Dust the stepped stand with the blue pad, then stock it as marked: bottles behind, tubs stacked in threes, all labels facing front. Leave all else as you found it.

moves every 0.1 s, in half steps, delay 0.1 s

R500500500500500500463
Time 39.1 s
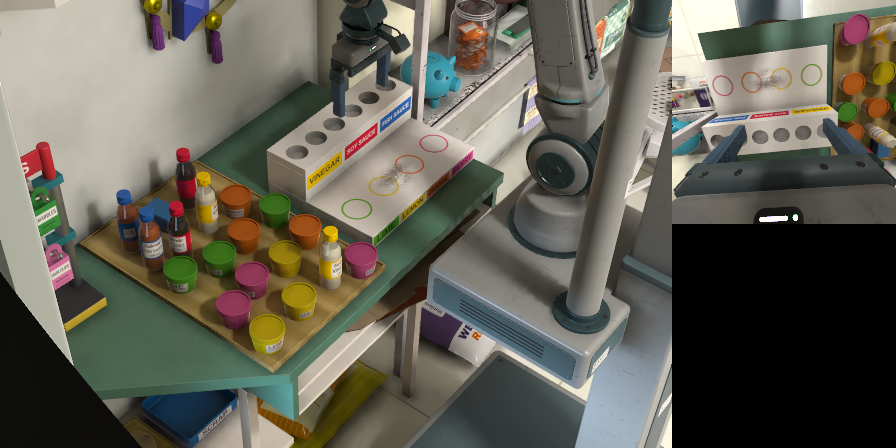C542 R510777639500600501436501423110e573671598

R491500501500496500500
R479500503500490500500
R455500506500478500500
R427500506500464500500
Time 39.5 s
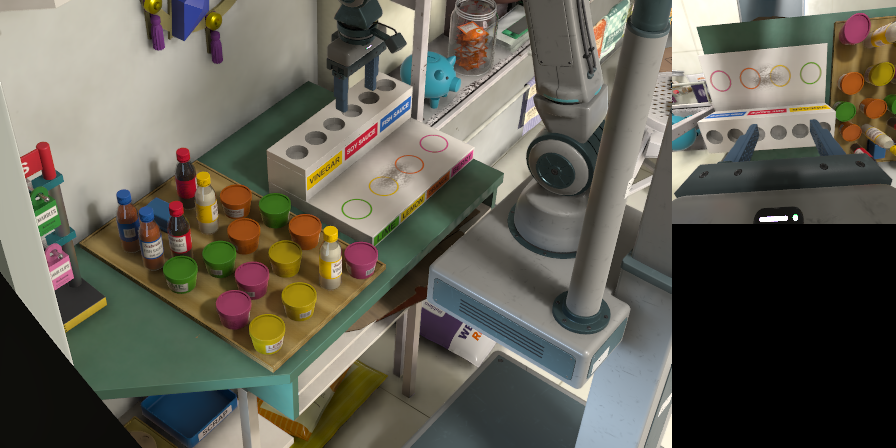C542 R505776639500600501443501418073e569672600

R402500499500452500500
R387500492500442500500
R382500481500438500500
R383500471501438502500
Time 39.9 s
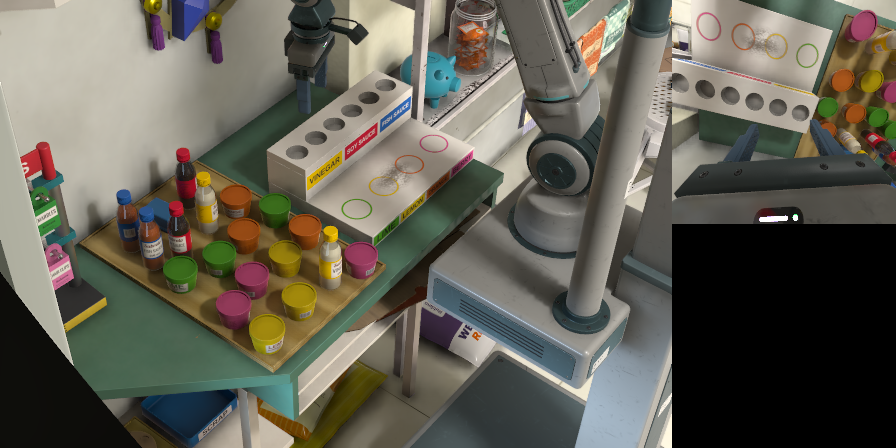C542 R482776638501600501480501402073e554679607

R387500461499438503500
R391500455498438501500
R392502449500436500500
R392502445501436502500
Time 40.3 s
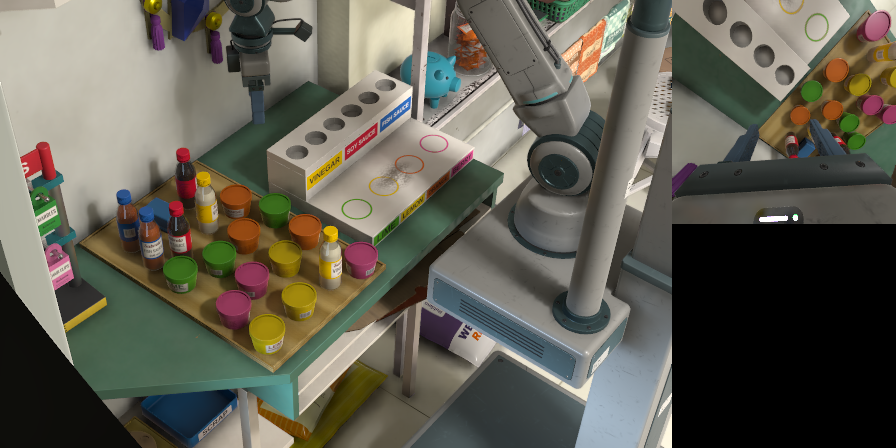C542 R458777629501600500526500404073e539689610

R393510444501438502500
R393528444499438503500
R395554447498440501500
R398576453500442500500
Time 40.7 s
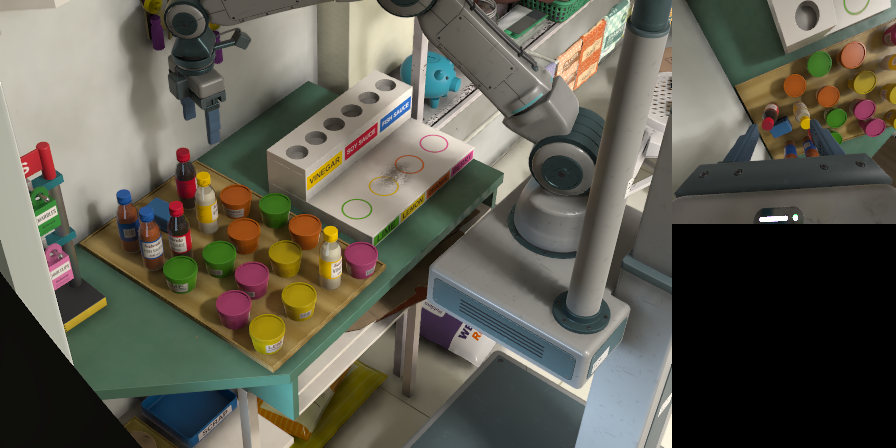C542 R435783617501600500567500426073e521705609

R414590464501452502500
R435596475501464502500
R460592486499478503500
R480590493499490503500
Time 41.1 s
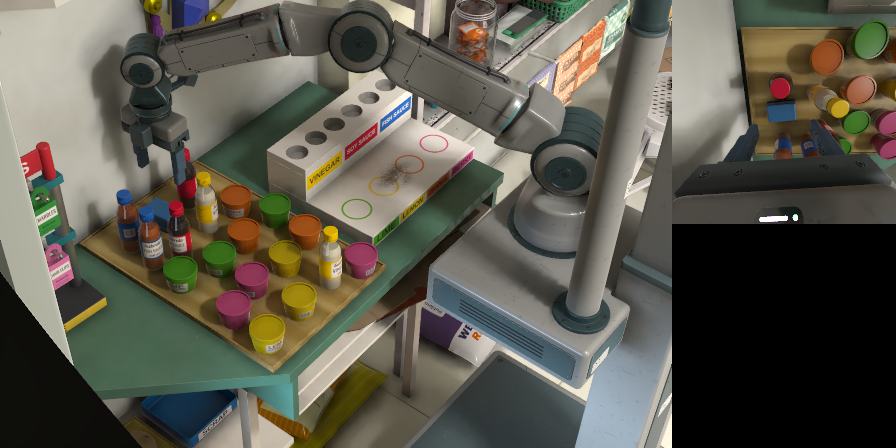C542 R421802611501600500585499448073e507727606

R494570501
R501548502
R501524502
hold
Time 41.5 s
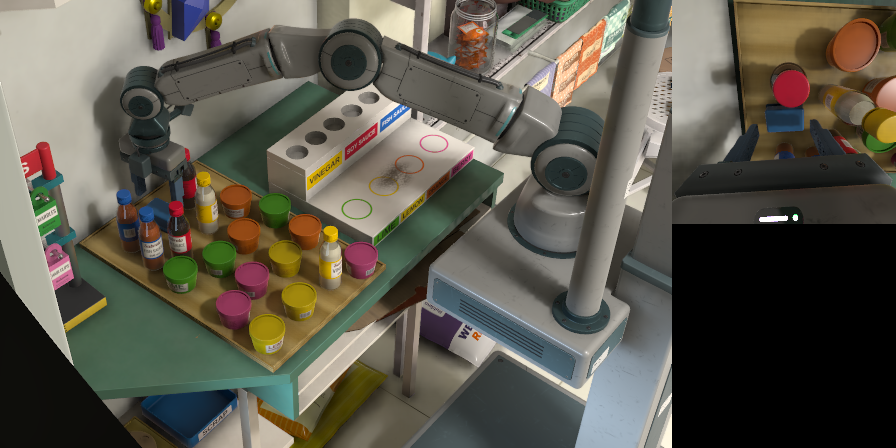C542 R420814611500600501586500449073e505732607

hold
R500500500
hold
R500502500
R502508499500502500500
R501518497500504500494
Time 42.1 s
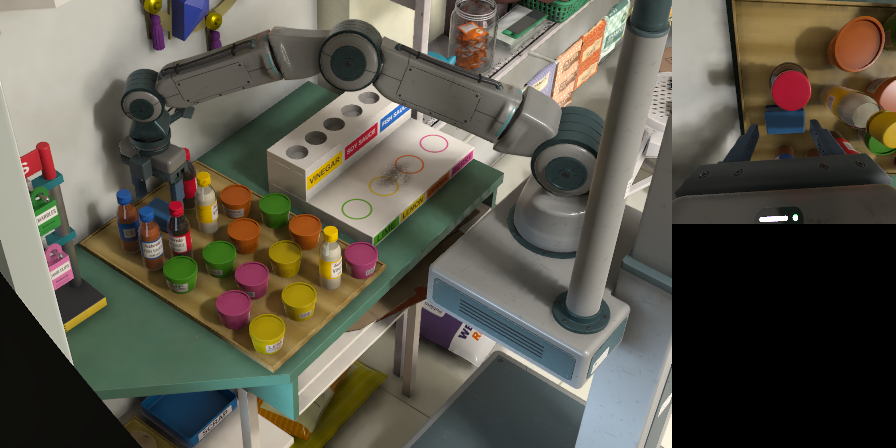C542 R420815611500600501585500448073e505732607

R501532497
R500538500500502500494
R500532500
R500528500500500500494
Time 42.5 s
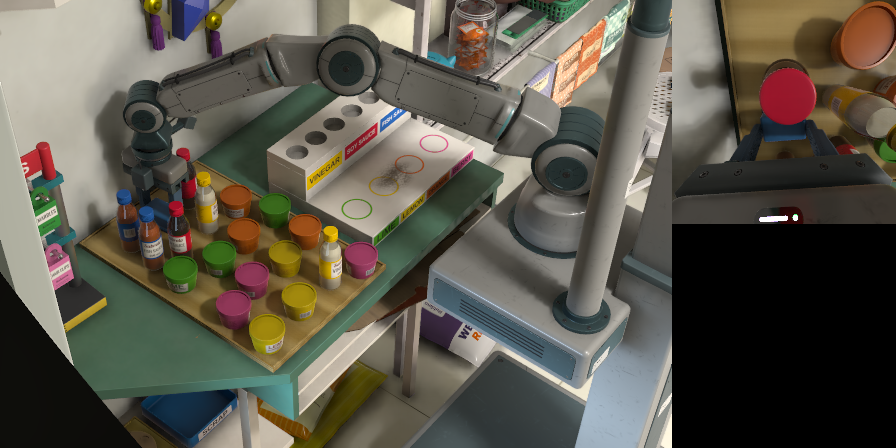C542 R420820610500600500585501447062e504735607

hold
R500518500502500499494
R500506500
R500486500
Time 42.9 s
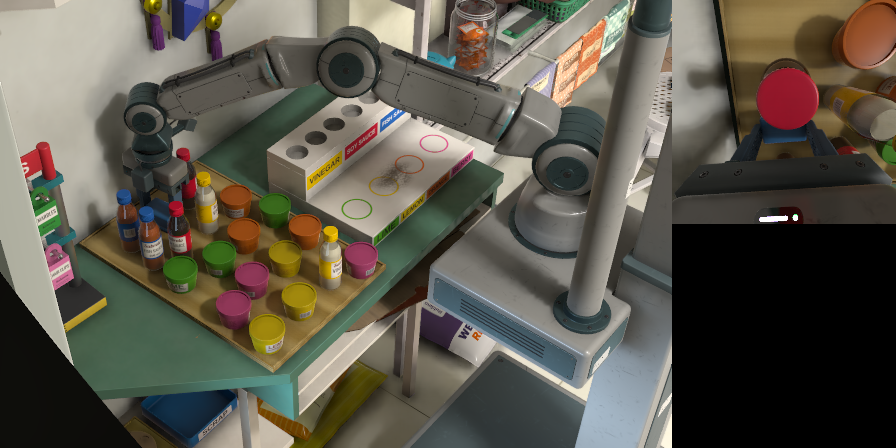C542 R420820610500600501585501447061e504735606

R501448502
R503412501
R510396501
R522398501
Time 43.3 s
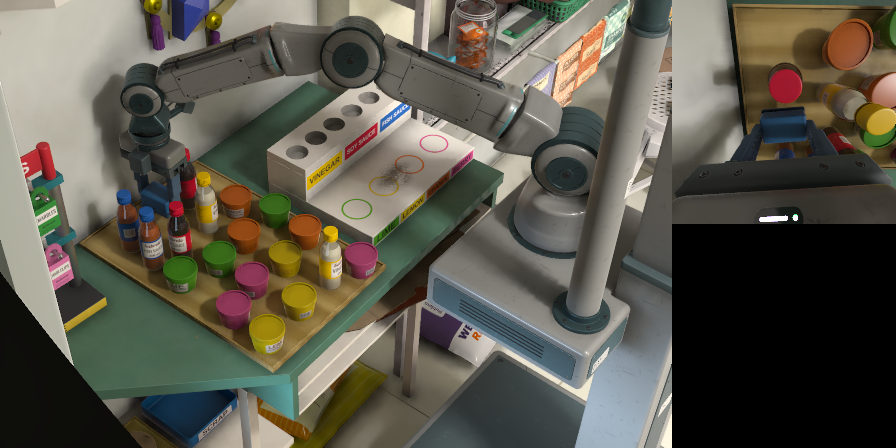C542 R421805610500600501585501447061e507727606

R547400505
R577406506500502500500
R603428502498504501500
R620454500499504498500
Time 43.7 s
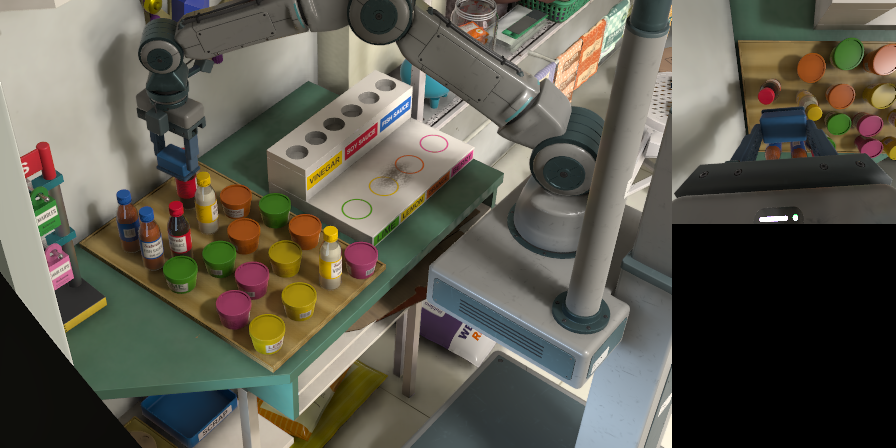C542 R436786611499600501584502445061e521704608

R629480499499504498500
R632494497499504498500
R632500497499504498500
R630506501499504498500
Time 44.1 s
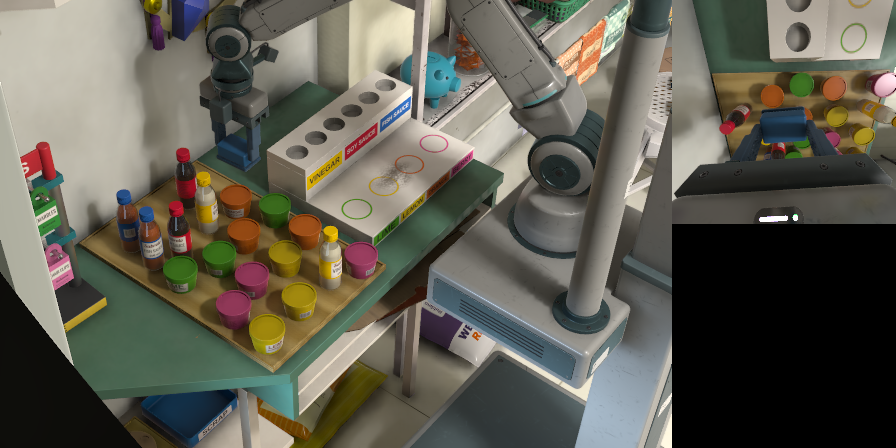C542 R463784611499600501582501443061e542685607

R627524507501504497500
R626546514501504497500
R625574524500504500500
R622592535500504500500
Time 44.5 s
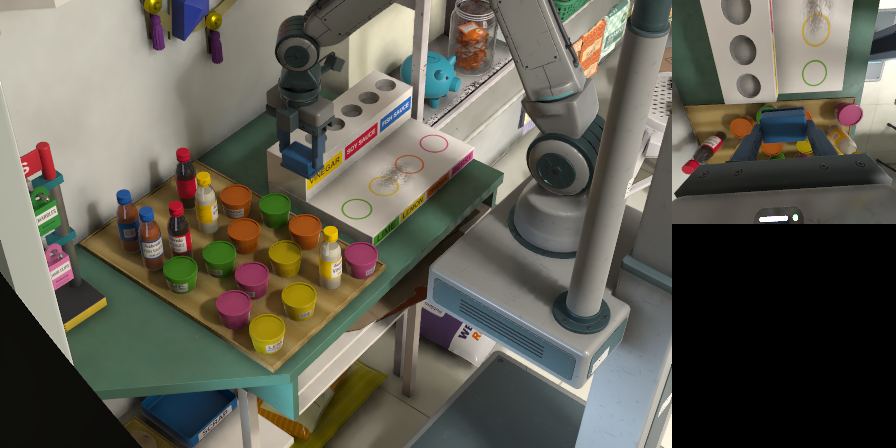C542 R491793613499600501580501441061e557677605

R609596545499504498500
R592590546499504498500
R566570538
R540550525
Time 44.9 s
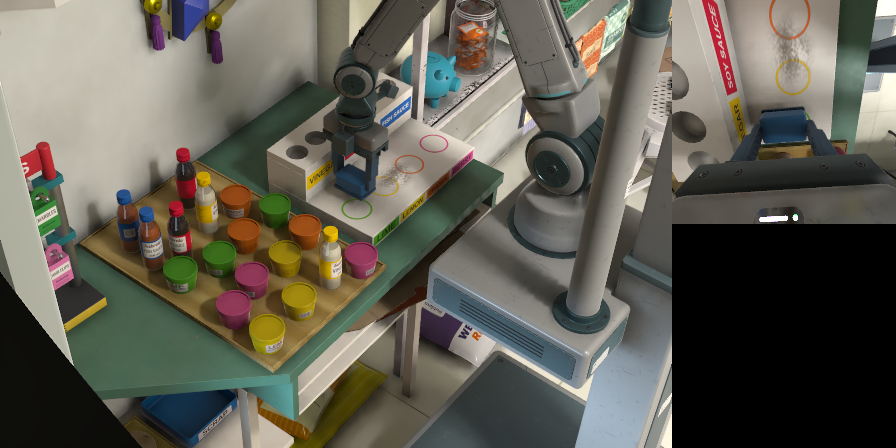C542 R511812622500600500579500439061e557679612

R516532512
R505524504
R501522502
R501526502
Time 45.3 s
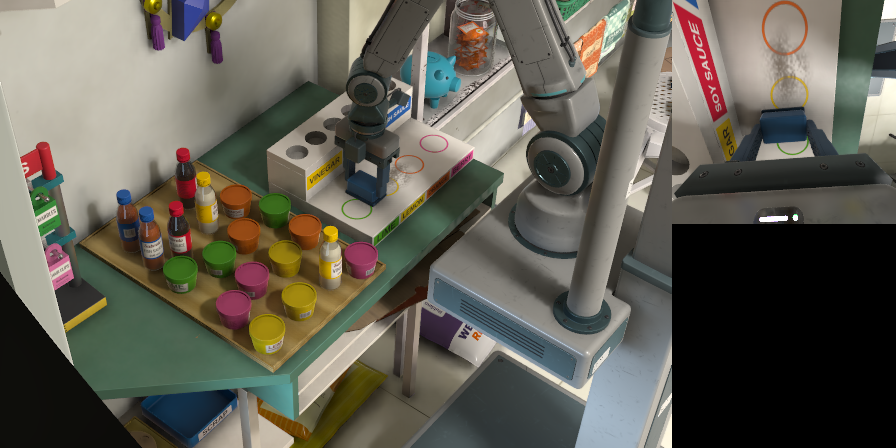C542 R513815623500600500579500439061e555680614

hold
hold
R496516493
R492506486
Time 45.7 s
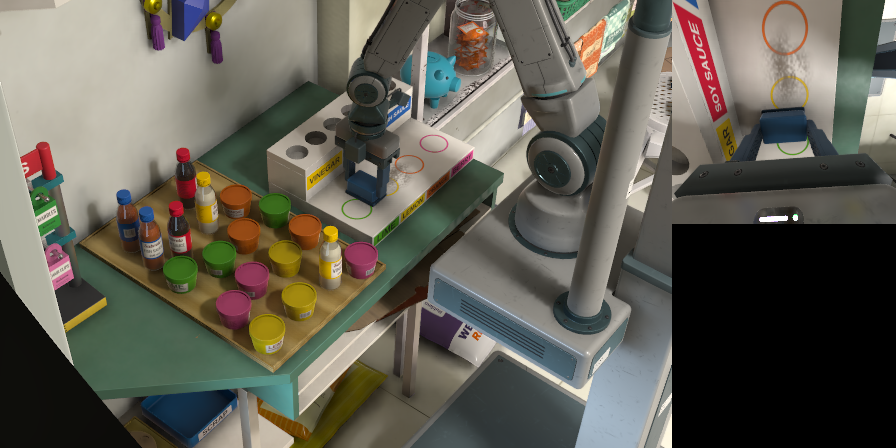C542 R513815623499600500579501439061e555680613

R488504484
hold
R505504504
R516504519
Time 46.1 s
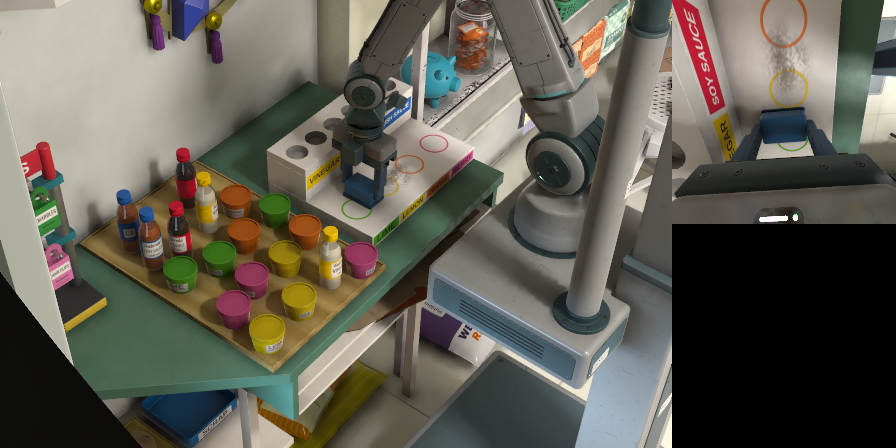C542 R512815622499600500579501439061e555680612

R532504544
R548504562
R556504572
R556504572
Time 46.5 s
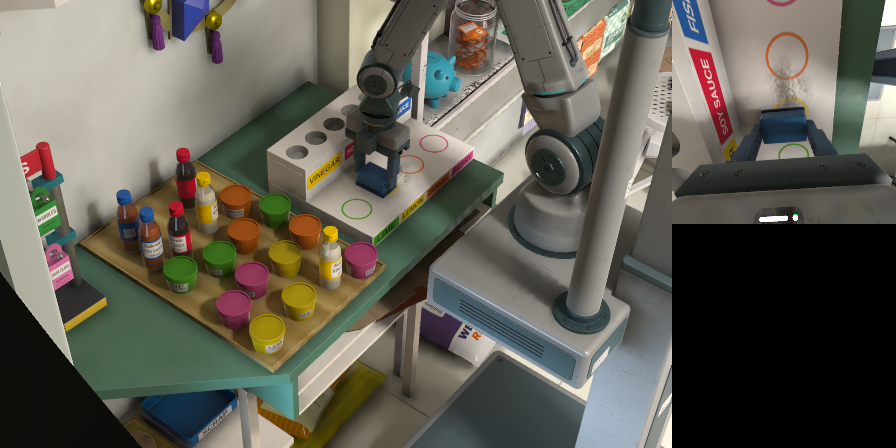C542 R520815633499600500579501439061e561679618

R556504572
R556504569
R550504554
R542504536
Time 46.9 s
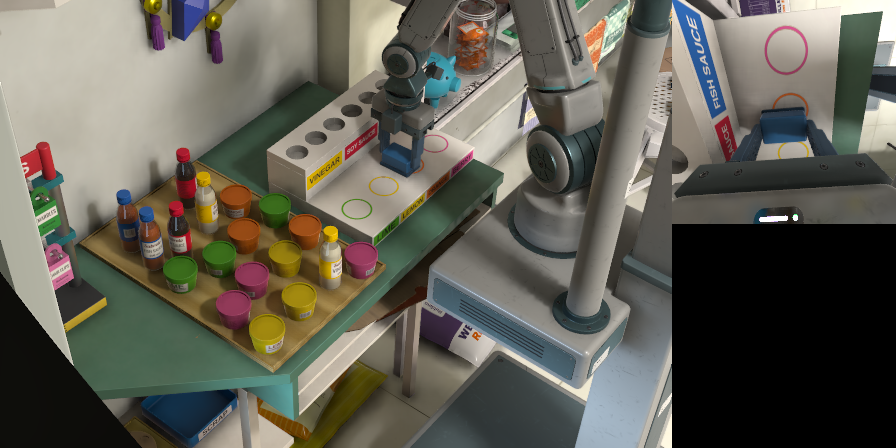C542 R532815647499600500579501439061e568679624

R534504506
R524504481
R496504458
R470504444
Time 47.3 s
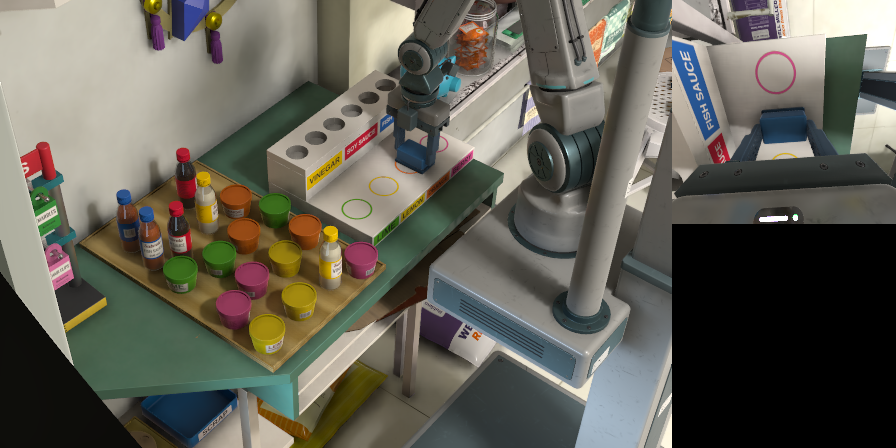C542 R536815644499600500579501438061e570678622

R455504434
R447504429
R443504427
R443504427
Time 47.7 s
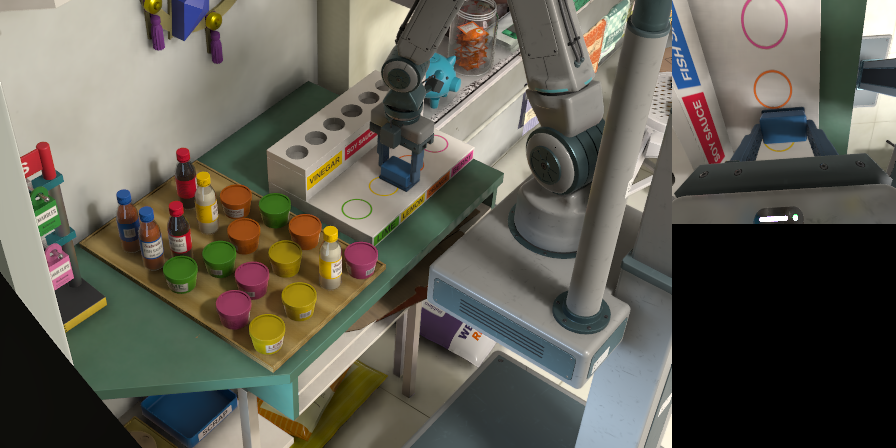C542 R525815630500600500579501438061e563678615

R446504432
R454504441
R468504456
R480504474
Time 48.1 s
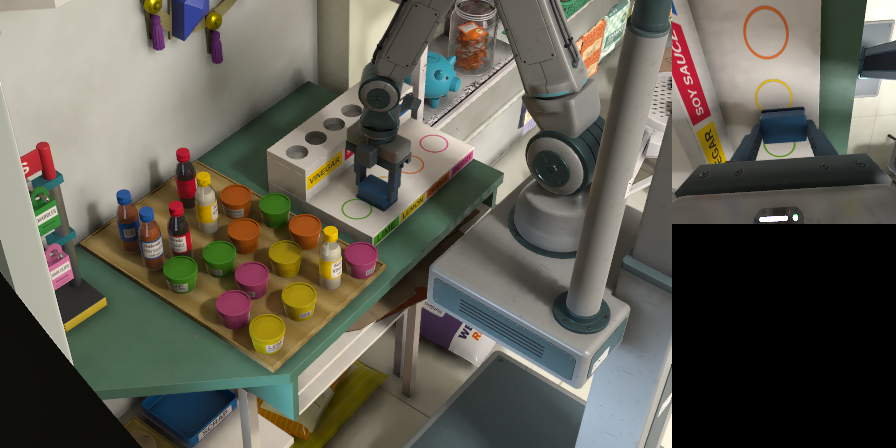C542 R516815618500600500579501438061e557678610

R490504487
hold
hold
hold
R500490500
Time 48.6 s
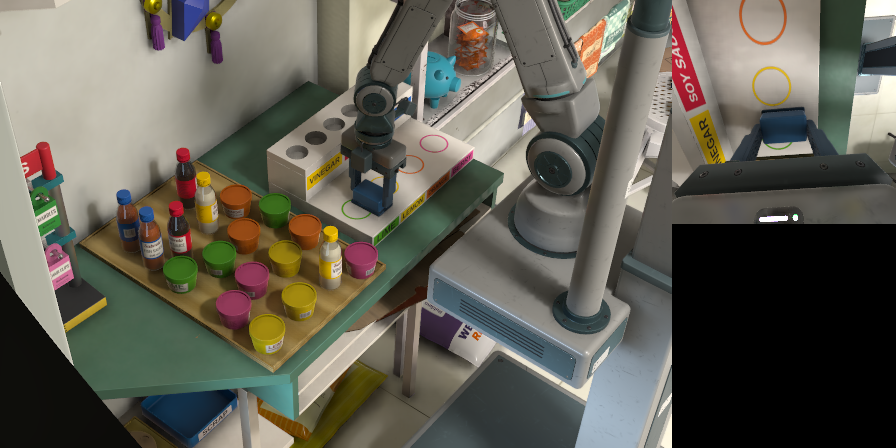C542 R515815617499600500579501438061e556678610

R498472501
R488444500
R475422496
R449408495500498500500
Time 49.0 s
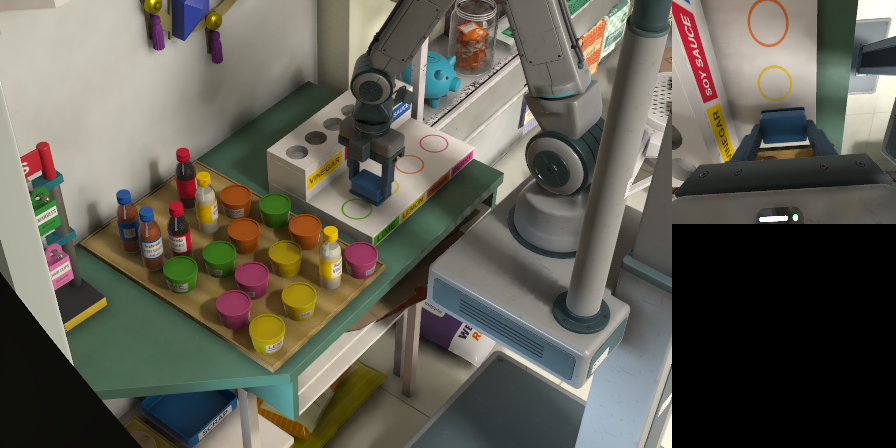C542 R513804617500600500579500438061e564675606

R423406494
R398412492500496500500
R383422489
R378444490500496500500
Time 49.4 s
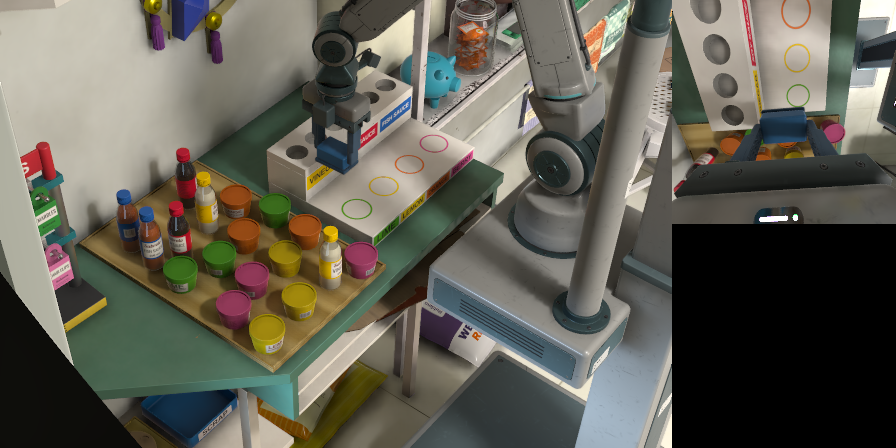C542 R493785615500600501580500440061e563675604

R378470490498496501500
R378488492498496501500
R378498492500496500500
R378500492501496502500
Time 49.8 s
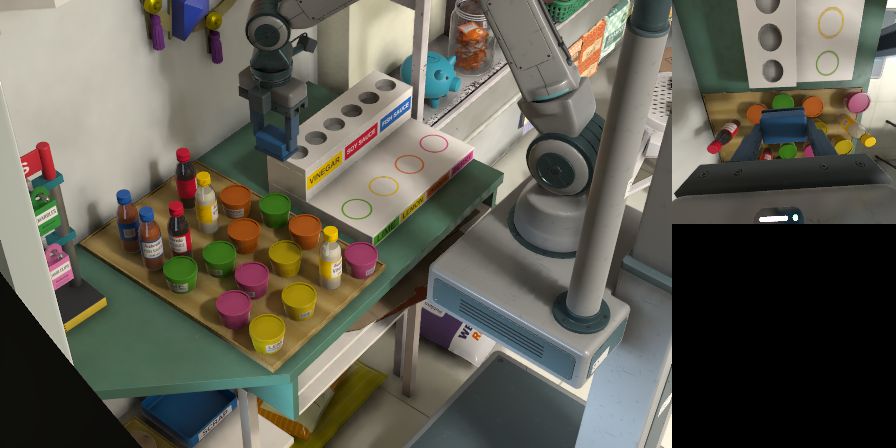C542 R466781614501600500582499443061e545684609

R377500491501496502500
R377500491501496502500
R378504493501496502500
R384514491501496502500
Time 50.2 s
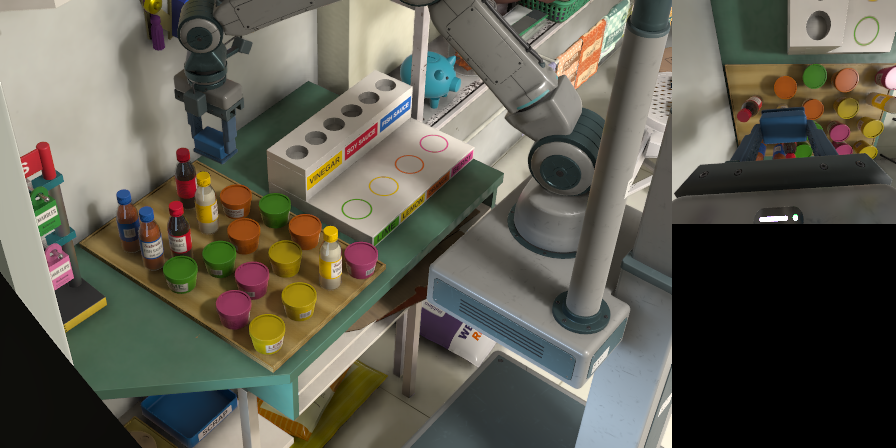C542 R440781612501600501584500445061e525701610

R392530493
R415556496499498503500
R441578497
R468588500501498502500
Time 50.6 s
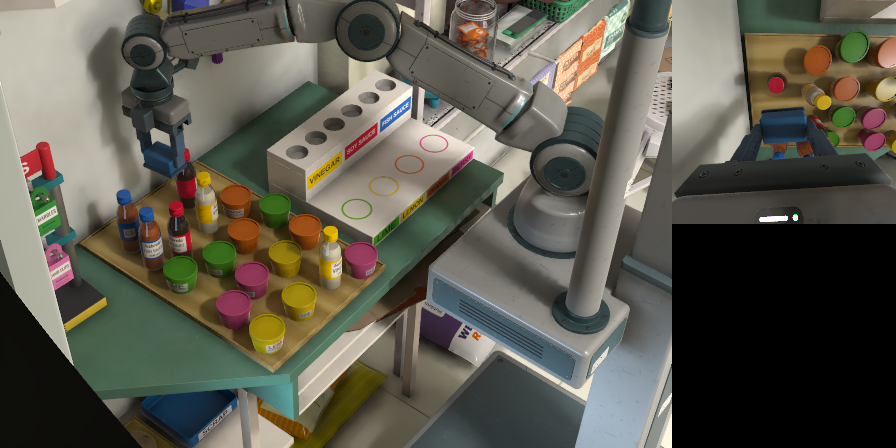C542 R422792611501600500585500447061e509723606

R486594499
R497592502
R501584502
R501562502
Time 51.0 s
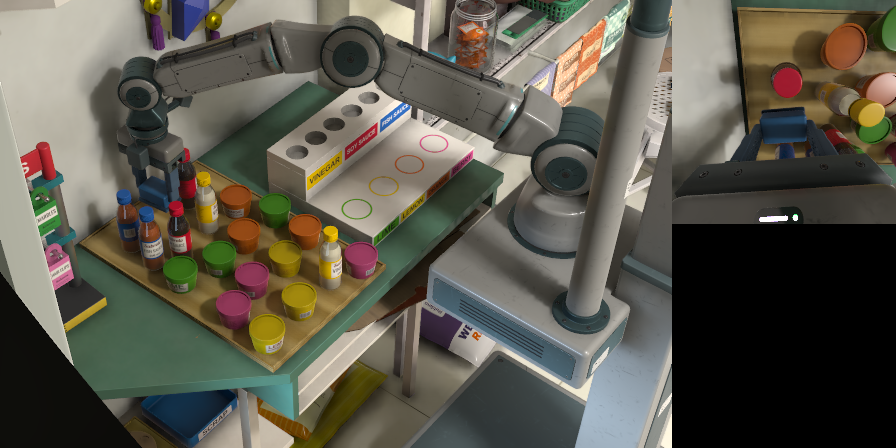C542 R420812610500600501585500447061e505732607

R500538500
R502516499
R500504500
hold
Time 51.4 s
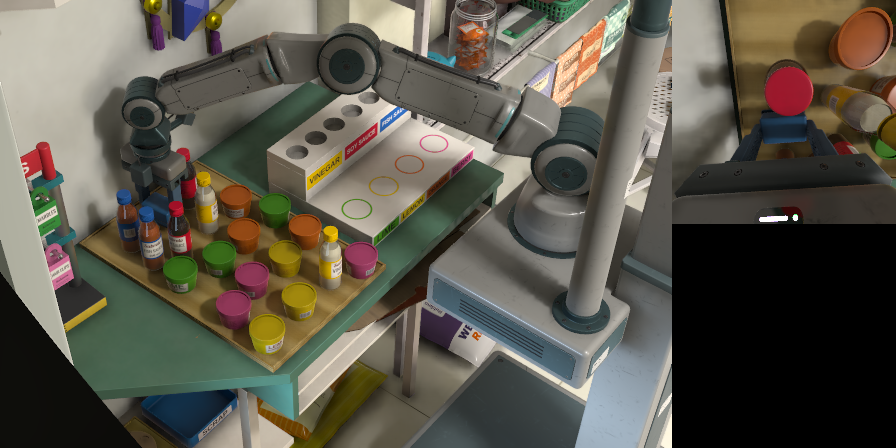C542 R420817610500600501585501447061e504734607

hold
R503508501
R503516501
R501516502
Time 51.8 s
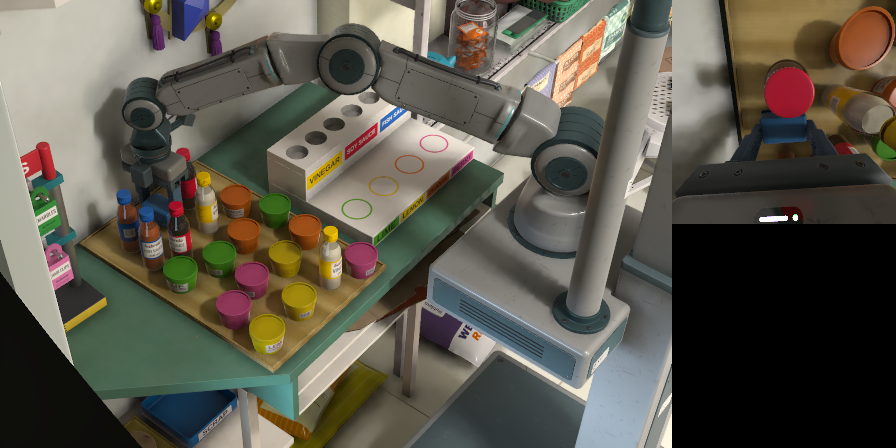C542 R420819610500600501585500447061e504735607

R498510501500502500510
R500504500500500500508
R500502500500500500500
R500500500
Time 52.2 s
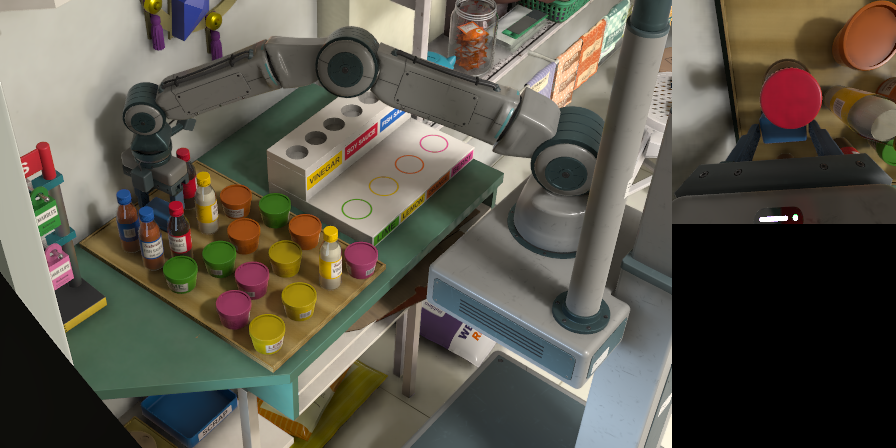C542 R420820611500600501585500447069e504736607

R500498500
R502486499
R500470500
R499444498
R497422495498506501494
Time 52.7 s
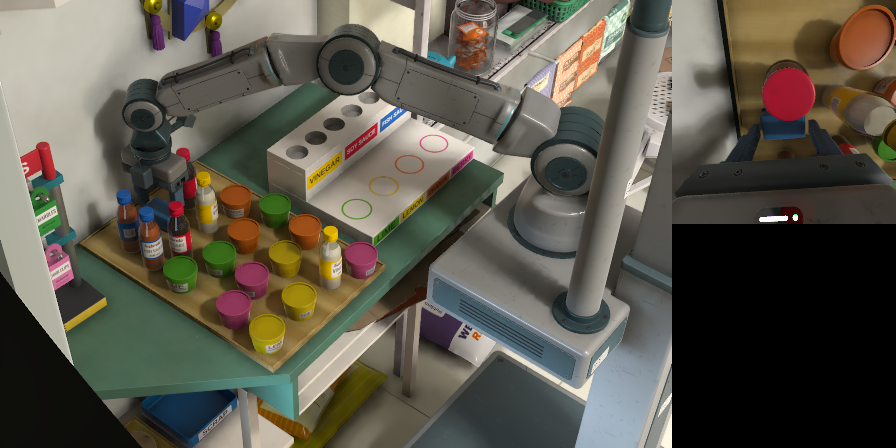C542 R420816611500600501585500447069e505733607

R491406484495520503500
R482406473494536506494
R470422460492554509500
R463442448490570510497
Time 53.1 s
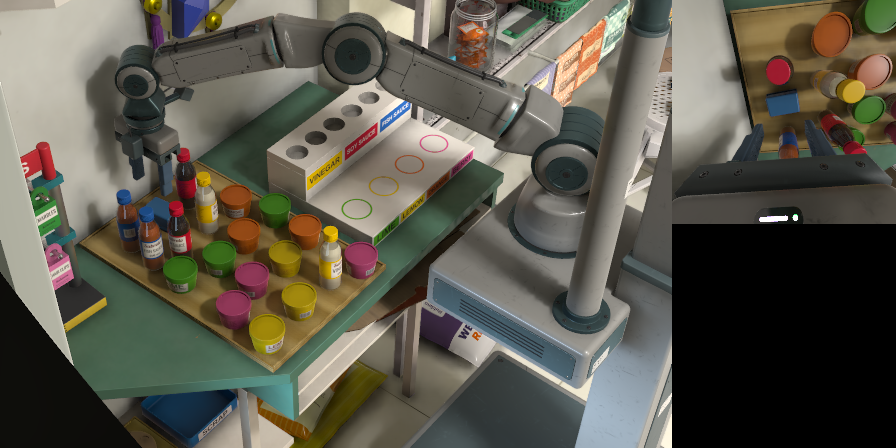C542 R417797606496600498573501431059e506727603

R463466448491572512500
R464488454494564513500
R474496467494548510500
R484500481497530506500
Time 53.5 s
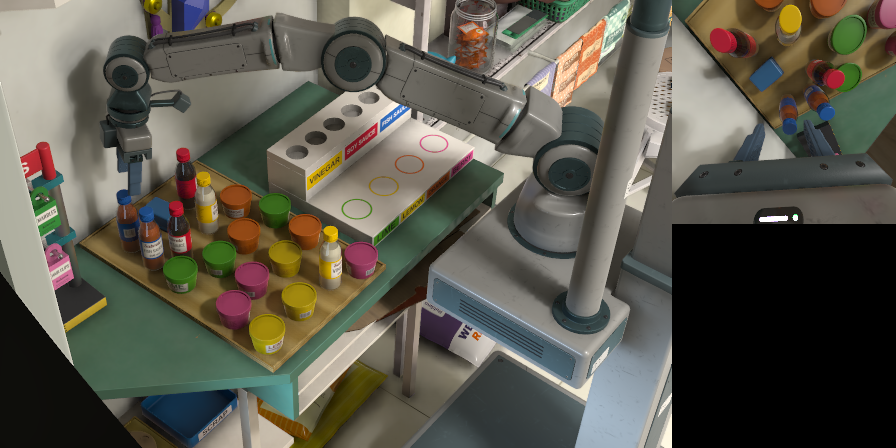C542 R409791596485599497532502405056e505726596

R493500492499514503500
hold
hold
hold
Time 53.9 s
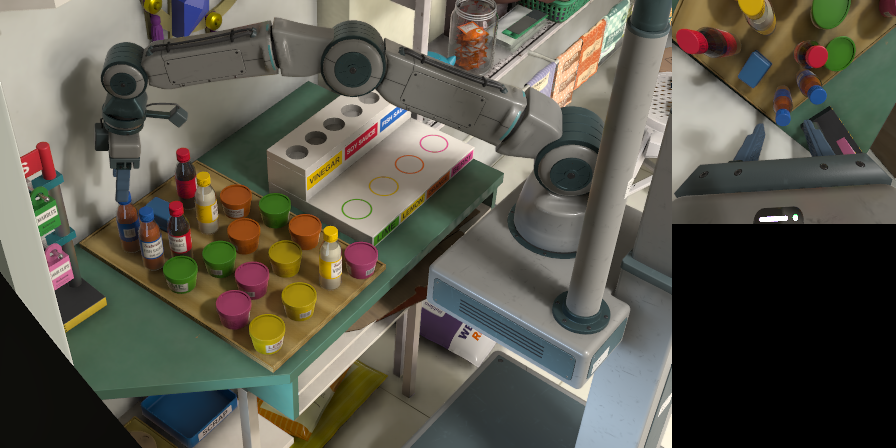C542 R408791594483599497522501403056e505726595

R501510502500500500497
R501524502
R501546502500500500497
R499562503
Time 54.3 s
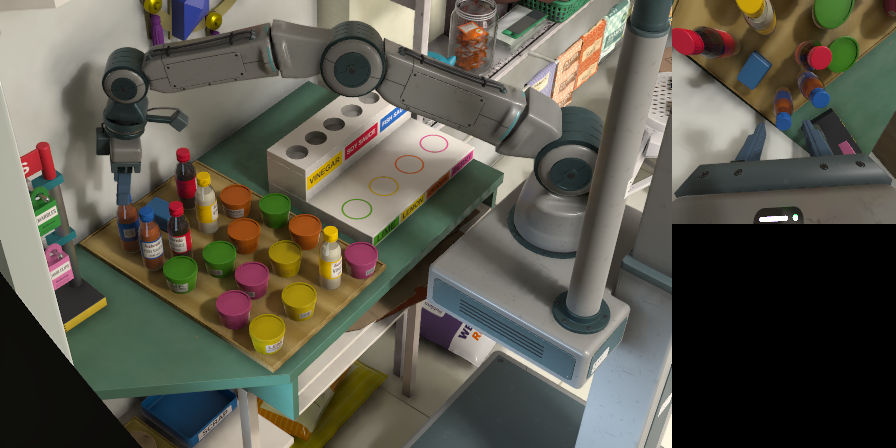C542 R408796594483599497522501403050e505727596

R501570502500500500497
R500566500
R500552500500500500497
R500534500
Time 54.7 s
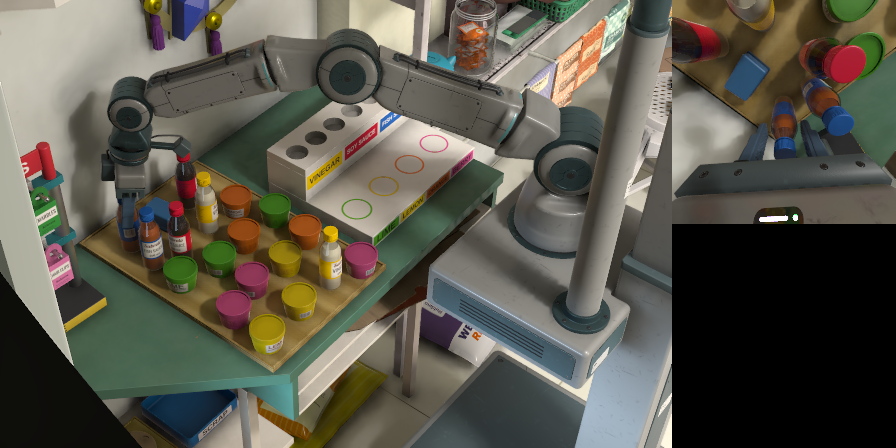C542 R408810595484599497522501403044e503732597

R500514500501500502497
hold
R500498500500500500497
R500500500
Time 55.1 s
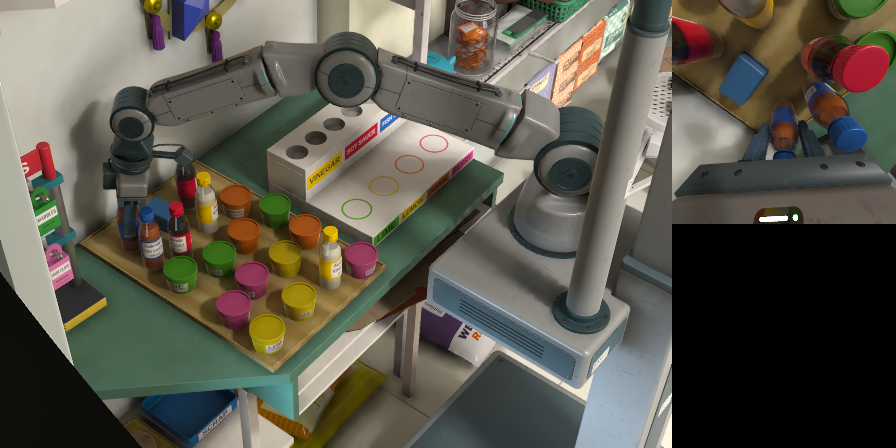C542 R408811595483599498522502403038e503732597

R500500500500500500497
hold
R500500500500500500497
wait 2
R500486500
R503470501498502501500
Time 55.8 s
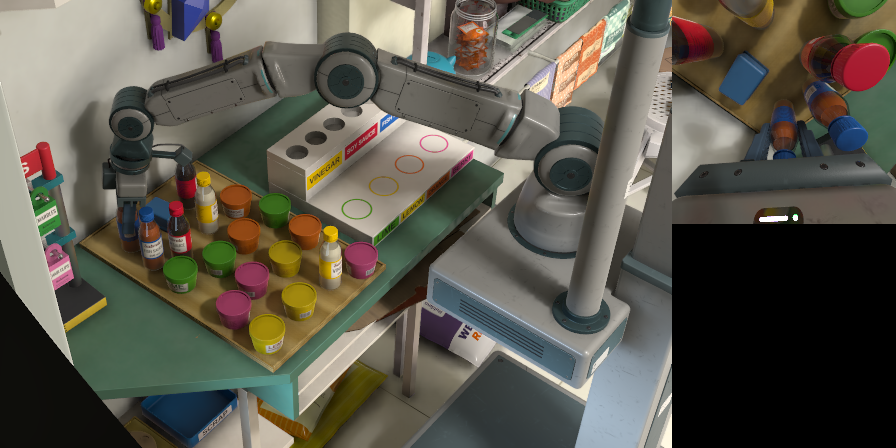C542 R408811595483599498522502403037e503732596

R509442508498508501500
R522420517500516500500
R541406534500532500500
R561402550500548500500
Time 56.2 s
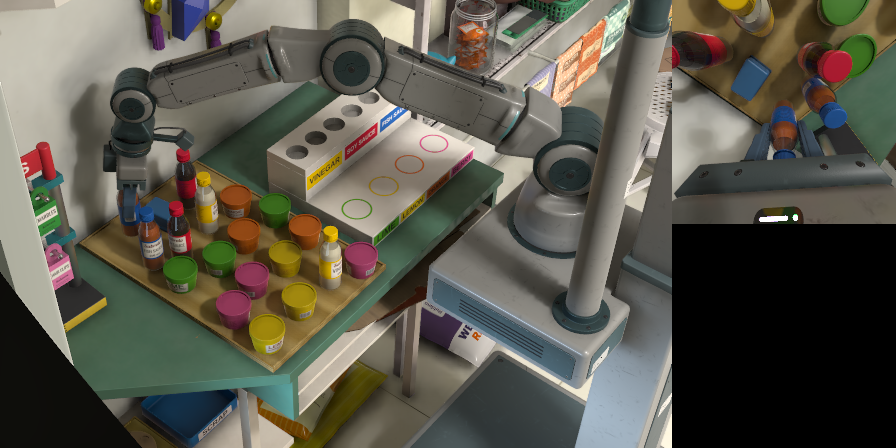C542 R411798597482598499514501401037e509720598

R580402567500564500500
R594406577499574498500
R600424581499578498500
R600446581500578500500
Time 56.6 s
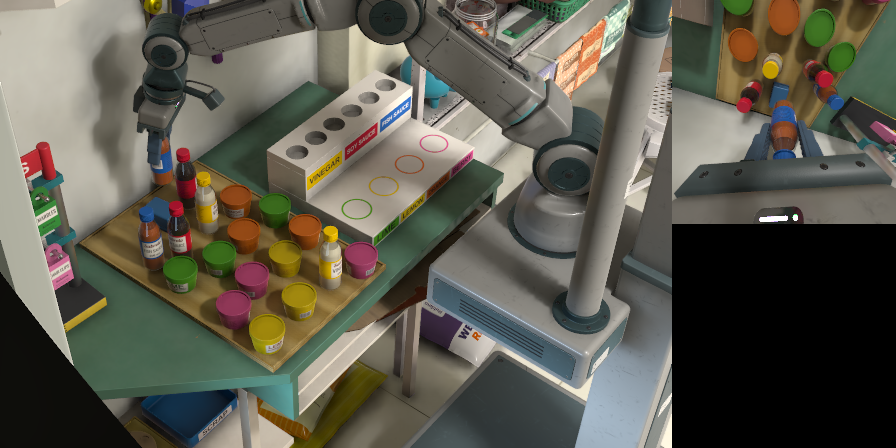C542 R428778612483598507465501406037e525697599

R599472579502578499500
R597490580501578497500
R597498580499578498500
R600500581500578500500
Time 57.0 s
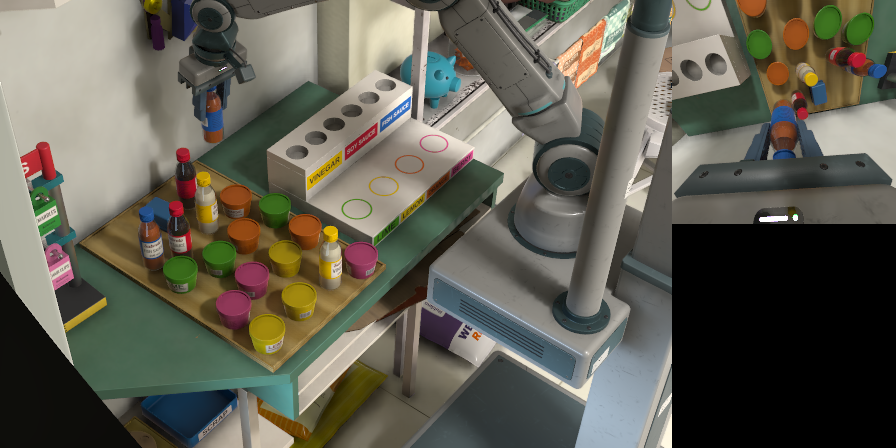C542 R450773629490598515420501440037e538686598

R601500578500578500500
R601500578499578498500
R599500579499578498500
R599500579502578499500
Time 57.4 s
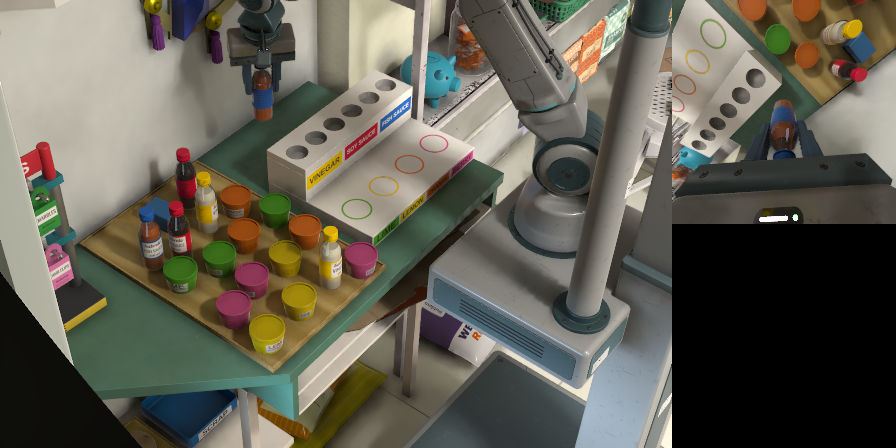C542 R471773645499598518400500495037e546681598

R600500576502578499500
R599498574499578498500
R599498574499578498500
R600500576500578500500
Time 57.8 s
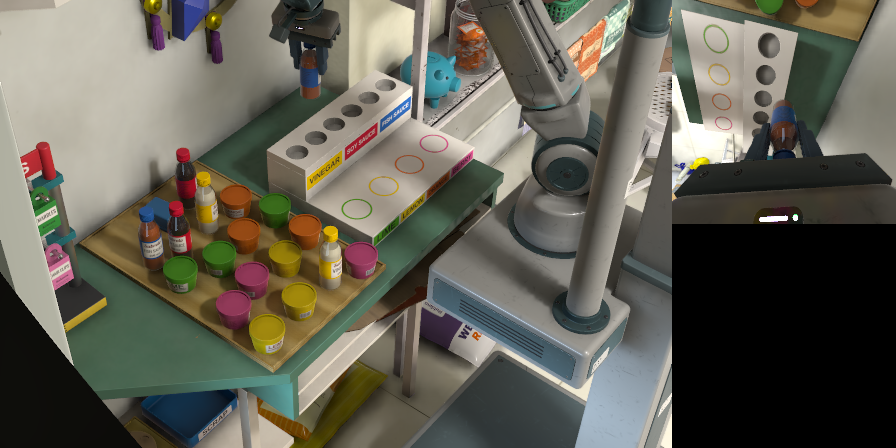C542 R493773662509598515414500551037e550680601

R599504574502578499500
R596512574500576500500
R588532567500568500500
R574550556500558500500
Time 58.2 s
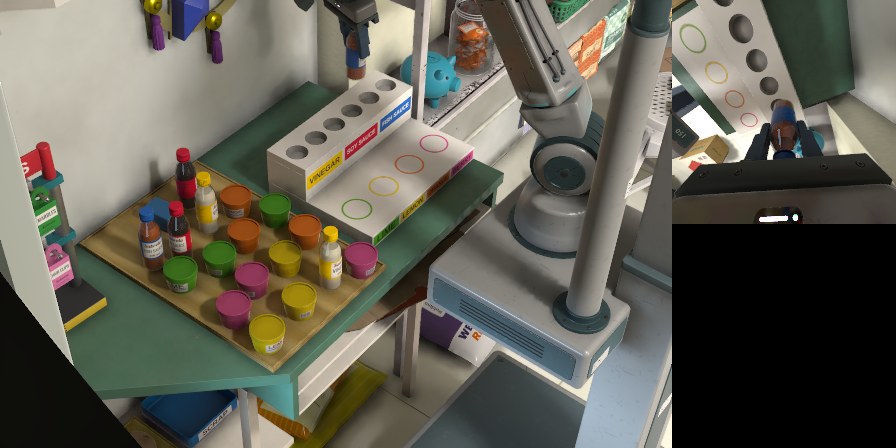C542 R514775677516598508455500589037e550681608

R553548539502542499500
R532534523502526499500
R515516510500512500500
hold
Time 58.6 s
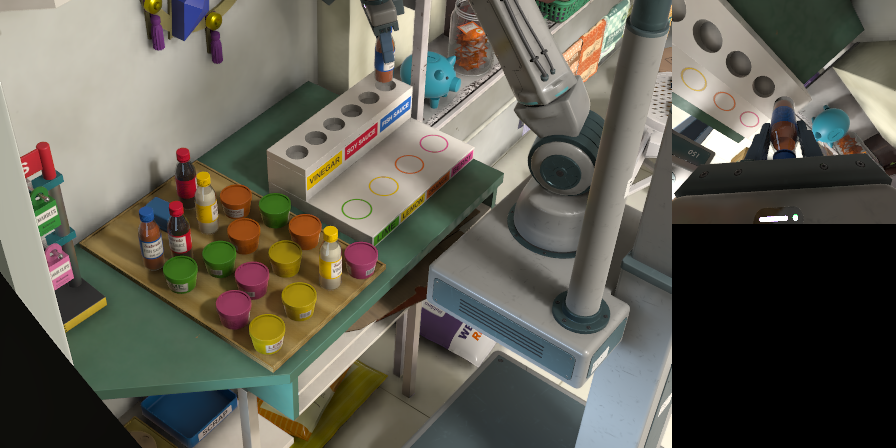C542 R524784684518598504481500598037e547684612

hold
hold
R500500500
hold
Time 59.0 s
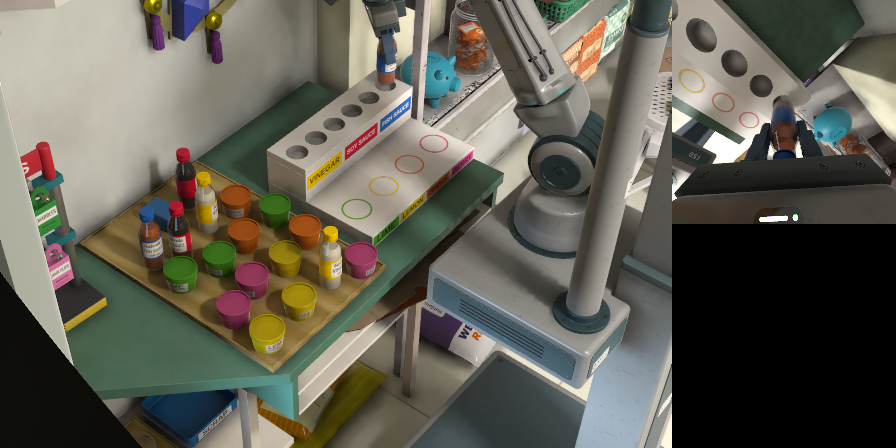C542 R524784685518598504482500598037e547684613

R500502500500506500500
R500504500500514500500
R500506500500516500500
R501506497500516500500
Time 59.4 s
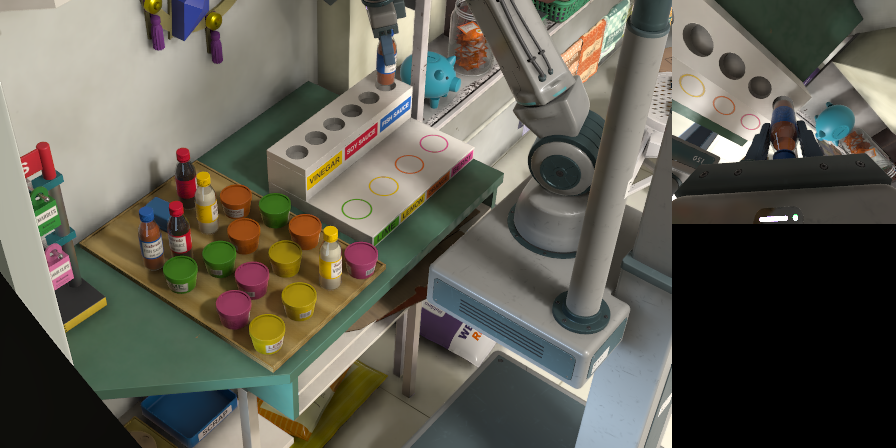C542 R524785685518598502489500599037e546685613

R501510497
R500516500
R500520500
R500520500
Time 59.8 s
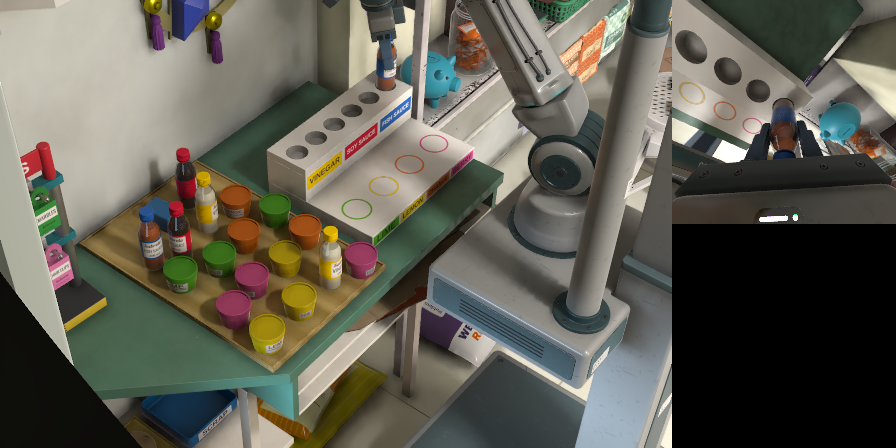C542 R524788685518598502494500600037e544686614

R500516500
R500512500500502500509
hold
hold
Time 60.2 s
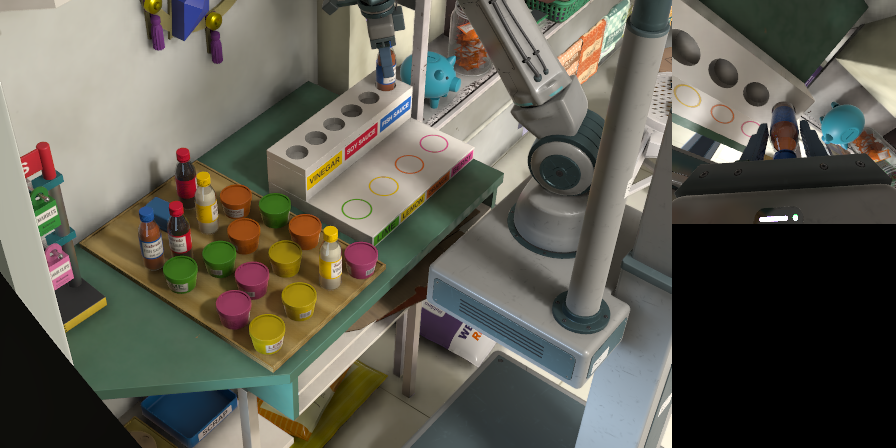C542 R524791684518598501494500600046e543687615

hold
R500498500
R500486500
R500468500
R500440500
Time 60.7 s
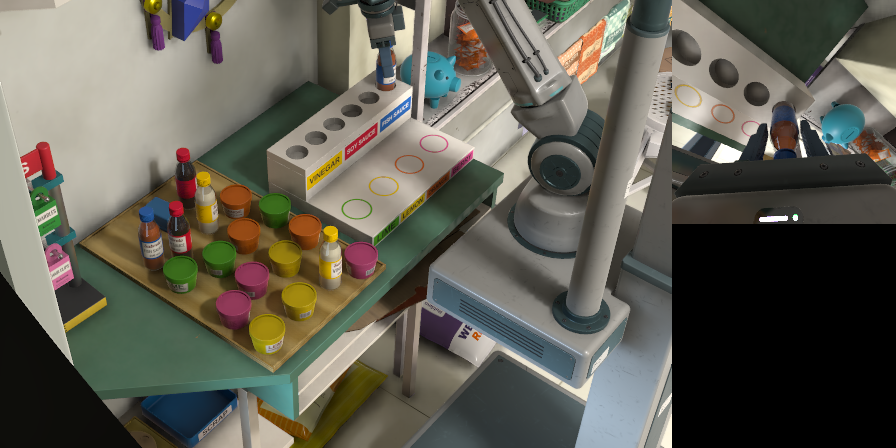C542 R524789684518598501494500600046e545686614

R499418498499496498510
R487412486500488500500
R470422471501478502500
R448448450499460503500
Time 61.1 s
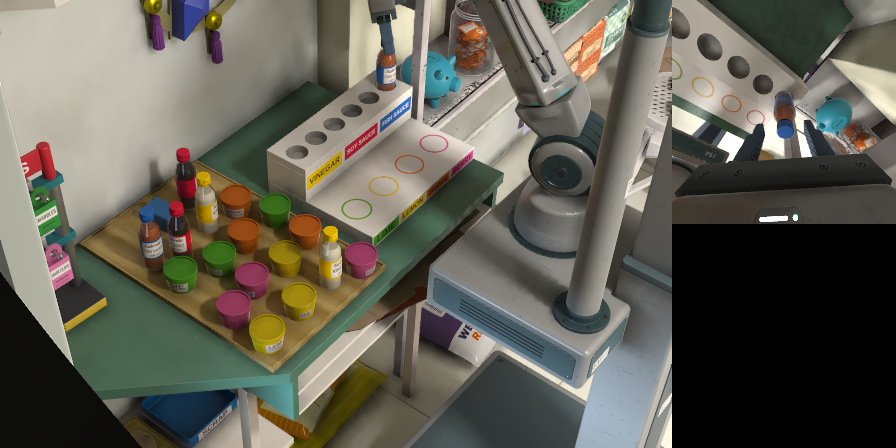C542 R522772683517598503489499599056e551680608

R428476431498444501500
R413494419498434501500
R408498413498430504500
R406500409496428505500
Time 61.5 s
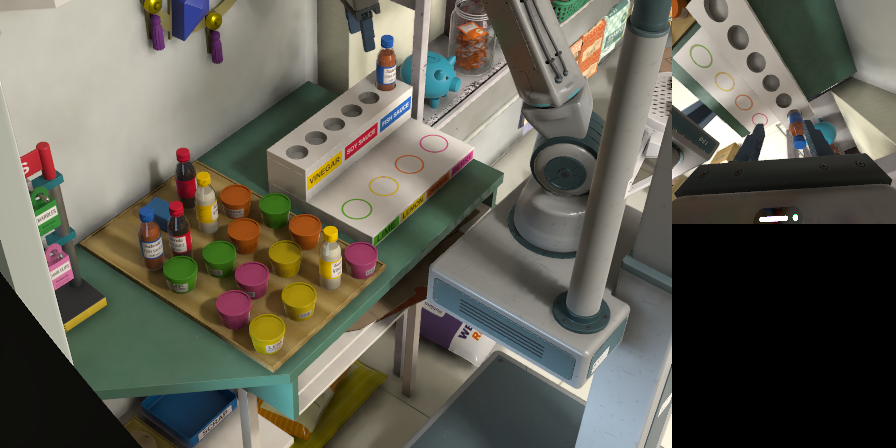C542 R506767668514599508449500586056e553678601

R405500407496428505500
R403500408495428503500
R405500407497428502500
R406500409497426502500
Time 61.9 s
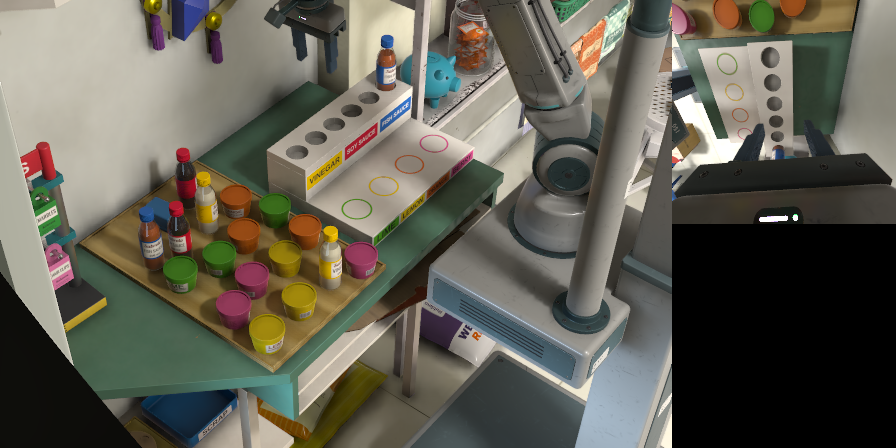C542 R486767648506599511412501547056e550678596

R406500409495426503500
R406500406494428501500
R406500406494428501500
R406500406495428499500
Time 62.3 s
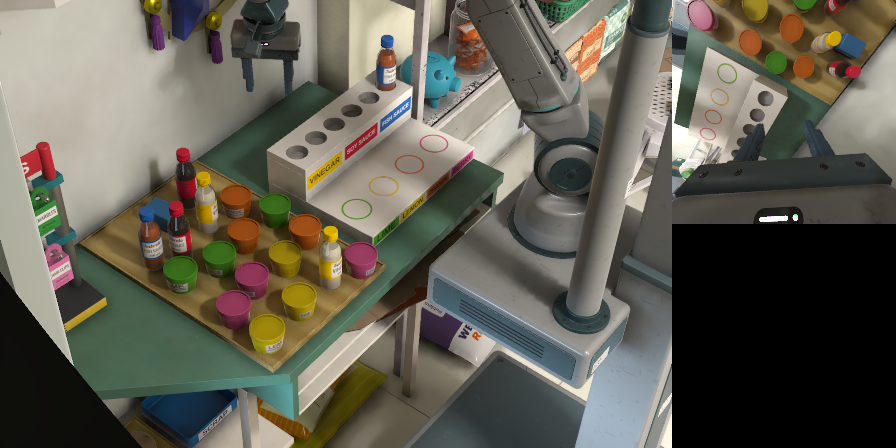C542 R465767628500600509400501494056e542683594

R407502408495428499500
R406506406495428499500
R407514408495428499500
R407538408496428498500
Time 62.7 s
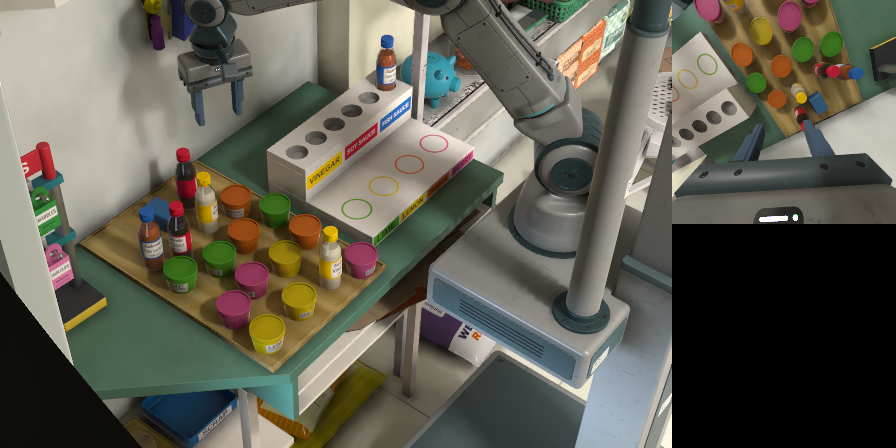C542 R445768608498600505418501443056e529693593

R408564410497428499500
R416582415497434499500
R428586428499442498500
R449570449499458498500
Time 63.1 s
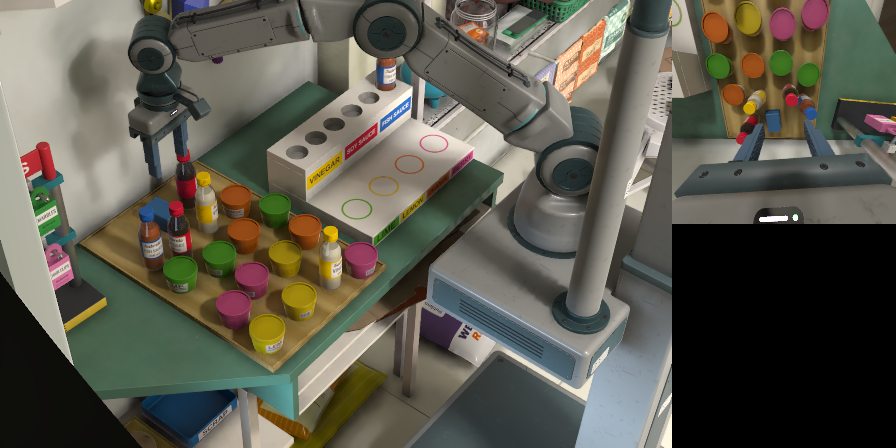C542 R426782590499600502456501410056e511713588

R469546470499474498500
R485520486
hold
hold
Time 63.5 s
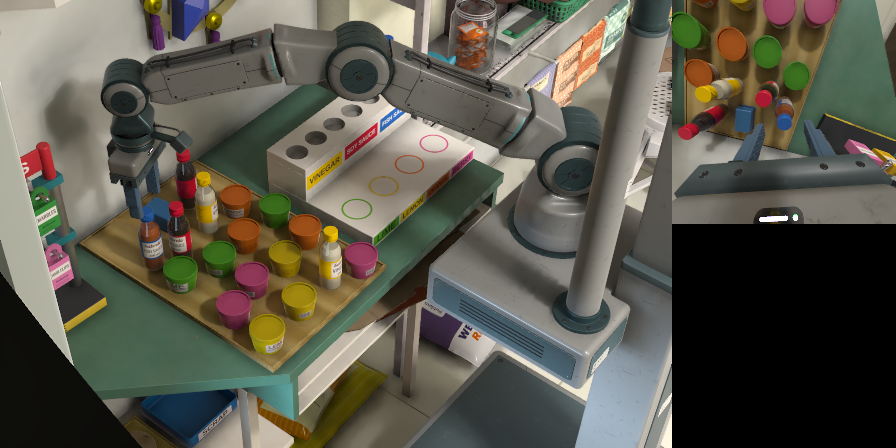C542 R419791583501600501471501404056e507722586

hold
hold
R500510500500500500497
R498524501
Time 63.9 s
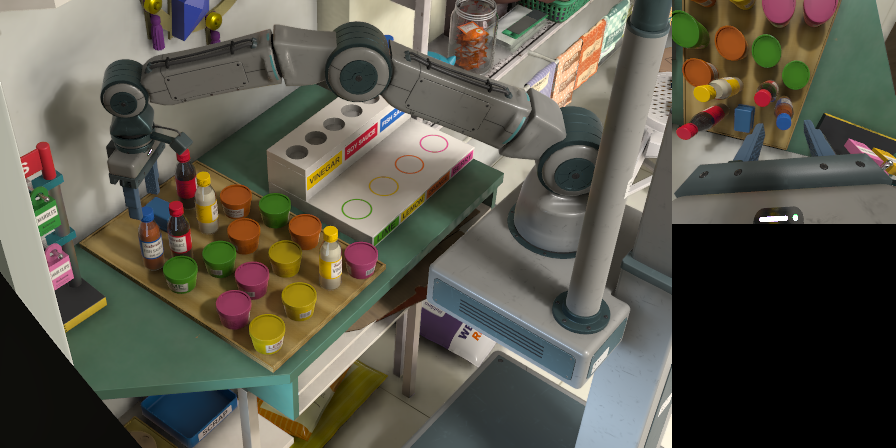C542 R419791584500600501471501404055e507722587

R498546501500500500497
R498562501
R501570502500500500497
R501568502
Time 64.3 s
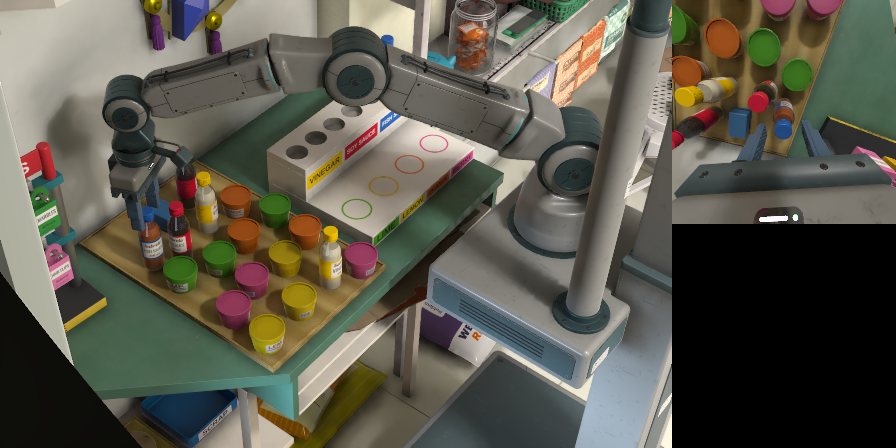C542 R419802584500600501471501404047e505726587

R500550500500500500497
R500532500
R502514499499500503497
hold
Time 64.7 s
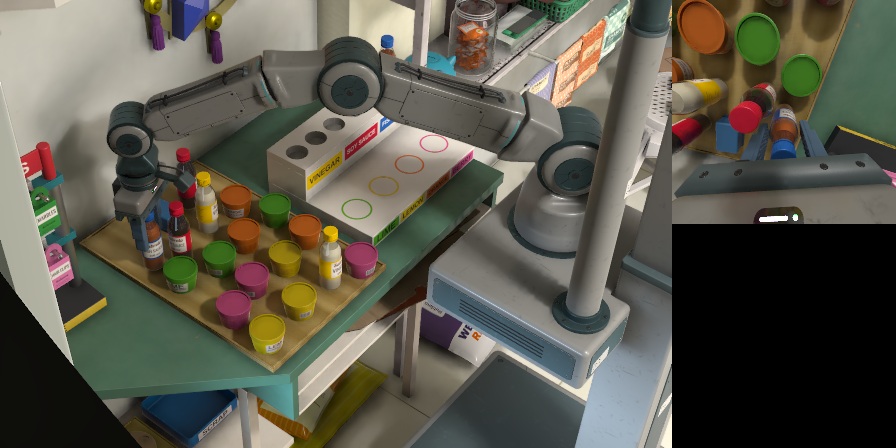C542 R419812584500600501471501404041e504728587

R500498500500500500497
hold
R500500500500500500497
hold
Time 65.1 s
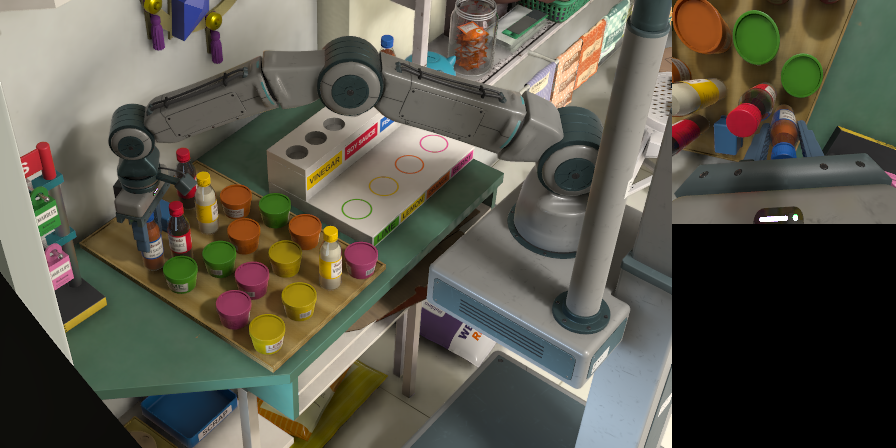C542 R419812584500600501471501404037e504728587

R500498500500500500497
hold
hold
hold
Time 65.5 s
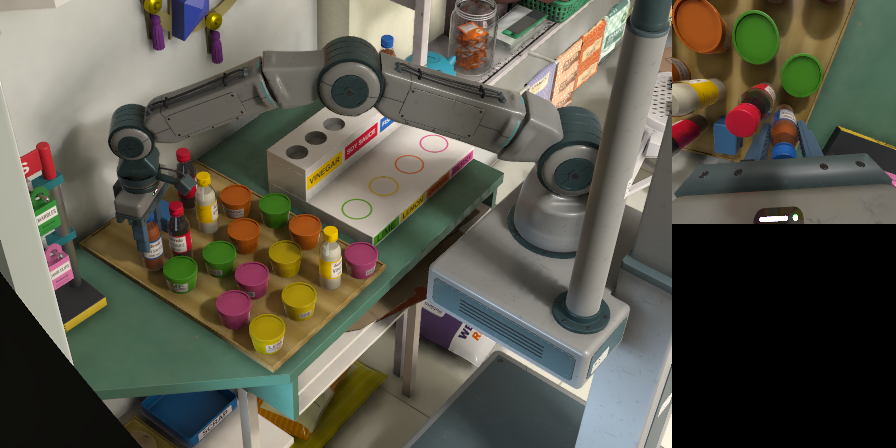C542 R419812584500600501471501404037e504729587

hold
R501486502
R501470502
R501442502
R502422499
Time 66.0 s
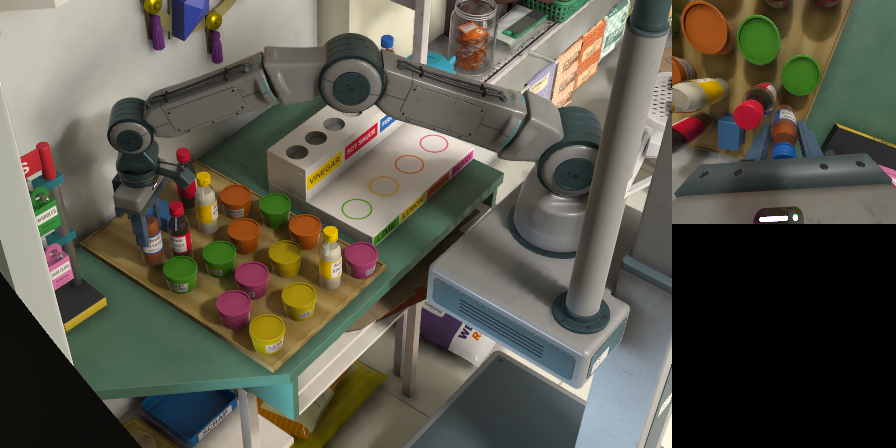C542 R419805584500600501471501404037e505726587

R502406499
R503402501
R507406508
R516418516500498500500
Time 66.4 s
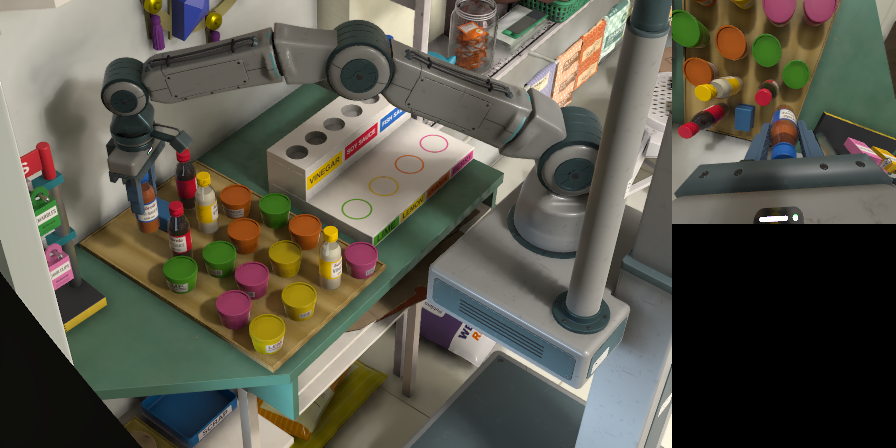C542 R420785584500600501471501404037e508720587

R535440533500494500500
R554464549499492498500
R572482569500488500500
R584494581500486500500
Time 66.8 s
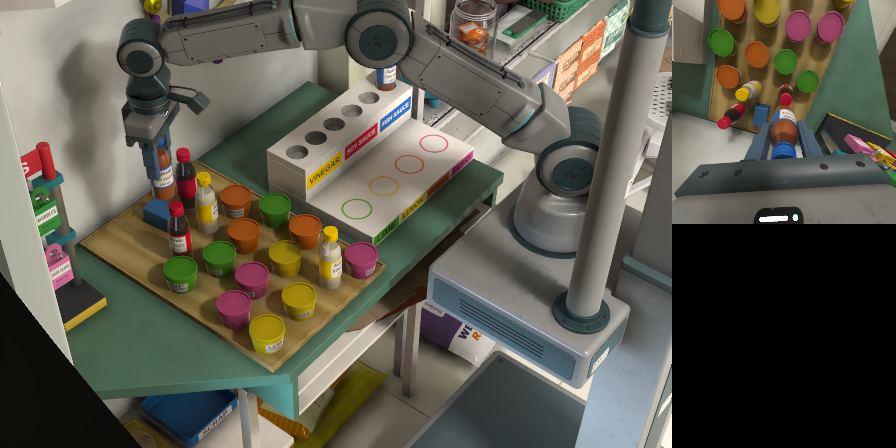C542 R430777594500600501477501403037e518705593

R590498584500486500500
R590500584500488500500
R591500586499488498500
R590498587501486497500
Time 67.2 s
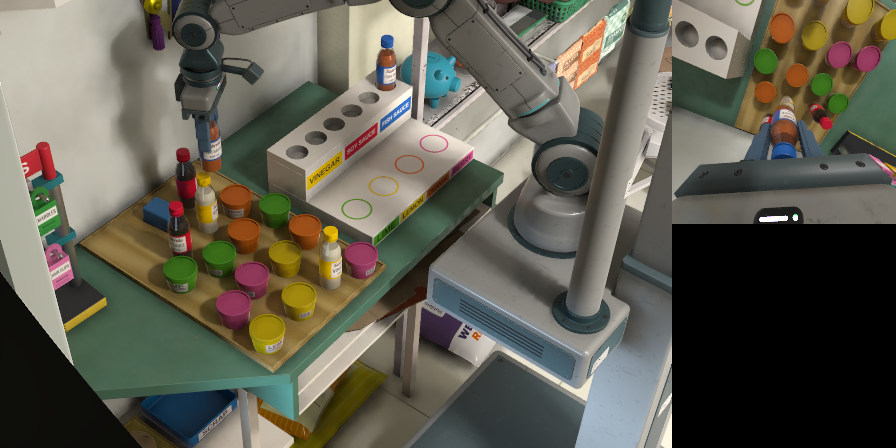C542 R450777613500600501487501401037e533690601

R590498587502486499500
R589498585500486500500
R591498586500488500500
R590500587499488498500
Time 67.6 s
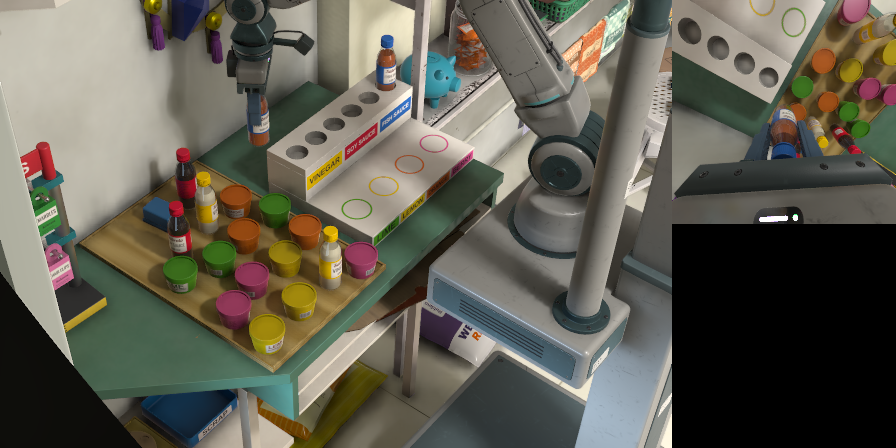C542 R470777631500600501497501400037e547682607

R589500585501486497500
R590498587502486499500
R590498587500486500500
R590498587500488500500
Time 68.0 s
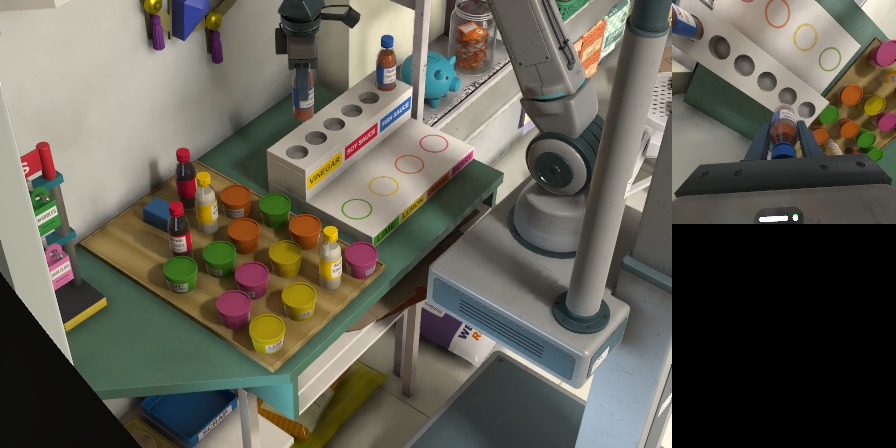C542 R489776649500600501507501400037e558678611

R589500585500488500500
R588504583500486500500
R580516578502488499500
R569532566501490497500
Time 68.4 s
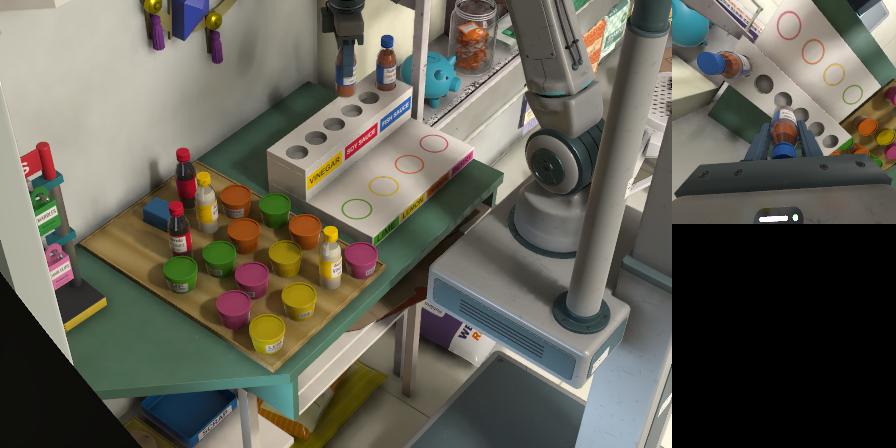C542 R508778667500600500517501401037e565677615

R548536546499492498500
R530532529500496500500
R514518513
hold
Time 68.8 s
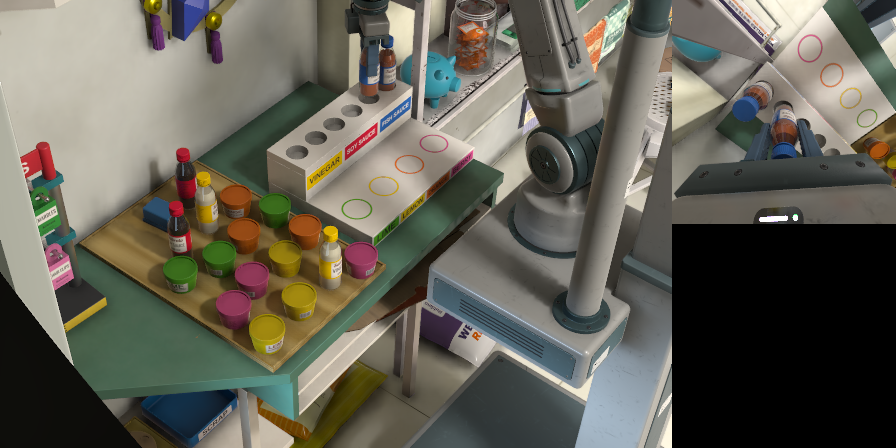C542 R515785674500600500520500402037e566678620

hold
R500498500
hold
R500502500
R498508501
R497512502
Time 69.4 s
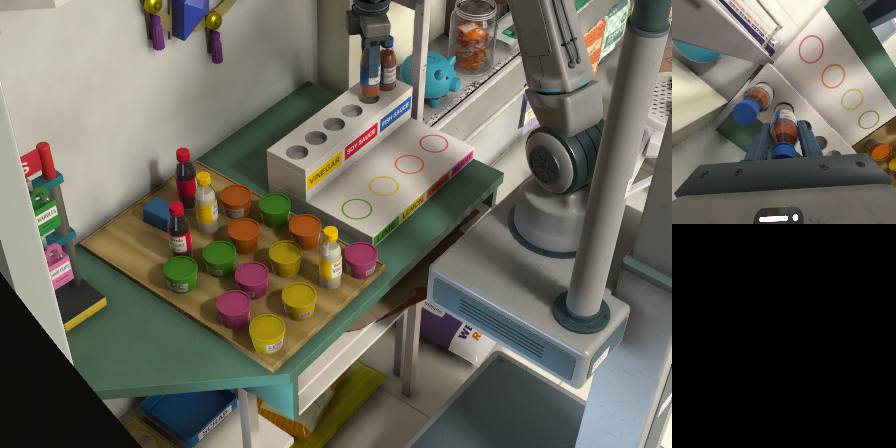C542 R515785674500600500520500402037e566679620

R498514501
R499516498
R501520497
R500520500
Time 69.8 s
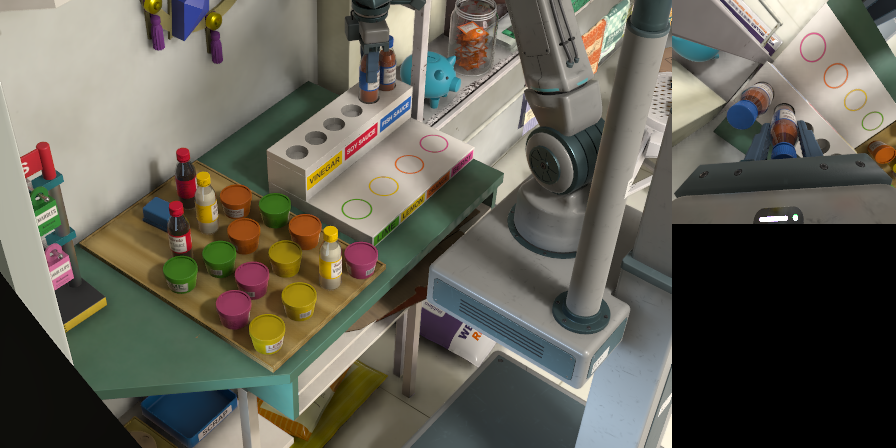C542 R515789674501600500520500402037e564680622

R500516500
R500508500500500500509
hold
R500500500
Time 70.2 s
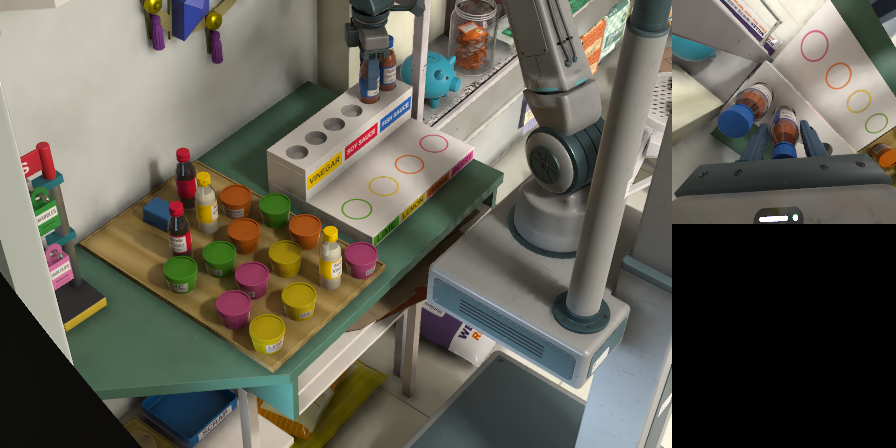C542 R515791674501600500520500402046e563680623

hold
R500494500
R500480500
R500456500
R502432499
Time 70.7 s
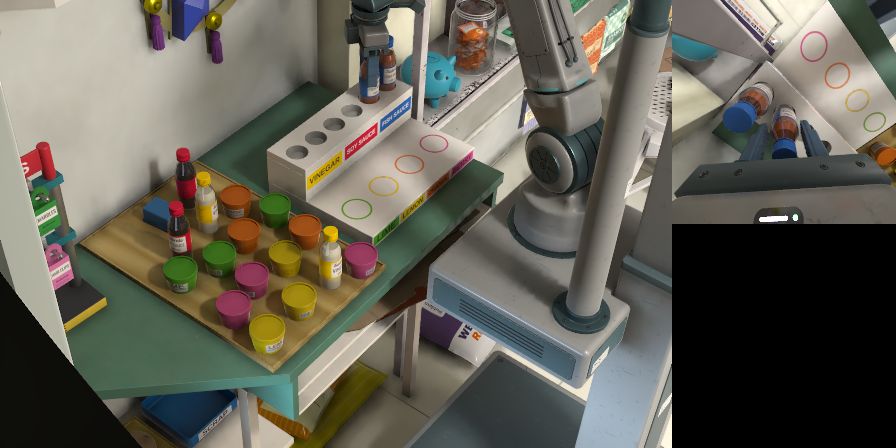C542 R515787674500600500520500402046e565679621

R493428495500500500510
R479440487500502500500
R457464474499506503500
R432484459499508505500
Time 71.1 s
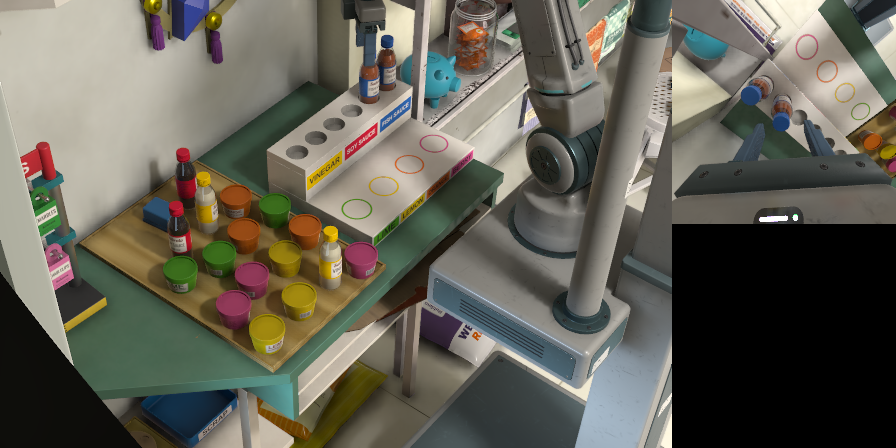C542 R510774671499600501518501402056e567676616

R411496446499510505500
R397502438499512505500
R392500433499512505500
R391500432500514507500
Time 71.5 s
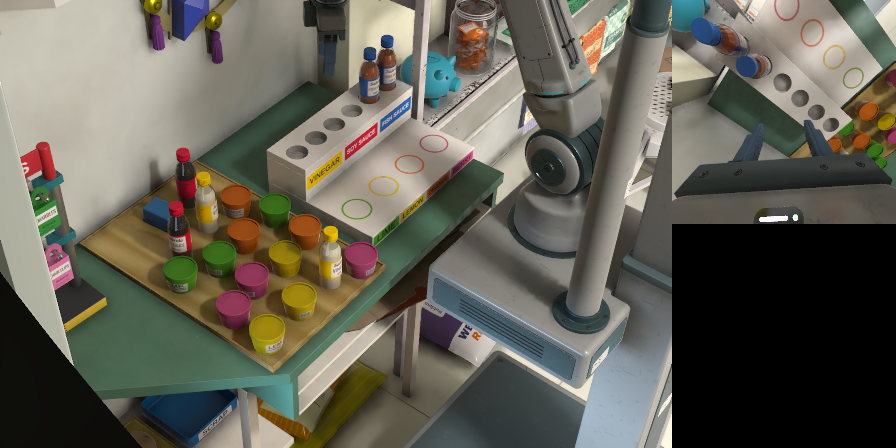C542 R489774659496600500510500401056e559679615

R389500433500514507500
R389500433500512507500
R390500434500512507500
R392500433500514507500
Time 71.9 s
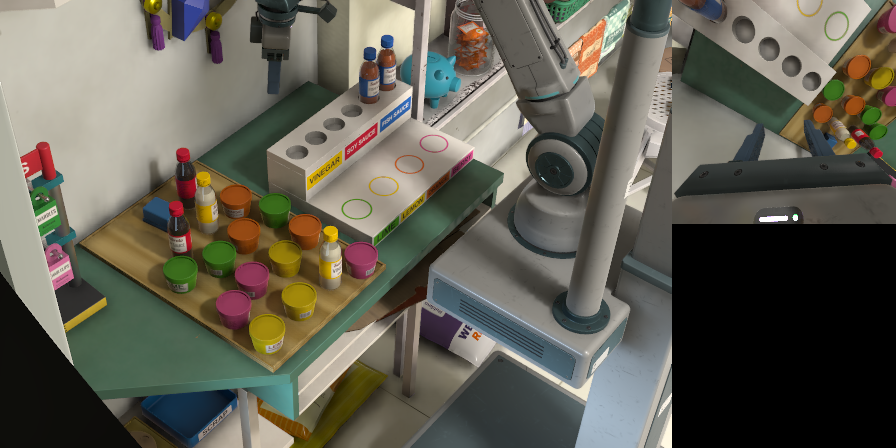C542 R465774644491600501500501400056e547684612

R392508433501514509500
R390524434502512508500
R397546438501512506500
R405568444500510507500
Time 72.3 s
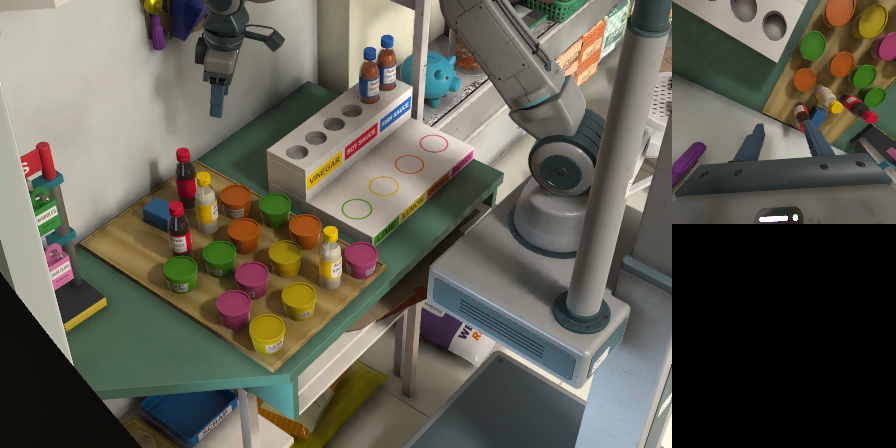C542 R442779630486599503490501400056e531694608

R426570457500508507500
R453552472500506504500
R476528486
R491510496
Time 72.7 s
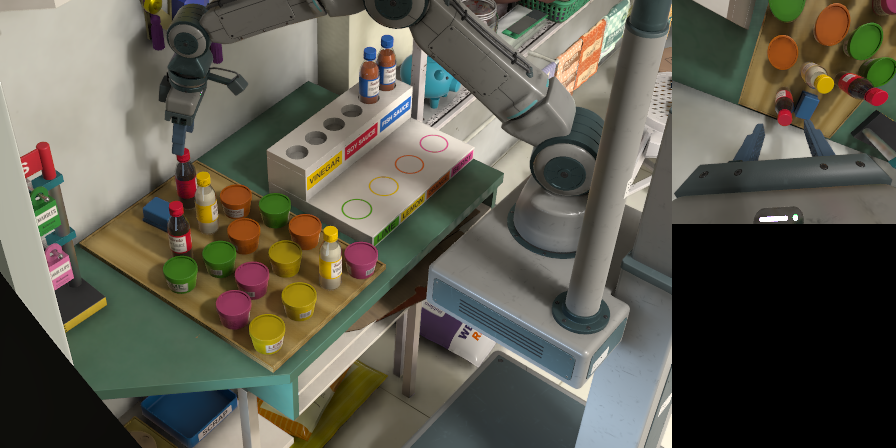C542 R430790623484599503486501401056e522703606

R498502501
hold
hold
R501510502500500500497
R501524502
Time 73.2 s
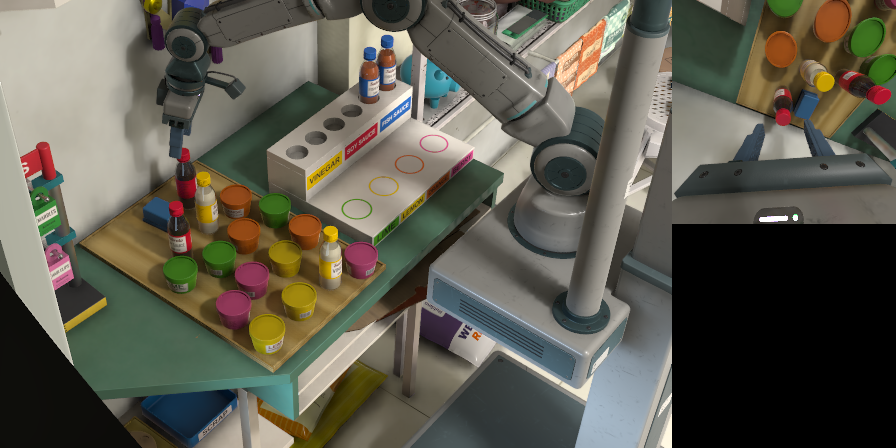C542 R430791623483599503486501401053e521704606

R501546502500500500497
R501562502
R500570500500500500497
R500568500
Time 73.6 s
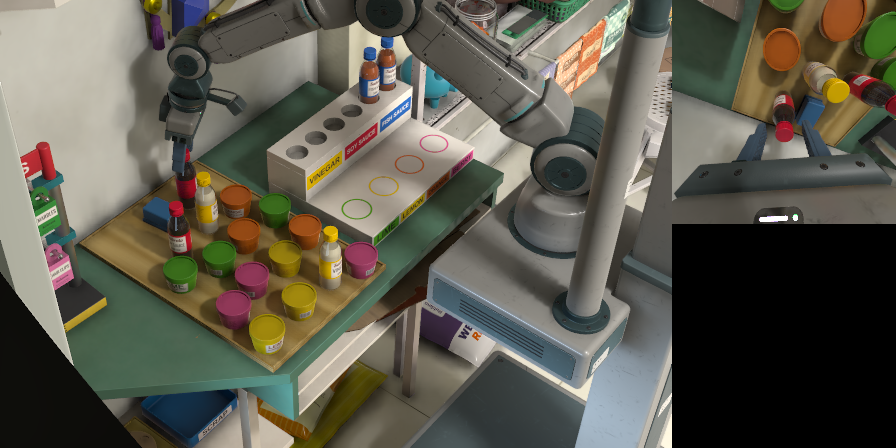C542 R430803624483599503486501401047e518708607

R500552500500500500497
R500534500
R500514500501500502497
hold
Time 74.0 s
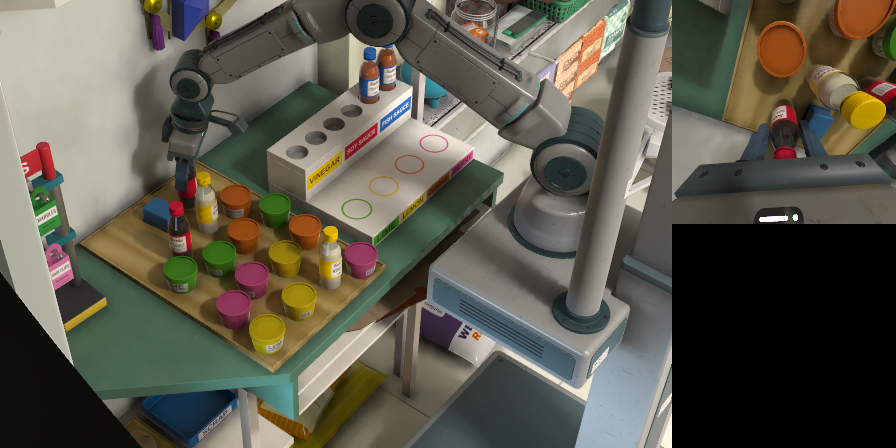C542 R430812624483599504486501401041e516711607

R502498499500500500497
R502500499
R500500500500500500497
hold
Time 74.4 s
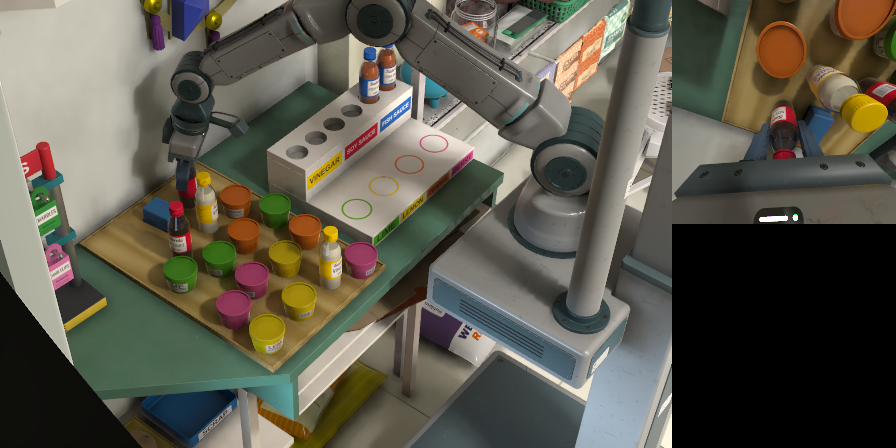C542 R430811624483599504486501401037e516711607

R500500500500500500497
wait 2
R500486500
R503468501
R511438507500506500500
R528414516500516500500
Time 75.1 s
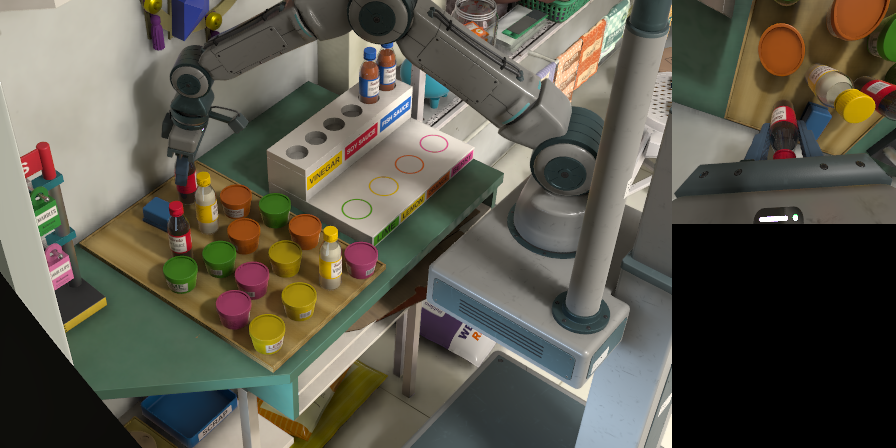C542 R431805624483599504484501401037e518708607

R555402531500530500500
R581402543500542500500
R602420556500554500500
R612444562500560500500
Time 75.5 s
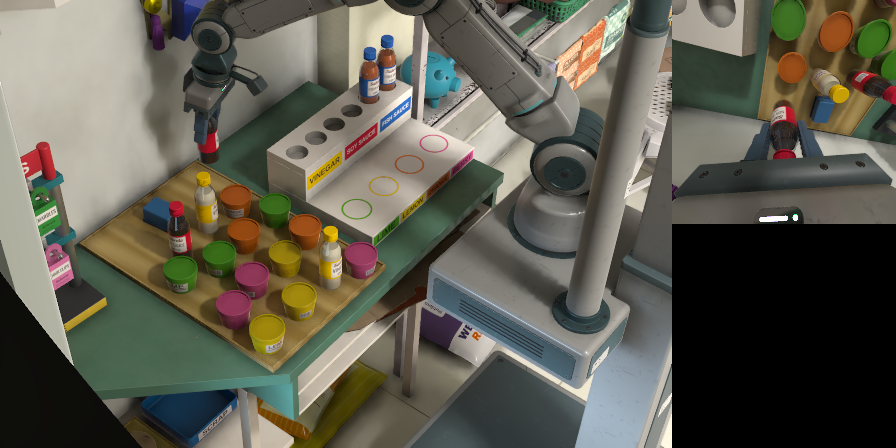C542 R447785633484598509456501410037e533691604

R616472564500562500500
R619490565500564500500
R619498565499564498500
R618500563499562498500
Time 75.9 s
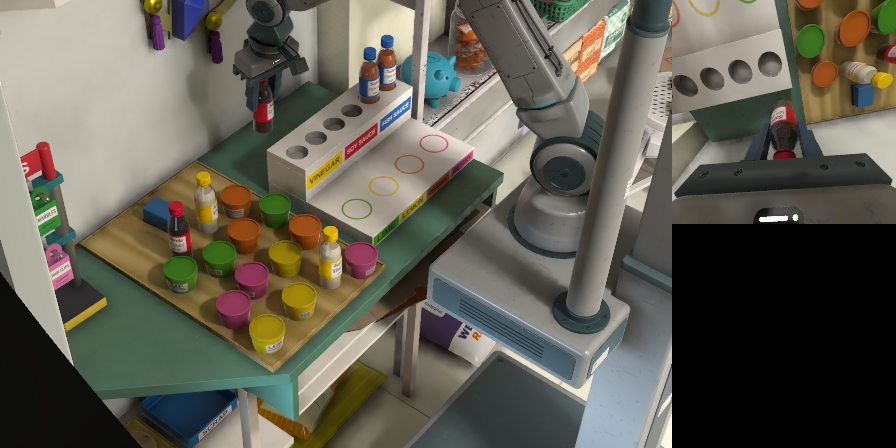C542 R472782646489598515420500439037e547681602

R618500563499562498500
R617500562500562500500
R607500556502558499500
R593502548502550499500
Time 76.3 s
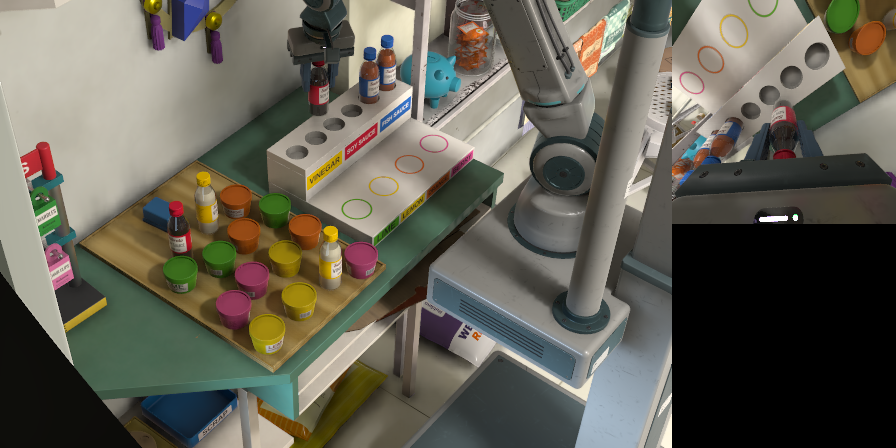C542 R497782659497598518402500480037e556677601

R567510535499536498500
R541516523499522498500
R518512511
hold
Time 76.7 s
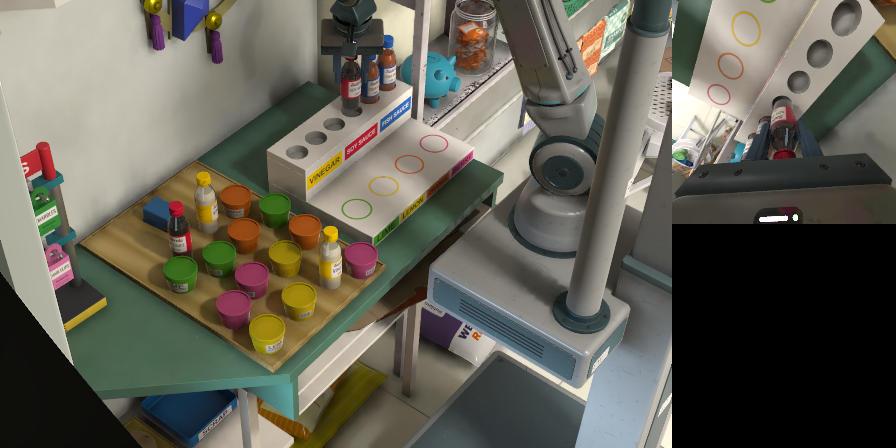C542 R507784664500598518400501499037e558676602

hold
hold
R500506500
R500512500
R500514500
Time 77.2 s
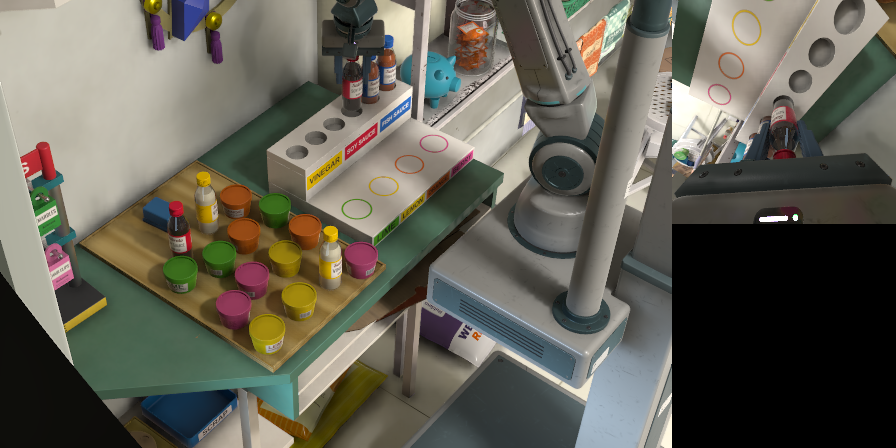C542 R507785664501598518400501499037e557676603

R499516498
R502518499
R500520500
R500516500
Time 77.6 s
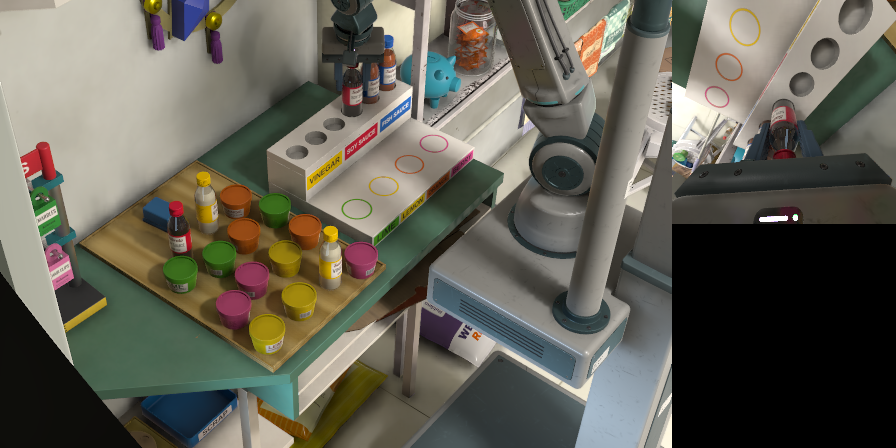C542 R507789664501598518400501499037e555678604

R500512500500500500509
R500506500
R500500500
R500488500
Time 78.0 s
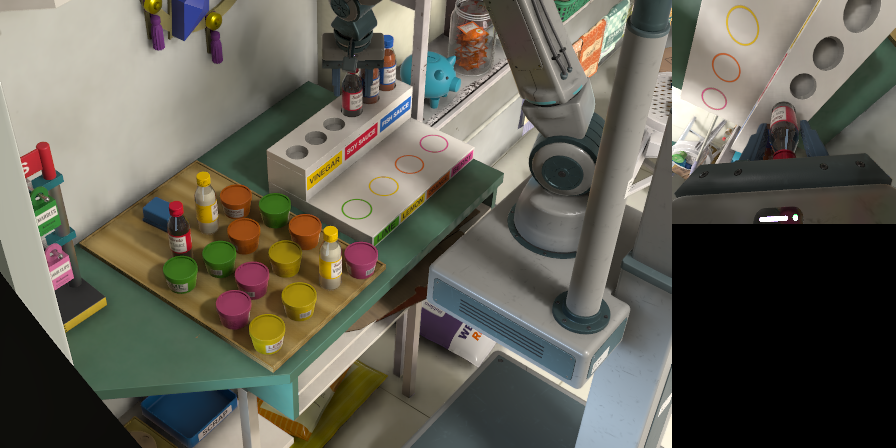C542 R507791664501598518400501499046e554678604

R500472500
R500446500
R499424498500500500510
R491414489500498500500
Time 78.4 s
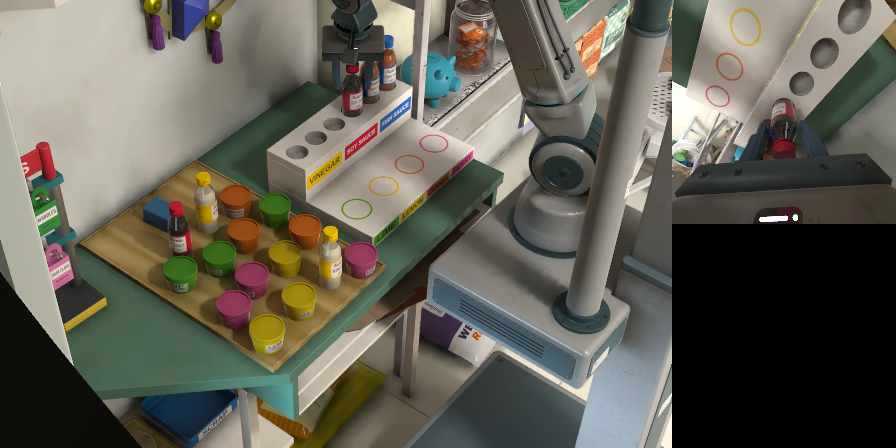C542 R507783664500598518400501499046e560675602

R478420478498496501500
R459444457497492499500
R441470439496488498500
R425488423495484499500
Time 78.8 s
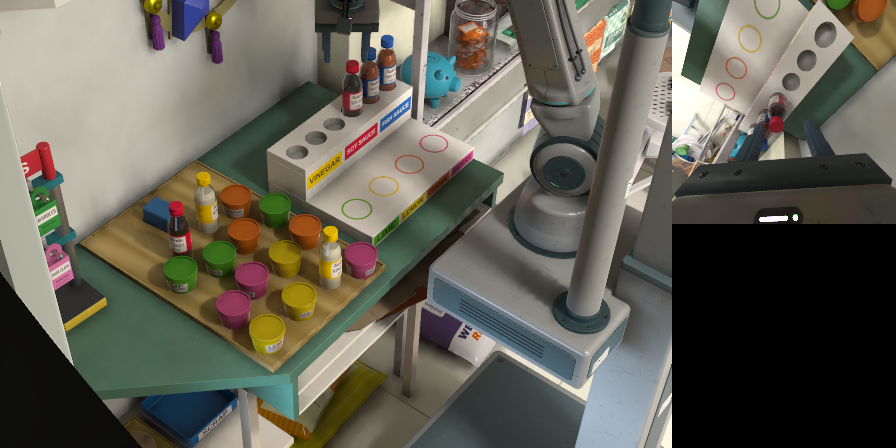C542 R500768657500599517400501494056e563674598

R416496415493484500500
R414500411494484501500
R413502410496482500500
R415502410495482499500
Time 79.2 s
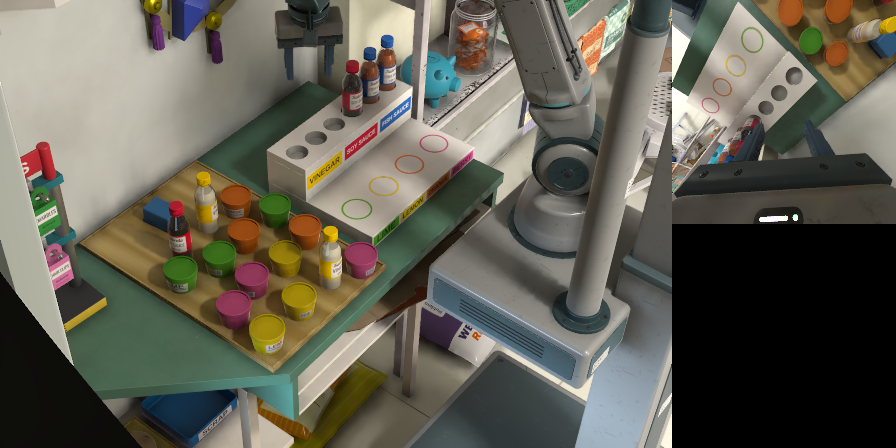C542 R482767639498599513402500482056e555676595

R414500411495482499500
R414500411493482500500
R414502411493482500500
R414508411495484499500
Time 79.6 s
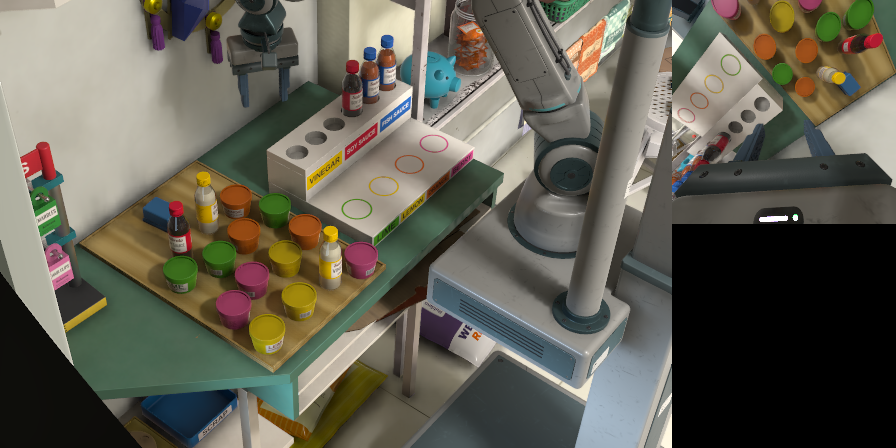C542 R464768620498600508405501469056e543682592

R414518411495484499500
R415542410495482499500
R416566412495482499500
R422582421495484499500
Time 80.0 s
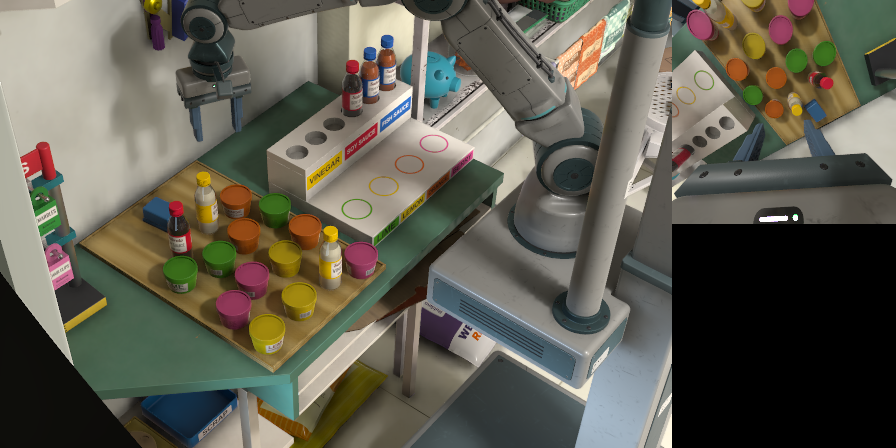C542 R445774601499600504410501457056e528694588

R434582434495488499500
R455564454497490499500
R474540471498494501500
R489518488
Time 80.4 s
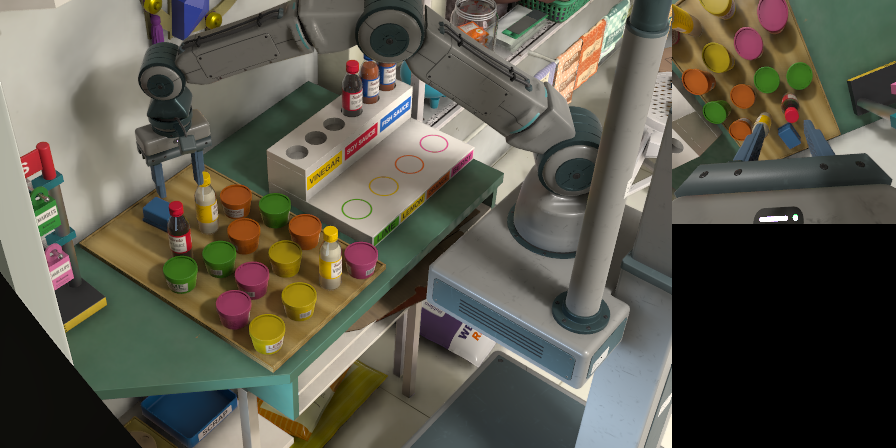C542 R432789588501600502414501449056e516706585

hold
hold
hold
R500500500
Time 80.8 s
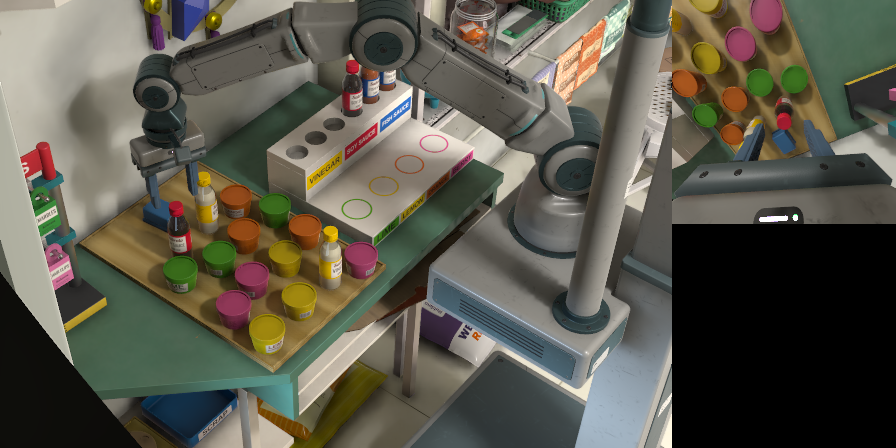C542 R432791588500600501414501449056e516707585

R500500500
R500506500500500500497
R501516502
R501534502500500500497
R500554500
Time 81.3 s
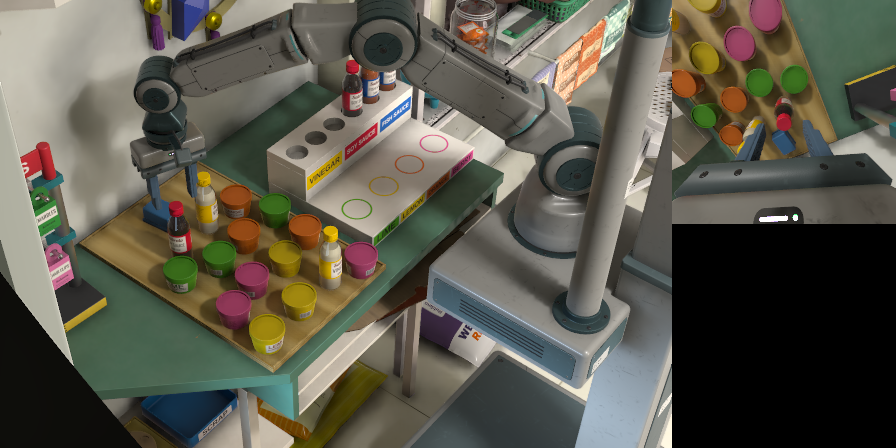C542 R432793588500600501414501449050e515708585

R500566500500500500497
R500572500
R500560500500500500497
R502542499
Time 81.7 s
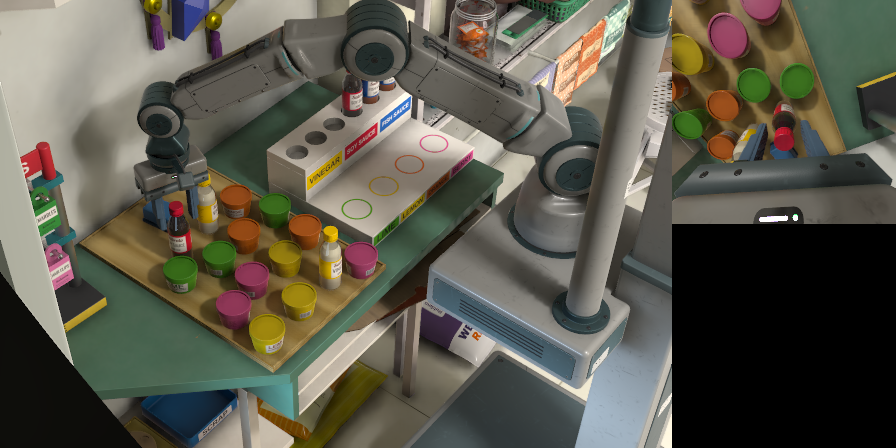C542 R432807588500600501414501449044e512713585

R500522500500500500497
hold
R500502500500500500497
hold
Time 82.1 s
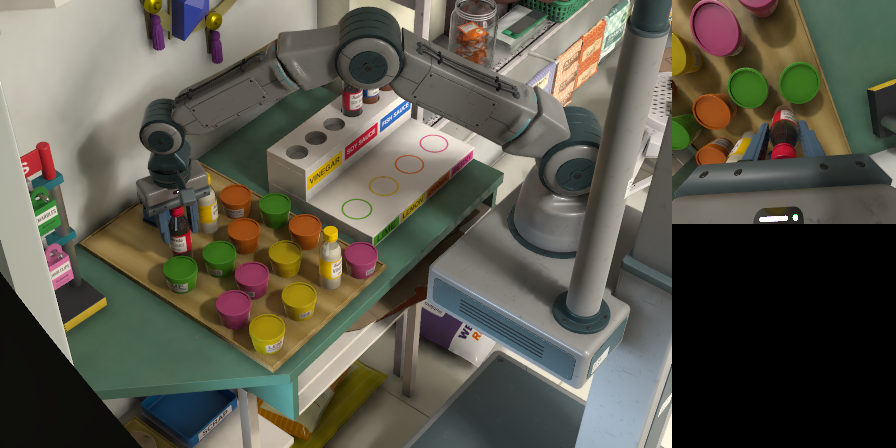C542 R432812588501600501414501449038e511715585

R500498500501500502497
hold
R501498502500500500497
hold
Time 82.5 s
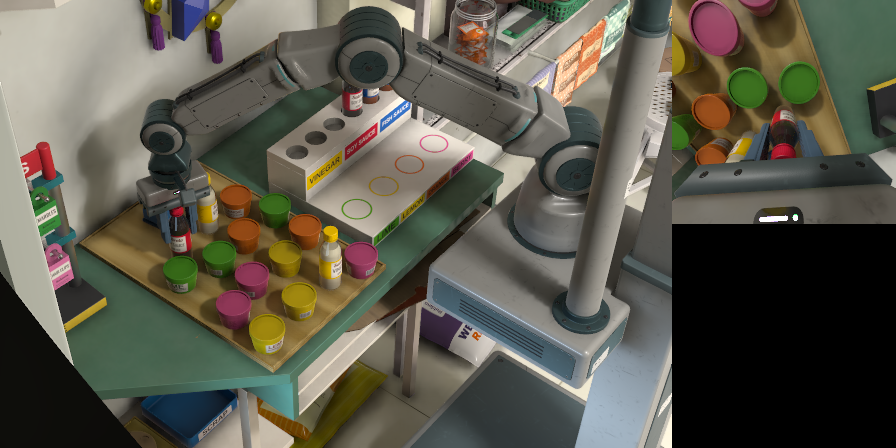C542 R432812587500600502414501449037e511714584

hold
hold
R500486500
R503468501
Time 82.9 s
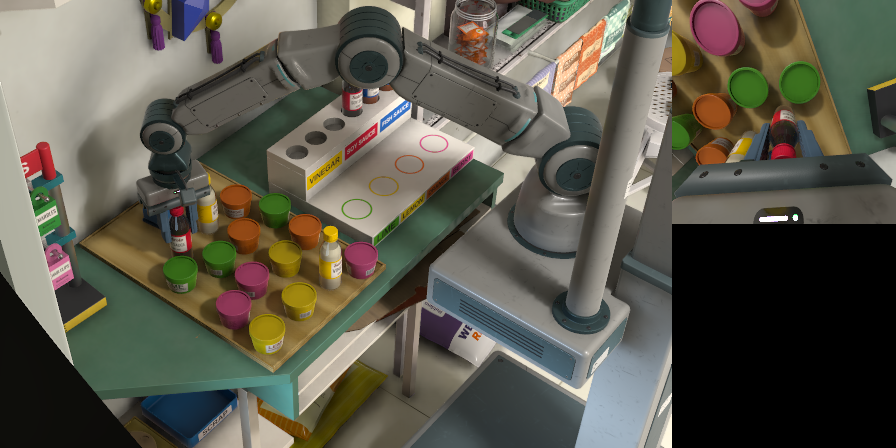C542 R432811588500600502414501449037e511714585

R514442504500496500500
R531420510500488500500
R557404522500478500500
R581404536500468500500
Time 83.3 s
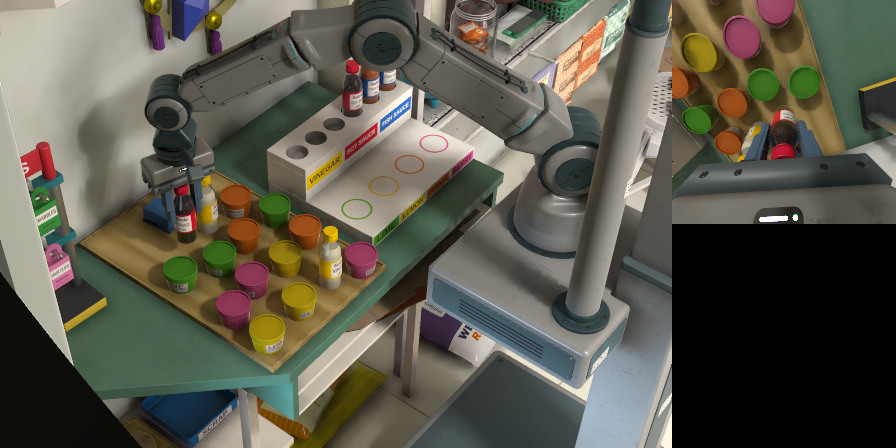C542 R438795590500600502419501442037e519702586

R596420553500458500500
R600440569499452498500
R596468581499450498500
R589488589499450498500
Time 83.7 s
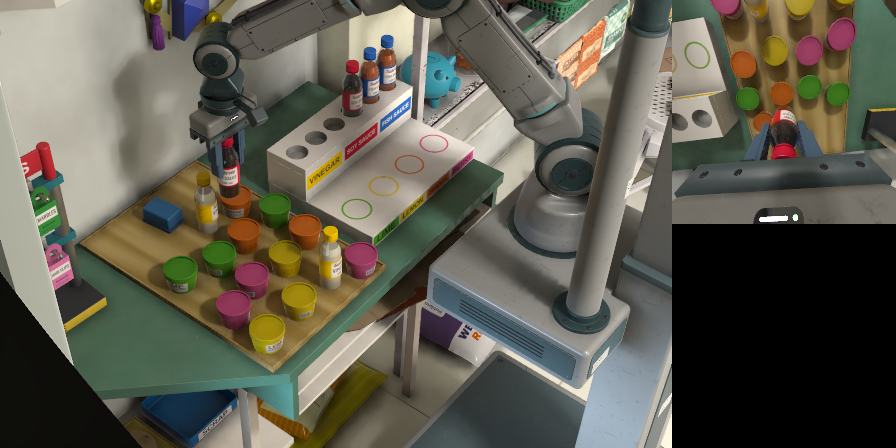C542 R459782604499600501442501418037e538686594

R582498593499450498500
R578498598502452499500
R575498602502452499500
R574500603500450500500
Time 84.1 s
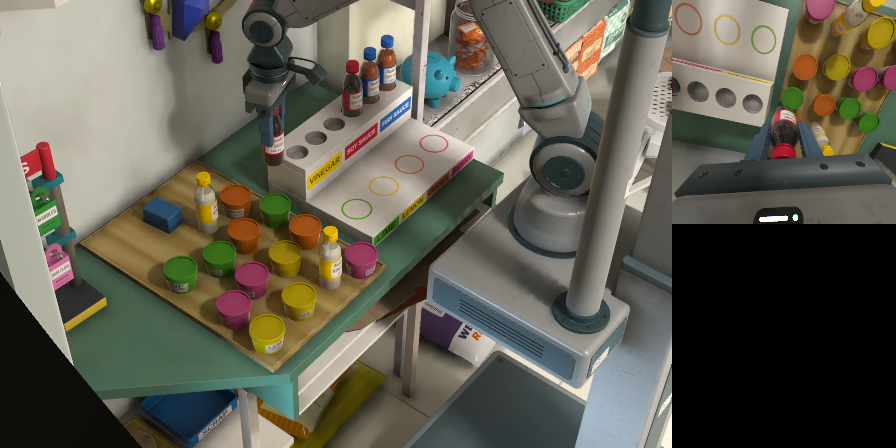C542 R476782624500600501475501403037e550680602

R572500604499450498500
R573500601499452498500
R568500590500456500500
R561500573502460499500
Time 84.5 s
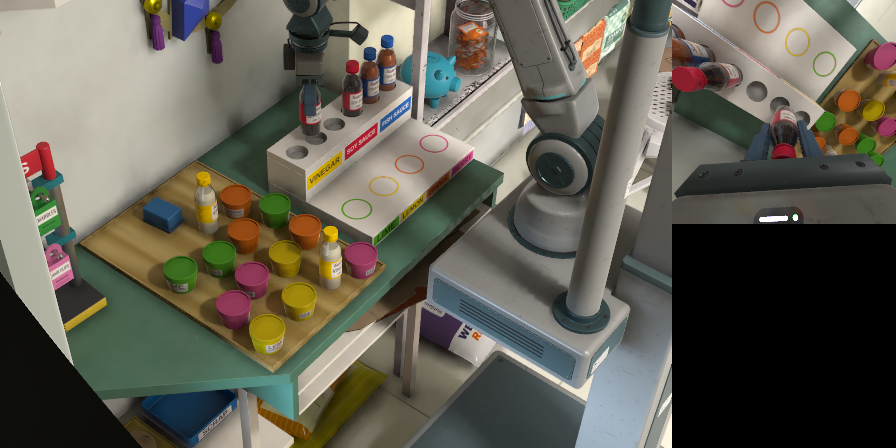C542 R491782645500600500510500400037e558678610

R545508550502472499500
R527516531500484500500
R513512514500492500500
R505504504
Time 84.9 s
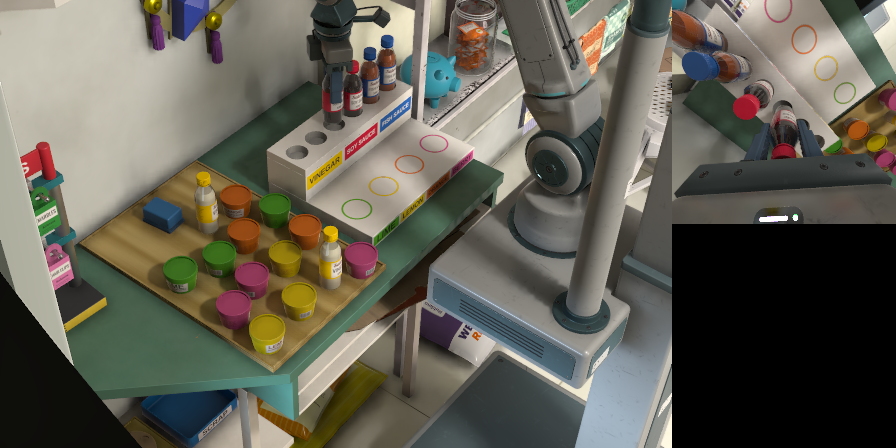C542 R498784653500600500525500403037e560678613

hold
hold
R500506500
R501510502
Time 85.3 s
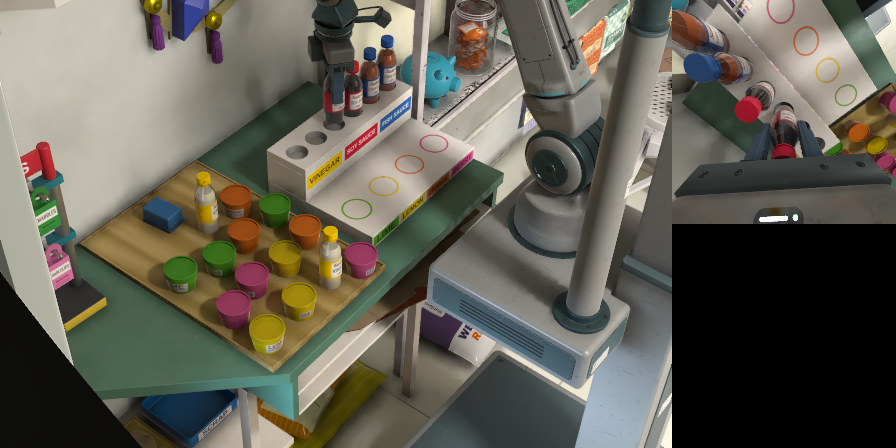C542 R498785653500600500525500403037e560678613

R501514502
R500516500
R502518499
R500520500
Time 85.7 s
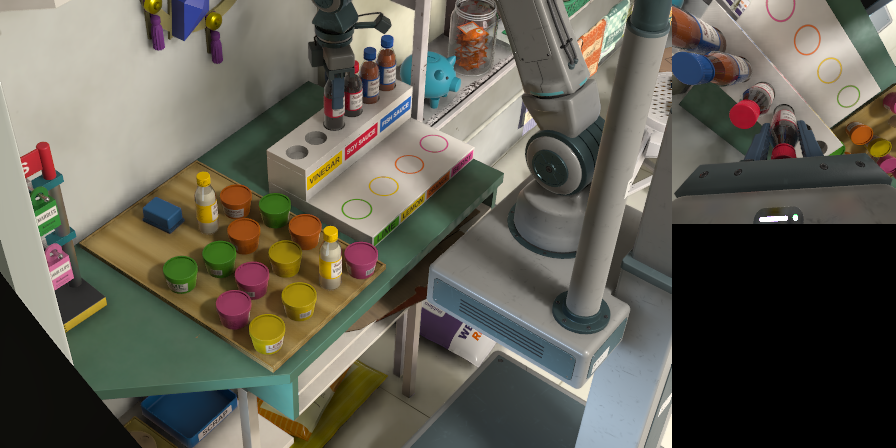C542 R498789653500600500525500403037e559679614

R500518500
R500512500500500500508
R500506500
hold
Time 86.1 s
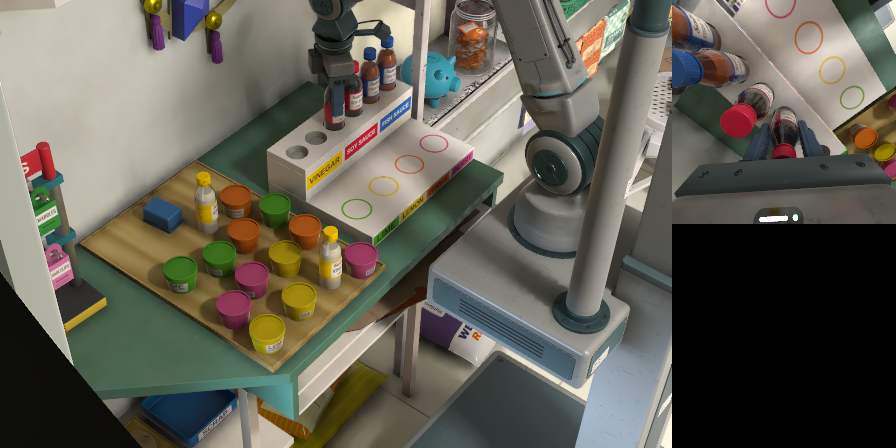C542 R498791653500600500525500403045e558680615

hold
R500496500
R502486499
R500470500
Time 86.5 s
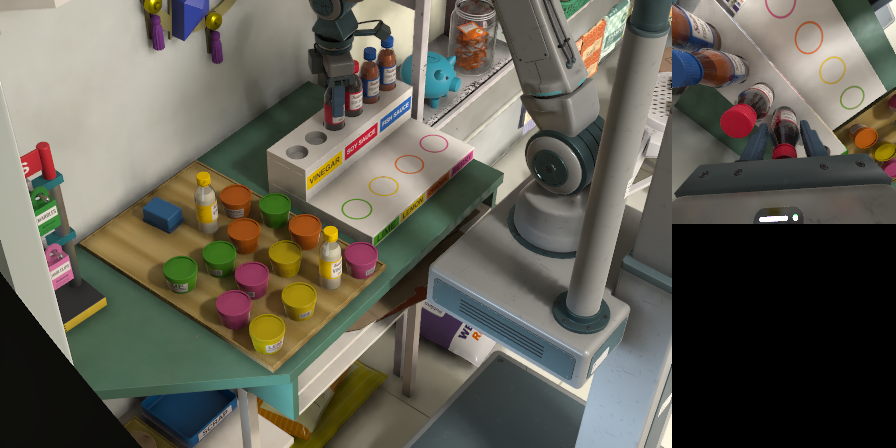C542 R498790653500600500525500403045e558679615

R500446500
R501424497500500500510
R501416486500498500500
R500422468500496500500
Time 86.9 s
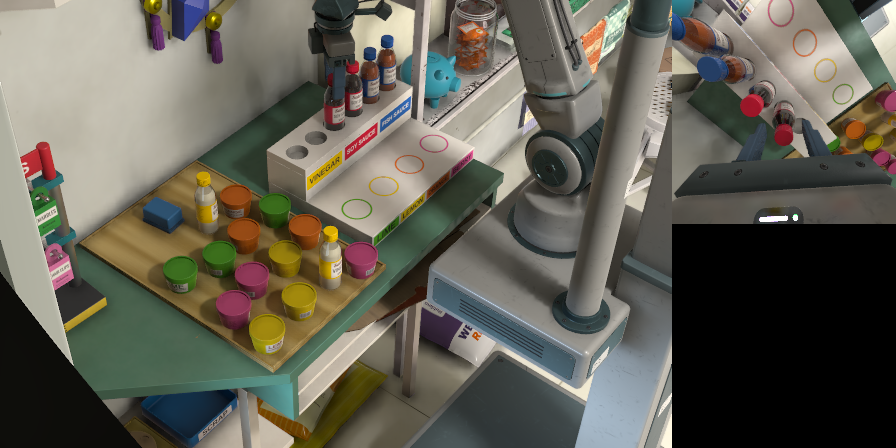C542 R499776652500600501525501403055e564676610

R498444441500494500500
R498468413500492500500
R499486392499490498500
R500496380499490498500
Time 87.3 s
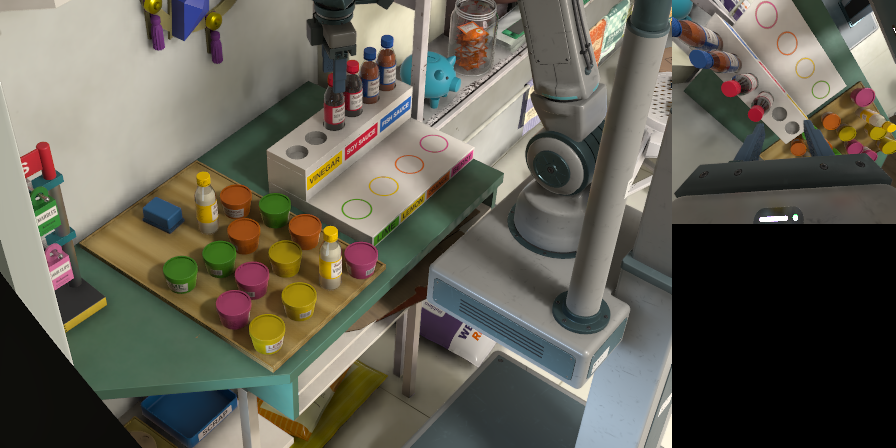C542 R498768635500600501531501405055e570672600

R500500377500488500500
R499502375500488500500
R499508375500488500500
R499518375500488500500
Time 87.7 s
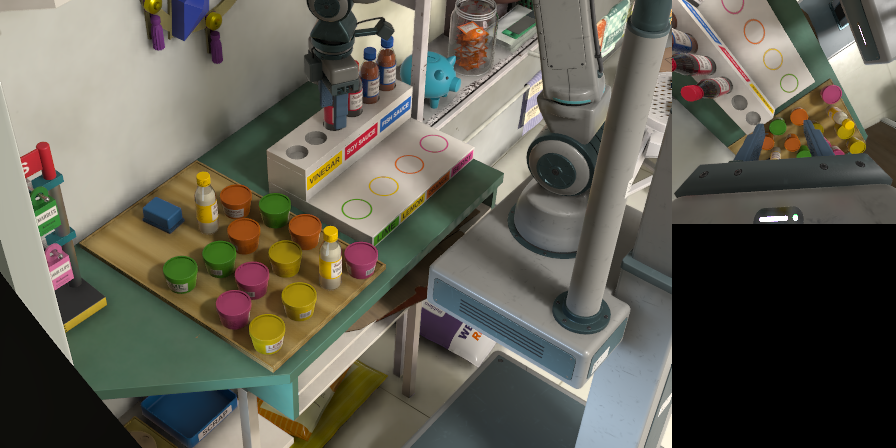C542 R498768608500600501539501408055e575670592

R500542377497488499500
R499564378497490499500
R497580391500490500500
R499582406500492500500
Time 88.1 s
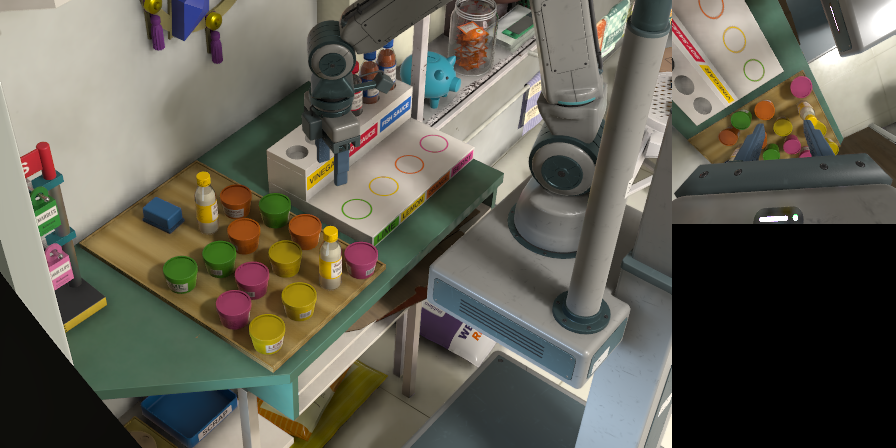C542 R497781583500600501546501411055e568671590

R500564433498494501500
R499540459498496501500
R501518481
hold
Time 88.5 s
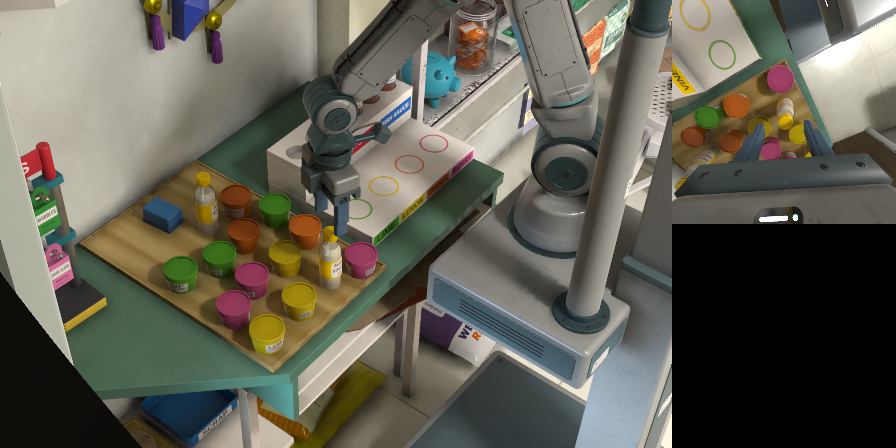C542 R497791572500600501549501413055e560674590

hold
hold
hold
R500510500500500500497
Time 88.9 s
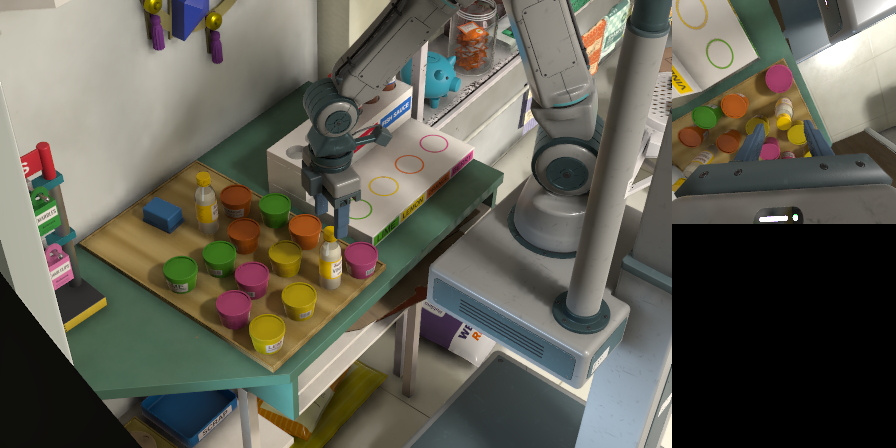C542 R497791572500600501549501413055e561674590

R500524500
R498546501500500500497
R498562501500500500497
R498570501500500500497
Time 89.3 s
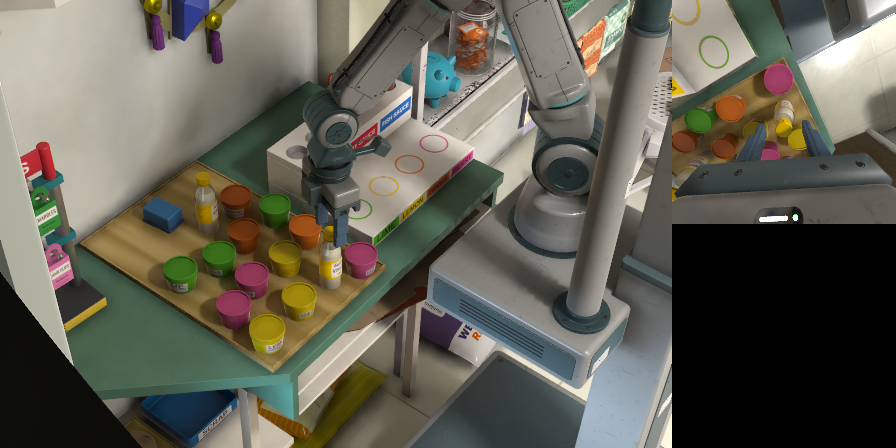C542 R497800572500600501549501413049e554676590

R500568500500500500497
R502552499500500500497
R502532499500500500497
R500514500500500500497
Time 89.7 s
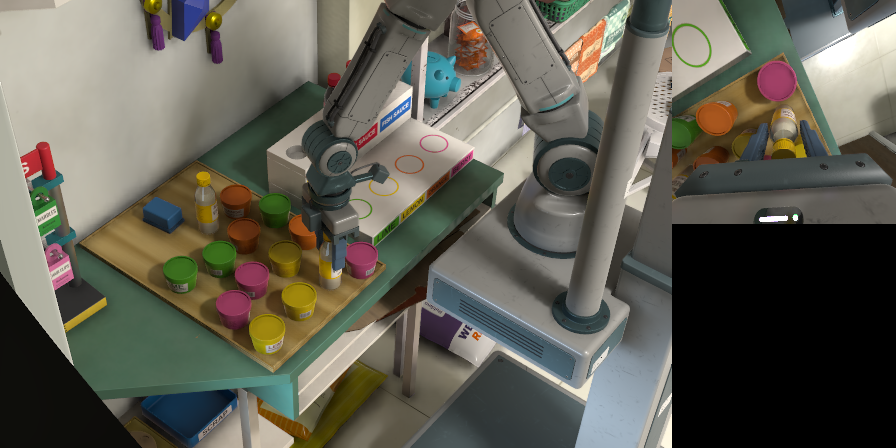C542 R497811572500600501549500413043e545681590

R500504500500500500497
R500498500498500501497
R500498500498500501497
R501500502500500500497
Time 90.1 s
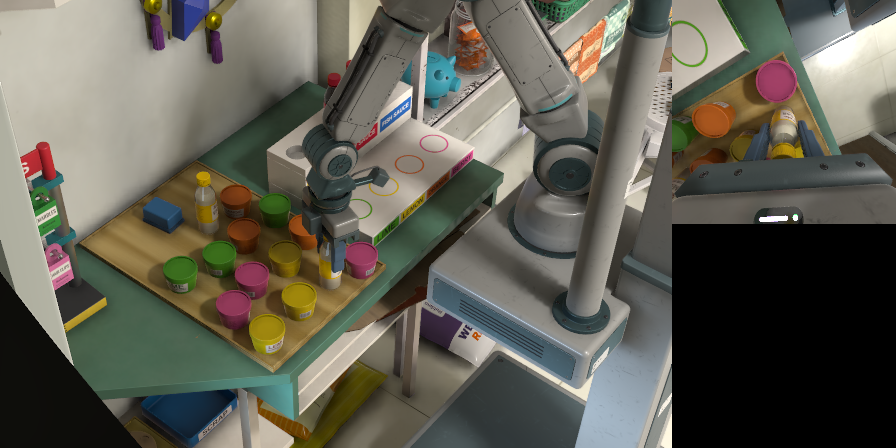C542 R497811572500600500549500413038e545681590

R500500500500500500497
hold
R500500500501500502497
hold
hold
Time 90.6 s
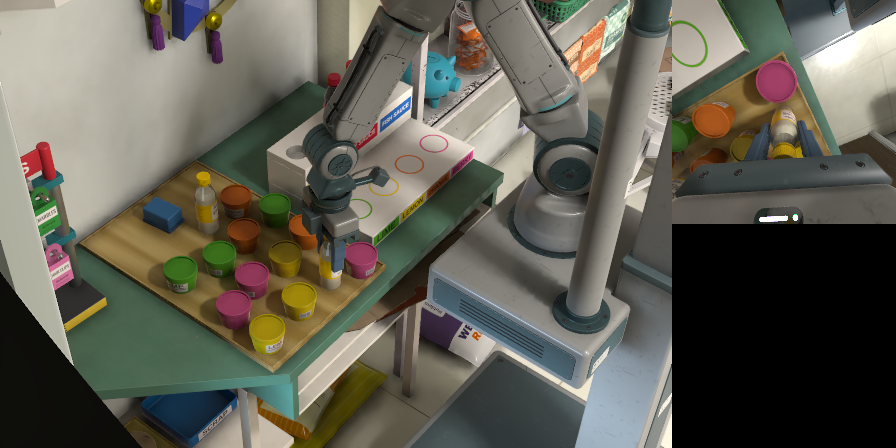C542 R497811572500600501549501413037e545681590

hold
R500486500
R499468503
R499440514500502500500
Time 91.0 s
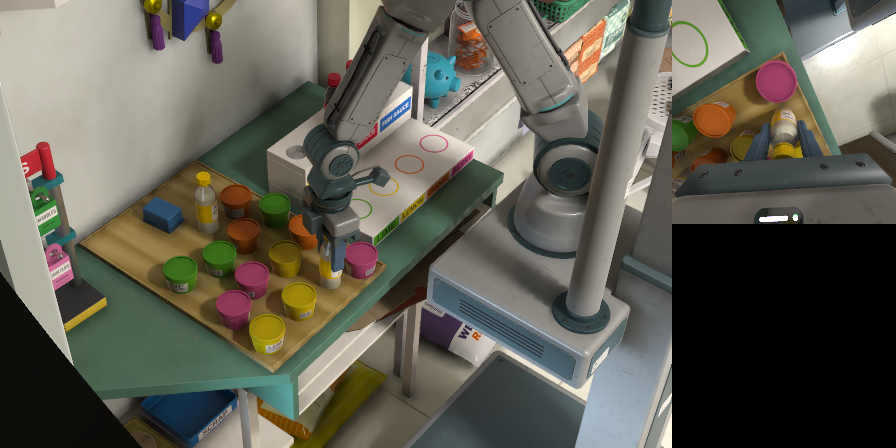C542 R497810572499600501549501413037e547680590

R496416533499504498500
R493404560500506500500
R491404588500510500500
R488422611500512500500
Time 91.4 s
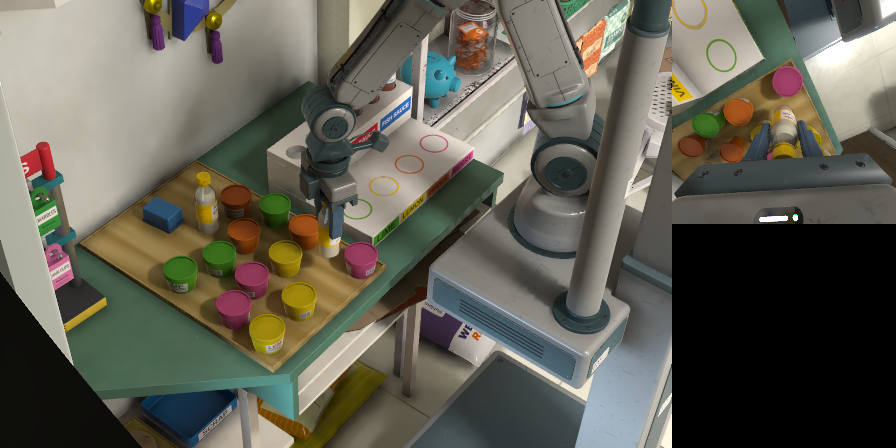C542 R496792581500600501546501411037e562673593

R486446624500514500500
R485474629500514500500
R486490631502514499500
R488498630502514499500
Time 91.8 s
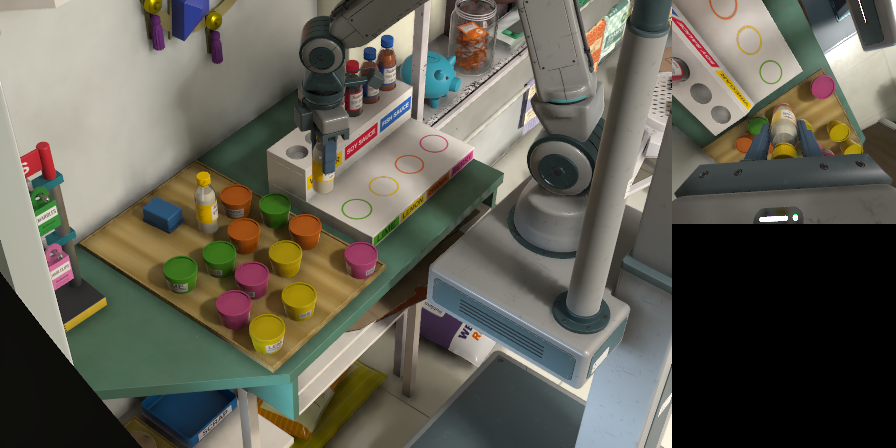C542 R493782608500600500536500407037e564673599

R486500626500514500500
R487500616500514500500
R489502604500512500500
R493510571502508499500
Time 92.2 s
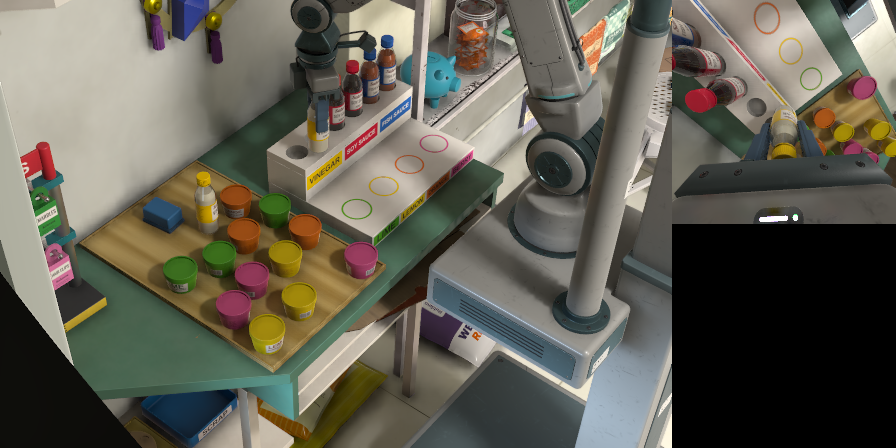C542 R490782634500600500527500404037e560677609

R496516544
R498512520501502502500
hold
hold
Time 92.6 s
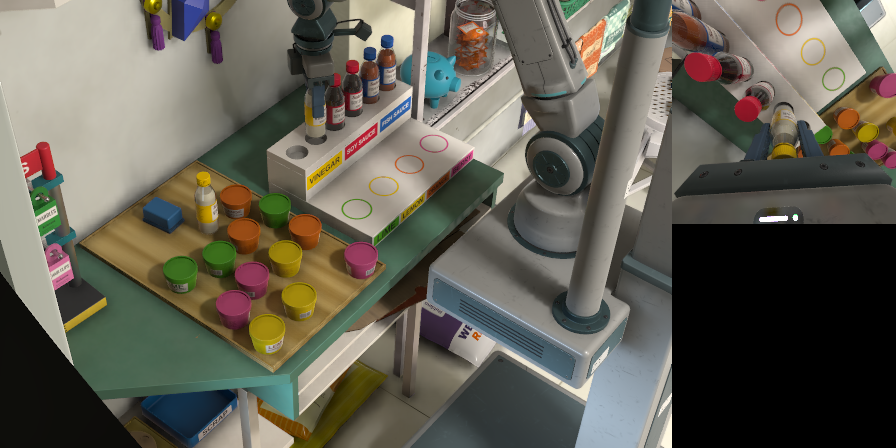C542 R490785643500600500524500403037e558679612

hold
hold
hold
R499506498
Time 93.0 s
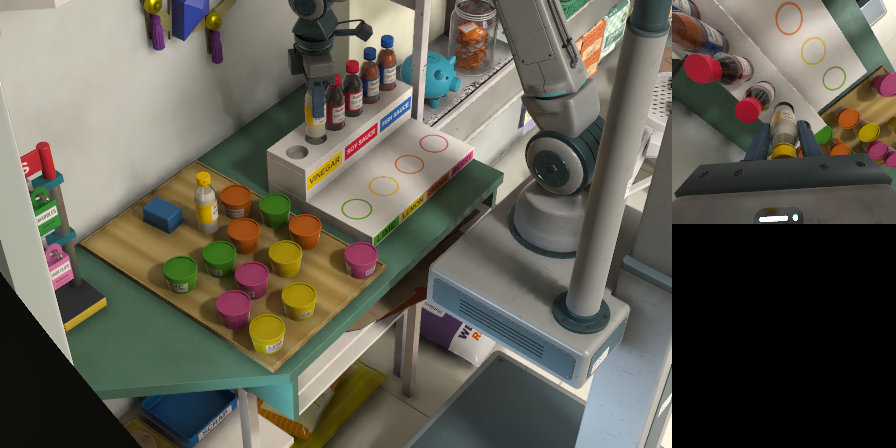C542 R490785642500600500524500403037e558679612

R497512499e488504495
R498516501e489504497
R500516500
R502518499
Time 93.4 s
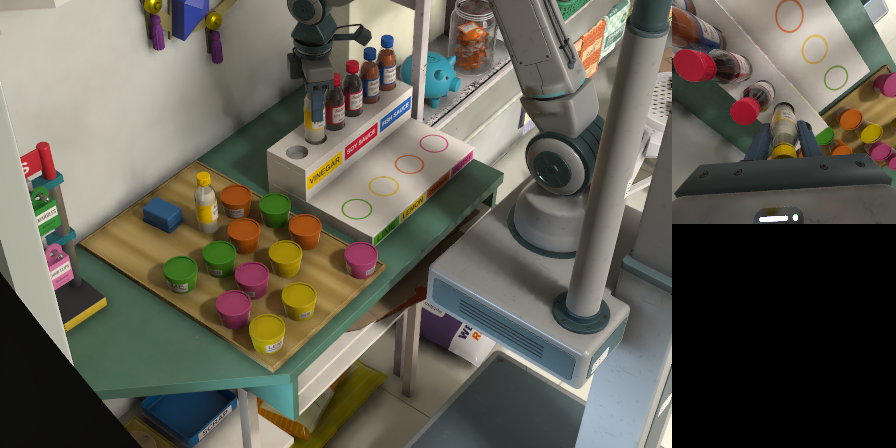C542 R489788642500600500524500403037e556679612

R500520500
R500518500
R500512500502500499508
R502506499
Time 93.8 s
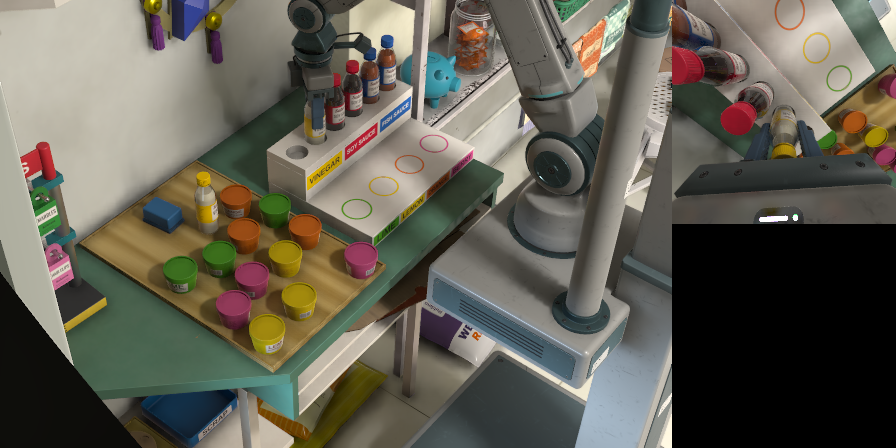C542 R490791642500600501524501403045e554680613

R500502500500500500500
hold
R500496500
R500486500
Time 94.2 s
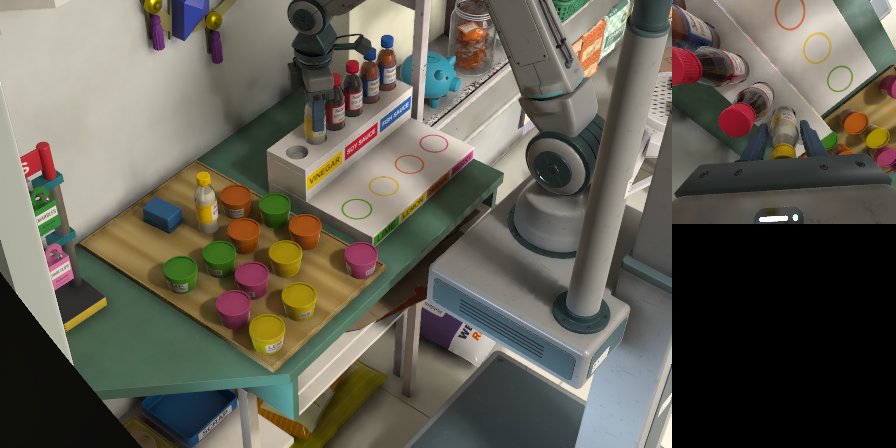C542 R490791642501600501524501403045e554680613

R500468500
R500440500
R498420497500498500510
R486422487500492500500
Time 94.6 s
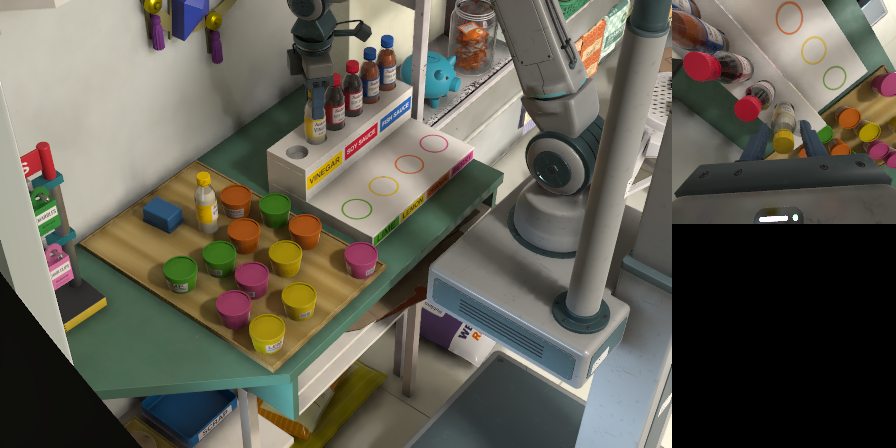C542 R489780642500600501524501403051e559677610

R470438476500486500500
R441464458500474500500
R419486441500462500500
R403500429500454500500
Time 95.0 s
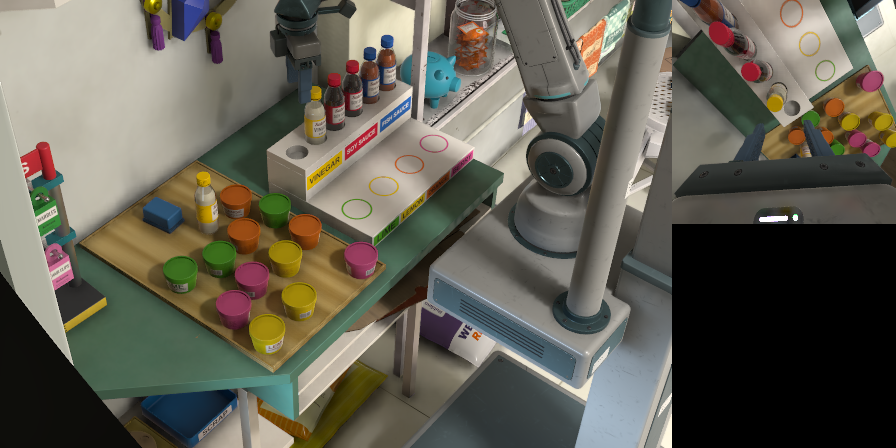C542 R478771634500600501542501409055e555679608

R397506423500452500500
R396524421500452500500
R396546421500452500500
R405570428500454500500
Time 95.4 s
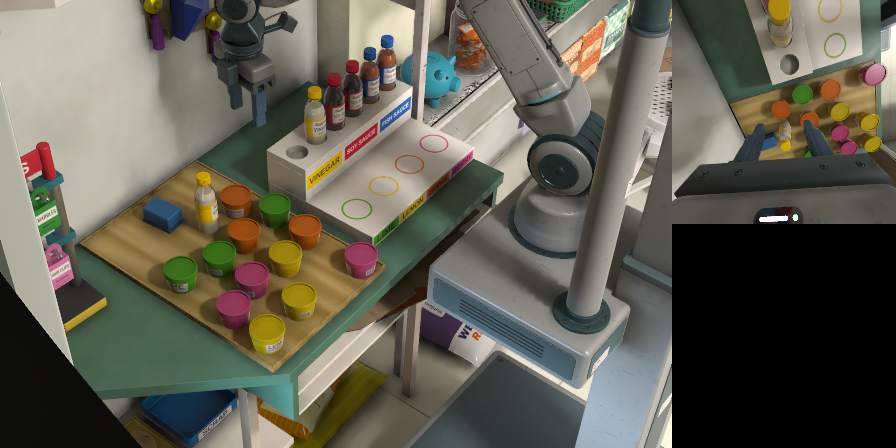C542 R456776617501600501571500429055e538689609

R417582437500460500500
R440568456499472503500
R462546474499484503500
R485520490499492503500
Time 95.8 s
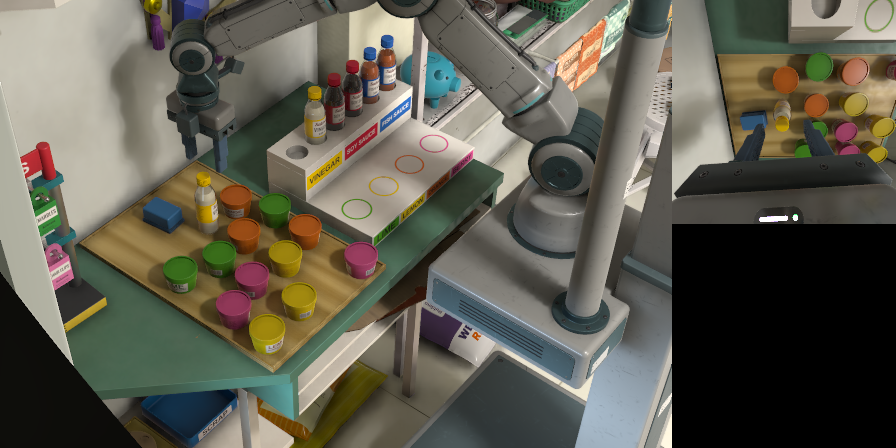C542 R442790607501600501585500447055e524701608

R496506498
hold
hold
R501512502500500500497
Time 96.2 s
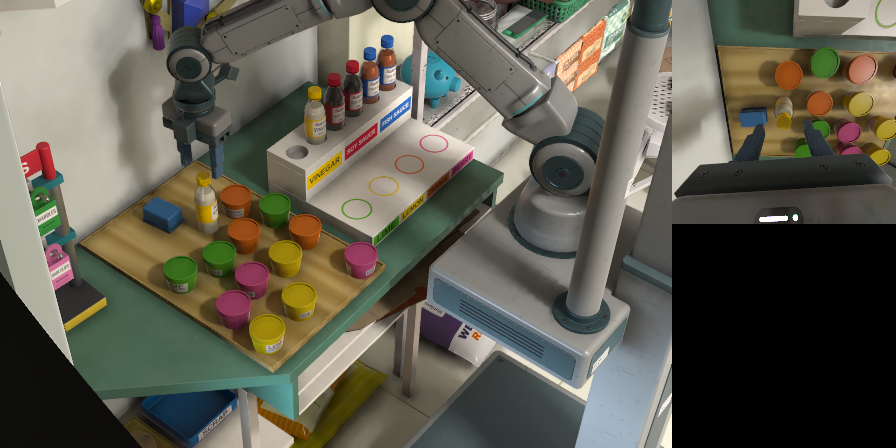C542 R441791607500600501585501448055e524701608

R501524502
R501546502500500500497
R500562500
R500570500500500500497
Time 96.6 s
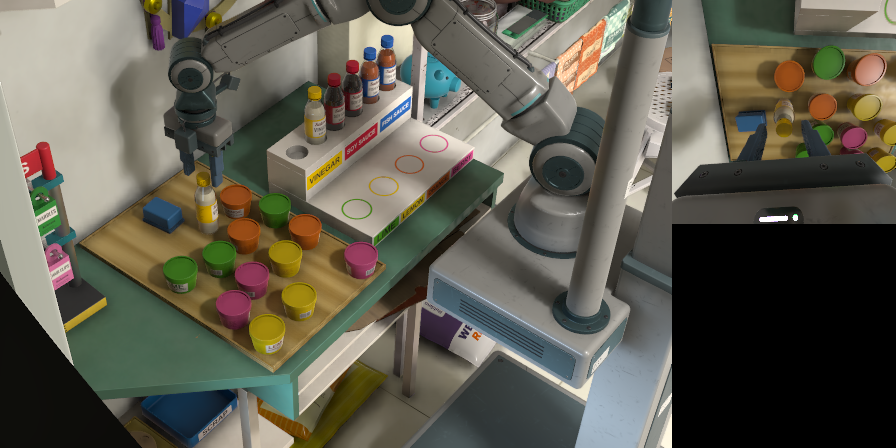C542 R441800607500600501586500448049e521704608

R500566500
R500550500500500500497
R500532500
R500516500500500500497
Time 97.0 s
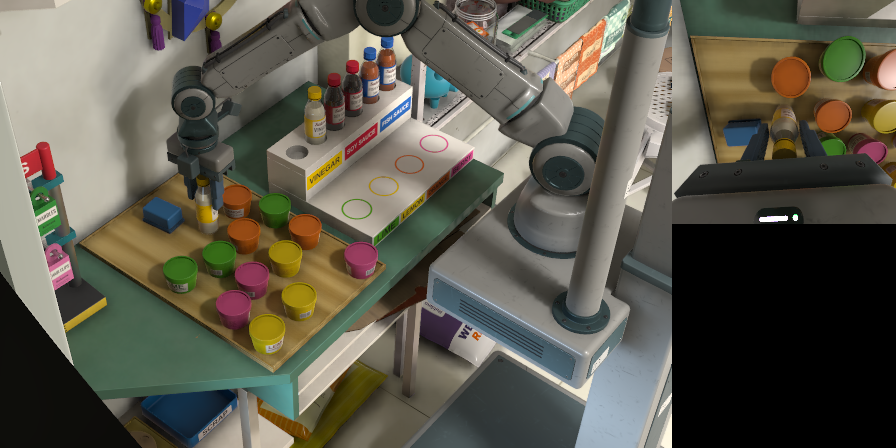C542 R441811607500600501586500448043e518709609

hold
R501498502500500500497
hold
R500498500500500500497
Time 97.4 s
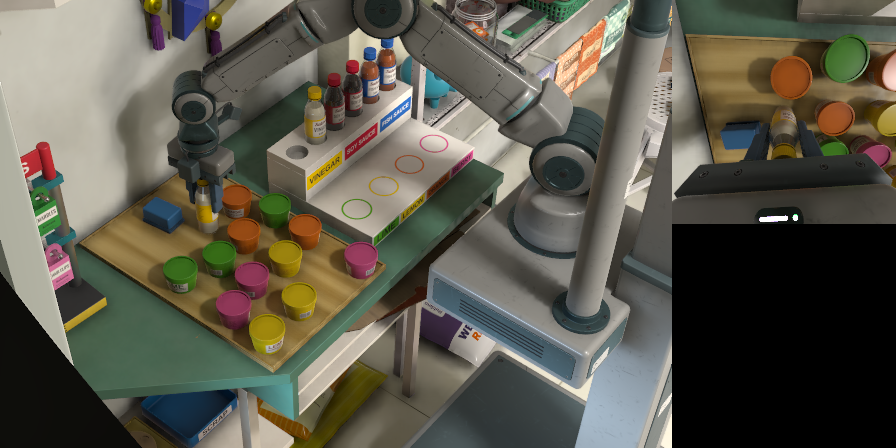C542 R441812607501600501586500448038e518709609

hold
hold
R500498500500500500497
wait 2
R501488502
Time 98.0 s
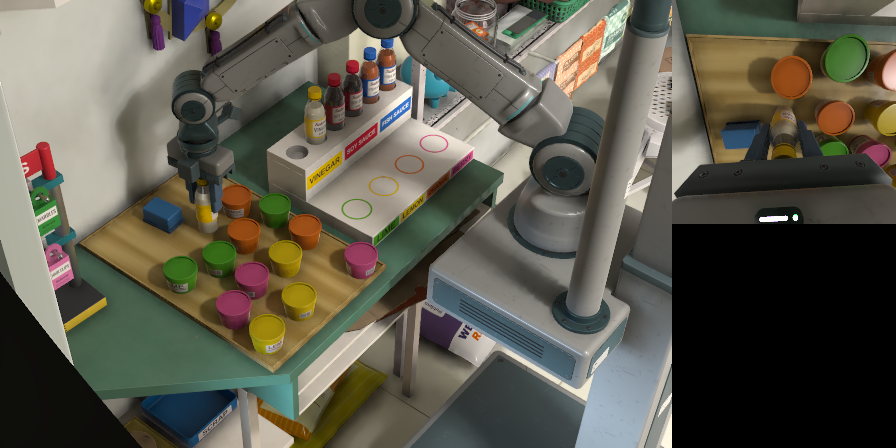C542 R441812607501600501586500448037e518709609

R503474501501502502500
R509448504501504502500
R519428510500510500500
R537414525500522500500
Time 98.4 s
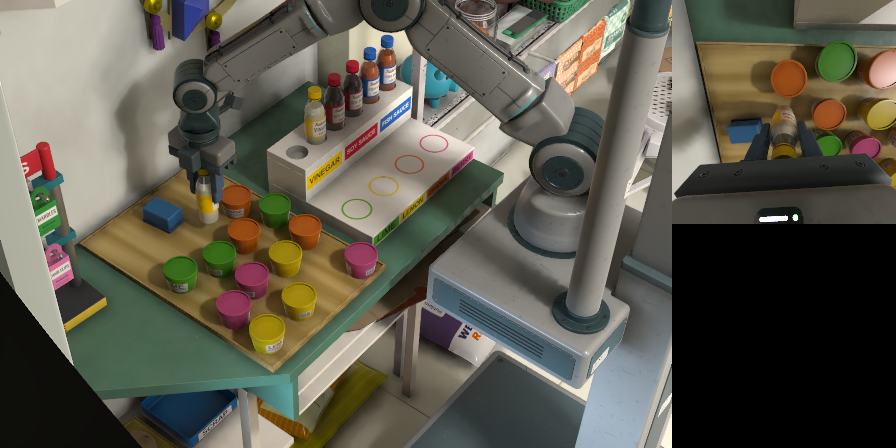C542 R443802608500600501584501445037e522703609

R558412536500532500500
R578418550500542500500
R591432558499552498500
R597456564499556498500
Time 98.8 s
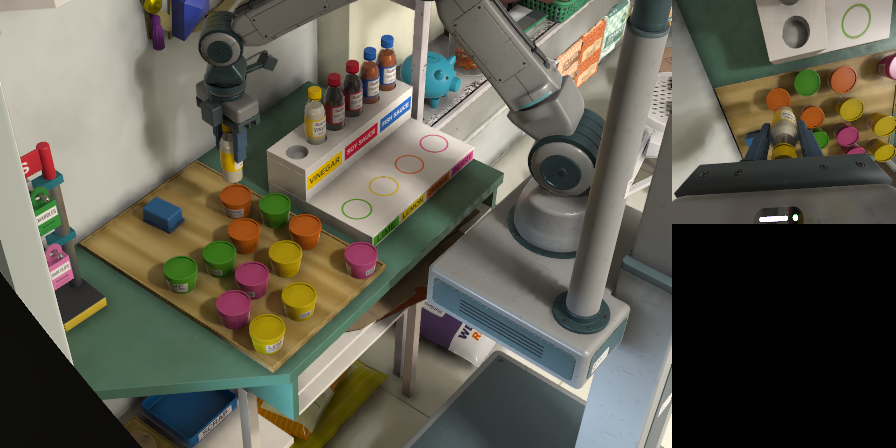C542 R459785618500600501563501423037e538689609

R596478562500556500500
R588494555500550500500
R573502546499542498500
R551510533499528498500
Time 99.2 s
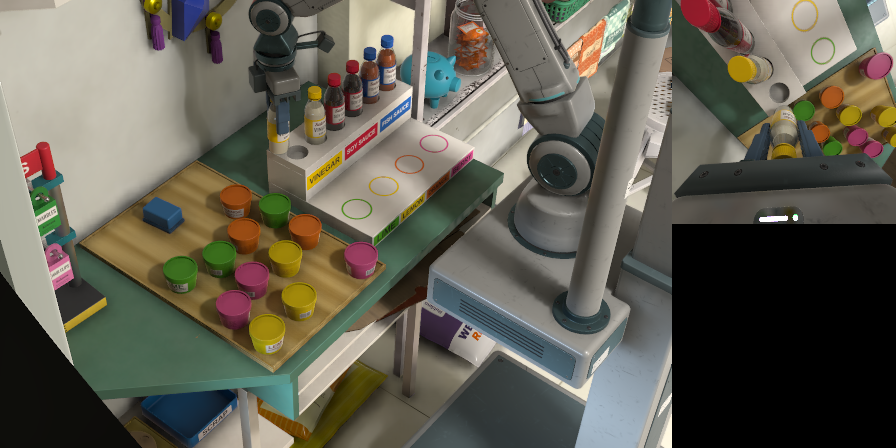C542 R477782629500600501531501405037e551680608

R530516520500518500500
R515510510
hold
hold
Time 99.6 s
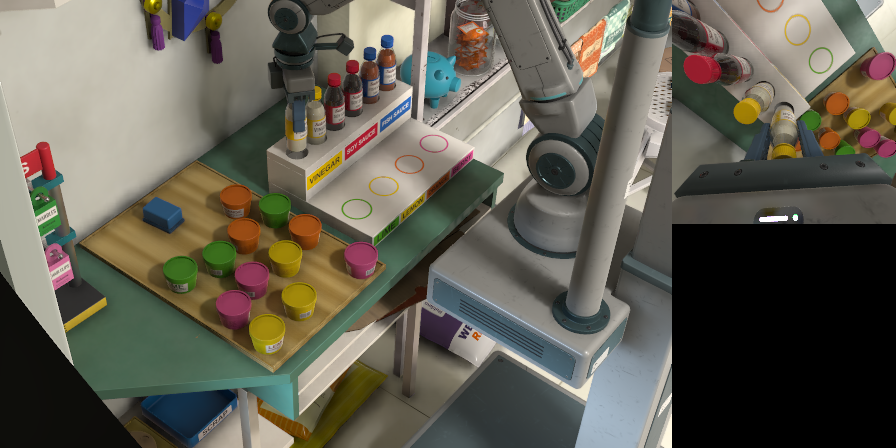C542 R482784632500600501523501403037e553680608

R500500500
hold
R500506500
R499512498501500497500
R499516498
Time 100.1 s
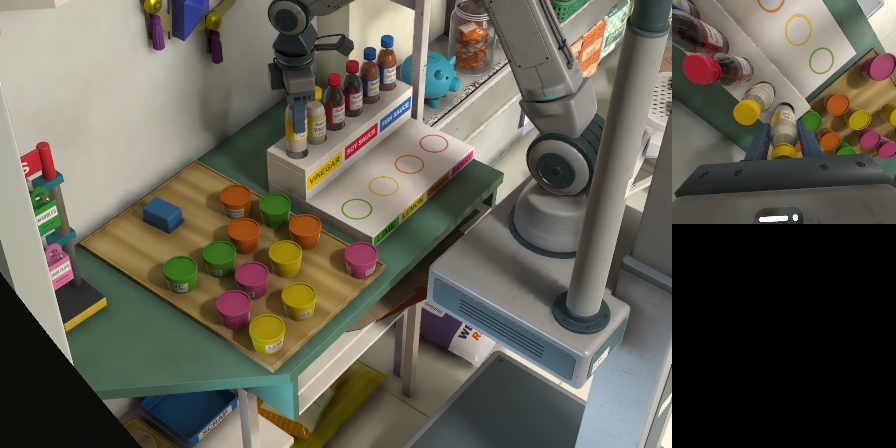C542 R481786632501600501523501403037e552680608

R500516500500500500500
R503518501
R500520500
R500518500
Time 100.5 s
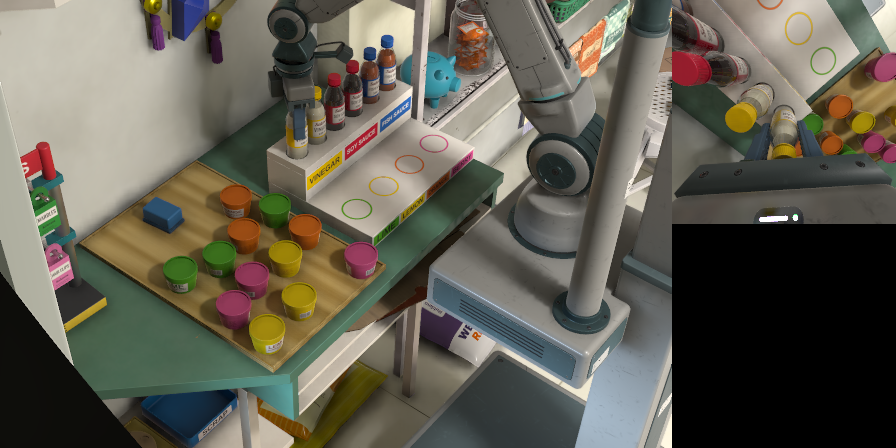C542 R481790632501600501523501403037e550681609

R500512500500500500509
hold
hold
R500500500
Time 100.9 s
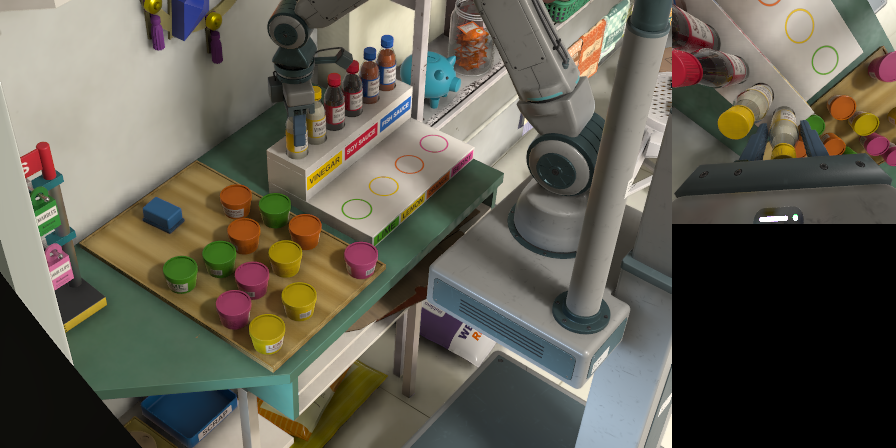C542 R481791632501600501523501403046e550682610

R500498500
R500488500
R500470500
R500444500
R499424498500500500524
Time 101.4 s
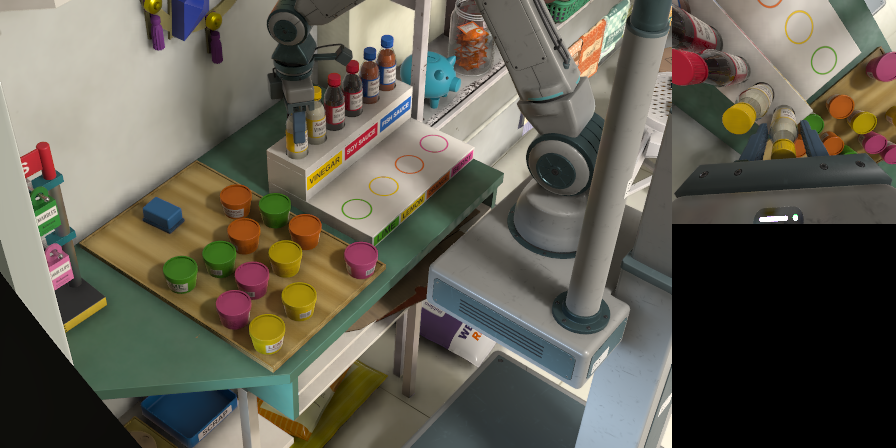C542 R481787632501600501523501403046e552680608

R488422488500492500500
R472436475500482500500
R455464450500468500500
R444492428500456500500
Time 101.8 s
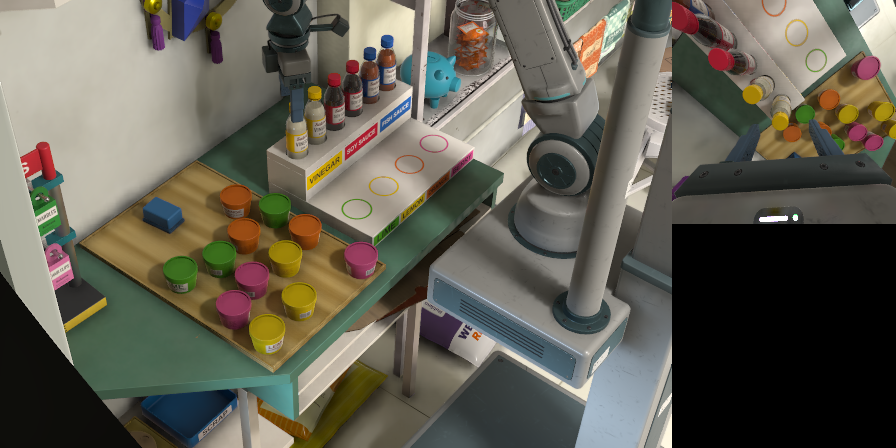C542 R477772628500600501532501405070e554678605

R447522406500444500500
R459550390500438500500
R476574382500436500500
R487590378500436500500
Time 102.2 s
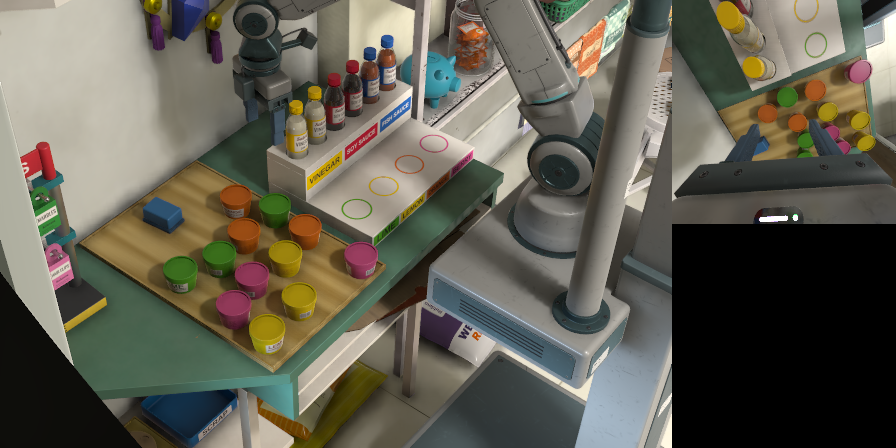C542 R467779607500600501568501427070e545683603

R496598377500436500500
R497598379500438500500
R496594389498444501500
R493586405498452501500
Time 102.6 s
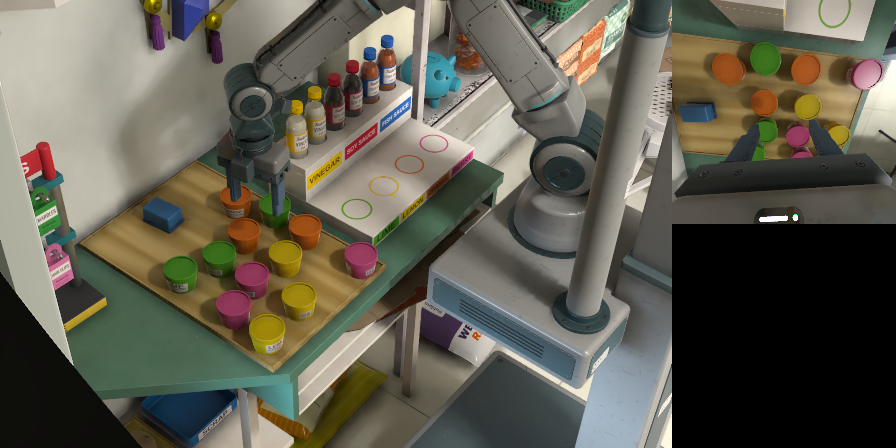C542 R465800581500600502594500466070e532690598

R491562433500464500500
R493538460500478500500
R497518483498490501500
hold
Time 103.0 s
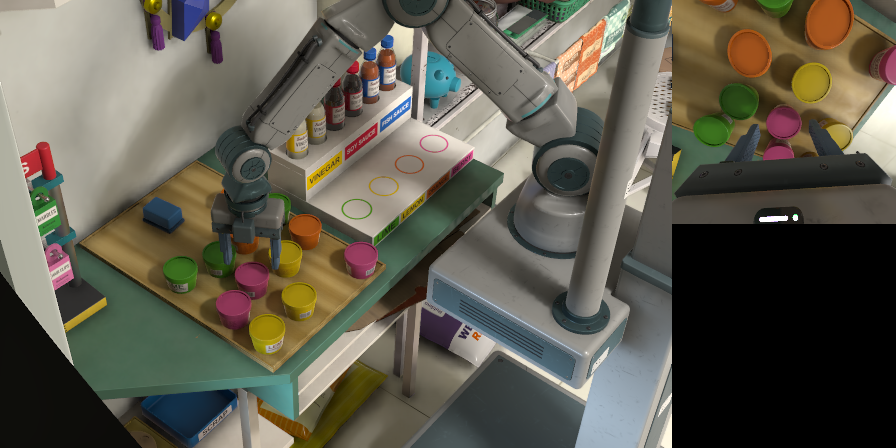C542 R464812568500600501599500488070e525696595

R501500502
hold
R500500500500500500497
R500506500
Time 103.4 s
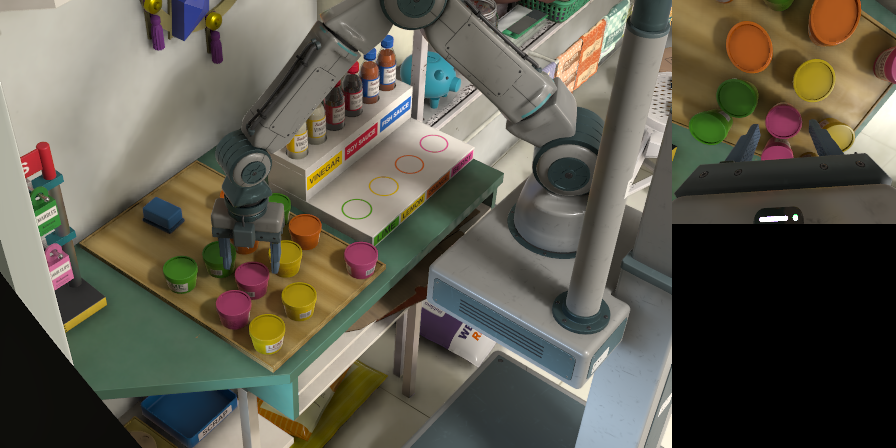C542 R464812568500600501599500489068e525696595

R499516498500500500497
R500530500
R498538501500500500497
R500532500
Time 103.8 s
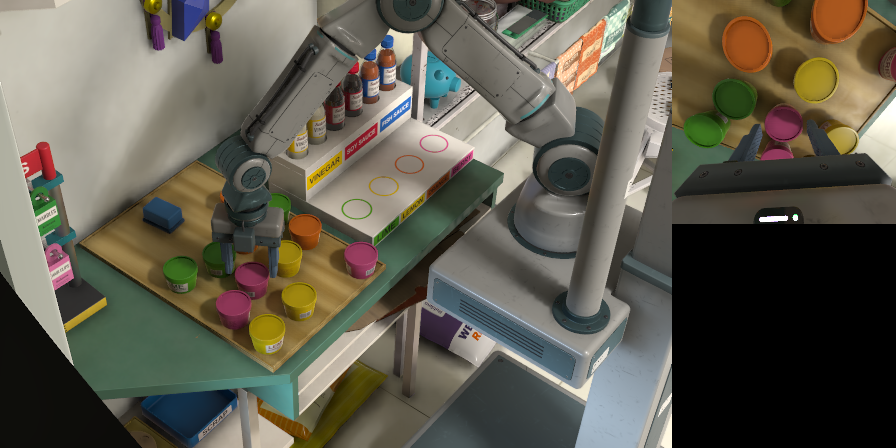C542 R464817568500600501599500489061e522699594

R500522500500500500497
hold
R501502502500500500497
R500500500
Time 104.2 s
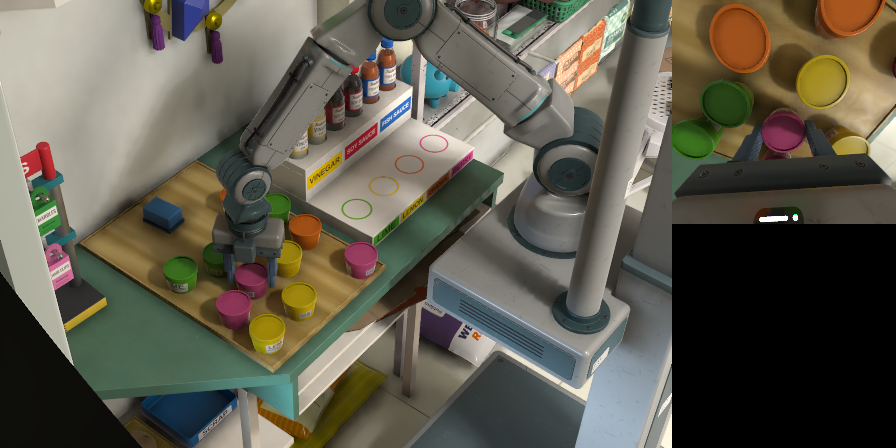C542 R463821568500600501599500489057e521701594

R500498500
R500486500
R501468502500502500500
R510442510501508502500
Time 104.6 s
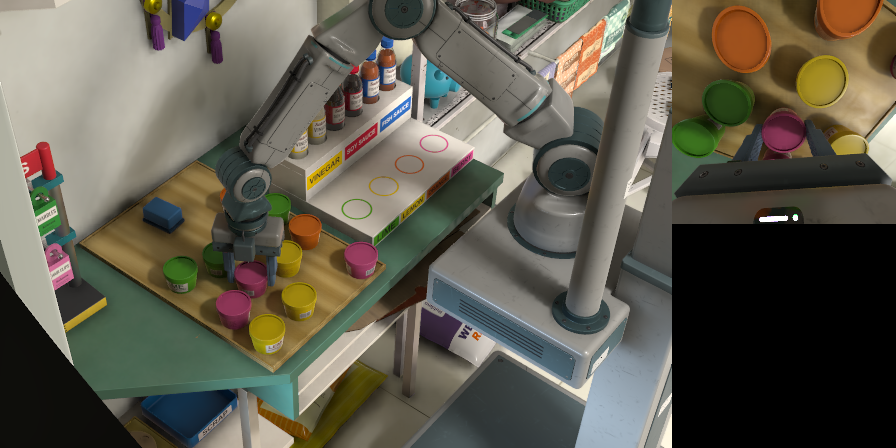C542 R464818568500600501599500488058e523699594

R520426523501518502500
R540434544500536500500
R557454566499554498500
R573476585500568500500
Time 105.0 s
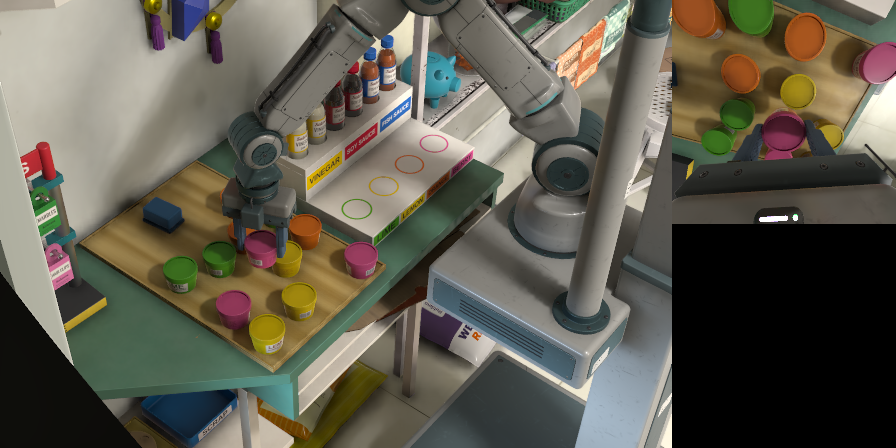C542 R471805577500600501593500464058e535688597

R582492593500576500500
R586500596500580500500
R584500597500580500500
R584500597500580500500
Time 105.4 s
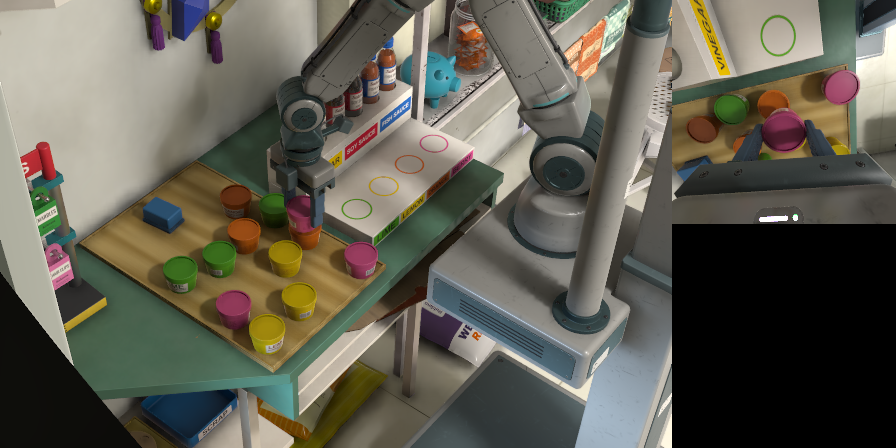C542 R489804597500600501558501418058e549680599

R586500596499580498500
R584500597499580498500
R585498599500578500500
R585498599502578499500
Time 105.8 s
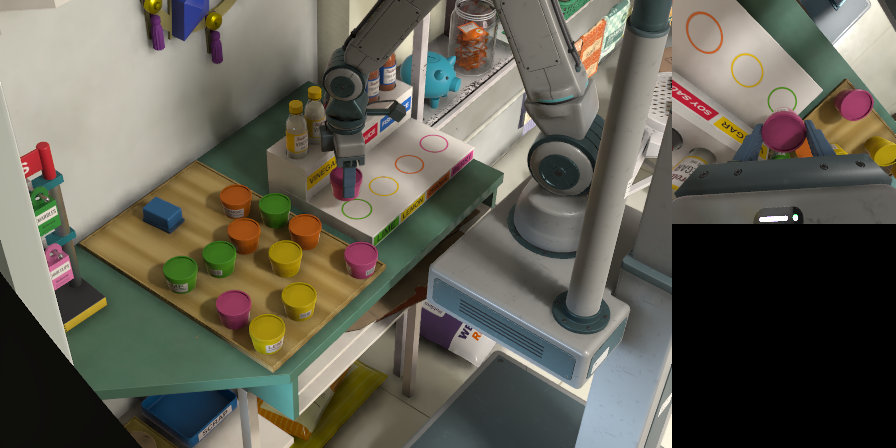C542 R508804618500600500502500400058e560675602

R586498596502578499500
R584500597500580500500
R584500597499580498500
R584500597499578498500
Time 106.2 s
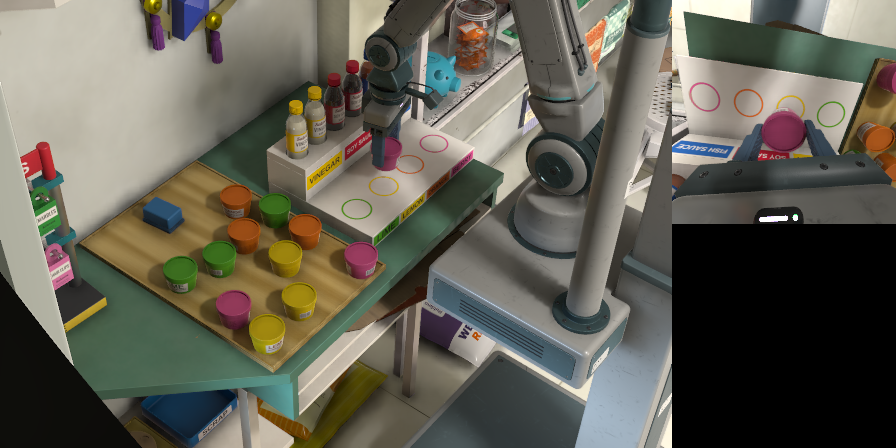C542 R527804639500600500445500416058e566674606

R583502595502578499500
R577516589502572499500
R568530576500562500500
R547538556500544500500
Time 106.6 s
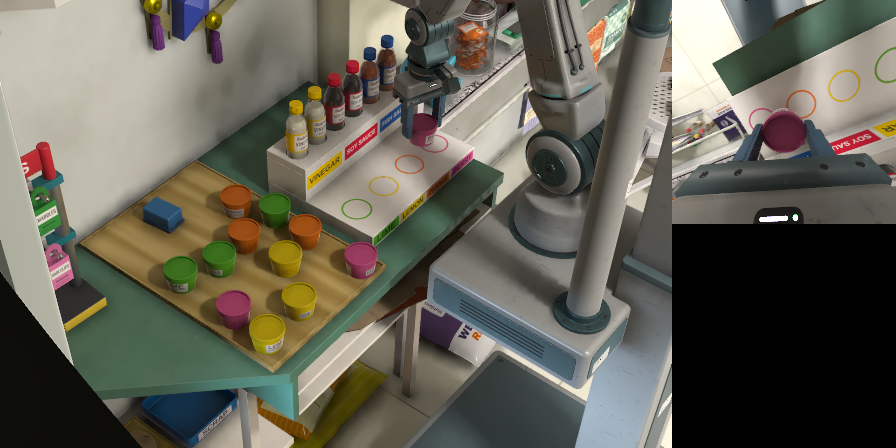C542 R543807657500600500410500456058e568676614

R529532534502528499500
R514518515
R505506504
R500500500500500500500
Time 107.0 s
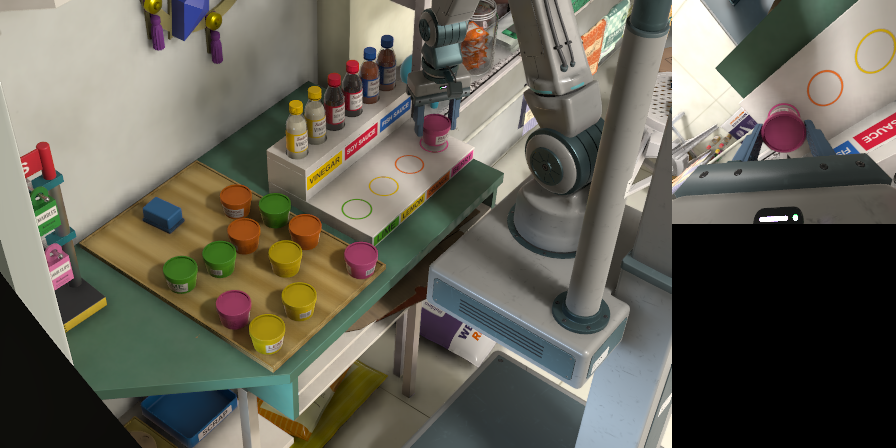C542 R547812662501600500405501468058e566678619

hold
hold
R500504500
R500510500
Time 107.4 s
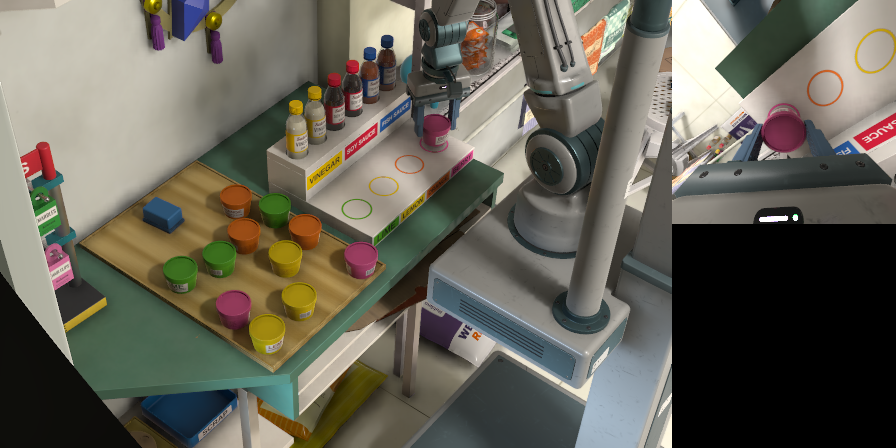C542 R547812662501600500405501468058e565678619

R500512500
R500510500
R502508499
R500506500500500500509
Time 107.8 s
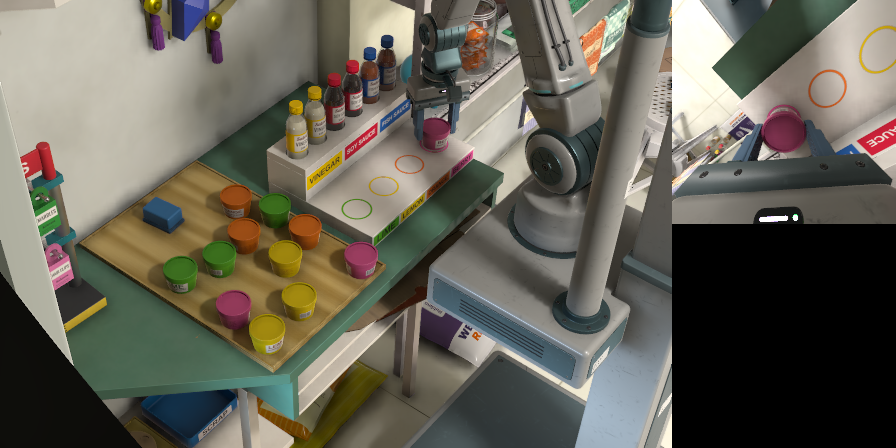C542 R547815662501600500405501468058e564680621

R500502500
hold
hold
R500498500
R500486500
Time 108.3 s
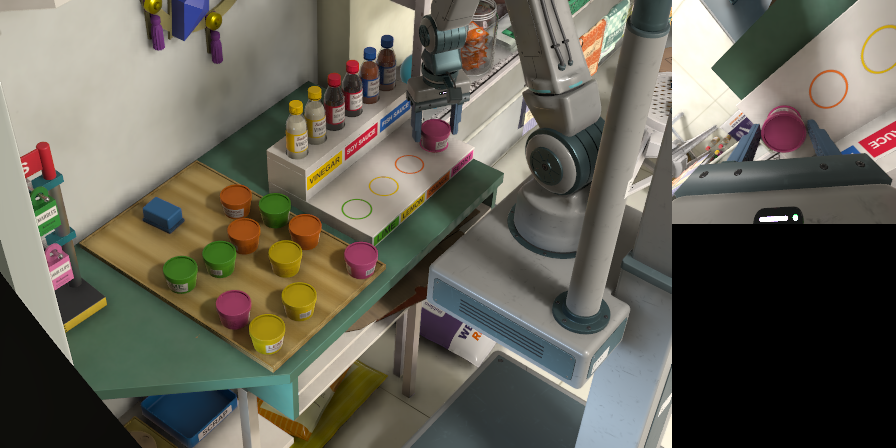C542 R547815662501600500405501468067e564680621

R500472500
R498456497500498500500
R493448492500496500504
R481460479500486500500
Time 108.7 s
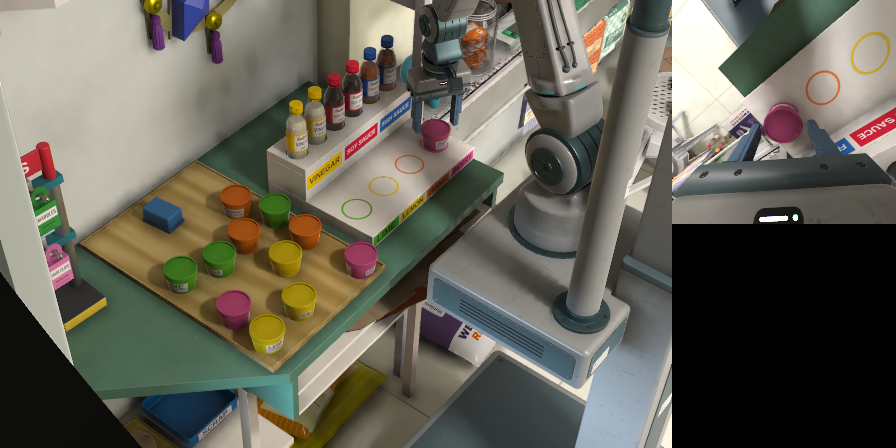C542 R547806661500600500406500467071e568676615

R463480461500474500500
R441496439499460498500
R425500423499448498500
R416500412500442500500
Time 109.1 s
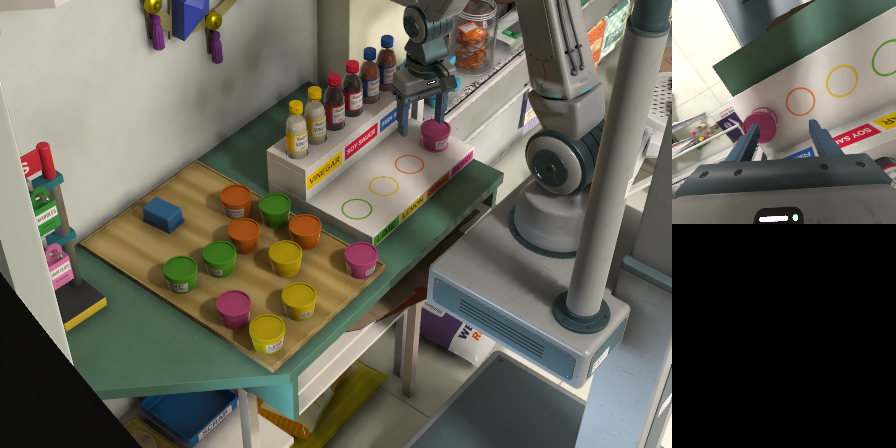C542 R535804649501600500419501442071e567674609

R413500410500440500500
R412500408500438500500
R412500408498438501500
R412500408498440501500
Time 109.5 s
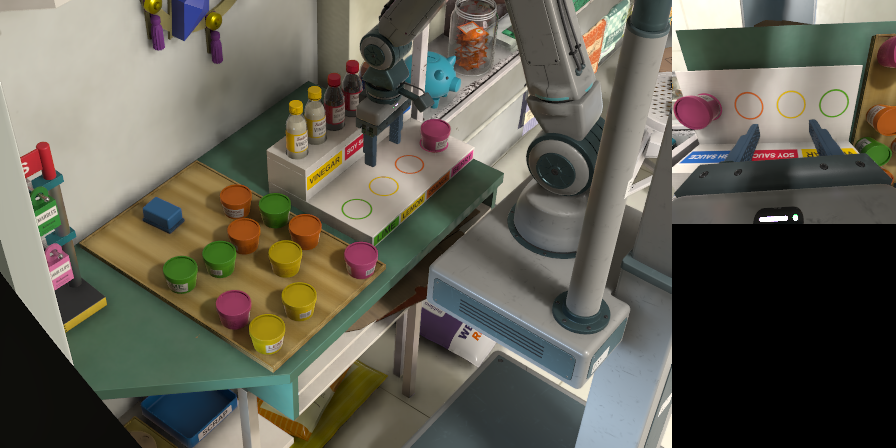C542 R516804630501600501453501412071e562675603

R413500410498440501500
R413500410500440500500
R414502411500440500500
R421516416498444501500
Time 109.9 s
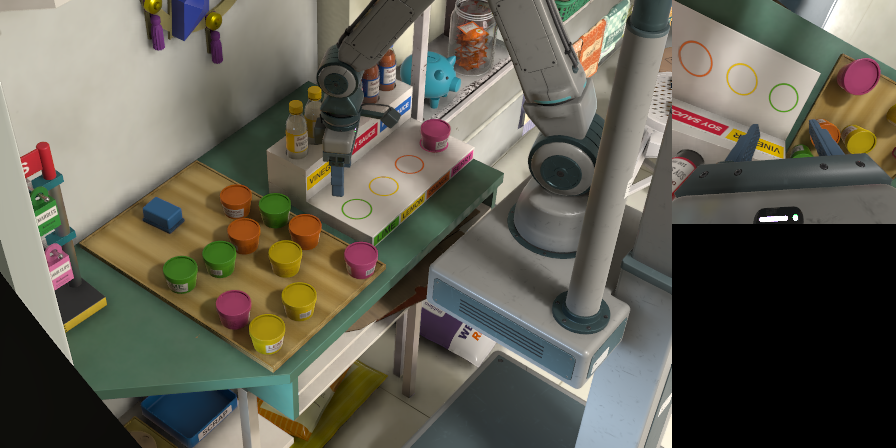C542 R497804611501600501496501400071e552678600

R433532428498452501500
R452538449498466501500
R470532469499480503500
R487518489501492502500
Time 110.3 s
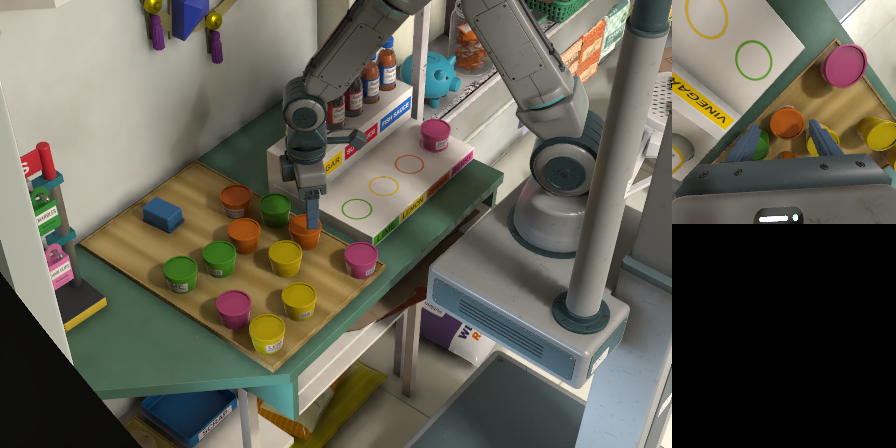C542 R486811599500600501523501403071e541684599

R496506498
R500500500
hold
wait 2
R501506502500500500497
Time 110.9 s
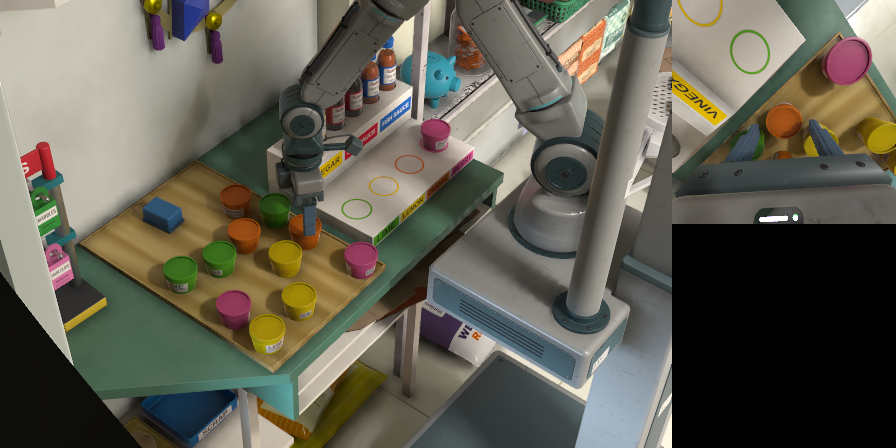C542 R485812598500600501524501403071e540685599

R500516500
R500530500
R500538500498500501497
R500532500
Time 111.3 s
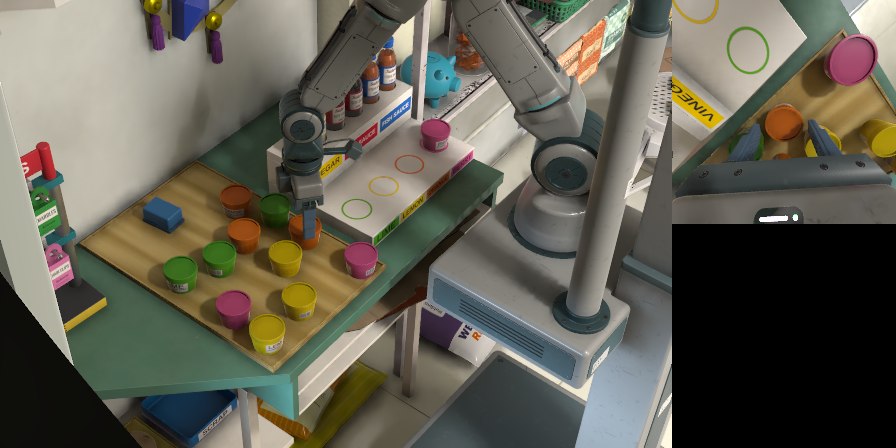C542 R485816599500600501523501403065e537687599

R501522502500500500497
R500510500
R500502500500500500497
hold
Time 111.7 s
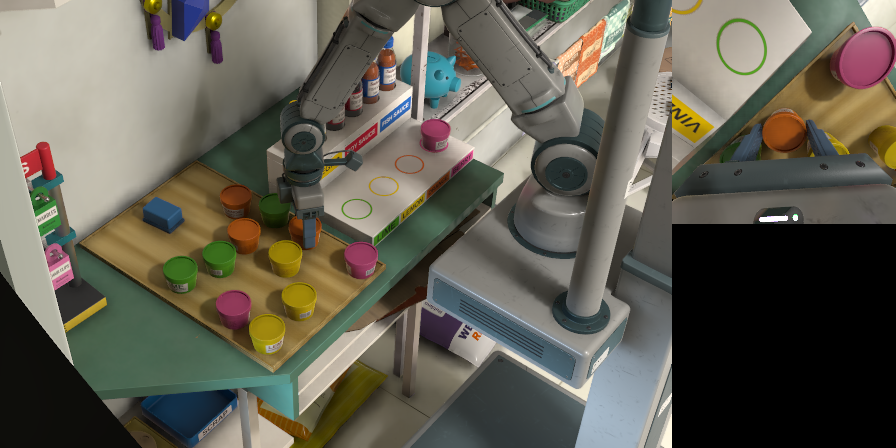C542 R485820599500600501524501403059e535689600

R502500499500500500497
hold
R500498500
R500486500
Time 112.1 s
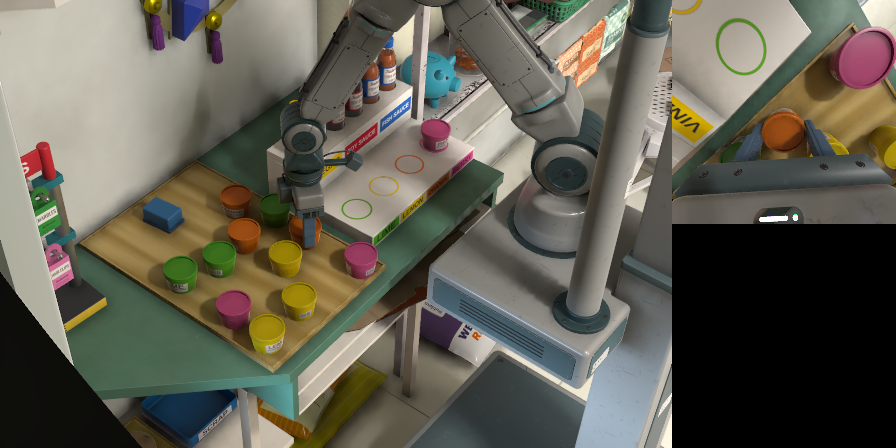C542 R485820598500600501524501403058e535689600

R501472502500502500500
R509454508500506500500
R521446520500514500500
R540458541500530500500
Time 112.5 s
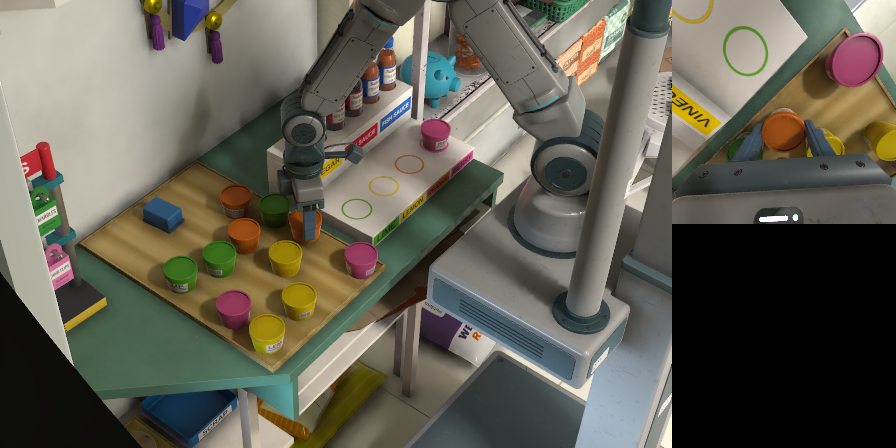C542 R487813600500600501520501402058e542684599

R559480558500546500500
R574494575500558500500
R584498585500566500500
R592500590500568500500
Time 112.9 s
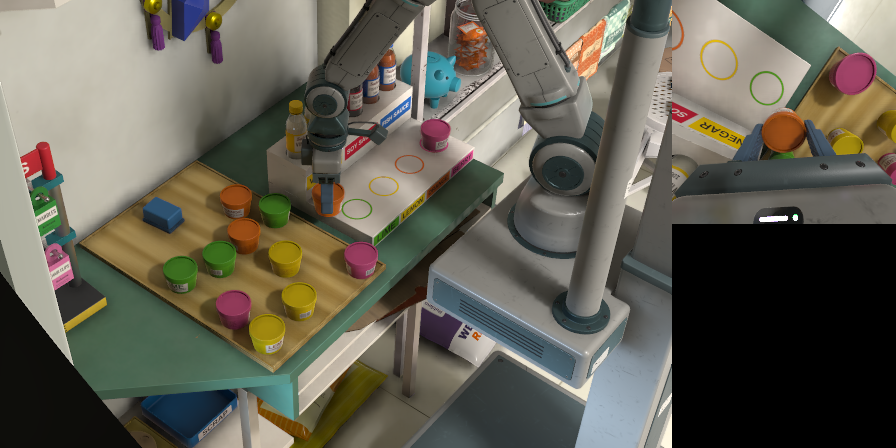C542 R500809613500600501484501401058e552679602

R592500590500568500500
R591500588499568498500
R588500588500568500500
R581500580502562499500
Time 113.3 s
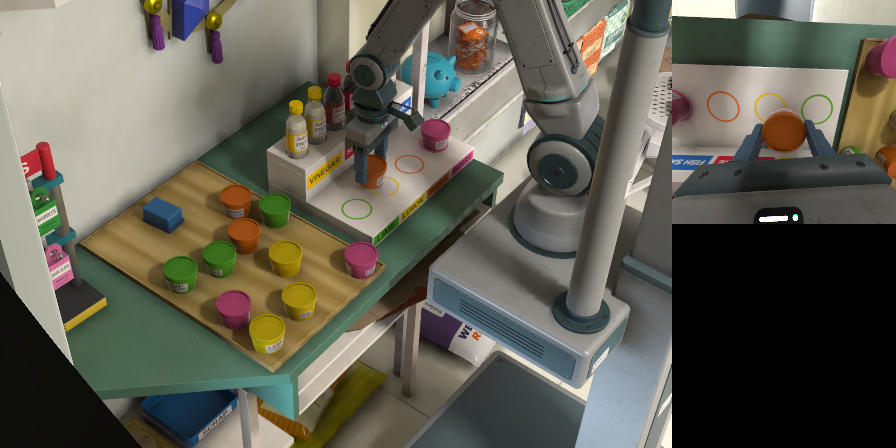C542 R520809632500600500438500422058e560676607

R570502568502554499500
R550508550500538500500
R530516531499524498500
R514512515
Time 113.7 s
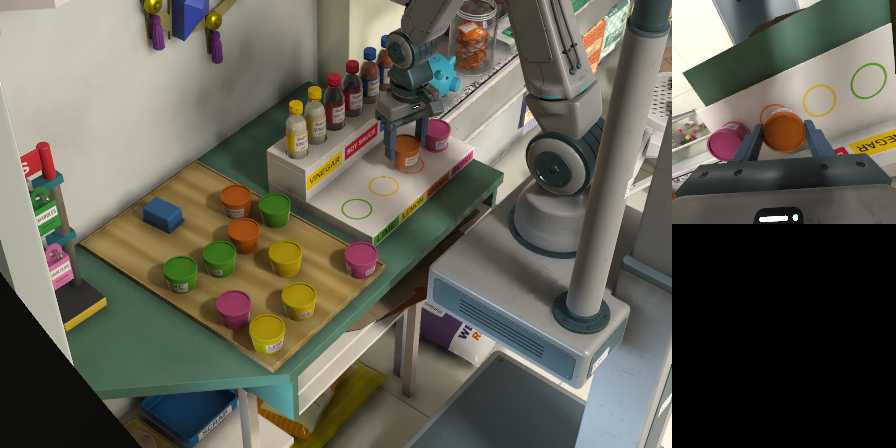C542 R533811645500600500415500448058e563676611

hold
hold
hold
R500504500
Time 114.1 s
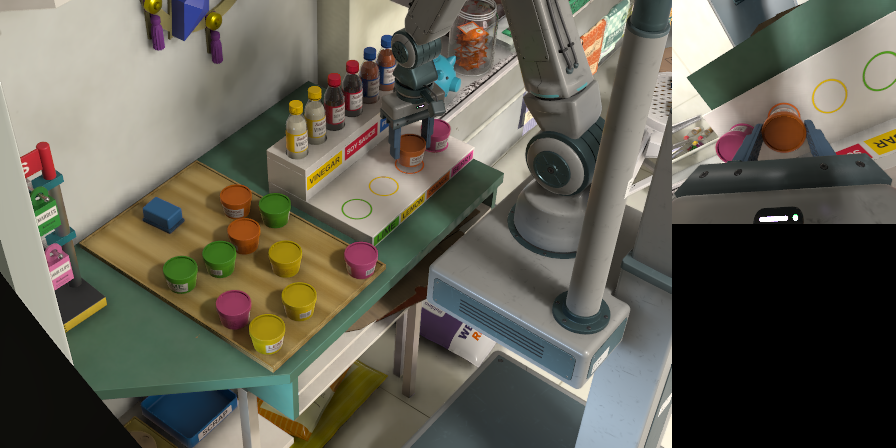C542 R534812646501600500413501450058e562677612

R502508499
R502510499501500502500
R500510500
R502508499
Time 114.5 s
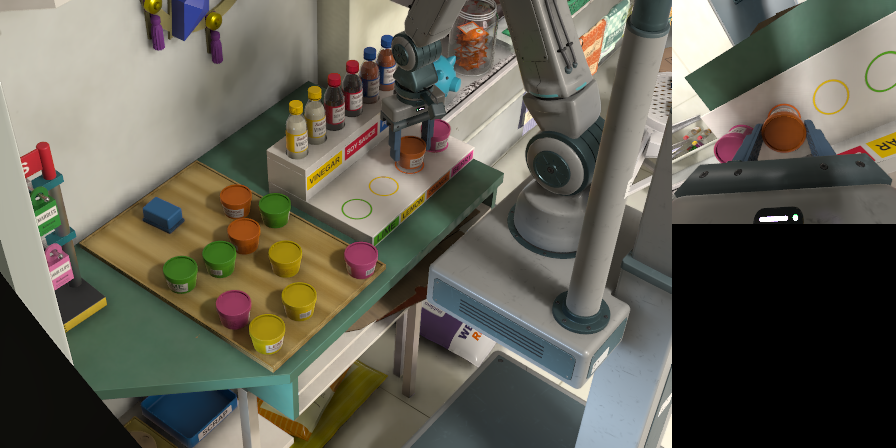C542 R534813646500600500413500450058e561678613

R500506500500500500509
hold
hold
hold
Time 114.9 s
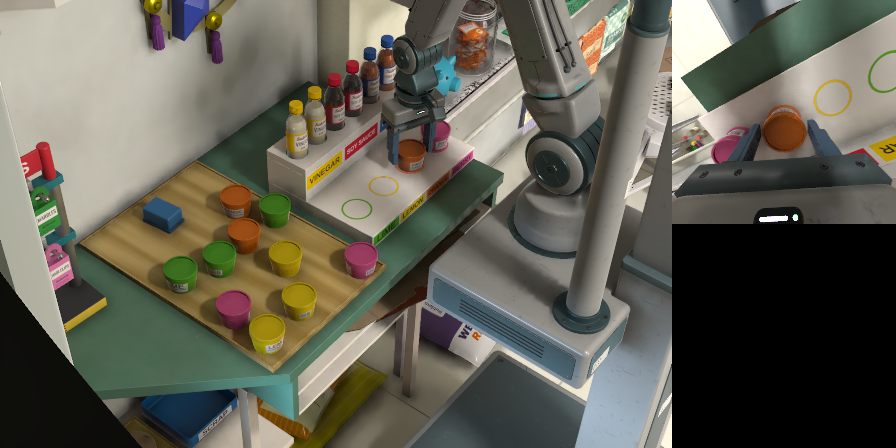C542 R534815646500600500413500450067e561678614

R500498500
R500488500
R500472500
R499456498
R496448493500496500504
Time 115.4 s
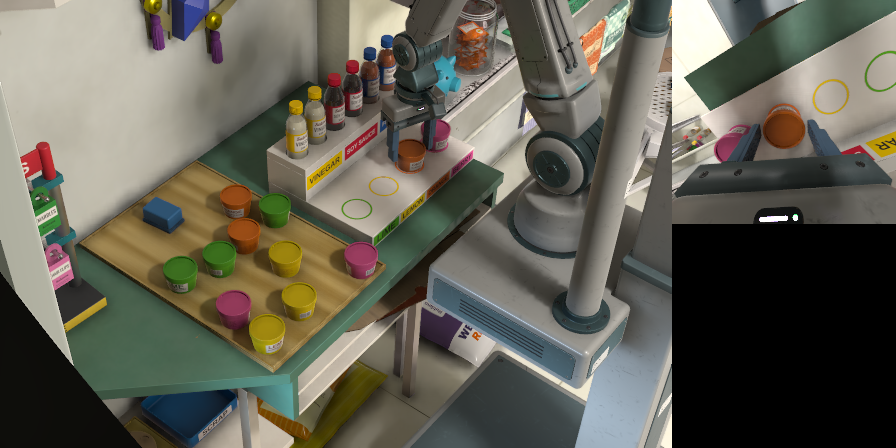C542 R534810646500600500413500450067e564676610

R482460478500488500500
R466480462500476500500
R447494441499462498500
R431498422499452498500
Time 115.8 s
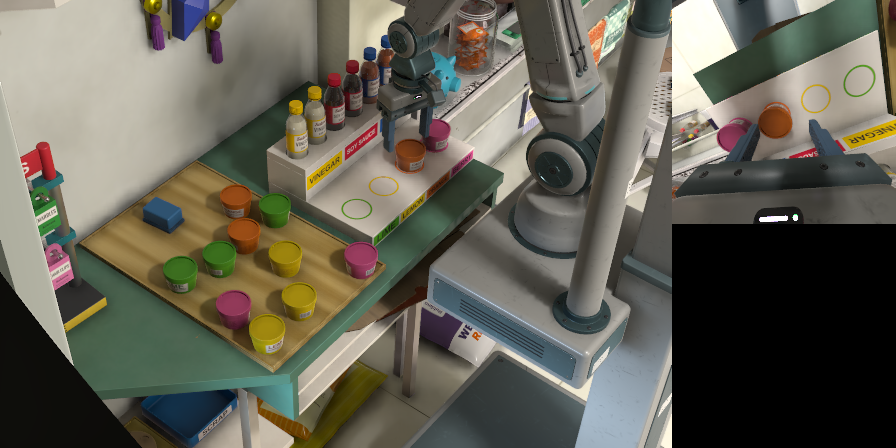C542 R529804640500600500420500439071e567673604

R423500411500446500500
R418500407500442500500
R418500407500442500500
R418500407500442500500
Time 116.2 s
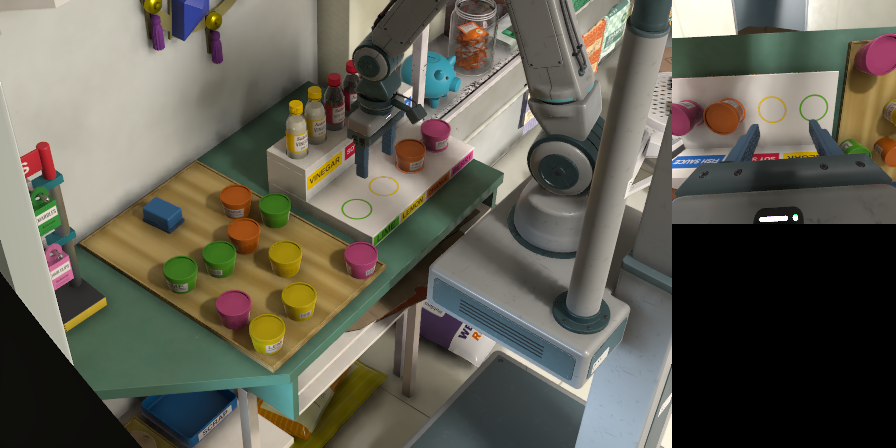C542 R512803621501600501451501413071e560675599

R420500406498442501500
R420500406498442501500
R418500407498442501500
R419504408498444501500
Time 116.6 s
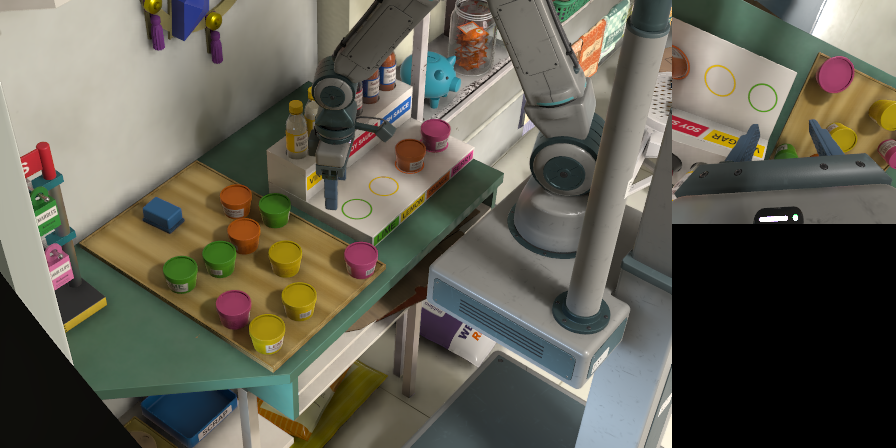C542 R495803601501600501493501400071e550679596

R426520416500448500500
R437534428501456502500e437536479
R456538449498468501500e448532482
R473532469498482501500e464524491
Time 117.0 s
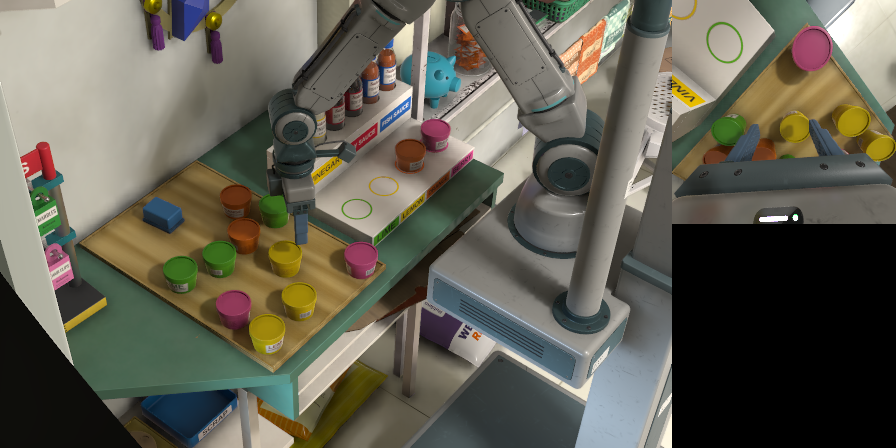C542 R480809584500600501528501404071e537686592

R489518488501492502500
R498506497
hold
hold
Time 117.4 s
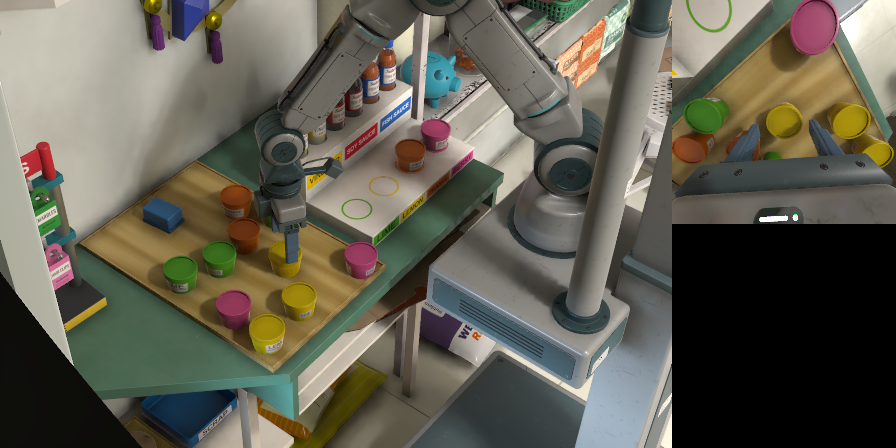C542 R477812581500600502534501406071e535687591

hold
R500500500
R500504500497500499497
R500510500
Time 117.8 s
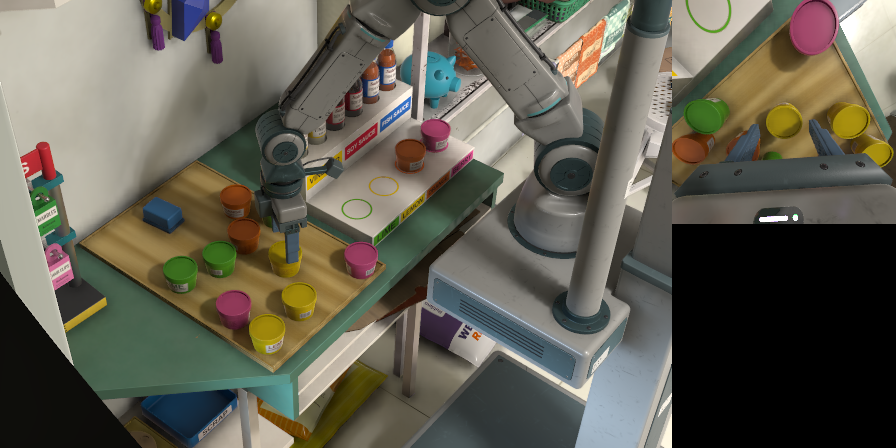C542 R477812581500600501534501406068e535688592

R498522501500500500497
R500534500
R500538500500500500497
R501528502
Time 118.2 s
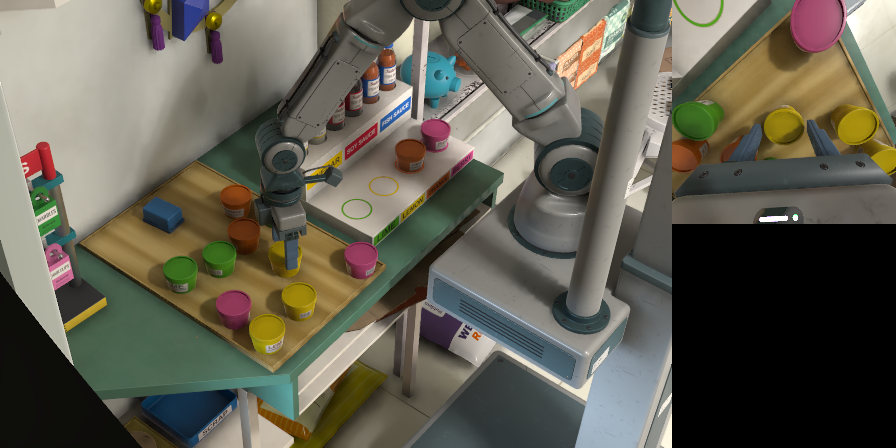C542 R477819581500600501534501406062e531691592

R500516500500500500497
R500506500
R500500500500500500497
hold
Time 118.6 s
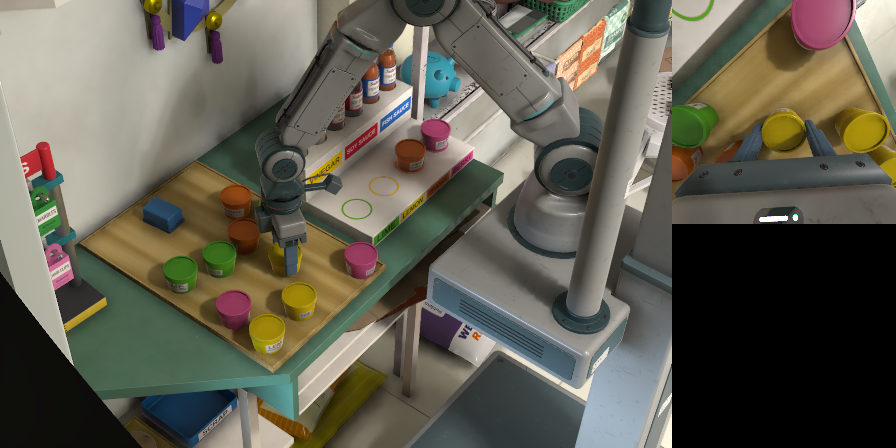C542 R477821581500600501534500406058e530692591

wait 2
R500492500
R500480500
R503464505500504500500
R513448514500512500500
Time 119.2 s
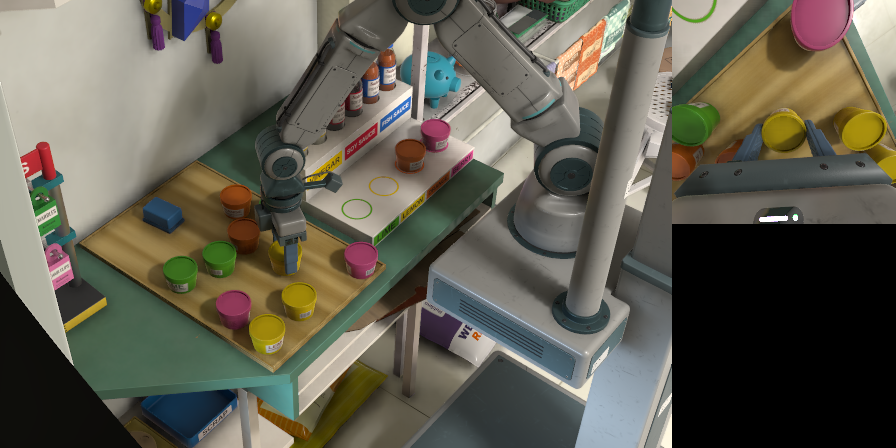C542 R477818582500600501534500406058e532690592

R526450529500526500500
R544468548500546500500
R561486569500564500500
R573494582500576500500
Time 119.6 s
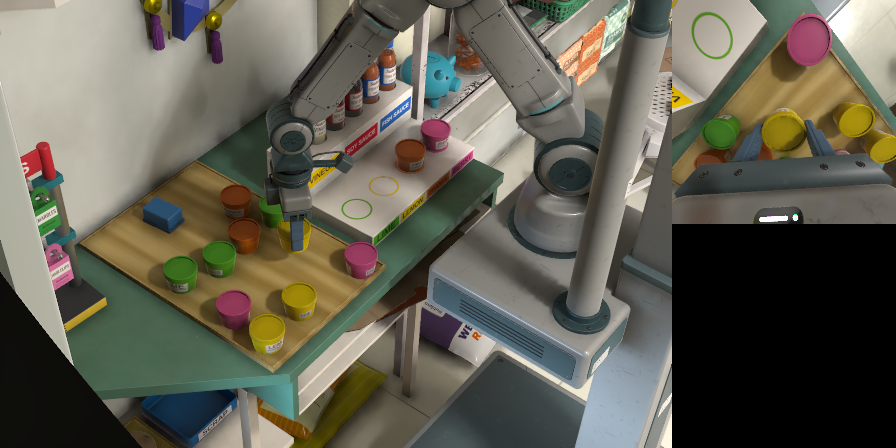C542 R484810589500600501509501400058e542683593

R583498591500584500500
R584500592500586500500
R582500593500586500500
R582500593500586500500
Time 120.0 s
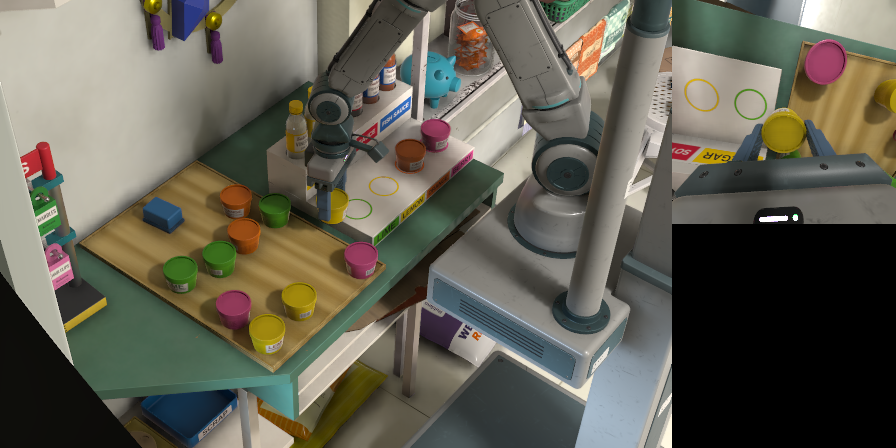C542 R502809608500600500449500414058e552678597

R578500586500582500500
R570500577502572499500
R553504559501556497500
R535514540500538500500
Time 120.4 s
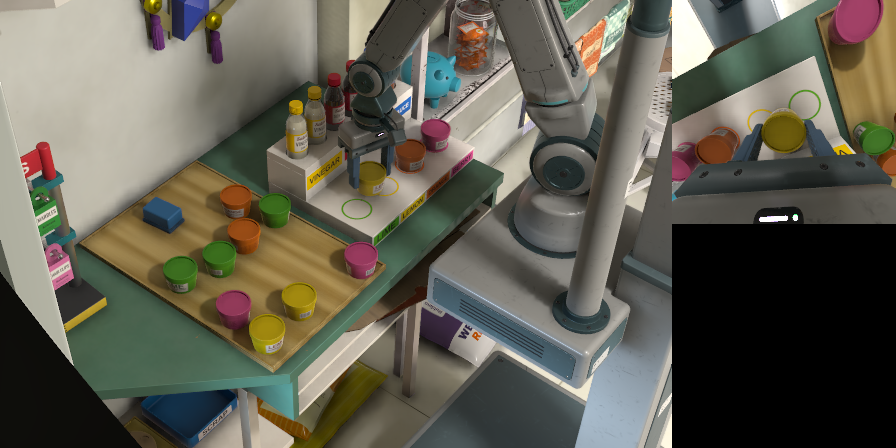C542 R518809626500600500410500456058e557676601

R519514521500520500500
R509508508
hold
hold
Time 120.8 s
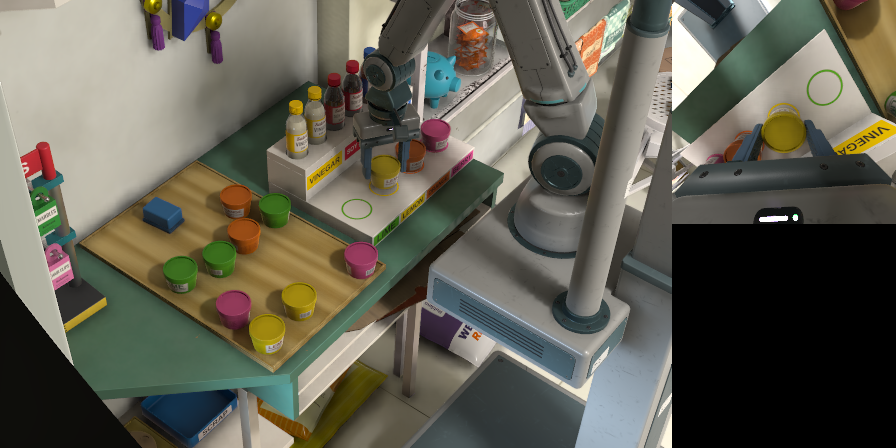C542 R522812630500600500405500468058e556677603

hold
R500502500
R500506500
R500508500
R502508499
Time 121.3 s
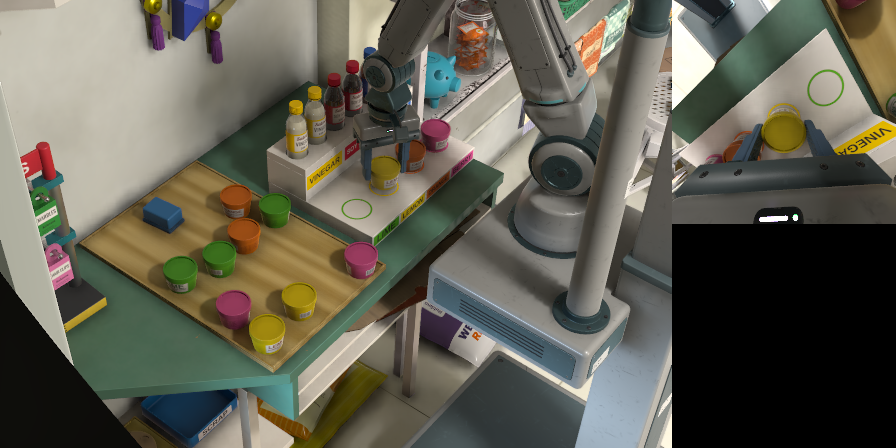C542 R521813630500600500405500468058e555677603

R502508499
R500506500500500500509
hold
hold
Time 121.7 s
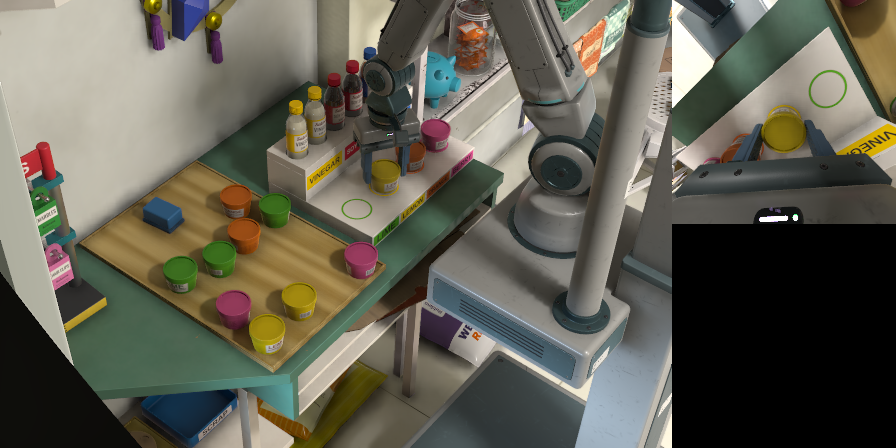C542 R522814630500600500405500468067e554678604

hold
R500498500
R500488500
R500472500
R500446500
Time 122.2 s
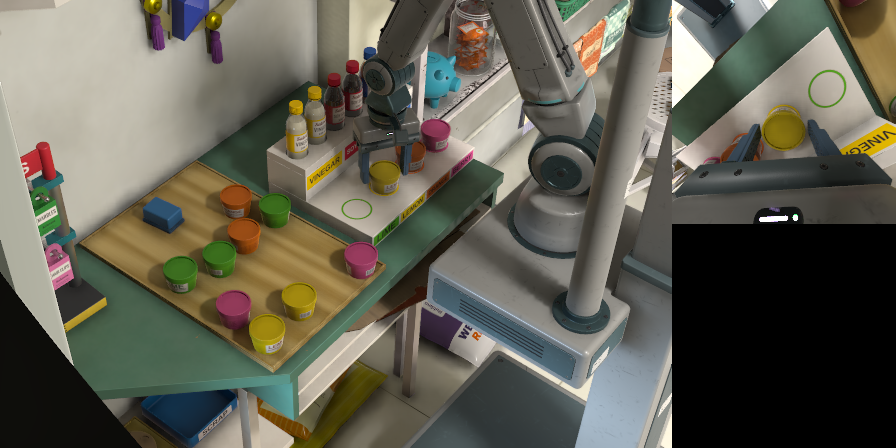C542 R521813630500600500405500468067e557677602

R495424499500496500504
R480422489500482500500
R464432477500468500500
R444458456500448500500
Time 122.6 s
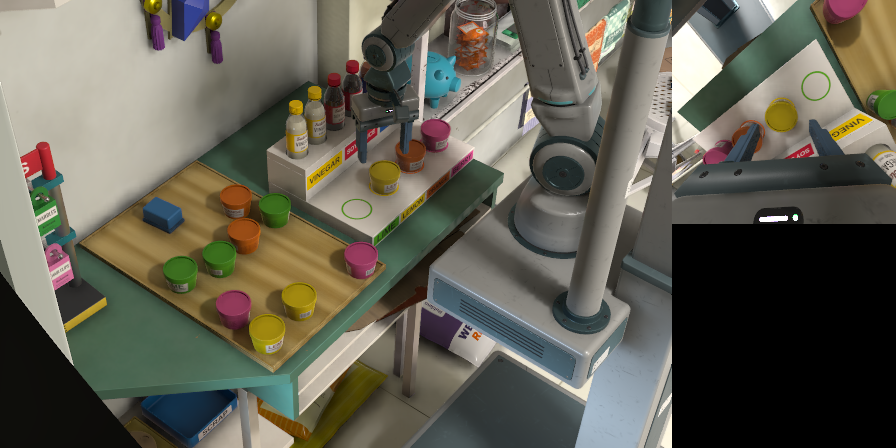C542 R519798628500600500408500460071e568672596

R432480435500434500500
R421494421502424499500
R418498418500420500500
R411502431499418498500
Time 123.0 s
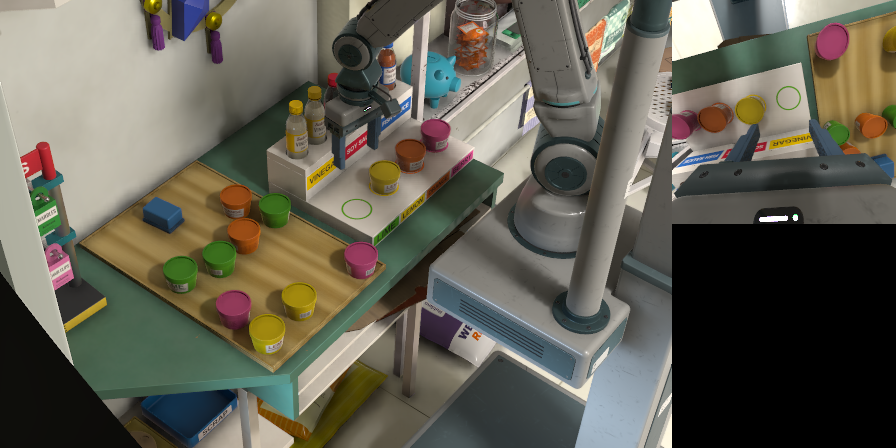C542 R503793614500600501439501421071e562673594

R406508453500420500500
R399524485500424500500
R399544513498432501500
R414566531498450501500
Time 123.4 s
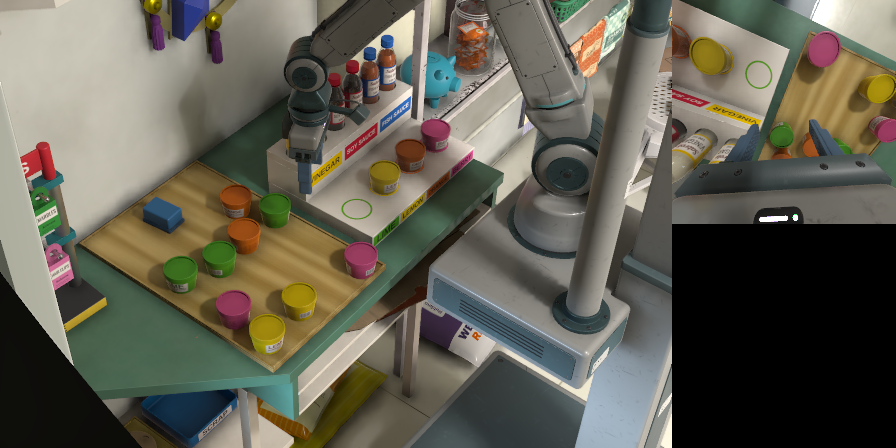C542 R483797607501600501493501400071e545681598

R438576536498466501500
R467562524501482502500
R488542511
R499518503
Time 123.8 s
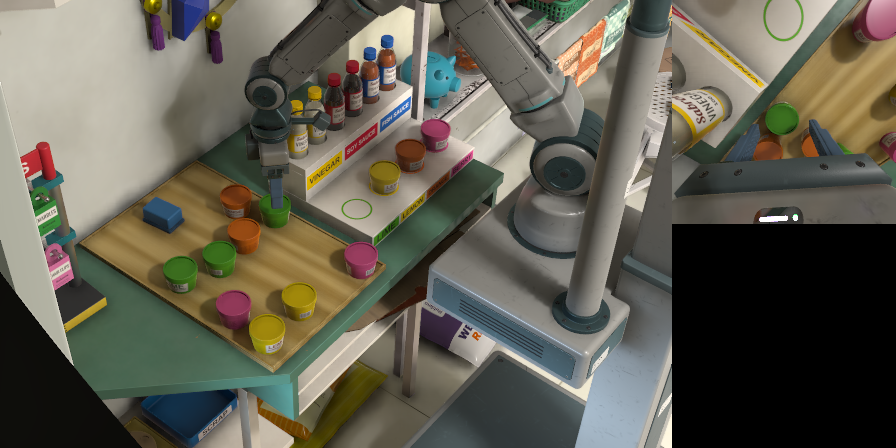C542 R471810612501600501516501401071e533691603

hold
hold
hold
R501508502500500500497
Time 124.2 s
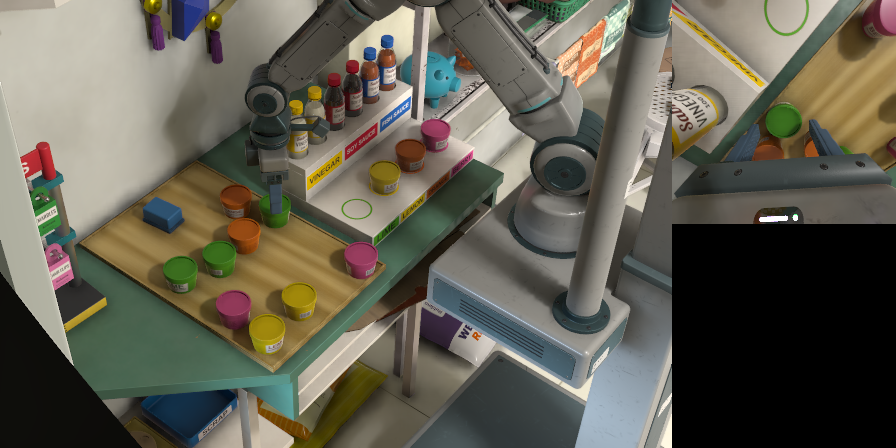C542 R471812613500600501515501401071e533691603

R501516502
R501530502500500500497
R501538502
R501534502500500500497
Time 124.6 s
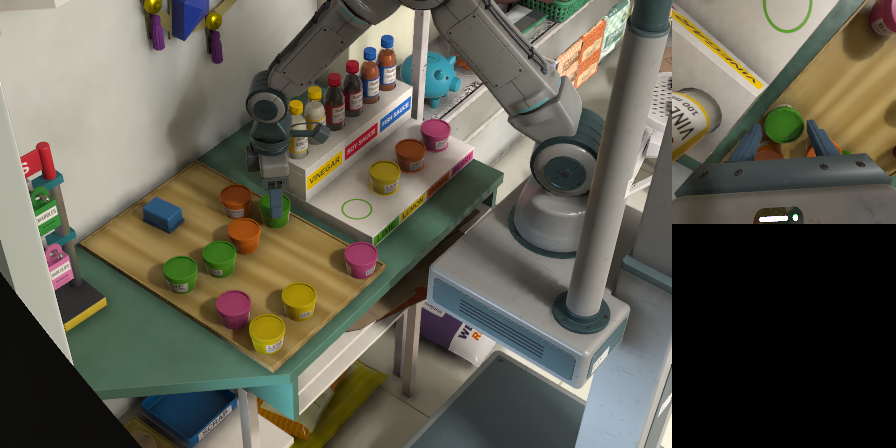C542 R471818613500600501515501401065e530694604

R500522500
R502508499500500500497
hold
R500500500500500500497
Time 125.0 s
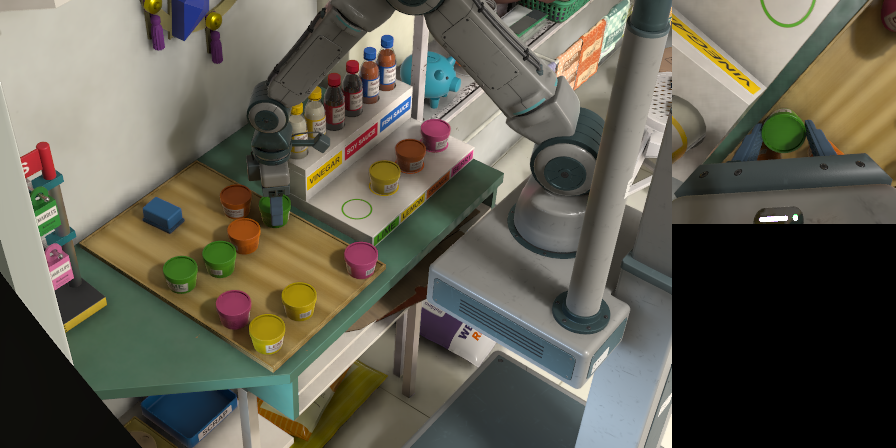C542 R472820613500600501515501401059e529695604

hold
hold
R500498500
R500488500
R502474499500502500500
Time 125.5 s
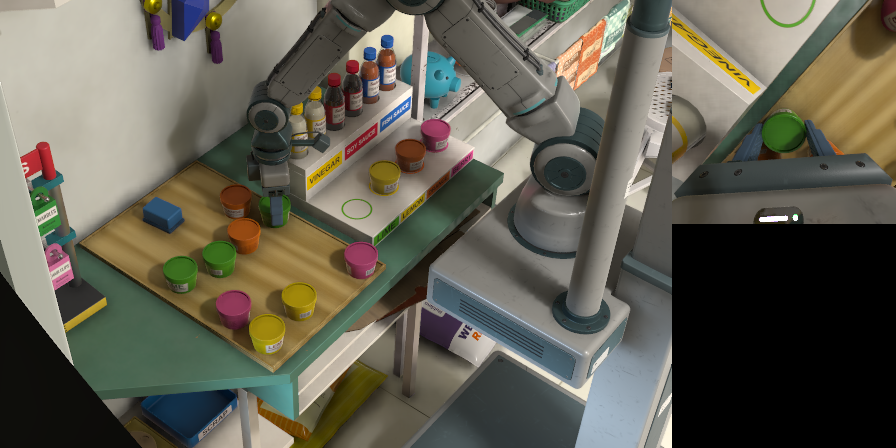C542 R471820613500600501515501401058e529695604

R508456491500508500500
R518446480500516500500
R538458462500534500500
R556476449500552500500
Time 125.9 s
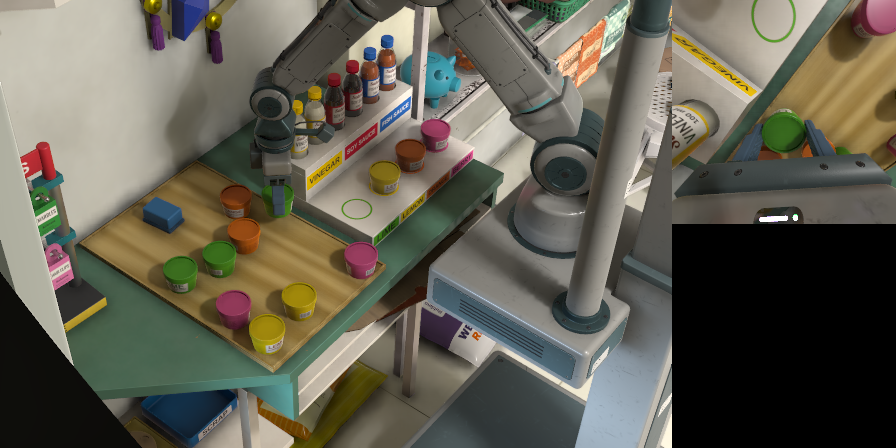C542 R476810608500600501502501400058e536688600

R573490451500570500500
R585496467500582500500
R590500496500588500500
R587500523498586501500
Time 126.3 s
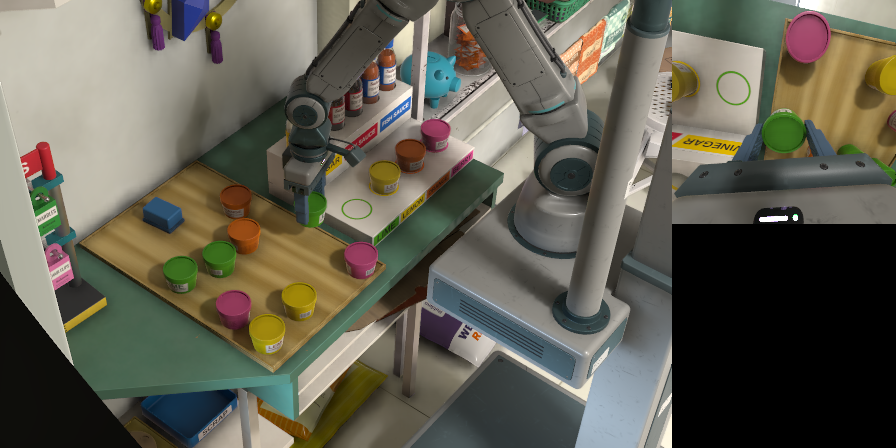C542 R493809602500600501447501415058e546681591

R578500547498578501500
R565502557499566498500
R545510550499546498500
R527516535500528500500
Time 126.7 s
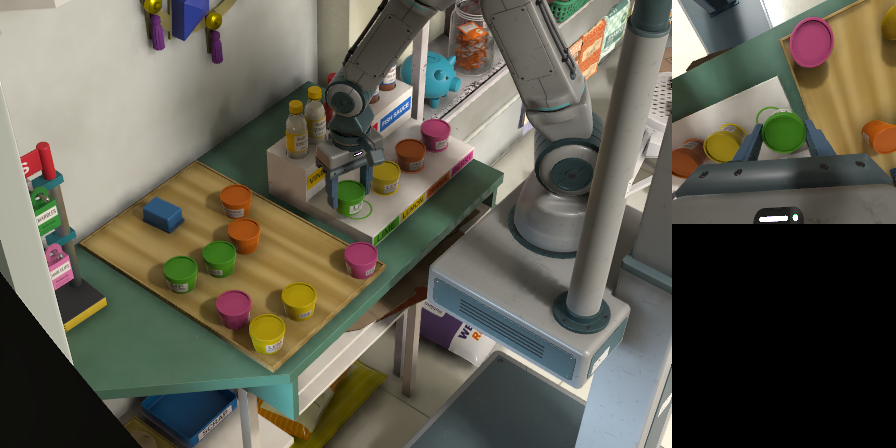C542 R507810612500600500413500450058e551678593

R513512518502512499500
R504504507
R500500500500500500500
hold
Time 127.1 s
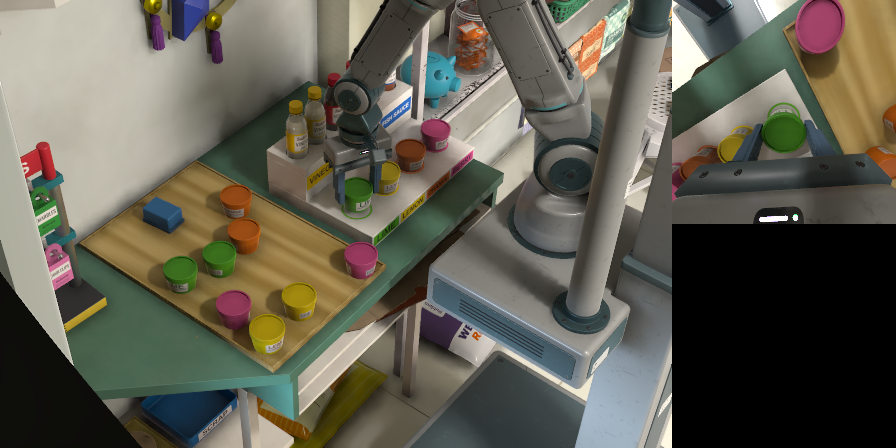C542 R509812614500600501411500455058e551678594

hold
R502502499
R502508499
R502510499
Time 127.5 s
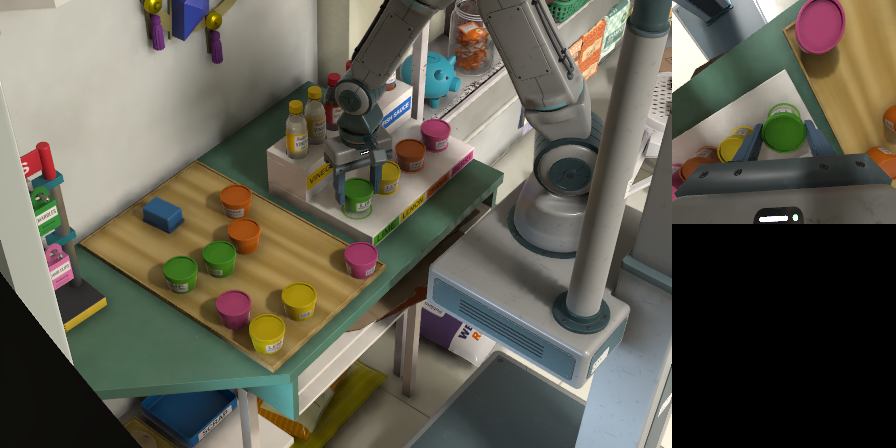C542 R509813614500600501411500455058e550678594

R500510500
R500508500
R500506500500500500509
hold
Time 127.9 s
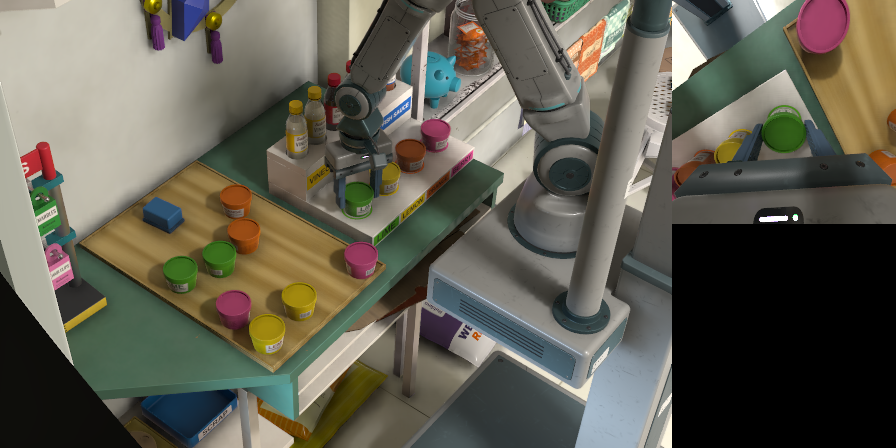C542 R509815614500600500411500455063e548679595

hold
hold
R500498500
R500488500
R500472500
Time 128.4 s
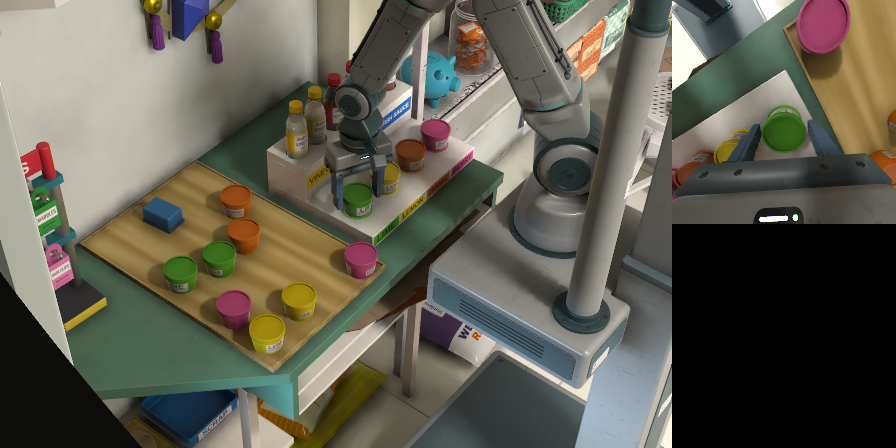C542 R509814614500600500411500455067e549679594

R501456497500502500500
R502448492500504500504
R503460473500510500500
R502480448500520500500
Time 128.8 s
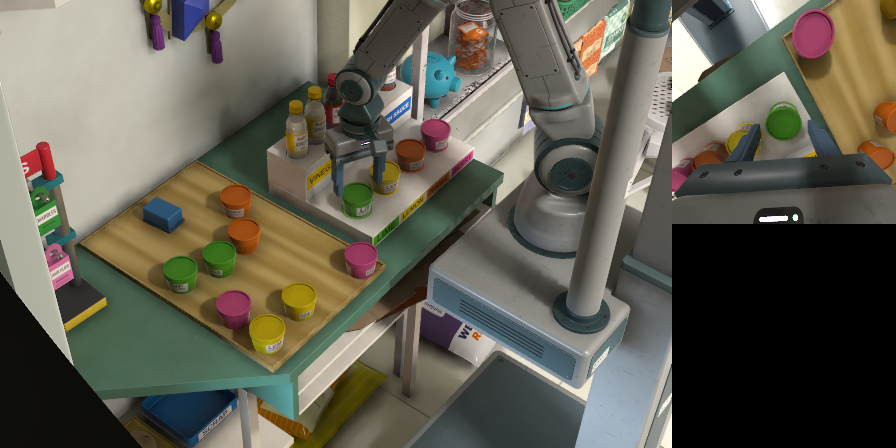C542 R509804611500600501409500459071e558675591

R503496417500530500500
R504502396500538500500
R508518394500540500500
R505534405500538500500
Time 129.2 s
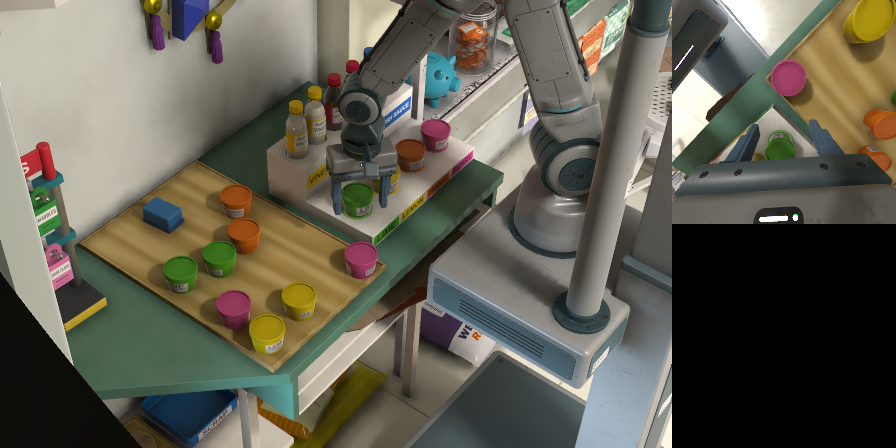C542 R510805591499600501401500483071e559674582

R504538431499528498500
R503532457499516498500
R503518482498508501500
R501506495
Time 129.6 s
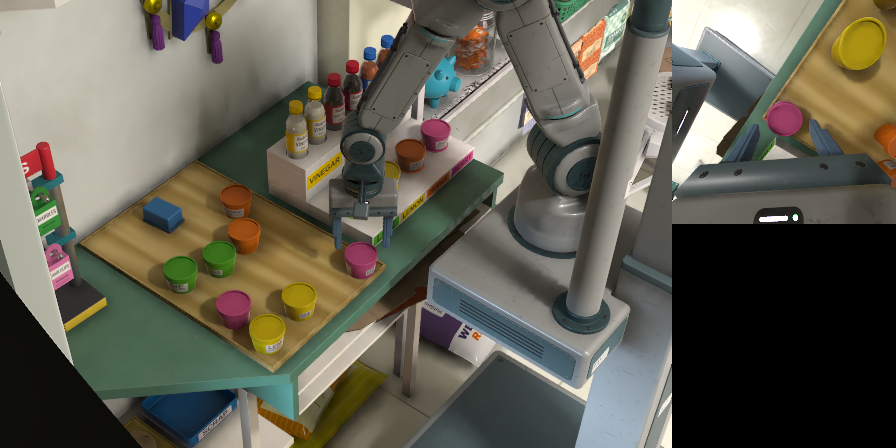C542 R510812581500600501400500498071e554677577

hold
hold
R498506501500500500497
R498516501
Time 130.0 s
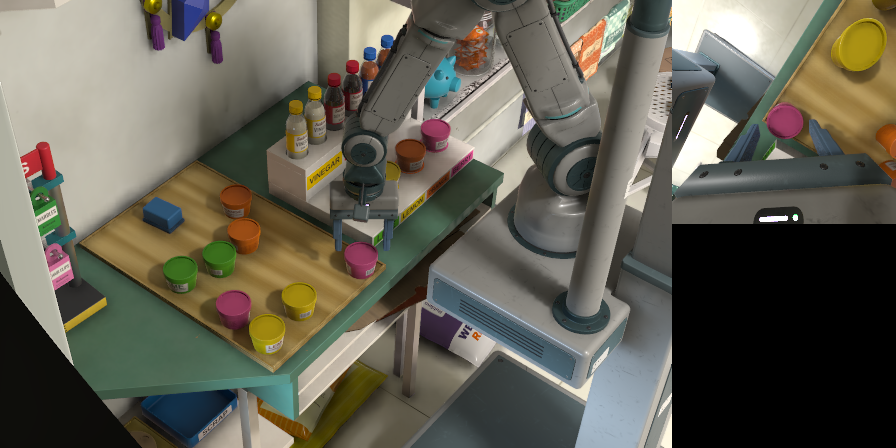C542 R510812581500600501400500498068e554677577

R498530501500500500497
R498536501
R501532502500500500497
R500522500
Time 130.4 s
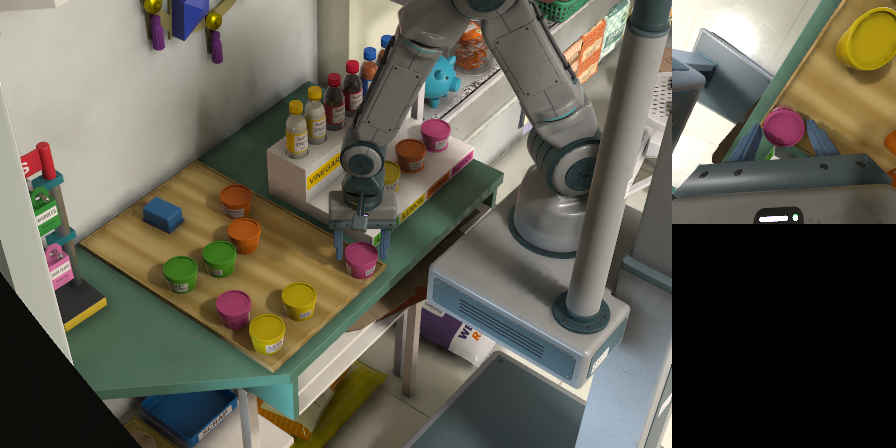C542 R510819581500600501400500498062e547680577

R500510500500500500497
hold
R500500500500500500497
hold
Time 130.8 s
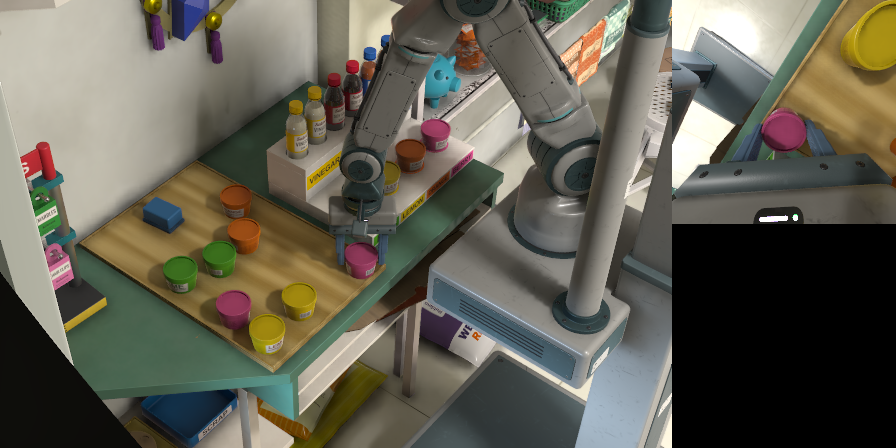C542 R510820581500600501400500498057e545681577

hold
R500496500
R500484500
R502468503500498500500
R507440512500490500500
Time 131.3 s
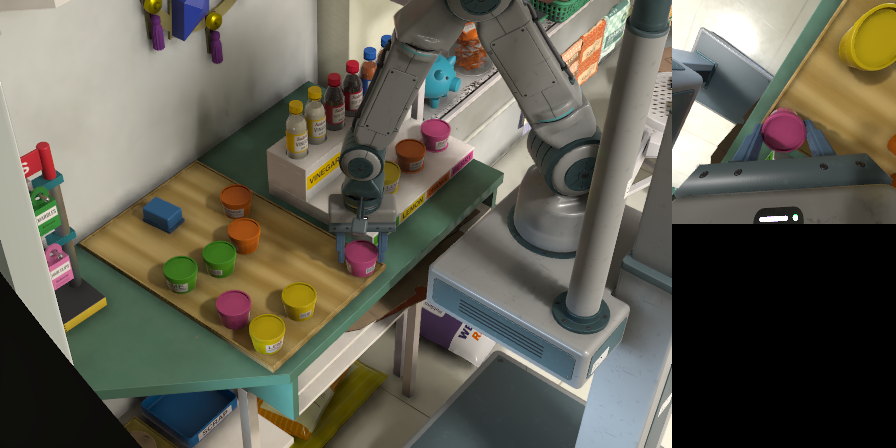C542 R510817581500600501400500497058e549679577

R513418527500476500500
R523420551500454500500
R533438576500432500500
R541466594500416500500
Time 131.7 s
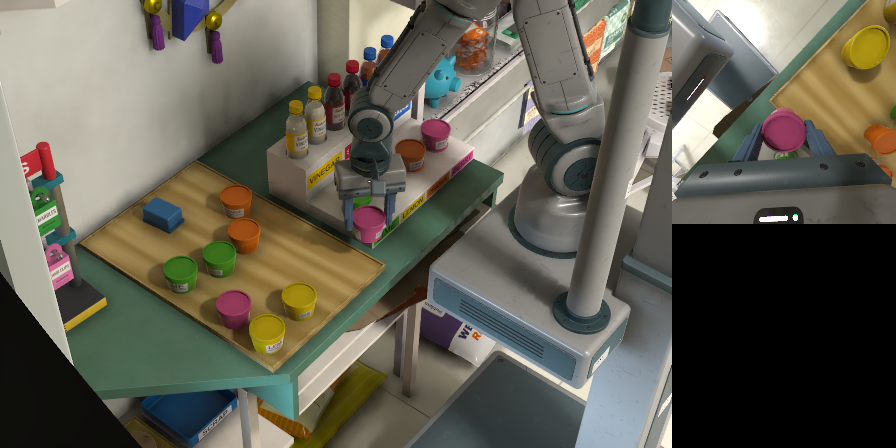C542 R515802591500600500406500466058e566672584

R545486601500408500500
R546498603502406499500
R546500603502408499500
R546502603502408499500
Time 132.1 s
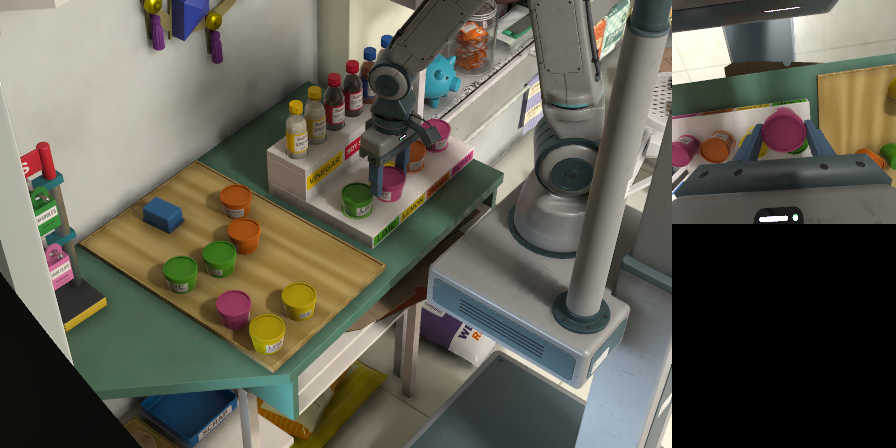C542 R525800613500600500448500414058e573670591

R546502603502408499500
R545500601502408499500
R545500601500408500500
R546500603500406500500
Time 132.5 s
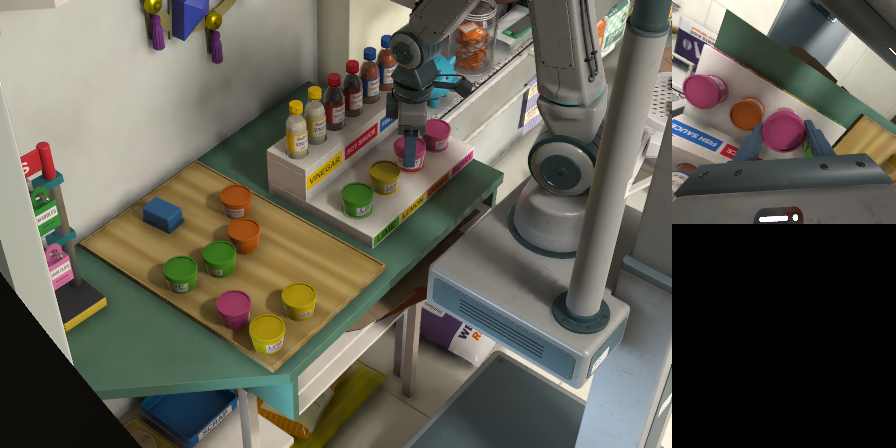C542 R535800634500600500514500401058e574671598

R546500607502404499500
R543500602502408499500
R541502590502418499500
R530508568502436499500e492512537
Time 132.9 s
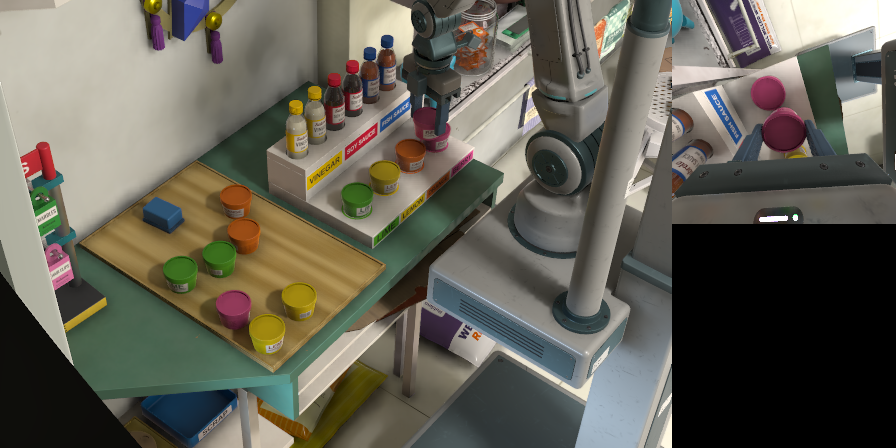C542 R544800655500600500572499430058e573673608

R520516546503458501500e488512530
R509514523501478502500
R502506508500492500500
R500500500
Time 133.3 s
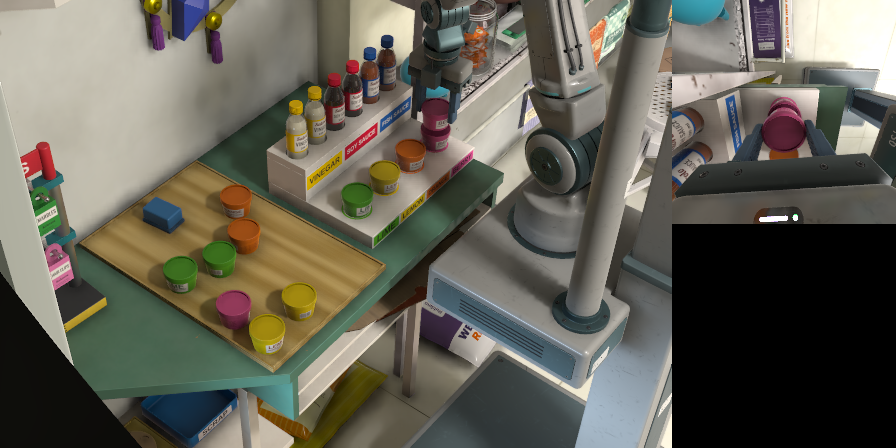C542 R547802662500600500584500446058e571674613

hold
hold
R502502499
R503508501
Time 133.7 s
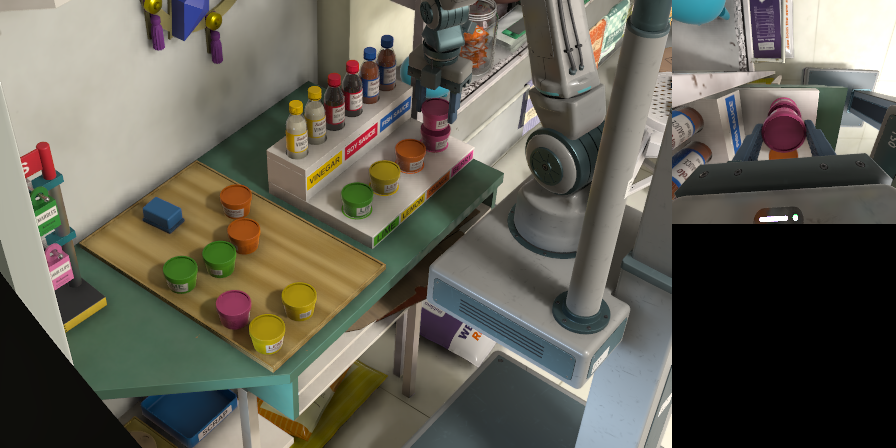C542 R547803661500600500584500446058e571674613

R503510501
R500508500
R500506500
R500506500
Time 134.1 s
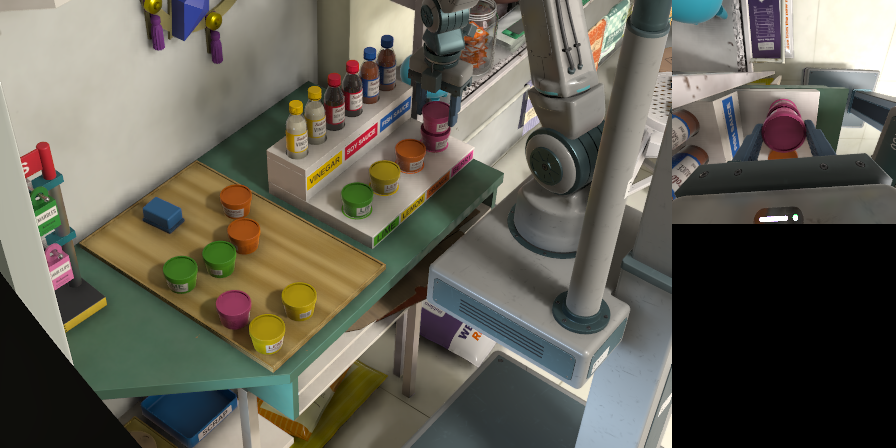C542 R547805662500600500584500446058e570675614

R500504500
R500504500500500500509
hold
hold
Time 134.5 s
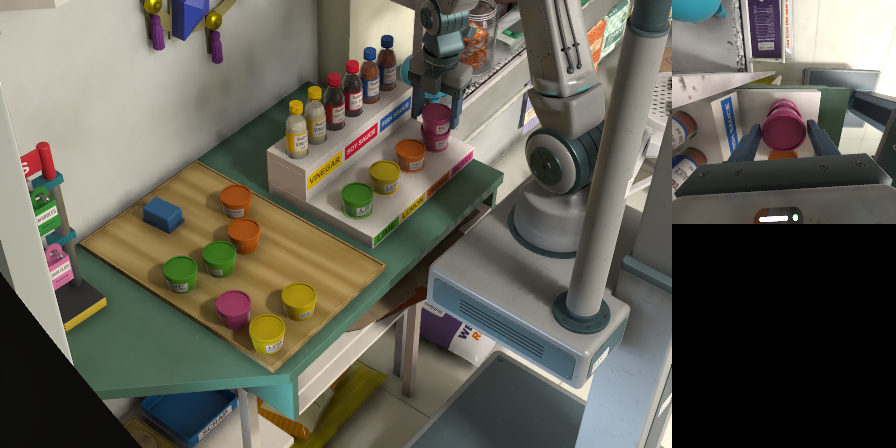C542 R547806662500600500584500446067e570675615

R502492499
R502478499
R499466498
R496458498500500500504
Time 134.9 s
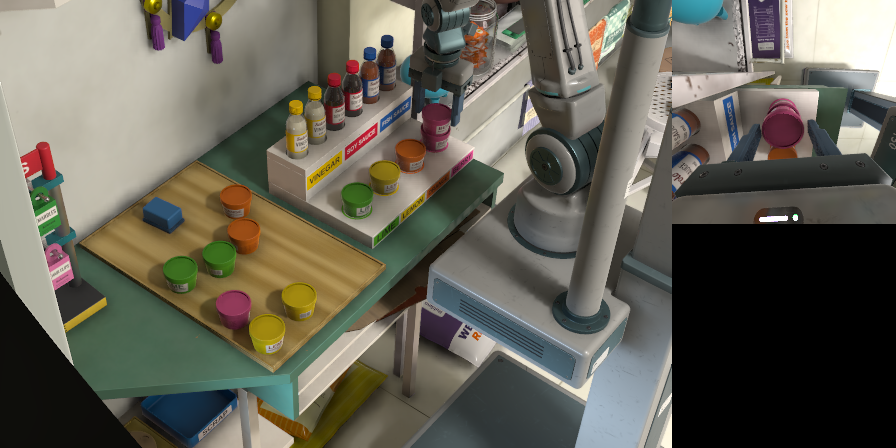C542 R547801661500600500584500446067e572674612

R483468487
R467484475500502500500
R446496455
R428500436500504500500
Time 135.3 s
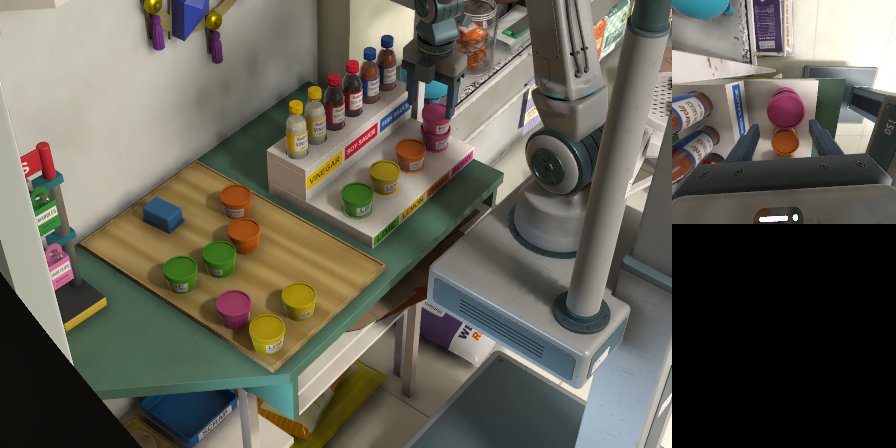C542 R541797656500600500584500445071e573673607

R418500423500506500500
R414500416500506500500
R413500414500506500500
R414500411500506500500
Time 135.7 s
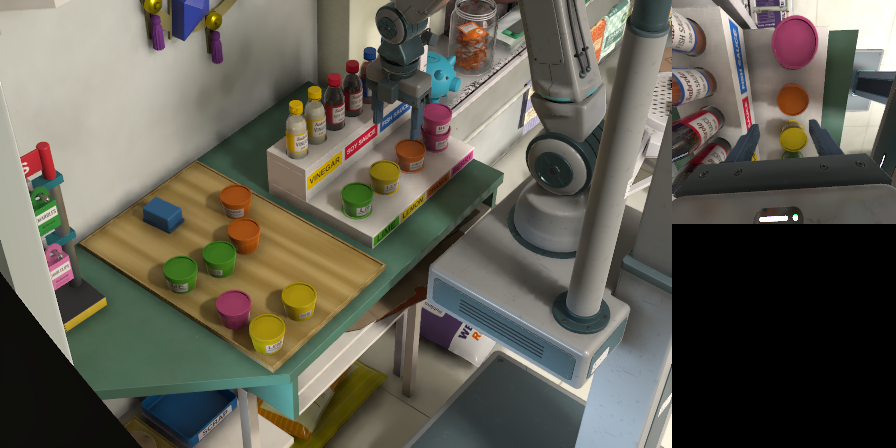C542 R522797639501600501581500442071e568673602

R414500411
R414500411498504501500
R411500415498506501500
R409500419500506500500e448516475
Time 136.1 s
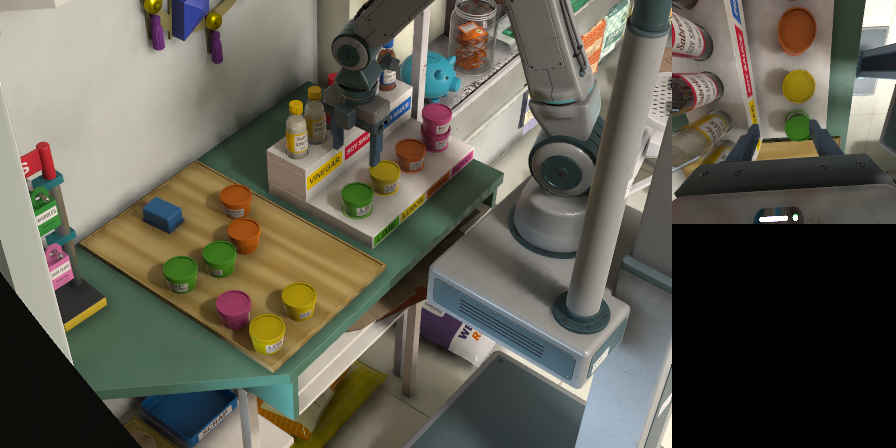C542 R503797620501600501579500439071e560675598

R405500424500506500500e443520473
R402500427499506503500
R397508435499506503500
R394520441500506500500
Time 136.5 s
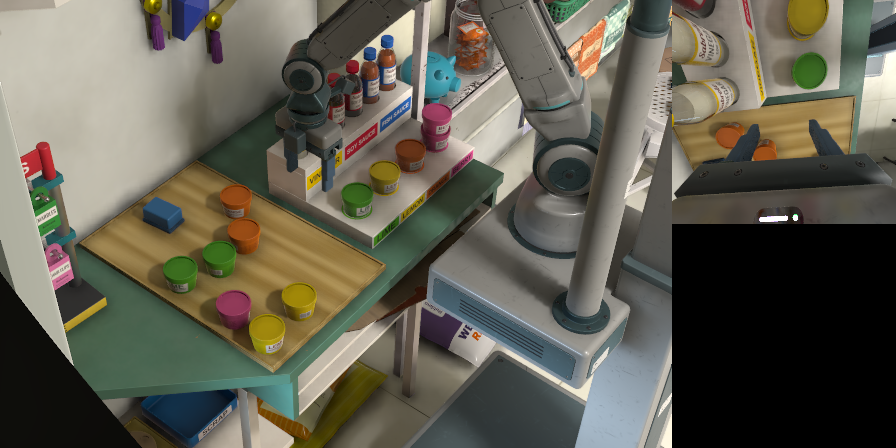C542 R482798605500600501576501435071e547680593

R394542453500504500500
R403562464498504501500
R426560476499504503500
R451546487
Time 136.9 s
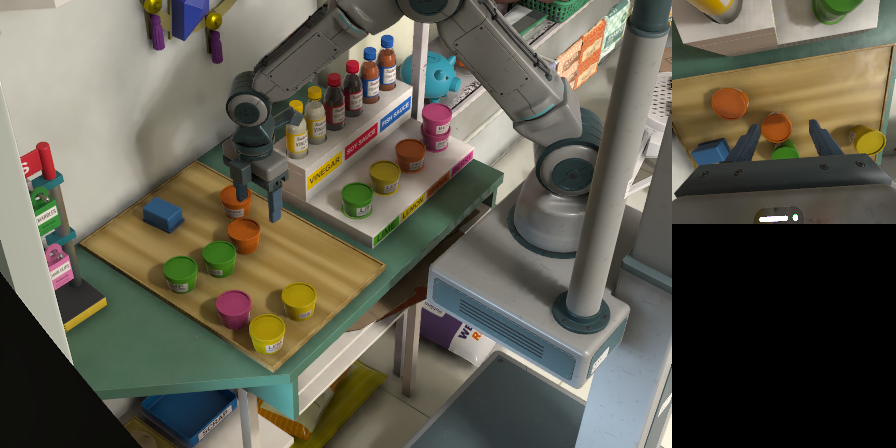C542 R462809596501600501574500433071e529693590

R475524496
hold
R499500503500500500500
hold
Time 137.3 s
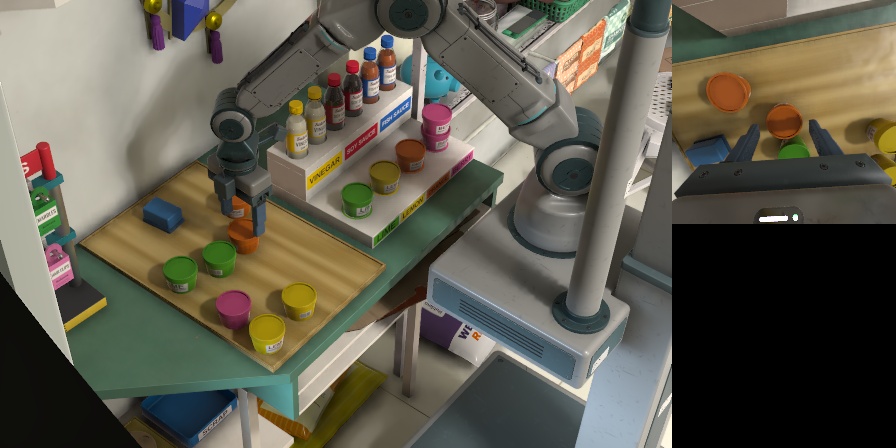C542 R459812596500600501574501433071e525696590

hold
R503508501500500500497
R503516501
R501530502500500500497
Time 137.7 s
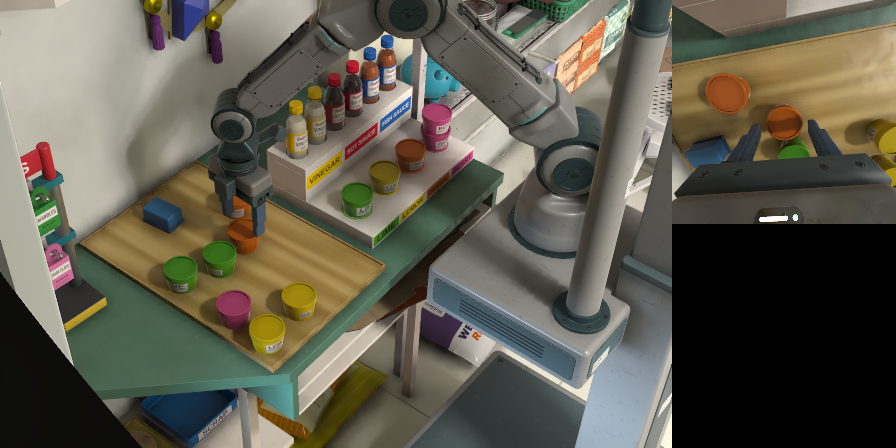C542 R459813596500600501574501433068e525697590

R500538500
R500534500500500500497
R502522499
R502510499498500501497
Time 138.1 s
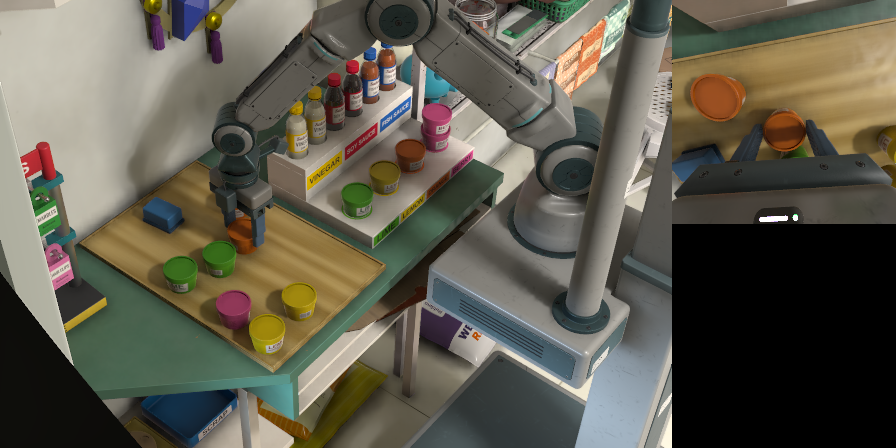C542 R459820596500600501574501433062e522700590

hold
R501500502500500500497
hold
hold
R500498500
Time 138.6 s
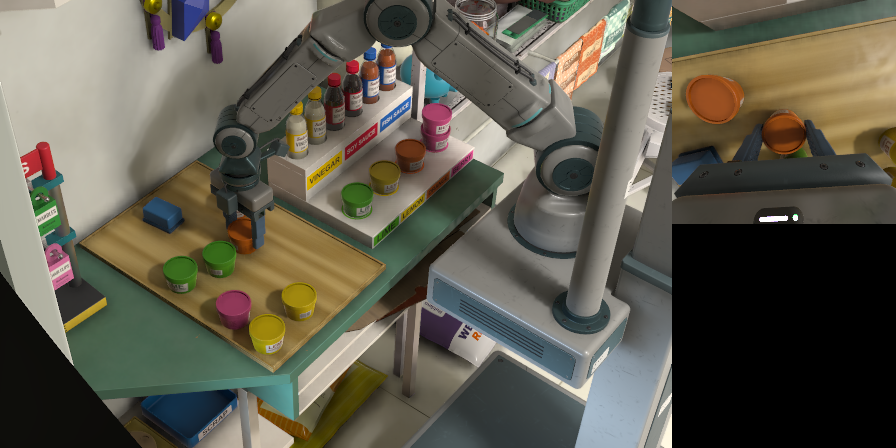C542 R459821596500600501574500433058e522700591

R500486500
R502470499
R513444502500508500500
R528424505500518500500e549450485
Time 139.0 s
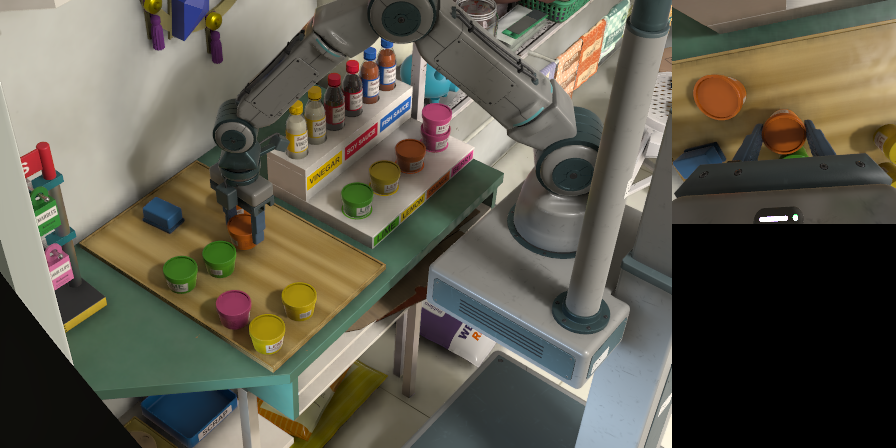C542 R460814596500600501572500431058e525696590

R556420509500534500500
R582432517500552500500
R601458534500568500500
R609480548500578500500
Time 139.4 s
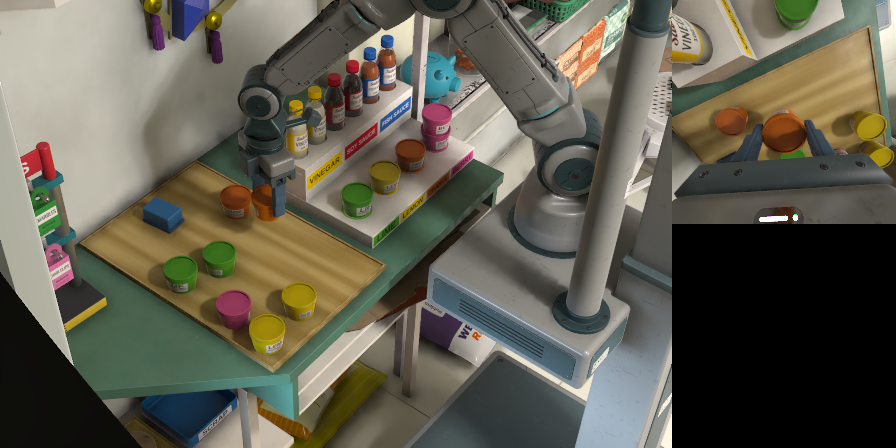C542 R476801600500600501543501410058e541683588

R606494559500580500500
R601498566499582498500
R597500575499582498500
R594500582502582499500
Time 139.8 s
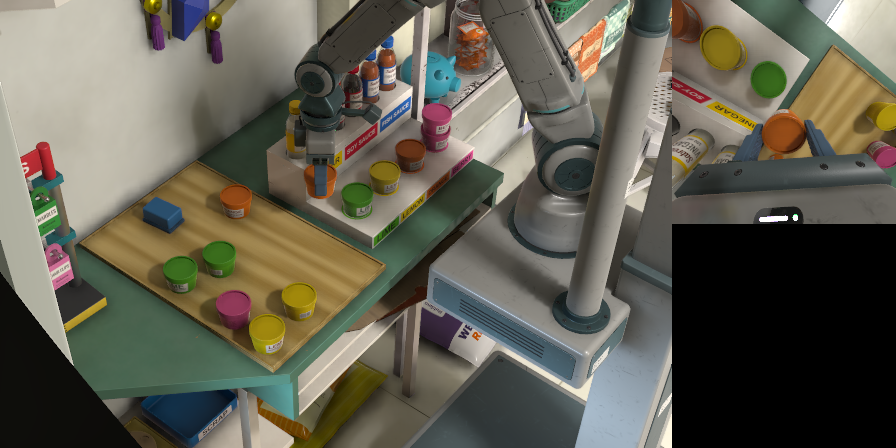C542 R498800614500600500484500401058e553677590

R590498584502582499500
R589498585499582498500
R588500588500580500500
R586500584500578500500
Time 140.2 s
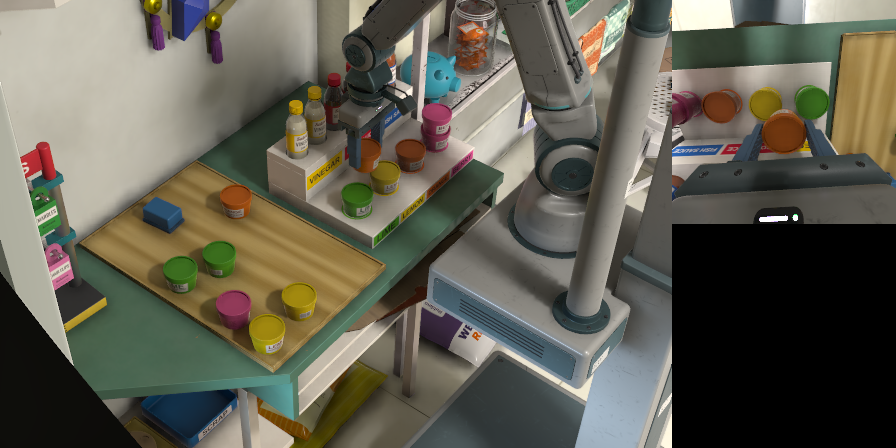C542 R517800632500600500430500428058e560674594

R582500573500572500500
R572502560501562497500
R552510542501544497500e493504508
R532516523500528500500
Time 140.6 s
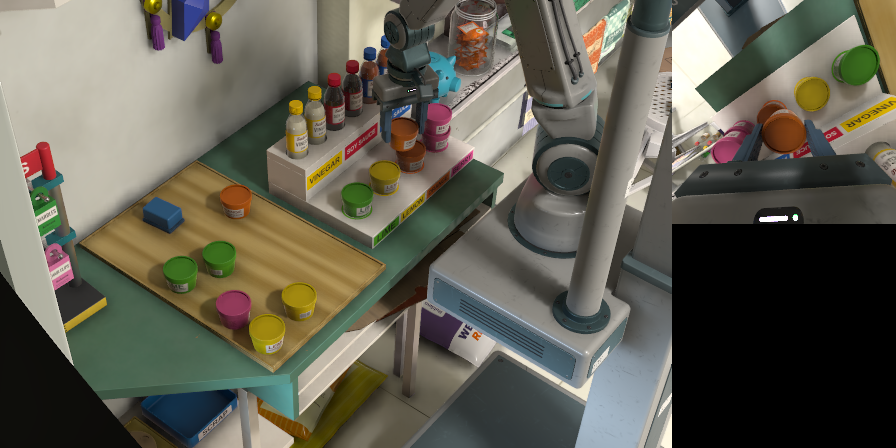C542 R533801645500600500406501467058e562674598

R515512510
R505504504502504499500
hold
hold
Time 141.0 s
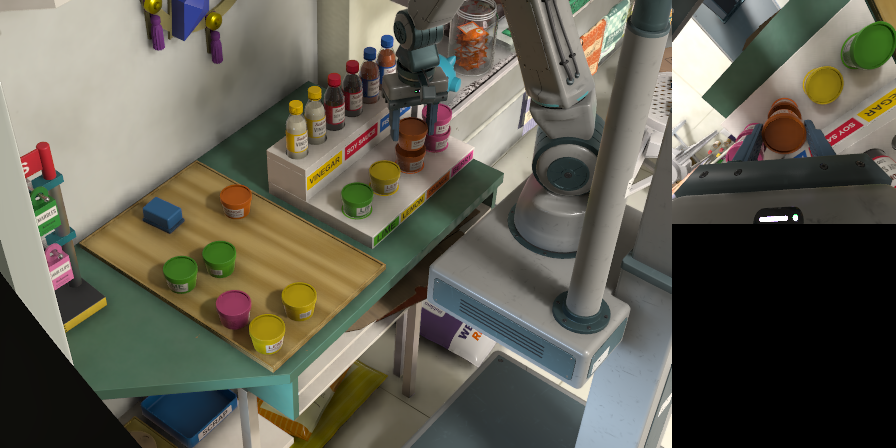C542 R534802646501600501404501473058e561674598

R502504499
R503510501
R502510499
R500508500
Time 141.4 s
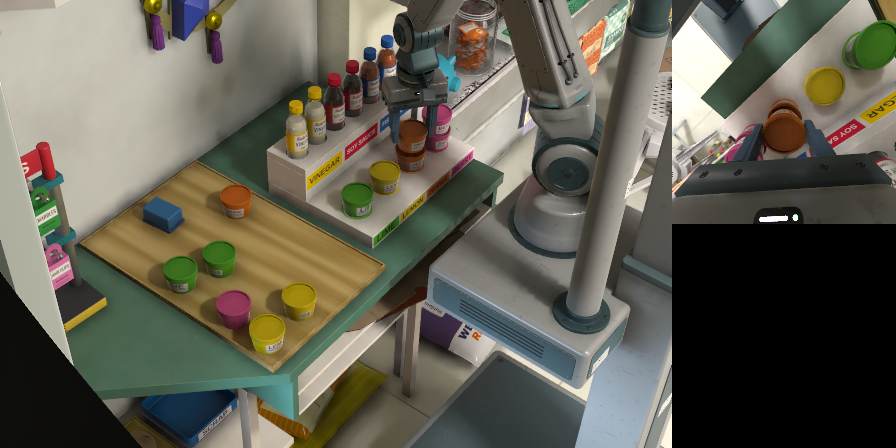C542 R535804646501600501404501473058e560675599

R500506500
R500506500
R500504500
R500504500500500500509
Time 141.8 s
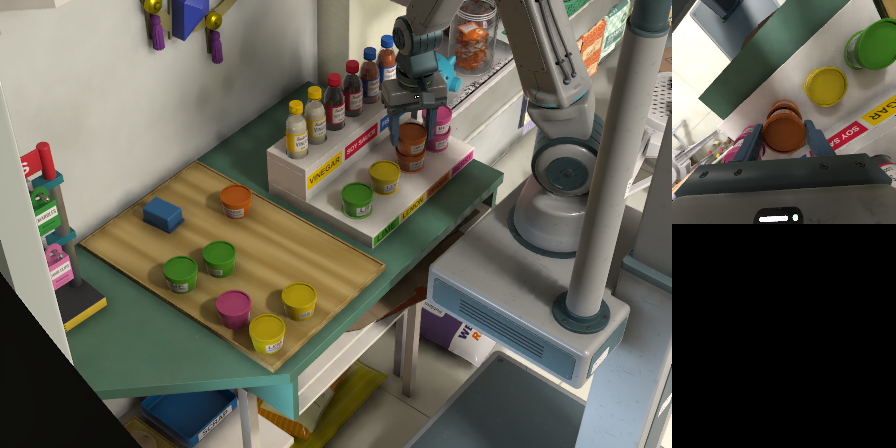C542 R535805646501600501404501472058e559675600

hold
hold
hold
R502498499
R502486499
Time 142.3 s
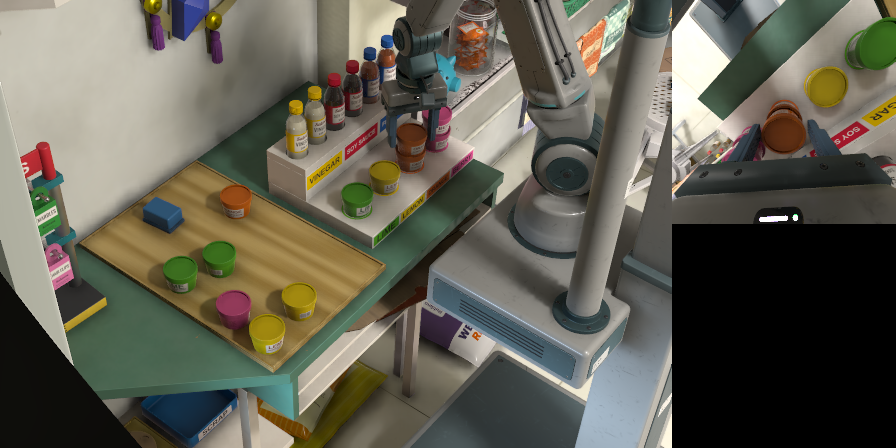C542 R535806646501600501404501472067e559675600

R500472500
R499456498
R496450493500498500504
R487462478500494500500
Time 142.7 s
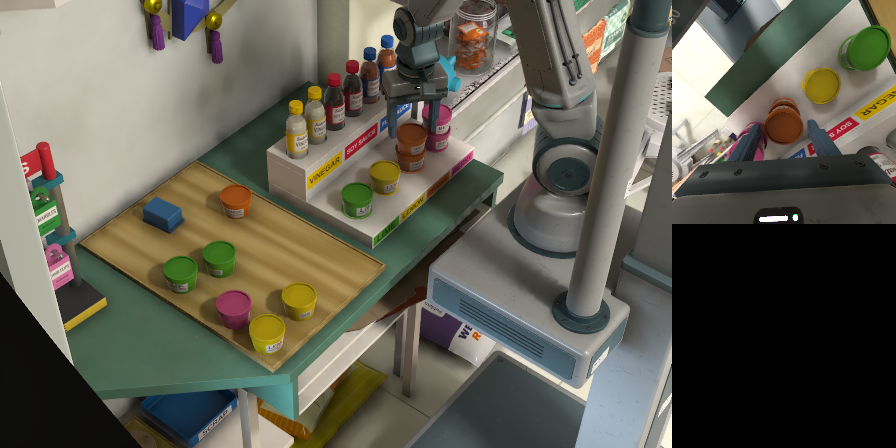C542 R534797645501600501404501472071e566672596

R476480459500488500500
R461494433500482500500
R449498412500476500500
R443500399500472500500
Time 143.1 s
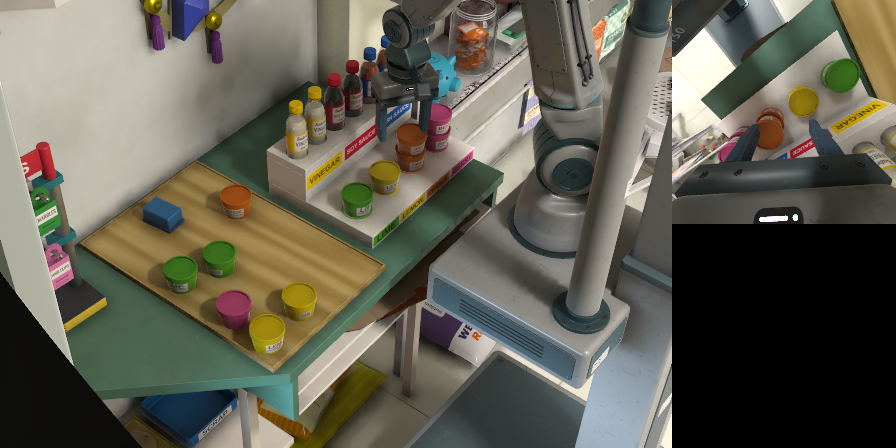C542 R526795632500600501408501460071e570671592

R440500394498470501500
R439500392498470501500
R438500393499470498500
R438500393499470498500
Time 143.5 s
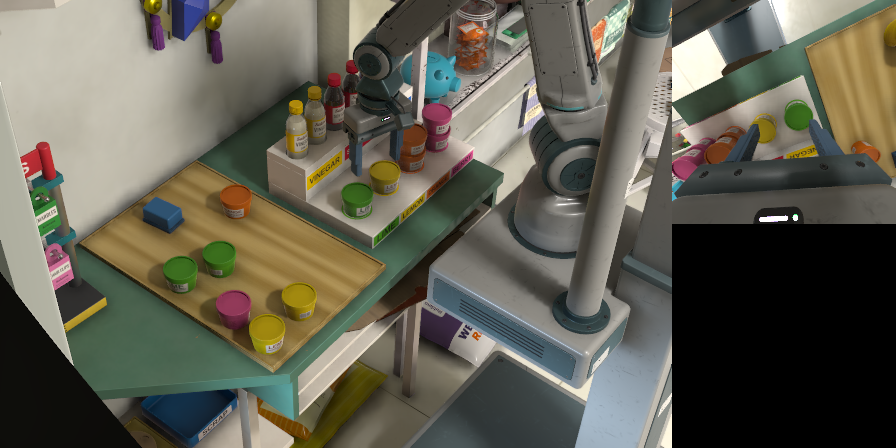C542 R513795609501600501419501441071e568671586

R438500393498470501500
R439498395498470501500e469510463
R439500395498470501500
R438500393498470501500
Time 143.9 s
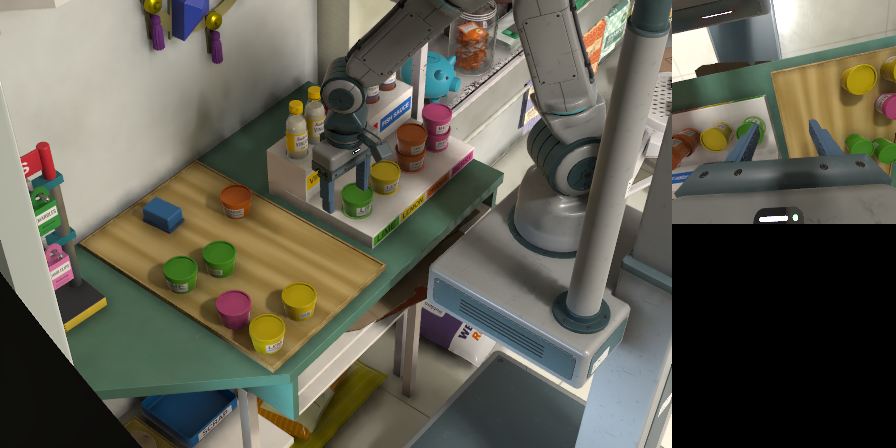C542 R500795586500600501435501424071e561674578

R439500395500472500500
R439500395500472500500
R439504392498470501500
R439518392498470501500
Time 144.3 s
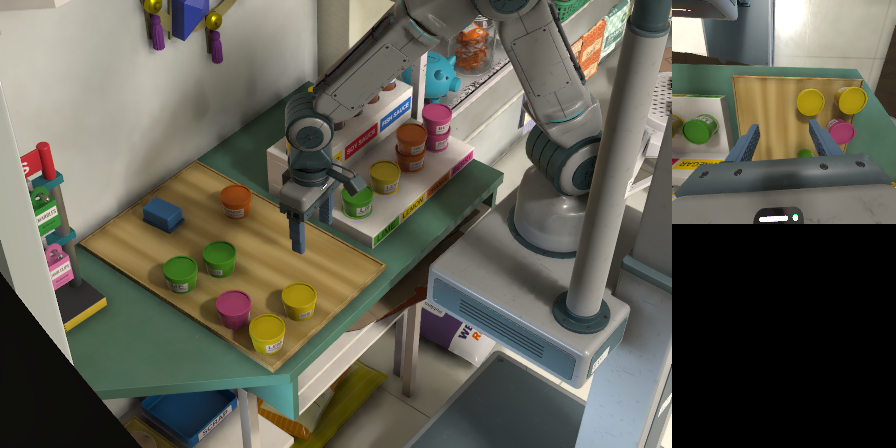C542 R486795563500600501453501412071e552678570

R440536396498470501500
R443560406500474500500
R454572420501478502500
R467560443499484503500e455548459
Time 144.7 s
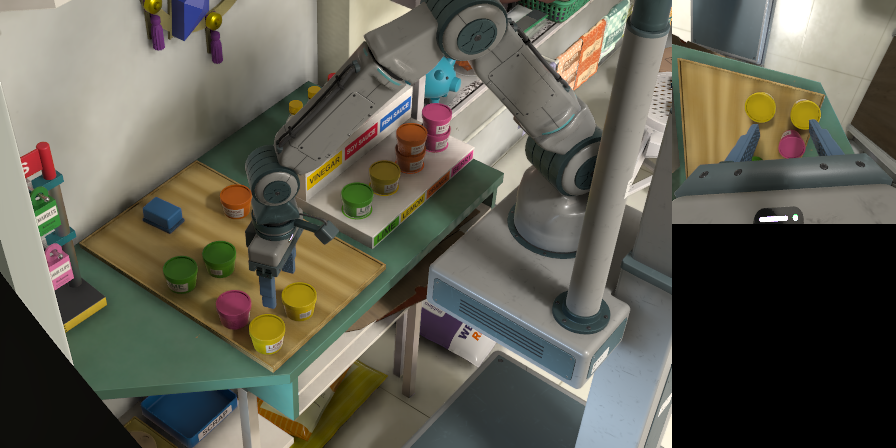C542 R474806543500600502471502404071e538690559

R481538467498490501500
R490518487
hold
hold
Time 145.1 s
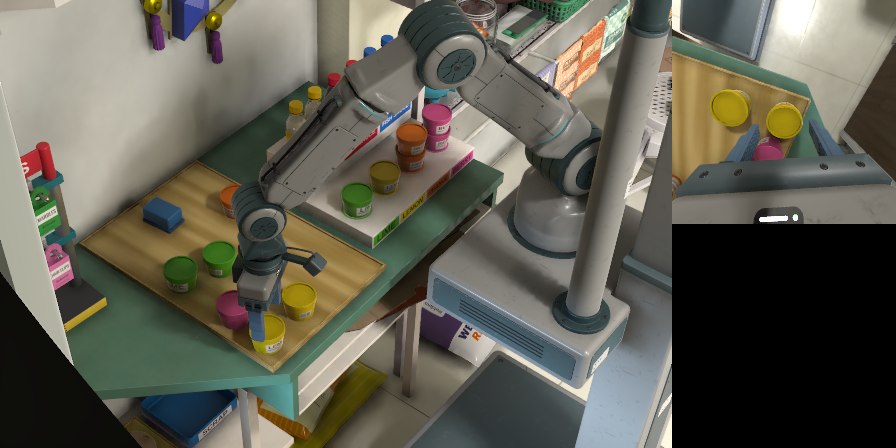C542 R471812538500600501475501403071e534694556

hold
hold
R501508502500500500497
R500516500
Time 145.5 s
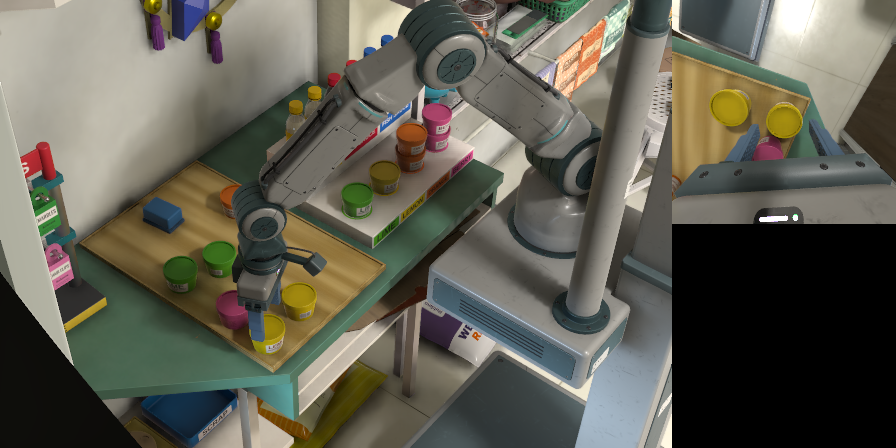C542 R471812539500600501475501403068e534694556

R500530500498500501497
R500538500
R501534502500500500497
R501522502
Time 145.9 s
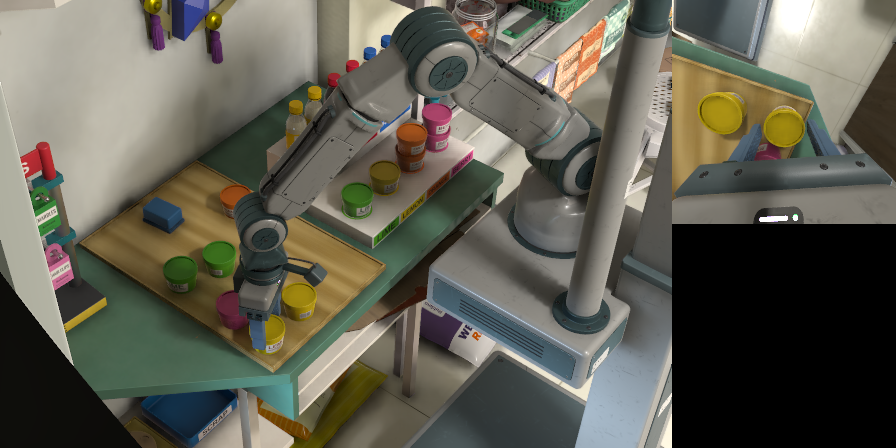C542 R471819538500600501475501403062e531697555

R500510500500500500497
hold
R500500500500500500497
hold
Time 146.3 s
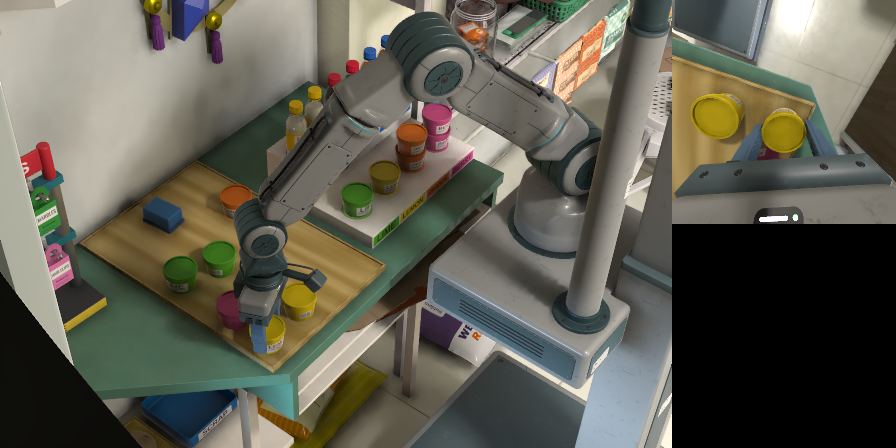C542 R471820538500600501475501403058e530698554

hold
R501498502
R501486502
R501470502
R505444509
R513426522
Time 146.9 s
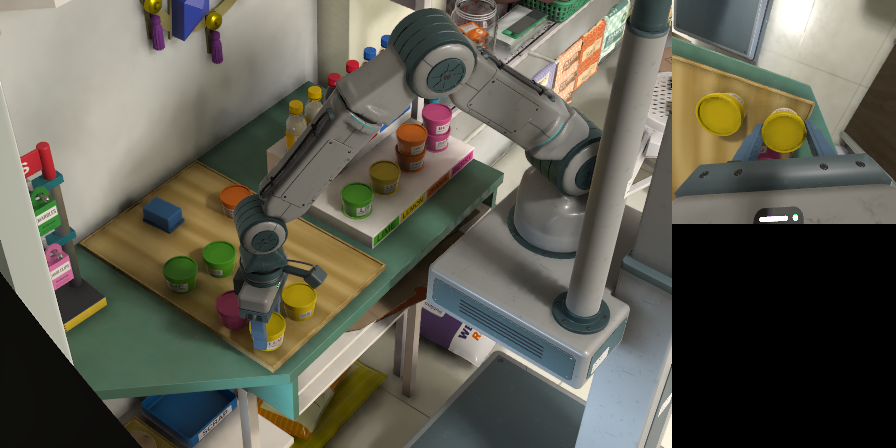C542 R472816539500600501475501403058e533695556

R524422546
R537432568500502500500
R547456588
R555480602500502500500
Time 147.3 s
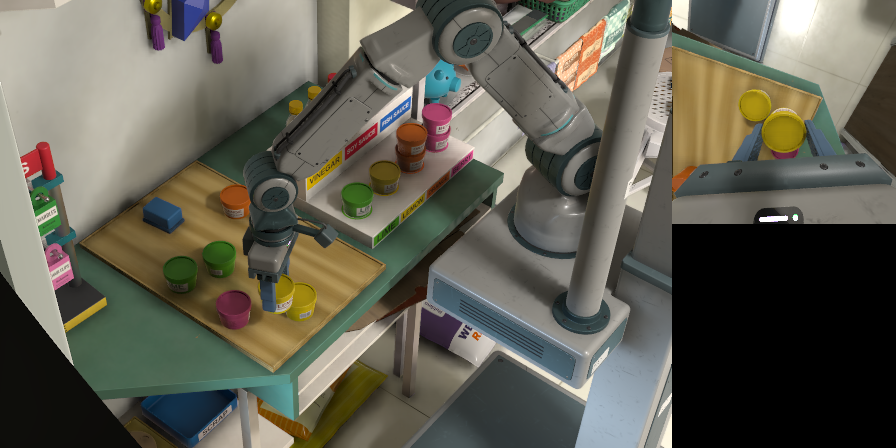C542 R478801550499600501474500403058e544684566

R556494608
R559498609502502499500
R558500607502502499500
R558500607500502500500
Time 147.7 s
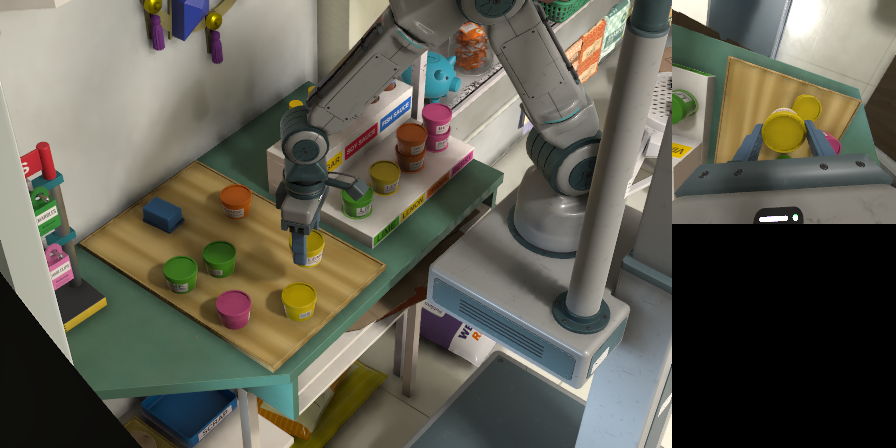C542 R490800573500600501473501404058e553677576

R558498607500504500500
R559498609
R558500607
R556500608502502499500
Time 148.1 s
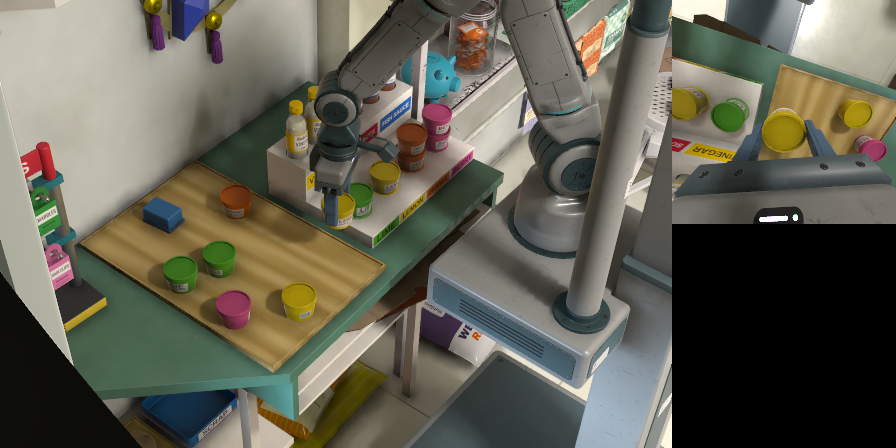C542 R503800596499600500471500404058e560674586

R556500608
R557498606500502500500e516496528
R552500597
R545502581502502499500
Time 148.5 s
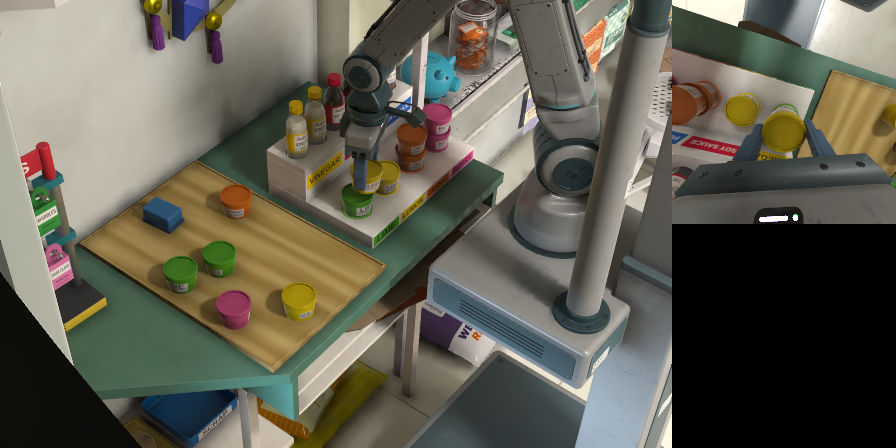C542 R515800619499600500470500405058e564672592

R531510558
R518514536
R507512517500502500500
hold
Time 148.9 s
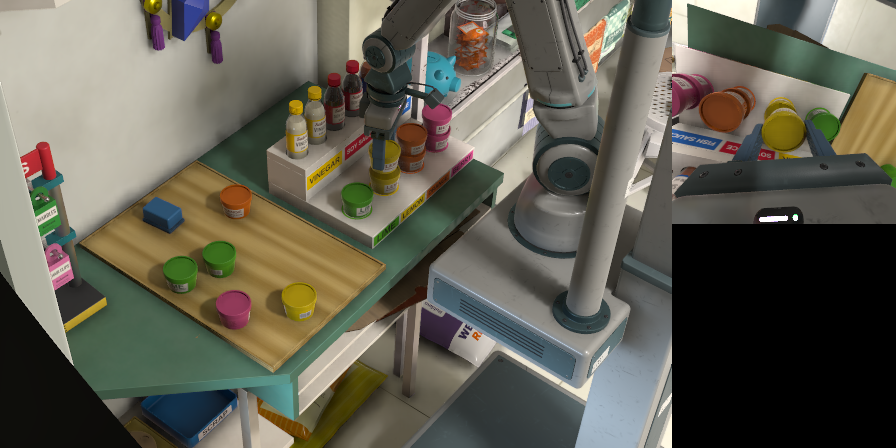C542 R521802630500600501469501405058e563673596

hold
R500498500
hold
R500504500
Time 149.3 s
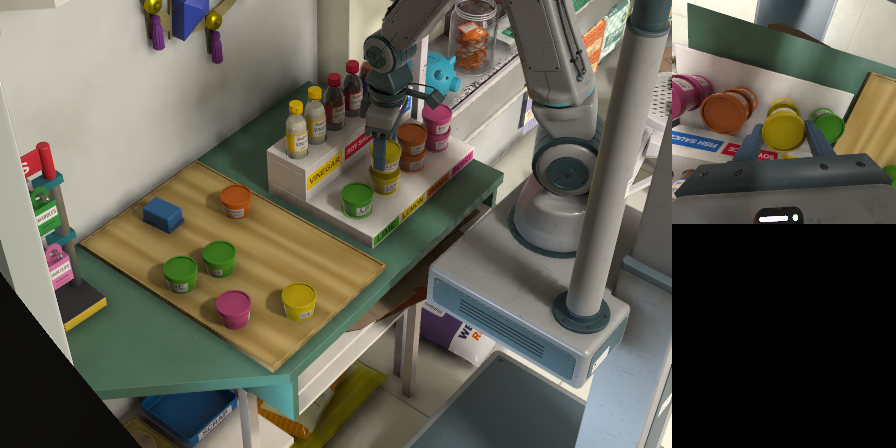C542 R521802630500600501469500405058e562673596

R500508500
R501510502
R501508502
R500506500
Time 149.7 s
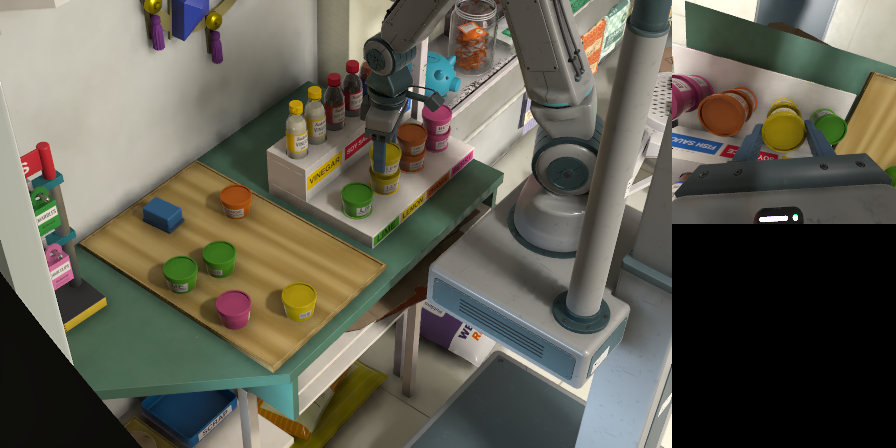C542 R522804630500600501469501405058e561674596

R499506498
R500504500
R500504500499500498509
hold
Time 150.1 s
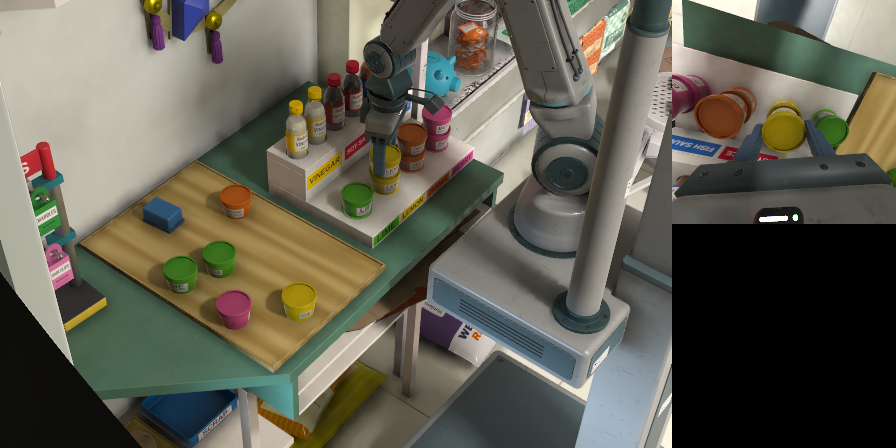C542 R521805630500600500469500405066e559674597

hold
hold
R500498500
R500486500
R500470500
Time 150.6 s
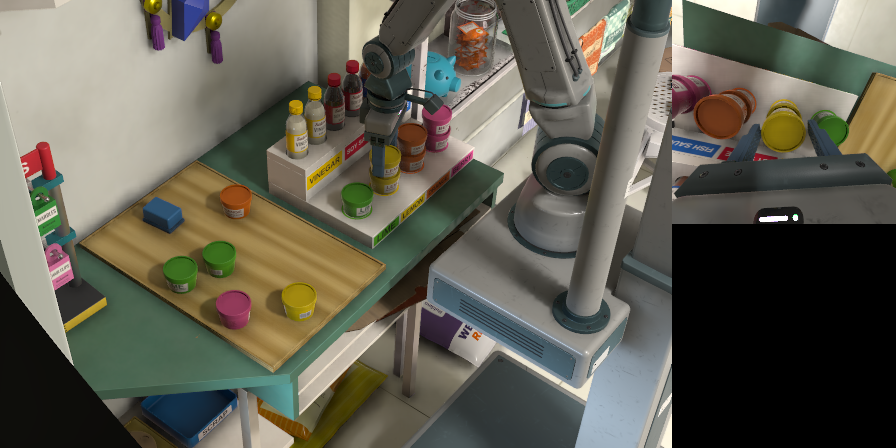C542 R521804630501600500469500405067e560674597

R499454498
R493448495500500500504
R474462483
R450482466
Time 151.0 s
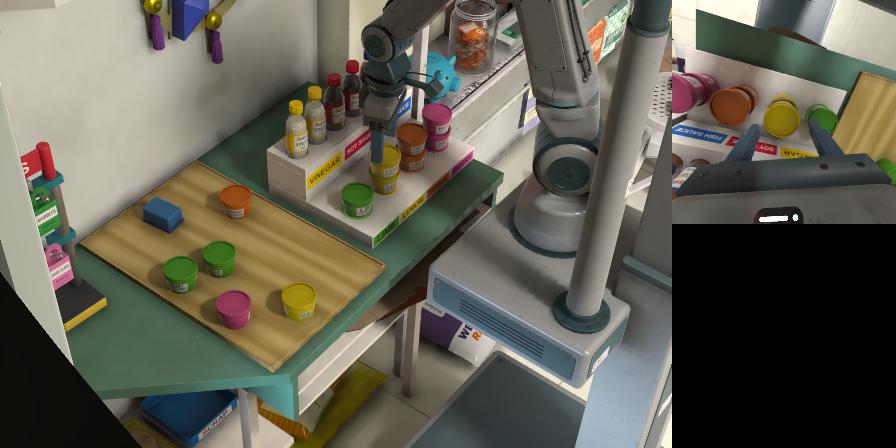C542 R519795628500600500469500405071e567672594

R424496449
R405500437
R397500430
R393500428
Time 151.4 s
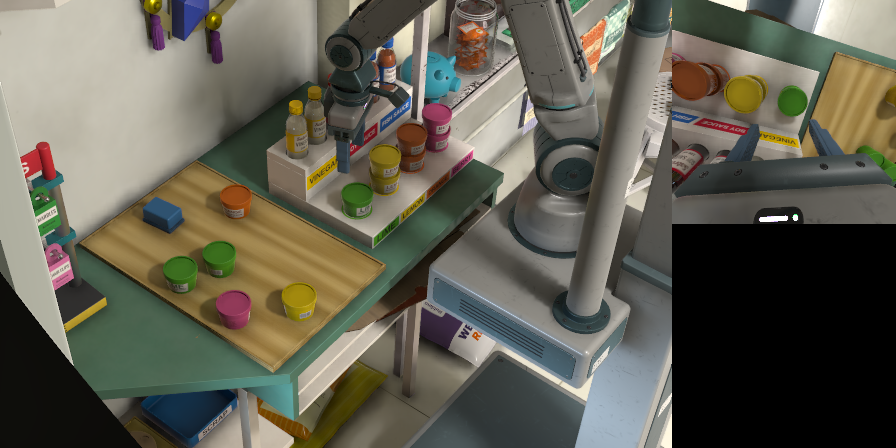C542 R500794616501600501469501405071e558675590

R393500428
R392500426e436532466
R392500426
R393500428501498502500
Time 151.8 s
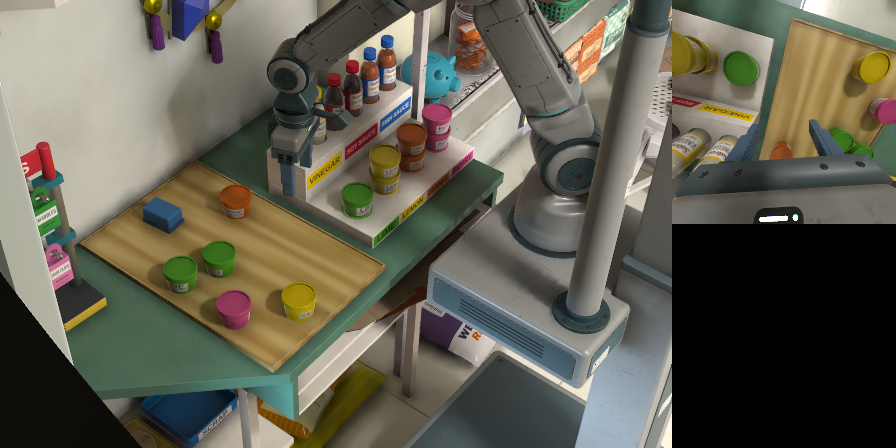C542 R477794600501600501469501405071e544681583

R393500431
R392504429
R392516426
R394534430
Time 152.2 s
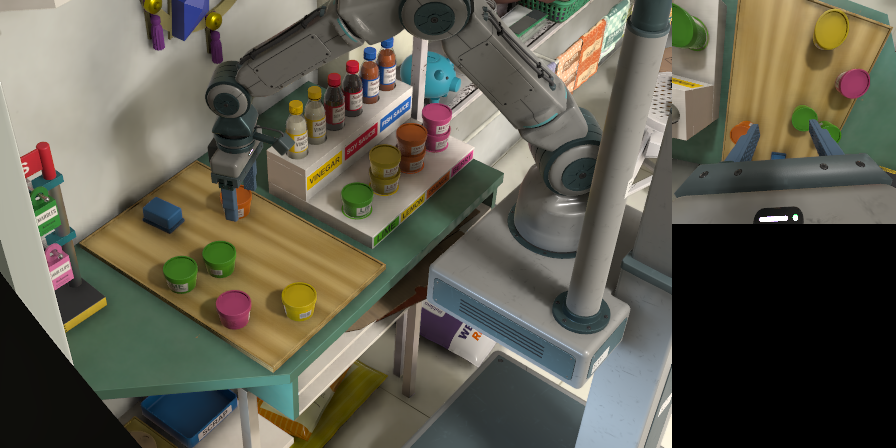C542 R453796585501600501469502405071e529693577

R403558436
R415574445
R439566459
R464544477
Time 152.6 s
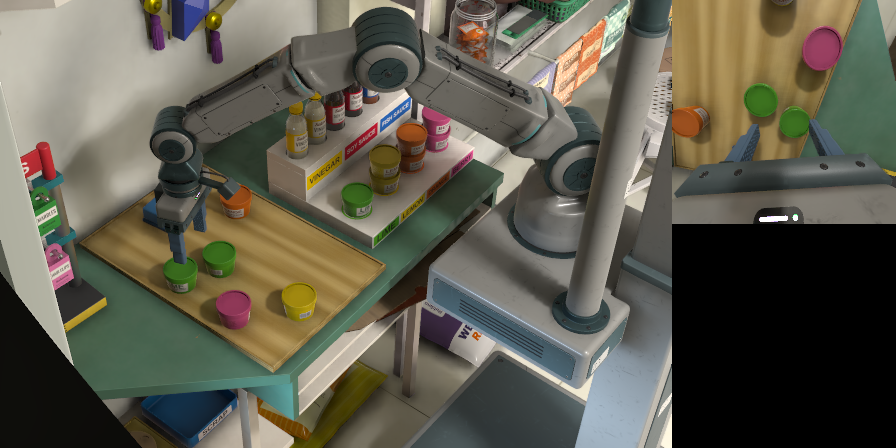C542 R435809573501600502469502405071e514711572

R484520493
R496506500
hold
hold
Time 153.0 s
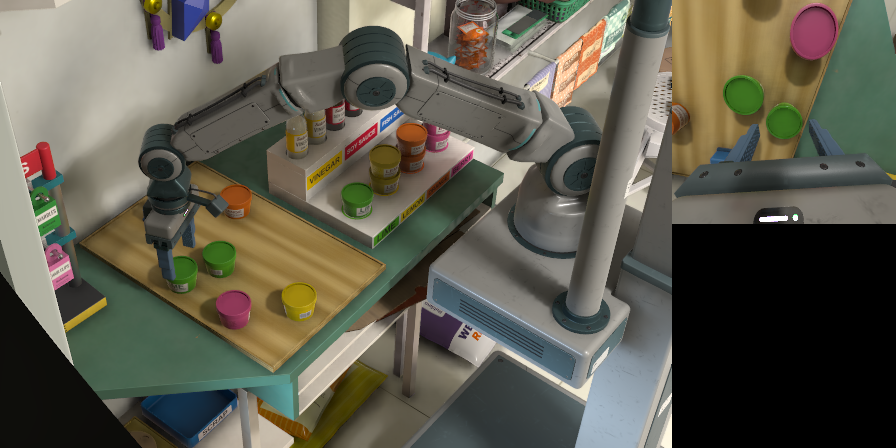C542 R433812572500600501469501405071e512714571

hold
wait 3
R500506500500500500497
R500516500
R498530501
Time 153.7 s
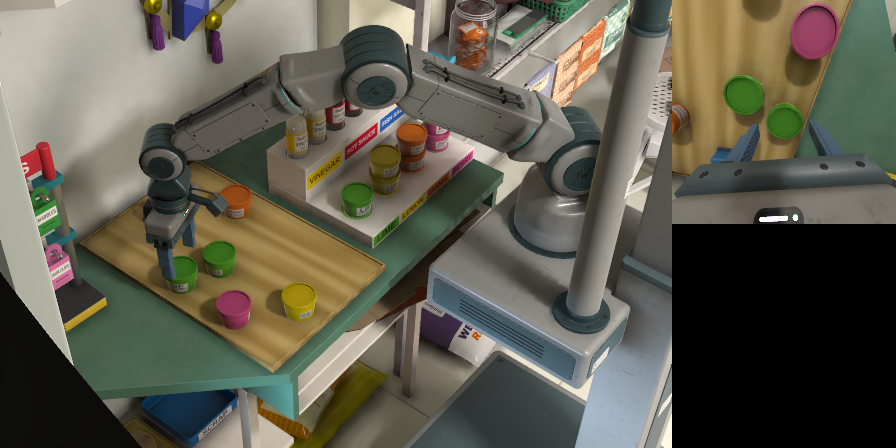C542 R433813572500600501469501405068e512715571

R501536502500500500497
R500532500
R500522500500500500497
R500510500
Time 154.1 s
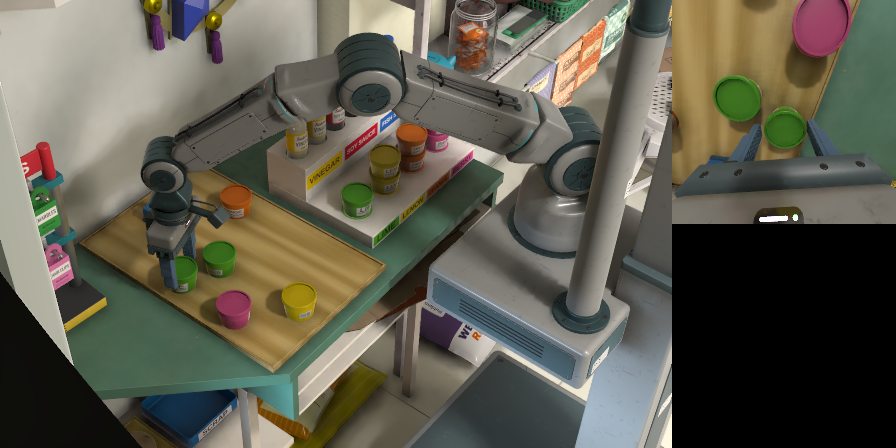C542 R433819572500600501469501405062e510718571

R500502500500500500497
hold
R500500500500500500497
hold
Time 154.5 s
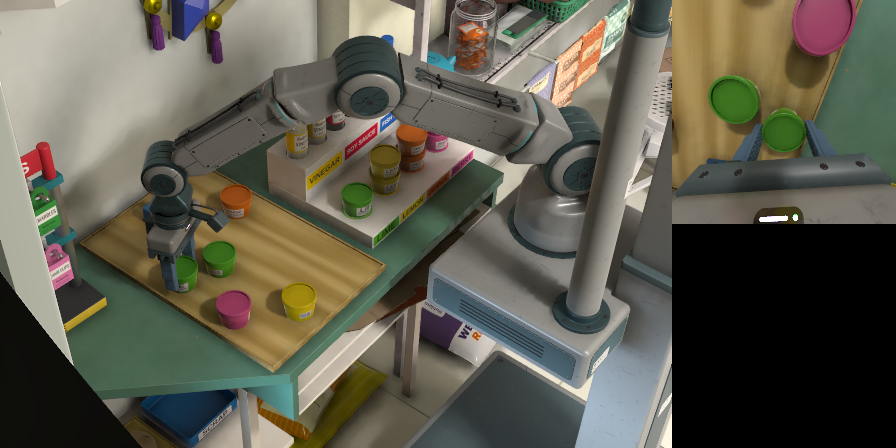C542 R433820572500600501469501405057e510718571

R500498500
R500486500
R504466502
R514438508500494500500
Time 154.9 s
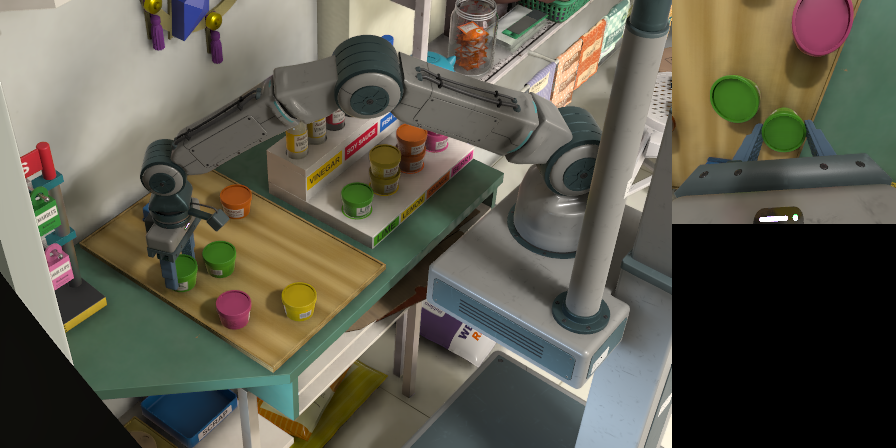C542 R433817572500600501469501405058e511717571

R528416516500486500500
R556418532498472501500e554418517
R582436545500460500500e566410526
R602464556500450500500e570416538
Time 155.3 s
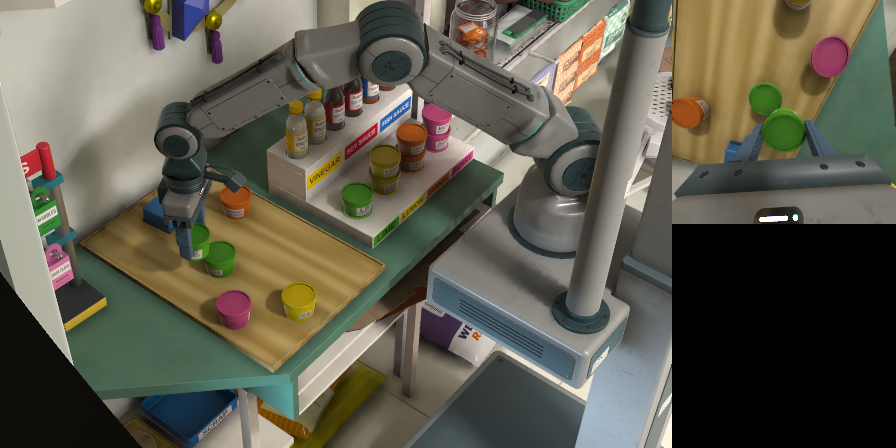C542 R444801578500600501488501401058e522700575

R611486563500446500500
R614496565499444498500
R616498564501442497500
R614500565502442499500
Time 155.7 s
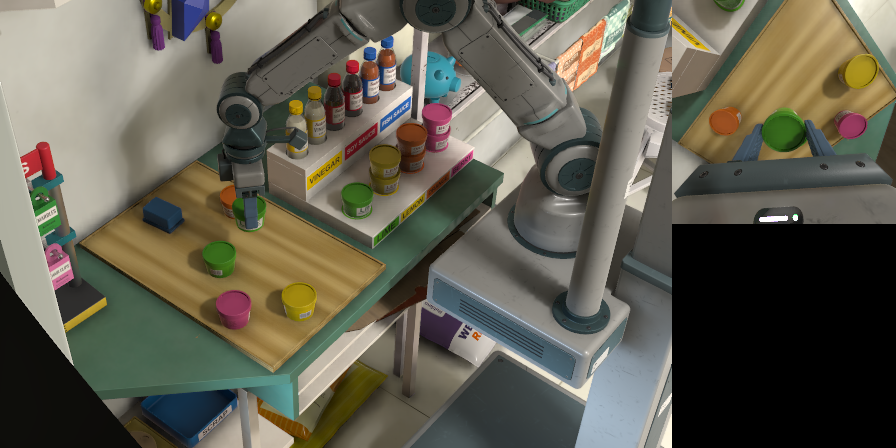C542 R468800592500600501529501404058e537686585

R614500565500444500500
R614498565499444498500
R614498565501444497500
R604500560502448499500
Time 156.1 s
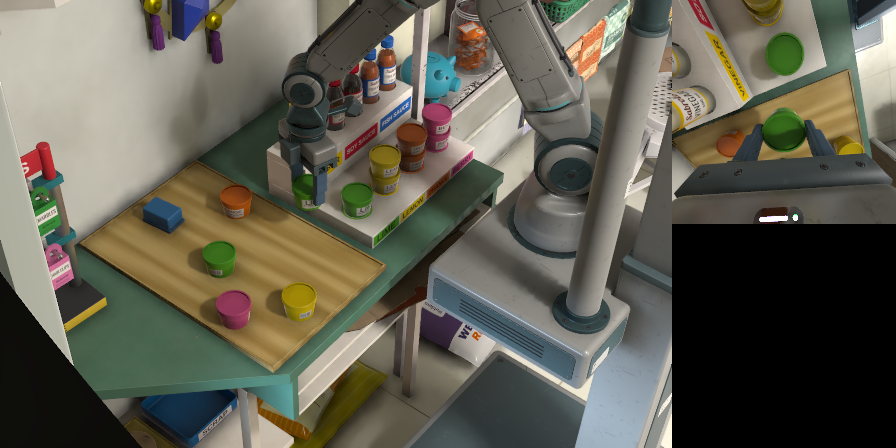C542 R493800606500600501566500425058e553677594

R592502551500454500500
R566508538500466500500
R539514524499480498500
R518512511501490497500
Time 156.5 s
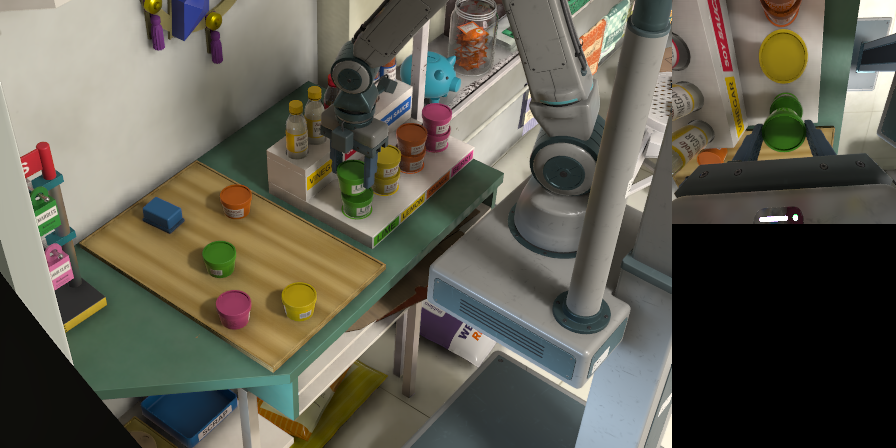C542 R508801614500600500583500444058e561674597

hold
hold
hold
hold
hold
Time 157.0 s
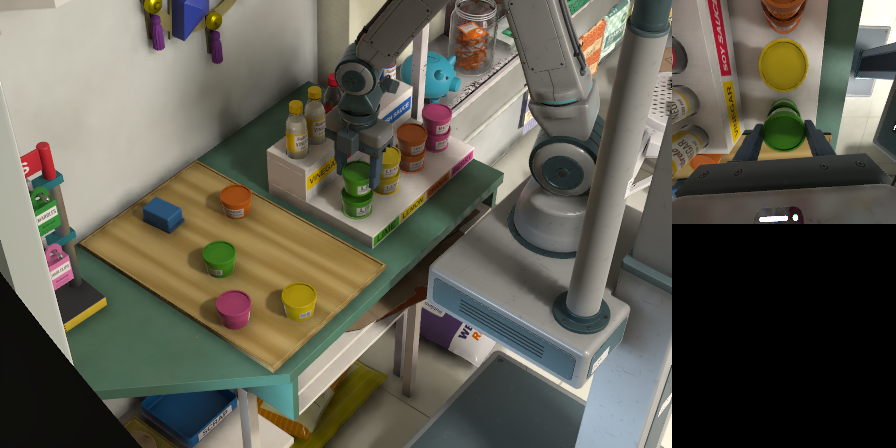C542 R509802614501600501584500445058e561674597

R500504500
R500510500
R500510500
R500508500
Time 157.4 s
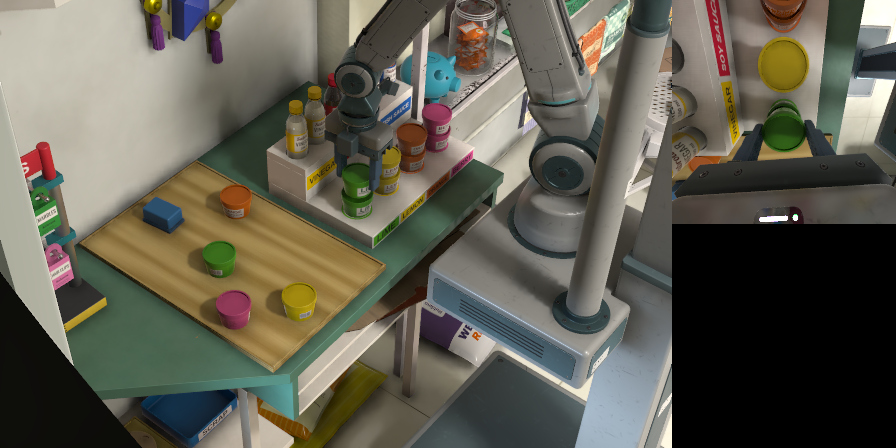C542 R509804614501600501584500445058e559675598

R500506500
R500506500
R500504500
R500504500500500500509
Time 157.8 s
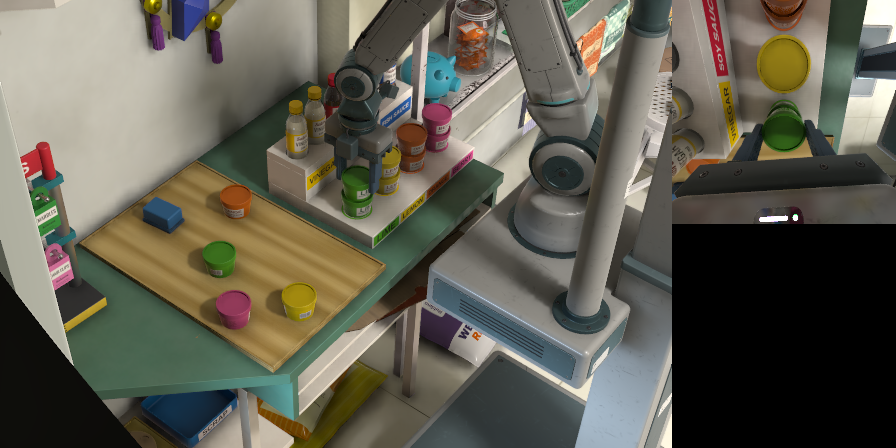C542 R509805614500600501584500445058e558675598

hold
hold
hold
R500496500
R500484500
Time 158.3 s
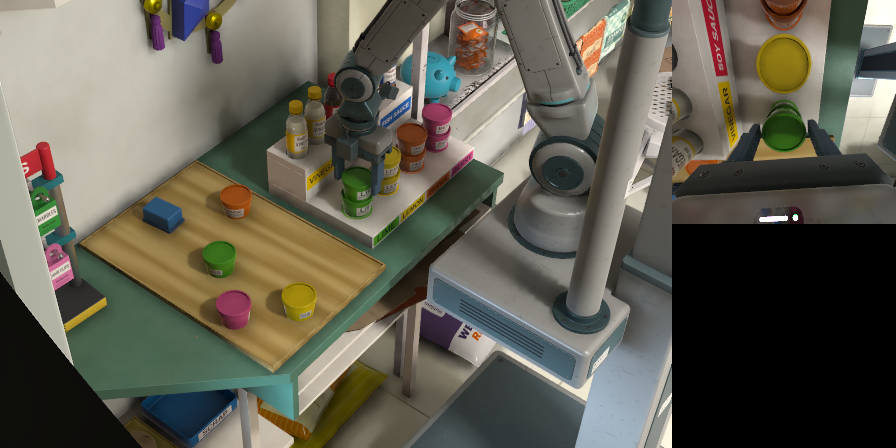C542 R509805614501600501584500445067e558675598

R500470500
R498454497
R492448491500502500504
R478462471500508500500
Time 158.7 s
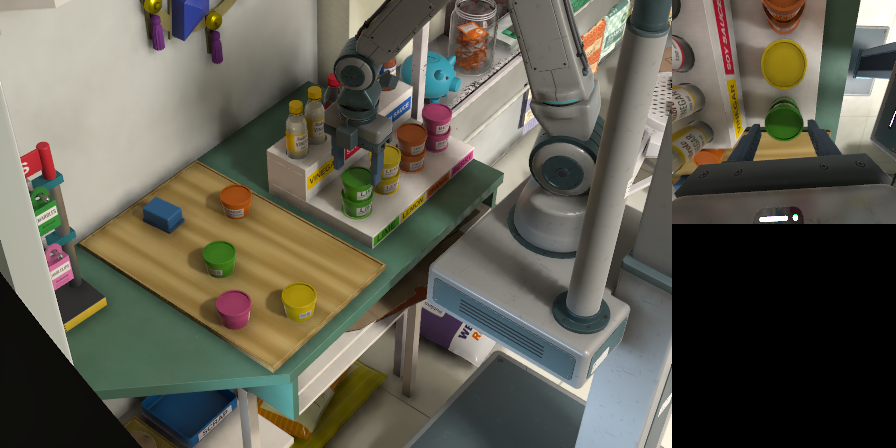C542 R508796613500600501583500445071e565673596

R460484451500514500500
R439496427500520500500
R425500407500524500500
R420500398500528500500e443520466
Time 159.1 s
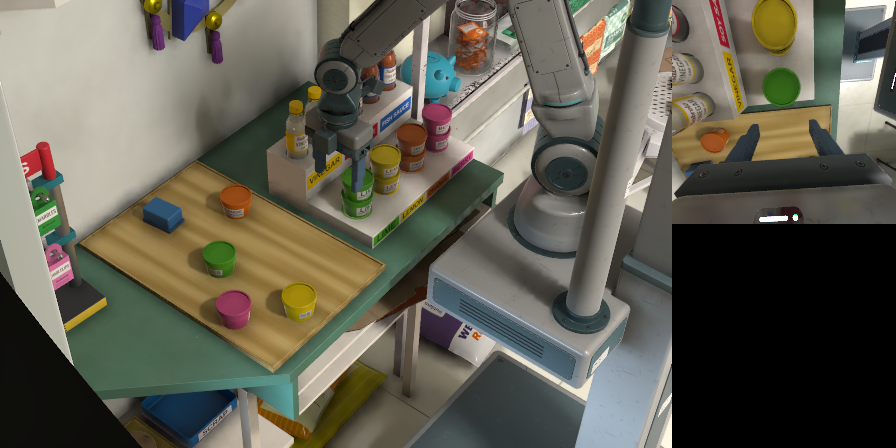C542 R496794599500600501575500434071e559674592

R417500398500530500500e440524461
R416500396498530501500e439528459
R415504397498528501500
R416516399498528501500
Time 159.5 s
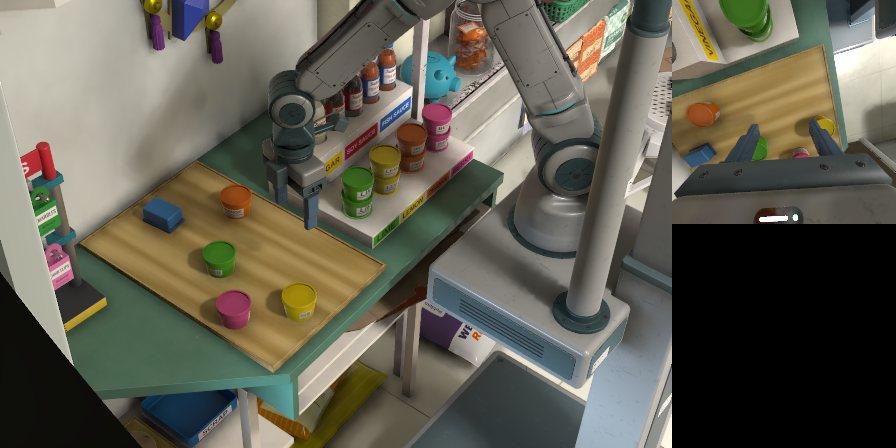C542 R478794577500600501559500419071e546680583

R418532399501528502500
R424556405501526502500
R433574416498524501500
R451568443498518501500
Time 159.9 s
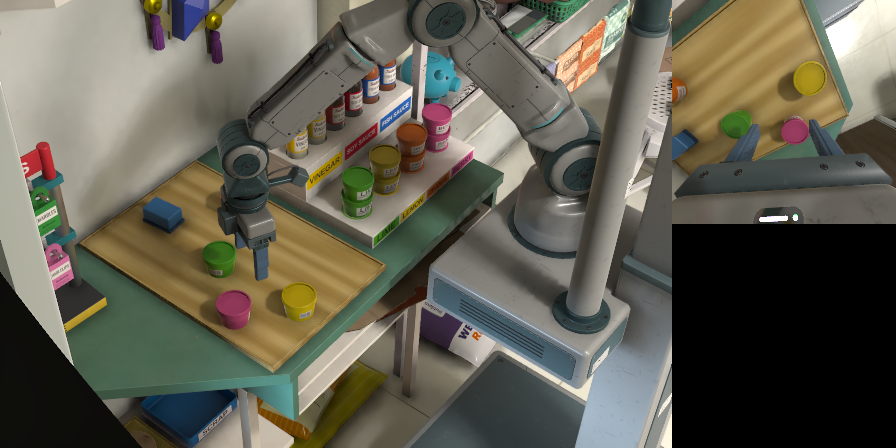C542 R461805556500600501542501409071e529693572

R469546467499510503500
R486520485499504503500
hold
hold
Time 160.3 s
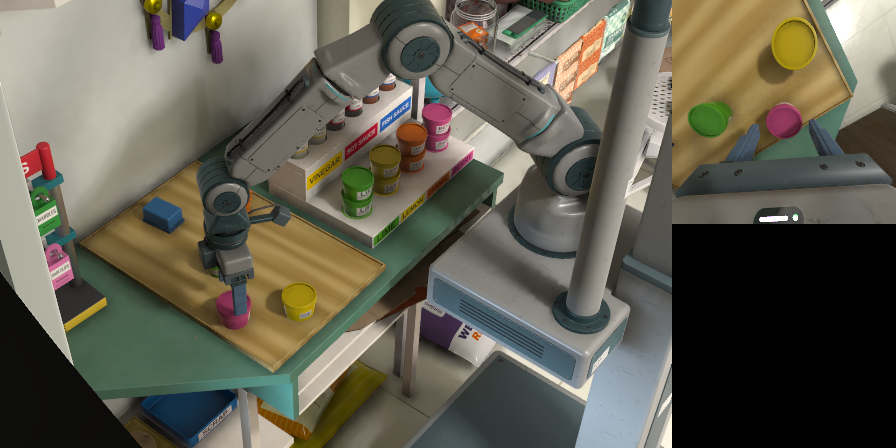C542 R457812552500600501537501407071e525699568

R501500502500500500500
R501502502500500500497
R500508500
R500514500
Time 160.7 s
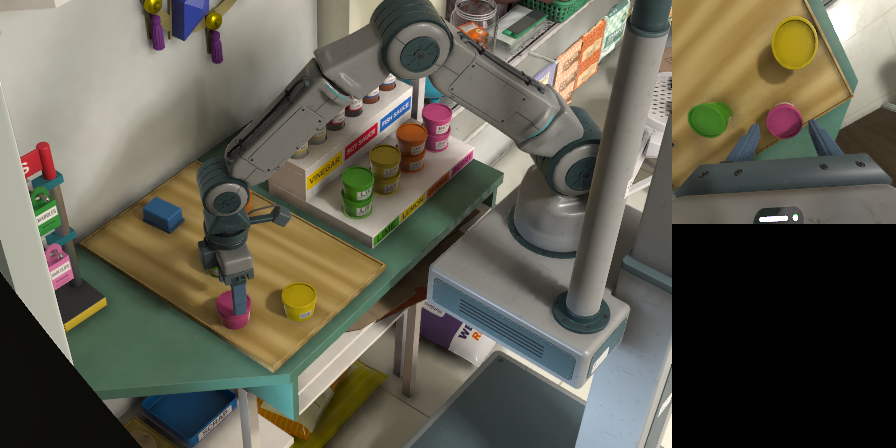C542 R457812552500600501537501407068e524699568

R500528500500500500497
R500538500
R501534502500500500497
R500522500
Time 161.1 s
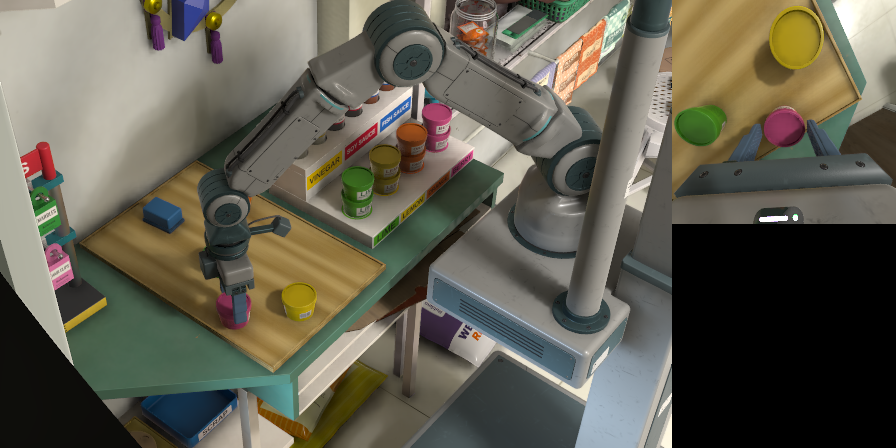C542 R457819552500600501537501407062e522702568

R502510499500500500497
hold
R500500500500500500497
hold
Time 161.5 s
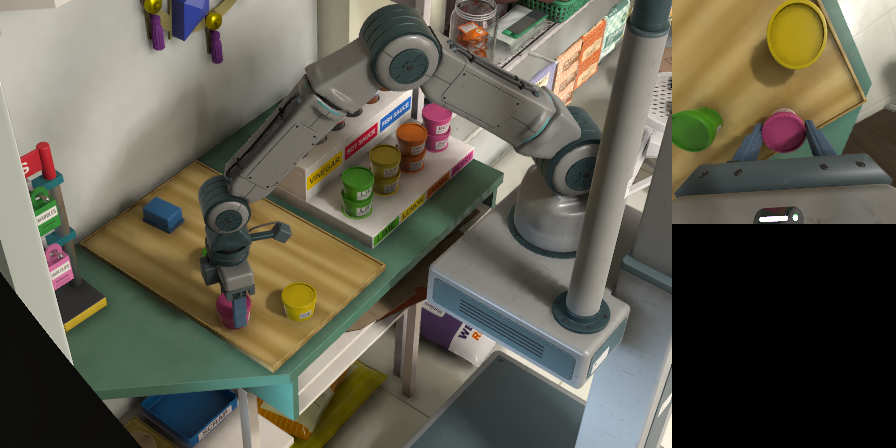C542 R457820552500600501537501407057e521703567

R501500502500500500497
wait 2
R500498500
R500486500
R501466502
R509438511500504500500
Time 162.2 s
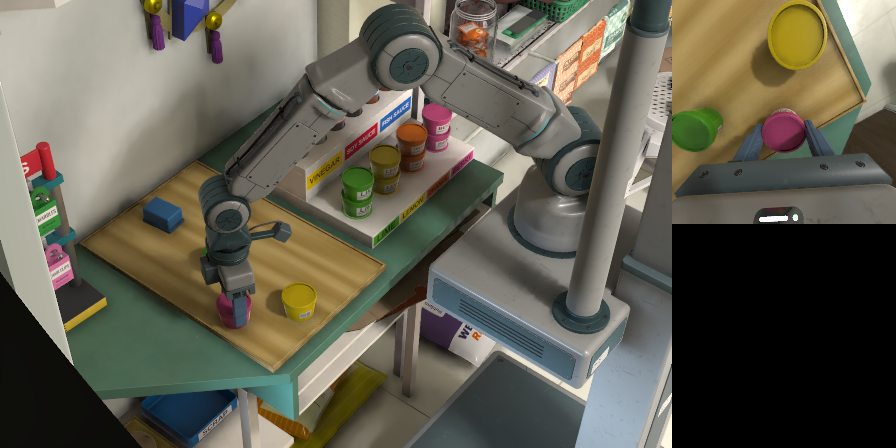C542 R457819552500600501537501407057e522701568

R520414526500508500500
R541400550500516500500
R558402572500524500500
R573422590500528500500
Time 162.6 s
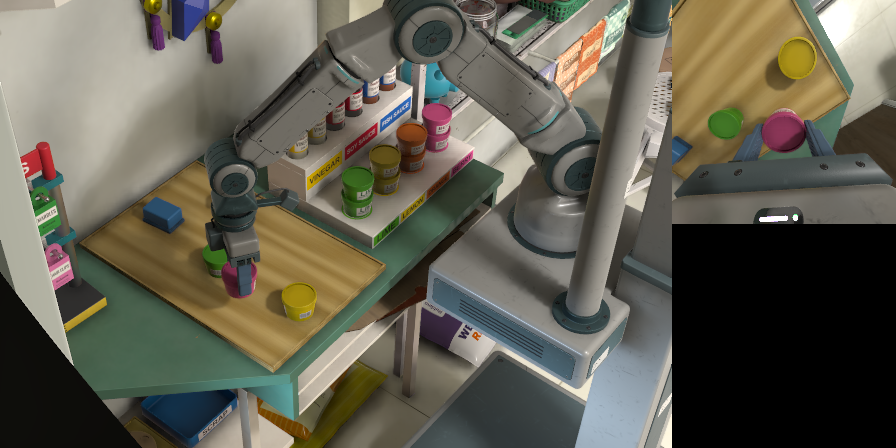C542 R463800559499600501529501404057e536688574

R579446600499532498500
R583472602499534498500
R582490605502534499500e563466526
R584500604502534499500
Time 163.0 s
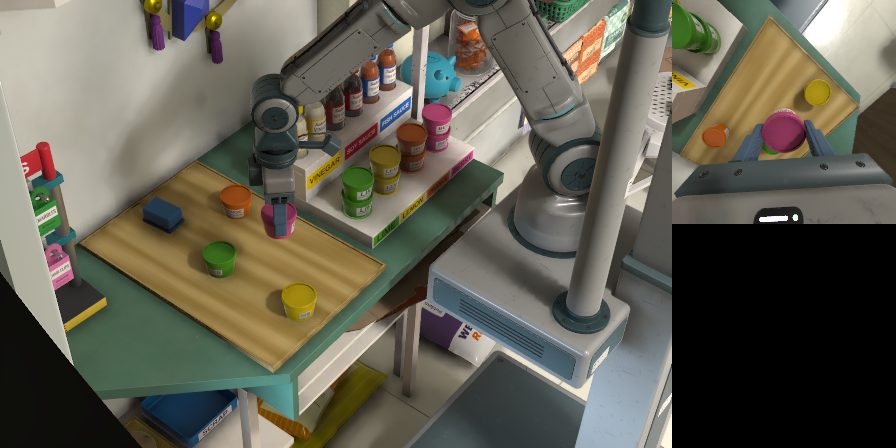C542 R480790580499600500506500400057e552677582

R583500602500534500500
R583500602499534498500
R583500602499532498500
R581500603502532499500
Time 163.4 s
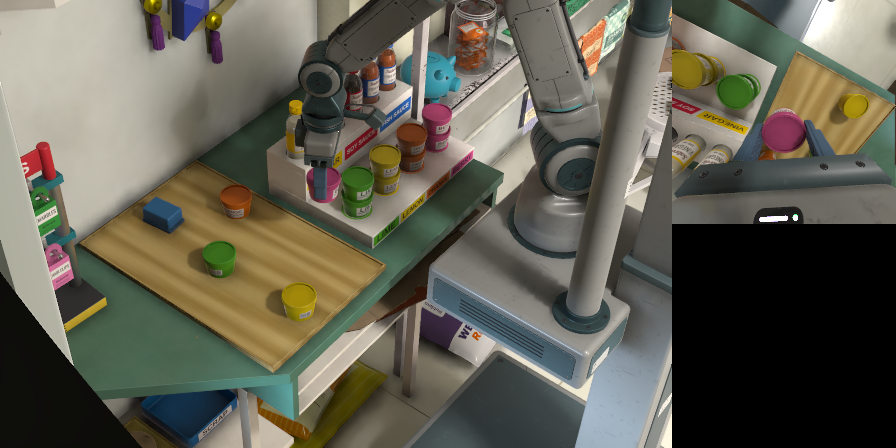C542 R498791602500600500481500402057e563672588

R581498603502534499500
R583498602502534499500
R583500602500532500500
R581500603500532500500
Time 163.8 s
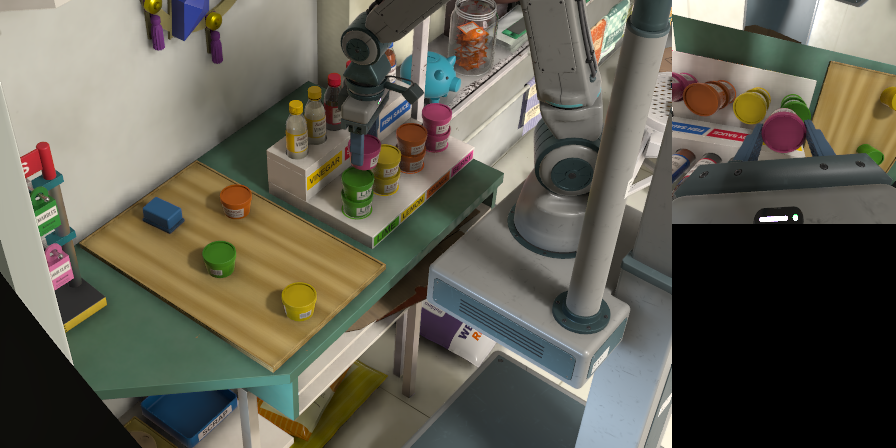C542 R516791624500600500457500410057e572670593

R581500603502534499500
R580500602501534497500
R580498602502532499500
R574498596500530500500
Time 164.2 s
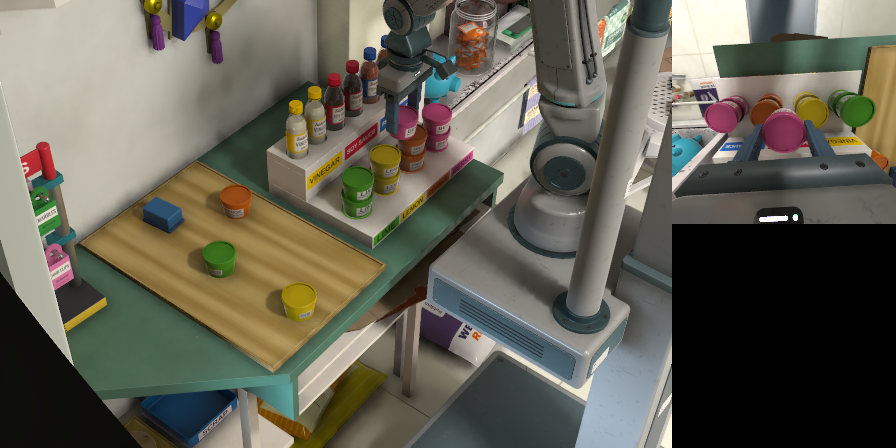C542 R534791645500600500436500423057e574670598

R566502582500526500500
R546510559502520499500
R528516537502512499500
R512512516
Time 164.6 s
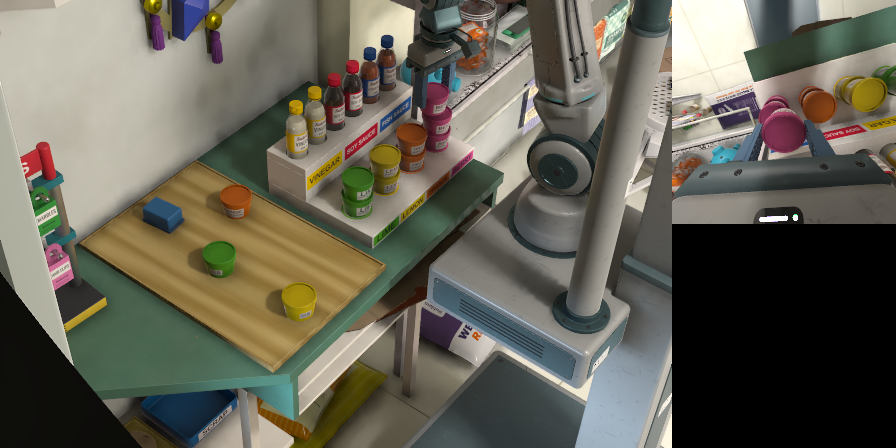C542 R546792661500600500424500435057e572672604

hold
hold
hold
hold
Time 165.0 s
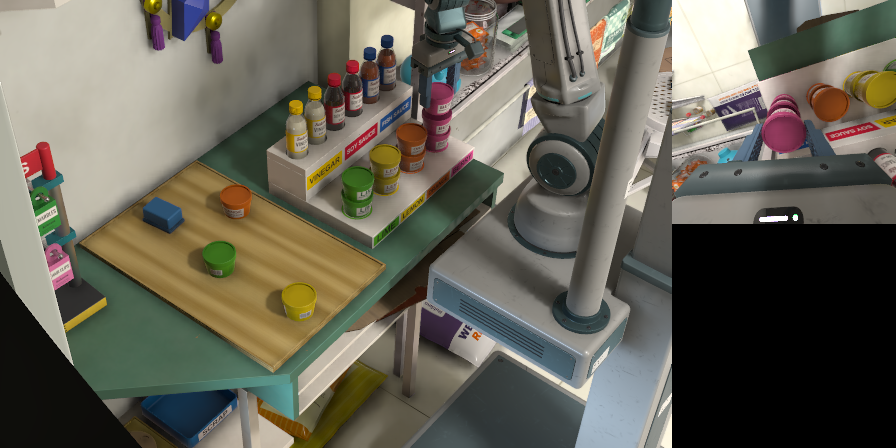C542 R547793662500600500423501436057e571672604

hold
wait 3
R500506500
R502510499
R502512499
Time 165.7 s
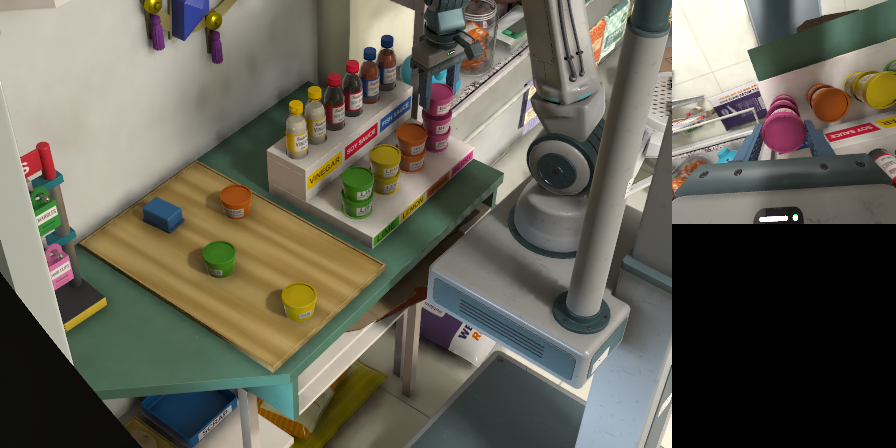C542 R547794662500600500423501436057e570672605

R500508500e487504501
R499506498
R499506498
hold
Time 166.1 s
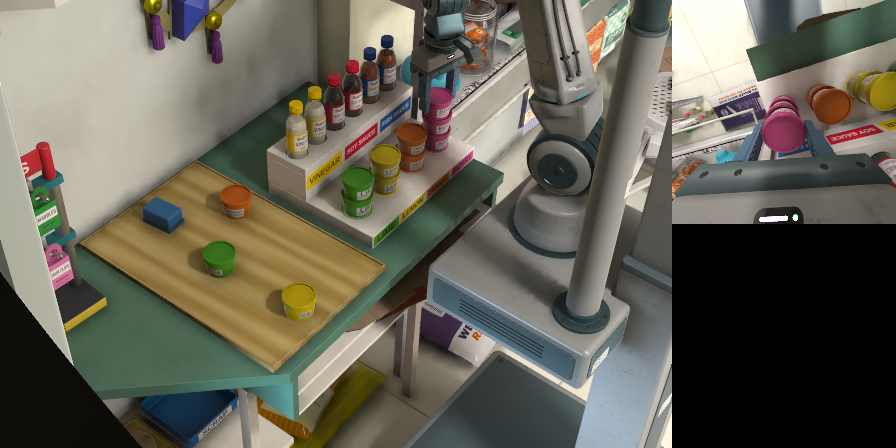C542 R547796662500600500423501436057e568673605

R501504502500500500510
hold
R500500500
R500486500
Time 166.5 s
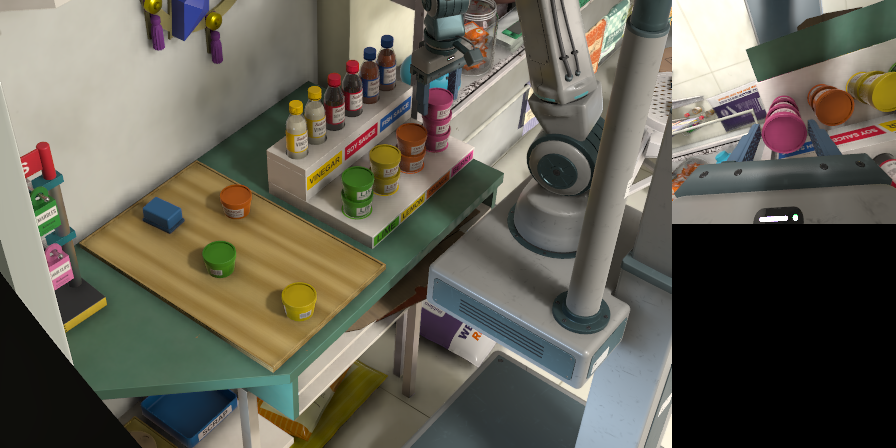C542 R547797662500600500423501436067e568673605

R500472500
R499456498
R495448496500500500503
R480460489
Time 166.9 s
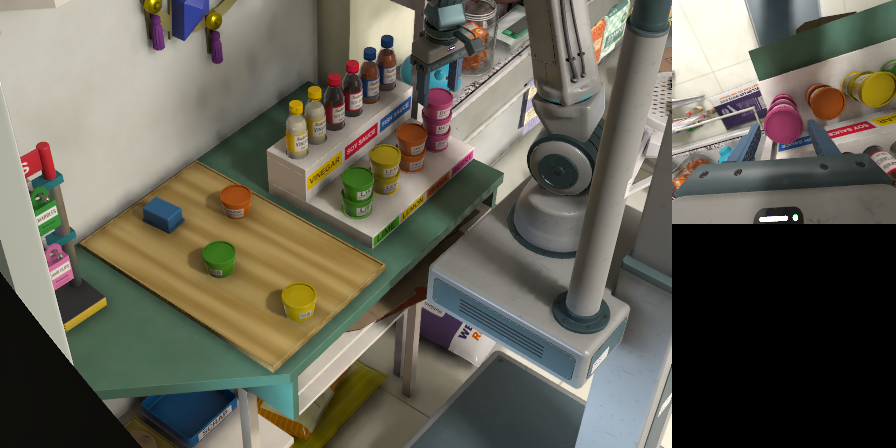C542 R547788661500600501423501436070e574671601

R459480477499502498500
R433494460
R412500445500502500500
R400500428500502500500
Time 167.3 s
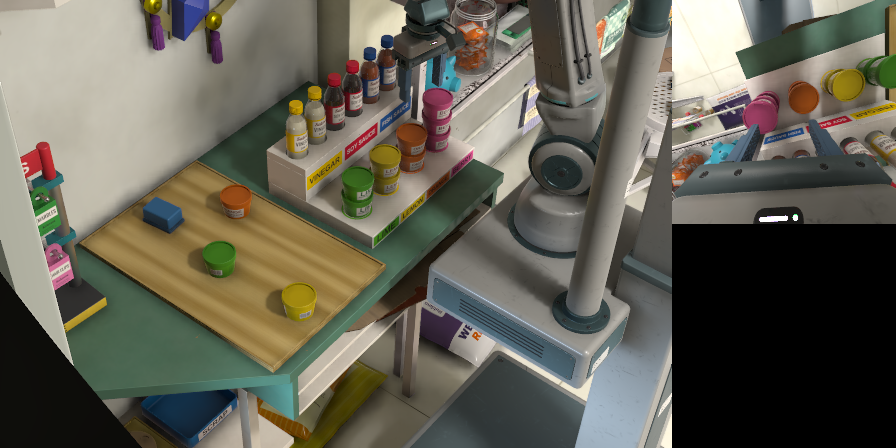C542 R534786654501600500423501437070e573671598

R394500418500504500500
R392500414
R393500412
R392500414499502503500
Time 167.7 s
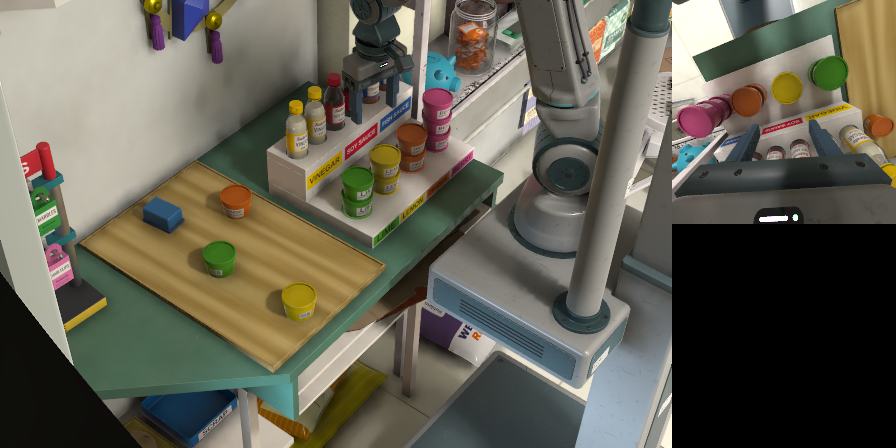C542 R510785636501600501421502438070e565672594

R394500418499504503500
R394500425500504500500
R394502432e434528474
R394516446498502501500e426534476
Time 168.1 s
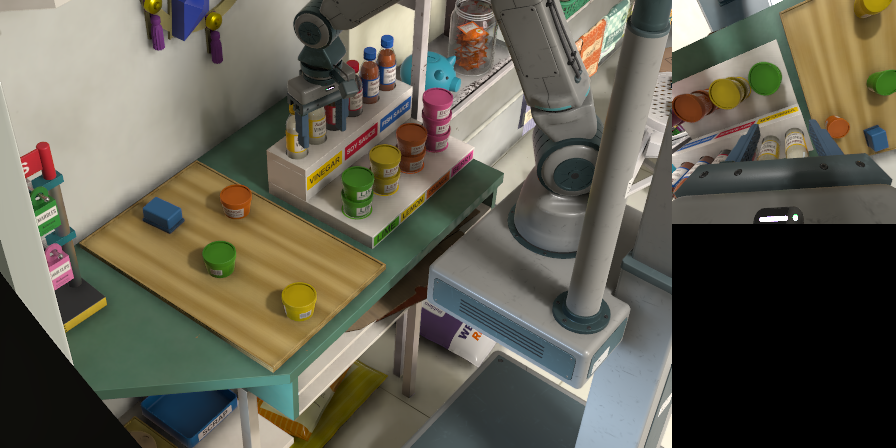C542 R487786620501600501420502440070e553677589

R397534458499502503500
R399558478501504502500
R402578495
R413588514498502501500
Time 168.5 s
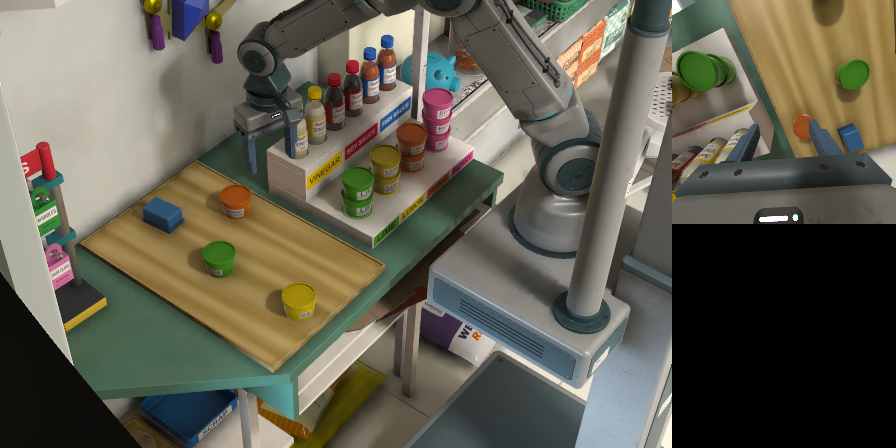C542 R465797614501600502419502442070e533689587

R427584526498502501500
R451564526
R471540522
R487518514
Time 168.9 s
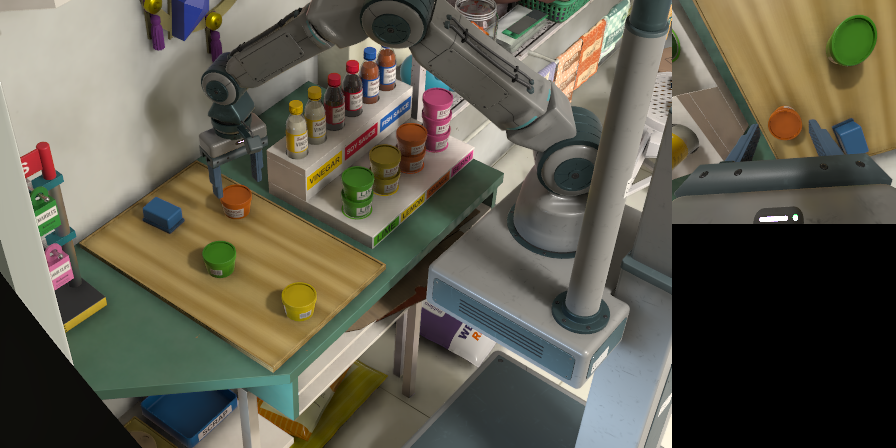C542 R454811618501600501418502442070e520701590

hold
hold
hold
hold
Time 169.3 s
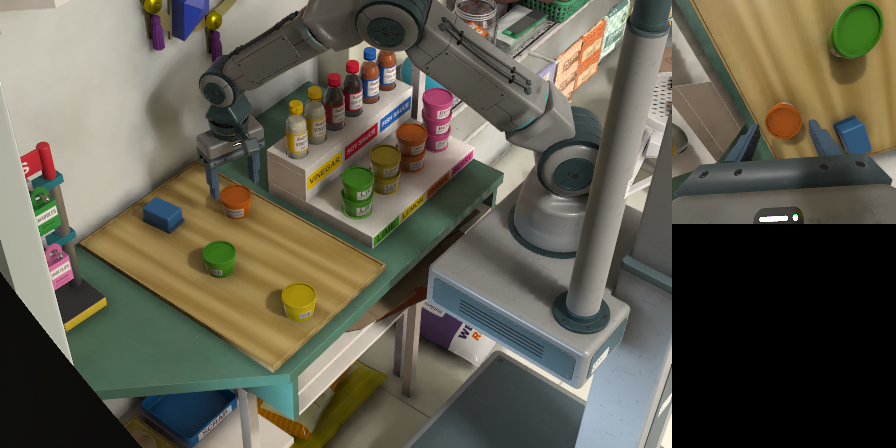C542 R453812619501600501418501442070e520702591

hold
R501500502
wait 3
R502506499500500500497
R502516499
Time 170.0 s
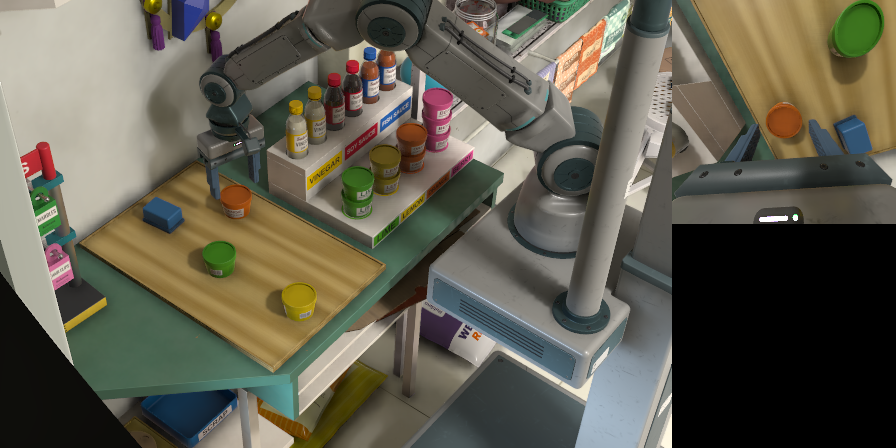C542 R453812619501600501418501442068e520702591

R500530500500500500497
R500538500
R500532500500500500497
R500522500
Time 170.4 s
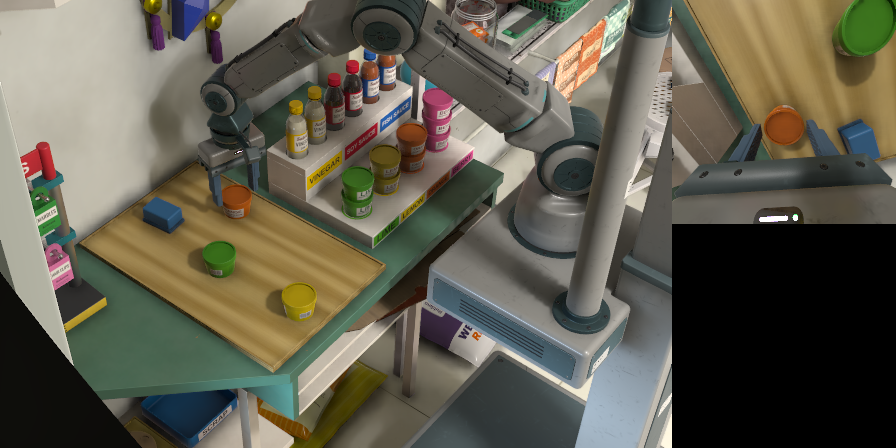C542 R454818619501600501418501442061e517705592

R501510502501500502497
hold
R500500500500500500497
hold
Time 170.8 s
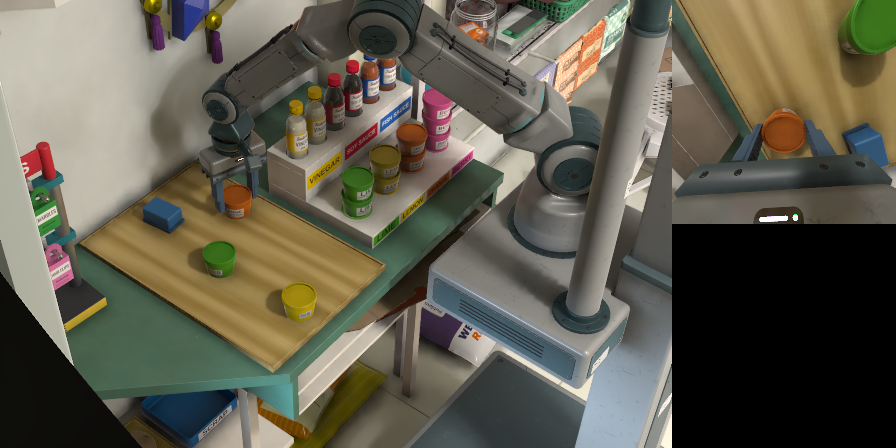C542 R454820619500600501418501442058e517706592

hold
R500498500
R500486500
R502470499
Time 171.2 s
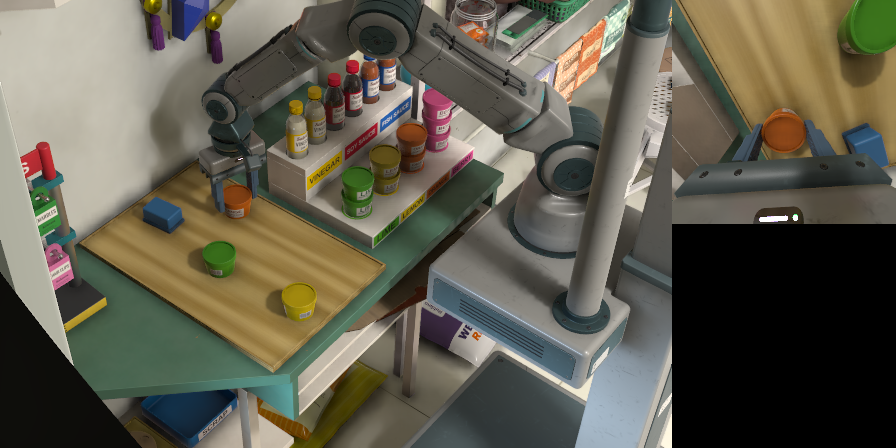C542 R453819619500600501418501443058e517706592

R510444494500496500500
R524422486500490500500
R548406475500480500500
R571402470500470500500
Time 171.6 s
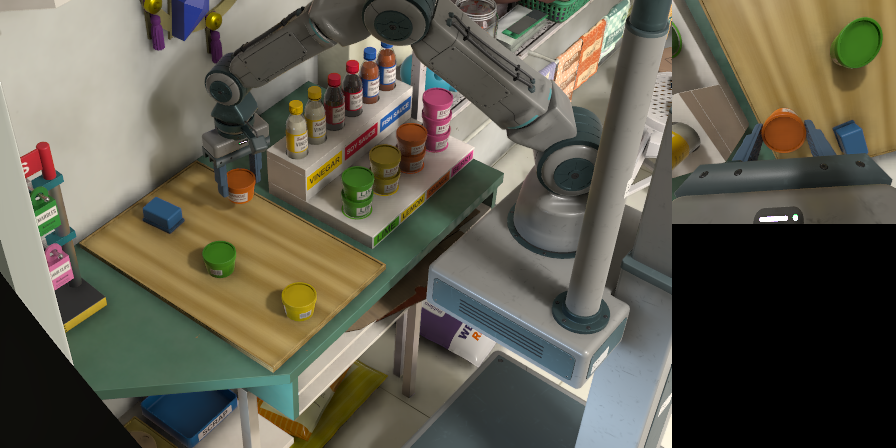C542 R459804616500600501423501436058e526695589

R592406479500460500500
R605416497499454498500
R610438517499452498500
R611462535499452498500
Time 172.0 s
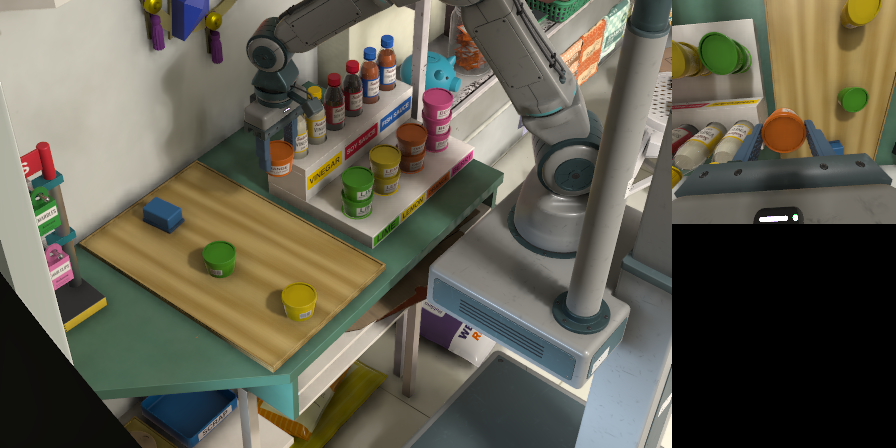C542 R480787614500600501447501415058e549679590

R609484552499452498500
R610496566500452500500
R609500573500452500500
R609498576502454499500
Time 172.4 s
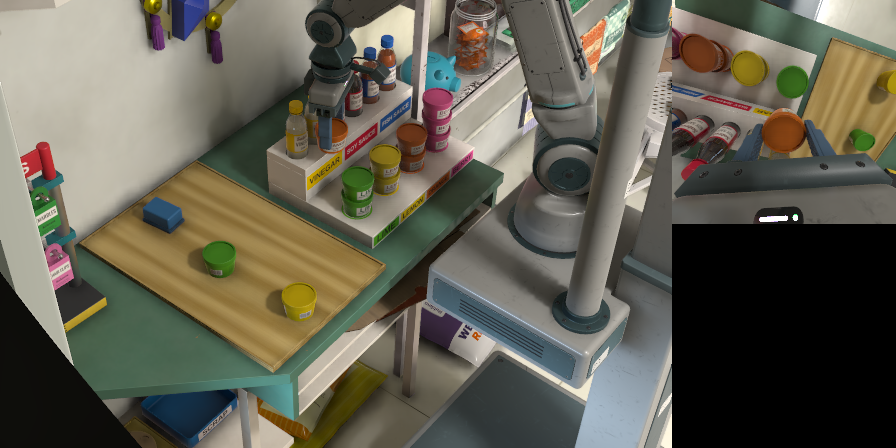C542 R503785627500600500480500402058e565672594

R607500577501454497500
R605504573499454498500
R596518562500456500500
R583532547502462499500
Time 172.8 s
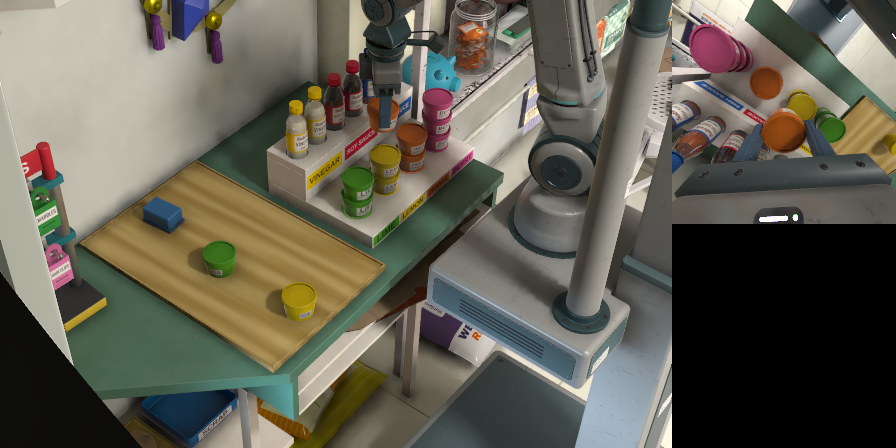C542 R526787642500600500513500401058e575670597

R558536529502474499500
R535530517500484500500
R516516507
R505506501
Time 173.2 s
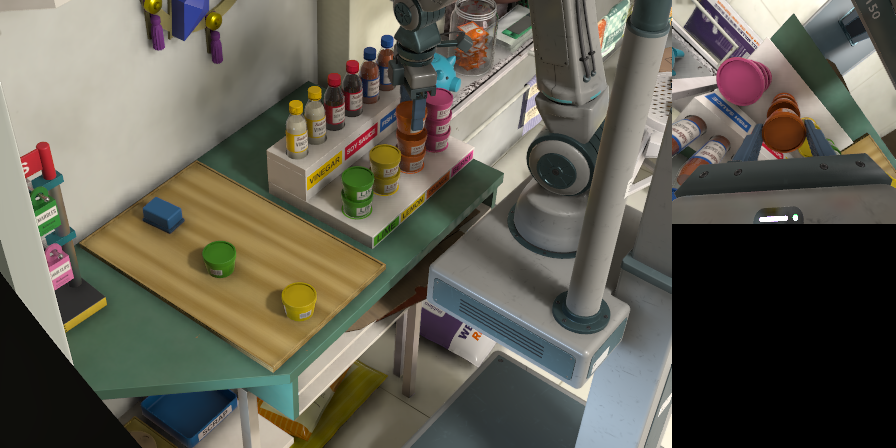C542 R534793646500600500527500404058e574671600

hold
R500498500
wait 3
R497498499
hold
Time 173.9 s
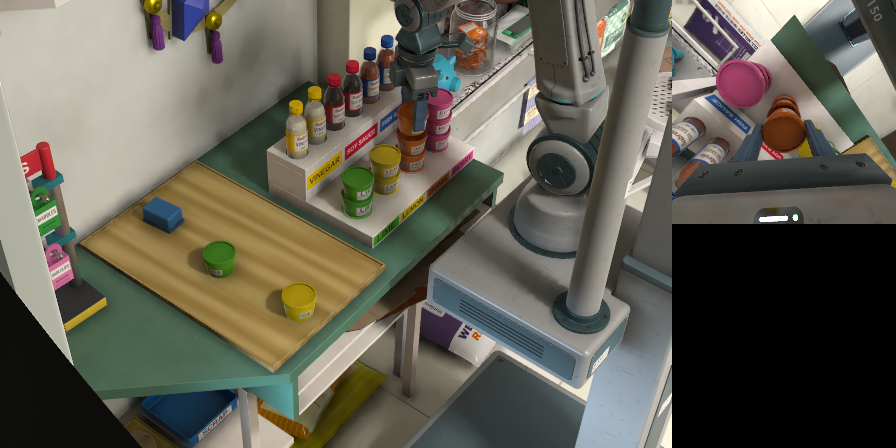C542 R534793646500600500526500404058e574671600

hold
hold
R502506499
R502512499
R503512501
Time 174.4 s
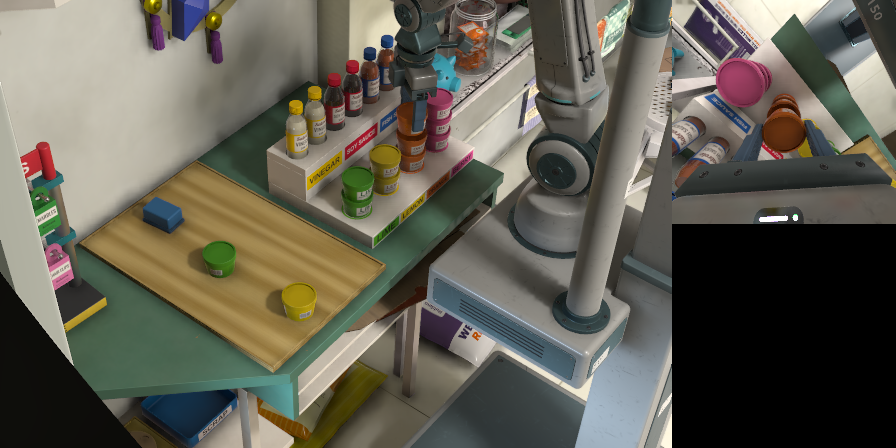C542 R534794646500600500526500404058e573671600

R501508502502500499500
R500506500
R499504498
R500504500
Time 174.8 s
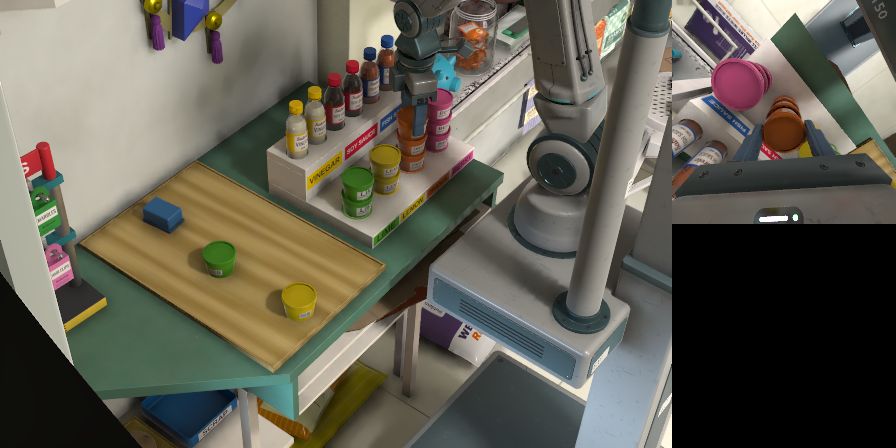C542 R534796646501600501526501404058e572671601

R500504500500500500509
hold
hold
hold
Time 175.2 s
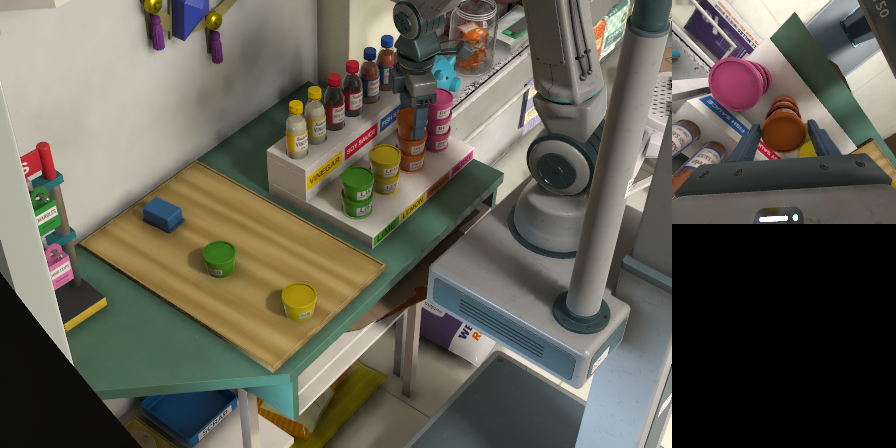C542 R534797646501600501526501404067e572672601

R500498500
R501486502
R500472500
R500454496500502500500
R495448491500504500504
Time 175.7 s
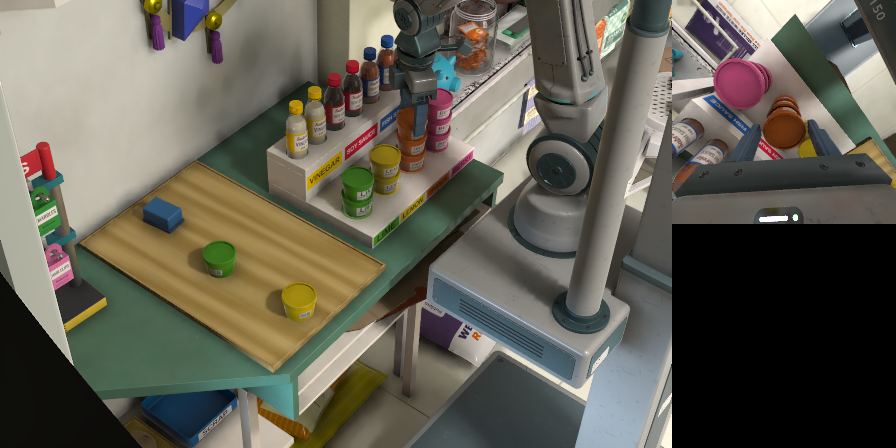C542 R534793646501600501526501404067e576670598

R485462474500514500500
R475482452498526501500
R458494425498540501500
R446498404499550498500
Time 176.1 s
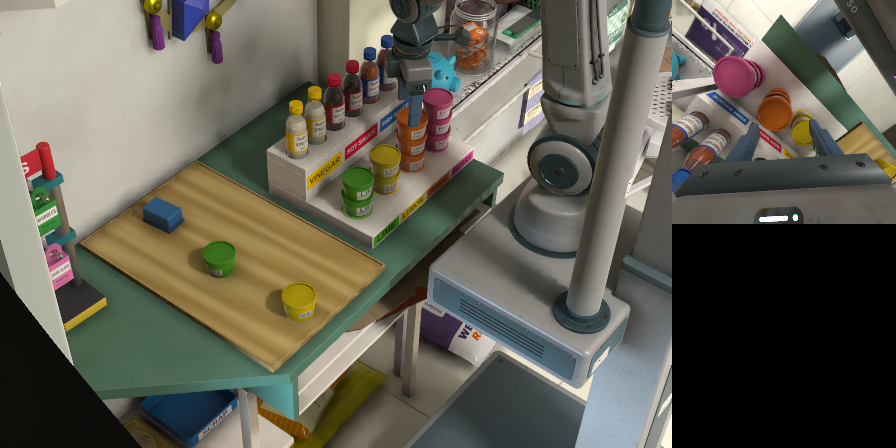C542 R530786639500600501512501401071e580669594

R440500394499556498500
R438500390500558500500
R440500389498560501500
R439500387498560501500
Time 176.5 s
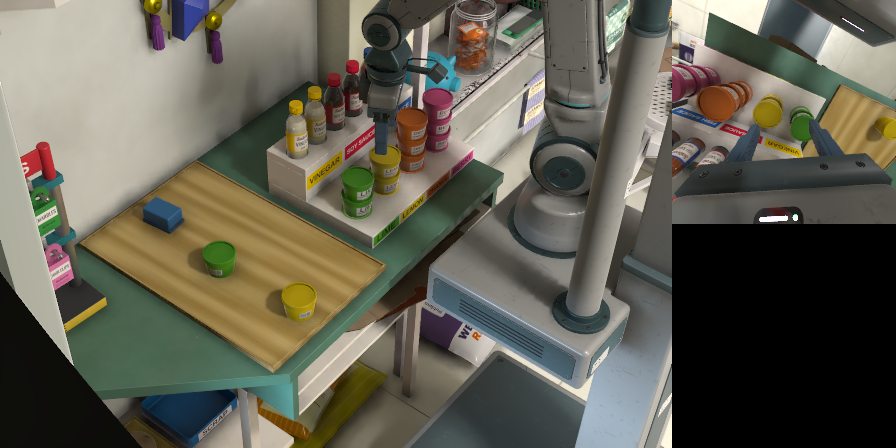C542 R517785616501600501472501404071e578669590

R437500388498560501500
R437502388500560500500
R437512388500560500500e447512473
R437528388499560503500e435518464
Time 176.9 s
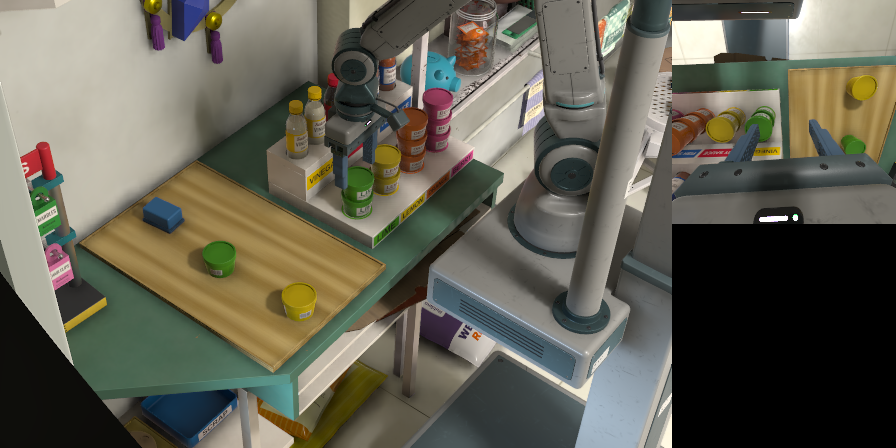C542 R504786592501600501434502425071e569671586

R437554388499560503500
R439576392498560501500
R444590400498556501500
R451588413498548501500
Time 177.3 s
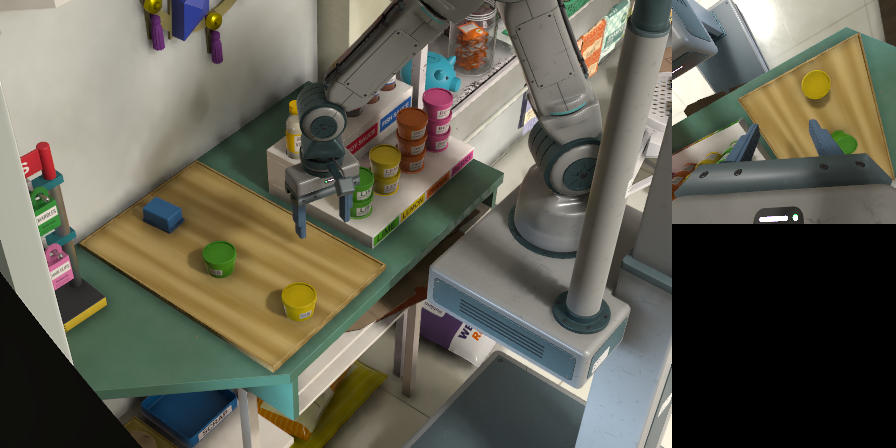C542 R490799568501600501408501460071e549679575

R467568438499534503500
R477544465499522503500
R489520485
hold
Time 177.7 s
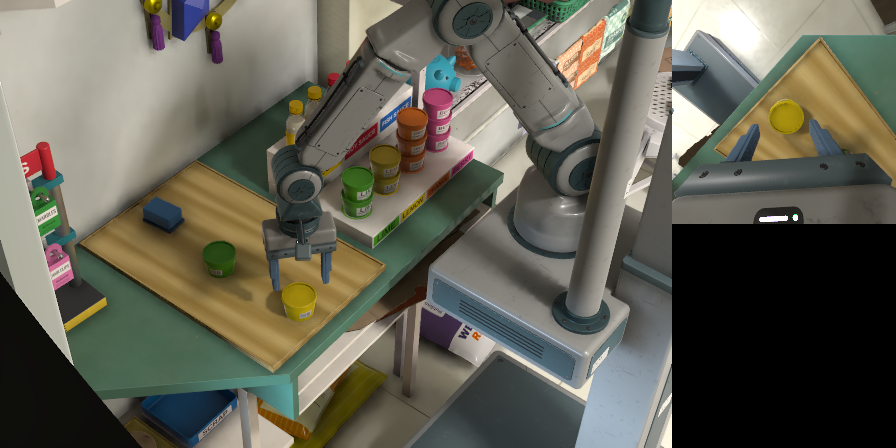C542 R484811556500600501402500482071e540686567

R501500502500500500500
hold
R501500502500500500497
R500506500
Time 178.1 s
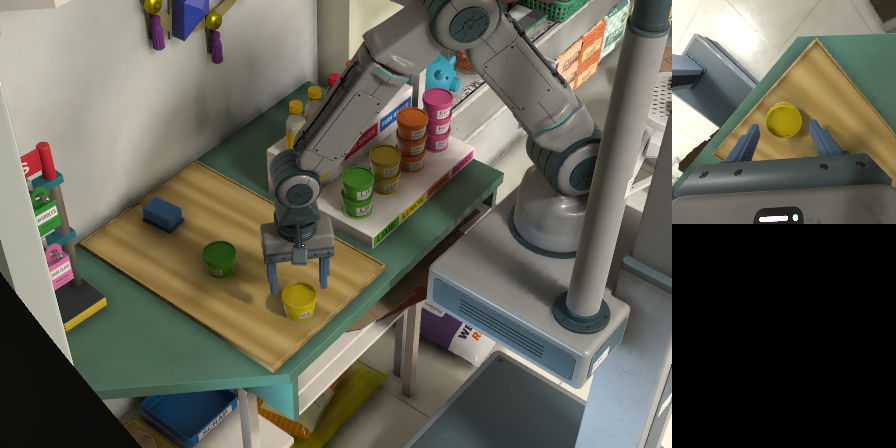C542 R484812556500600501402500482071e540686568

R500516500
R500530500
R501538502
R503534501
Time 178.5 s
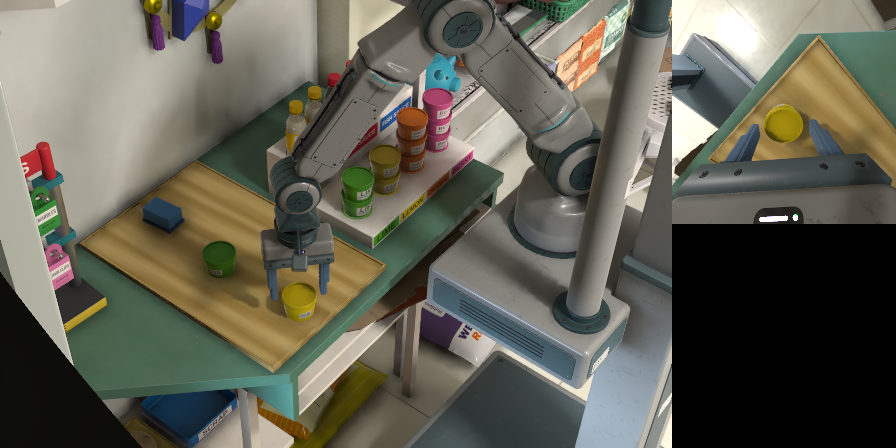C542 R484817557500600501402500482068e536689567

R500522500500500500497
R500510500
R500502500500500500497
hold
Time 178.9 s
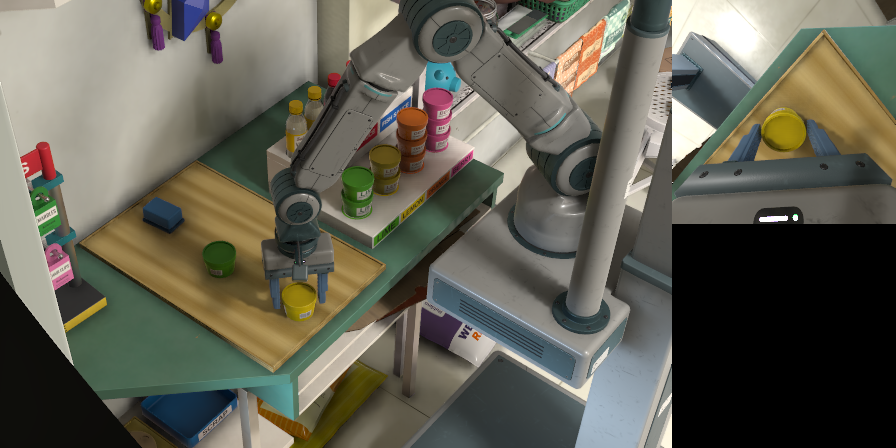C542 R484820556500600501402500482062e535690566

R500500500500500500497
hold
R500500500500500500497
hold
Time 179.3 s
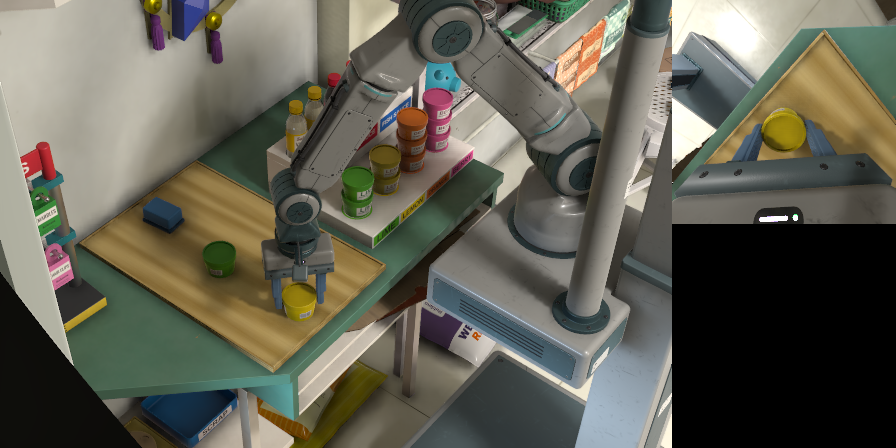C542 R484820556500600501402500482058e535690566

R500496500
R500484500
R501468502498498501500
R505442509498490501500
R510418522500478500500
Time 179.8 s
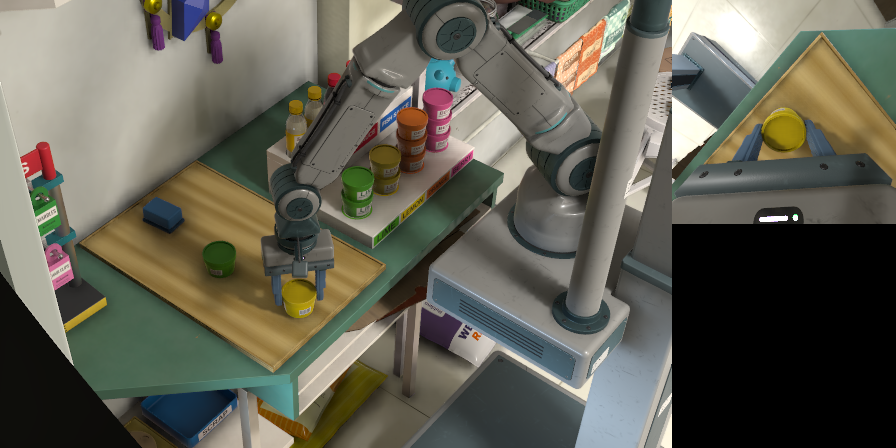C542 R484816557500600500402500481058e539686568

R520402542500458500500
R530404559500438500500
R539422575502420499500
R541444583502410499500
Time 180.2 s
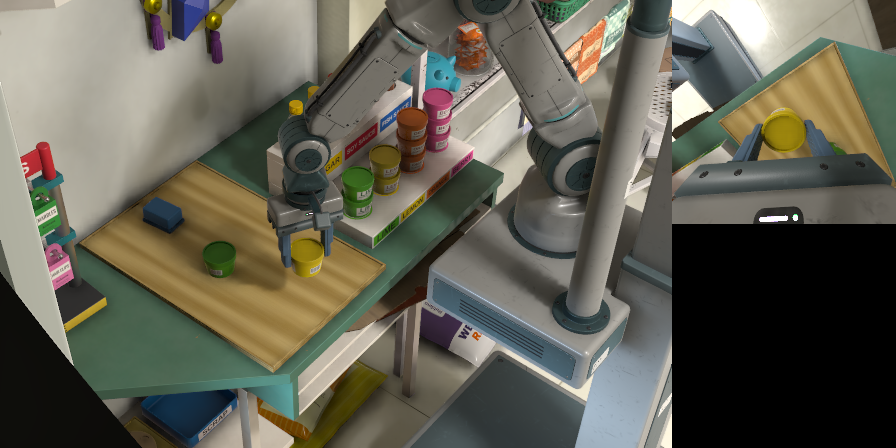C542 R489796566499600500415500447058e554676579

R542470584500406500500
R543490586500406500500
R542498584502406499500
R540500585502406499500
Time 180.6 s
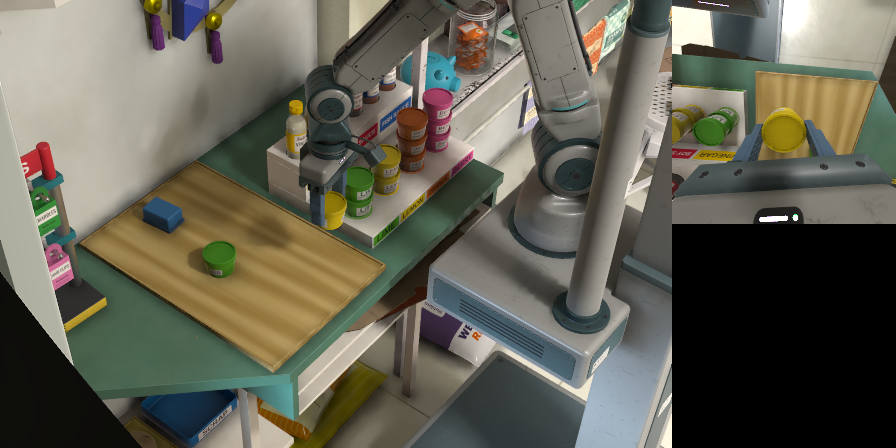C542 R498791585499600500468500405058e565672587

R543500586502406499500
R543500586502406499500
R542500584502404499500
R540498585500404500500
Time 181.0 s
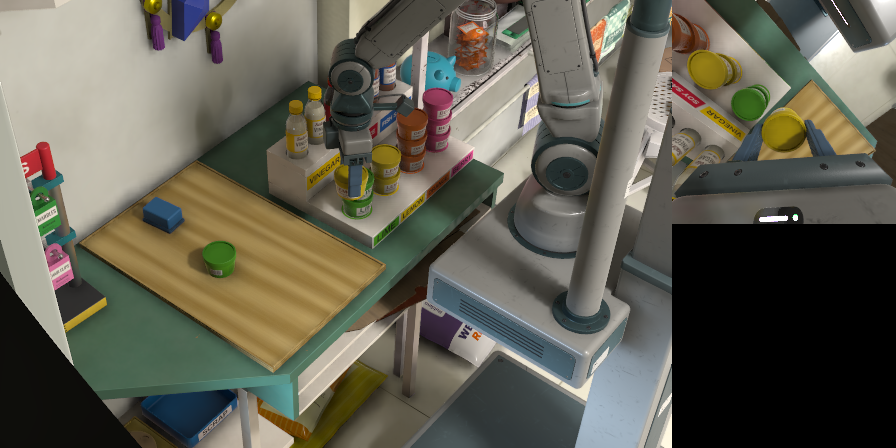C542 R507791603500600501536501407058e571671592

R543498586499406498500
R542500584502408499500
R538500577502414499500
R534502566502424499500
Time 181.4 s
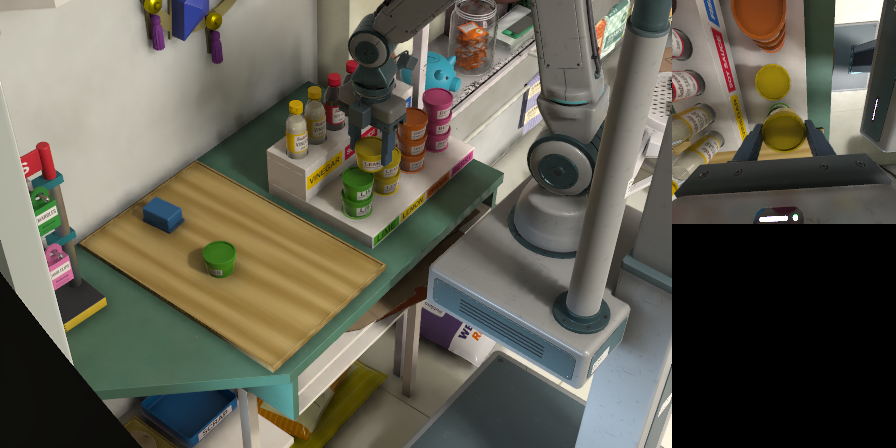C542 R516791621500600500587500451058e574670596

R524510549500444500500
R515516530500466500500
R506512515500484500500
hold
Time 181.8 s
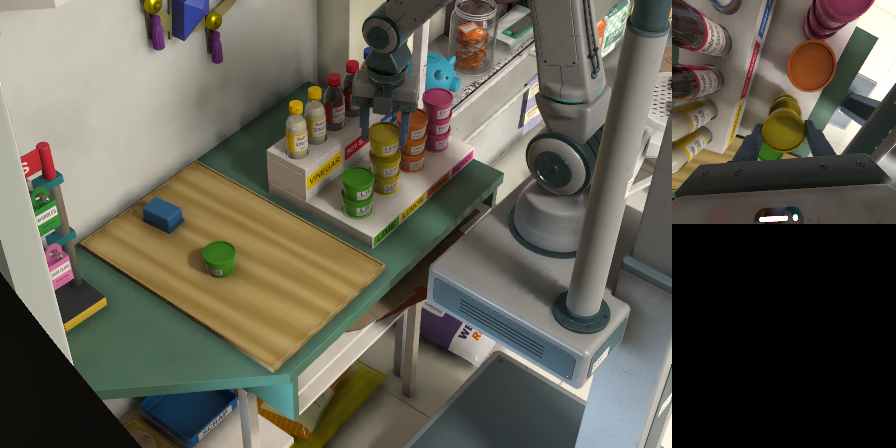C542 R521793630500600500599500484058e574671599

hold
hold
R502502499
R502504499502500499500
R502506499
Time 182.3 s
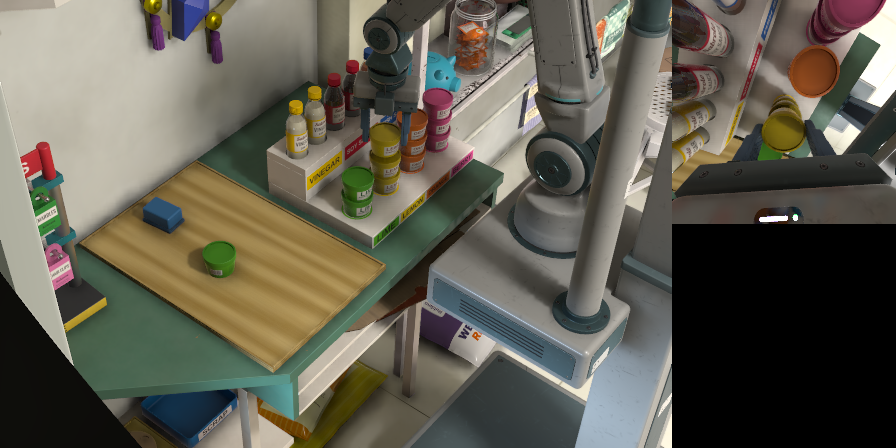C542 R521794630500600500599500485058e573671599

R500508500
R500506500
R500504500
R500504500
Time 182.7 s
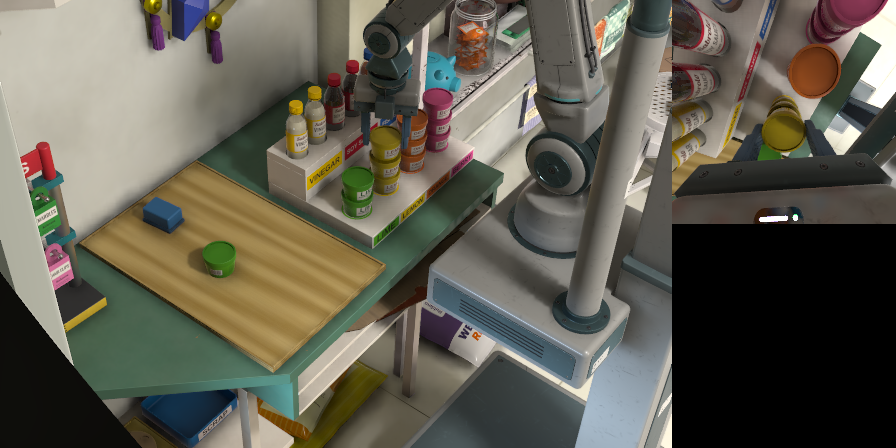C542 R521795630501600501599499485058e572671600

R500504500500500500509
hold
hold
R500500500
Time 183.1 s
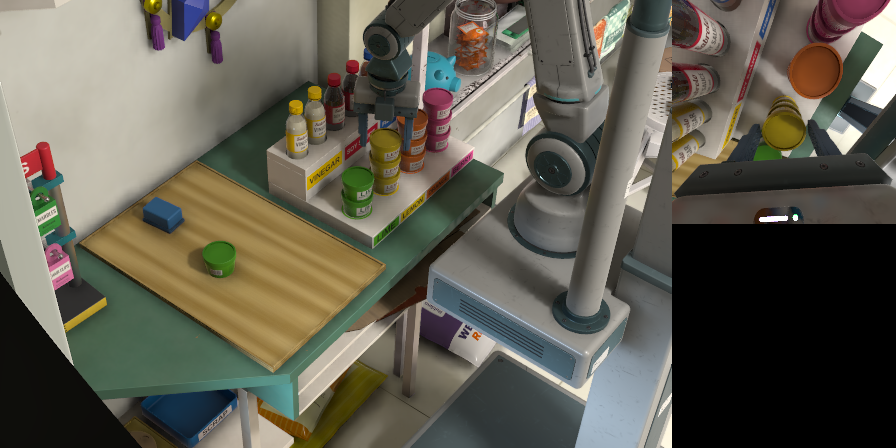C542 R521796630501600501599499485067e572671600

hold
R500488500
R500472500
R499454498
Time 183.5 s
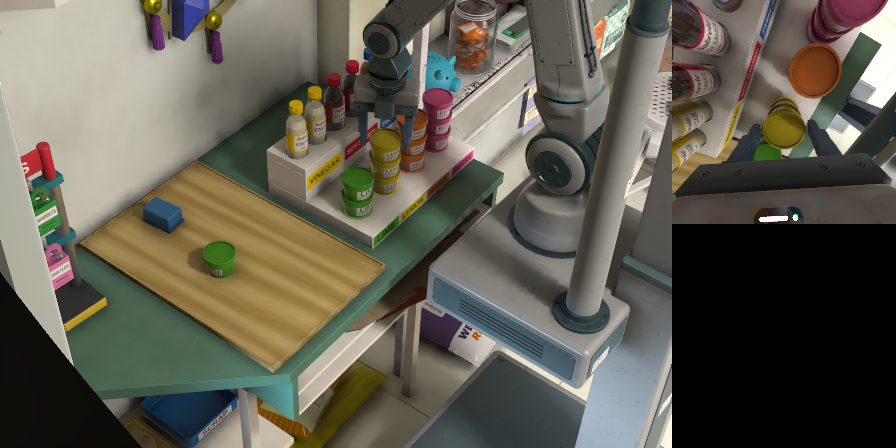C542 R521793630501600501599499485067e574671599

R493448495500500500503
R477462484
R457482470
R432494454
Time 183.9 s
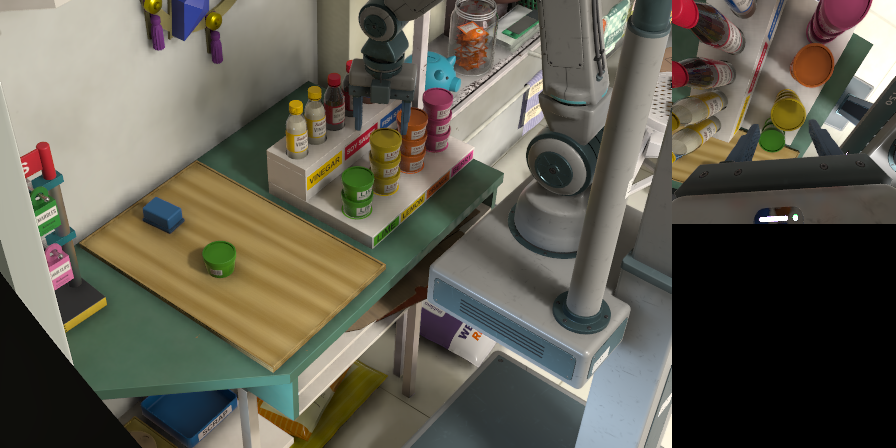C542 R516785627501600501599499485070e576670596

R412498440
R401500433
R397500430
R396500429
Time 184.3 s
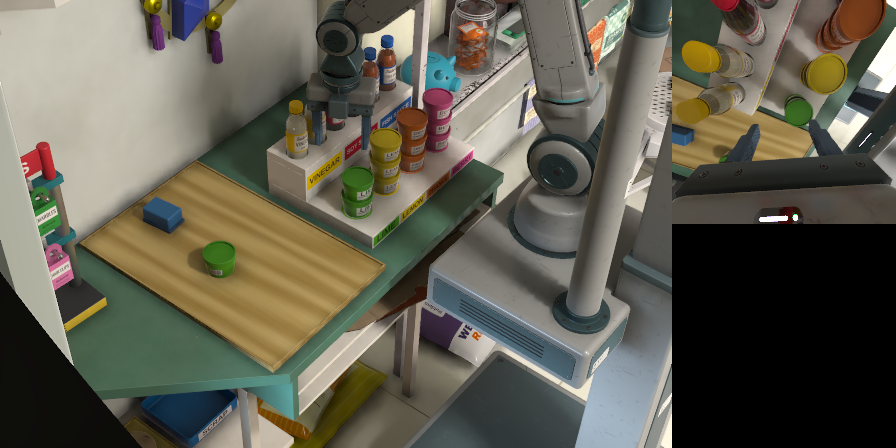C542 R496785613501600501599499485070e564673598

R396504429499500503500e427526494
R396516429
R396532429
R397560430
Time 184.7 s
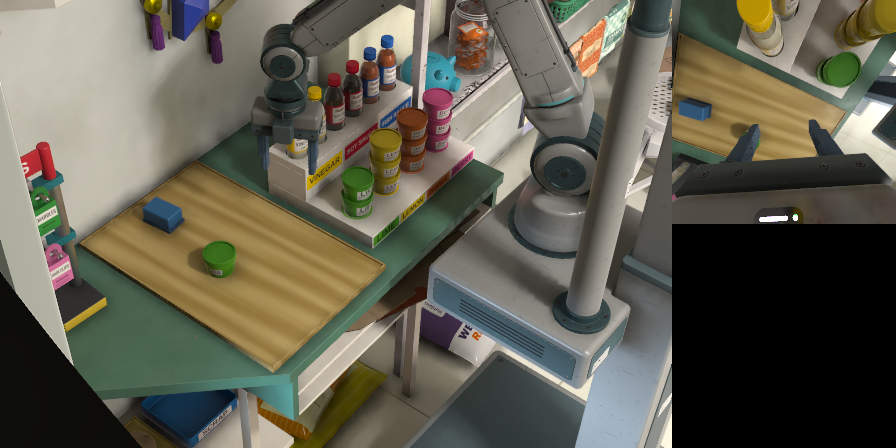C542 R473788598500600501599500485070e546680596

R400582431
R407592436
R419588445
R442566464
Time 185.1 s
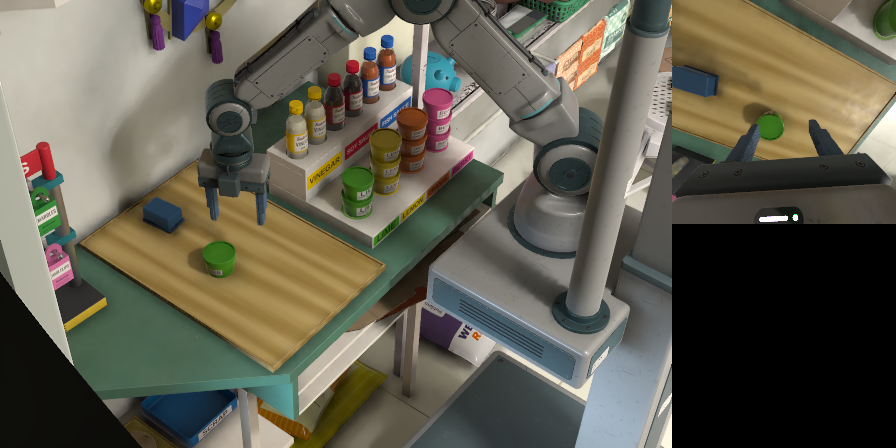C542 R453806584501600501599500485070e525697592

R465542479
R484518493
hold
hold
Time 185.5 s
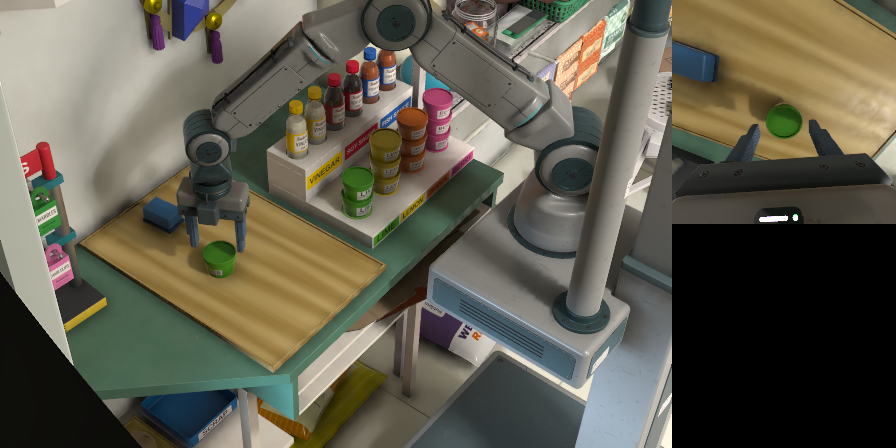C542 R449812581500600501599500485070e520702591

hold
hold
R500508500500500500497
R500516500
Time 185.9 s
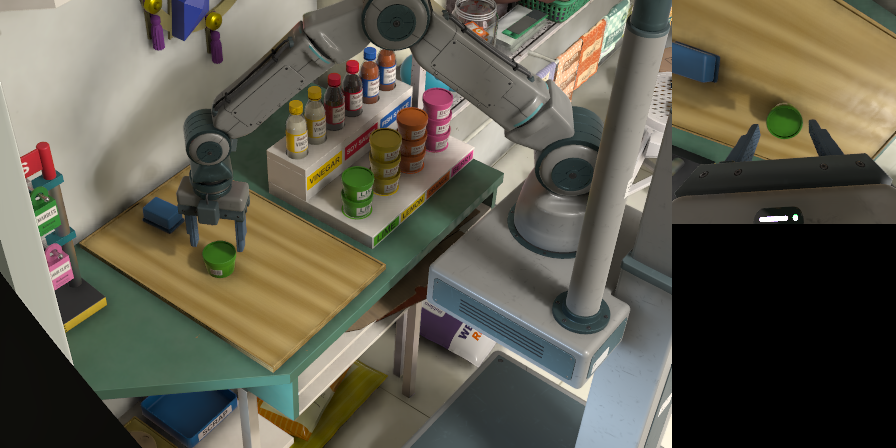C542 R449812581500600501599501485067e520702591

R500530500500500500497
R500538500
R500534500500500500497
R501522502
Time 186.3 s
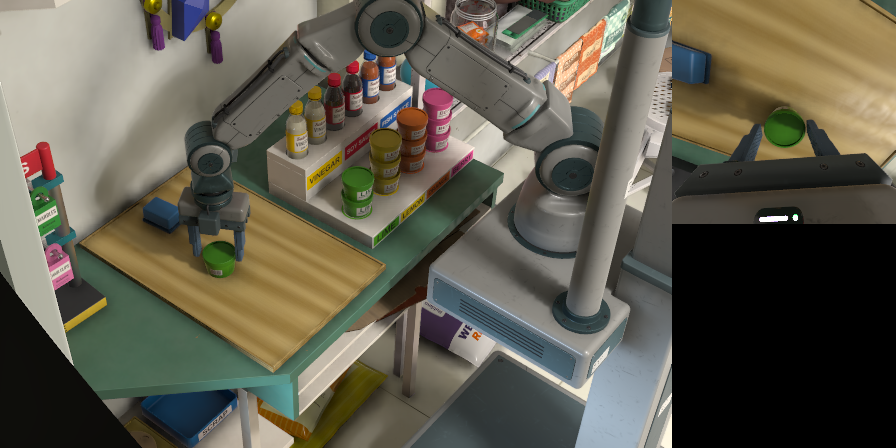C542 R449819581500600501599500485061e517706591

R501510502500500500497
hold
R500500500500500500497
hold
hold
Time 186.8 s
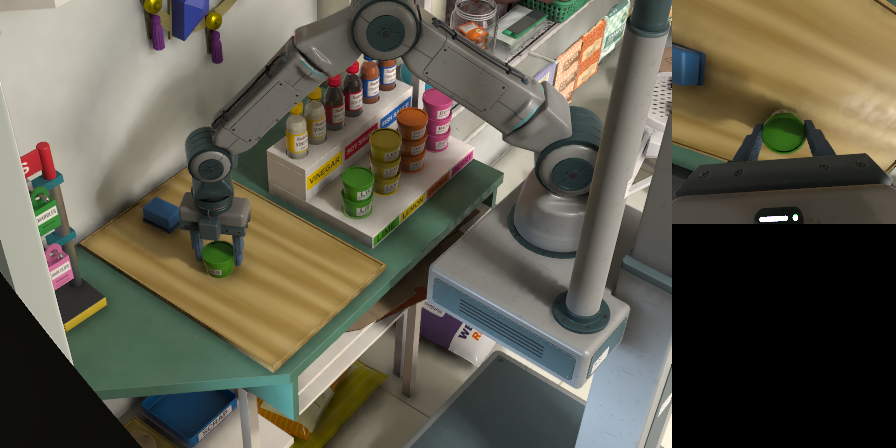C542 R449821581500600501599500485057e516706591

R500496500
R500484500
R502468499500502500500
R506442503500510500500
R517416509500520500500
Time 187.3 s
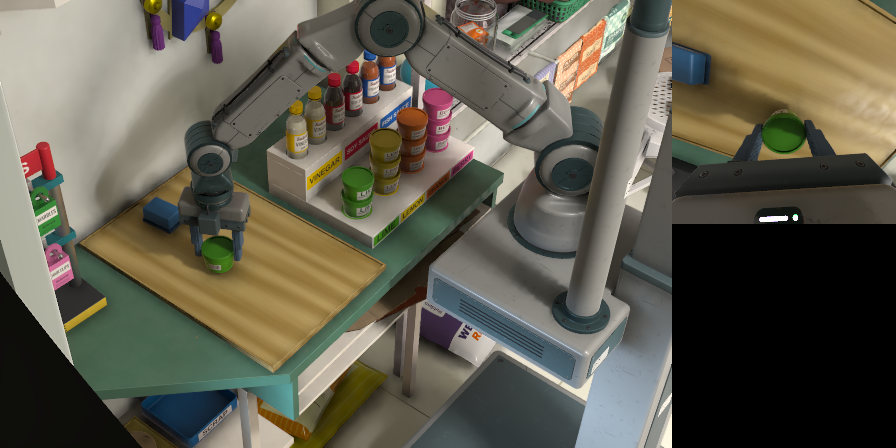C542 R449814581500600501598500482057e519703591

R534402519500542500500
R548404527500562500500e568432486
R559420533500578500500
R565442536500588500500
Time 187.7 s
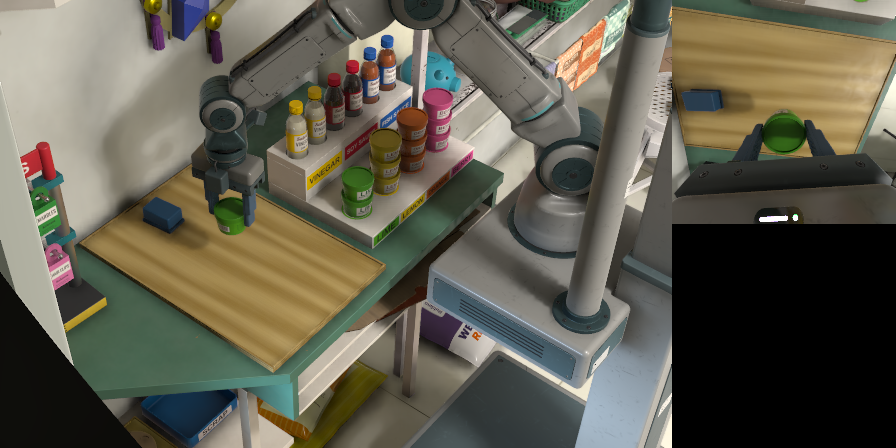C542 R458795587500600501582501443057e533689589

R569468539500594500500
R570488538499594498500
R569498539499594498500
R569500539500594500500
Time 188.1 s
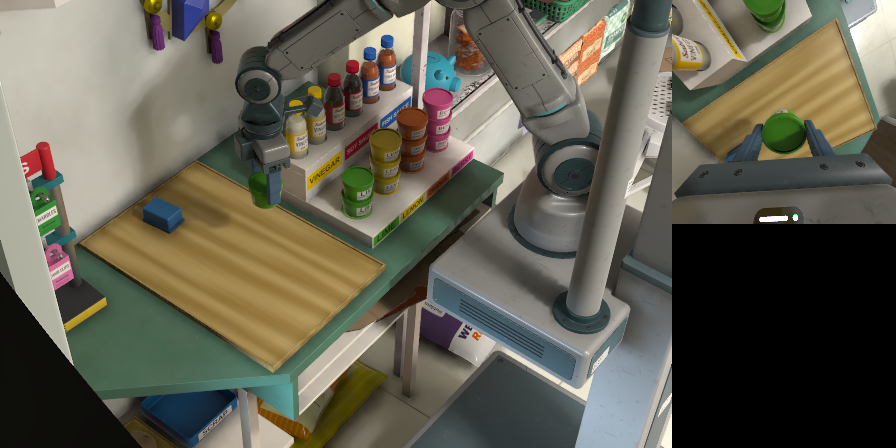C542 R473791595500600501527501404057e545681587

R570498540500592500500
R569498539500592500500
R569500539499594498500
R569500539499594498500
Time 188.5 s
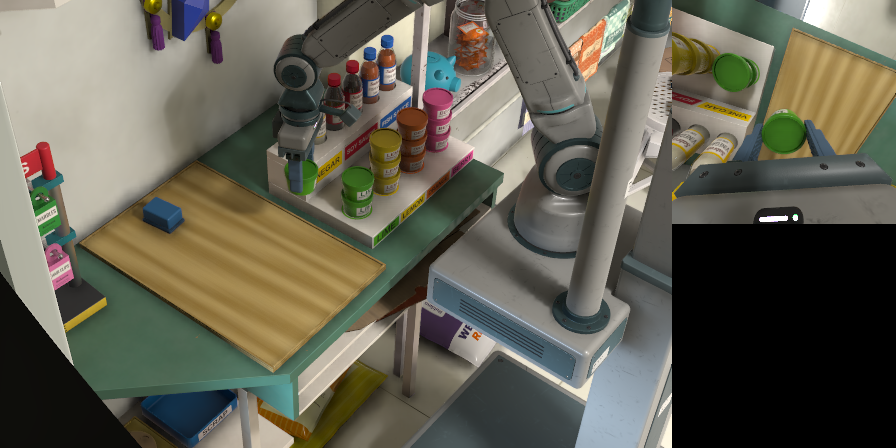C542 R488791603500600501459500409057e554676587

R569500539500592500500
R569498539502590499500
R564498534502584499500
R555502531500574500500
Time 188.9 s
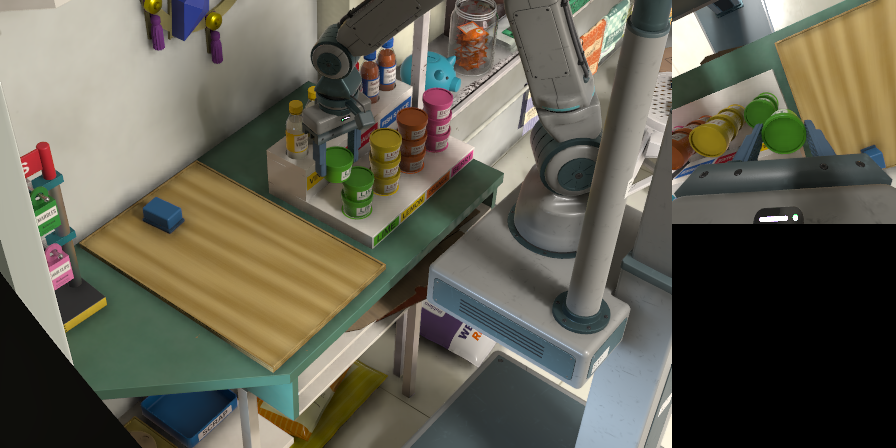C542 R503791611500600501411500454057e563672587

R538510522500554500500
R524516514499532498500
R510512506500514500500
hold
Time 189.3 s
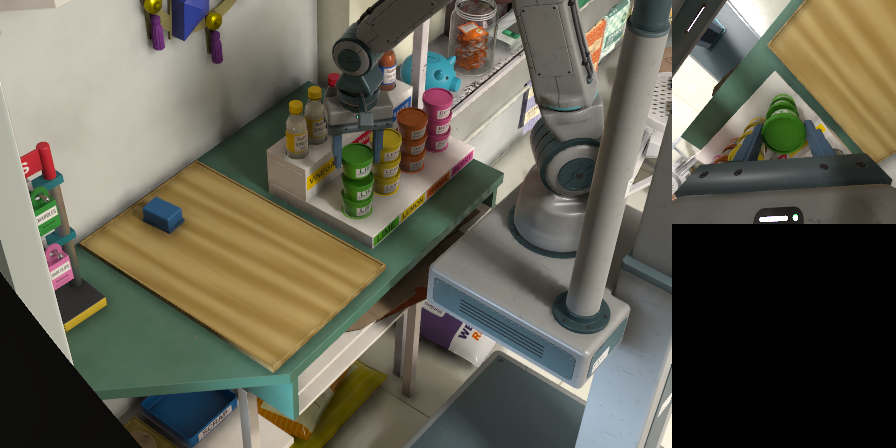C542 R509793614500600500402500480057e565672588

R500498500500500500500
hold
R498500501
R500506500
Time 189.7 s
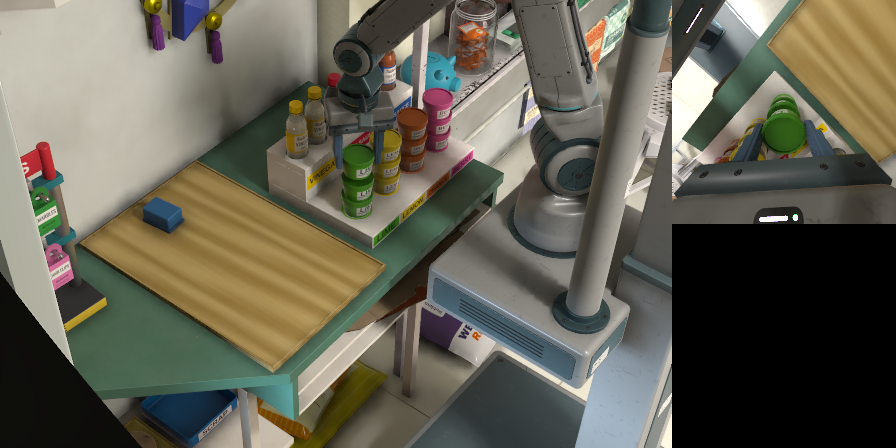C542 R509793614500600500402500480057e565672588

R500510500
R500510500
R500508500
R502506499
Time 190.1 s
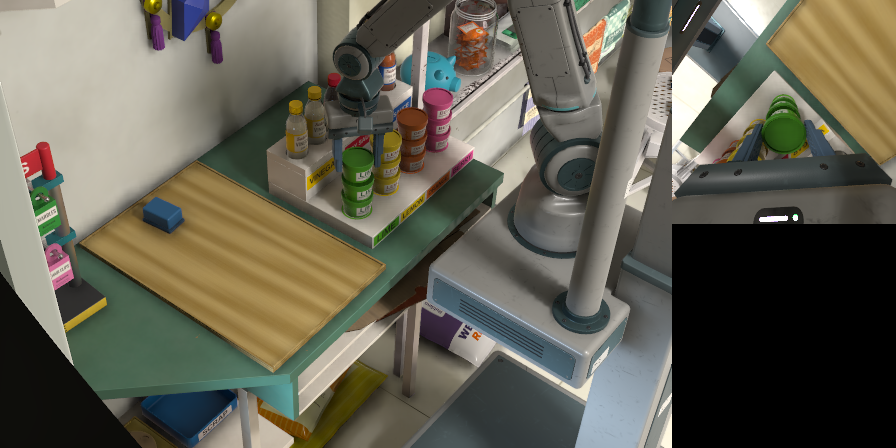C542 R509795614500600500402500480057e563673588

R502504499
R500504500
R500504500500500500509
hold
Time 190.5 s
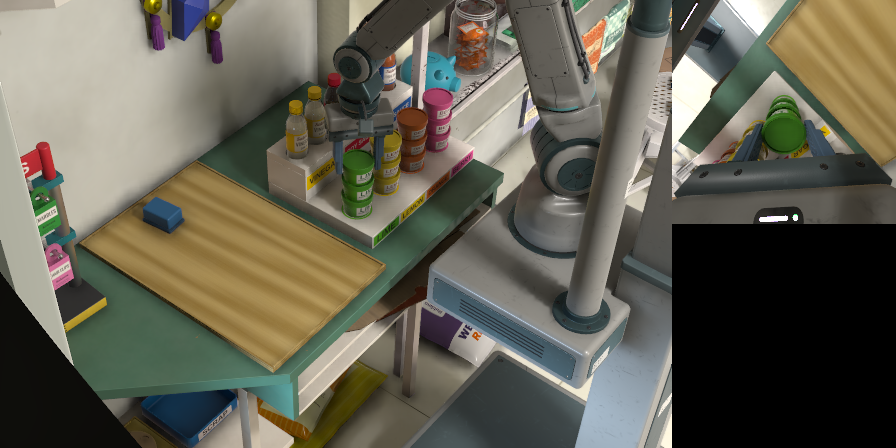C542 R509796614500600500402500480066e562673588

hold
hold
R500498500
R500488500
R500474500
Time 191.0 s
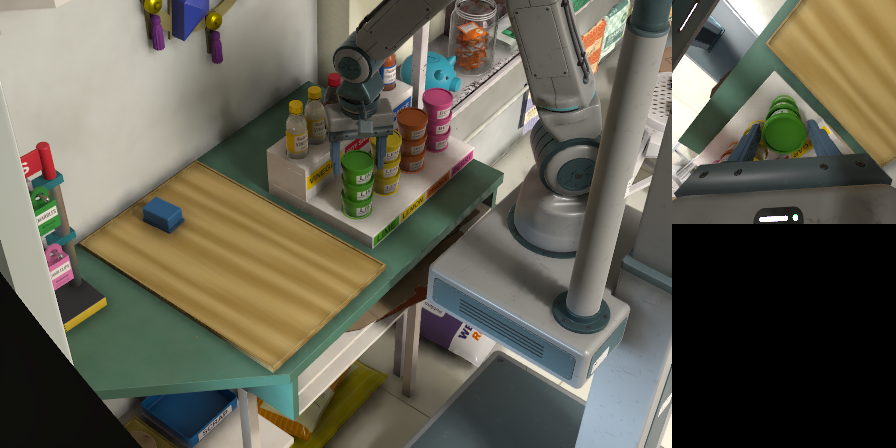C542 R509795614500600500402500480066e563673588

R500450500
R500428496500496500540
R494414478500484500540
R488412459500470500540
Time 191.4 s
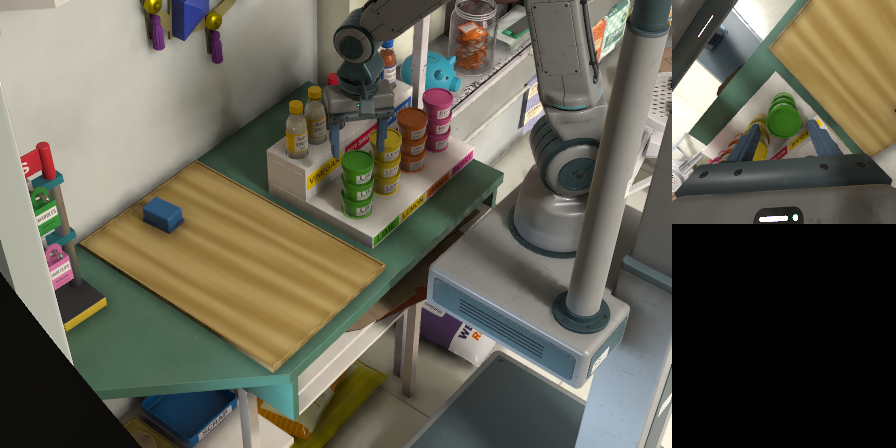C542 R508781612500600500403500475100e574670588

R479426431502452499511
R472446412502436499500
R469470407499432498500
R472488417499440498500
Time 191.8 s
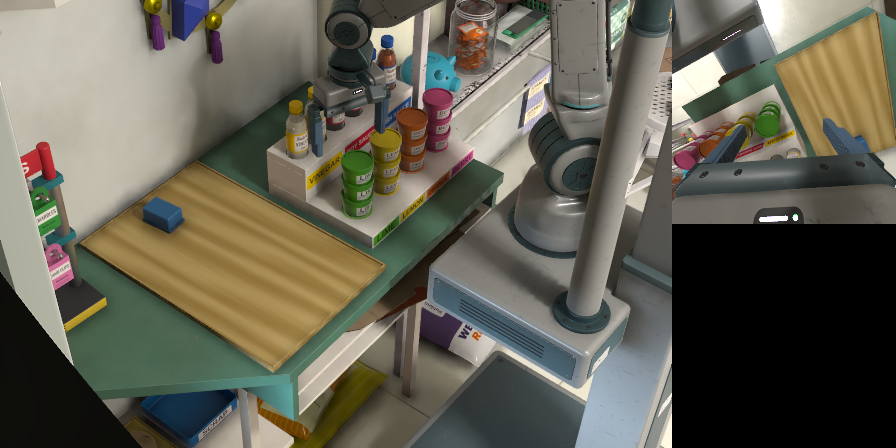C542 R503769595500600501422501438110e579669586

R482498441500456500500
R490500462498474501500
R494500482498488501500
hold
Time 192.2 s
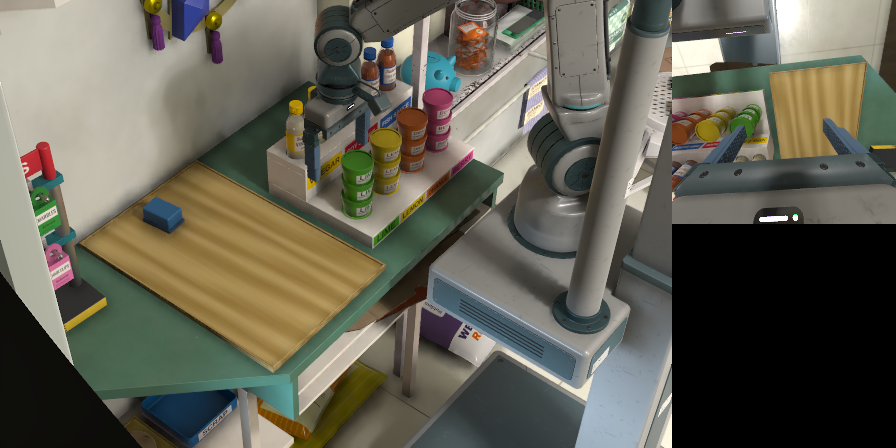C542 R500769586500600501438501422110e577669584

hold
hold
R501500502
hold
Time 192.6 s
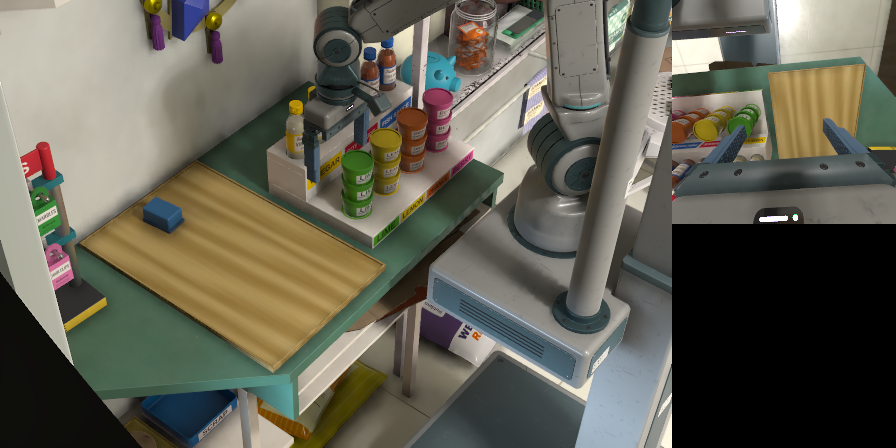C542 R499769586500600501438501422110e577669584

R501500502
hold
R501500502
hold
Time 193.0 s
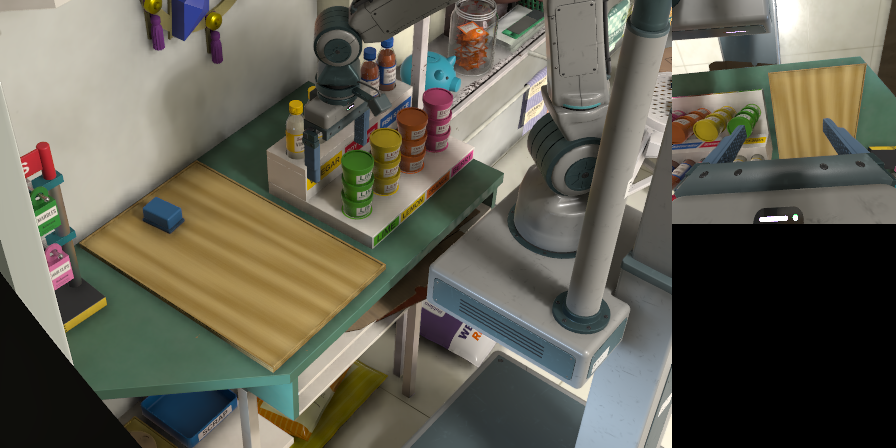C542 R500769586500600501438501422110e578669584

hold
hold
hold
hold
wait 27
done
